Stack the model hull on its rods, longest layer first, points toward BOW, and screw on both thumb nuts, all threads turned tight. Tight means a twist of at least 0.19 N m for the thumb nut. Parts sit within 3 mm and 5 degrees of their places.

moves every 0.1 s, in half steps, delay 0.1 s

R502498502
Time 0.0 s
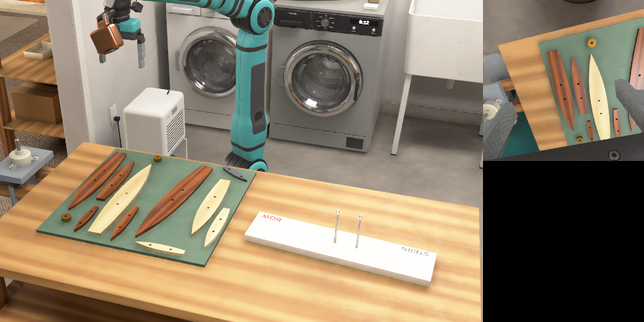C530 R419670674500600500595500470110

R511508492
R522524477500500500495
R538548455500502500500
R552570434500504500493
R563586420500506500500
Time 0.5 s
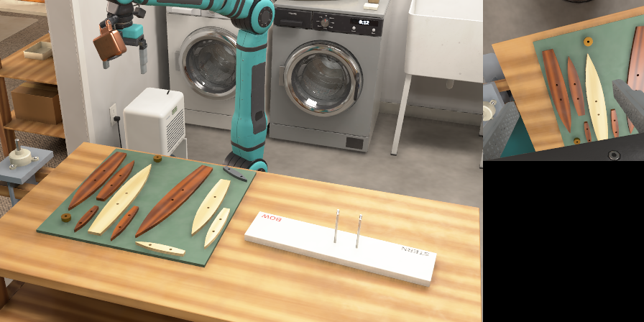C530 R422674670500600500595500469098

R569594410498508500492
R575598407498508500500
R574600405498508500492
R576602405498508500500
R574602405498510498492
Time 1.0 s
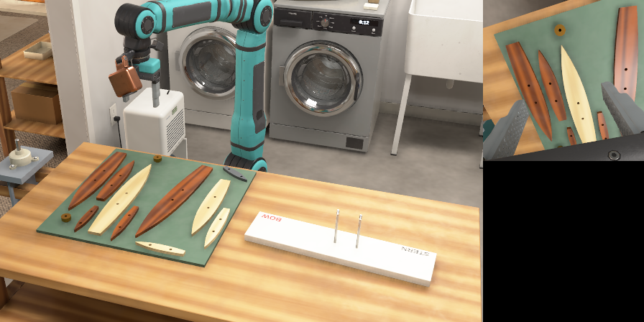C530 R436695651499600501593501464082

R576602405498510498500
R574602405498510498496
R574604403498508500500
R572604403498508500500
R566606403498508500500
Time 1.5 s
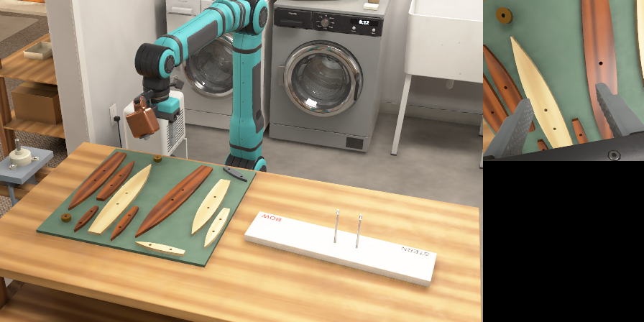C530 R450714632499600500591501459070

R556606405
R541596414498506498500
R524582430
R511558453
hold
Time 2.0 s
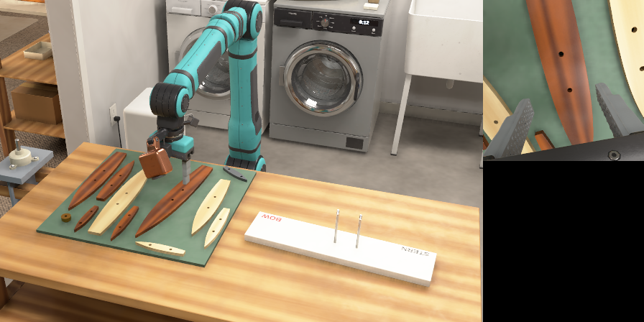C530 R457731617500600500590500455070

hold
R500502498500500500500
hold
hold
hold
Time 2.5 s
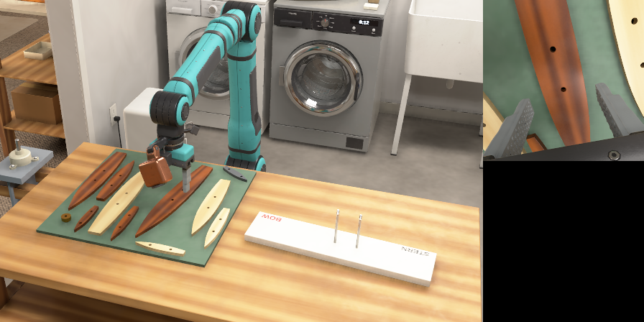C530 R457734615500600500589500455070

hold
hold
R501496504
hold
hold
R502496502
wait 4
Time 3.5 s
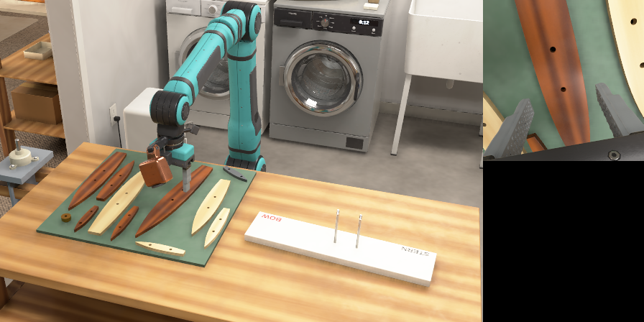C530 R457734615500600500589500455070

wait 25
R498498502
B500501500
R495498503 B500502500
R495498503 B500503500
R491498504 B500504500
R489498506 B500505500
R487496507 B500506500
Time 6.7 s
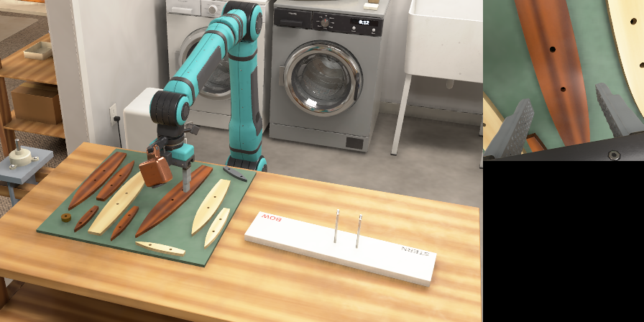C530 R457734615500600500589500455070

R485496507 B500507500
R481496508 B500508500
R479498508 B500509500
R475498509 B500510500
R475498509 B500511500
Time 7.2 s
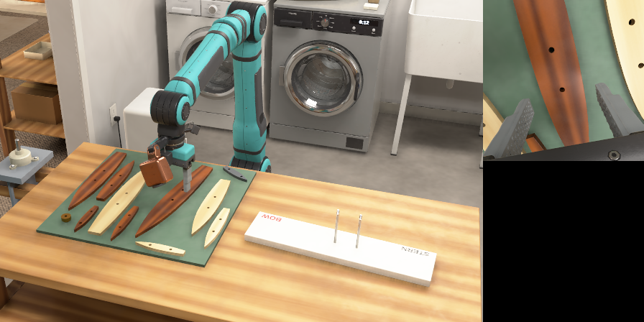C530 R458734615500600500589500455070

R473498510 B500511500
R472498512 B500512500
R468498513 B500513500
R466498513 B500514500
R464498514 B500514500
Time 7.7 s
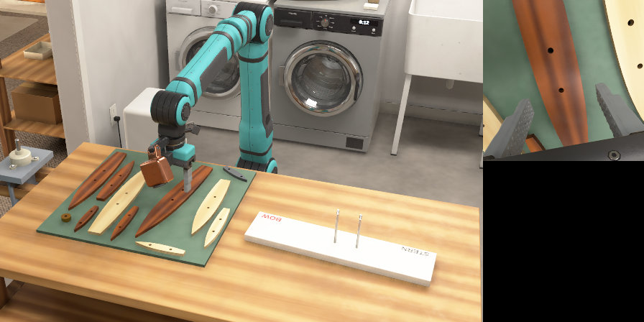C530 R458734615500600500589500455070

R462498514 B500515500
R462498514 B500515500
R462498514 B500516500
R460498514 B500517500
R458496515 B500517500
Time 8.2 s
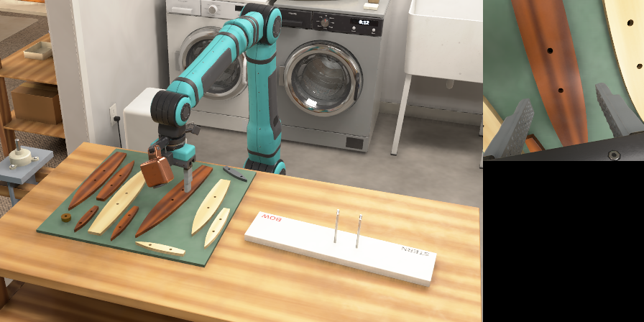C530 R458734615500600500589500455070

R456496515 B500517500
R454496516 B500517500
R454498516 B500518500
R456498515 B500518500
R454498516 B500518500
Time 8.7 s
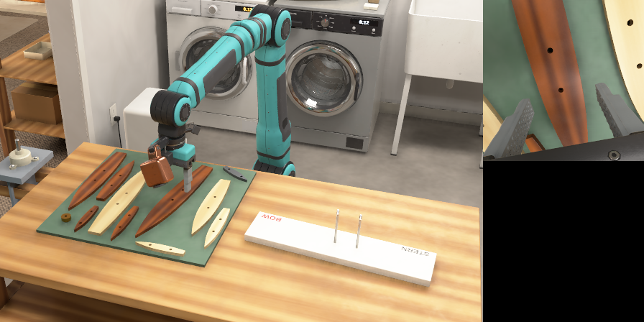C530 R458734615500600500589500455070

R454498516 B500518500
R454498516 B500519500
R455498518 B500519500
R455498518 B500518500
R455498518 B500518500
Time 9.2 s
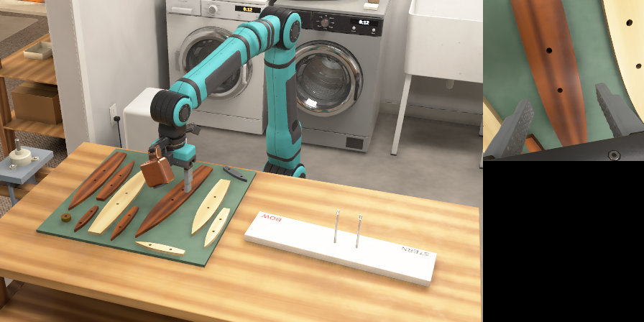C530 R459734614500600500589500455070

R454498516 B500518500
R456496515 B500518500
R456496515 B500517500
R458496515 B500517500
R460498514 B500516500
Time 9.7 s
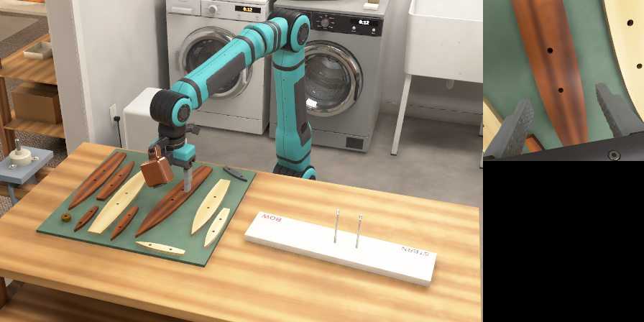C530 R458734615500600500589500455070

R460498514 B500516500
R460498514 B500515500
R462498514 B500515500
R464498514 B500514501
R466498513 B500514501
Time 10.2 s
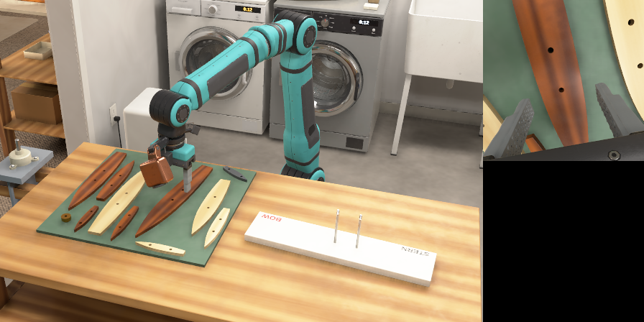C530 R458734615500600500589500455070

R468496513 B500513500
R471496510 B500512500
R471496510 B500511500
R473498510 B500511500
R475498509 B500510500
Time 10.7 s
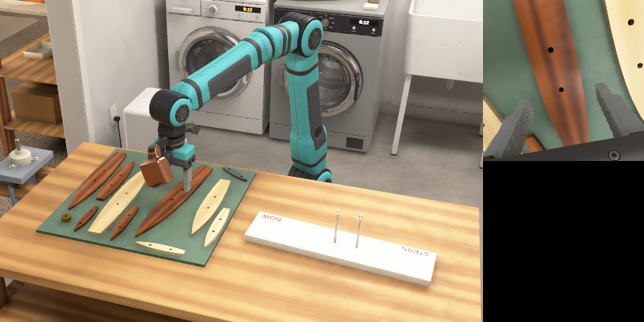C530 R458734615500600500589500455070

R479498508 B500509500
R481498508 B500507500
R483498508 B500507500
R485496507 B500506500
R489496506 B500505500
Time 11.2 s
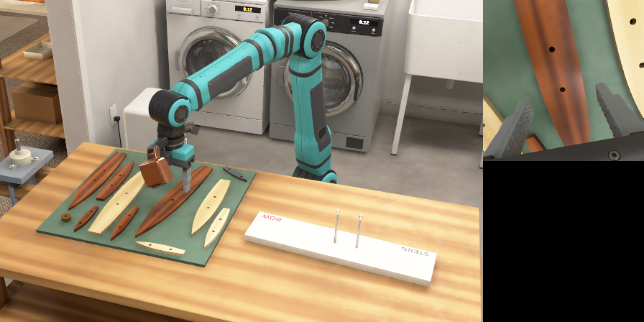C530 R458734615500600500589500455070

R491496504 B500504500
R493498504
B500502500
hold
hold
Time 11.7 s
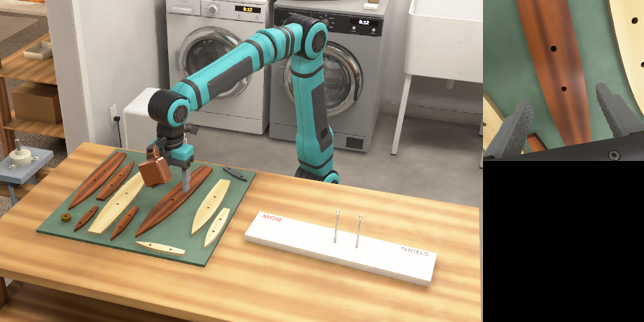C530 R457734615500600500589500455070

hold
R506498511485500507500
R513498522470500514500
R517496531454500524500
R517494533443500528500
R516494529435500532500
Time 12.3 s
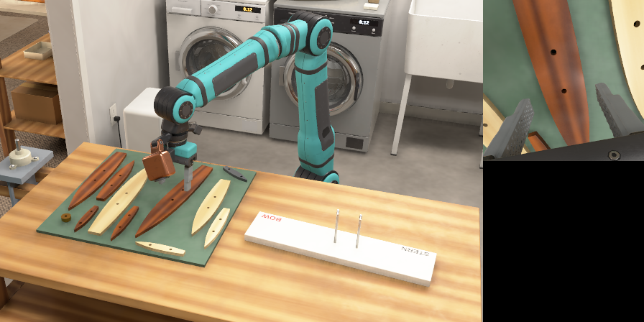C530 R459734618493599485590500456070

R516492529433500532500
R516490529432500535500
R517488531432500535500
R516488536439502531500
R516490538450502527500
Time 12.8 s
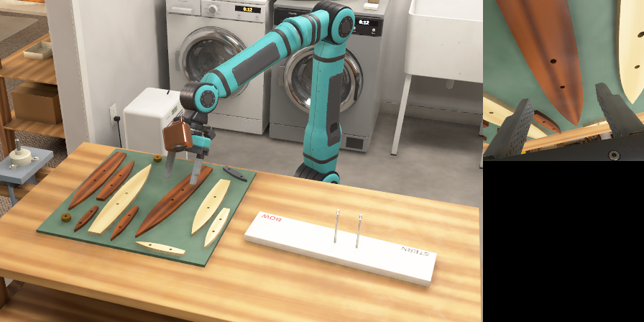C530 R462733622474579445590499457070

R510492531467504519500
R506496519482502510500
hold
hold
hold
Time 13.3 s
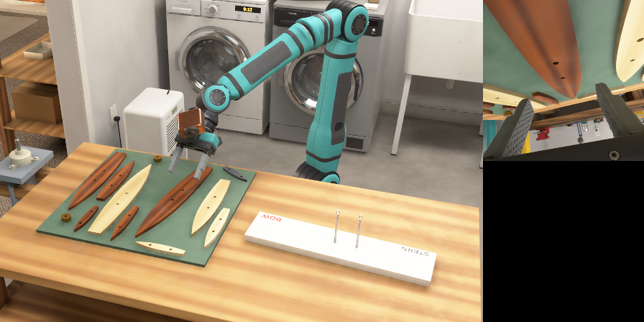C530 R463732627466565432589500455070

hold
R496510489
R488524474
R482540461
R479550457
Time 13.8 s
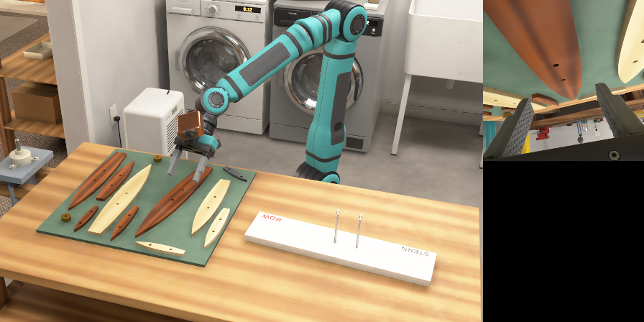C530 R462735624466565432590500455070

R483550467
R490546480
R496530491
hold
hold
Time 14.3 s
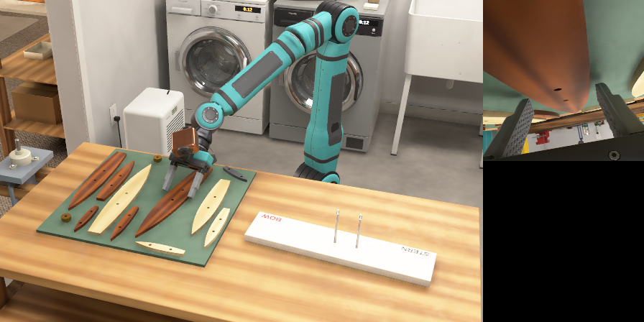C530 R459743619466565432590500455070

R500500500500500502460
R500498502500500502460
R502498502500500500460
R502498502500500500490
R502498502500500500490
R502498502500500500490
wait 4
R502474502
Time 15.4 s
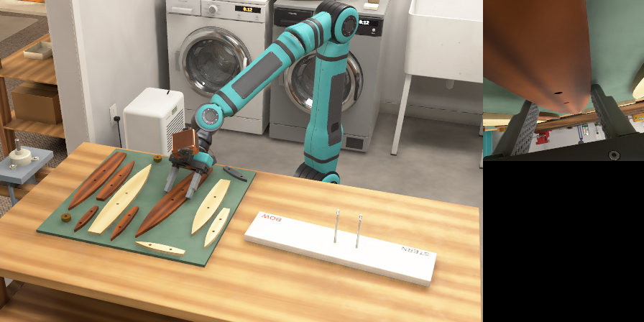C530 R459744619466565432589500455058

R504448499
R515414493500502500500
R530392486500506500500
R548390476498514502500
R563400469498522502500
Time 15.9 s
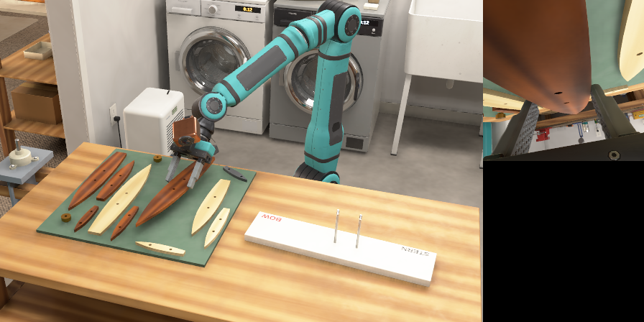C530 R462730617465565433588500453058

R572418463498530502500
R575438460498534500500
R573448460498536500500
R575456460498536500500
R579460459498538500500
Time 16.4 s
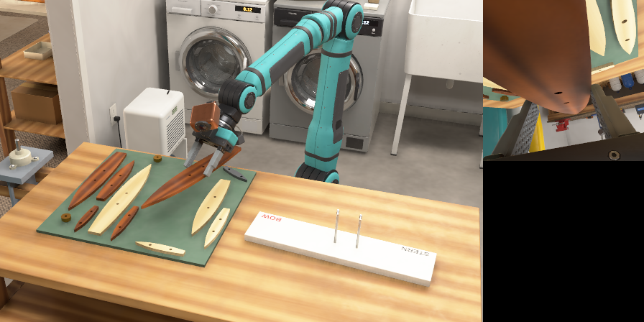C530 R474719610452565441578500437058

R585460456498542500500
R592460452498546500500
R600464449498550500500
R604470448498552502500
R607478447498552502500
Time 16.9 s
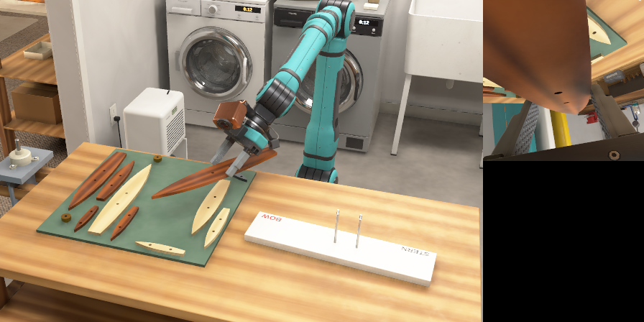C530 R493712600436565459554500416058

R609486447498552502500
R611492446500552500500
R613496446500552500500
R613498446500552500500
R615500445502552500500
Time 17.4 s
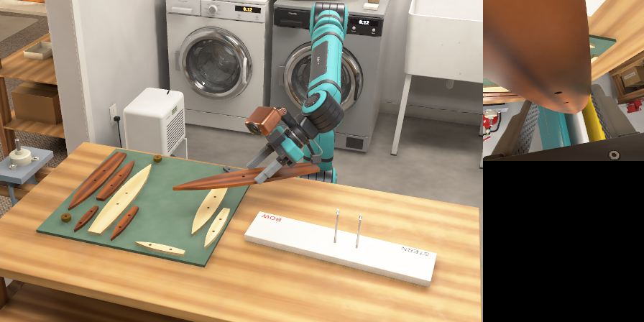C530 R512710590426564480526500403058

R616500447502552498500
R616500447502552498500
R616500447502552498500
R616502447502552500500
R617502445502552500500
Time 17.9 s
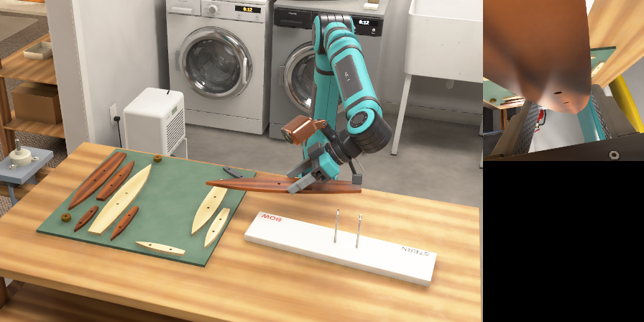C530 R536710579424565508488499401058

R621502444502548500500
R625504441502542498500
R622508440502530498500
R609514445502520498500
R585522456
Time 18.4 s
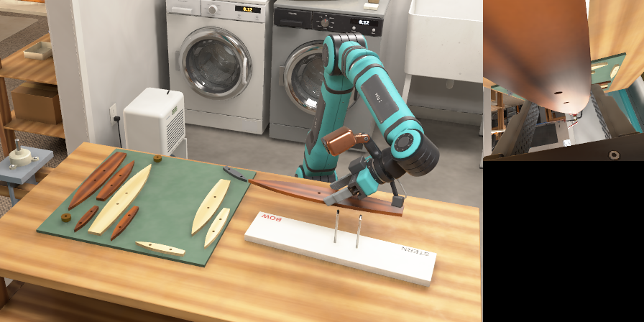C530 R560711567428564527464499407058

R555522470
R528516486
hold
hold
R500498502
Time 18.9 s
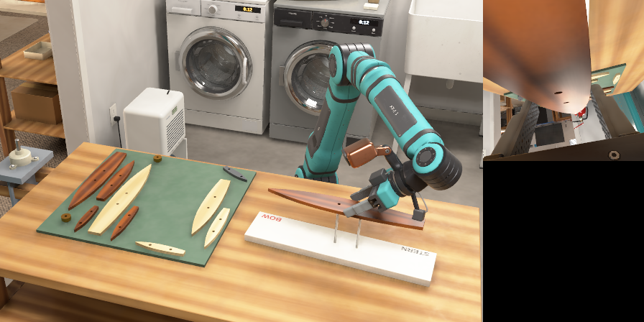C530 R567714563430565529462500408058

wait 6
R496496503
hold
hold
hold
hold
R498498502
R498502502
R498506502
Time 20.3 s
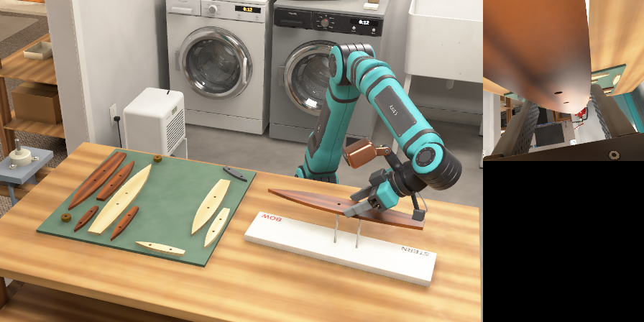C530 R567714563430565529462500408058

R498510502
R498512502
R498512502
R498510502
R498506502
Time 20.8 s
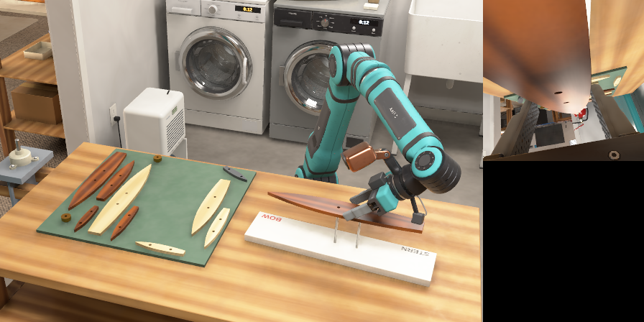C530 R567716563430565529462500408058

hold
hold
hold
R498512502
R498530502
R498550502
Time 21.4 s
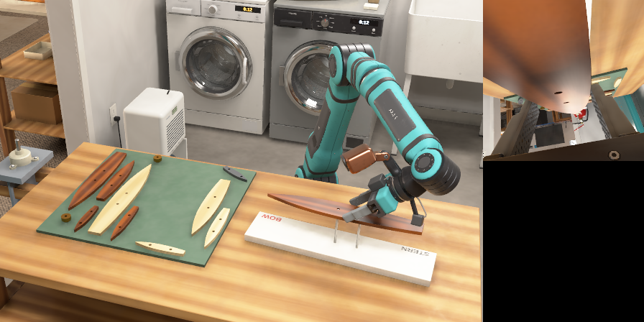C530 R567718563430565529462500408058

R498562502
R500568502
R500570502
R501570504
R498566502
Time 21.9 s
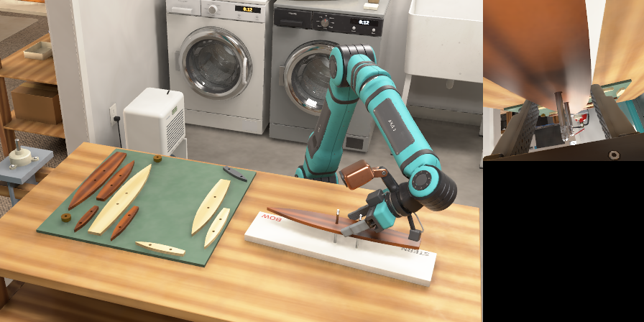C530 R566729563429565529462500408058

R498556502
R498542502
hold
hold
hold
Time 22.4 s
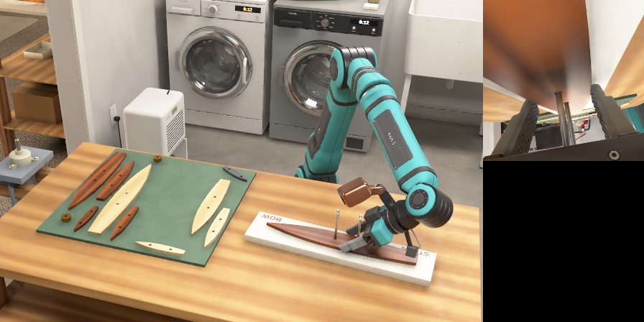C530 R566740563430565529462500408058

hold
R500500502500500500515
hold
hold
hold
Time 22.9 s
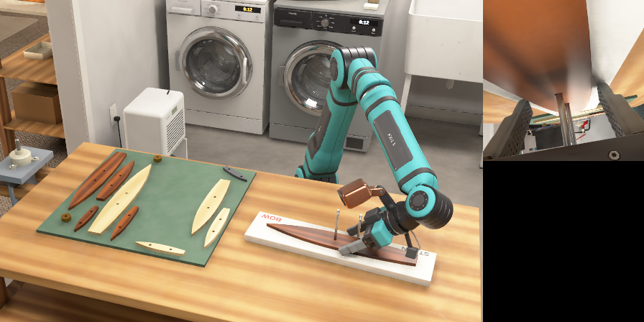C530 R567741563429565529462500408073

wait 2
R496470503
R495438503
R486400509
R475376515
R450372527
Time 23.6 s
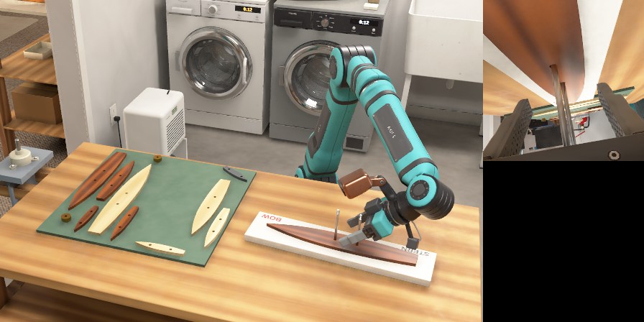C530 R566732563430565529462500408073

R426382538500498500500
R398414548500490500500
R379448556500480500500
R367478560500468502500
R364494561500458502500
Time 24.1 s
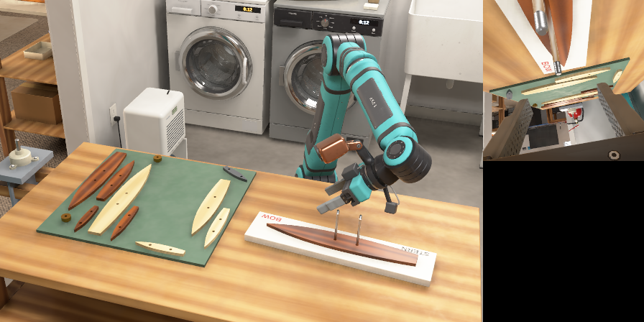C530 R547714572428565524469500405073

R365506559500452502500
R365510559498448500497
R367512556498446500500
R367512558498446500500
R369512558498444500500
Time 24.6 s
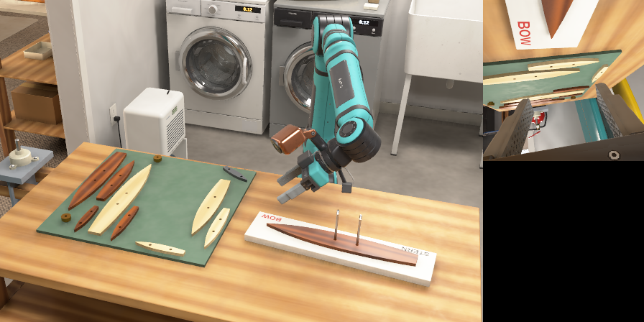C530 R521716583424565500501501400070

R369512558498444500500
R371512557498444500500
R371510557498446502496
R373510557498446502500
R373510557498446502500
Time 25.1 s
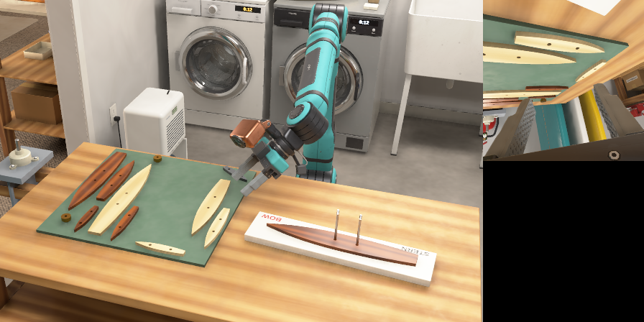C530 R496718593429565473536501407066

R373512557498446500500
R375512557498446500497
R387510554496450501500
R396508550496456501500
R405504546496462503500
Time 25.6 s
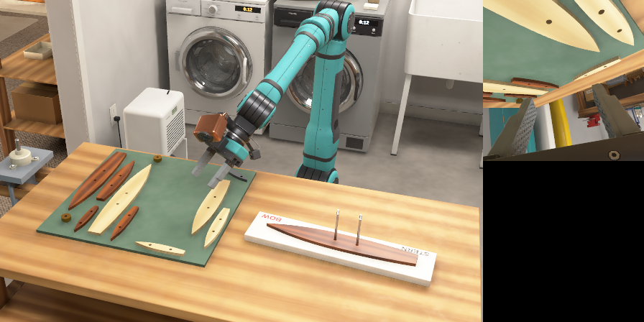C530 R474721603443565450566500425063

R411504543496464503500
R414504540498466502500
R416504540498466502497
R415504542498464502500
R411506543498462502500
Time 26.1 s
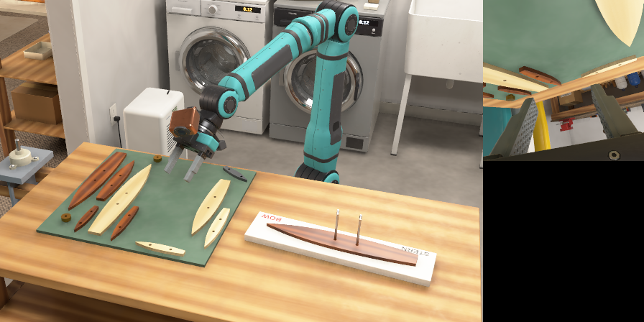C530 R459723610454565439580500440060

R403506547498460502500
R392508551498458500500
R382516551498460500500
R375524548498468500500
R385532536498478502500
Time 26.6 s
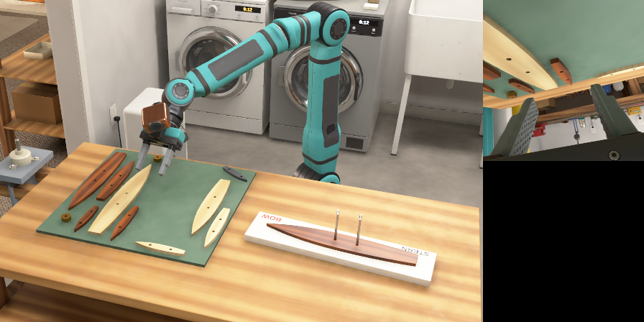C530 R439725620472564429593500463060

R410538517
R441536502500494502500
R471524496
hold
R498502500500500500500
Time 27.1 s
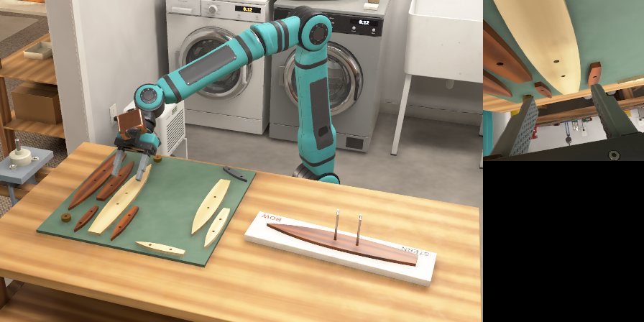C530 R424732622477564427595500470060

hold
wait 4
R506496499
hold
hold
hold
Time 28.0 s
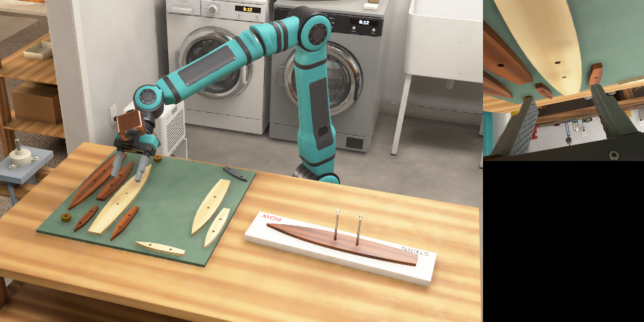C530 R424732622477564427595500470060

hold
R500506490
R495516476
R490528463
R489534457
R492534461
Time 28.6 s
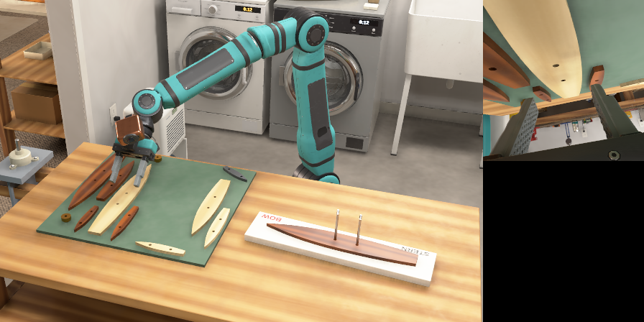C530 R423736617477564427595500470060

R494532473
R497522484
hold
R502502498
hold
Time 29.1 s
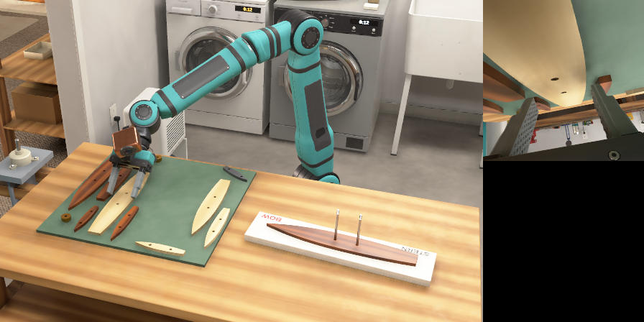C530 R422740614477564427595500470060

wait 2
R502500502
R502504502
R502508502
R502510502
R502510502
R502510502
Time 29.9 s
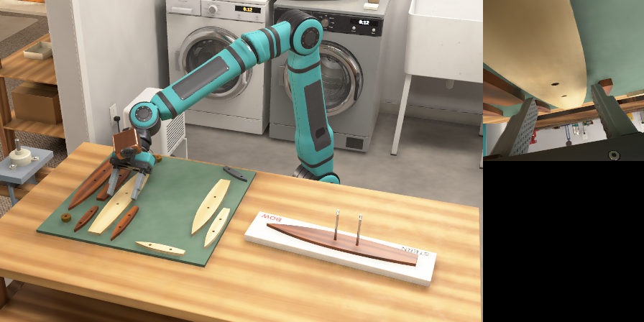C530 R422742613477564427595500470060

hold
hold
hold
hold
R502498502500500500460
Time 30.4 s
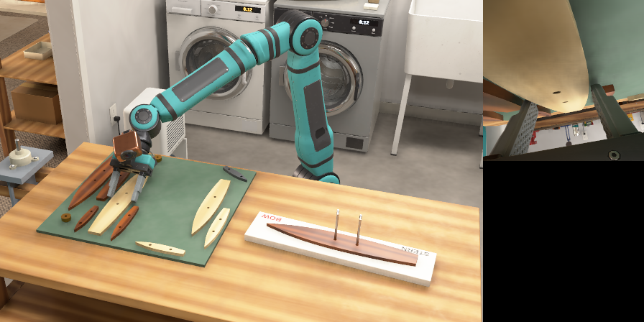C530 R422743613477564427595500470060

R502498502500500500460
R502498500500500500460
R502498500500500500490
R502498500500500500490
R502498502500500500490
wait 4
R502472502
R506446499
R523408493498498500500
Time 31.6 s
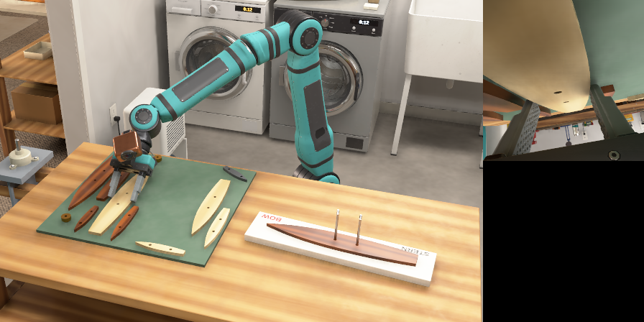C530 R422742613477564427595500470056

R546388484498494500500
R578388474498484500500
R607402464500474500500
R630424455500464500500
R645438450500456500500
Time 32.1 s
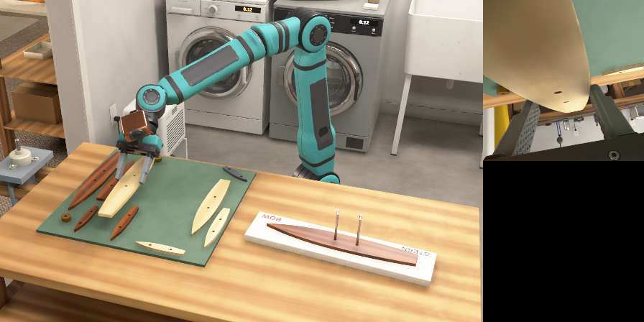C530 R431726610481564425597500476056

R652450446500452500500
R656454445498448500500
R657460447498446498500
R657464447500446498500
R659466449500446498500
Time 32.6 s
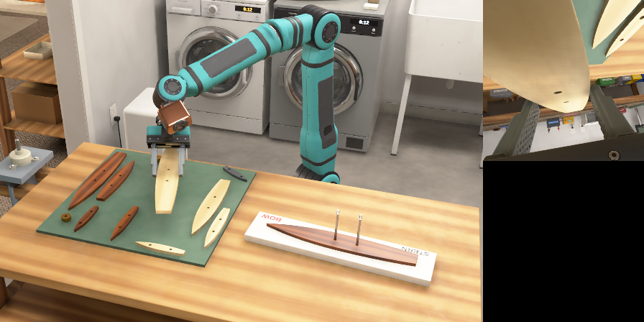C530 R461715598507564423600501509056

R661470448500446498500
R661474450500446498500
R661480450500446498500
R659486451500446498500
R659490449498446498500
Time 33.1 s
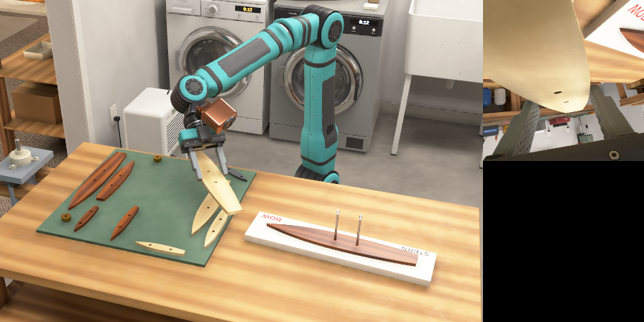C530 R491711588533564431590500543056

R659494451498446498500
R659496451498448498500
R660496453500448500500
R658498453500446500500
R658498453500446500500
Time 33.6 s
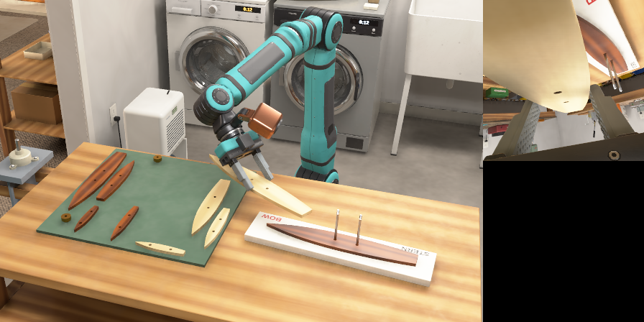C530 R521710578554564446571501571056

R656498453500448498500
R656498453500452498500
R653498452500458498500
R649502451500468498500
R641506452500478498500
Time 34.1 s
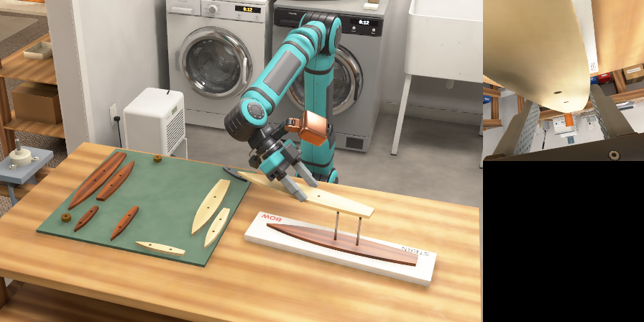C530 R550710569568565465545500589056

R615516462
R584522472
R550518484
hold
hold
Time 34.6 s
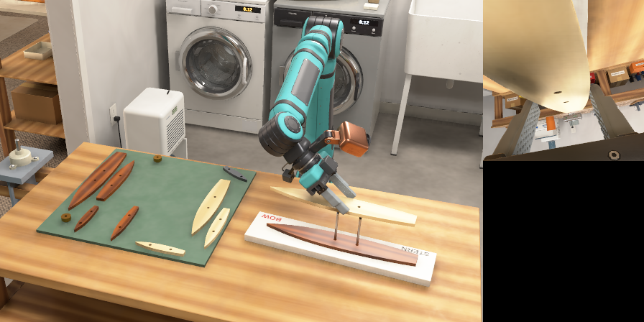C530 R568713562571564470538500592056

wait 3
R500498502
hold
R498498502
hold
R498498502
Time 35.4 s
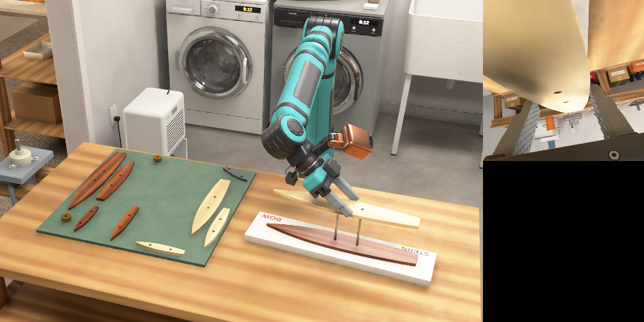C530 R569714562571564470538500592056

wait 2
R498500502
R498504502
R498508502
R498510502
R499512504
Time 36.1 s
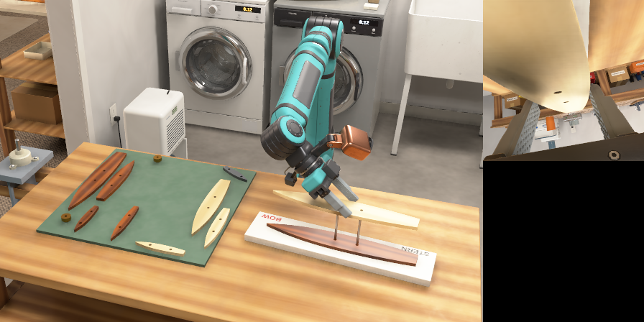C530 R569715562571564470538500592056

R501512504
R501510504
R500506502
hold
hold
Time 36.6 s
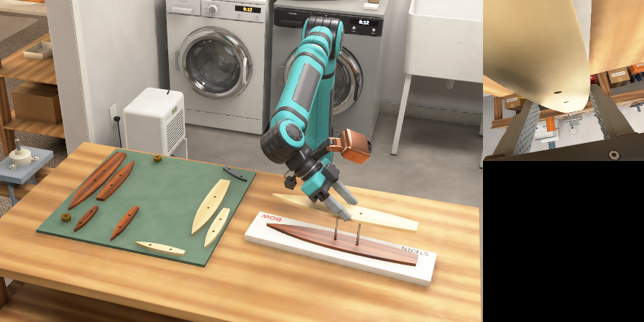C530 R569717562571564470538500592056

hold
hold
R500516502
R500536502
R500560502
R500572502
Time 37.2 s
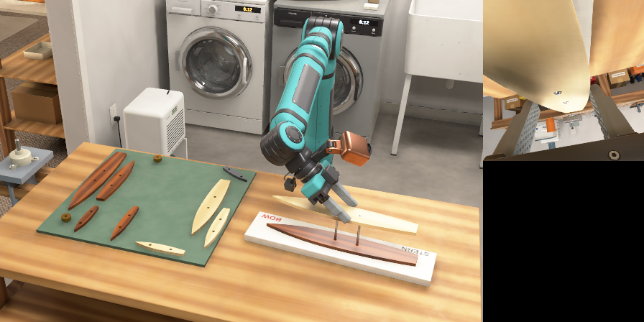C530 R569719562571564470538500592056

R500580502
R500578502
R500568502
R500550502
R501532504
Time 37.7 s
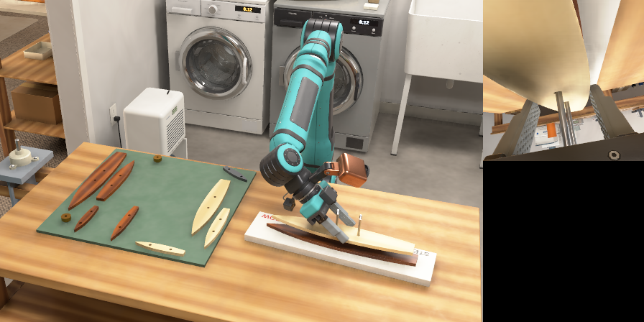C530 R569734562571564470538500592056

hold
hold
hold
hold
R500498502
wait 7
R500498502500500500515
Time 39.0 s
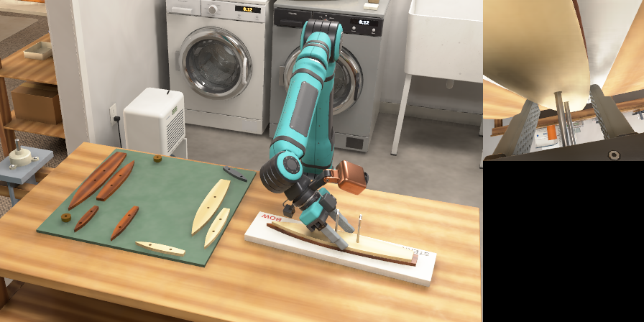C530 R569738562571564470538500592056

hold
hold
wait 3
R498470502
R495440505
R486402511
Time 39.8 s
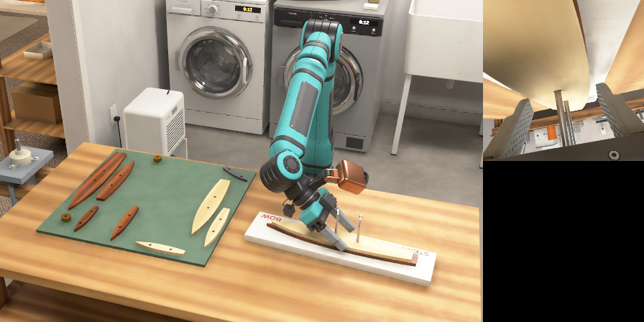C530 R569735562571564470538500592071

R472378520
R446378536
R418392550500504500500
R395428563500510500500
R378462572500518500500
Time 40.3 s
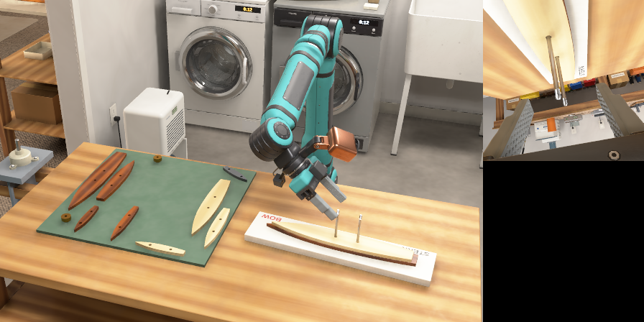C530 R560716567571564470539500592071

R371488576500526500500
R365502579500534500500
R363508579500540500500
R361512578500544500497
R361512578500544502500
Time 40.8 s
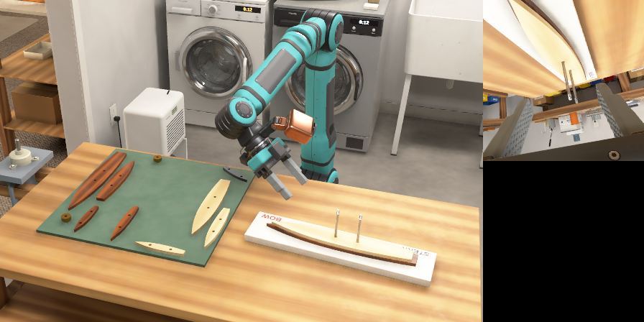C530 R532714583563563455558500581071

R361514578500544502500
R361512578500544502500
R359514578500546502500
R359514578500546502500
R359514580500546502495
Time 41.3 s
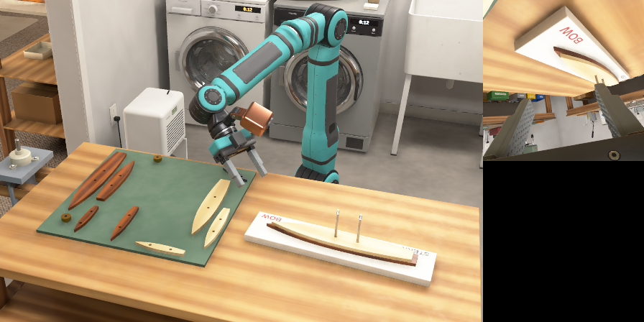C530 R508716596549563440577500563068

R357512581500546502500
R357512581500546502500
R357512581500546502500
R357512581502546502497
R358514583502546502500
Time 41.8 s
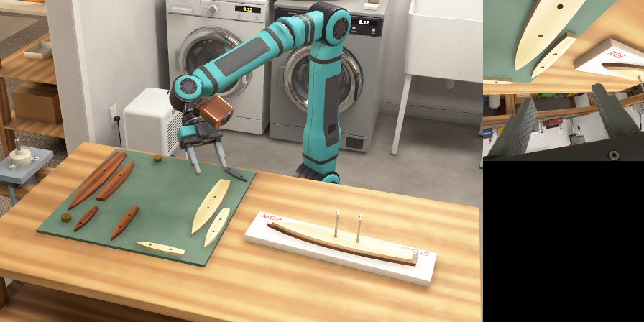C530 R481719612529563428593500538060

R358514583502546502500
R358514585500546502500
R358512585500544502497
R358512585500546502500
R356512585500546502500
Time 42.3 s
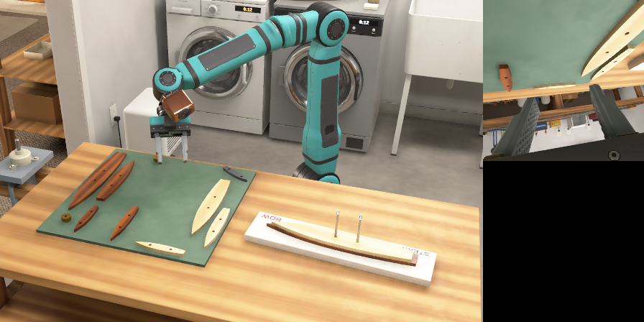C530 R451722629506563423600500507057

R356512585500546502500
R356514585500544502500
R356514585500542502500
R358516583500538500500
R360524574500530500500
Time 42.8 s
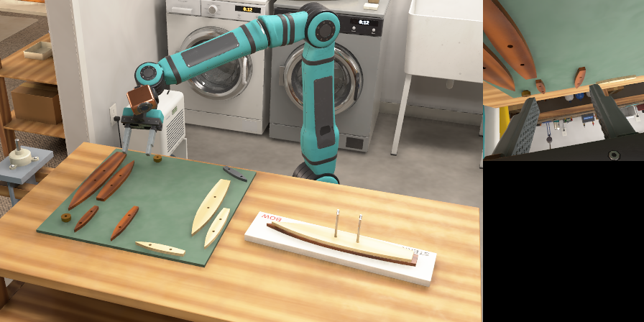C530 R426724643486563424598500482057

R368532562500522502500
R394540538
R424542516
R455532501
hold
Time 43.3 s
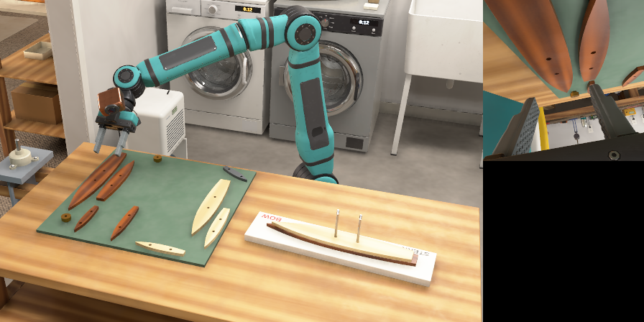C530 R404731652477563426595500470057

hold
hold
hold
R504516509
R506532517
R506544521
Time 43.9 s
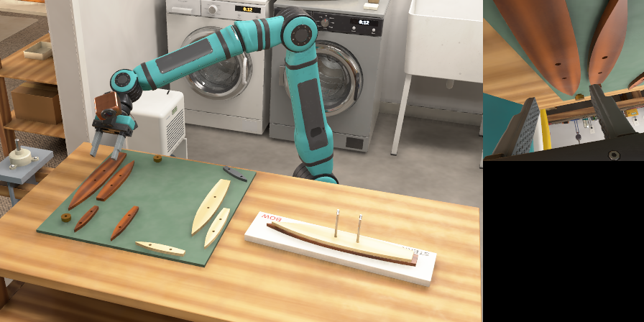C530 R403733652477563426595500470057

R506544517
R506532511
hold
hold
hold
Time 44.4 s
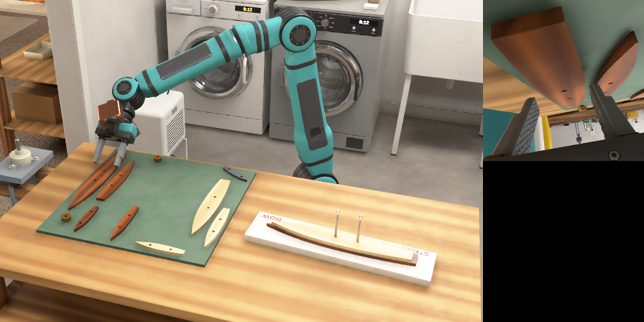C530 R404741655477563426595500470057

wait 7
R502502502
R502506502
R502508502
R502510502
R502510502
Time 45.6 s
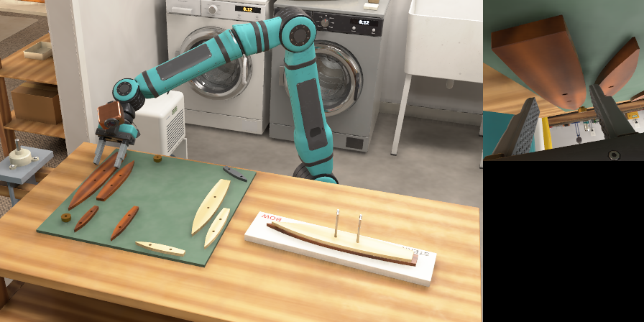C530 R404742655477563426595500470057

R502508502
hold
hold
hold
hold
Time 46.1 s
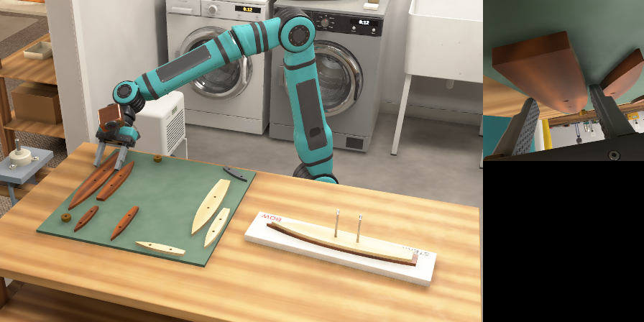C530 R404744655477563426595500470057

R502496500500500500460
R502496500500500500460
R502496500500500500460
R502498502500500500490
R502498502500500500490
R502498502500500500490
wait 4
R504474501
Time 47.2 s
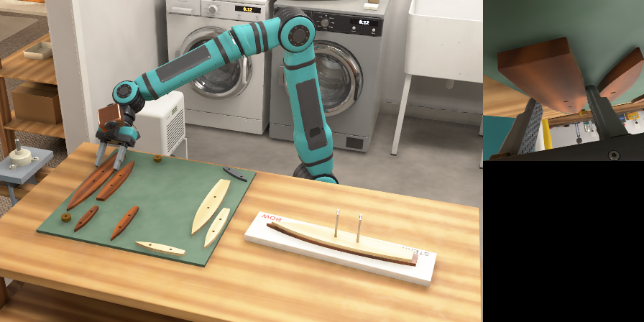C530 R404743655477564426595500470049

R508448498
R521412492500502500500
R539392480500504500500
R566392464500508500500
R592408450500514500500
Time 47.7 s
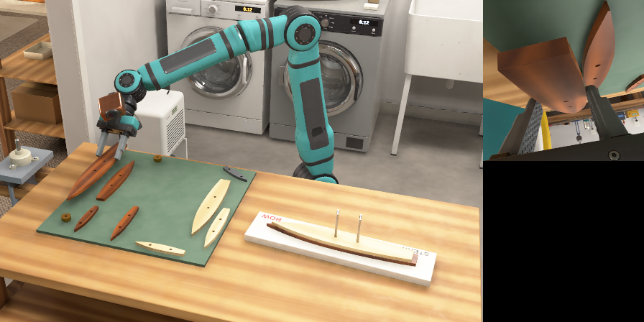C530 R407732653476564427595500469049

R610430438498522502500
R621446432498528502500
R625456431498534500500
R625460431498536500500
R623464434498538500500
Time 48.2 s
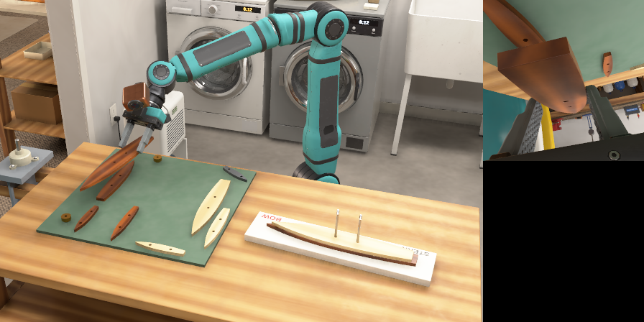C530 R430719639463564433587500451049

R623466434498538502500
R618468437498538500500
R612470440498536500500
R608474441498534500500
R605476444498532500500
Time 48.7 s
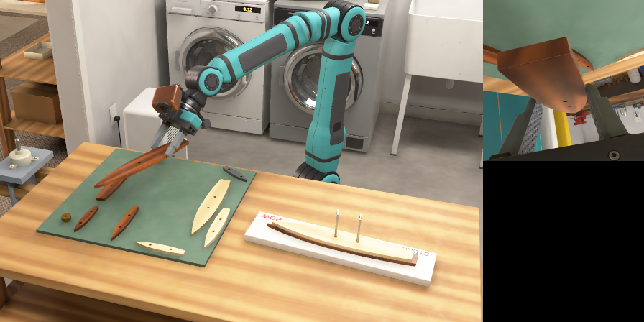C530 R450715628449564443574500433049

R605478444498532500500
R610480440498534500500
R616480437498538500500
R623480436498540502500
R627482433498542502500
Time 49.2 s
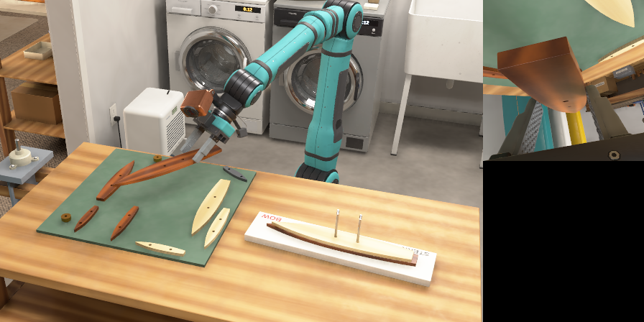C530 R470712616437565457557500418049

R629486432498542502500
R629490432498542500500
R629496432498542500500
R631496432498542500500
R633498432500542500500
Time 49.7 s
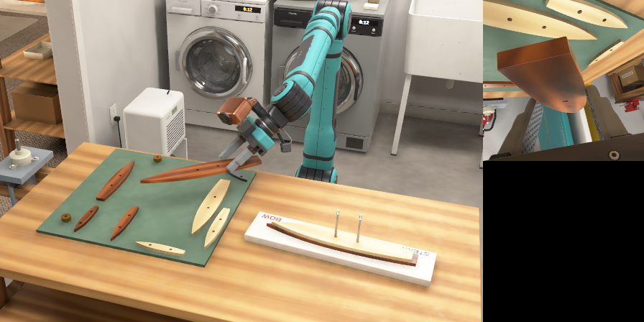C530 R495710603427564475532500405049

R633498432500542500500
R633500434500542500500
R633502434500542500500
R633502434502542500500
R633502434502542498500
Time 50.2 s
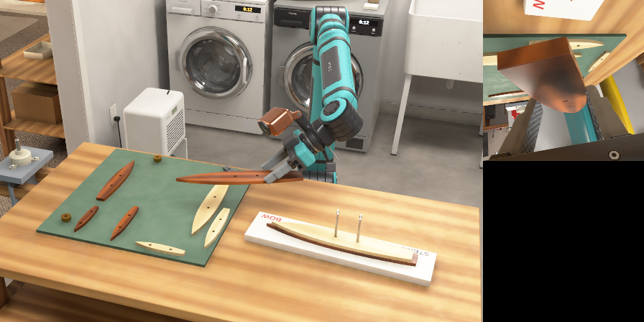C530 R523709588422563497503499400049

R635500433502542498500
R635500433502542498500
R635500433502540500500
R635502431502538500500
R635502431502534500500
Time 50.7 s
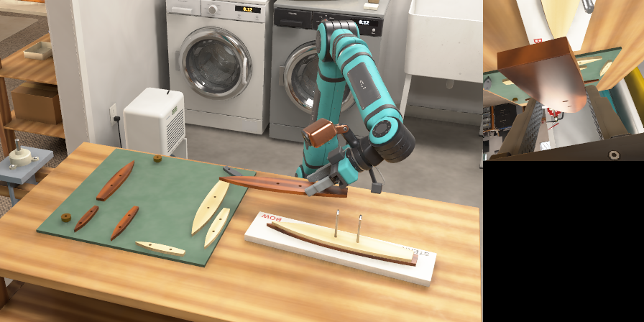C530 R549709575424563518476499403049

R632502430502528498500
R629506430502520498500
R621510434502512498500
R599518445
R571524459
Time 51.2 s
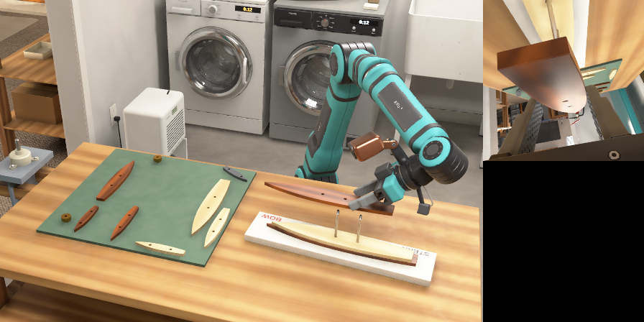C530 R573711561427563528464499407049

R540520477
R518512490
hold
hold
R500500500500502500500
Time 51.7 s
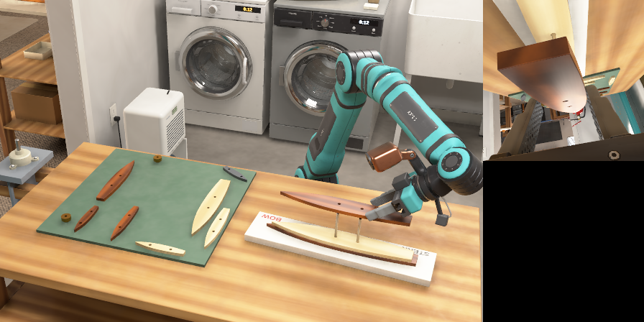C530 R578714558428563528463500407049

hold
hold
hold
R496500503
R496502503
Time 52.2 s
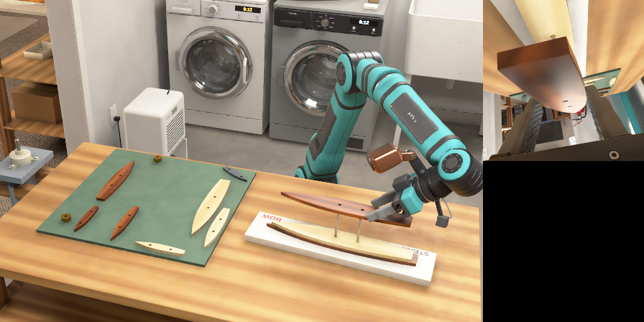C530 R578714558428563529462500407049

R496506503
R496510503
R498512502
R498512502
R498508502
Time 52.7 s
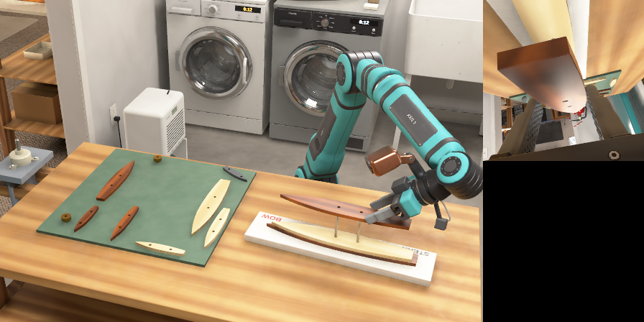C530 R578716558428563529462500407049

hold
hold
R499498504
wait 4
R496498503
hold
hold
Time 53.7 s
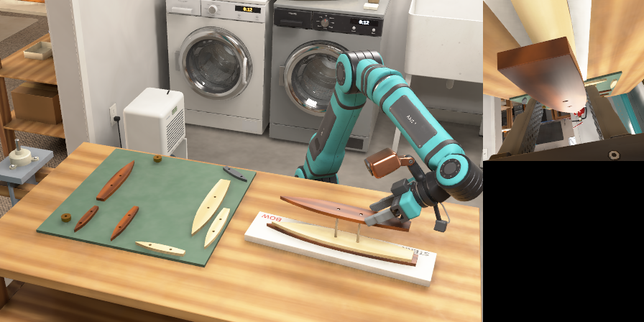C530 R578717558428563529462500407049

R496496503
hold
hold
R499514504
R499532504
R498552502
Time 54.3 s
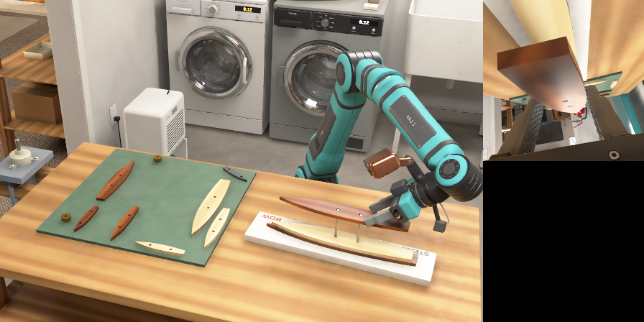C530 R578719558428563529462499407049

R498566502
R498570502
R498570502
R498558502
R498544502
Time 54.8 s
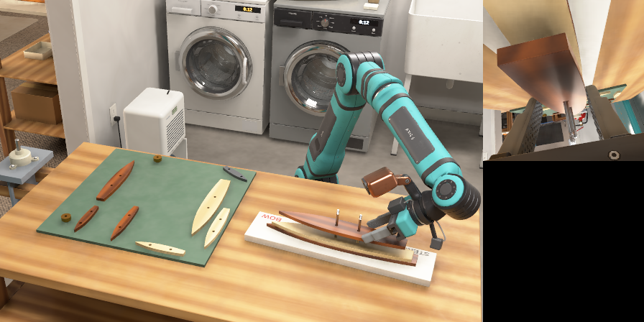C530 R578732558428563529462500407049

R499528504
hold
hold
hold
R498496502
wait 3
R498498502500500500515
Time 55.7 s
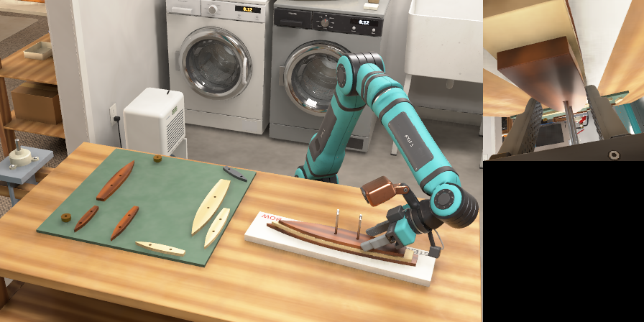C530 R578736558428563529462500407049

hold
hold
hold
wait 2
R498470502
R498440502
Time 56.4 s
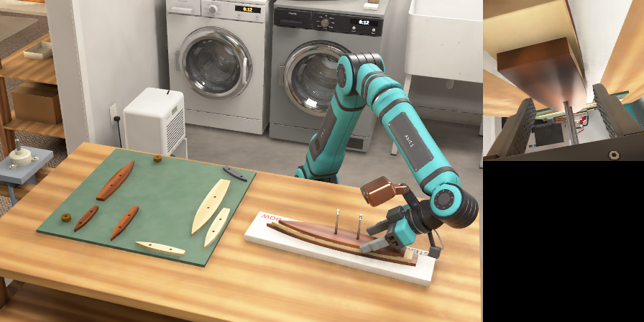C530 R578736558428563529462500407064

R491402508
R483380516
R460378533500494500500
R436392548500488500500
R415428561500474500500
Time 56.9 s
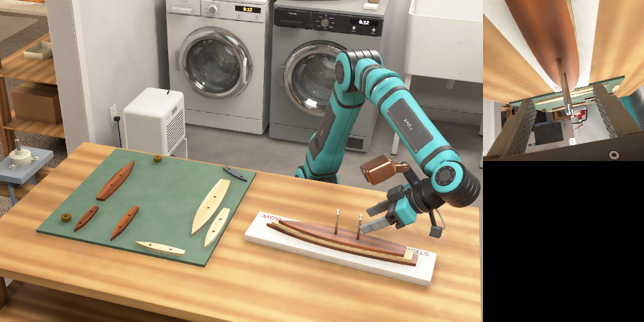C530 R575718561428563528464500407064

R404464567500464500500
R403492565500454500500
R405506563500450500500
R410512559500448500500
R410514559498446498500
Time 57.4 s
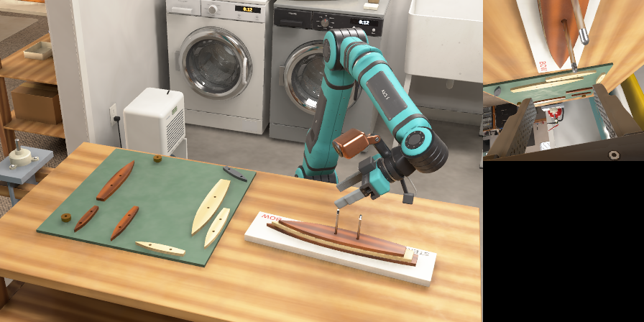C530 R557712572423564510488501401064

R413516561498446498500
R415514561498446498497
R415516561500446500500
R416516558500446500500
R415516561500446500500
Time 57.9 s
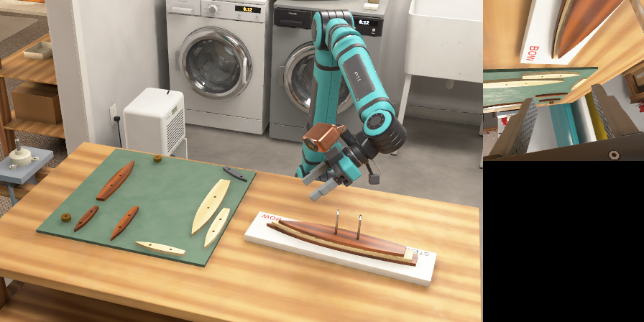C530 R540715583425564483522501403061

R416514560498448498500
R417514562498448498500
R419514562498448498500
R419514562500446498500
R419514562500446498500
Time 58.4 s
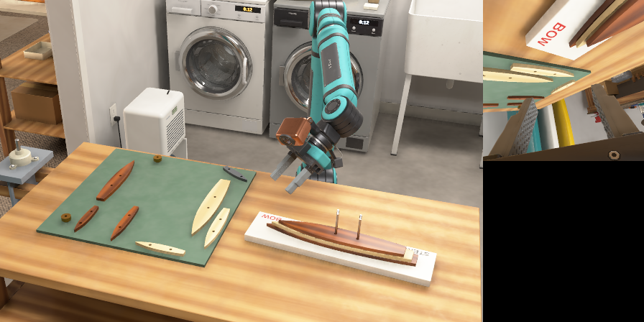C530 R524718595436565459554500416061

R421514561500448500500
R422512559498450500500
R430512555498452500500
R435510552498456500500
R439508549498460500497
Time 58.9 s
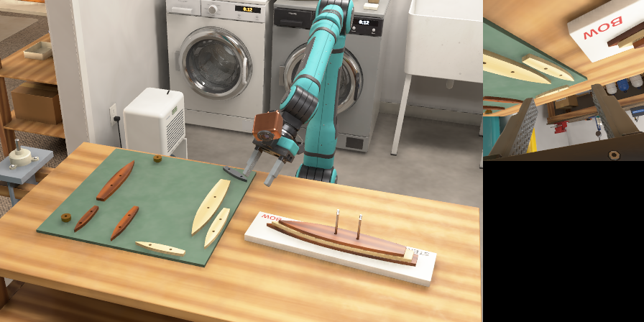C530 R511722605452566442577500437061

R440508547498464500500
R440508545498466500500
R436512546498466502500
R424522548498468502500
R414532548498472502500
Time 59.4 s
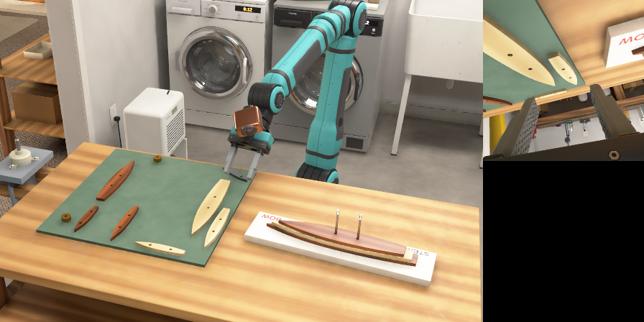C530 R499724614468565431591499458058

R423540532
R440540515500490500500
R465530501
hold
hold
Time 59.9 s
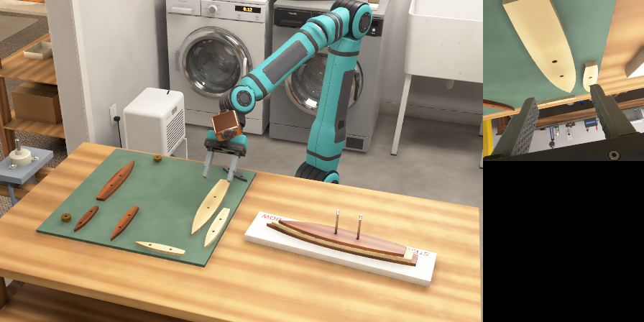C530 R486732619477565428595500470058

hold
R500500502
hold
R500502498
R497512486
R492524471
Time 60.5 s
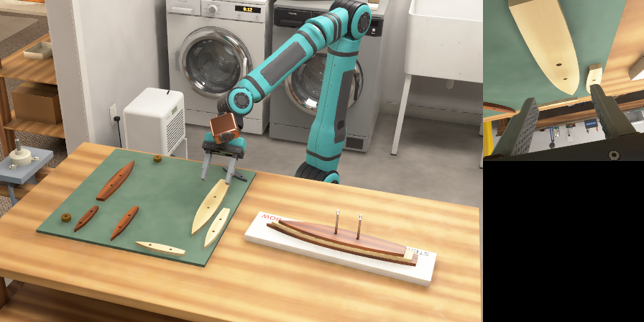C530 R485733618477565428595500469058

R488538460
R487546456
R491550465
R493544477
R498530490
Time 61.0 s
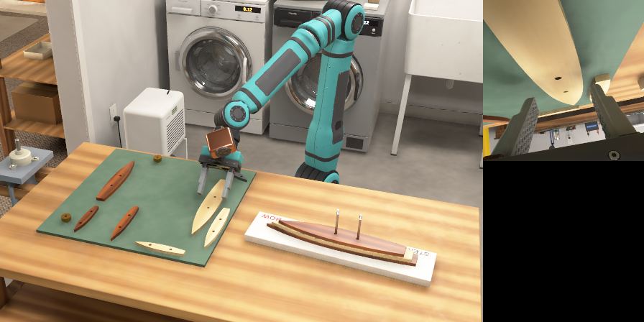C530 R483741611477565428595500469058

hold
hold
R502500502500500500460
R500498502500500500460
R500498502500500500460
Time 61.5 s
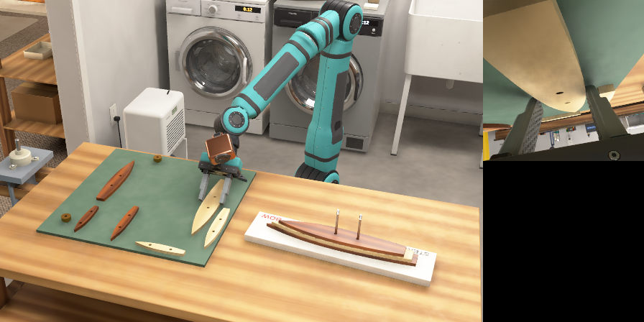C530 R483743611477565428595500469046

R500498502500500500490
R500498502500500500490
R502498502500500500490
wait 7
R504498499
hold
hold
hold
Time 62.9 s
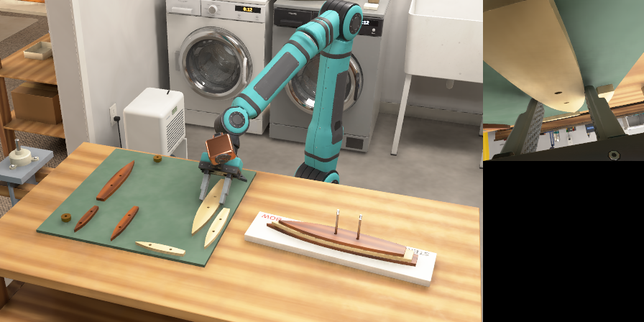C530 R483743610477565428595500469046

R502494502
R502474502
R504448499
R515412493500504500500
R528390486500510502500
R538392478500522502500
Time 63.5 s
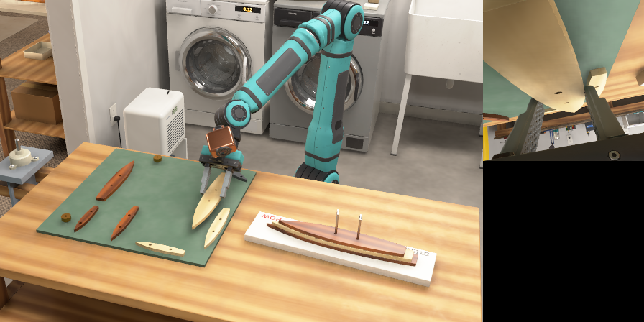C530 R485734609476566428595500468046

R547406472498530500500
R551424469498536500500
R553440469498538500500
R553450469498540500500
R557456468498542500500
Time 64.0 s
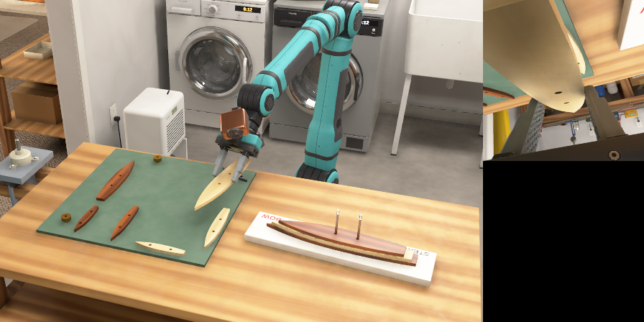C530 R493720604463566435587500450046

R560458465498546500500
R564458462498548502500
R569460459498552502500
R573464458498554502500
R577470457498554500500
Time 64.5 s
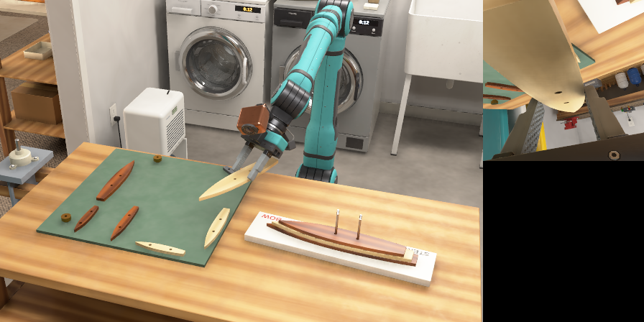C530 R505713597444566449568500426046

R579476457498554500500
R581486457498554500500
R583492456498554500500
R585496456500554500500
R585498458500554500500
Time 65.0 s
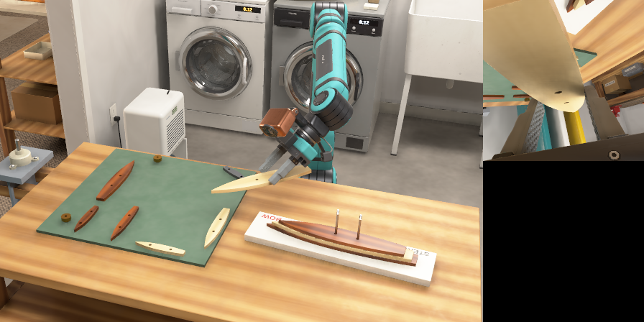C530 R521710587429565473534499406046

R585500458502554500500
R585500458502554500500
R585500458502554500500
R587500457502554500500
R588500459500554500500
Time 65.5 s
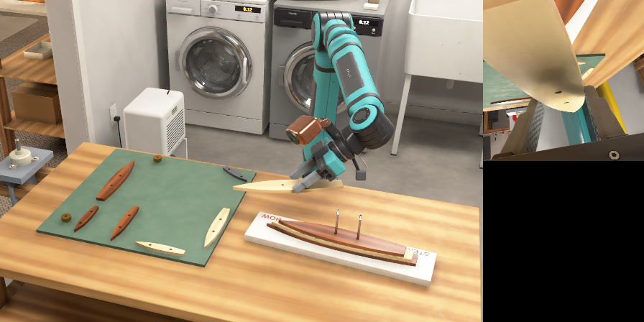C530 R538710579424565500500499400046

R591502457502554500500
R595502456502554498500
R604504448502548498500
R609508443502538498500
R599514445502524500500
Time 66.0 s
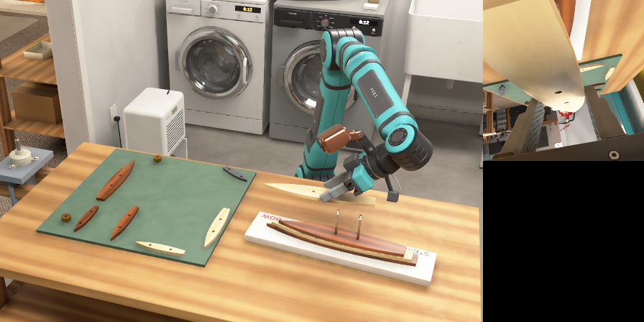C530 R557710569428565524467499406046

R579522455
R551522471502506498500
hold
R509508496500502498465
hold
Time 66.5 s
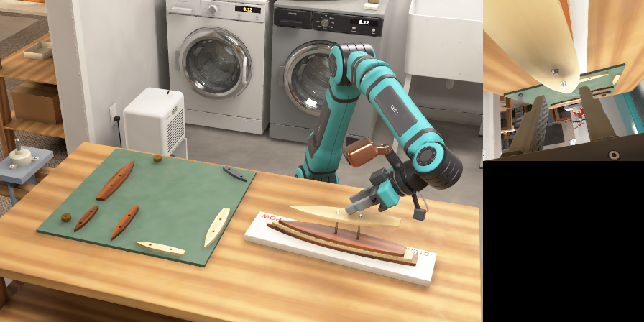C530 R567714563430565529462500408033

hold
hold
R488476509
R473458518500498500500
R440456537500494500500
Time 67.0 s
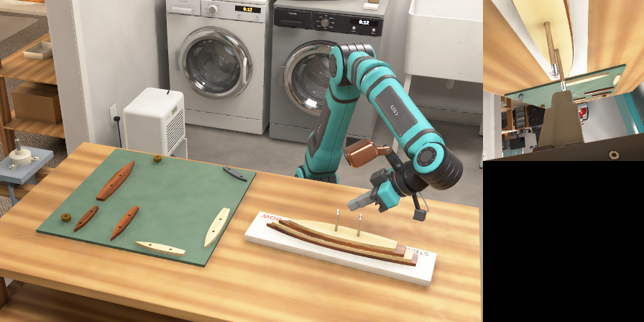C530 R566712563430565529462500408000

R407468556500488500500
R384488569500478500500
R372500573500470500510
R368508574500462500507
R368512574500458500500
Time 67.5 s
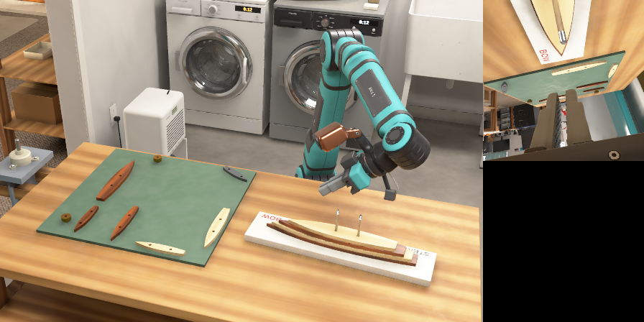C530 R546709575427565519475500403005

R366514575498454500504
R368514574498452500508
R368514574498450500500
R370514574498450500505
R370514574498452502500
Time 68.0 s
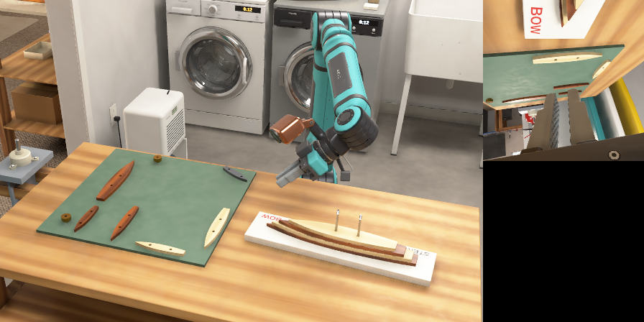C530 R521712589424565496505500400017

R372514573498452502505
R372516573498452502500
R372514573498450500506
R372514573498450500500
R374514573498452500505
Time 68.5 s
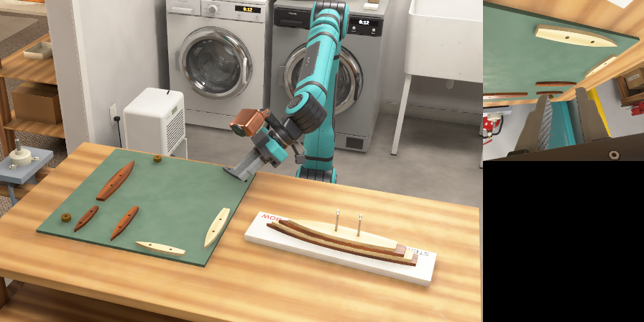C530 R496716602429565473536500407028

R375514575498452502500
R376514573498452502505
R384512571498456502500
R393508565498460502500
R402508559498464502504
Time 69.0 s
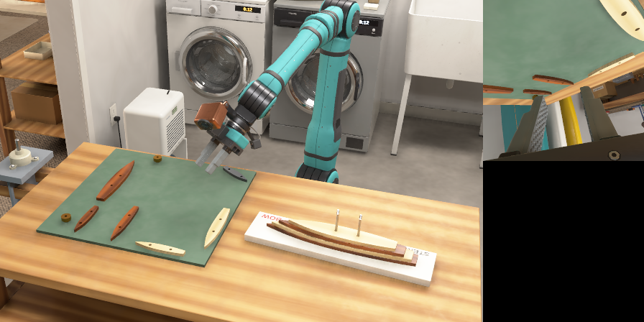C530 R475719614440565454561500420038

R407506556498466502500
R409506556498468502500
R411506555498468502504
R409506556498466502500
R408508558498464502500
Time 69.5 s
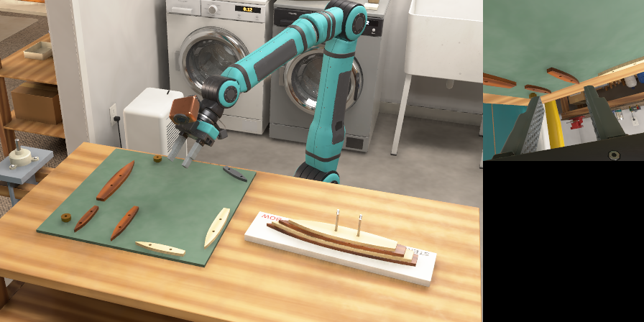C530 R456721626453565440578500438046

R398510562498460502500
R391510567498458502504
R382512571498458500500
R378514572498462500500
R377522568498470500500
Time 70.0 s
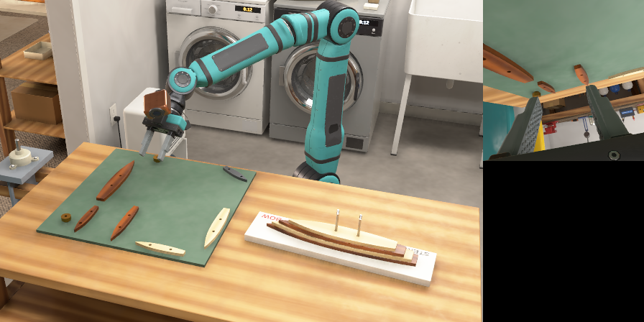C530 R438724637468565431591500458050

R380532560498478502500
R400540539
R426542515
R457534501
R479518498
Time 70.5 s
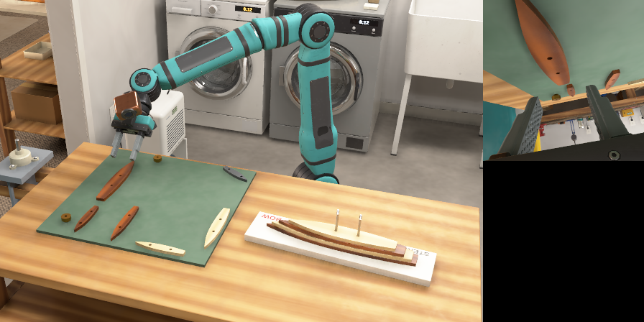C530 R417731645477564427595500470050

R492506500500500500500
hold
hold
hold
R499510486
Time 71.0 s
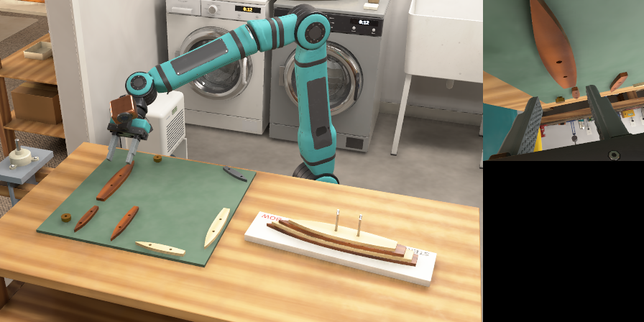C530 R415732645477564427595500470050

R496522472
R491540457
R488548453
R492550463
R495544476
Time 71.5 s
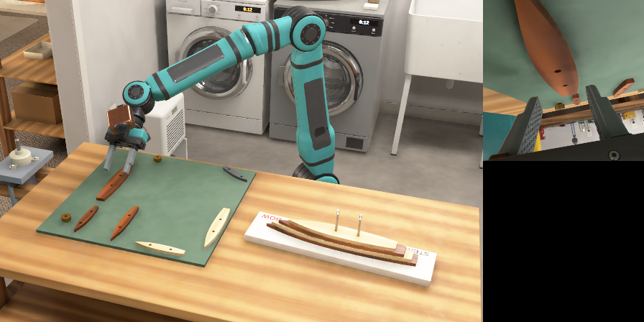C530 R414738639477564427595500470050

R500530490500500500500
R501514496
hold
R502500500500500500460
R502498502500500500460
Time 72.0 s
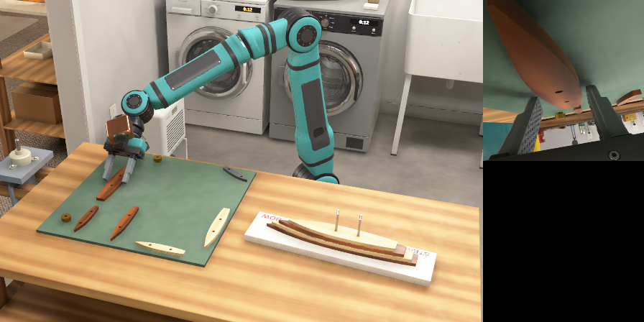C530 R413743637477564427595500470040

R502498502500500500460
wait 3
R502474502
R506448499
R521414492
R539392482500496500500
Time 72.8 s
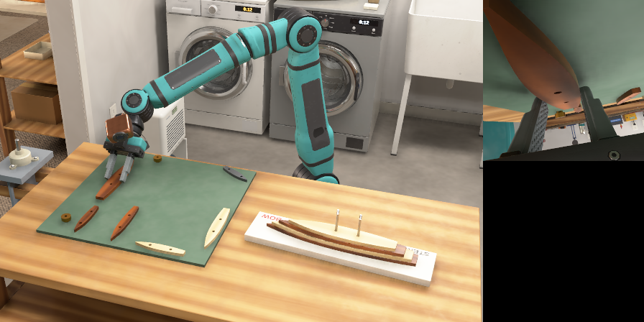C530 R413741637477564427595500470037

R571396467500490500500
R595408454500482500500
R619430443500472500500
R632446436500464500500
R640458434498458500500
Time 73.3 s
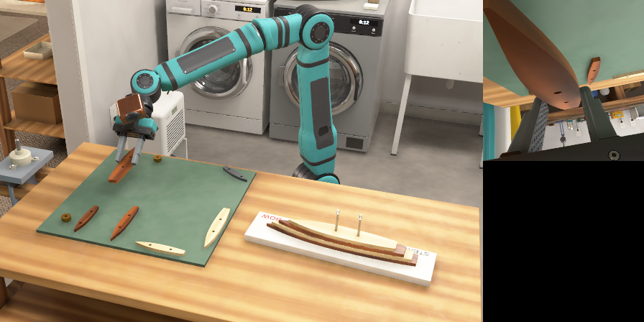C530 R426724630482565426597500477037

R643464433498456500500
R645466433498454498500
R645468433500454498500
R645470433500452498500
R646470435500452498500
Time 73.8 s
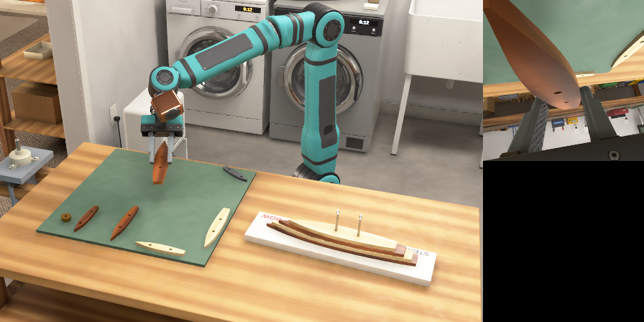C530 R452717617503564423600500504037

R646472435500452498500
R646474435500454498500
R646478435500454498500
R646480435500454498500
R646484435498452498500
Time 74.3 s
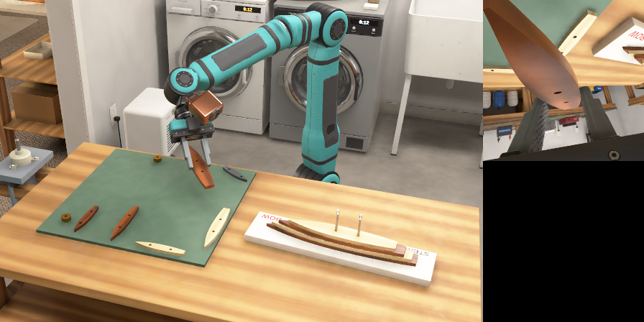C530 R482712603528565429593500537037

R646486435498452498500
R646492437500452498500
R646494437500454498500
R644496437500454498500
R644496437500454498500
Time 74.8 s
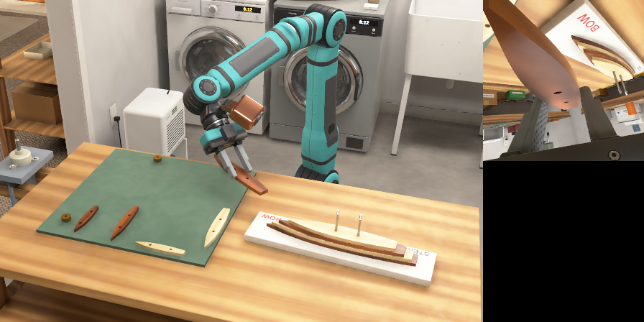C530 R509710590548565441578500563037

R644498437500454498500
R644498437500454498500
R644498437500454498500
R643498440500454498500
R640498438500460498500
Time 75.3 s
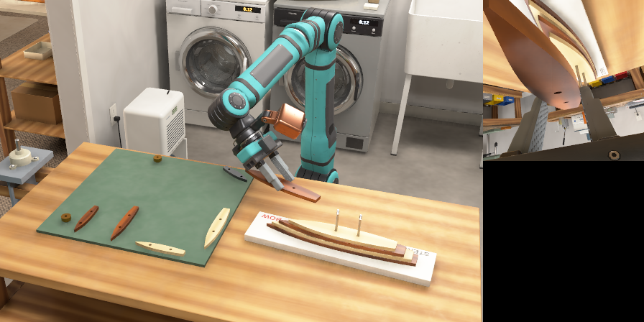C530 R536710578563565458556499583037

R640498438498466498500
R636502437498476498500
R627508441498484498500
R602516450
R574522464
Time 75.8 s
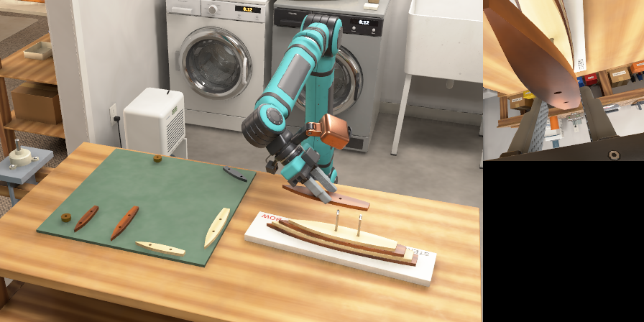C530 R561711566570565470539500592037

R543518479
hold
R507502496500500500500
hold
hold
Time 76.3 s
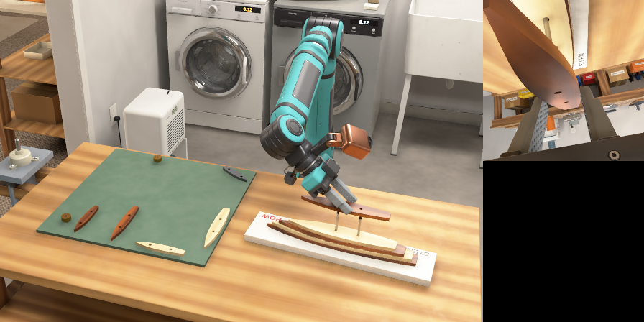C530 R569714562571564471538500592037

R500498502
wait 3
R498498502
hold
hold
R498500502
R501504504
R501508504
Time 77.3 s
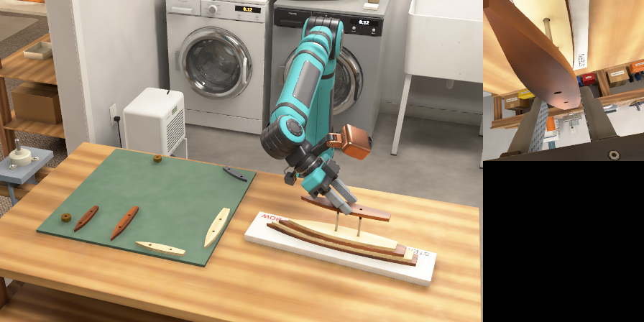C530 R568714562571564471538500592037

R500510502
R500512502
R500512502
R500510502
hold
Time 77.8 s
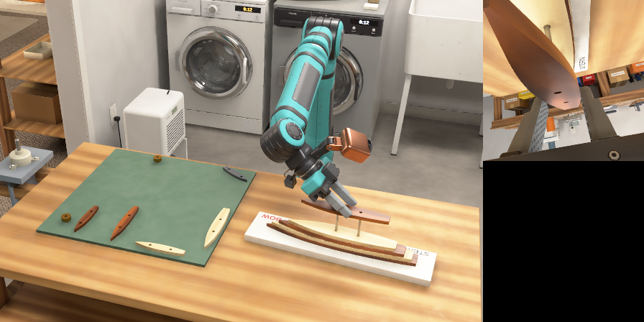C530 R569716562571564471538500592037

hold
hold
hold
R498518502
R498538502
R498558502
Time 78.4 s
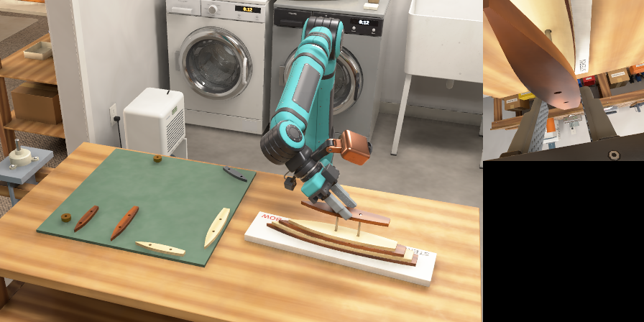C530 R569719562571564471538500592037

R498568502
R498562502
R499550504
R499530504
hold
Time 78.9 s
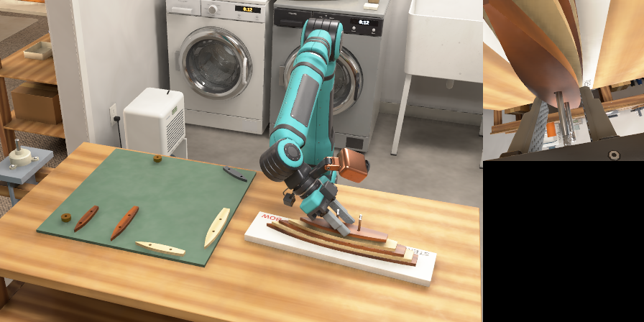C530 R569730562571564471538500592037

hold
hold
R500498502
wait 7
R500498502500500500515
hold
hold
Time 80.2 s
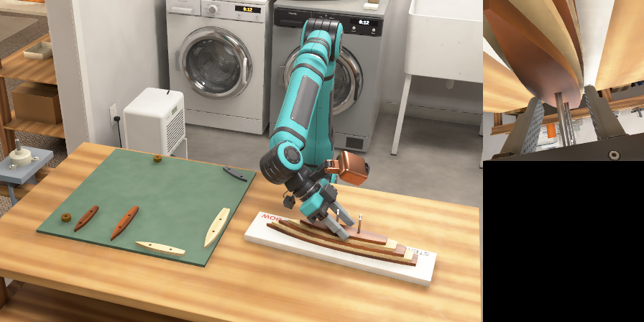C530 R569732562571564471538499592052

hold
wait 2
R496470503
R489440506
R469410517500502500500
R445398530500506500500
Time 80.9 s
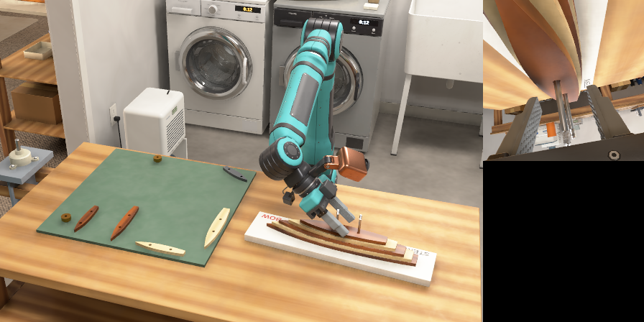C530 R568727562571564471538499592052

R415418542500524500500
R392448549500544500500
R382480551500564500500
R378502550500576500496
R376514550500582502500
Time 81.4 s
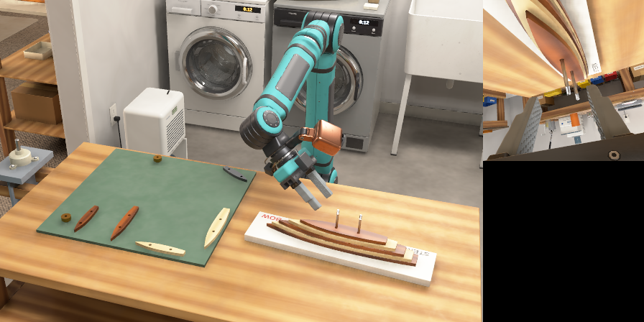C530 R551715570563564456558499581052

R374520551498584502497
R372522553498586502500
R372524553498588502500
R373524555500588502500
R371524555500588502496
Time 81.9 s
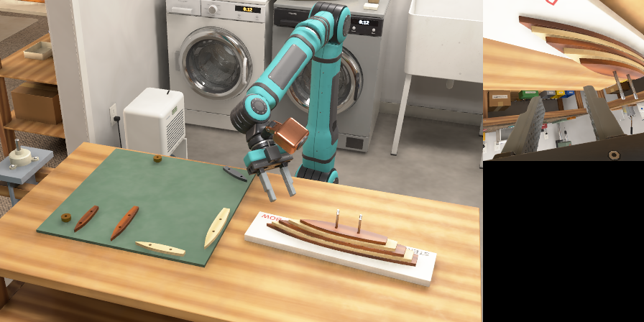C530 R524720580526564428594499533045

R371526557500586502500
R369528558501586504500
R368534554501578504500
R372542545499568504500
R395546526498546502500
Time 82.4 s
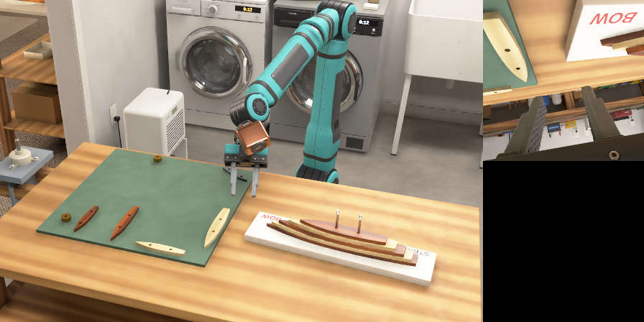C530 R499726591486565425598499481041

R424548508498528502500
R457536499
R479520498
hold
hold
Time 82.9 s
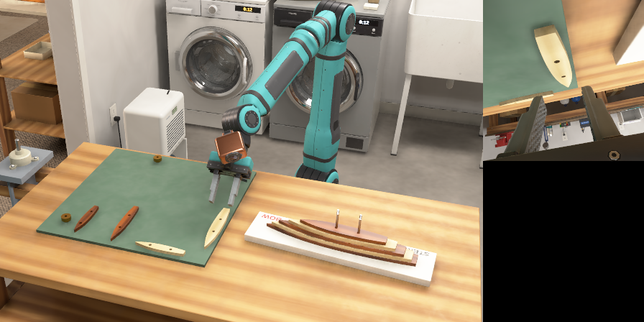C530 R490732592477564427595500469041

hold
hold
hold
R502498500
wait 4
R497510486
R492524473
R489540457
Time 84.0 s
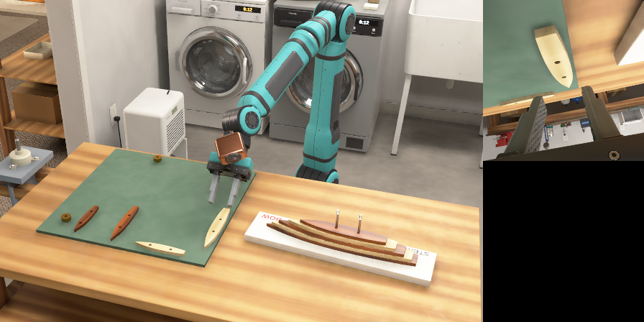C530 R489732591477564427595500469041

R487548456
R490548463
R493544477
R498530488
hold
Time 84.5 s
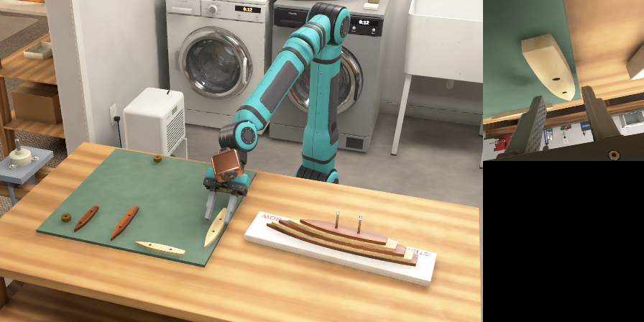C530 R487742583477564427595500469041

hold
R500500502500500500460
hold
hold
hold
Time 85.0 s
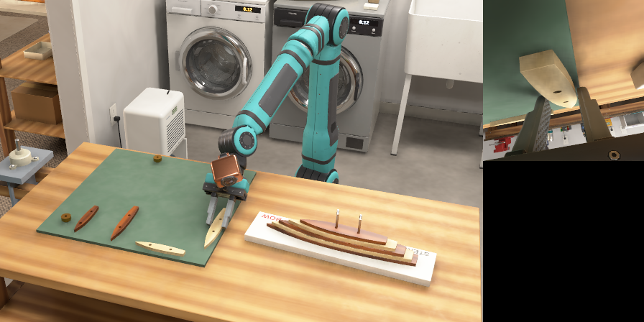C530 R487743583477564427595500469028

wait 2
R502474502
R504448501
R516410497500506500500
R529390494500514500500
R539396490500524500500
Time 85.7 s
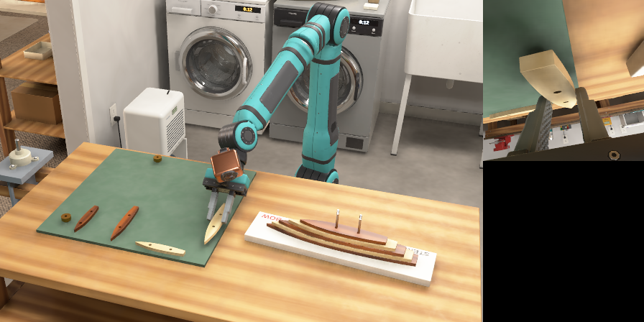C530 R487738583476565427595500469028

R543416489500532500500
R543434489500536500500
R544442487498540502500
R549448488498544502500
R556452484498548502500
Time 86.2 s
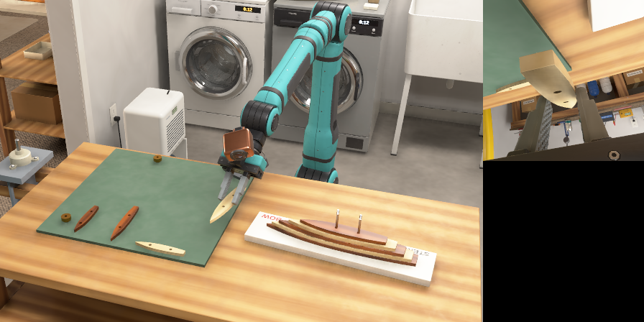C530 R496721580461565435586500449028

R562454485498552500500
R574456483498562500500
R588454480498570500500
R603458477498578502500
R613464474498582502500
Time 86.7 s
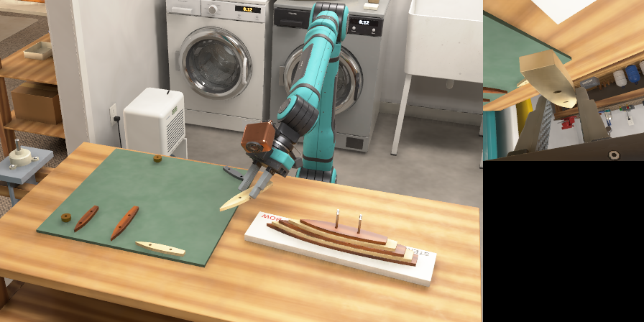C530 R507714577443565451565500424028

R619478475500584502500
R624488476500586502500
R626494478502586502500
R630498477502586500500
R634498476502584500500
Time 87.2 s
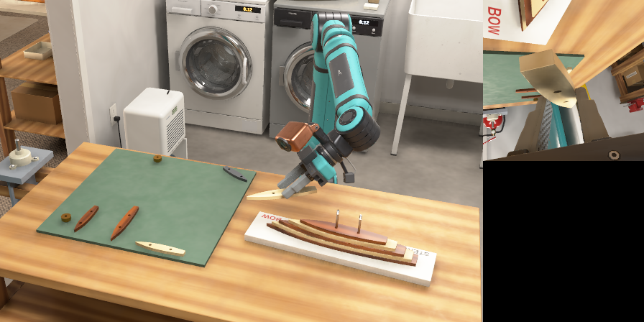C530 R532710571424564491511499401028

R636502476502582500500
R637504474502568500500
R633510470504550499500
R611518475504530497500
R582524481502516498500
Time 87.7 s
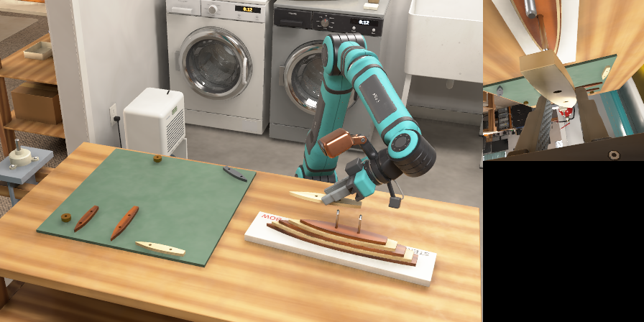C530 R555710566427564524468498405028

R549522488
hold
hold
hold
hold
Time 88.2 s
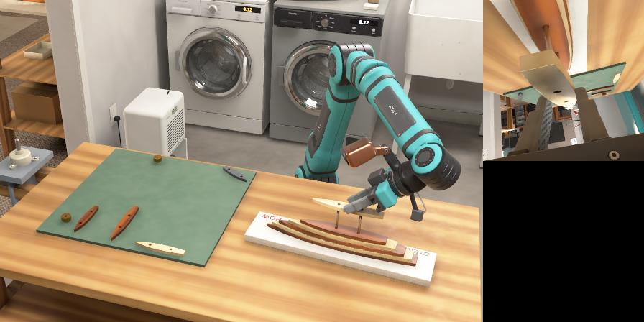C530 R566714563429564529461499408028

hold
hold
R496496503
R495496505
hold
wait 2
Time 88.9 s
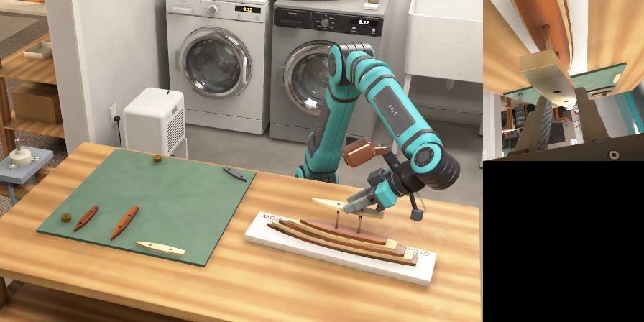C530 R566714563429564529461500408028

hold
R498498502
R498502502
R500506502
R500510502
R500512502
R498514502
R498512502
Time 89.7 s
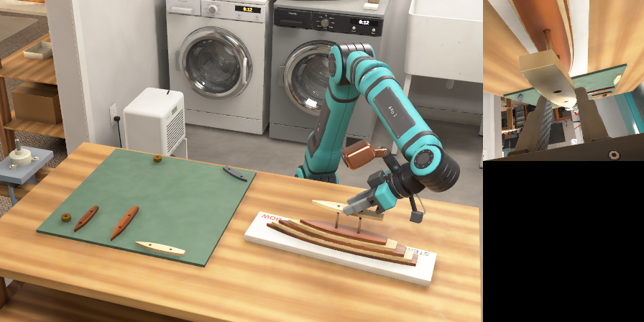C530 R566716563429564529461500408028

hold
hold
hold
hold
R498514502
R498530502
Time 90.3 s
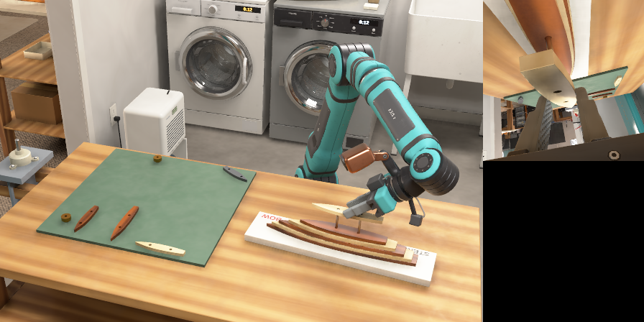C530 R566717563429564529461500408028

R498548502
R498556502
R498552502
R498542502
R499526504
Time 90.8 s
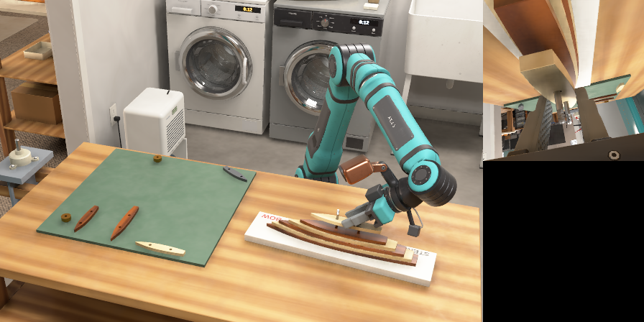C530 R566726563429564529461500408028

hold
hold
hold
R498500502500500500515
hold
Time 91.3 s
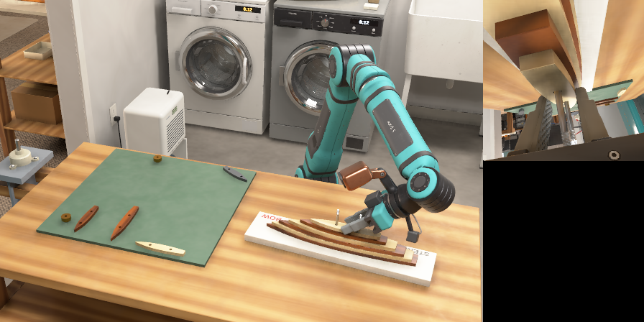C530 R566729563429564529461500408031

hold
hold
R498496502
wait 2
R498470502
R495440503
R477406509
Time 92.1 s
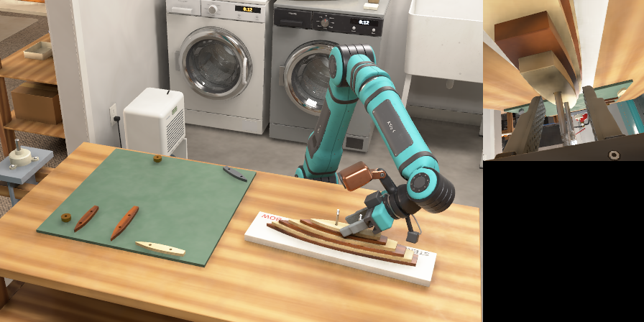C530 R566729563429564529461500408043

R456390515500496500500
R419406525500488500500
R390436533500480500500
R371470537500468500500
R363492539500458500500
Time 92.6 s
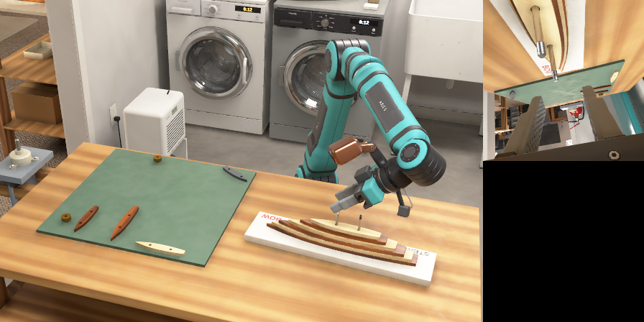C530 R556712566428565526466500406043

R365506536500452500500
R366512536500448502500
R368514533498446502500
R370514533498446502497
R370514535498446500500
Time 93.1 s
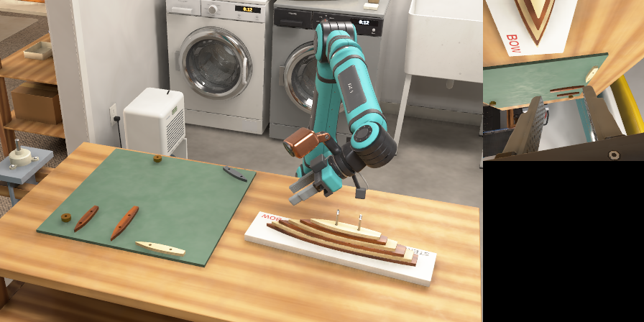C530 R530713572424564505494501400043

R372516535498446500500
R372516535498446500500
R372514535498446500500
R374514534498446500500
R374514534498446500497
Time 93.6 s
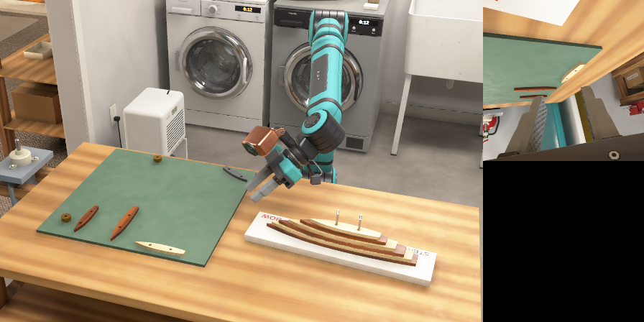C530 R506716579427564478529501404040

R376514534498446500500
R377514536498446500500
R381514535498448500500
R386512534498450500500
R394510532496454501500
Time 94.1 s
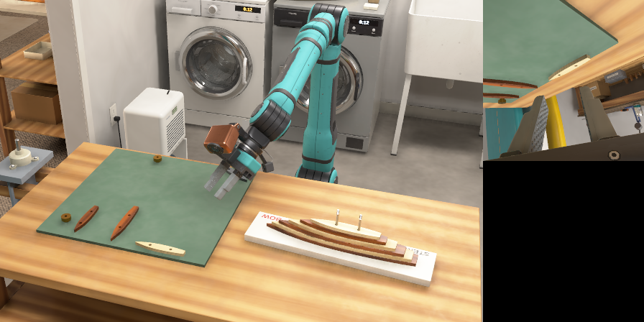C530 R480720585441565452563500422037

R402508529496460503500
R408508527496462503500
R412506527498464502500
R412506528498464502500
R412506528498462502500
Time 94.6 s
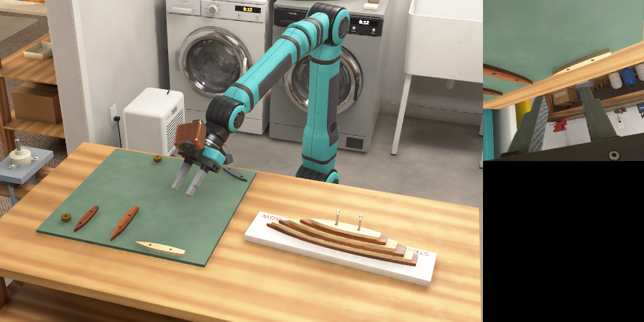C530 R463722590454565439580500440037

R402510531498460502500
R390514531498458500500
R381522527498464500500
R378532521498472500500
R398538509498482502500
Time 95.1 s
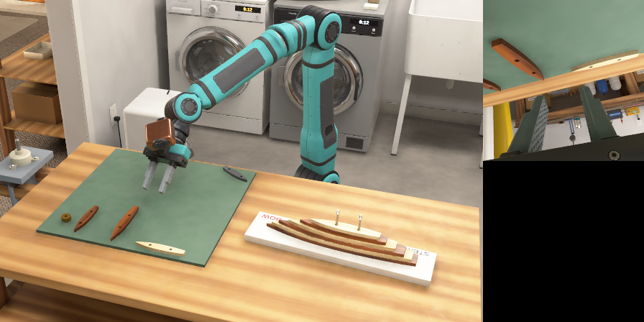C530 R444725596471564429593500462037

R426540497
R460530492
hold
R493504497500500500500
hold
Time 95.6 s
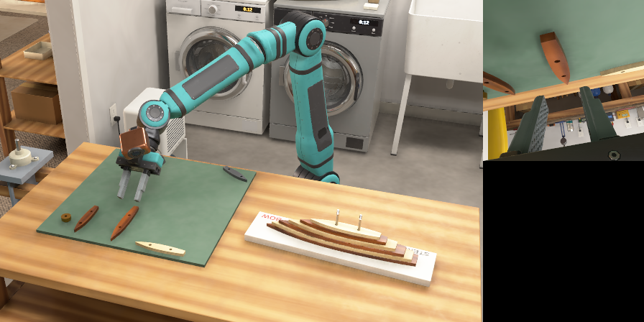C530 R429732596477564427595500470037

hold
hold
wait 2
R504496501
R508496500
hold
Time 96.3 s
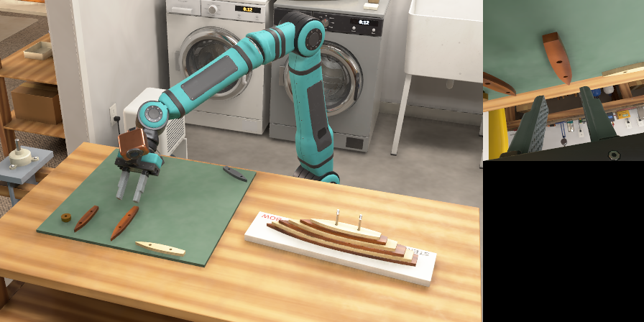C530 R429732596477564427595500470037

hold
hold
hold
R497510486
R492522471
R489538457
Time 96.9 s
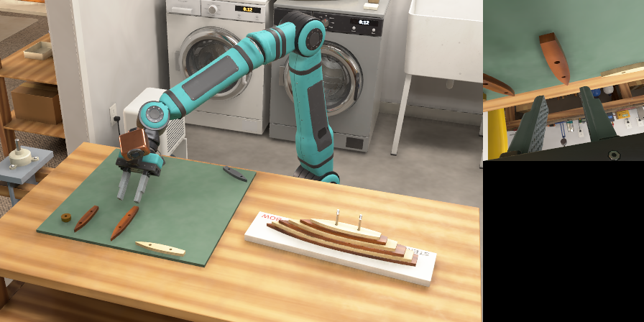C530 R429733594477564427595500470037

R488548453
R493548465
R495546476
R498530490
R501516496
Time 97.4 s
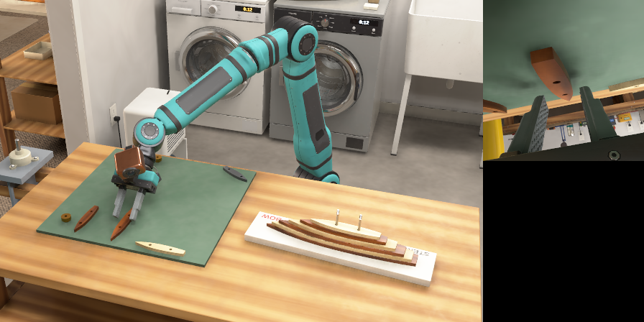C530 R427742588477564427595500470037

hold
R502498500500500500463
hold
hold
hold
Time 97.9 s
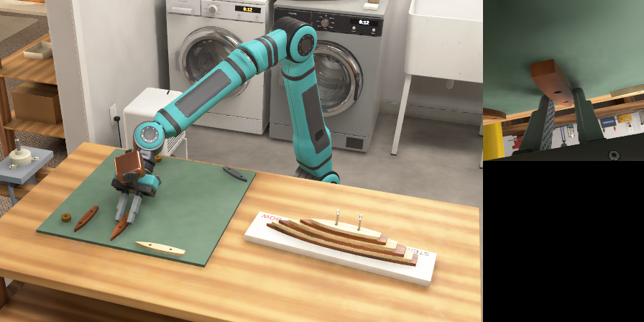C530 R427743587477564427595500470022

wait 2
R502474502
R506448501
R522412497500502500500
R543394493500506500500
R573394487500516500500
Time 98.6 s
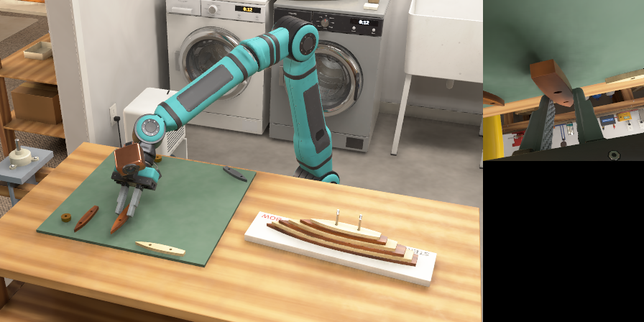C530 R428736587477564427595500469022

R598408482498526502500
R608432480498534502500
R610452481498538502500
R605464482500540500500
R601472483500540500500
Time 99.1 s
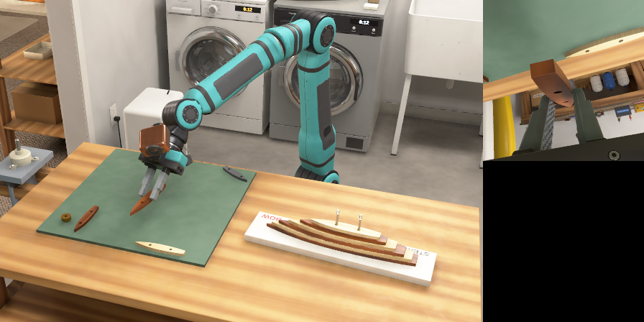C530 R448721583462564434587500450022

R599472484500542500500
R601472483498542500500
R603472483498542500500
R607472482498544500500
R613472483500548500500
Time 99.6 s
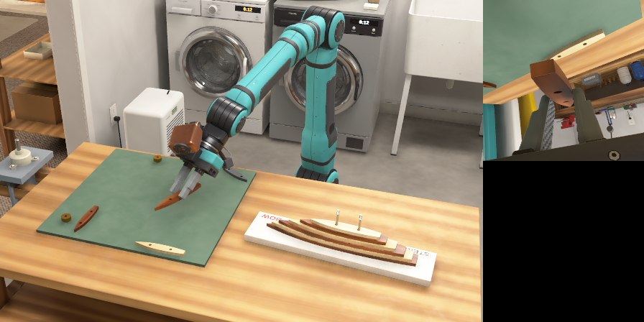C530 R465717580447564445572500431022

R619472482500552502500
R623472483500554502500
R627474482498554502500
R629476483498554500500
R631480483500554500500
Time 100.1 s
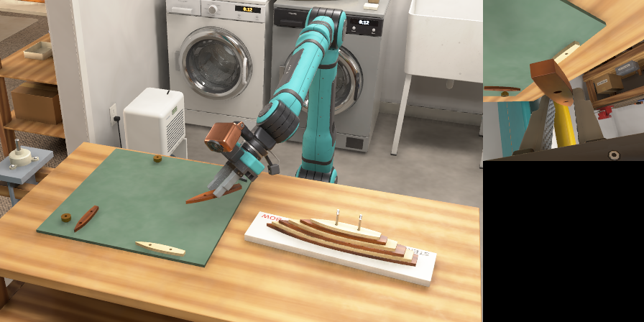C530 R490712575430564468542500409022

R631484483500554500500
R631486483500554500500
R633490483500554500500
R634492485502554500500
R636496484502554500500
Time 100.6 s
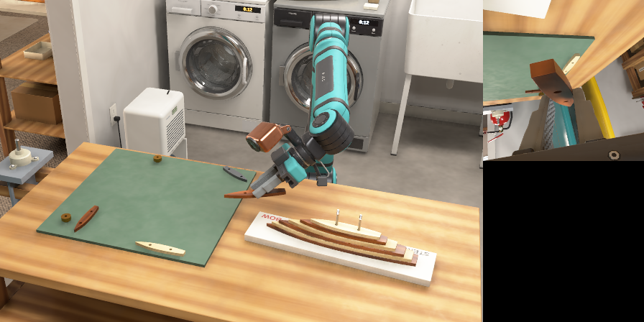C530 R513710572423563490512499401022

R636498484502554498500
R638500484502554498500
R640500483502552498500
R645502480502548498500
R647504478502538498500
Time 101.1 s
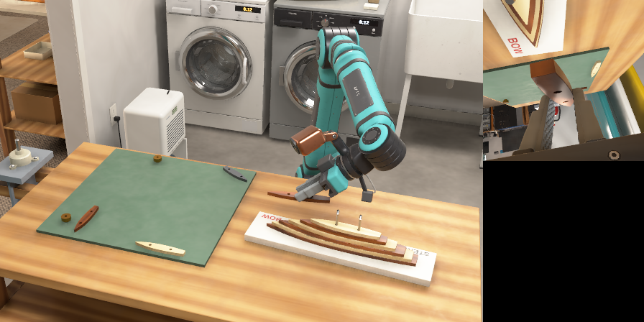C530 R539709568425564517477499403022

R644508476502528498500
R625514480504518497500
R595522484
R562522491
R532518495
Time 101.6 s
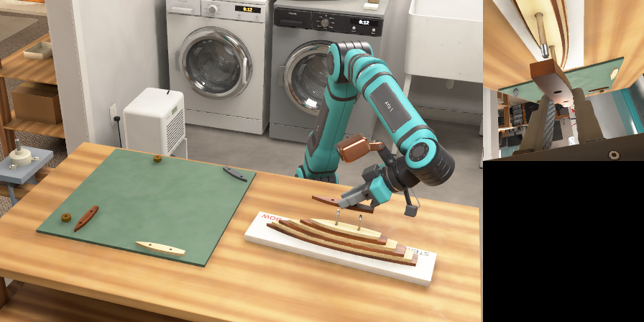C530 R563712564428563529462499407022

hold
hold
hold
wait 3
R496498503
R495498503
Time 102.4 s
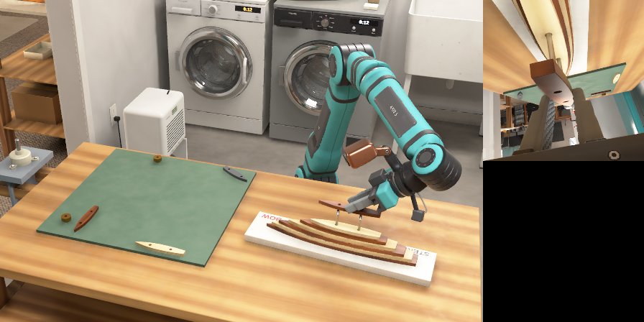C530 R566714563429564530462500408022

hold
hold
R499496504498500500500
hold
hold
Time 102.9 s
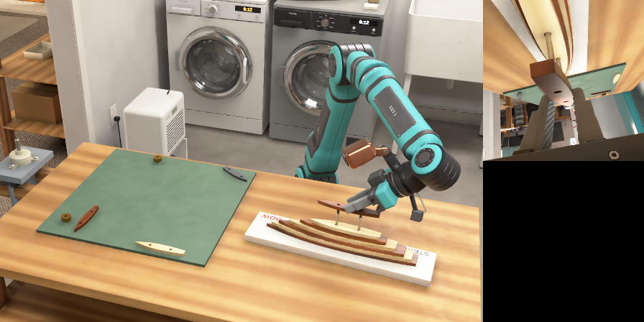C530 R566714563429564529462500408022

R498498502
R498500502
R498504502
R498508502
R498512502
R498512502
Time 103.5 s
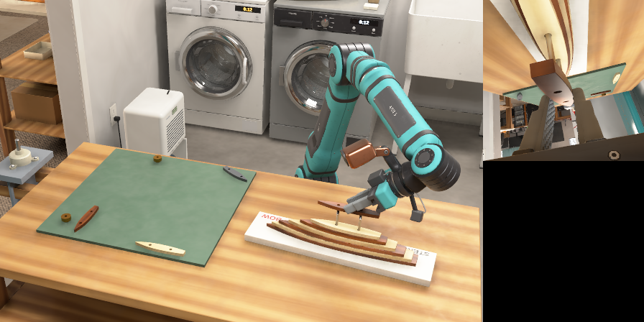C530 R566715563429564529462500408022

R498512502
R498508502
hold
hold
hold
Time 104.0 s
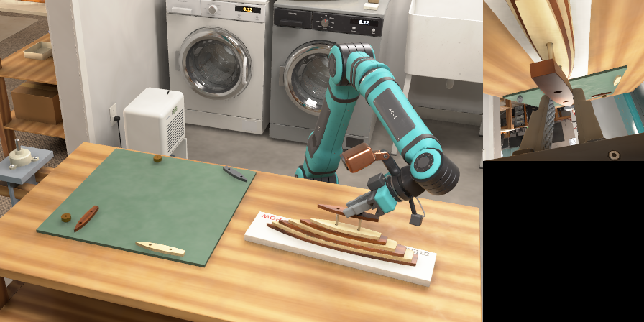C530 R566717563429564529462500408022

R498512502
R498526502
R498540502
R498544502
R498540502
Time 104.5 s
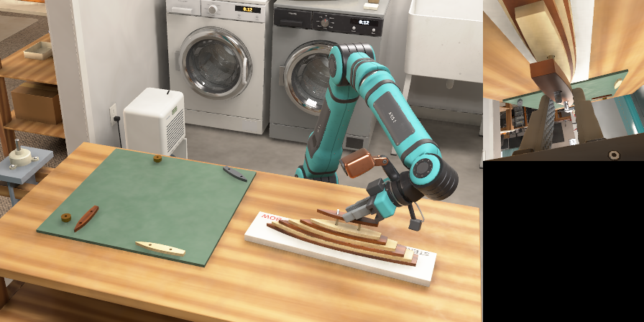C530 R566722563429564529462500408022

R498532502
R498520502
hold
hold
hold
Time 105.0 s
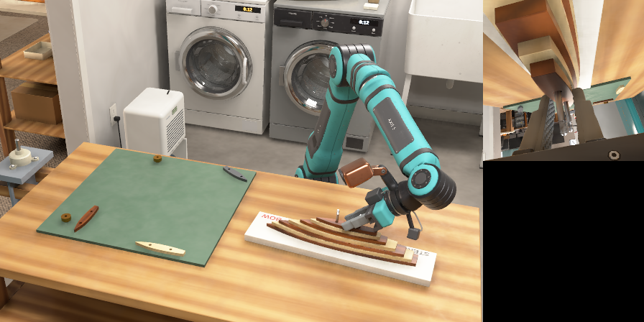C530 R566727563429564529462500408022

R498500502500500500515
hold
hold
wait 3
R496468503
R490438502
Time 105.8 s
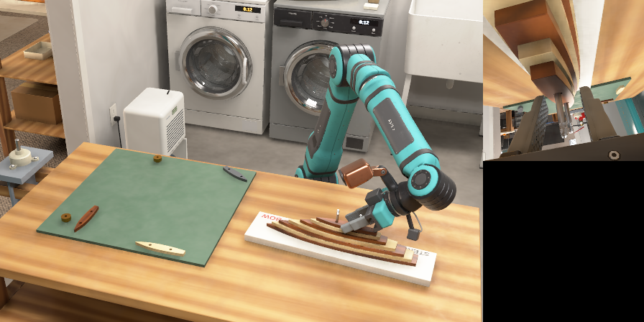C530 R566727563429564529462500408037

R467410501
R439402500
R402426498
R372460496500498500500
R354494494
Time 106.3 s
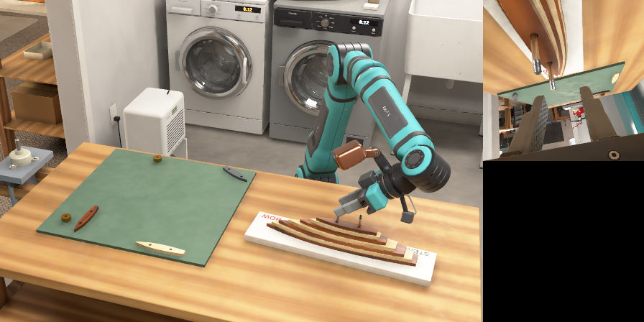C530 R556713563429564529462500408037

R345512493500496502500
R343520494
R343524494500496502497
R343524494500496500500
R343526494500496500500
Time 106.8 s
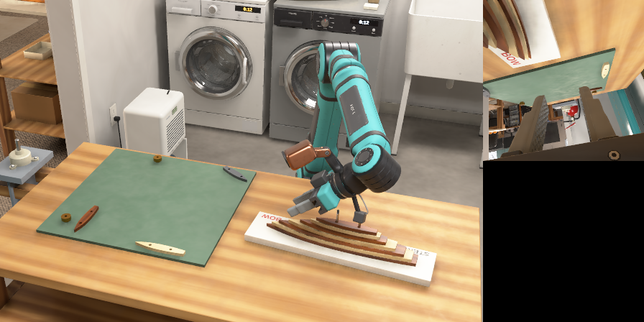C530 R527715561428564528463500407034

R343526494498496500500
R343526492498496502500
R343526492498494502500
R343526492
R343528494
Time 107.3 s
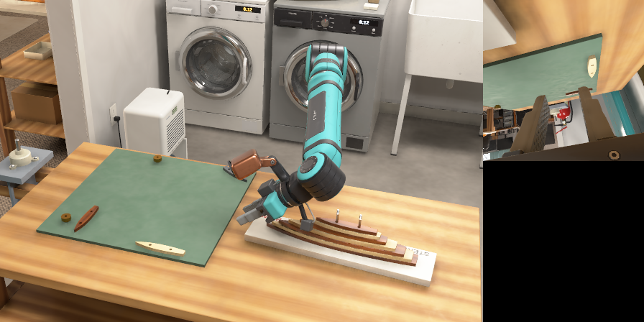C530 R497720560428564527466500406034

R344530496500496500500
R348536497
R359542501
R384546504
R413544506
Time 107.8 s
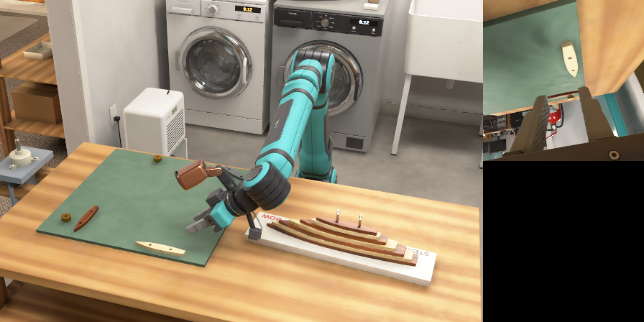C530 R471726559428564526467501406034

R448530507498498502500
hold
hold
hold
hold
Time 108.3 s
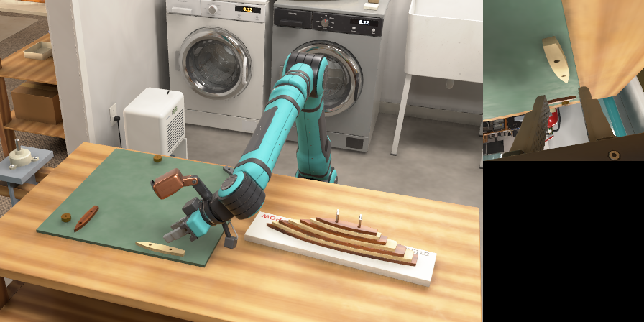C530 R460732560427564525468500405034

hold
hold
R502498502
R504498501
hold
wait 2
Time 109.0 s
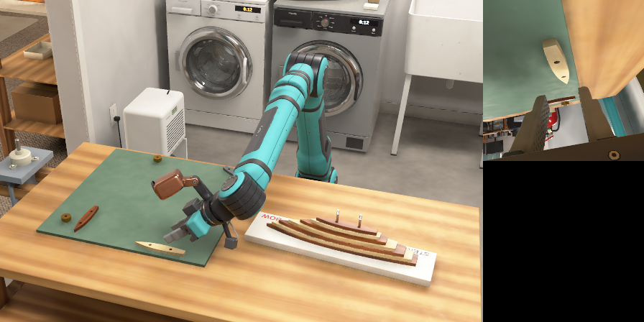C530 R460732559427564525468500405034

hold
R487510507
R471522510
R458538515
R454546516
R464550514
R476546511
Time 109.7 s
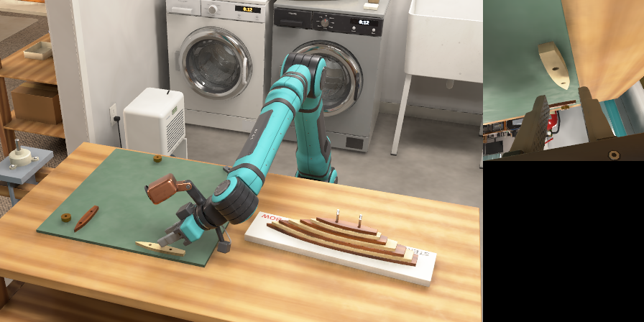C530 R454738561427564525468500405034

R489530506
hold
hold
R500500502500500500466
hold
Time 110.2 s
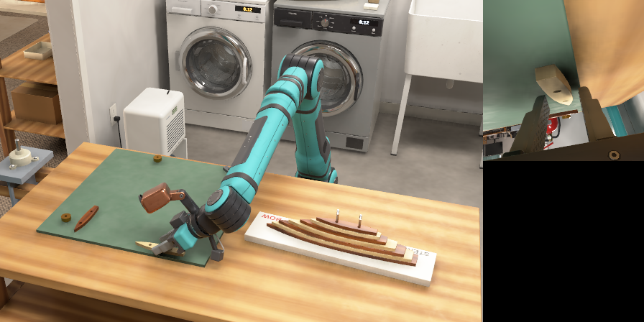C530 R452743562427564525468500405034

hold
hold
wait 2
R502472502
R507446503
R523410503
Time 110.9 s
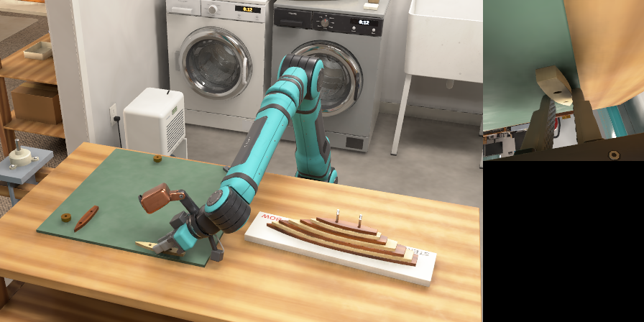C530 R452742562427564525468500405020

R546388503
R578388502
R607404502500502500500
R629422504
R642438505
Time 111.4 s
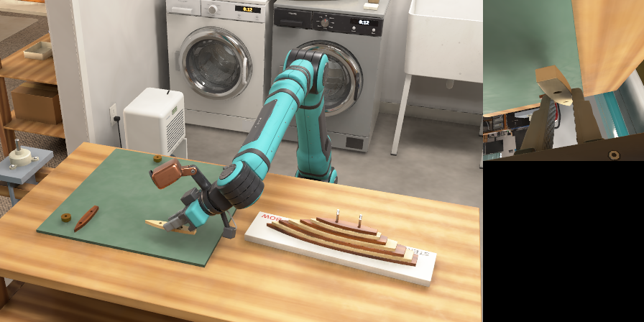C530 R461725562427564525468500405020

R650450504500504500500
R652456505
R654462505
R654464505502504498500
R656468504502504498500
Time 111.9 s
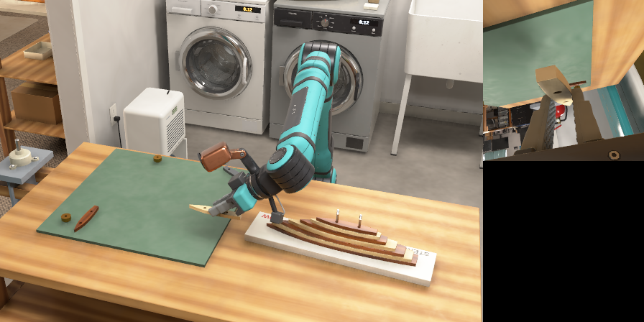C530 R492715562427563526466499406020

R656472504
R658480504500504500500
R659484506500504500500
R659490506500506500500
R659494506
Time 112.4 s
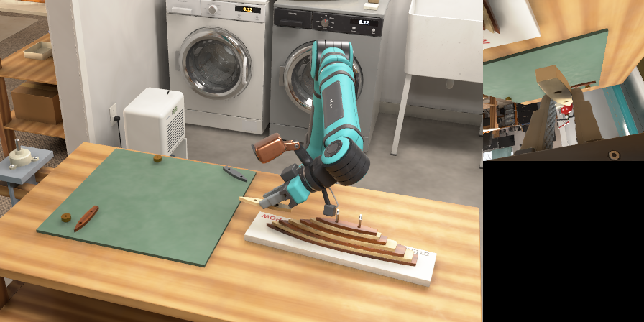C530 R522710563427563527464500407020

R659498506
R656500504500504498500
R652504505
R644510505
R617518504
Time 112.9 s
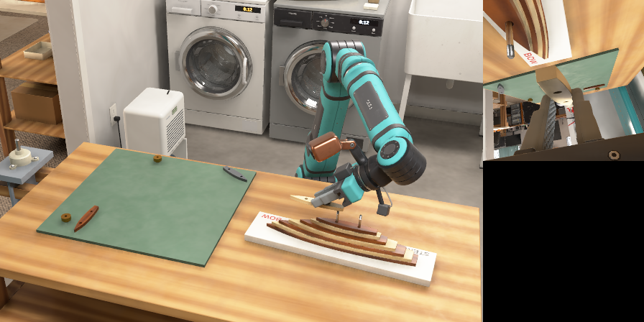C530 R549710563428563529462499407020

R587524504
R549520502
hold
hold
hold
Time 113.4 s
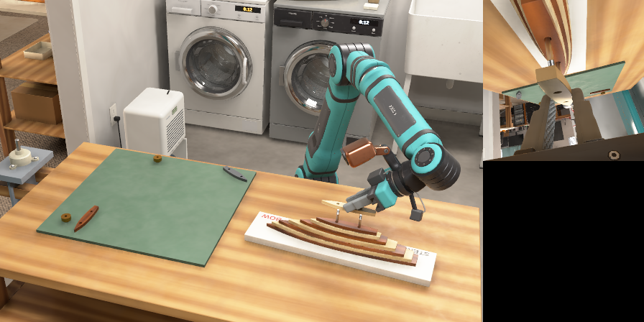C530 R566714563428563529462500408020

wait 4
R496498503
hold
hold
R499498504
R499502504
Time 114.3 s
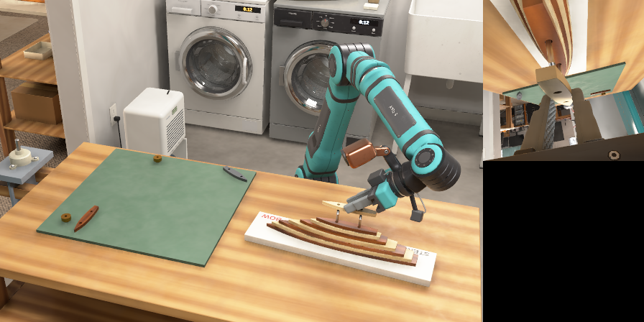C530 R566714563429564529462500408020

R499506504
R498510502
R498512502
R498514502
R498512502
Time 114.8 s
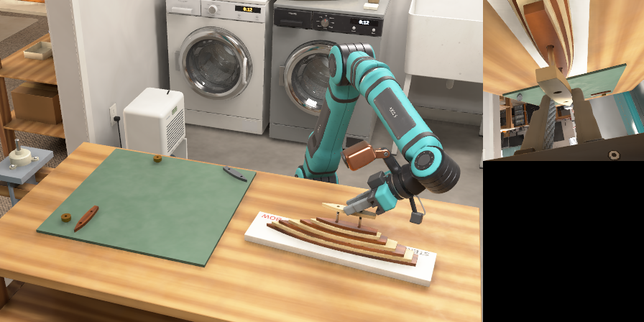C530 R566716563429564529462500408020

hold
R498502502500500500500
hold
hold
R498514502
R498532502
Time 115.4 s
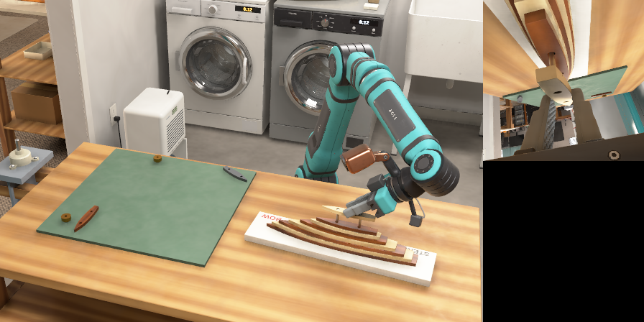C530 R566717563429564529462500408020

R498542502
R498540502
R499526504
hold
R498504502
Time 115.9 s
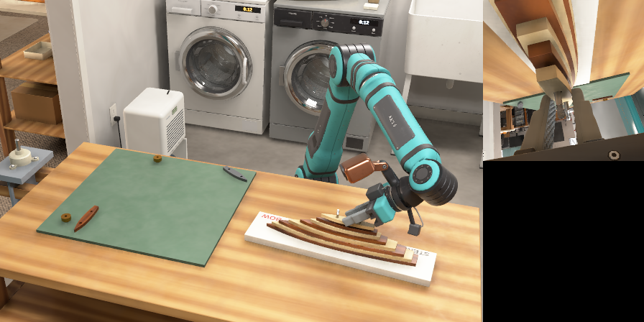C530 R566724563429563530462500408020

R498500502
hold
hold
R498500502500500500515
hold
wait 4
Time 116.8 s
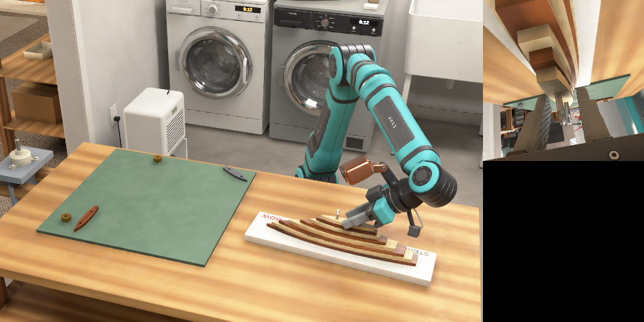C530 R566725563429564530462500408035

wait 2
R496470503
R491442504
R466416511500498500500
R435410520500494500500
R400430529500488500500
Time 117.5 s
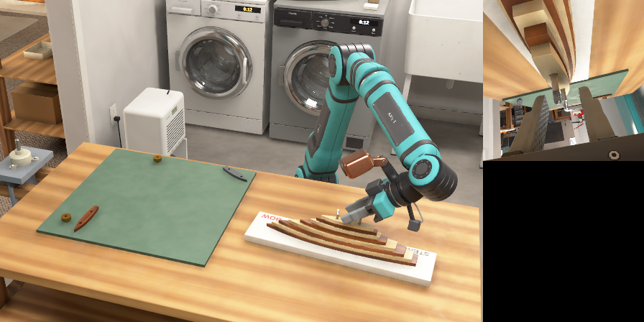C530 R563717564428563529462500407035

R376460534500480500500
R363486537500470500500
R355502538500462500500
R353508539498456500500
R352512537498452500500
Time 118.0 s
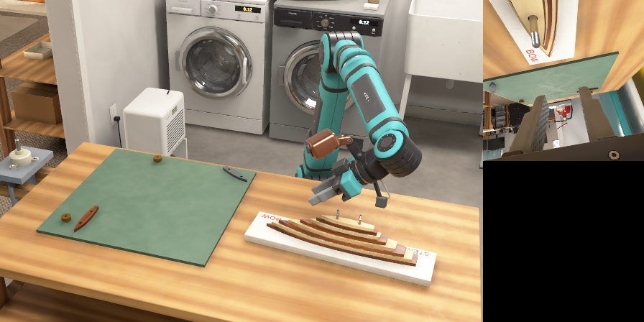C530 R542711569426564520475501403035

R354514536498450500500
R354514534498450502500
R356514536498450502500
R356514536498450500500
R356514536498450500500
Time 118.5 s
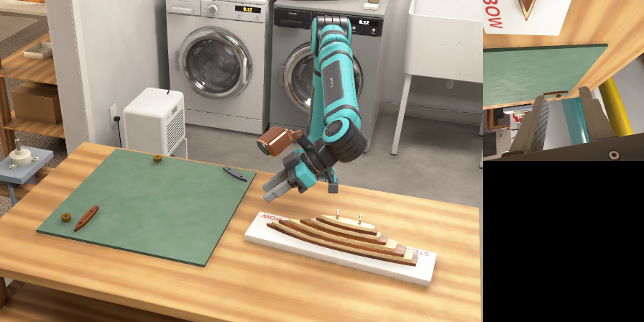C530 R514714576423564496506501400035

R356514536498450500500
R358514536498450500500
R359512537498450500500
R361512537498450500500
R361512537498450500500
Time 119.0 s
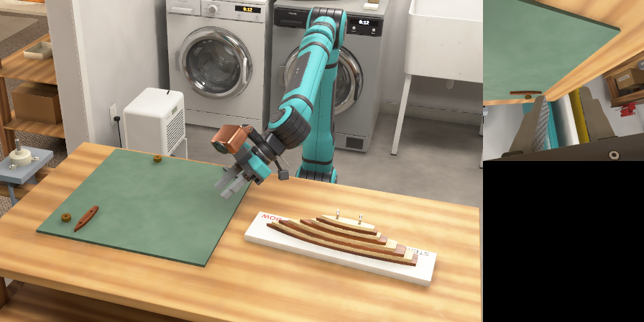C530 R484717583430564469540500408035

R363514537498450500500
R365512536498452500497
R372510535498456502500
R382508533498460502500
R390506531498462502500
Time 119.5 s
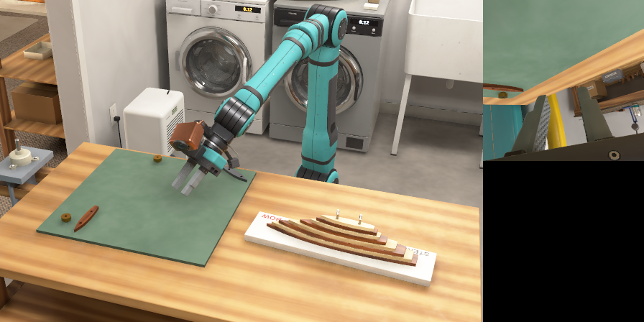C530 R459721589444565449567500426032

R396506530498464502500
R396506530498464502500
R394506528498462502500
R388506531498460500500
R382508533498460500500
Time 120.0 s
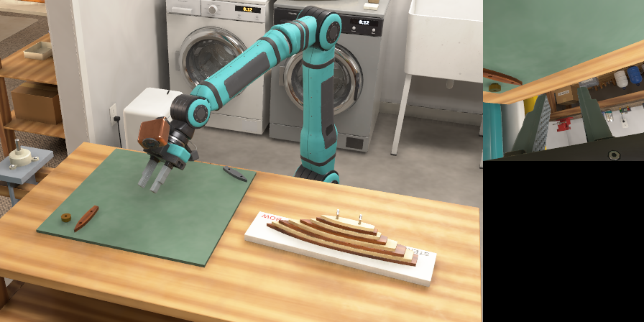C530 R438723595457565437583500444032

R374512534498460500500
R370518531498466502500
R368526525498472502500
R381534517498482500500
R407538503498490500500
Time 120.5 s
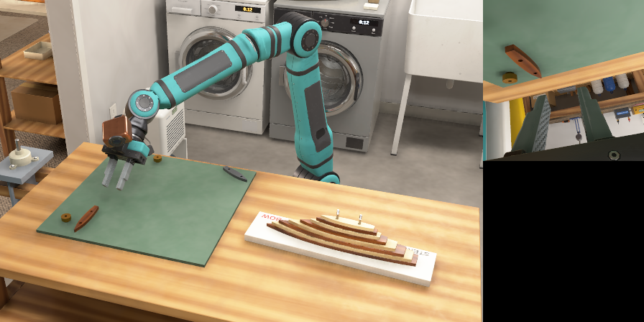C530 R416726600472564429593500464032

R439536492
R469524490
hold
hold
hold
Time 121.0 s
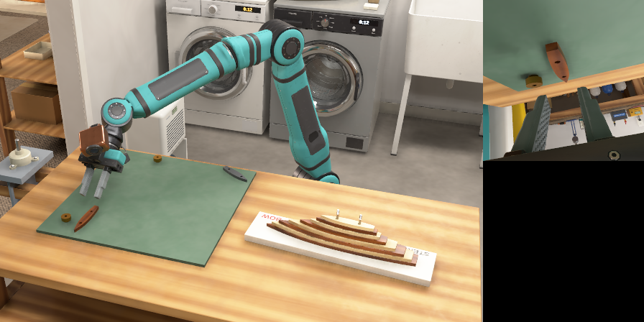C530 R403732600475564427595500468032

hold
hold
R502496502
hold
R506494501
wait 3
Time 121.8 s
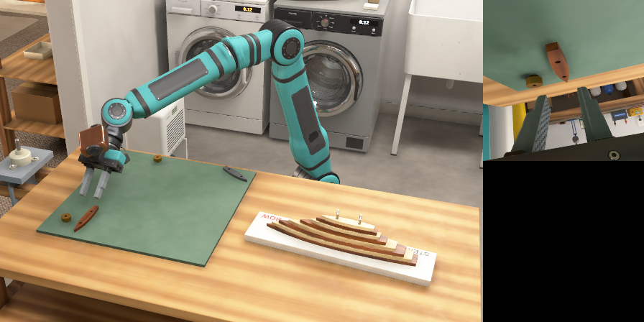C530 R404732600475564427595500468032

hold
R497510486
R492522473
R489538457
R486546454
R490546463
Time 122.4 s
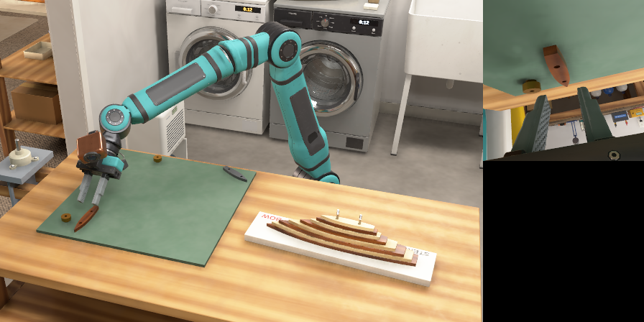C530 R402737595475564427595500468032

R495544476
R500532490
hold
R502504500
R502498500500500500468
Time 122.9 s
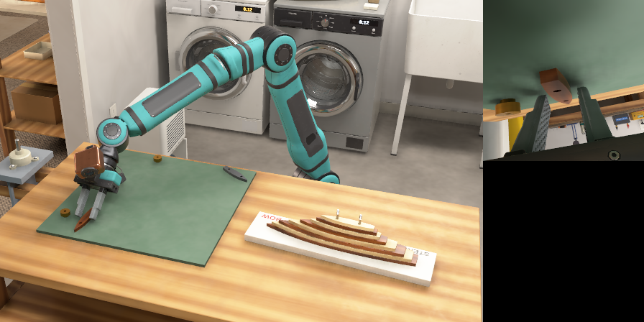C530 R401743592475564427595500468032

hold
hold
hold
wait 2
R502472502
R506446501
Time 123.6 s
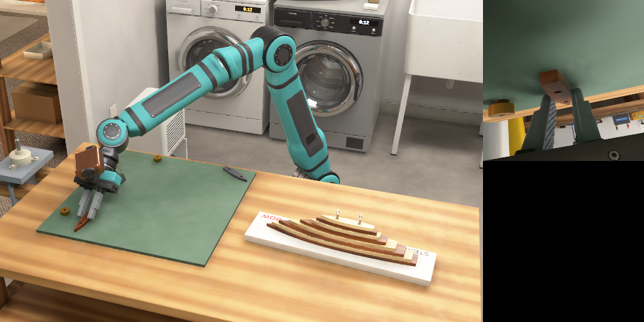C530 R401743591475564427595500468019

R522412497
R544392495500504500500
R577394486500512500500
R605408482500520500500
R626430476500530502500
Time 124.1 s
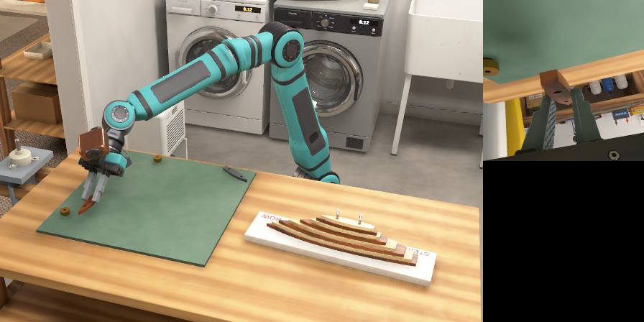C530 R410726590472564428593499463019

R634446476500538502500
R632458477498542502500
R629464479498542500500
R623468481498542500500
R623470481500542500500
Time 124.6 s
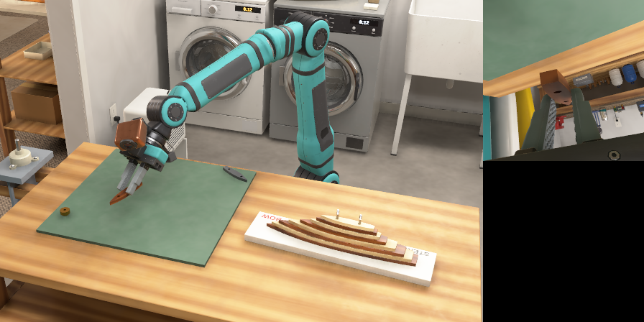C530 R434718585454564438580500440019

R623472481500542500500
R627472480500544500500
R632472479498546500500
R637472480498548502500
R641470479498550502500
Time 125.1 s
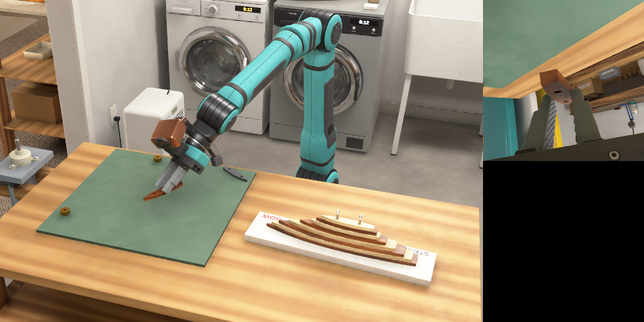C530 R459714581439564454560500420019

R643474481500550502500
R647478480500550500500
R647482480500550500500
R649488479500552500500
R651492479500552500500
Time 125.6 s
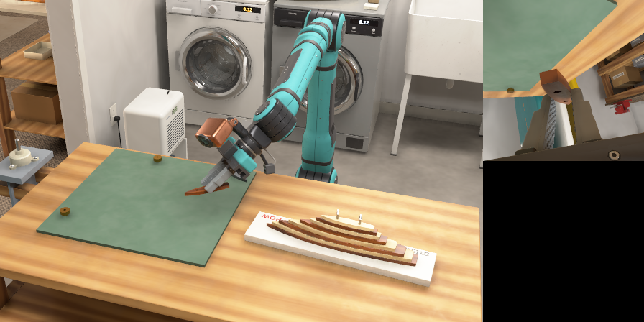C530 R486710576427564476531500405019

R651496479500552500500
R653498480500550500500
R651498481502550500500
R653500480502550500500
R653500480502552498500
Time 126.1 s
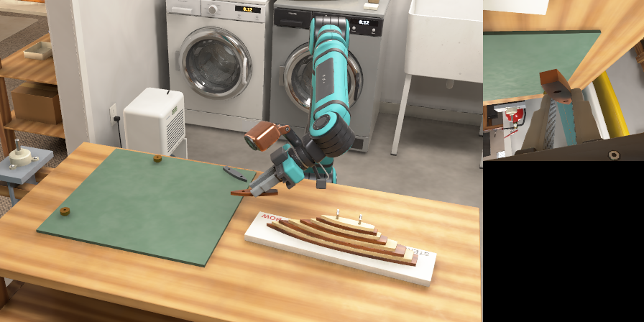C530 R515709572422563500499499400019

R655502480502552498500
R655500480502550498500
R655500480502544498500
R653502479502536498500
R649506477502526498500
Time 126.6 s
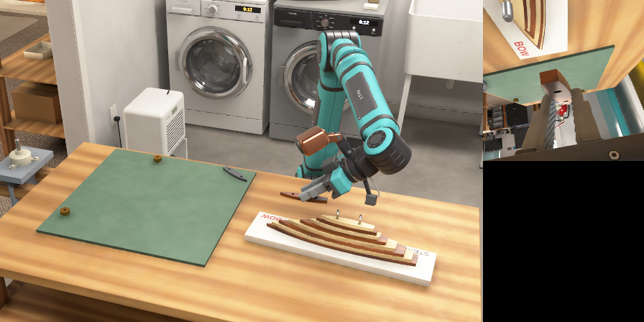C530 R542709568426563522471499404019

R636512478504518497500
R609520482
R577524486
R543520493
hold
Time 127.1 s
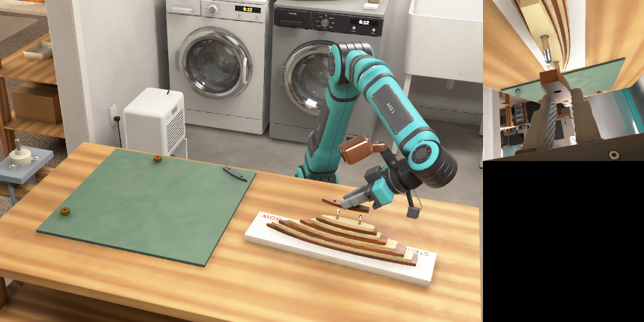C530 R565713563428563530461500408019

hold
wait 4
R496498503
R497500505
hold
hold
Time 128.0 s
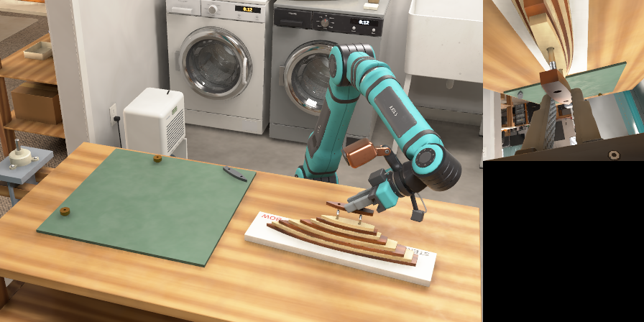C530 R566714563429564530461501408019

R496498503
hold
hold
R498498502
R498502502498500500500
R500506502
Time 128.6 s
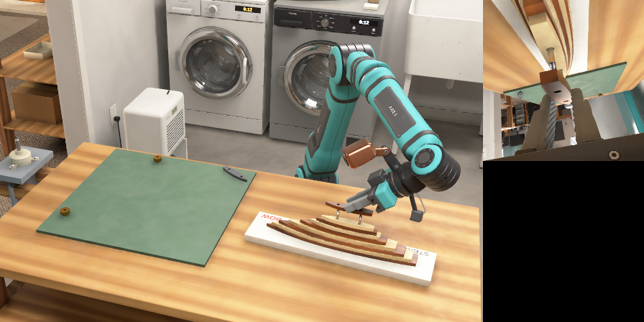C530 R566714563429564530461500408019

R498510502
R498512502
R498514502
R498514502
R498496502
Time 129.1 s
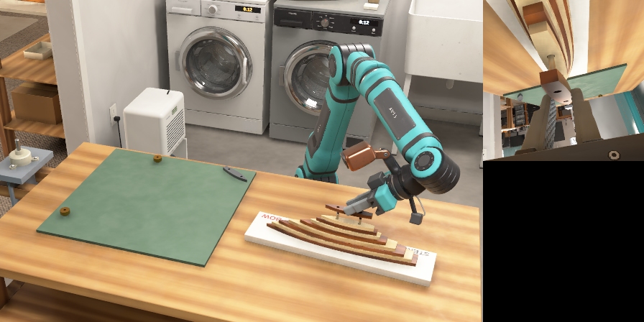C530 R566716563429564530461500408019

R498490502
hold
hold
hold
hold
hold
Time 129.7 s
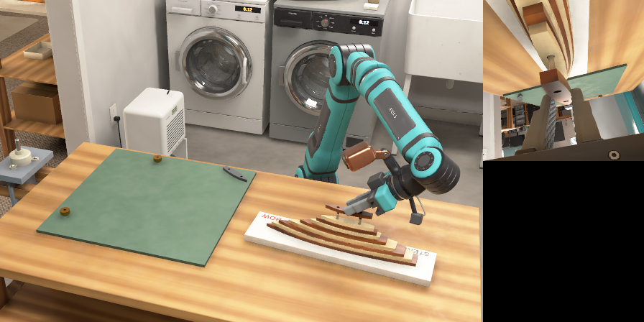C530 R566716563429564530461500408019

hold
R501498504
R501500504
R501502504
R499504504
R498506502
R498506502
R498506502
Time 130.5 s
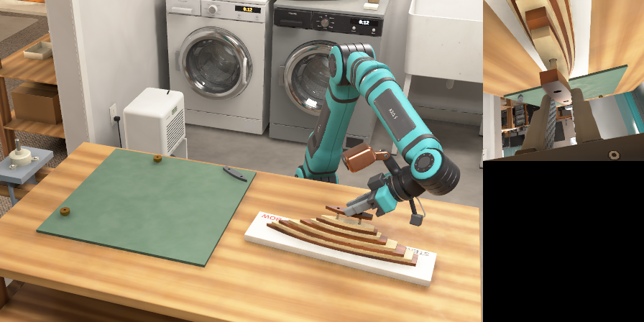C530 R566717563429564530461500408019

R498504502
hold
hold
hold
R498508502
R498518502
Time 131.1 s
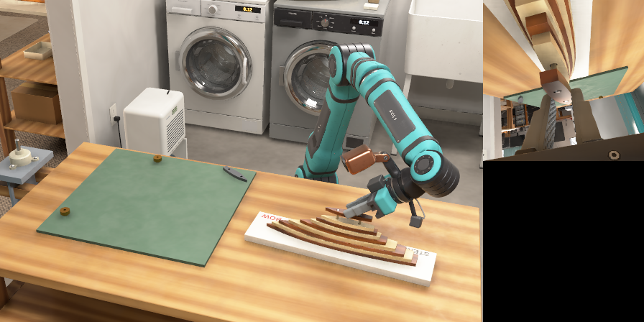C530 R566718563429564530461500408019

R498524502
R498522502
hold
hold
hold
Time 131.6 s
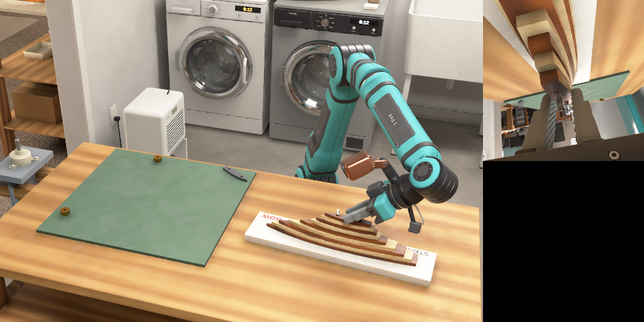C530 R566722563429564530461500408019

hold
R498498502500500500515
hold
hold
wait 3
R497470507
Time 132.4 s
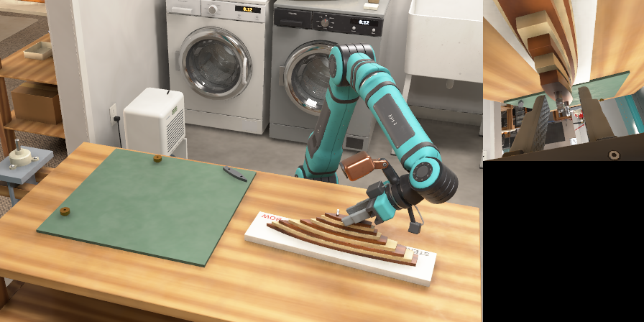C530 R566722563429564530461500408034

R491444514500498500500
R469426537500488500500
R444428563500476500500
R423452581500456498500
R414476589500438498500
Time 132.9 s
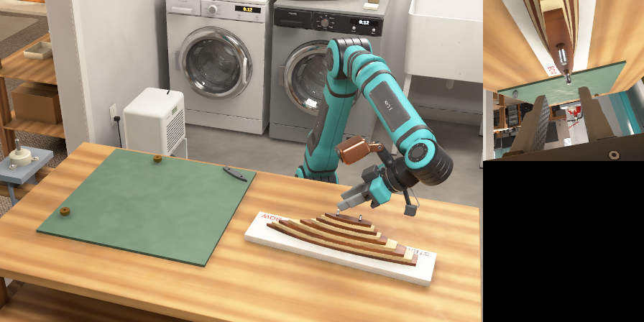C530 R559712570426564523471500404034

R416498587500424498500
R419510582500416500500
R423514579498414500500
R424516579498414498500
R429516580500414498500
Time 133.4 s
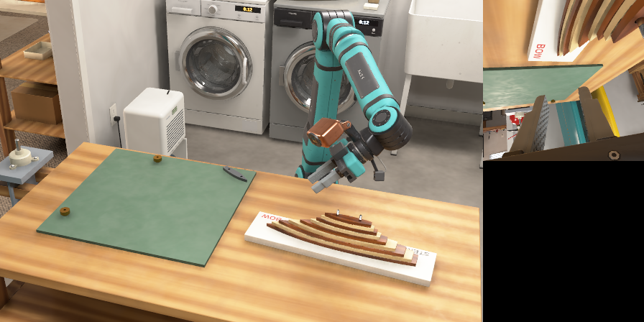C530 R544713586425564484522501402034

R431514582500414498500
R434514583500412498500
R435514583498414498500
R442512575498422498500
R451510567498432498500
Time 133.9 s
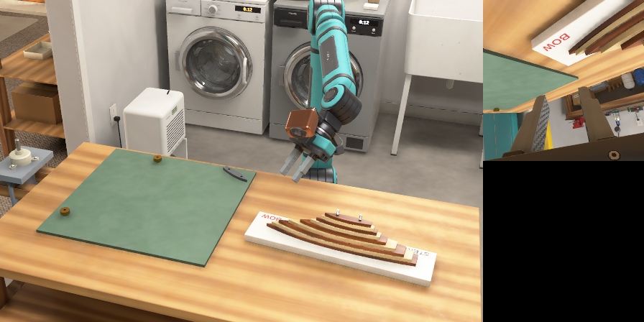C530 R531716601446566447571501429034

R457508560498440500500
R462506553498448500500
R465504550498452500500
R467504548498454500500
R467502548498456500500
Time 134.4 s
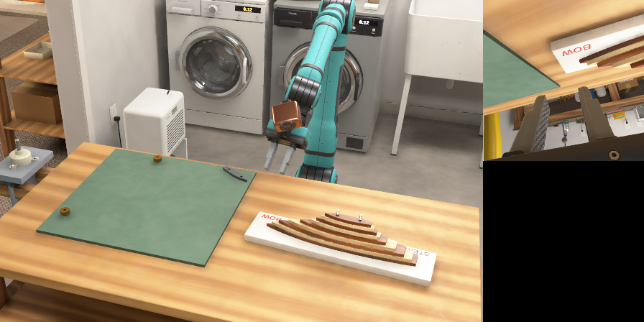C530 R523718611469566432591500459034

R467504548498456500500
R465504550500454500500
R465504550500452500500
R464504554500448500500
R462506561498442500500
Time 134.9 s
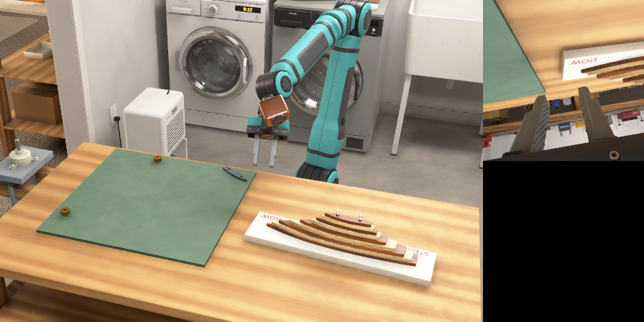C530 R517720621491567426599500488034

R457508568498436500500
R451508578498428500500
R445510587500422500500
R439512598500418500500
R433518608502418500500
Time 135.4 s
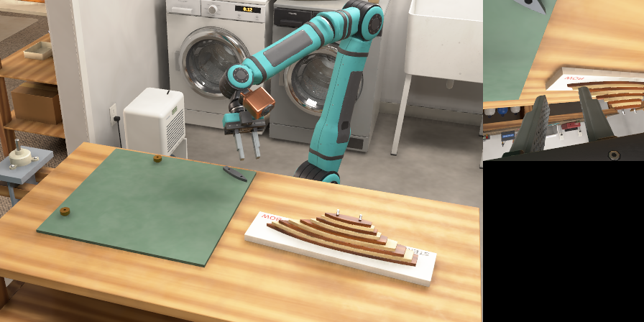C530 R508722634521566428596501528034

R427526613502426500500
R427536611502440498500
R443544587504460497500
R465550556
R485540528504490499500
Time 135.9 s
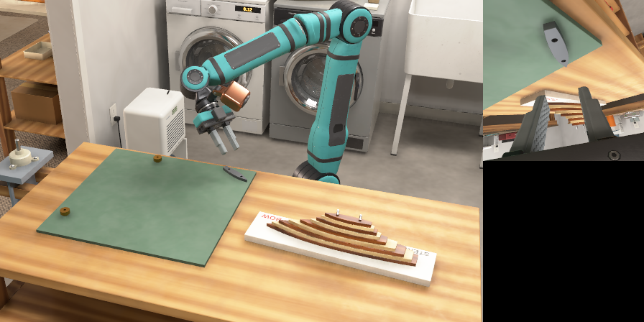C530 R495728653548565441577501564034

hold
hold
hold
hold
hold
hold
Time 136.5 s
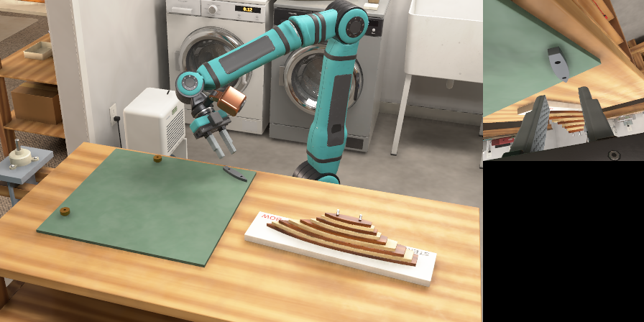C530 R494732655550566444575500566034

hold
R504498501
hold
R506498501
hold
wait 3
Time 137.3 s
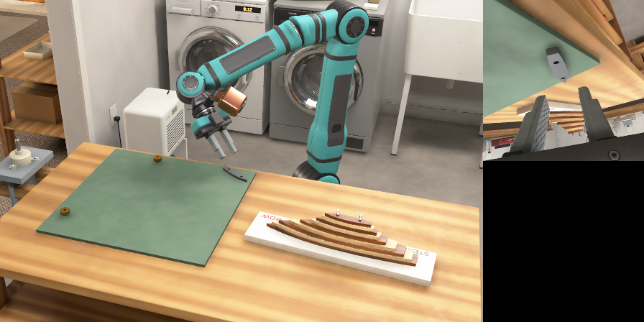C530 R495732655550566444575500566034

R512512489
R522524477
R530540467
R533548464
R527550472
R519546482
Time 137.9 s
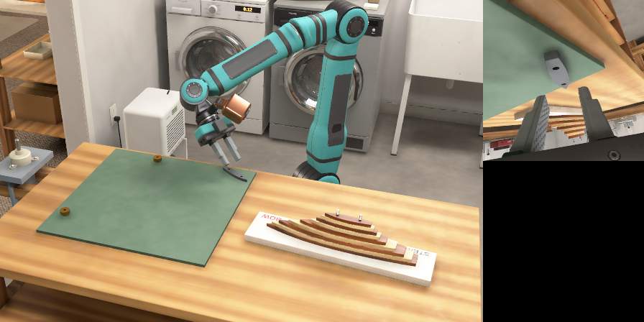C530 R498737651550566444575500566034

R511530492
hold
hold
R502500502500500500466
hold
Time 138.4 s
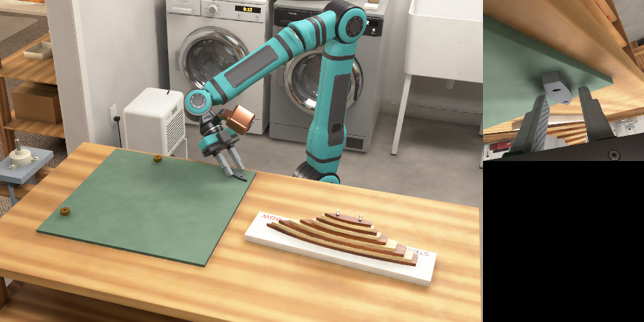C530 R500743648550566444575500566034

hold
hold
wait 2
R502476500
R504450497
R511416485500506502500
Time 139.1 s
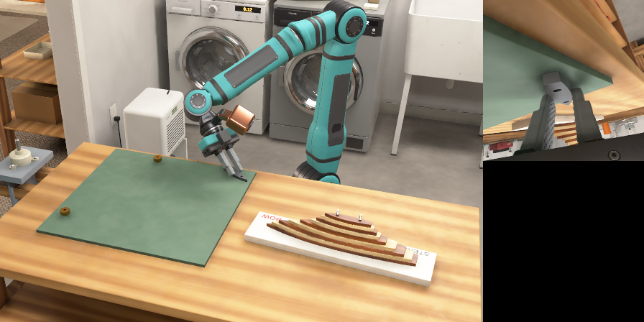C530 R500742648550566444575500566020

R523394473500514500500
R538394449498534500500
R551408430498552500500
R557430419498568500500
R556446415498576500500
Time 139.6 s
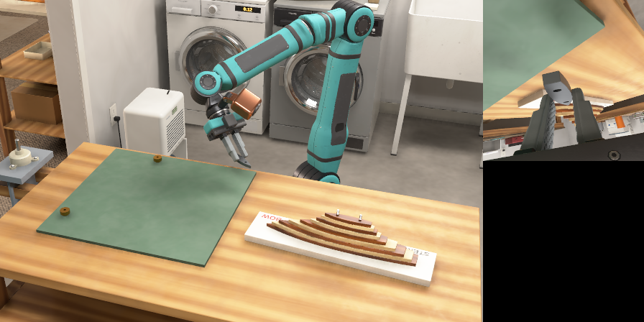C530 R506725640539567437585499552020

R553460420496580501500
R549466422496580501500
R547470429496576501500
R544472436496570501500
R541474440496564503500
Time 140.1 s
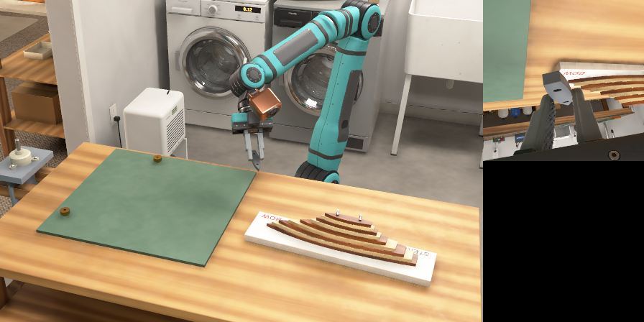C530 R514719626507568427600499509020

R538476447496558503500
R535478450496552503500
R533480454496548501500
R533480454496548501500
R534482456496548501500
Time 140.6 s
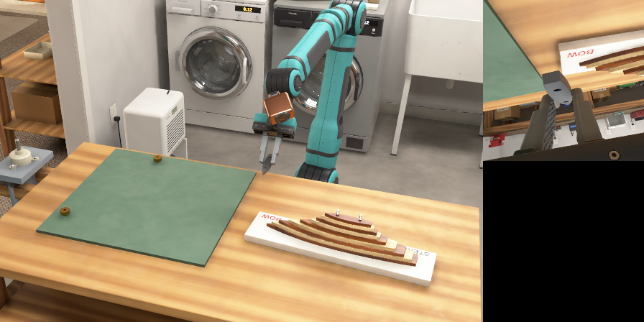C530 R522715614476568431594500467020

R534482456496548501500
R535484454498552500500
R540482449498560500500
R545480442498566502500
R550480436498574502500
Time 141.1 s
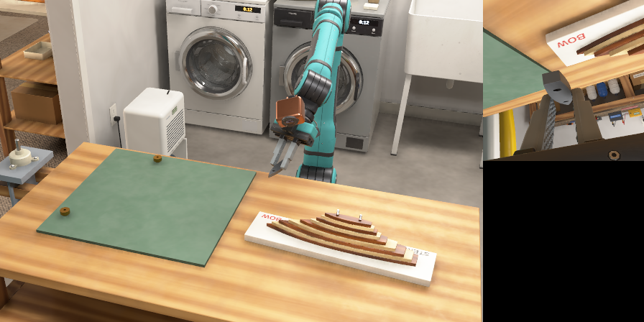C530 R528713605454568443578500437020

R554480434498578502500
R558484435498582502500
R562488434498582502500
R564492434498582502500
R566494435500582502500
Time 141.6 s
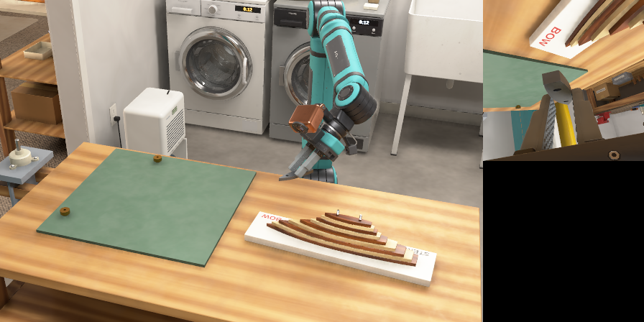C530 R539710592431567472537500407020

R566498435502584500500
R570498434502584500500
R575500429502582500500
R582502422502574500500
R585506415502558500500
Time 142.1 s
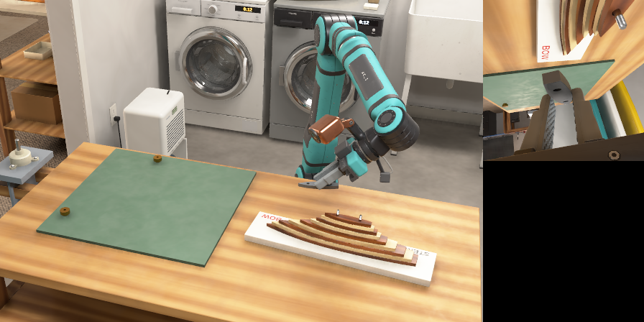C530 R552710579426566511484499401020

R580512414502542500500
R563520430
R545522450
R523516473
R510508488
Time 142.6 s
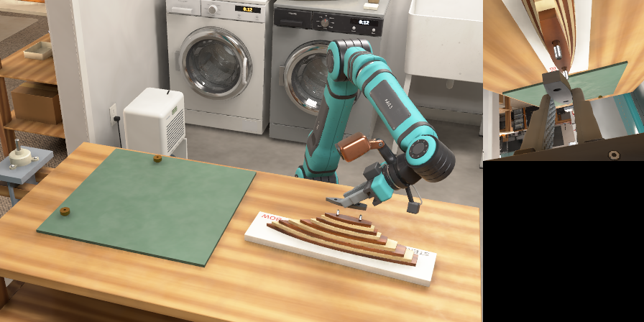C530 R565713564430566528462500408020

hold
hold
hold
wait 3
R495496503
hold
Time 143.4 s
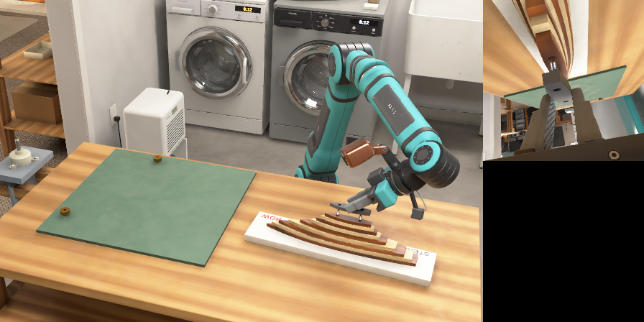C530 R566714563431566529462500408020

hold
hold
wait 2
R499500504
R499504504
R499508504
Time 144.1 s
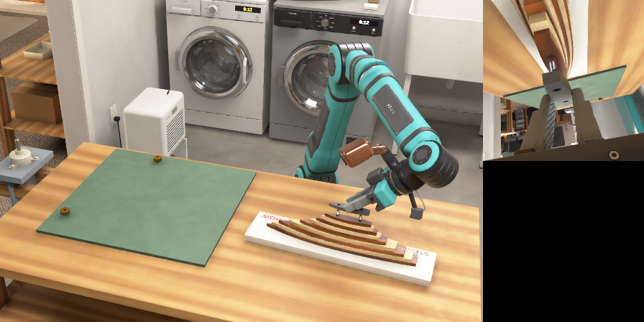C530 R566714563431566529462500408020

R498510502
R498510502
R498510502
R498510502
R498512502
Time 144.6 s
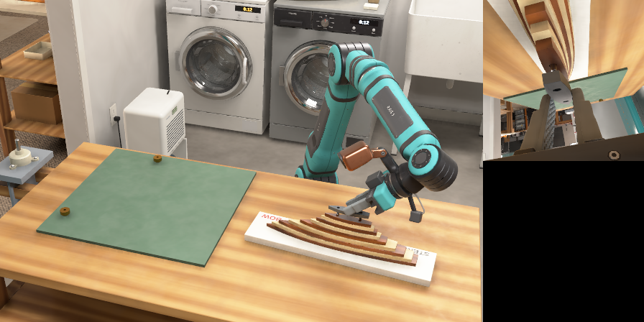C530 R566716563431566529462500408020

R498512502
R498512502
R499510504
R499508504
hold
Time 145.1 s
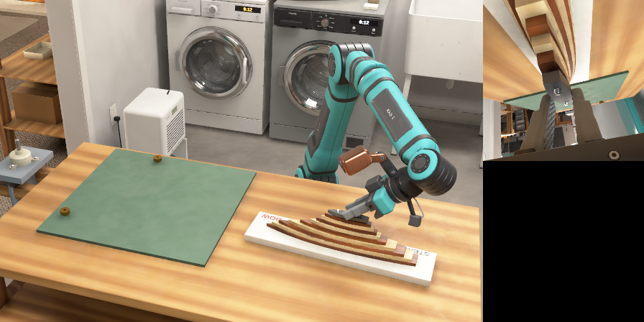C530 R565719563431566529462500408020

R498502502
hold
hold
R498500502500500500515
hold
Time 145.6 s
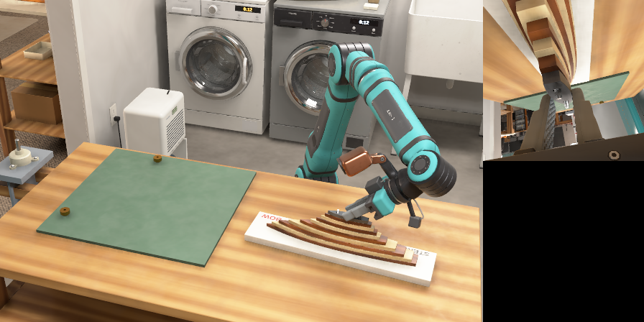C530 R566720563431566529462500408020

R498498502
hold
hold
hold
R488476511
R474456524500498500500
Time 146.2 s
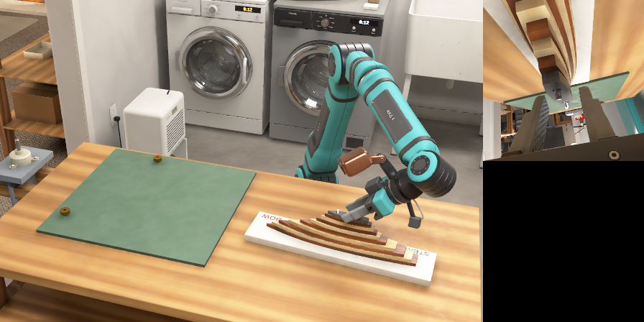C530 R565720564431566529462500408035

R444448546499492496500
R418458566499482494500
R396478581496468489500
R387494587495454485500
R385506587496440480500
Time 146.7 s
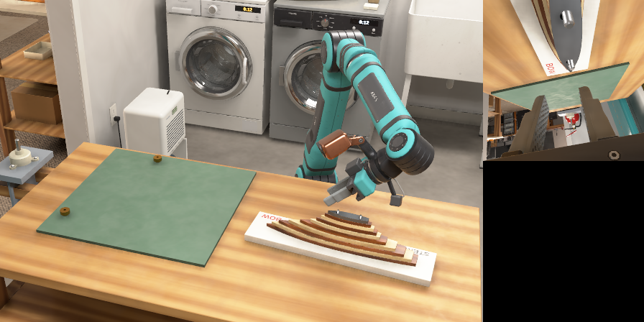C530 R551713575431570519474501403035

R385512587497430476500
R387514587499426476500
R388514589499424474500
R390514588501424475500
R390514590505422474500
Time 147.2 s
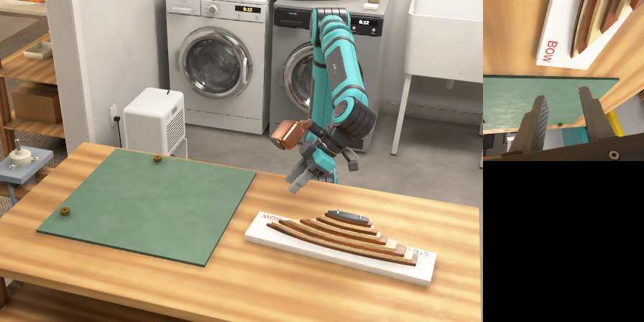C530 R531716589440580492516502401035

R392514590507422476500
R392514592510422478503
R393512594512424479500
R391512596512424481500
R392512598515424483500
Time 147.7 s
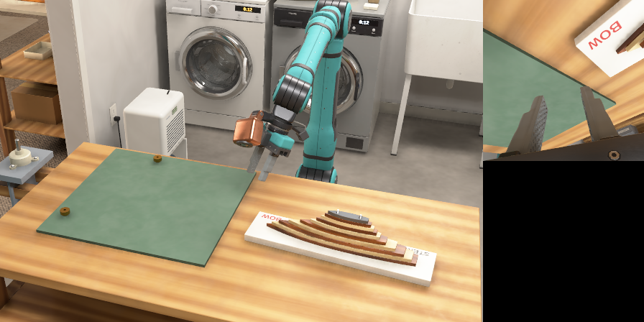C530 R508720609467590472566501425038

R392512598517424484500
R392512600520424486500
R390512600522424487500
R391514602525422491500
R389512603525422493500
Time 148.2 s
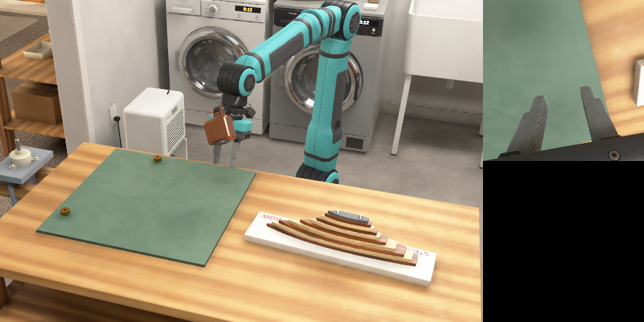C530 R489722626488595472592500462038

R389512605528422496500
R387512605528424498500
R385514607529424502500
R383514606527426505500
R383514606526430505500
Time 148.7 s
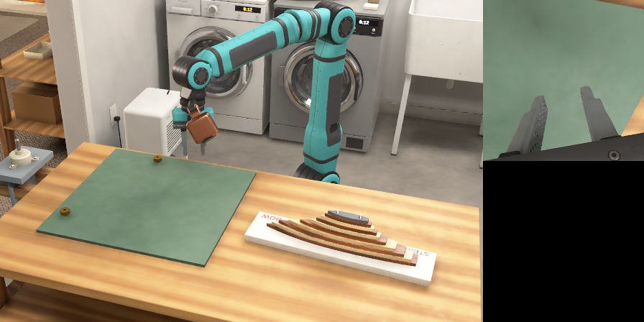C530 R468725645501599486599501512038

R383516604524438507500
R386524601518452507500
R395530593513466505500
R417538574509480504500
R441540551
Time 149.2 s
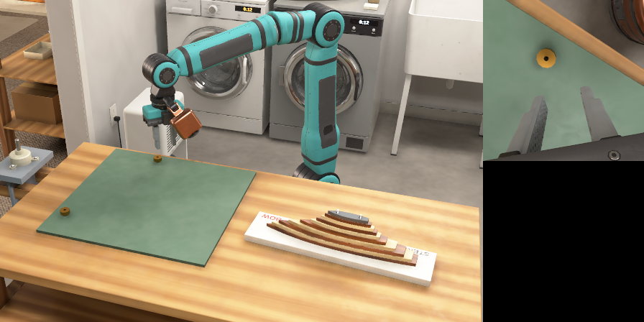C530 R446730664501600498589500546038

R467532529
hold
hold
hold
hold
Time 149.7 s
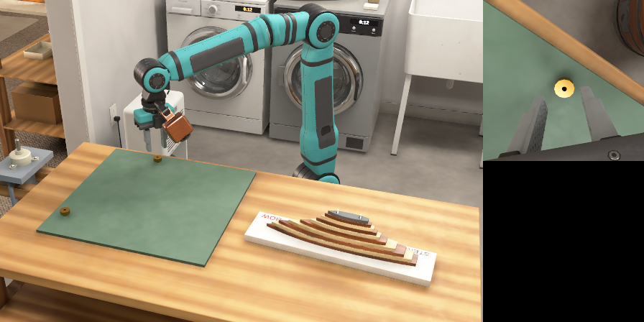C530 R440735669500600500588500548038

hold
hold
hold
R506498499
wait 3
R502496502
hold
hold
R502518502
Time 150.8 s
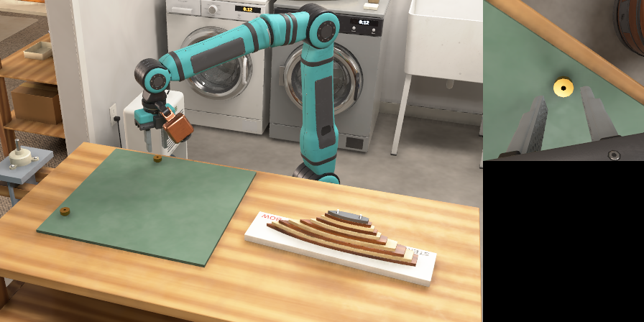C530 R440735669500600500588500548038

R502540502
R502556502
R502556502
R502538502
R502520502
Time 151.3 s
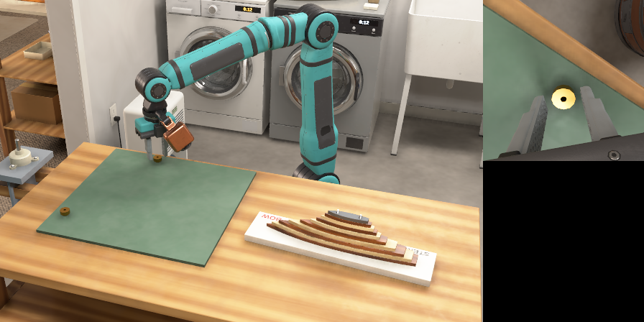C530 R440744669500600500588500548038

hold
R502500500500500500462
R502498500
hold
hold
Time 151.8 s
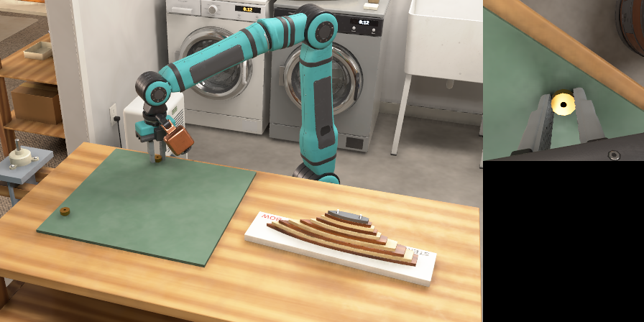C530 R440745669500600500588500548023

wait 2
R504472501
R508446498
R520410488500496500500
R539390471500492500500
R565392450500480500500
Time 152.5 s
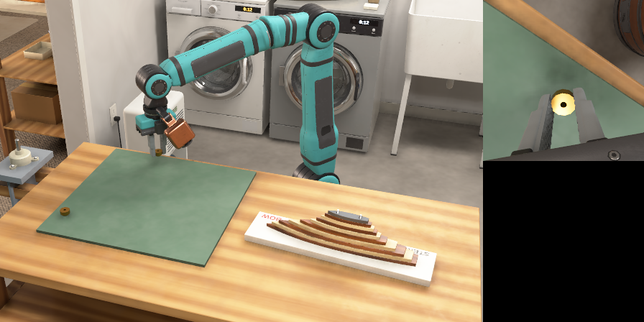C530 R442737668500600500587500549023

R588410433500470500500
R599436424500460500500
R600452422500452500500
R599464424500448498500
R597470425500446498500
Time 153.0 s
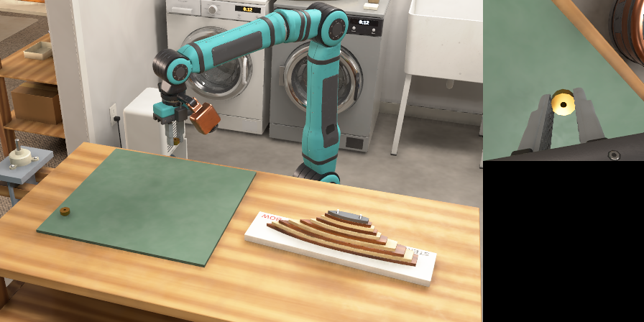C530 R459722654499600501572500570023

R595472427500446498500
R595474427498446498500
R595476427498444500500
R595476425498444500500
R595478425500444500500
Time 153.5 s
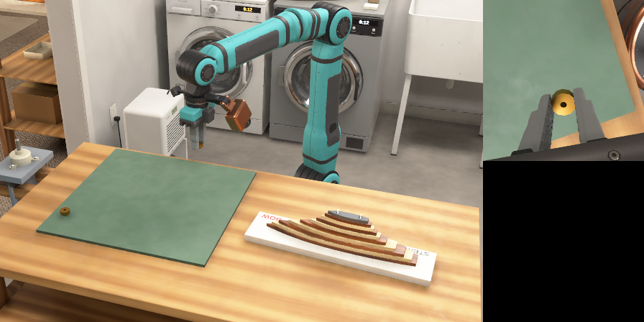C530 R477717639499600500542500591023

R595478427500446498500
R595480427500446498500
R595480427500446498500
R595482427500446498500
R595484425500444498500
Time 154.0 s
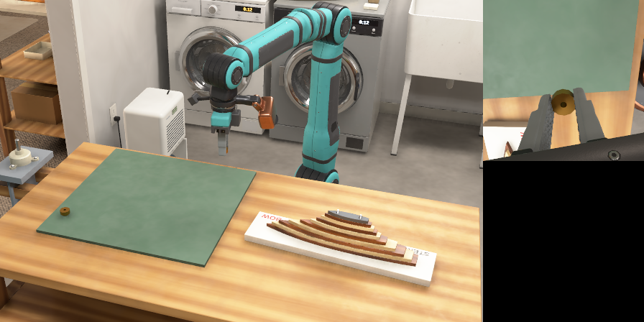C530 R494713625500600500507500600023

R595486425500444498500
R595488425500444500500
R595490427500446500500
R595492427498446500500
R595494427498446498500
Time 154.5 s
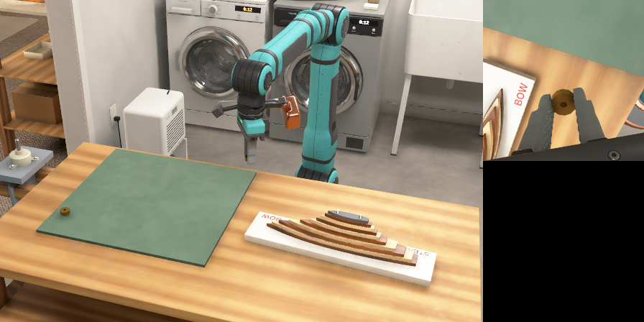C530 R512711610499600501471499596023

R595496425498446498500
R595496425500446498500
R595498425500446498500
R595498427500446500500
R595498427500446500500
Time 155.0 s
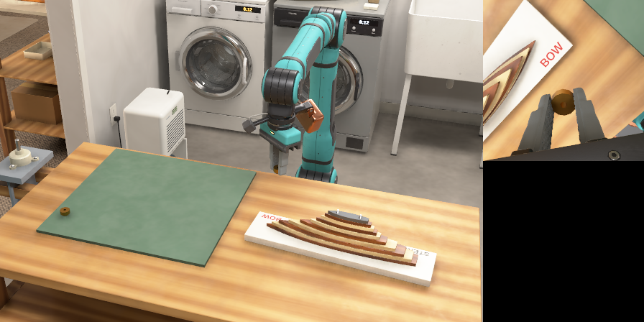C530 R530711595500600500439500579023

R593498428500444500500
R593498428500444498500
R595498425500446498500
R597498425500446498500
R605498417500448498500
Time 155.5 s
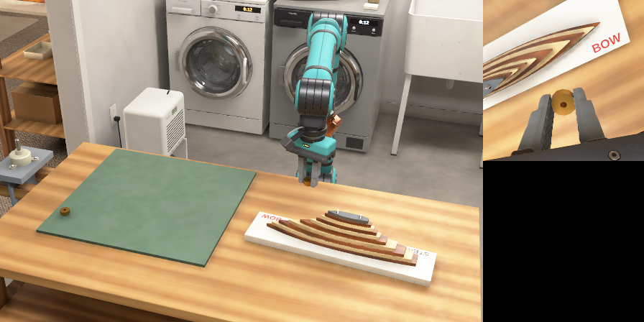C530 R548711581500600500415500552023

R612498411498454500500
R616502409498464500500
R613508413498476500500
R594516430500486498500
R569522449
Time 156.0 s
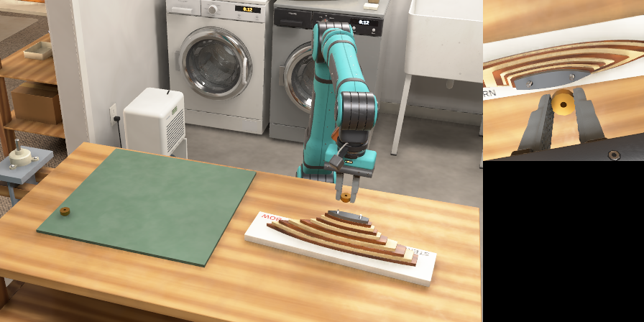C530 R567712565499600500405499531023

R539518471
hold
hold
hold
hold
hold
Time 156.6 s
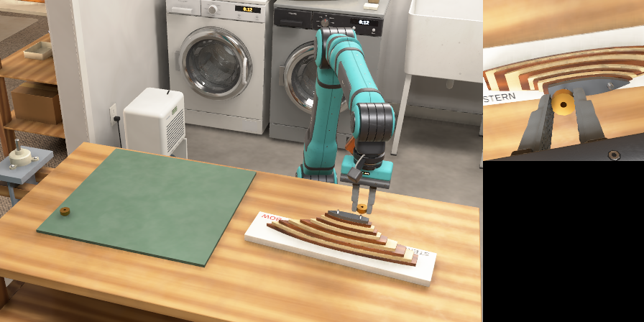C530 R574715560500600500404500530023

hold
hold
R496496503
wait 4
R498500502
R496504503
R497508505
R499508504
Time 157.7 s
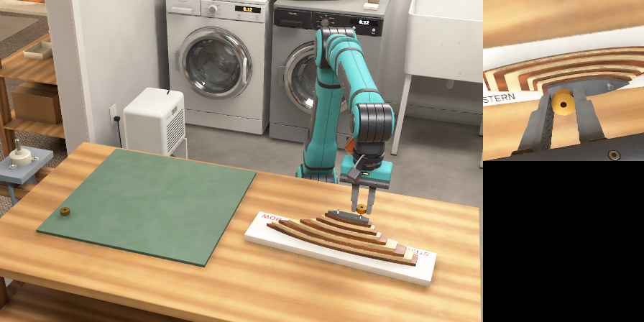C530 R573715560500600500404500530023

R498508502
R498508502
R498508502
R498510502
R498496502
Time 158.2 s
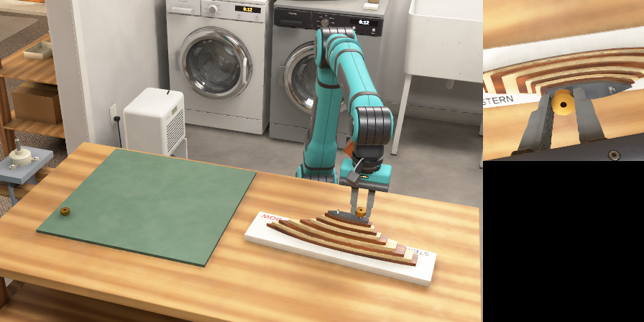C530 R573717560500600500404500530023

hold
hold
hold
hold
hold
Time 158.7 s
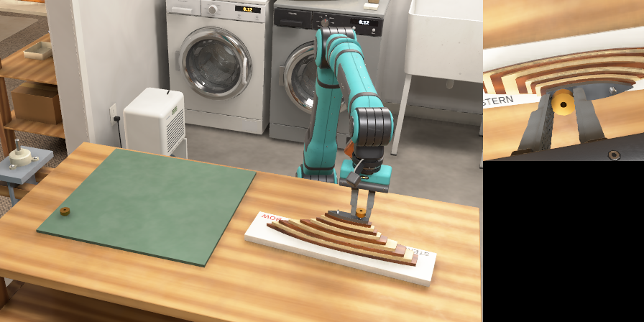C530 R573717560500600500404500530023

hold
hold
R498500502498500502500
hold
R498502502
R498506502500500500500
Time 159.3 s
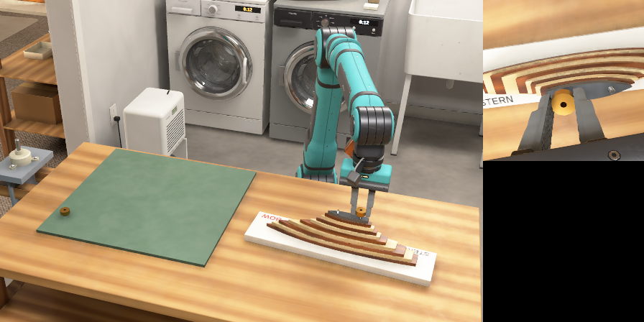C530 R573717560499600500404500530023

R498508502
R498508502
R498496502
hold
hold
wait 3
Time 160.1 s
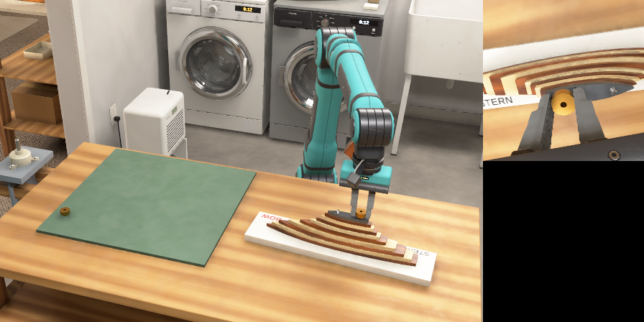C530 R574718560500600500404500530023

R498496502500508500500
R498498502500546500500
R498498502500588500500
R498498502500624500500
R498498502498642500500
R496498503498648500500
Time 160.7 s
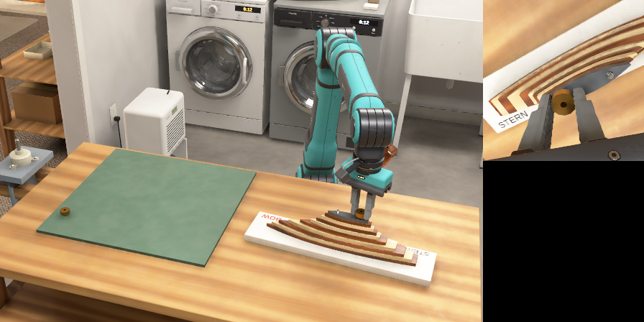C530 R574718560500600500434499575023

R498498502498652500500
R498498502500652500500
R498498502500652500500
R498498502500652500500
R498498502500652500500
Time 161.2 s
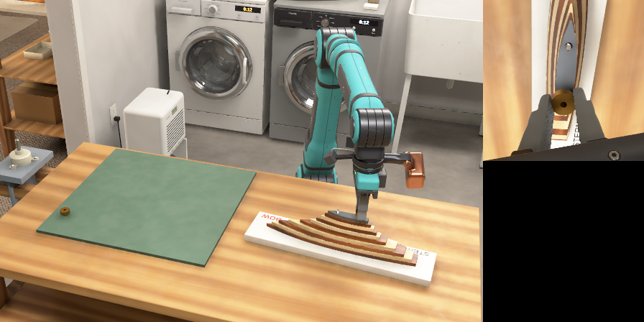C530 R574718560500600501528499596023

R498498502500652500500
R498498502500652500500
R498498502500652502500
R498498502500652502500
R498498502500652500500
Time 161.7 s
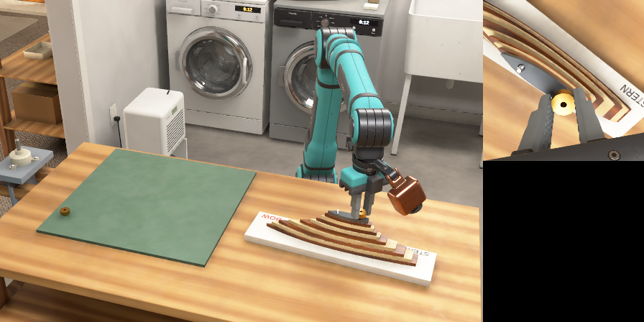C530 R574718560500600501593499537023

R498498502500652500500
R498498502500652500500
R498498502500652502500
R498498502500652502500
R496498503500652500500
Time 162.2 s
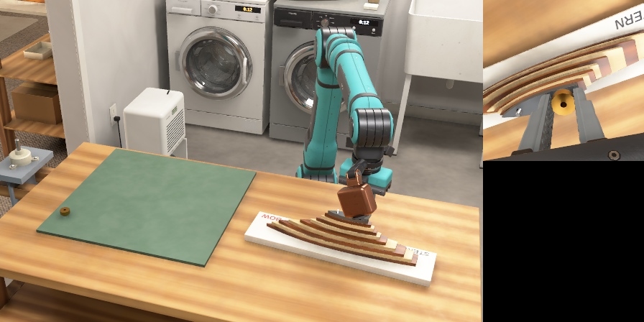C530 R574718560501600500574500433023

R496498503500652500500
R496498503500654500500
R496498503500654500500
R496498503500652500500
R496498503500652500500
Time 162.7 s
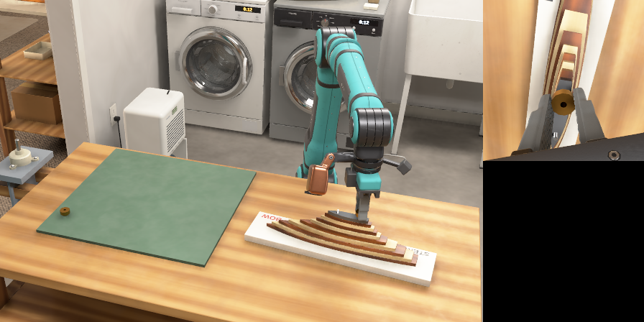C530 R574718560501600499491499400023

R496498503502652500500
R496498503502652500500
R496498503500644500500
R496498503500608500500
hold
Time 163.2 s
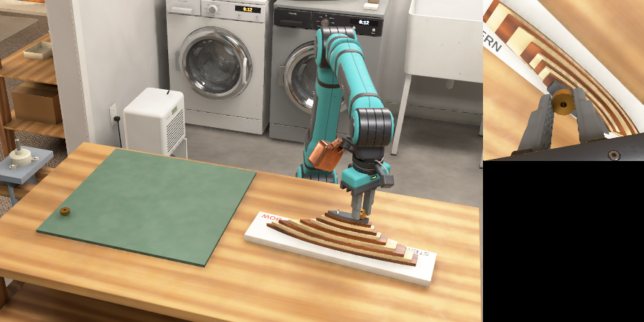C530 R574718560500600499409500459023

hold
hold
hold
hold
R498496502
hold
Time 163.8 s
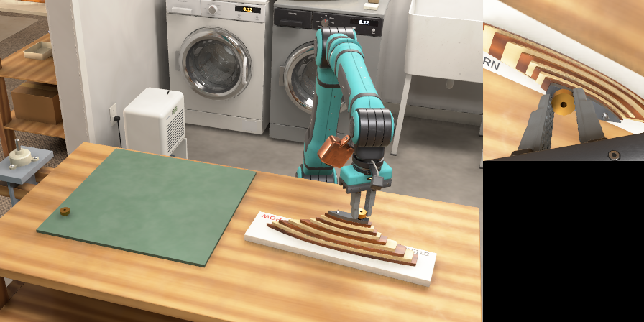C530 R574718560500600499404500470023

hold
hold
R498496502500500500500
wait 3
R498496502500492500510
R498498502500454500500
R498498502500410500500
R498498502500374500500
R498498502500356500500
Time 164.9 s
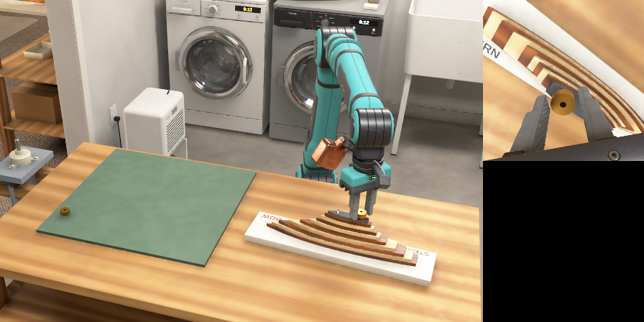C530 R574718560500600500421500439033

R499498504500350500500
R499498504500348500500
R499498504500348500500
R498496502500348500500
R498496502498348500500
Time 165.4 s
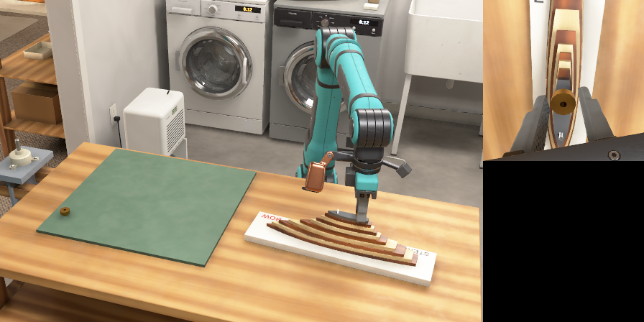C530 R574718560500600500499500400033

R498498502498346500500
R499498504498346498500
R499498504500346498500
R498496502500348500500
R498496502500348500500
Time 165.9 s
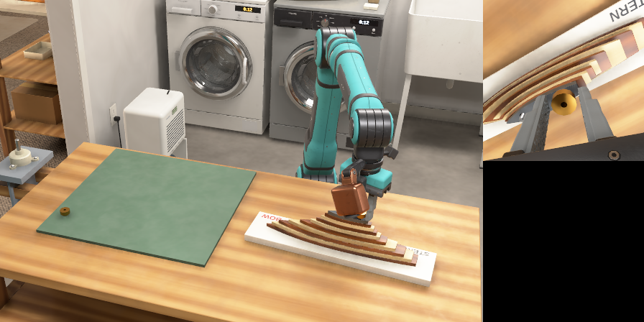C530 R574718560500600501590500456033

R498496502500348500500
R498498502500346498500
R498498502500346498500
R498498502500346498500
R498496502500348500500
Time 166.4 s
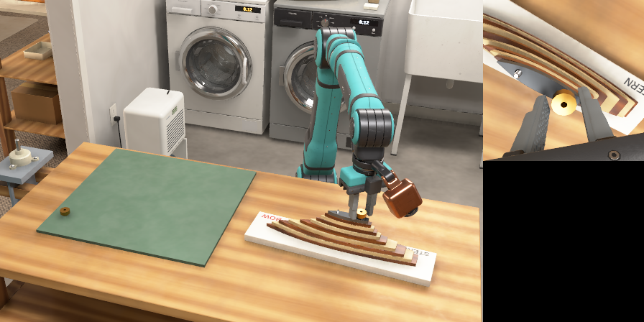C530 R574718560500600500590500544033

R498496502500348500500
R498498502500348500500
R498498502500346500500
R498498502500346500500
R498496502500346500500
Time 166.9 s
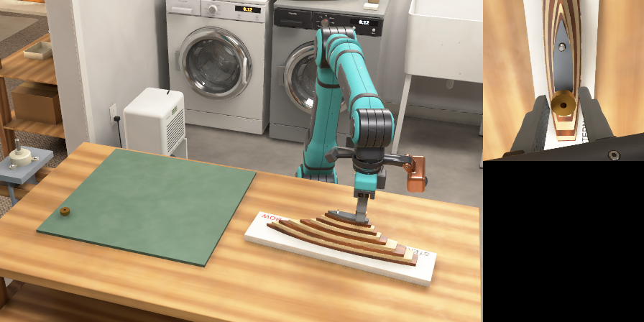C530 R573719560499600500499500600033

R498496502502348500500
R498496502502348500480
R498498502500404500500
R498498502500492500500
R500498502500574500500
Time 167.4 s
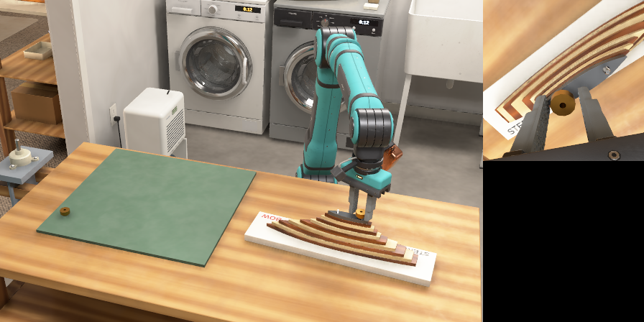C530 R573718560500600500429500570033

R500498502500624500500
R500498502500642500500
R499498504500650500500
R499496504500652500500
R499498504500654500500
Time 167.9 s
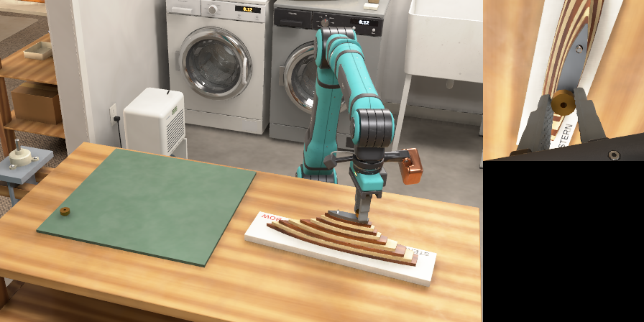C530 R574719560500600501510500600025

R498498502500654500500
R498496502500652500500
R498496502500652500500
R498496502500652500500
R498496502500654500500
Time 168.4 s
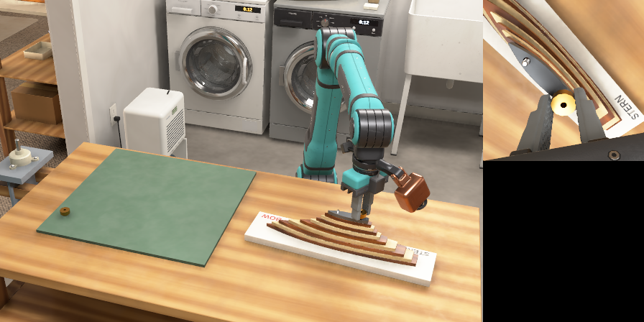C530 R574719560500600501590499544024

R498496502500654500500
R498496502500654500500
R498496502500652502500
R498496502500652502500
R498496502500652502500
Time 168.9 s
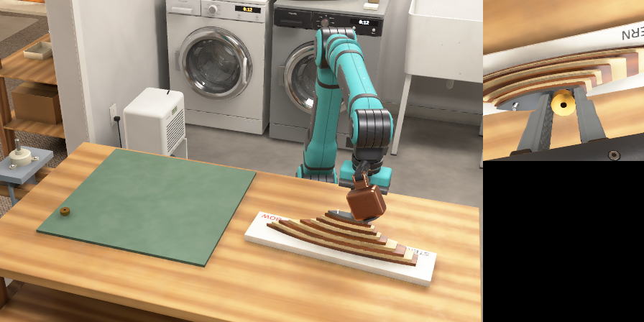C530 R574719560501600501584499446024

R498496502500654502500
R496496503500654502500
R496496503500654502500
R496496503500652502500
R496496503500652502500
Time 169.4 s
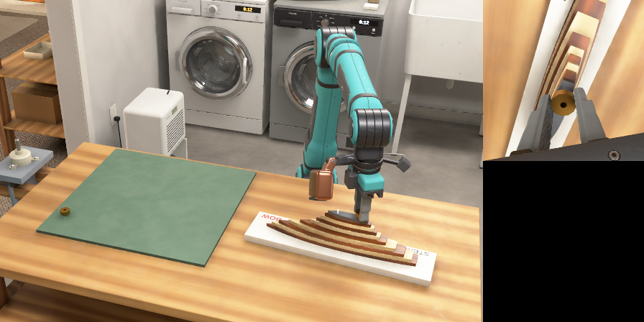C530 R574719560501600499498499400024

R496496503502652500500
R496496503502654500500
R497496505502654500500
R497496505502640500500
R497496505502600500500
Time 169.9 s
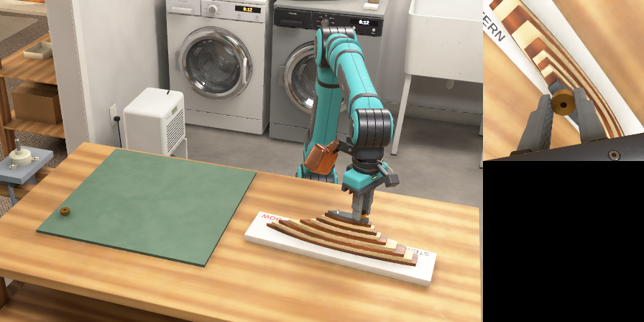C530 R574719560500600499420500440024

hold
hold
hold
R498496502
hold
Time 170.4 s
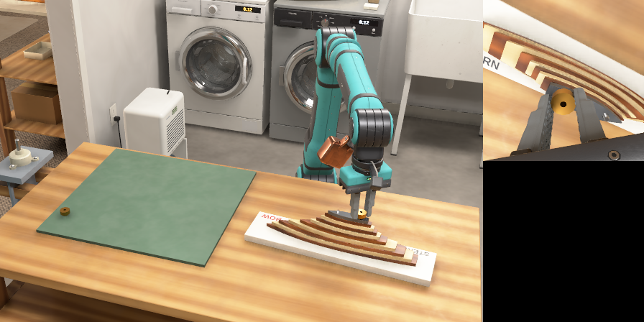C530 R574719560500600500404500471024

R498496502500486500510
R498496502500446500509
R498496502500402500500
R498498502500368500500
R498498502498354500500
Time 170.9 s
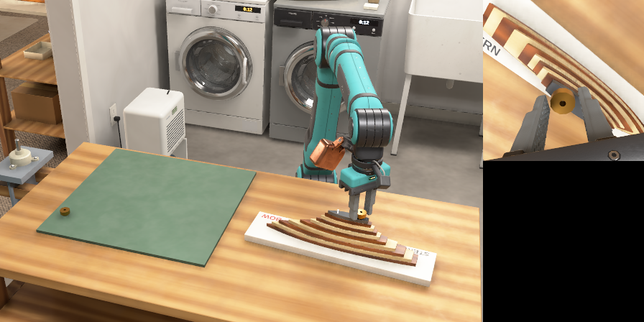C530 R573719560501600500423500436033

R498498502498348500500
R500496502498348500500
R500496502498346500500
R500496502500348500500
R499498504500346500500
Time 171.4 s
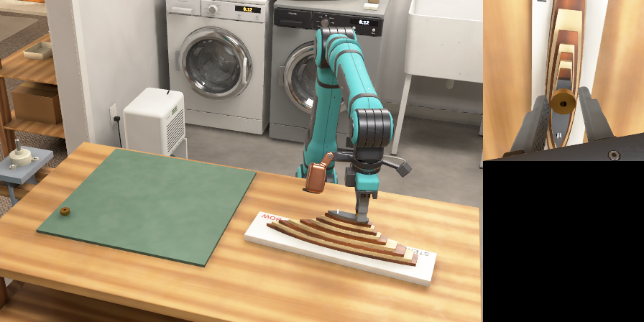C530 R574718560501600500513500401033

R499498504500348500500
R499498504498346500500
R498498502498348498500
R498496502500346498500
R498496502500348498500
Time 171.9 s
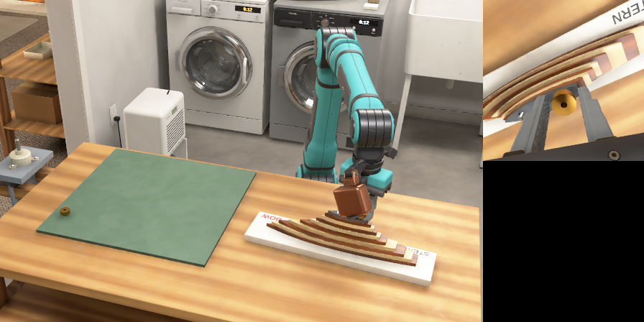C530 R574719560500600500587500450033

R498498502500348500500
R498498502500348500500
R498498502500346500500
R498498502500346498500
R498496502500346498500
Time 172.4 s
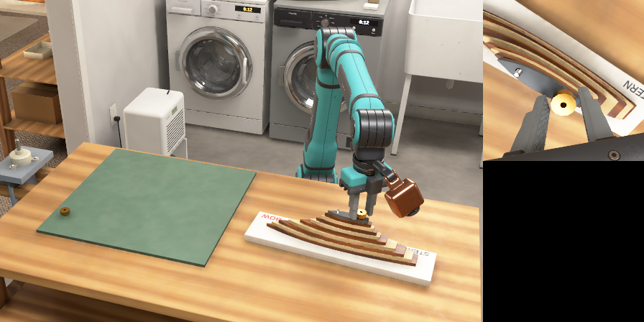C530 R574719560499600501582500557033

R498496502500348498500
R498496502500348500500
R498498502500348500500
R498498502500346500500
R498498502500346500500
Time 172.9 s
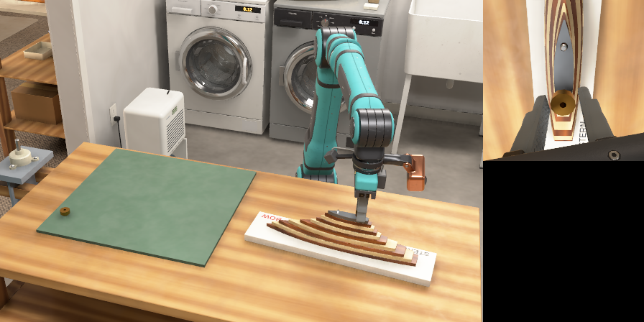C530 R574719560500600500495500600033

R498496502500346500500
R498496502500354500480
R498496502500420500500
R498498502502510502500
R499498504502588502500
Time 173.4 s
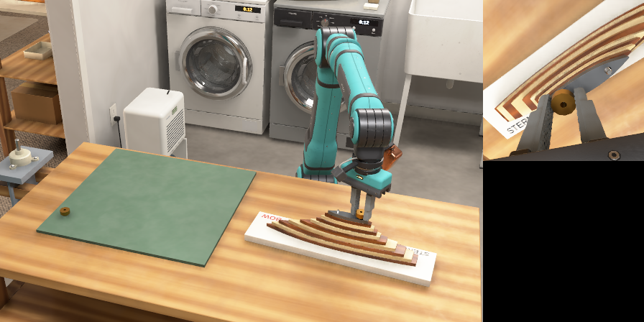C530 R574719560500600499429500571025

R499498504500630500500
R499498504500646500500
R499498504500652500500
R499498504500654500500
R499498504500654500500
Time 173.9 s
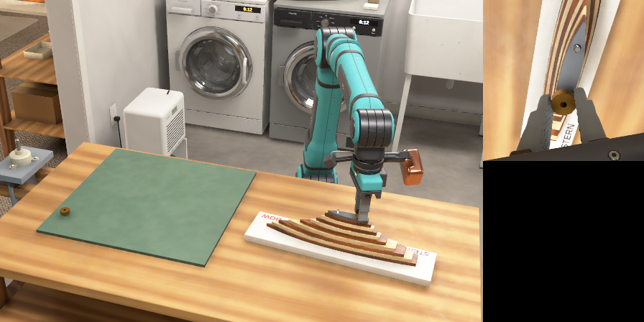C530 R574719560500600500513500599025

R499498504500654500500
R499498504500654500500
R499498504500654500500
R499498504500654500500
R499498504500654500500
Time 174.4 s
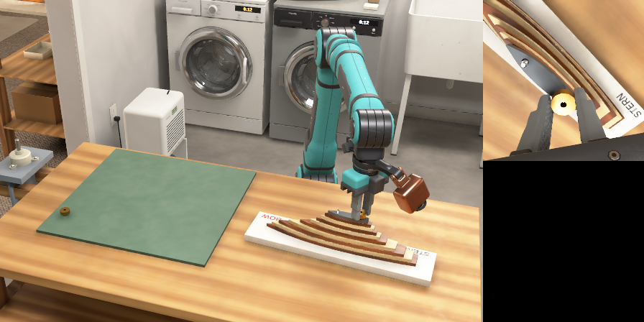C530 R574719560500600500591500541025

R498498502500654500500
R498498502500654500500
R498498502500654500500
R498498502500654500500
R498496502500654500500
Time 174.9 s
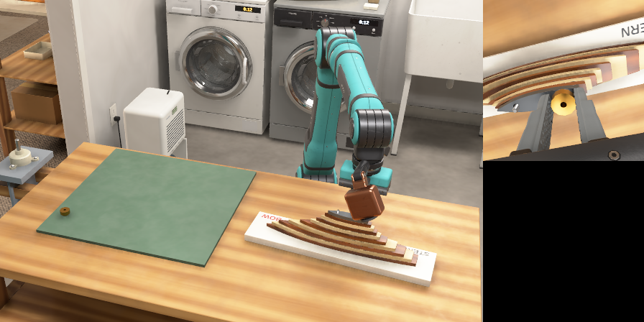C530 R574719560500600500582500443025

R498496502500654500500
R498496502500654500500
R498496502500652500500
R498496502500652500500
R498496502500652500500
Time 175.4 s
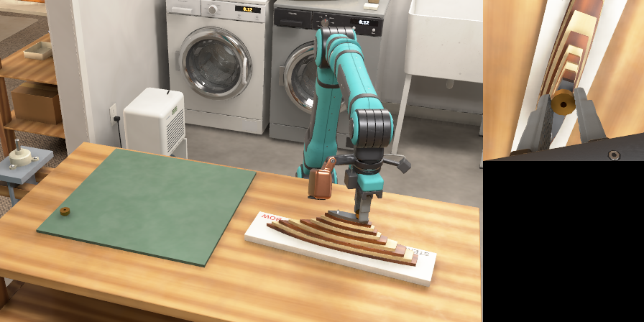C530 R574719560501600500505500400025

R498496502500654500500
R496496503500654500500
R497496505500654500500
R497496505500632500500
R497496505500590500500
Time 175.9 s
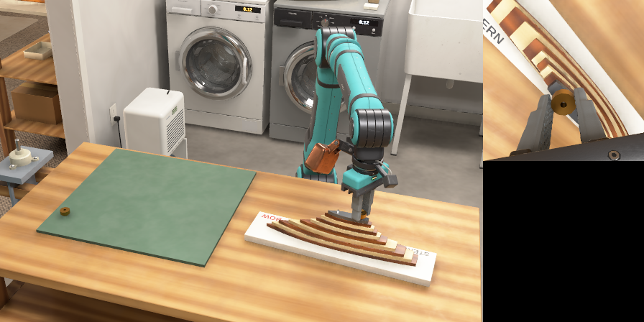C530 R574719560500600499413500451025

hold
hold
hold
hold
hold
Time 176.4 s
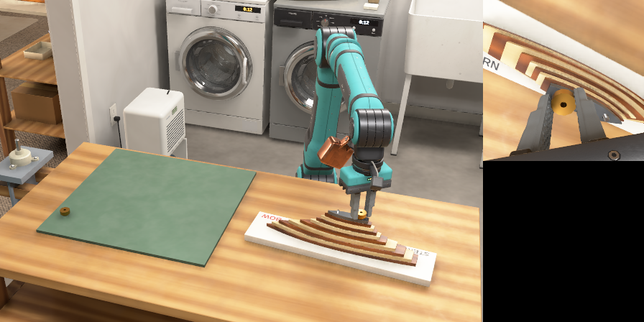C530 R574719560500600499404500471025

R498496502
hold
hold
hold
R498498502500500500500
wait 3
R498496502500456500510
R497496505500412500508
R497496505500374500500
R499498504500358500500
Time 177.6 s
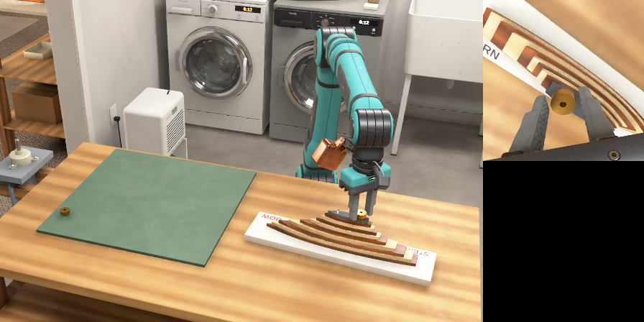C530 R573719560500600500420500440033

R498498502500352500500
R500498502500348500500
R498496502500346500500
R499496504498346500500
R499496504498346500500
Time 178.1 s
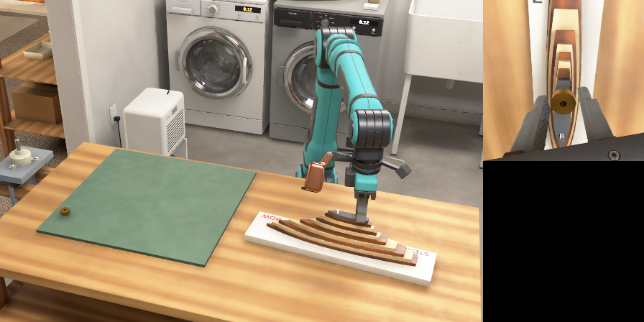C530 R573719560501600501497501400033

R499498504498348500500
R498498502500348500500
R498498502500348500500
R498498502500348498500
R498496502500346498500
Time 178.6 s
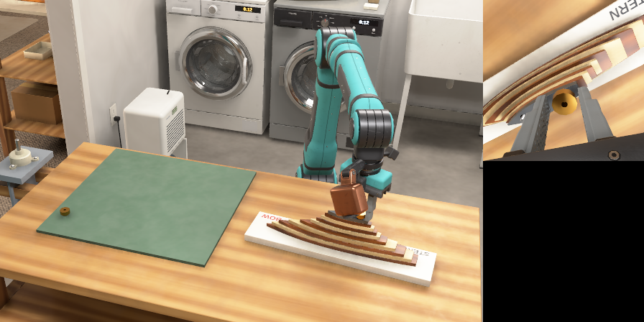C530 R573719560500600501589501454033

R498496502500346498500
R498496502500346498500
R498498502500348500500
R498498502500348500500
R498498502500348500500
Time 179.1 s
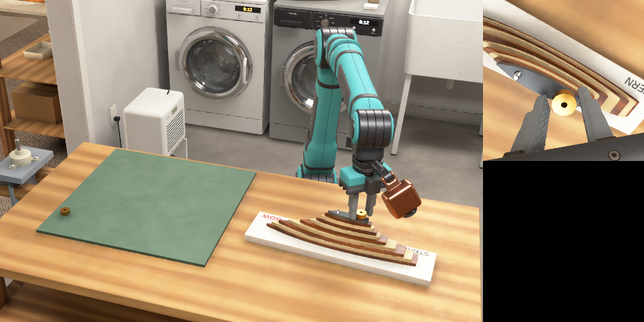C530 R573719560499600501586500551033

R498498502500346498500
R498498502500346498500
R498496502500346500500
R498496502500348500500
R500496502500348500500
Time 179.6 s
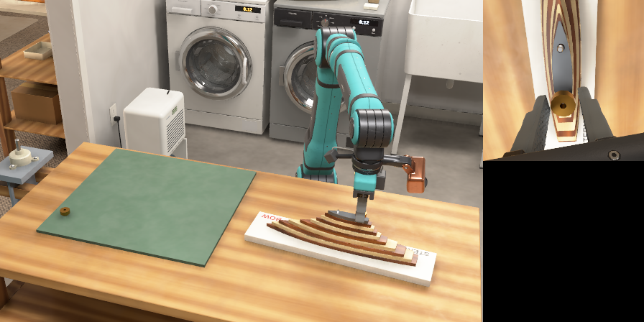C530 R573719560499600500511500599033

R498498502500348500500
R498498502500348500500
R498498502500396500481
R500496502502482500500
R498496502502566502500
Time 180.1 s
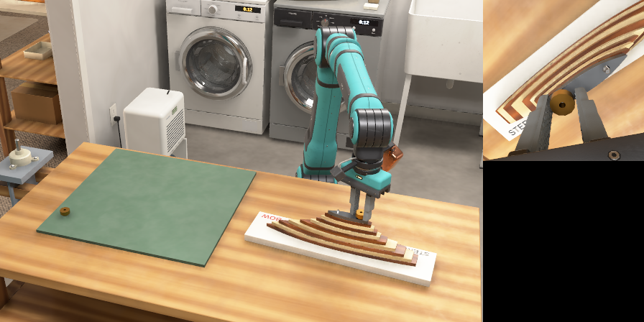C530 R574719560500600499428501570024

R496496503502620502500
R496496503500644502500
R496496503500652500500
R497496505500654500500
R497496505500654500500
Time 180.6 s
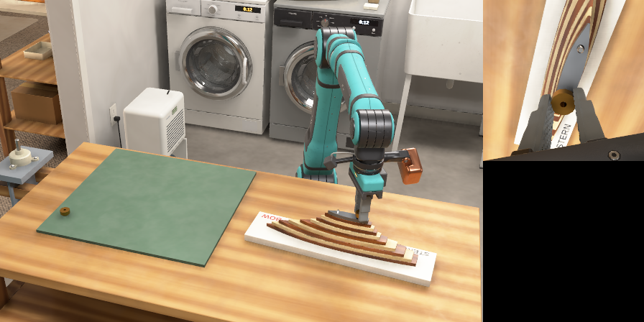C530 R574719560500600500507500600023

R497496505500654500500
R497496505500654500500
R497496505500654500500
R497496505500656500500
R497496505500656500500
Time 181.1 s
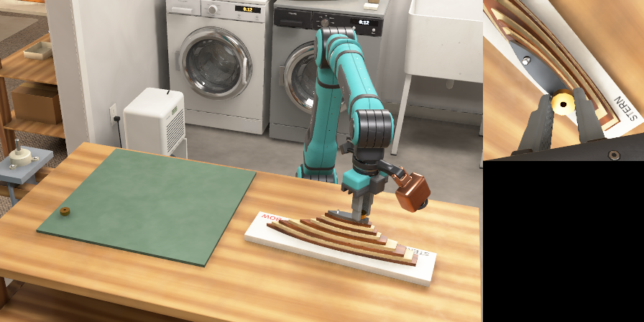C530 R574719560500600500589500546023

R497496505500656500500
R497496505500654500500
R499496504500654500500
R499496504500654500500
R499496504500654500500
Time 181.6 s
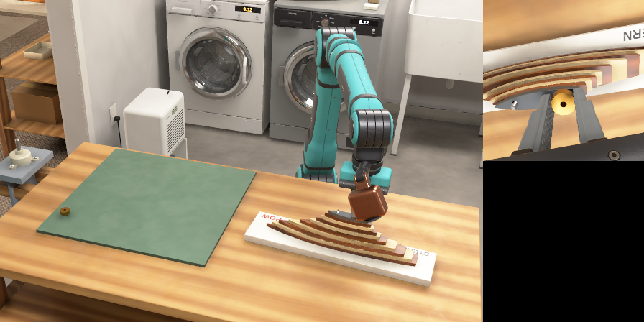C530 R574719560500600500586500449023

R499496504500654500500
R499496504500654500500
R499496504500656500500
R499496504500656500500
R499496504500656500500
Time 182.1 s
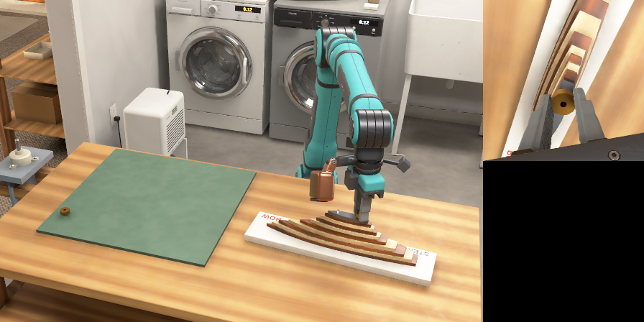C530 R574719560500600500501500400023

R499496504500654500500
R498496502500654500500
R498496502500654500500
R498496502500644498500
R498496502500604498500
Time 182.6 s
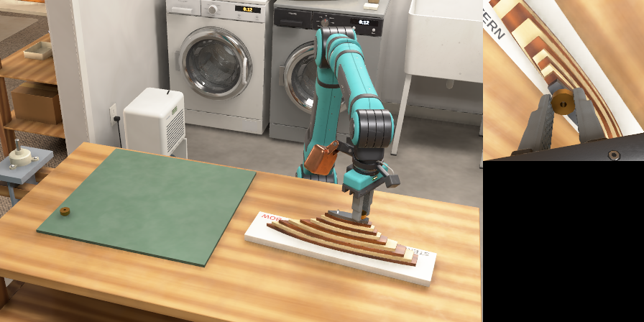C530 R574719560500600500415500447023

hold
hold
R498496502500508500500
hold
hold
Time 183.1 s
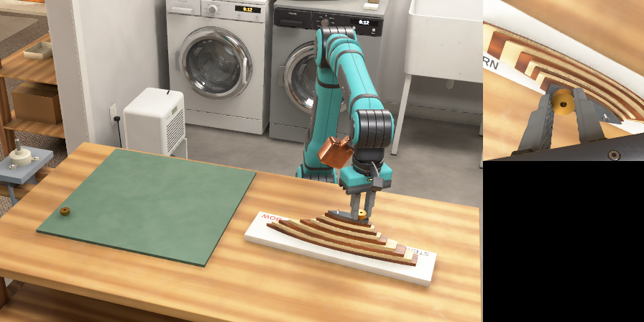C530 R574719560500600500405500470023

hold
R498496502500456500510
R498496502500410500500
R498496502500370500500
R498498502500354500500
R499498504500350500500
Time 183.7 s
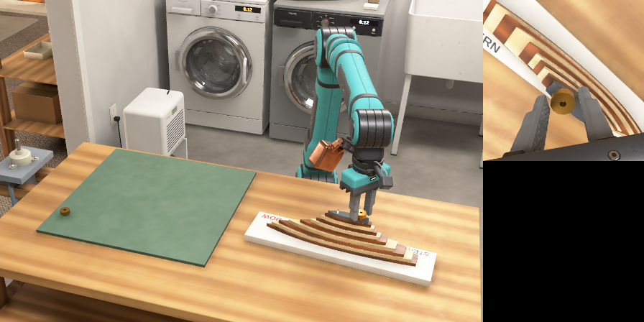C530 R573719560500600500420500439033

R499498504500348500500
R499498504500348500500
R498496502500346498500
R498496502500346498500
R498496502500346498500
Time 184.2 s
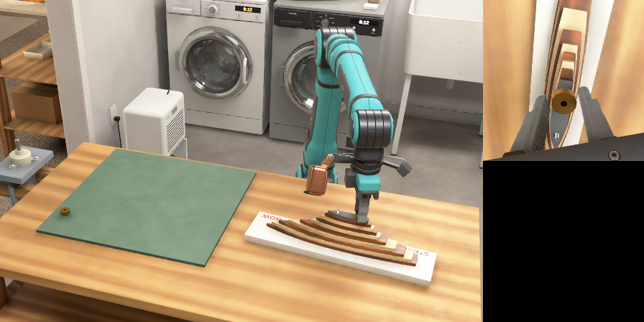C530 R573719560500600501519501402033

R498498502498348500500
R499498504498348500500
R499498504498348500500
R498498502500348498500
R498498502500346498500
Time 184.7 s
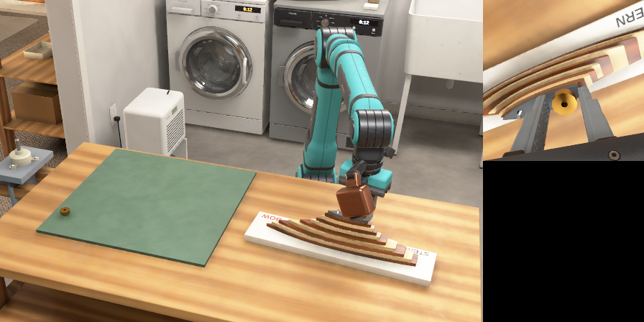C530 R573719560500600500594500465033

R498498502500346498500
R498496502500346500500
R498496502500348500500
R498496502500348500500
R498498502500348500500
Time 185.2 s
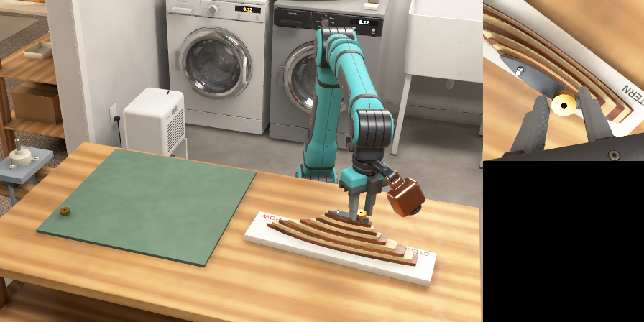C530 R573719560499600500585500553033

R498498502500346500500
R498498502500346500500
R498496502502346500500
R498496502502348500500
R500496502502348500500
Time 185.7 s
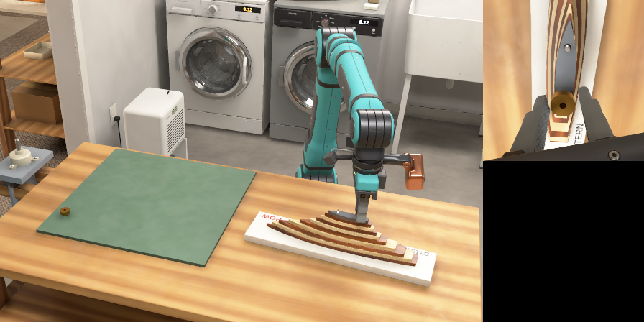C530 R573719560499600500489500599033

R500498502500348500480
R500498502500404500500
R498498502500492500500
R496498503500574500500
R496498503500624500500
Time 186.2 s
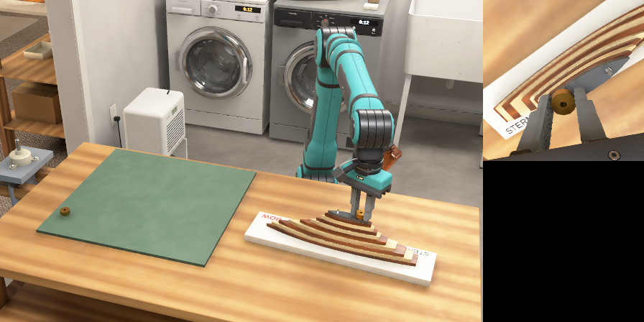C530 R574719560500600500432500573025

R497498505500646500500
R497498505500654500500
R499498504500654500500
R499498504500654500500
R499498504500656500500
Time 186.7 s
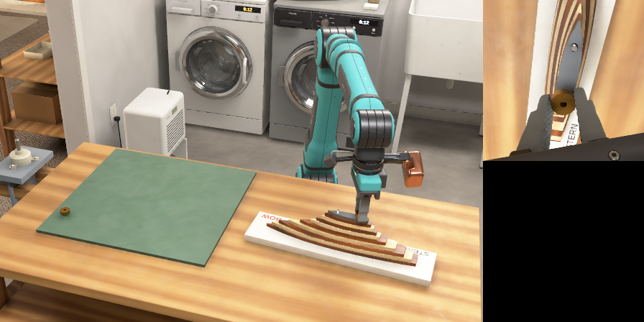C530 R574719560499600500519500598025

R497498505500656500500
R497498505500656500500
R497498505500656500500
R497496505500656500500
R497496505500656500500
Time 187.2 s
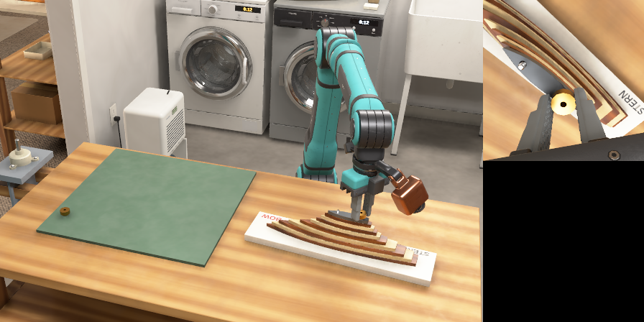C530 R574719560500600500594500535025

R499496504500656500500
R499496504500656500500
R499496504500656500500
R499496504500650500500
R499496504500626500500
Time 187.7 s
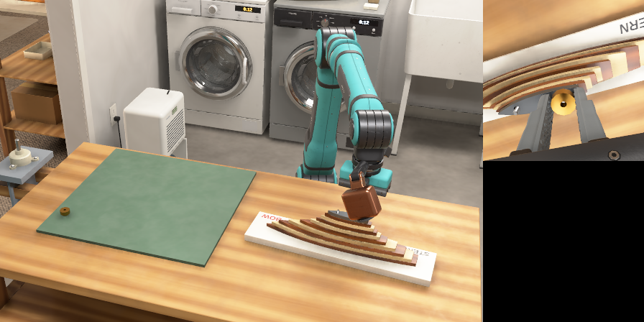C530 R574719560500600500579500439025

R499496504500596500500
R499496504500572500500
R499496504500560500500
R499496504500556500500
R499496504500554500500
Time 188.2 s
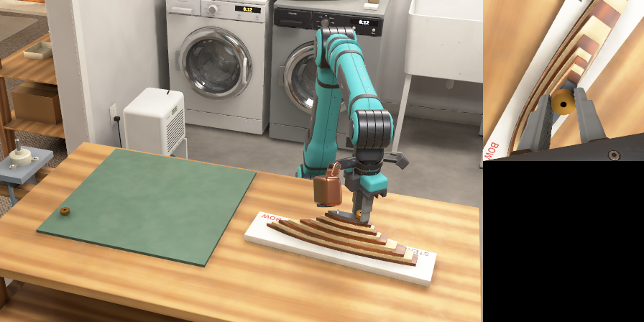C530 R574719560500600500532500405025

R499496504500554500500
R499496504500554500500
R499496504500554500500
R499496504500554500500
R499496504500552500500
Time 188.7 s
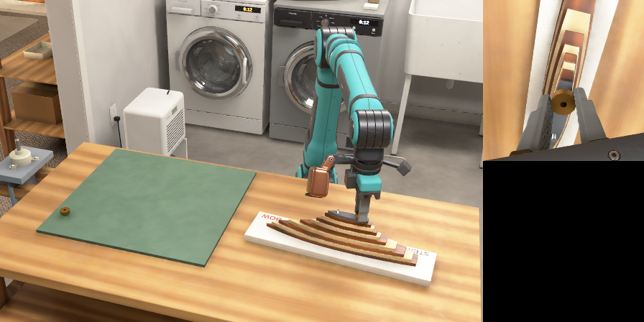C530 R574719560500600500501500400025

R498496502500552500500
R498498502500490500500
R498496502500476500500
hold
hold
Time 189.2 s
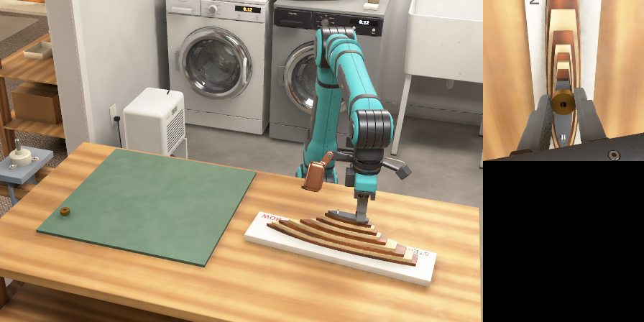C530 R574719560500600500489500401025

hold
R498498502500454500500
R498498502500408500500
R498498502500370500500
R498498502500360500500
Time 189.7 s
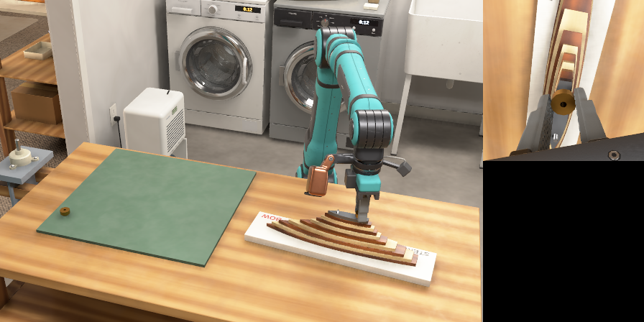C530 R574719560500600500509500400025

R498498502500380500500
R498498502500412500514
R498498502500448500500
hold
hold
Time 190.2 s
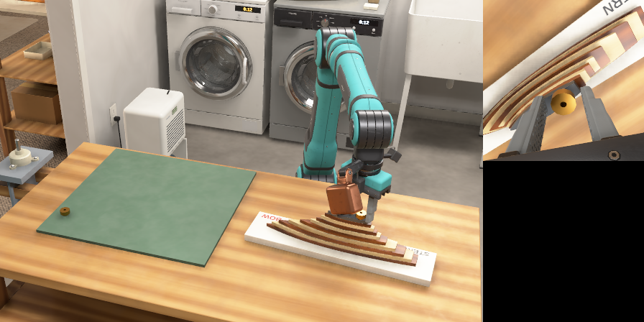C530 R574719560500600500574500433039

hold
hold
hold
R491472506
R477448507500498500500
R442438514500494500500
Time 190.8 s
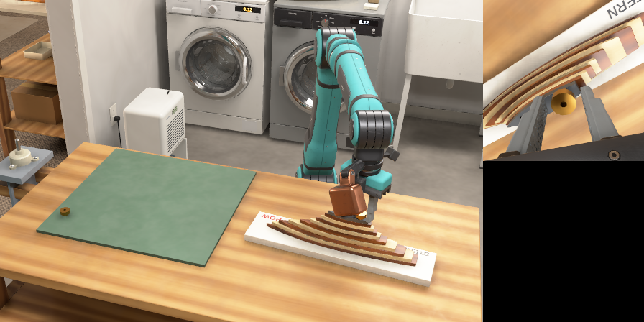C530 R573718560500600500576500435039

R404448522500490500500
R373470528500482500500
R357490532500472500500
R352504533500464500500
R350512533500458500500
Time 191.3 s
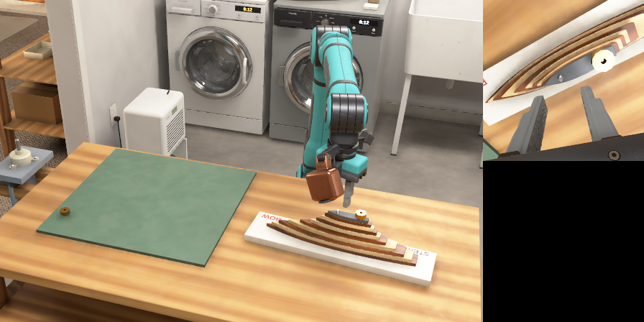C530 R554711564500600500582500443039

R348514534500454500500
R348512534498454500500
R348512534498452500500
R350514533500452502500
R350514533500452502500
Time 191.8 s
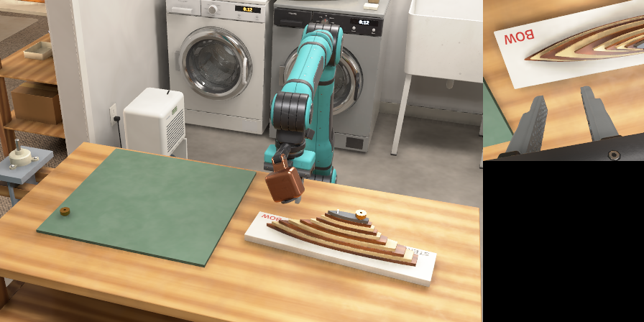C530 R528713570501600500594499467039

R350514533500452502500
R350514533500452502500
R350514533500452500500
R350514533500452500500
R350514533500452500500
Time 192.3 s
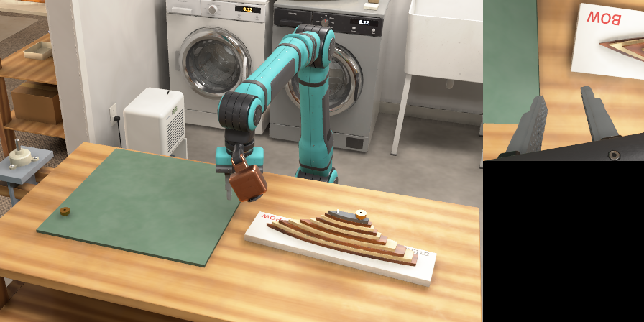C530 R496717576501600500600499502039

R350514533500452502500
R352514533500454502500
R352512533498454502500
R352514533500452502500
R352512533500452502500
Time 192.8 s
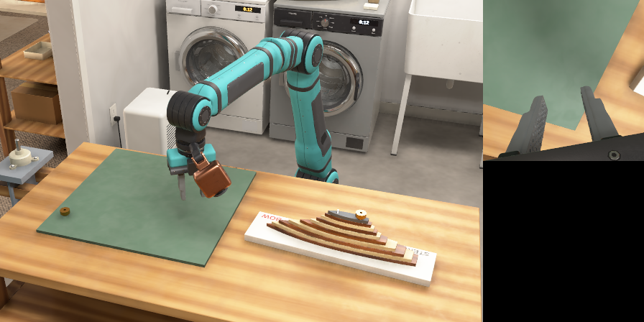C530 R467720582501600500594499533039

R352514533500452502500
R351514531500452500500
R352514533500452500500
R352512533500452500500
R352512533500454502500
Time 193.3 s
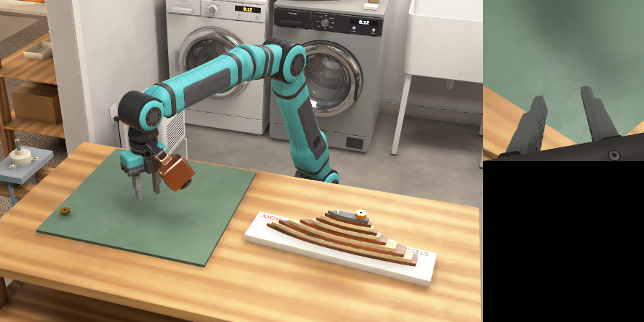C530 R438723588501600500579499562039

R352514533500454502500
R352514533500454502500
R351516531500458502500
R354518532500464502500
R357524532500474502500
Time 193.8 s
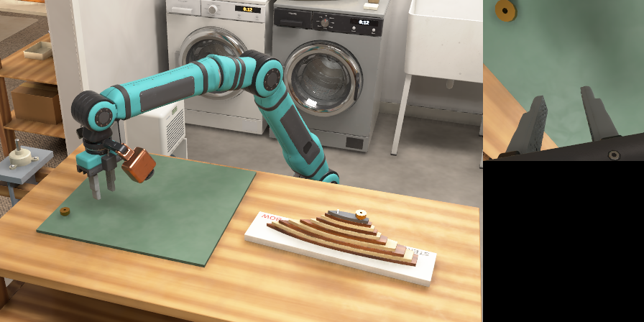C530 R412726594501600500559500581039

R367532530500482502500
R395540524
R426542517
R461530510
R483516506
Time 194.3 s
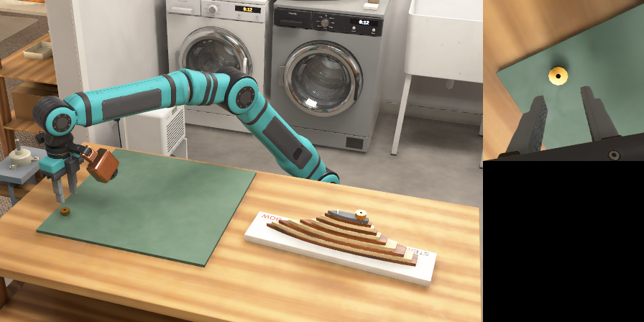C530 R388732599500600500548500588039

hold
hold
hold
hold
R502496502
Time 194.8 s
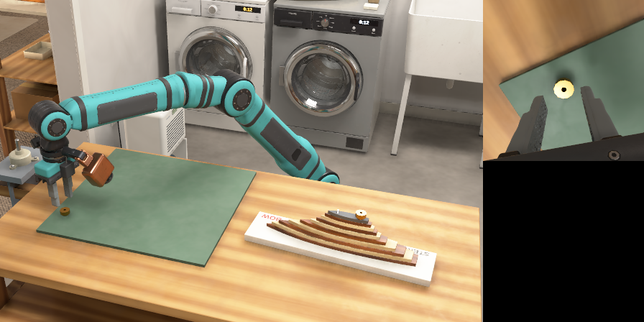C530 R386735599500600500548500588039

hold
R504496501
R506496501
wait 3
R502496502
hold
hold
R502518502
R502540502
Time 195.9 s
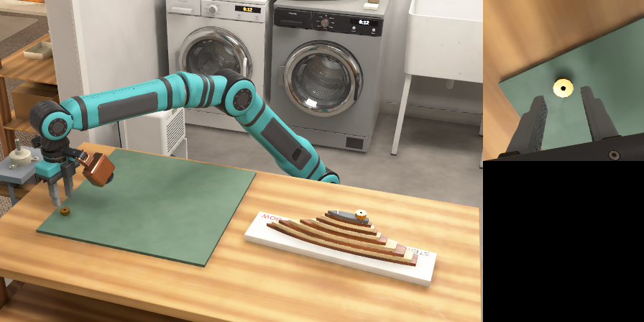C530 R386735599500600500548500588039

R502554502
R504554501
R504536501
hold
hold
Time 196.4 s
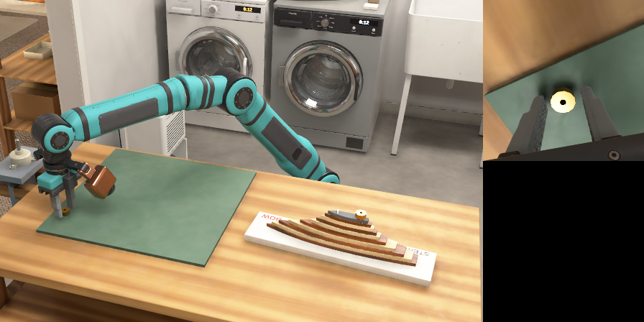C530 R387744599500600501548500588039

R502498502500498500461
hold
hold
hold
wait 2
R502472502
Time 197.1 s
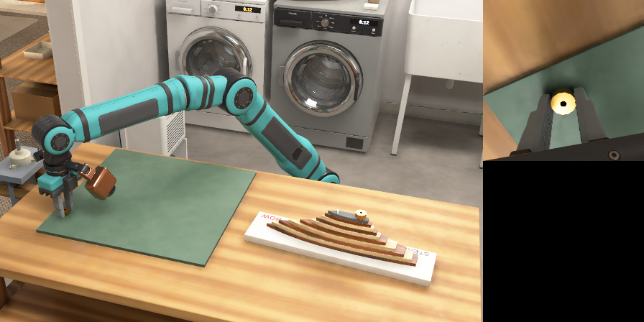C530 R387745599500600501547500588025

R506444501
R526408497
R549390492500496500500
R583392485500488500500
R612410481500478500500
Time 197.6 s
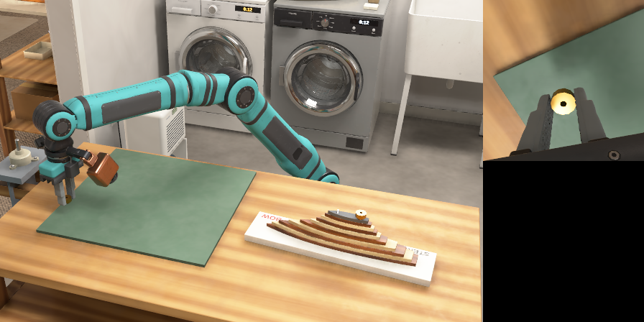C530 R392730598500600500546500589025

R636432476500468500500
R648446475500460500500
R654456474500454498500
R654460474500450498500
R656464474500450498500
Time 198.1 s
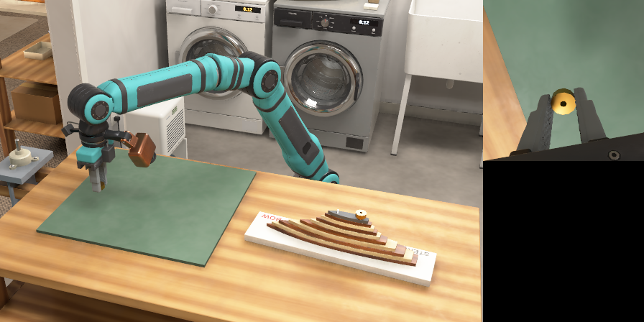C530 R419720593500600501522500598025

R658466473500450500500
R658468473500450500500
R658470473500448500500
R658472473500448498500
R658474473500448498500
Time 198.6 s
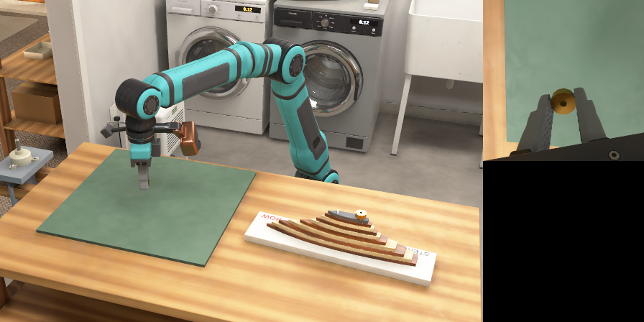C530 R448714587499600501488499599025

R658476473500450498500
R658480473500450498500
R660484473500450498500
R659488471500448500500
R660492473500448500500
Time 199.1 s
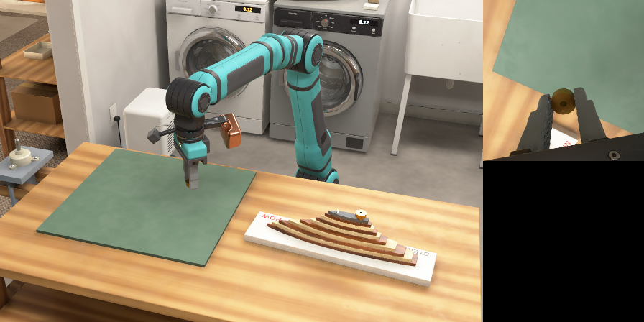C530 R475711582500600500459500591025

R660494473500448500500
R660496473500450498500
R658498473500450498500
R657498471500450498500
R658496473500448498500
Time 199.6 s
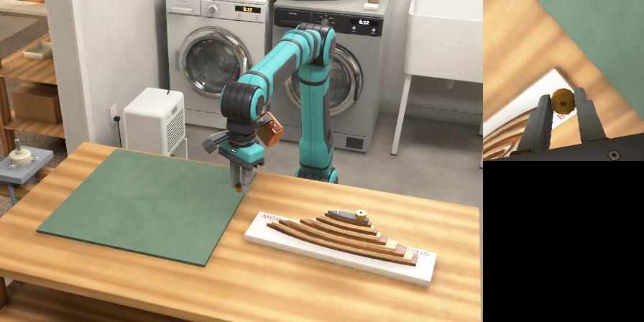C530 R508711576499600500428499569025

R660498473500450498500
R660496473500450498500
R660496473500456500500
R658498473500462500500
R654502474500472498500
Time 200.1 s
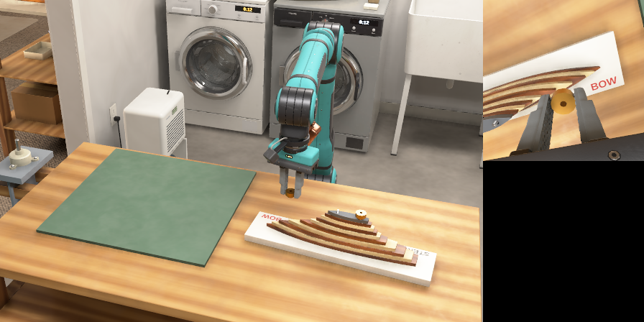C530 R539711570499600501410499544025

R644508474500482498500
R616516480
R585522486
R550518494
hold
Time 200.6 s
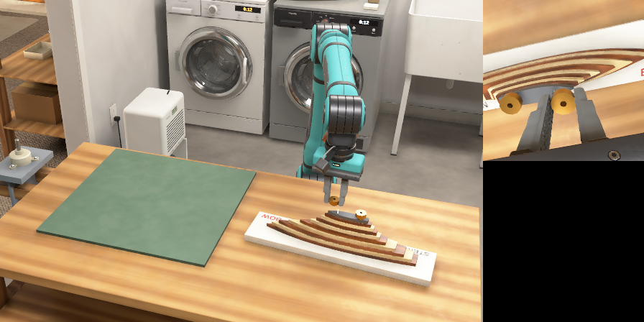C530 R559714566499600501407499536025

hold
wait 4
R498498502
R496498503
hold
hold
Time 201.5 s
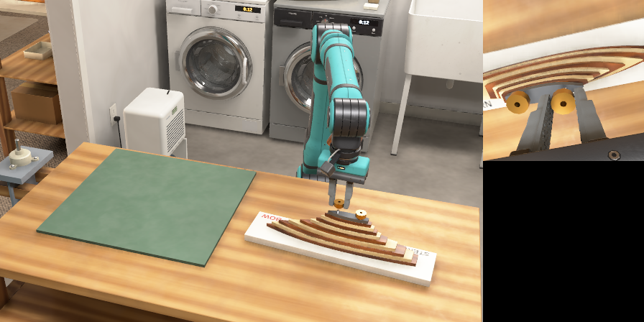C530 R561715565500600500407500536025

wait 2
R498500502
R498504502
R498508502
R498510502
R500510502
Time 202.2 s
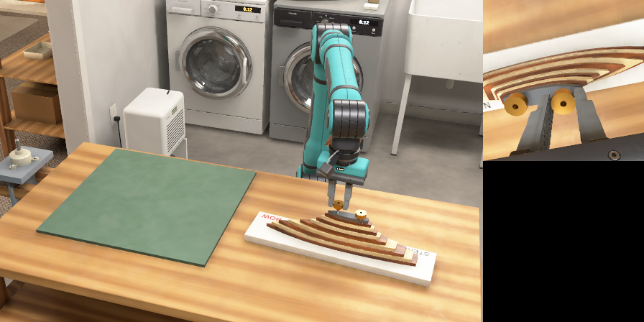C530 R561716565500600500407500536025

R500510502
R500508502
R498508502
R499506504
hold
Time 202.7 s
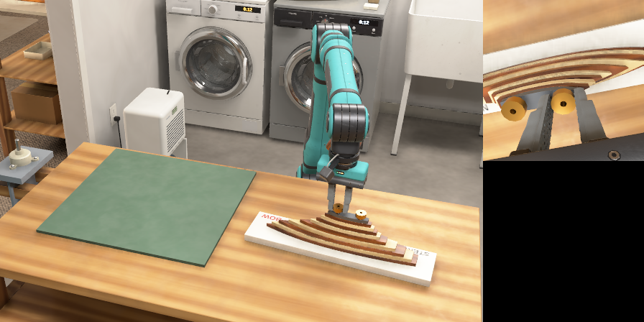C530 R561718565500600500407500536025

R498496502
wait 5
R498496502498544500500
R498498502498590500500
R498498502500628500500
R498498502500644500500
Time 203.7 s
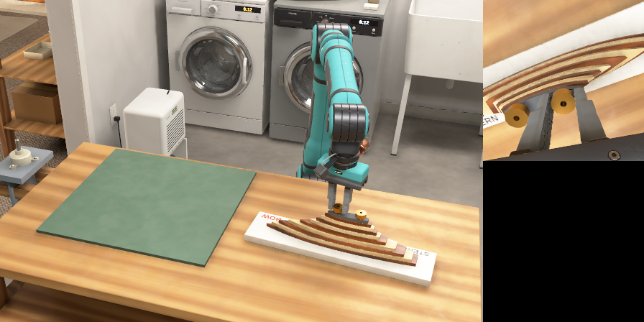C530 R561718565500600500419500559025

R498498502500650500500
R498498502500652500500
R498498502500652500500
R499498504500652500500
R499498504500652500500
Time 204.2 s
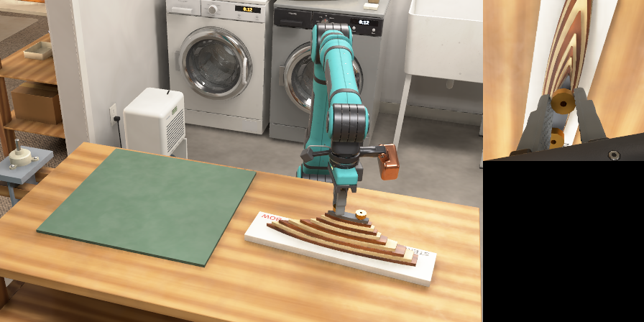C530 R561718565500600500515500599025

R499498504500652500500
R499498504500652500500
R499498504500652500500
R499498504500652500500
R499498504500652500500
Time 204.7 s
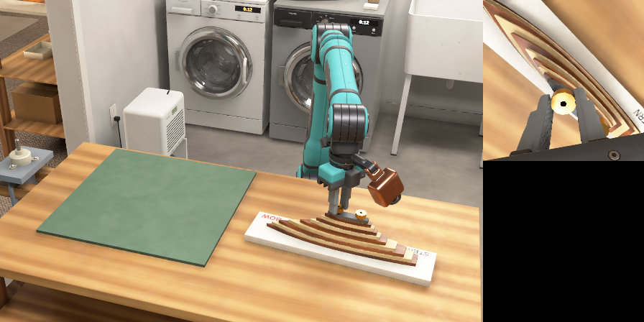C530 R561718565500600500592500540025

R499498504500652500500
R499498504500654500500
R499498504500654500500
R499498504500652500500
R499498504500652500500
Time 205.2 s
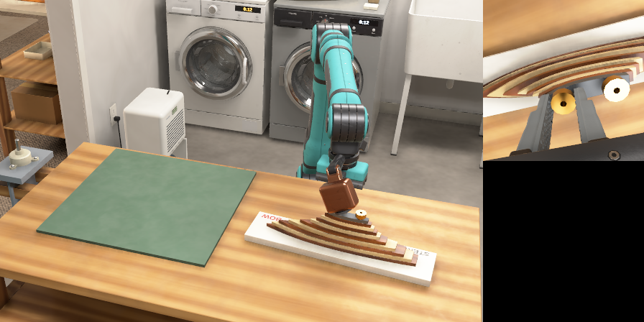C530 R561718565500600500587500451025

R499498504500652500500
R499498504500652500500
R499498504500652500500
R499498504500652500500
R499498504500652500500
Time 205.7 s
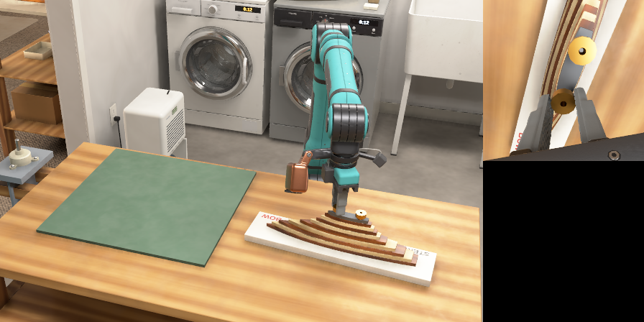C530 R561718565500600500495500400025

R499498504500652500500
R499498504500652500500
R499498504500652500500
R499498504502646500500
R498498502502608500500
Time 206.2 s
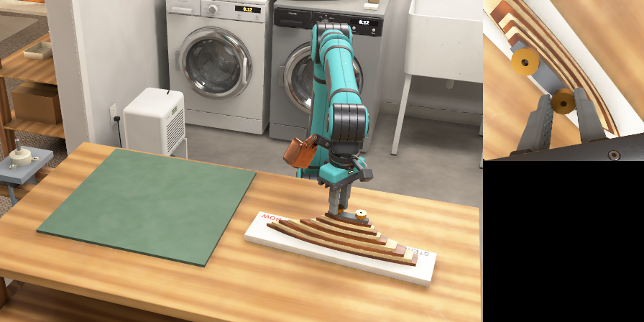C530 R561718565500600499418499443025

hold
hold
hold
hold
hold
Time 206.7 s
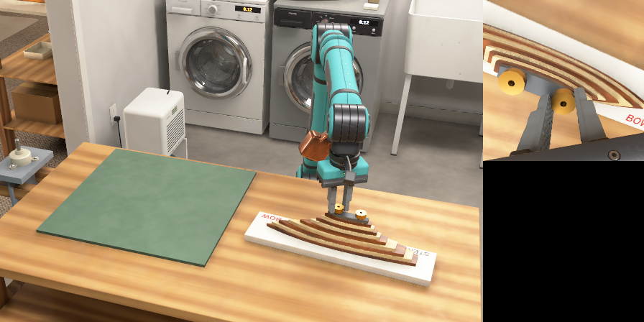C530 R561718565500600500403500476025

R498498502500456498510
R498498502500410498508
R498498502500372500500
R501498504500356500500
R501496504498350500500
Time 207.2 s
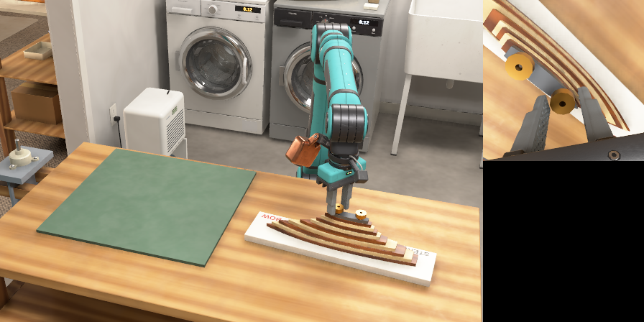C530 R561718565500600500429500430033

R501496504498348500500
R498496502498346500500
R498498502500346500500
R498498502500346500500
R500498502500348500500
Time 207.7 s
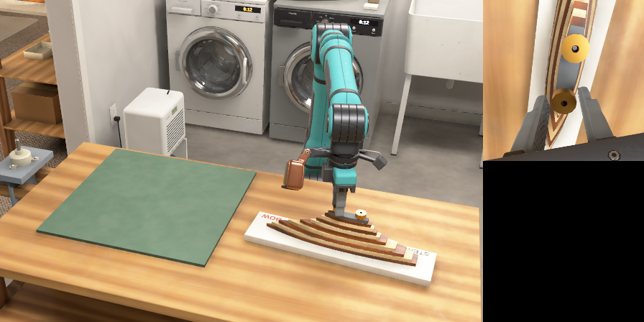C530 R561718565500600501522501403033

R500498502500348498500
R500496502500348498500
R498498502500346498500
R498496502498346498500
R498498502498346498500
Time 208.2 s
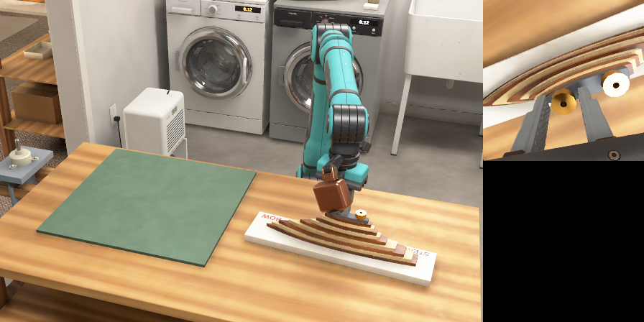C530 R561718565500600501595500468033

R498496502498348500500
R498498502500348500500
R498498502500348500500
R498498502500346500500
R498498502500346500500
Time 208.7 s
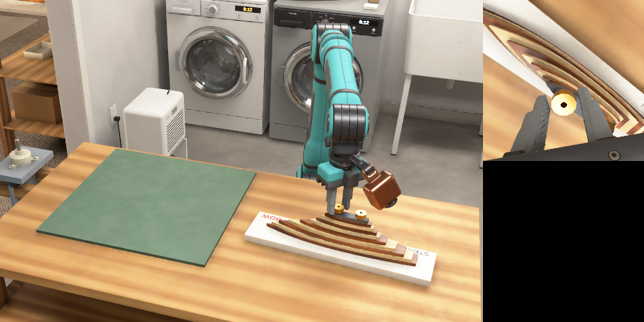C530 R561718565500600500577500564033

R500496502500346500500
R500496502502348500500
R500498502502348500500
R498498502502348500500
R498498502500348500500
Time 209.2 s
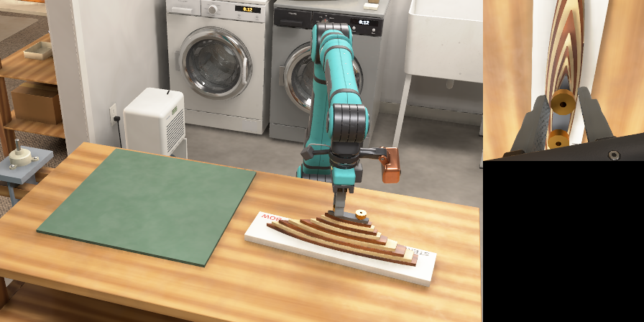C530 R561718565500600500486500599033

R498496502500348500481
R498496502500404500500
R500498502502490500500
R499498504502574500500
R499498504502624500500
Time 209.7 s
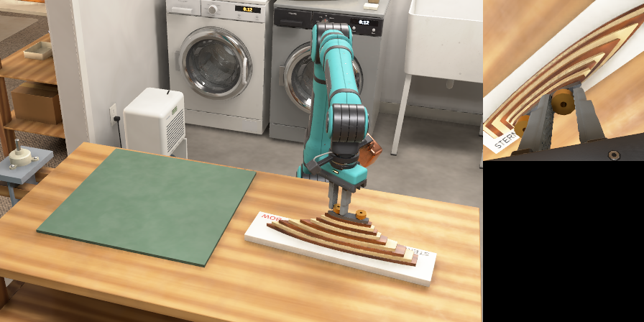C530 R561718565500600500437500578023

R499498504500644500500
R499498504500652500500
R499498504500654500500
R499498504500654500500
R499498504500654500500
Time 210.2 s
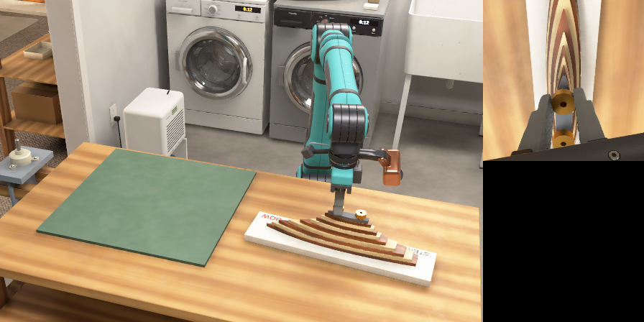C530 R561718565500600500526500597023

R498498502500654500500
R498498502500654500500
R498498502500654500500
R498498502500654500500
R498498502500654500500
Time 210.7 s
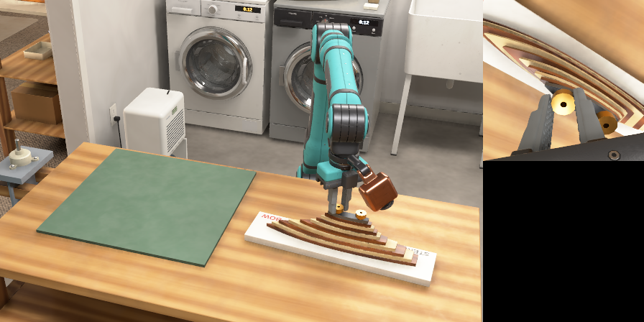C530 R561718565500600500598500518023

R498498502500654500500
R498498502500654500500
R498498502500652500500
R498496502500652500500
R498496502500652500500
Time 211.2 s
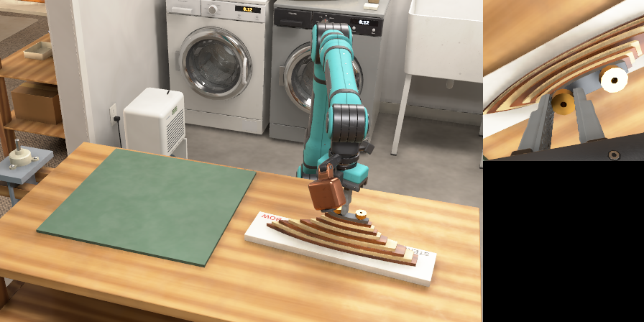C530 R561718565500600500574500433023

R498496502500654500500
R498496502500654500500
R498496502500654500500
R498496502500654500500
R497496505500652500500
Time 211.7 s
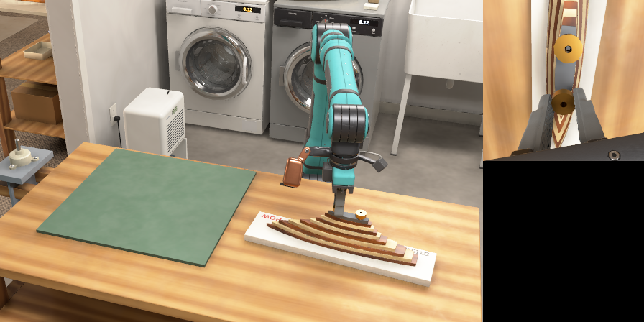C530 R561718565500600500471500404023

R497496505500652500500
R497496505500652500500
R497496505500640500500
R499496504500600500500
hold
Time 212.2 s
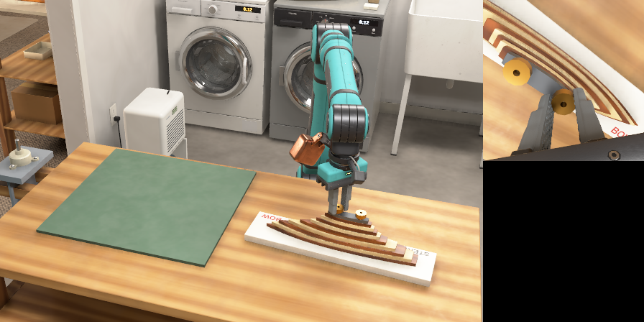C530 R561718565500600500408500462023

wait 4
R498498502
hold
hold
hold
R498498502500500500500
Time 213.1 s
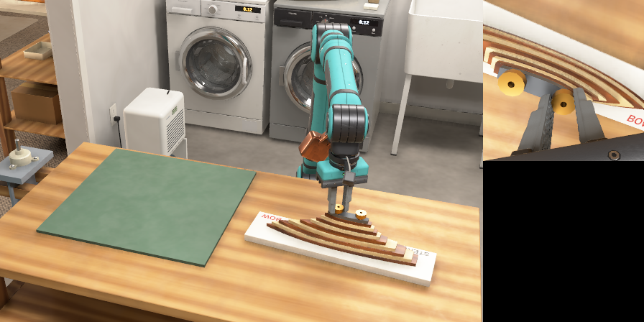C530 R561719565500600500403500477023

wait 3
R498498502500454500510
R499496504500410500500
R499496504500370500500
R499496504500354500500
R498496502498350500500
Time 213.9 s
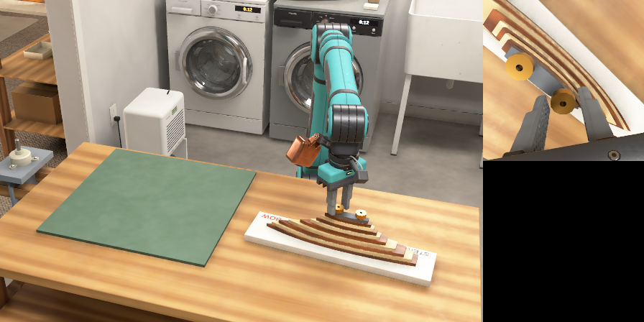C530 R561718565500600500429500430033

R498498502498348500500
R498498502498348500500
R500498502500346500500
R500498502500346500500
R500498502500346500500
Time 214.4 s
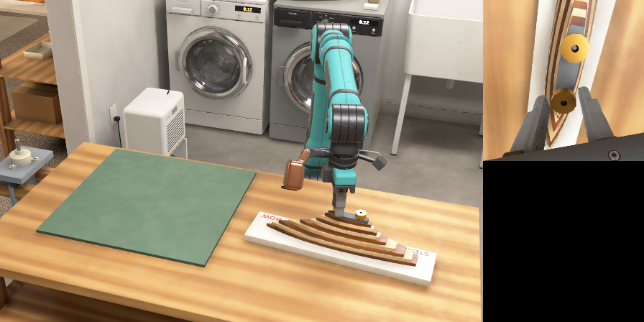C530 R561718565500600501522501403033

R498496502498348500500
R499496504498348498500
R499496504500348498500
R498498502500346498500
R498498502500346500500
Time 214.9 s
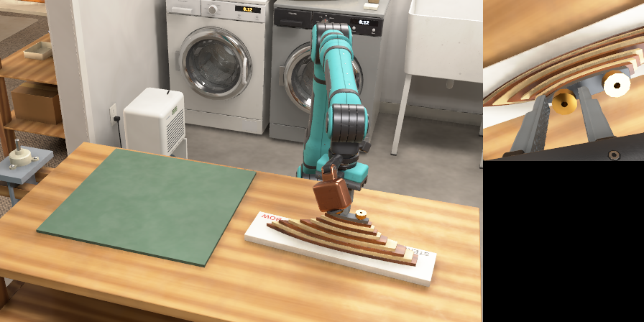C530 R561718566500600500591500458033

R500498502500346500500
R500498502500348500500
R500498502500348498500
R498498502500348498500
R498496502500346498500
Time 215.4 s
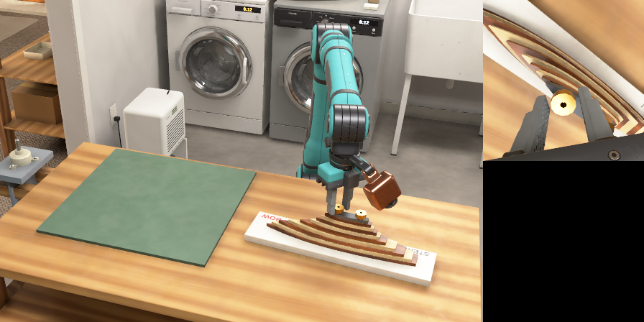C530 R561719565500600500577500564033

R498496502500346500500
R498496502500346500500
R498498502500348500500
R498498502500348500500
R500498502500348500500
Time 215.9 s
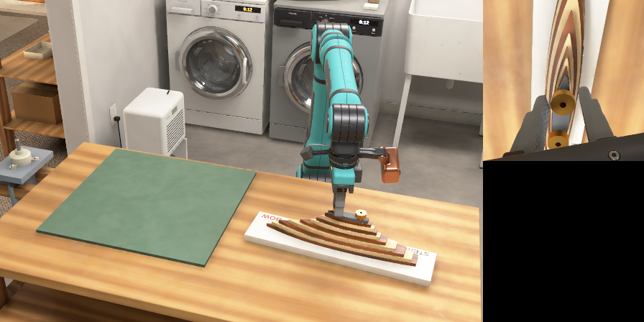C530 R561718565500600500486500599033

R500498502500348500480
R500498502502404500500
R498498502502492500500
R499498504502574502500
R499498504500624502500
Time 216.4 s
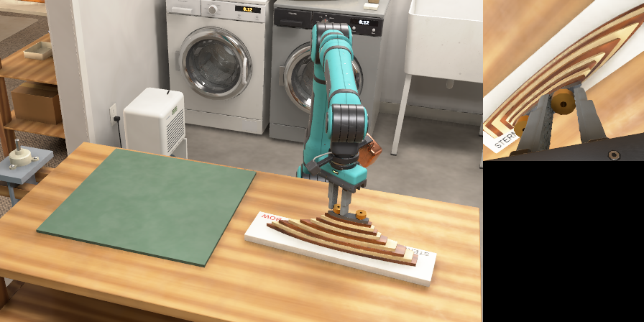C530 R561718565500600500443500582025

R499498504500644502500
R499498504500652500500
R499498504500654500500
R499498504500654500500
R499498504500656500500
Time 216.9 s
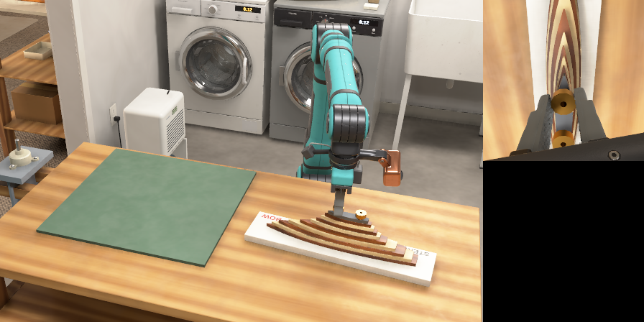C530 R561719565500600500535500593025

R499498504500656500500
R499498504500656500500
R499498504500654500500
R499498504500654500500
R499498504500654500500
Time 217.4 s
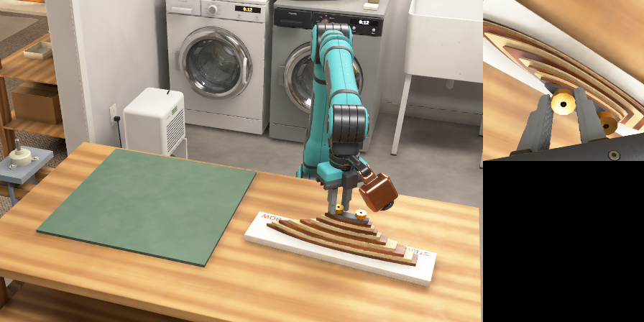C530 R561719565500600500596500529025

R499498504500656500500
R499498504500656500500
R499498504500656500500
R499498504500654500500
R499496504500654500500
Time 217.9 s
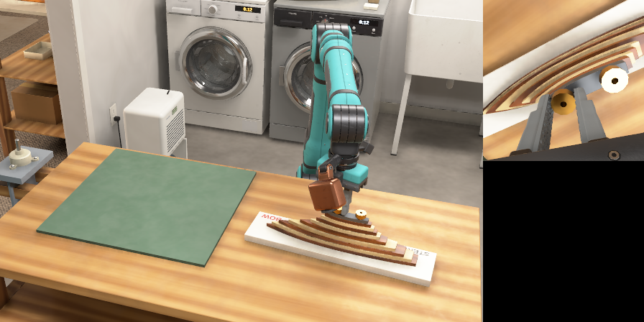C530 R561719565500600500567500426025

R499496504500654500500
R499496504500656500500
R499496504500656500500
R499496504500656500500
R499496504500654500500
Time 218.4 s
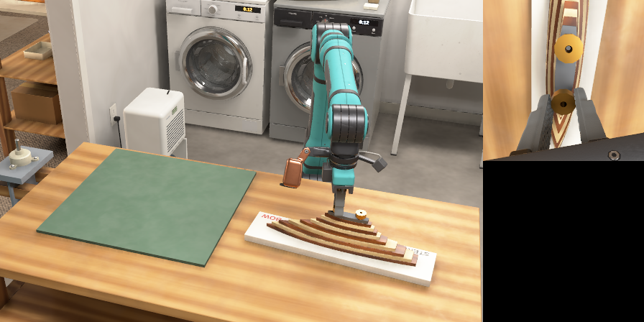C530 R561719565500600500472500404025

R499496504500654500500
R499496504502654500500
R499496504502642500500
R499496504502602500500
hold
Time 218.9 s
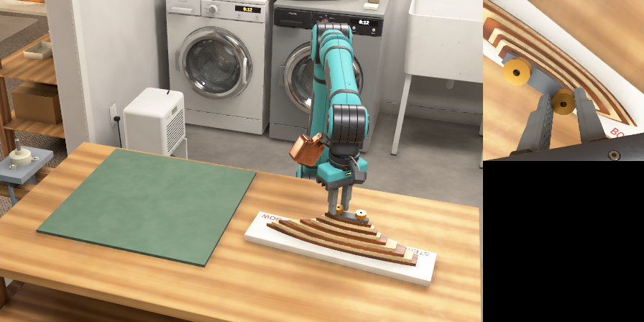C530 R561719565500600499408500461025

hold
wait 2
R499496504500502500500
hold
hold
R498498502500500500500
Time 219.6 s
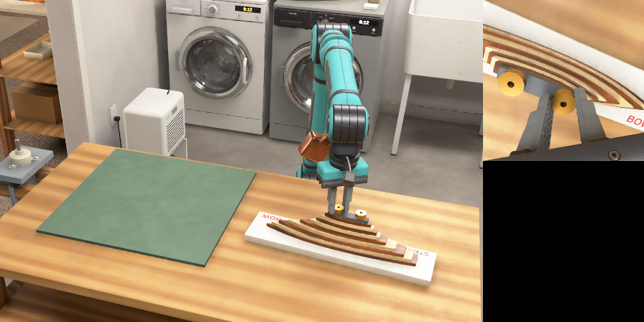C530 R561719565500600500403500477025

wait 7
R498498502500456500510
R499496504500410500508
R499496504500372500500
R499496504500356500500
R498496502500350500500
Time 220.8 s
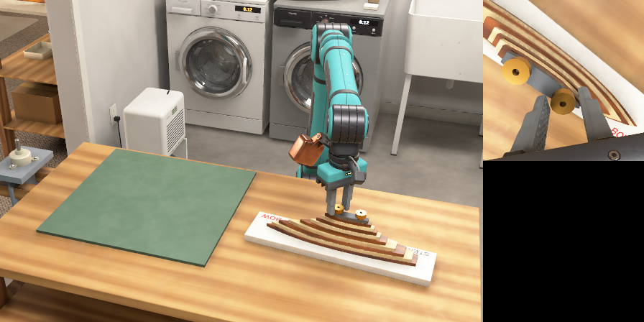C530 R561719565500600500422500437033

R498498502500348500500
R500498502500346500500
R500498502498346500500
R500496502498346500500
R498496502498348500500
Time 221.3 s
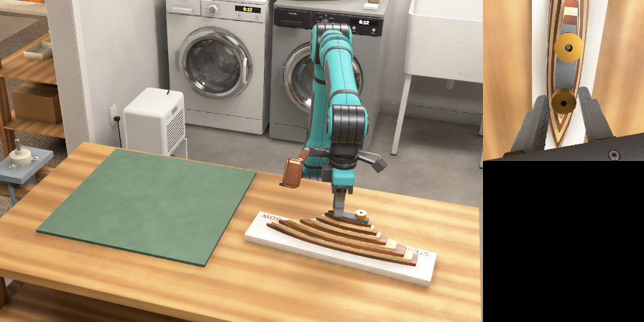C530 R561719565500600501502501400033

R498496502500348500500
R498498502500348500500
R498498502500346498500
R500498502500346498500
R498498502500346498500
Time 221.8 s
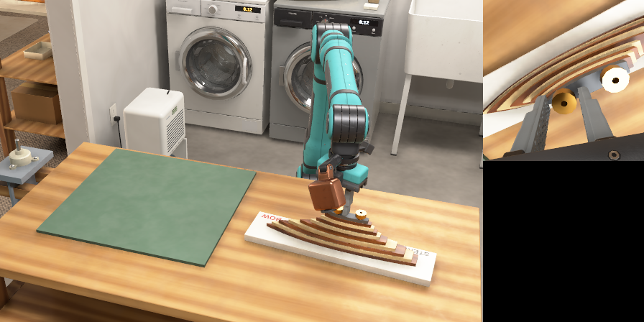C530 R561719565500600500591500458033

R500498502500348500500
R498498502500348500500
R498496502500348500500
R498496502500346498500
R498496502500346498500
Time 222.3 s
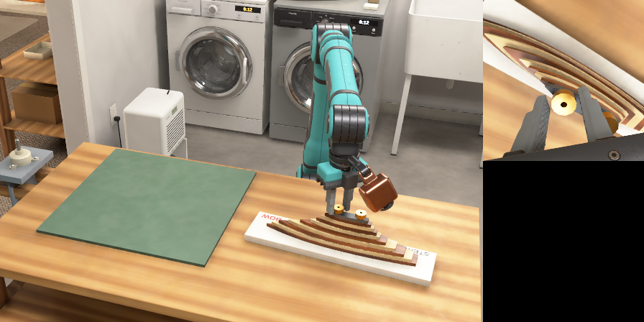C530 R561719565499600500588500547033

R500498502500346498500
R500498502500348500500
R500498502500348500500
R498498502500348500500
R498498502500346500500
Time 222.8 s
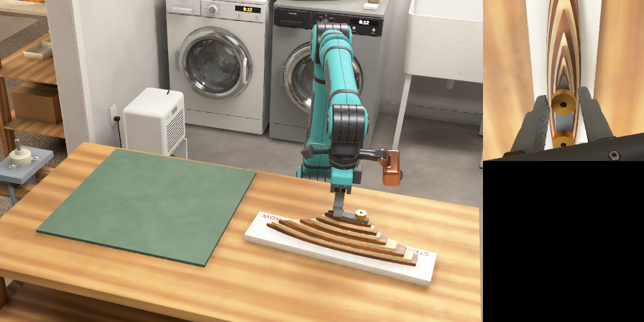C530 R561719565500600500506500600033

R498498502500348500481
R498498502500404502500
R499498504502492502500
R499498504502574502500
R499498504502624500500
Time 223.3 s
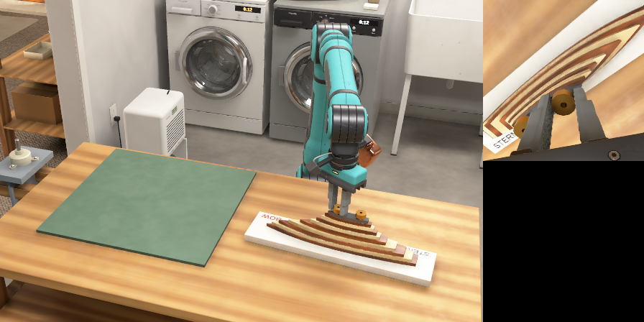C530 R561719565500600499434500575024

R499498504500646500500
R499498504500654500500
R499496504500654500500
R499496504500654500500
R499496504500656500500
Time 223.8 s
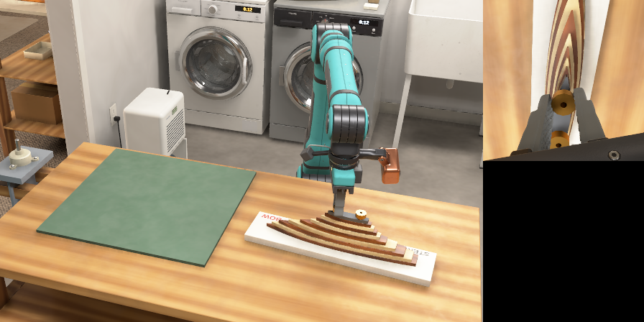C530 R561719565500600500526500597024

R498496502500656500500
R498496502500656500500
R498496502498656500500
R498496502498654500500
R498496502498654500500
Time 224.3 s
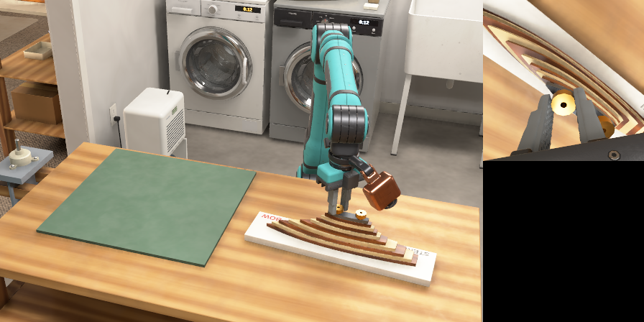C530 R561719565500600501593499538024

R498496502500654500500
R498496502500654500500
R498496502500652502500
R498496502500652502500
R496496503500652502500
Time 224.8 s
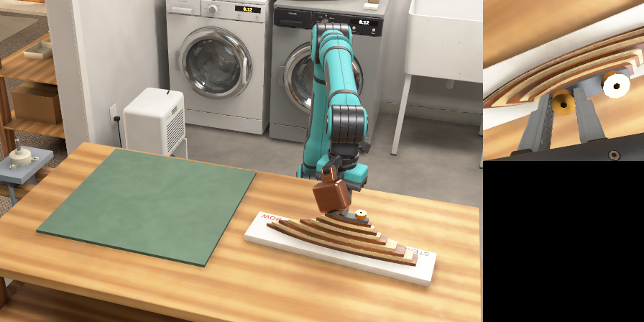C530 R561719565501600500580499440024

R496496503500654502500
R496496503500654502500
R498496502500654500500
R499496504500652500500
R499496504500652500500
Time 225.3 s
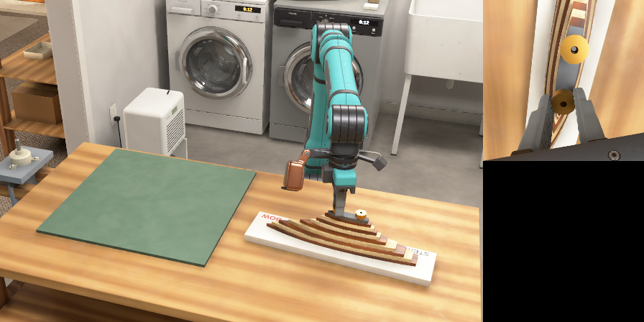C530 R561719565500600500481500402023

R499496504500652500500
R498496502502654500500
R498496502502640500500
R498496502502600500500
hold
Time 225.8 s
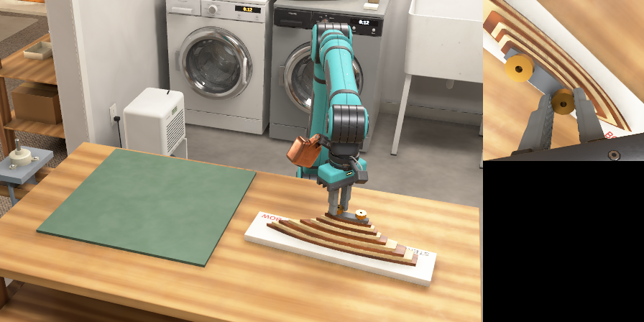C530 R561719565500600499408500462023

hold
hold
R498496502500502500500
hold
hold
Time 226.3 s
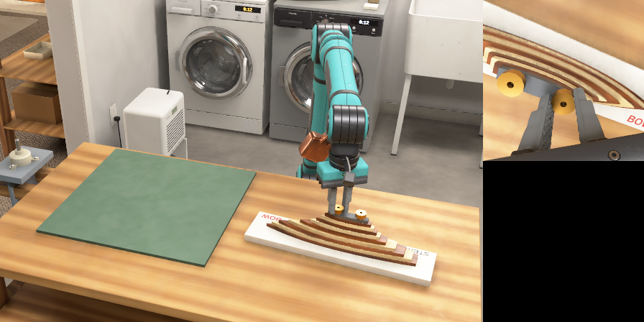C530 R561719565500600500403500477023

R498496502500454500510
R498496502500408500500
R498496502500370500500
R498498502500354500500
R499498504500350500500
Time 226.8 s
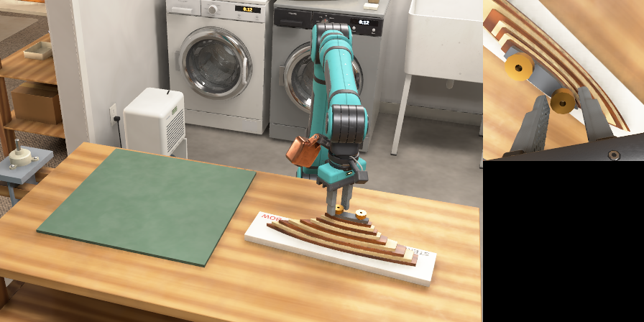C530 R561719565500600500429500430033

R499498504500348500500
R501498504498348500500
R500498502498346500500
R500498502498346500500
R498496502500346500500
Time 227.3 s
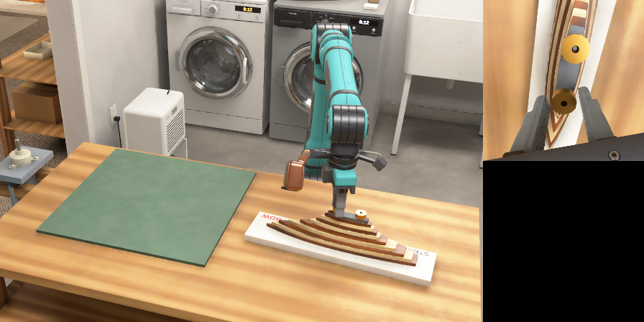C530 R561719565500600500522500403033

R498496502500348500500
R498496502500348498500
R500498502500348498500
R498498502500346498500
R498498502500346500500
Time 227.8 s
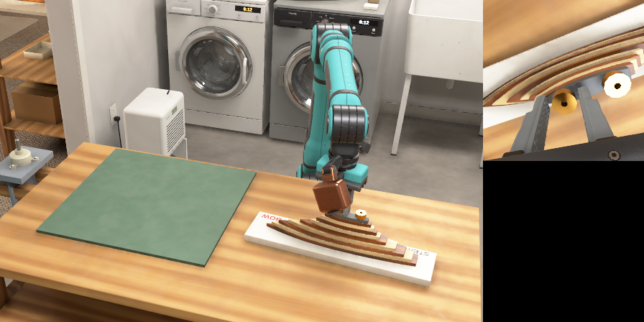C530 R561719565500600501595500468033

R498498502500346500500
R500498502500348498500
R500498502500348498500
R498496502500348498500
R498496502500348498500
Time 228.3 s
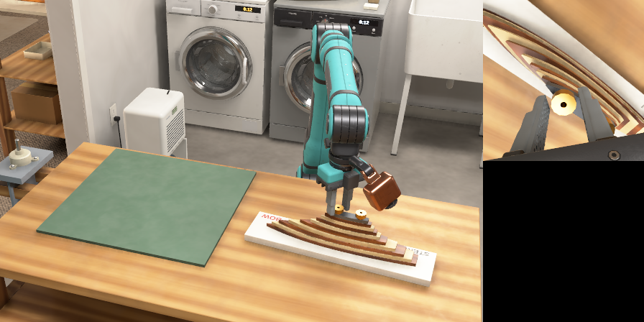C530 R561719565500600500583500556033

R498496502500346500500
R498498502500346500500
R500498502500346500500
R500498502500348500500
R500498502500348500500
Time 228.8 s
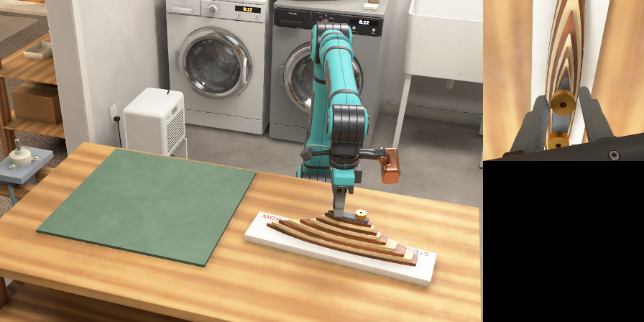C530 R561719565500600500486500599033

R498498502500348500480
R498498502502404500500
R499498504502492500500
R499498504502574500500
R499498504500624502500
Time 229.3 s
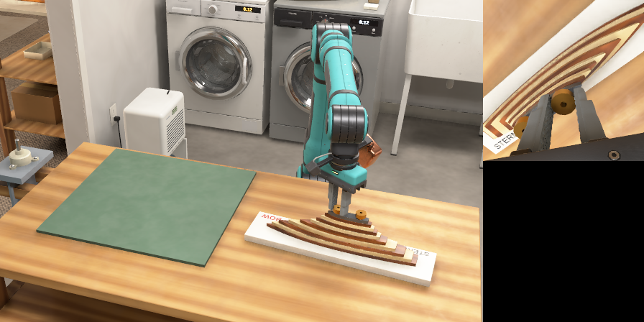C530 R561719565500600500443500582024

R499498504500644502500
R499498504500652500500
R499498504500654500500
R499498504500656500500
R499498504500656500500
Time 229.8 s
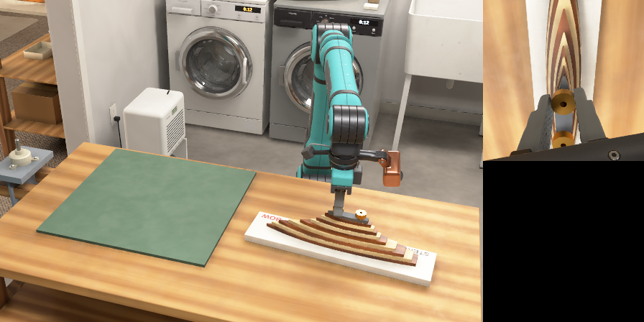C530 R561719565500600500526500597024

R499498504500656500500
R498498502500654500500
R498498502500654500500
R498496502500654500500
R498496502500654500500
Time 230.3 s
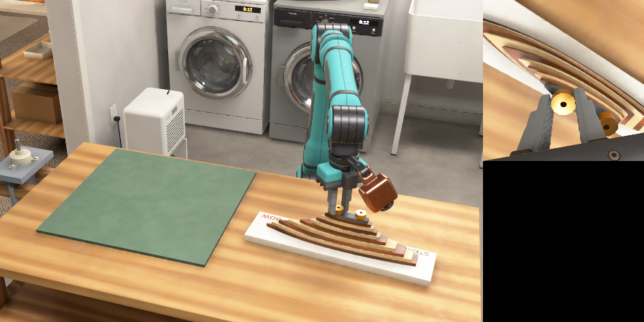C530 R561719565500600500598500518024

R498496502500654500500
R498496502500654500500
R498496502500654502500
R498496502500648502500
R498498502500622502500
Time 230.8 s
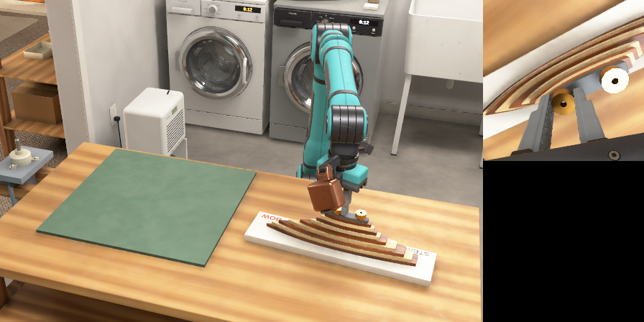C530 R561719565501600500574499433023

R498498502500594502500
R498498502500570502500
R499496504500558502500
R499496504500554502500
R498498502500486500500
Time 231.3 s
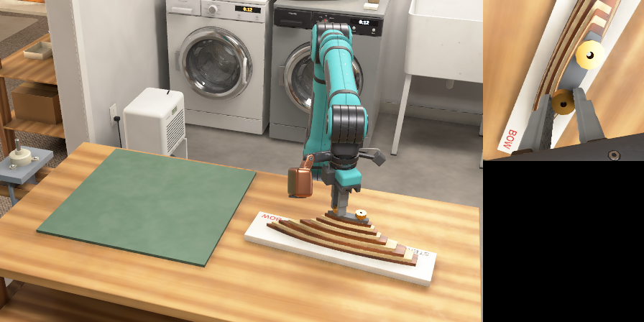C530 R561719565500600499521499402023

hold
hold
hold
hold
R498498502500498500510
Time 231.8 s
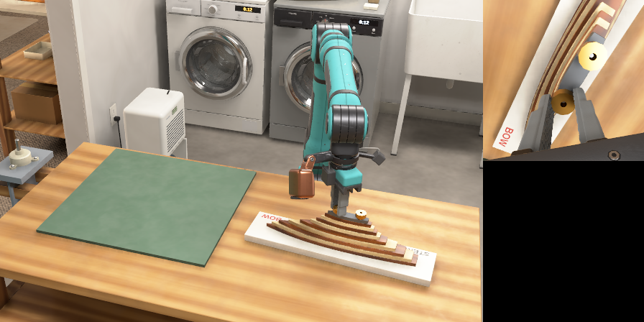C530 R561719565500600499533499406023

hold
hold
hold
R500496502500480500500
R500496502500440500500
R500496502500398500500
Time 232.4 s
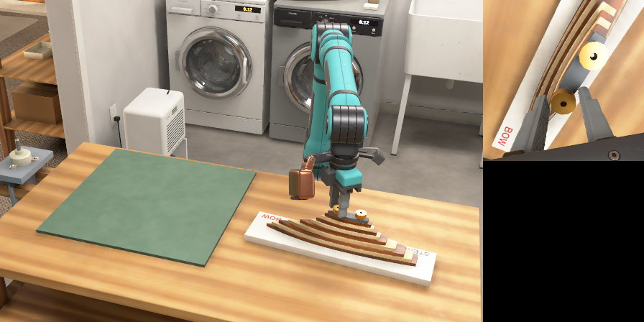C530 R561719565500600500537500407033

R500498502500370498500
R498498502500358498500
R498498502500354498500
R498496502500354500500
R499496504500354500500
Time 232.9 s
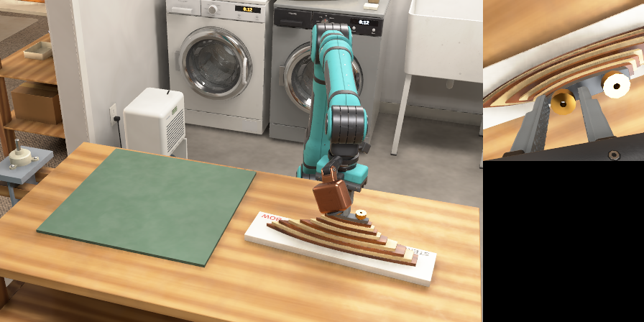C530 R561719565501600501594499467033

R499496504500354500500
R498498502500352498500
R498498502500352498500
R498498502500352498500
R498498502500372500500
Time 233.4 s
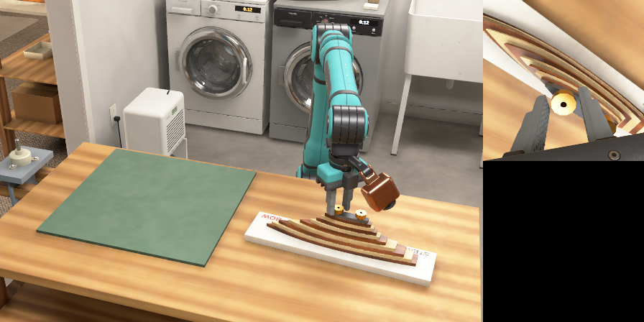C530 R561719565500600501580499560033

R500496502500414500500
hold
hold
R498498502500494500480
hold
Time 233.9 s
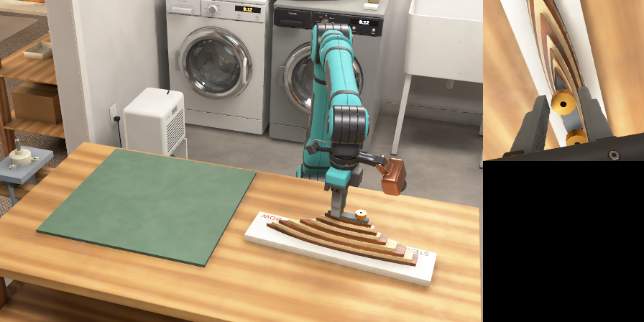C530 R561719565500600501544499590033

R498498502500500500500
hold
R498498502500520500500
R498498502500558500500
R498498502500596500500
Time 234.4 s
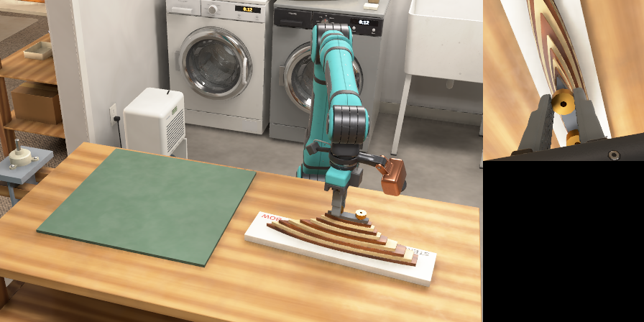C530 R561719565500600501551499586023

R498498502500620500500
R498498502500632500500
R498498502500636500500
R498498502500638500500
R498498502500638500500
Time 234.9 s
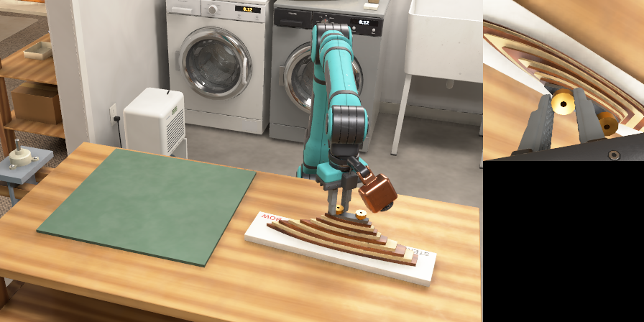C530 R561719565501600501598499520023

R498498502500638500500
R498498502500638500500
R498498502500638500500
R498498502500638500500
R498498502500640500500
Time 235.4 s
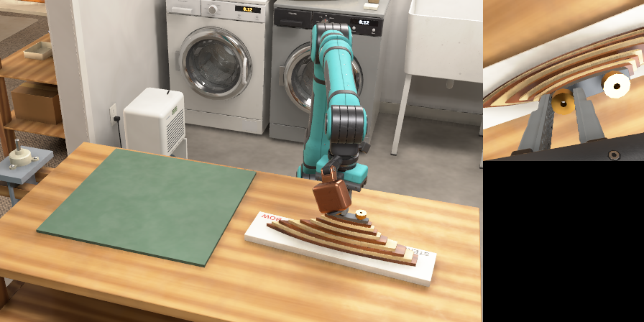C530 R561719565501600500581499442023

R498498502500640500500
R498498502500640502500
R498498502500638502500
R498498502500632502500
R498498502500620500500
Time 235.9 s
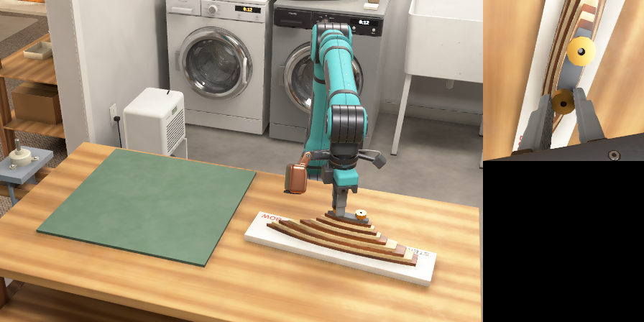C530 R561719565500600499495499400023

R498498502500602500500
R498498502500580500500
R498498502500556500500
R498498502500534500500
hold
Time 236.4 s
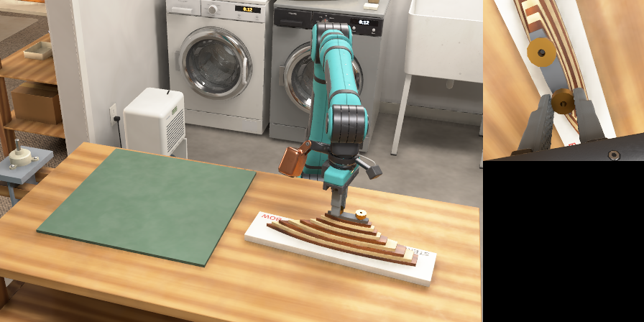C530 R561719565500600499447499415024

hold
hold
hold
R500498502500504500515
hold
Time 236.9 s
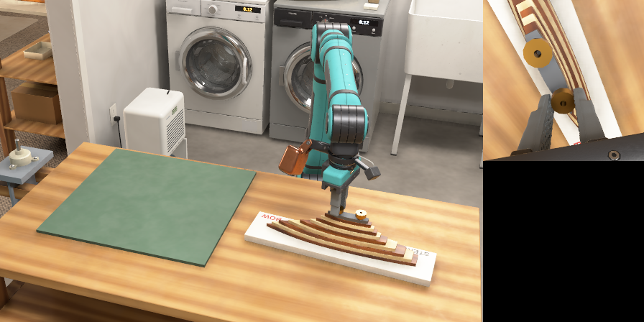C530 R561719565500600499445499417034

hold
R498496502
hold
hold
R500484502500464500500
R500472502500428500500
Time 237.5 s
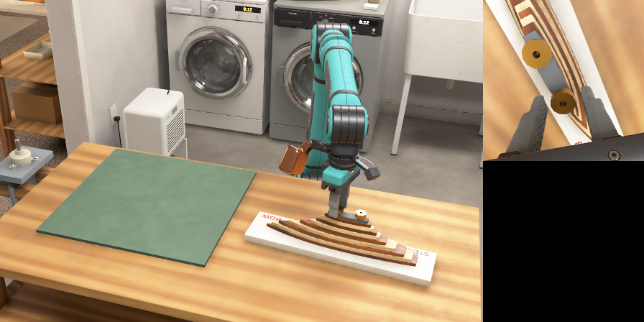C530 R561719565500600500444500417039

R500464502500390500500
R502466502500368500500
R506472501500358500500
R512478498500352498500
R517482494500352498500
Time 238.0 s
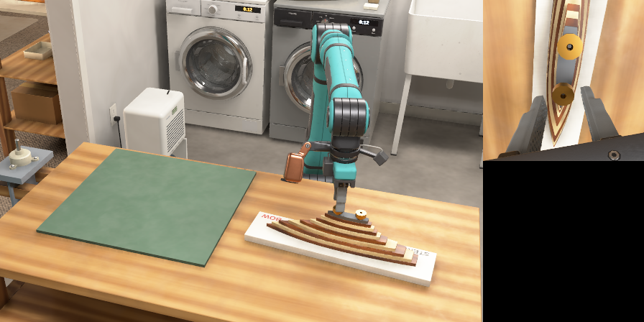C530 R561714565500600500505500400039

R521488494500350498500
R523492493498350500500
R523496493498350500500
R523496493498350500500
R523498493500352500500
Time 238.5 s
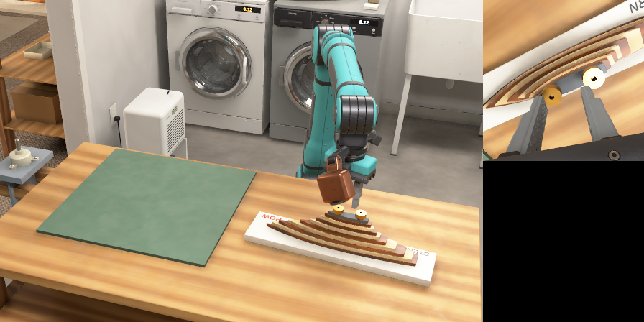C530 R565712564500600500587500450039

R523498493500352500500
R523498493500350498500
R523498493500350498500
R521500494500350498500
R521504494500352500500
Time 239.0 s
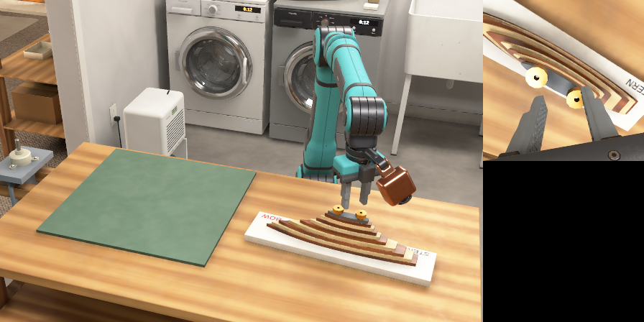C530 R570712562500600500584500554039

R519508494500352500500
R515514495500350500500
R510520498500352500500
R504528499500370500500
R500532502500396500500
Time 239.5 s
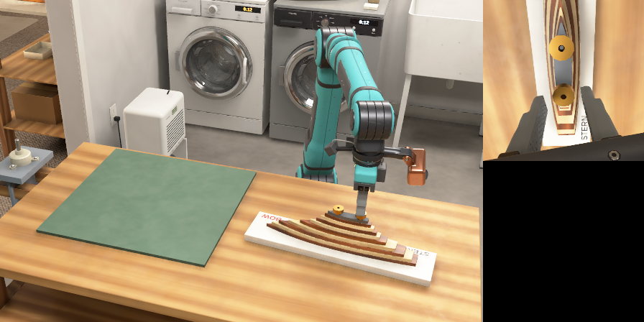C530 R573715560500600500501500600039

R500524502500432500500
R498514502
hold
R498500502
hold
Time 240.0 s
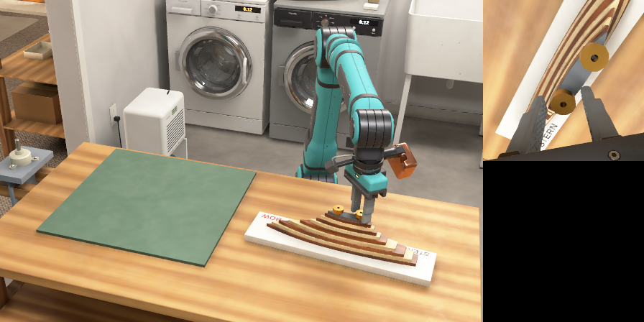C530 R573719560500600500463500593039

hold
R498496502500500500475
hold
hold
hold
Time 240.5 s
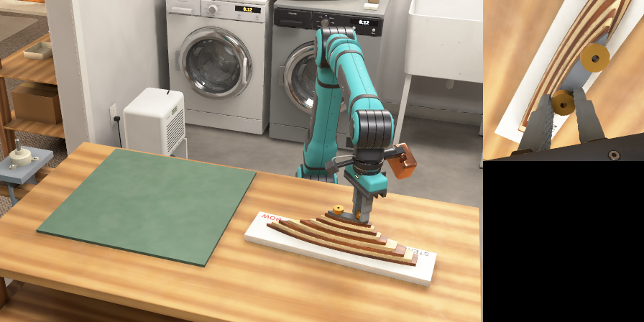C530 R574719560500600500463500593023

R498498502500508500500
R498498502500544500500
R498498502500586500500
R498498502500620500500
R498498502500638500500
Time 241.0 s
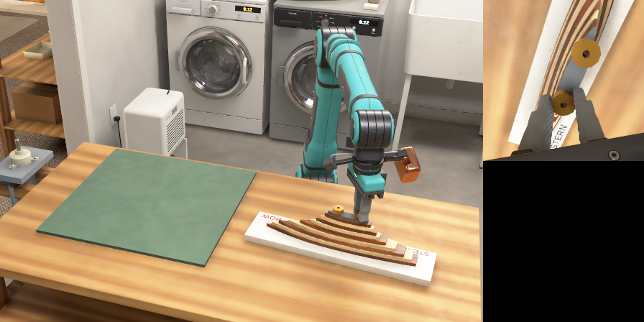C530 R574719560500600500496500600023

R498498502500644500500
R498498502500646500500
R498496502500646500500
R498496502500648500500
R498496502500648500500
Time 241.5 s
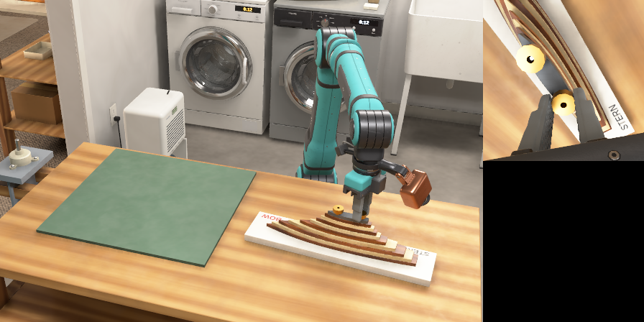C530 R574719560500600500580500560023

R498496502500648500500
R498496502500646500500
R498496502500646500500
R498496502500646500500
R498496502500648500500
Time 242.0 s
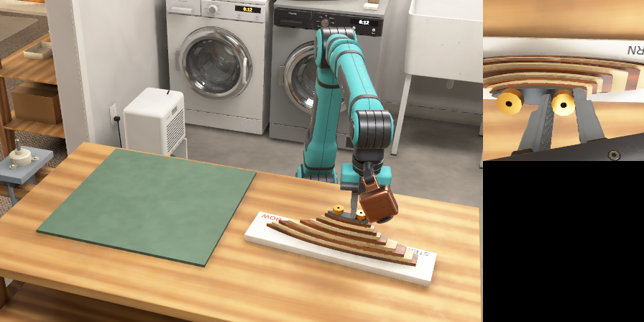C530 R574719560500600500594500467023

R498496502500648500500
R498496502500648500500
R498496502500648500500
R498496502500646500500
R498496502500632500500
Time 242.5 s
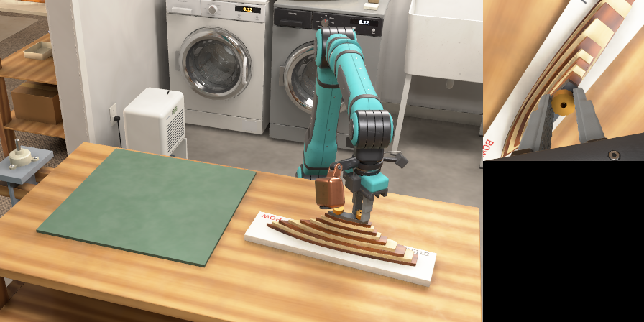C530 R574719560501600500535500406023

R498496502500614500500
R498496502500588500500
R498496502500566500500
R498496502500542500500
hold
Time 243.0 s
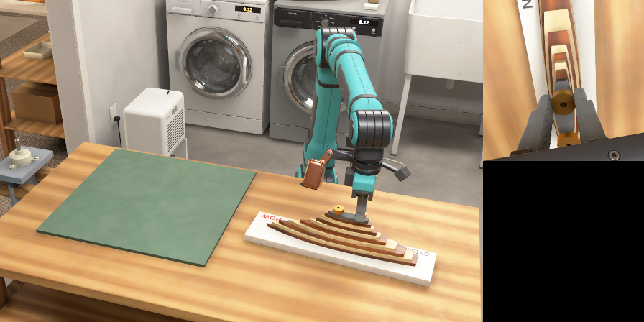C530 R574719560501600500468500405025

hold
hold
R498496502500504500500
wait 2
R498496502500502500514
hold
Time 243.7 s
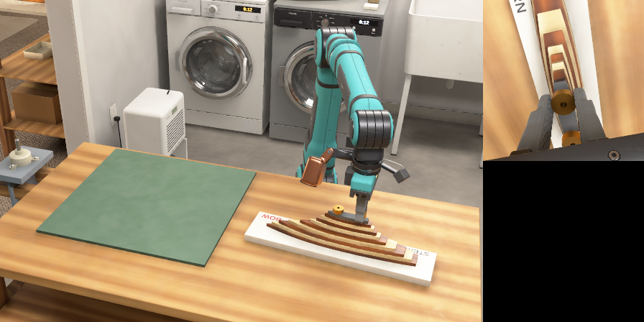C530 R574719560500600500464500407024

hold
hold
hold
hold
R498480502500492500500
R497464505500480500500
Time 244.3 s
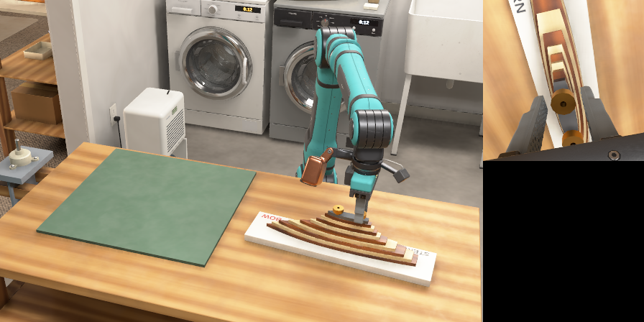C530 R574719560500600500464500407038

R484454510500464500500
R467458517500450500500
R450470523500442500500
R440484527500438500500
R440504527500436500500
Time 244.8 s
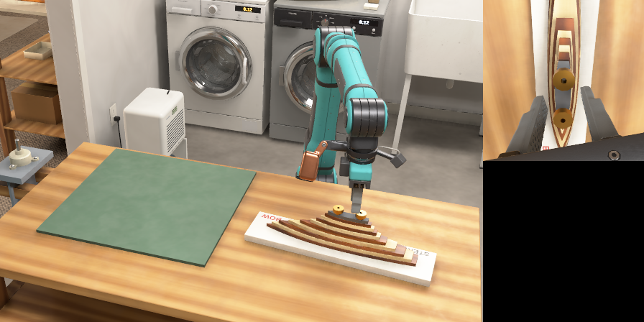C530 R569712562500600500490500400038

R448522523498438500500
R464534516498452500500
R480538510498468500500
R491528506
R497516505500492500500
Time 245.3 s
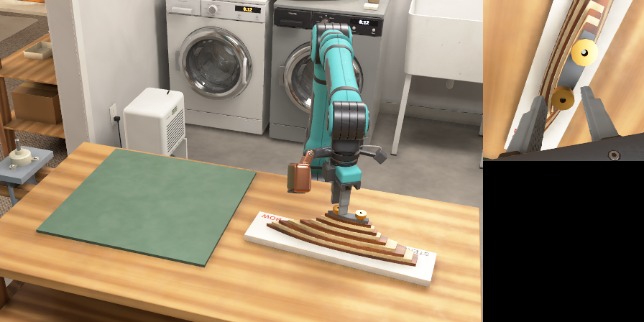C530 R561717565500600500524500403038

hold
hold
hold
hold
R500498502500500500475
hold
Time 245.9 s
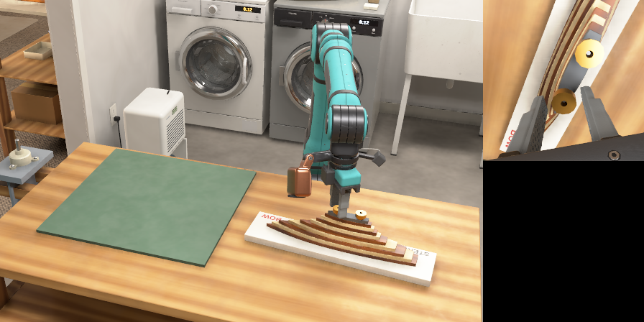C530 R561719565500600500526500403037

hold
hold
R498498502500520500500
R498498502500554500500
R498498502500572500500
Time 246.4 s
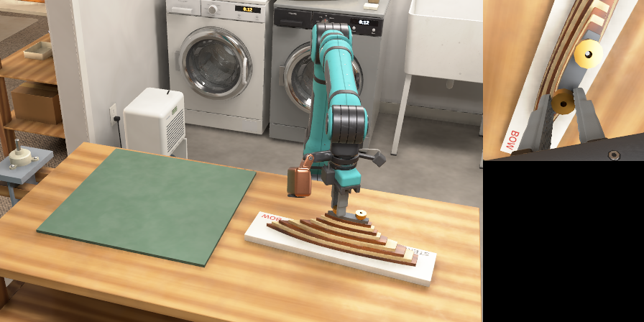C530 R561719565500600500519500402024

R498498502500570500500
R498498502500548500500
R498498502500528500500
hold
hold
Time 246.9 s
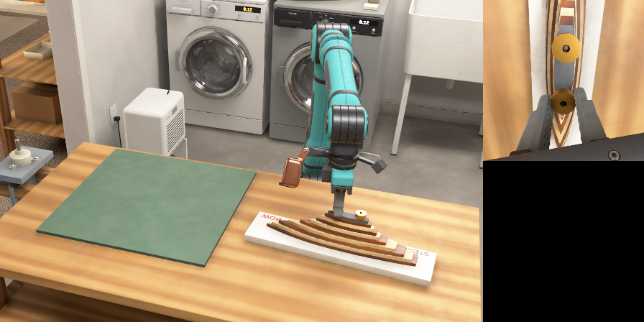C530 R561719565500600500487500401025

hold
R500496502
hold
hold
R500496502500500500514
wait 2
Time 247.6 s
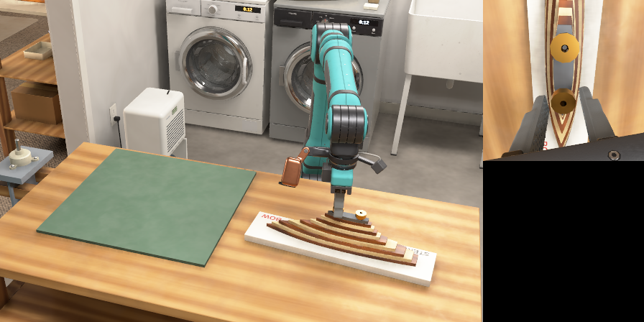C530 R561719565500600500486500401039

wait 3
R498474502
R498448502498500500503
R499422506486500501500
R500410510474500501503
R501412522460500502500
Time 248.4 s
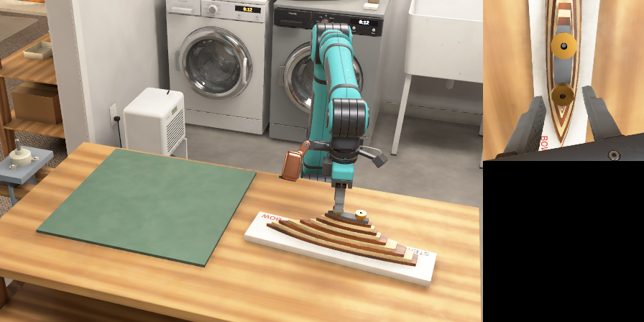C530 R561712565500600497486497401045

R501420535451500502505
R502430547447500503500
R504438556446500503504
R502444561446500503500
R503450565447500503500
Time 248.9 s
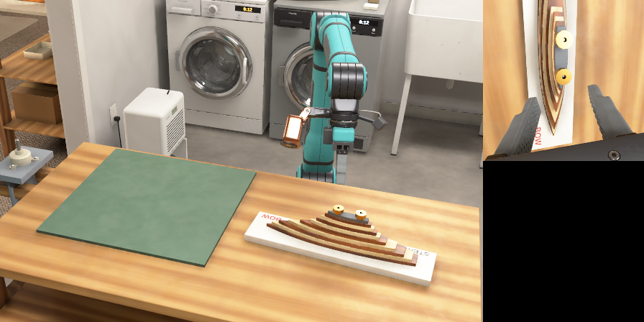C530 R561699571498595470486470406054

R503454565454500503500
R502460561464500501500
R501472545
hold
hold
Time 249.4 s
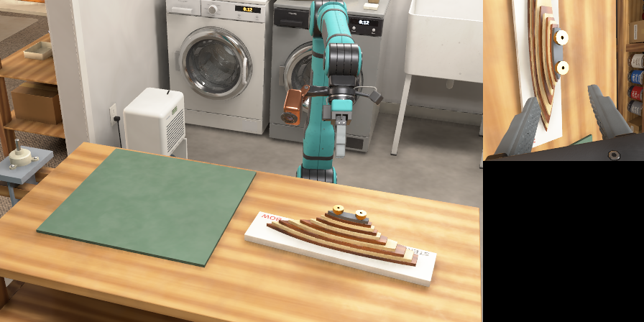C530 R562691582497583444487444418054

hold
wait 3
R502498502
hold
hold
hold
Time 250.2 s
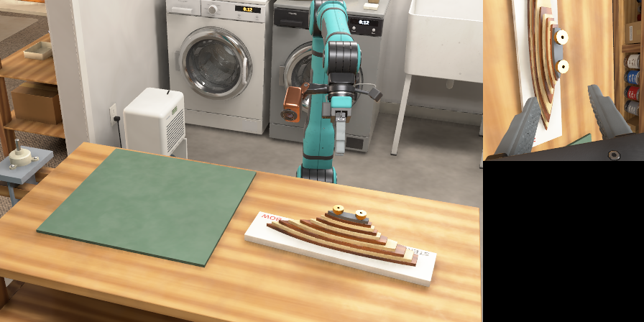C530 R562690583497582443487443419054

hold
hold
hold
hold
hold
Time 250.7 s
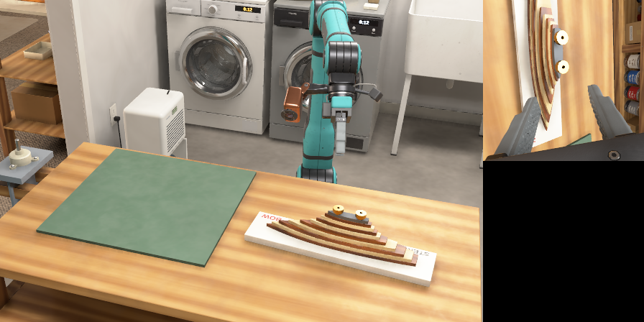C530 R562690583497582443487443419054

hold
hold
hold
hold
hold
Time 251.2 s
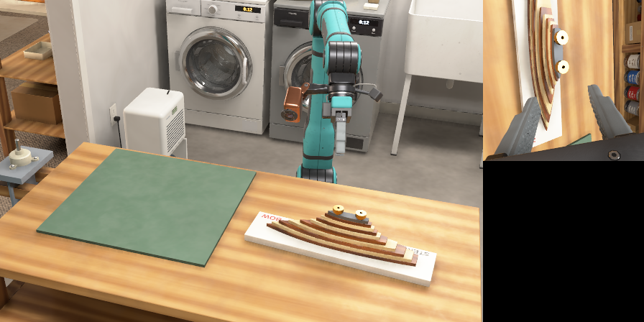C530 R562690583497582443487443419054

done
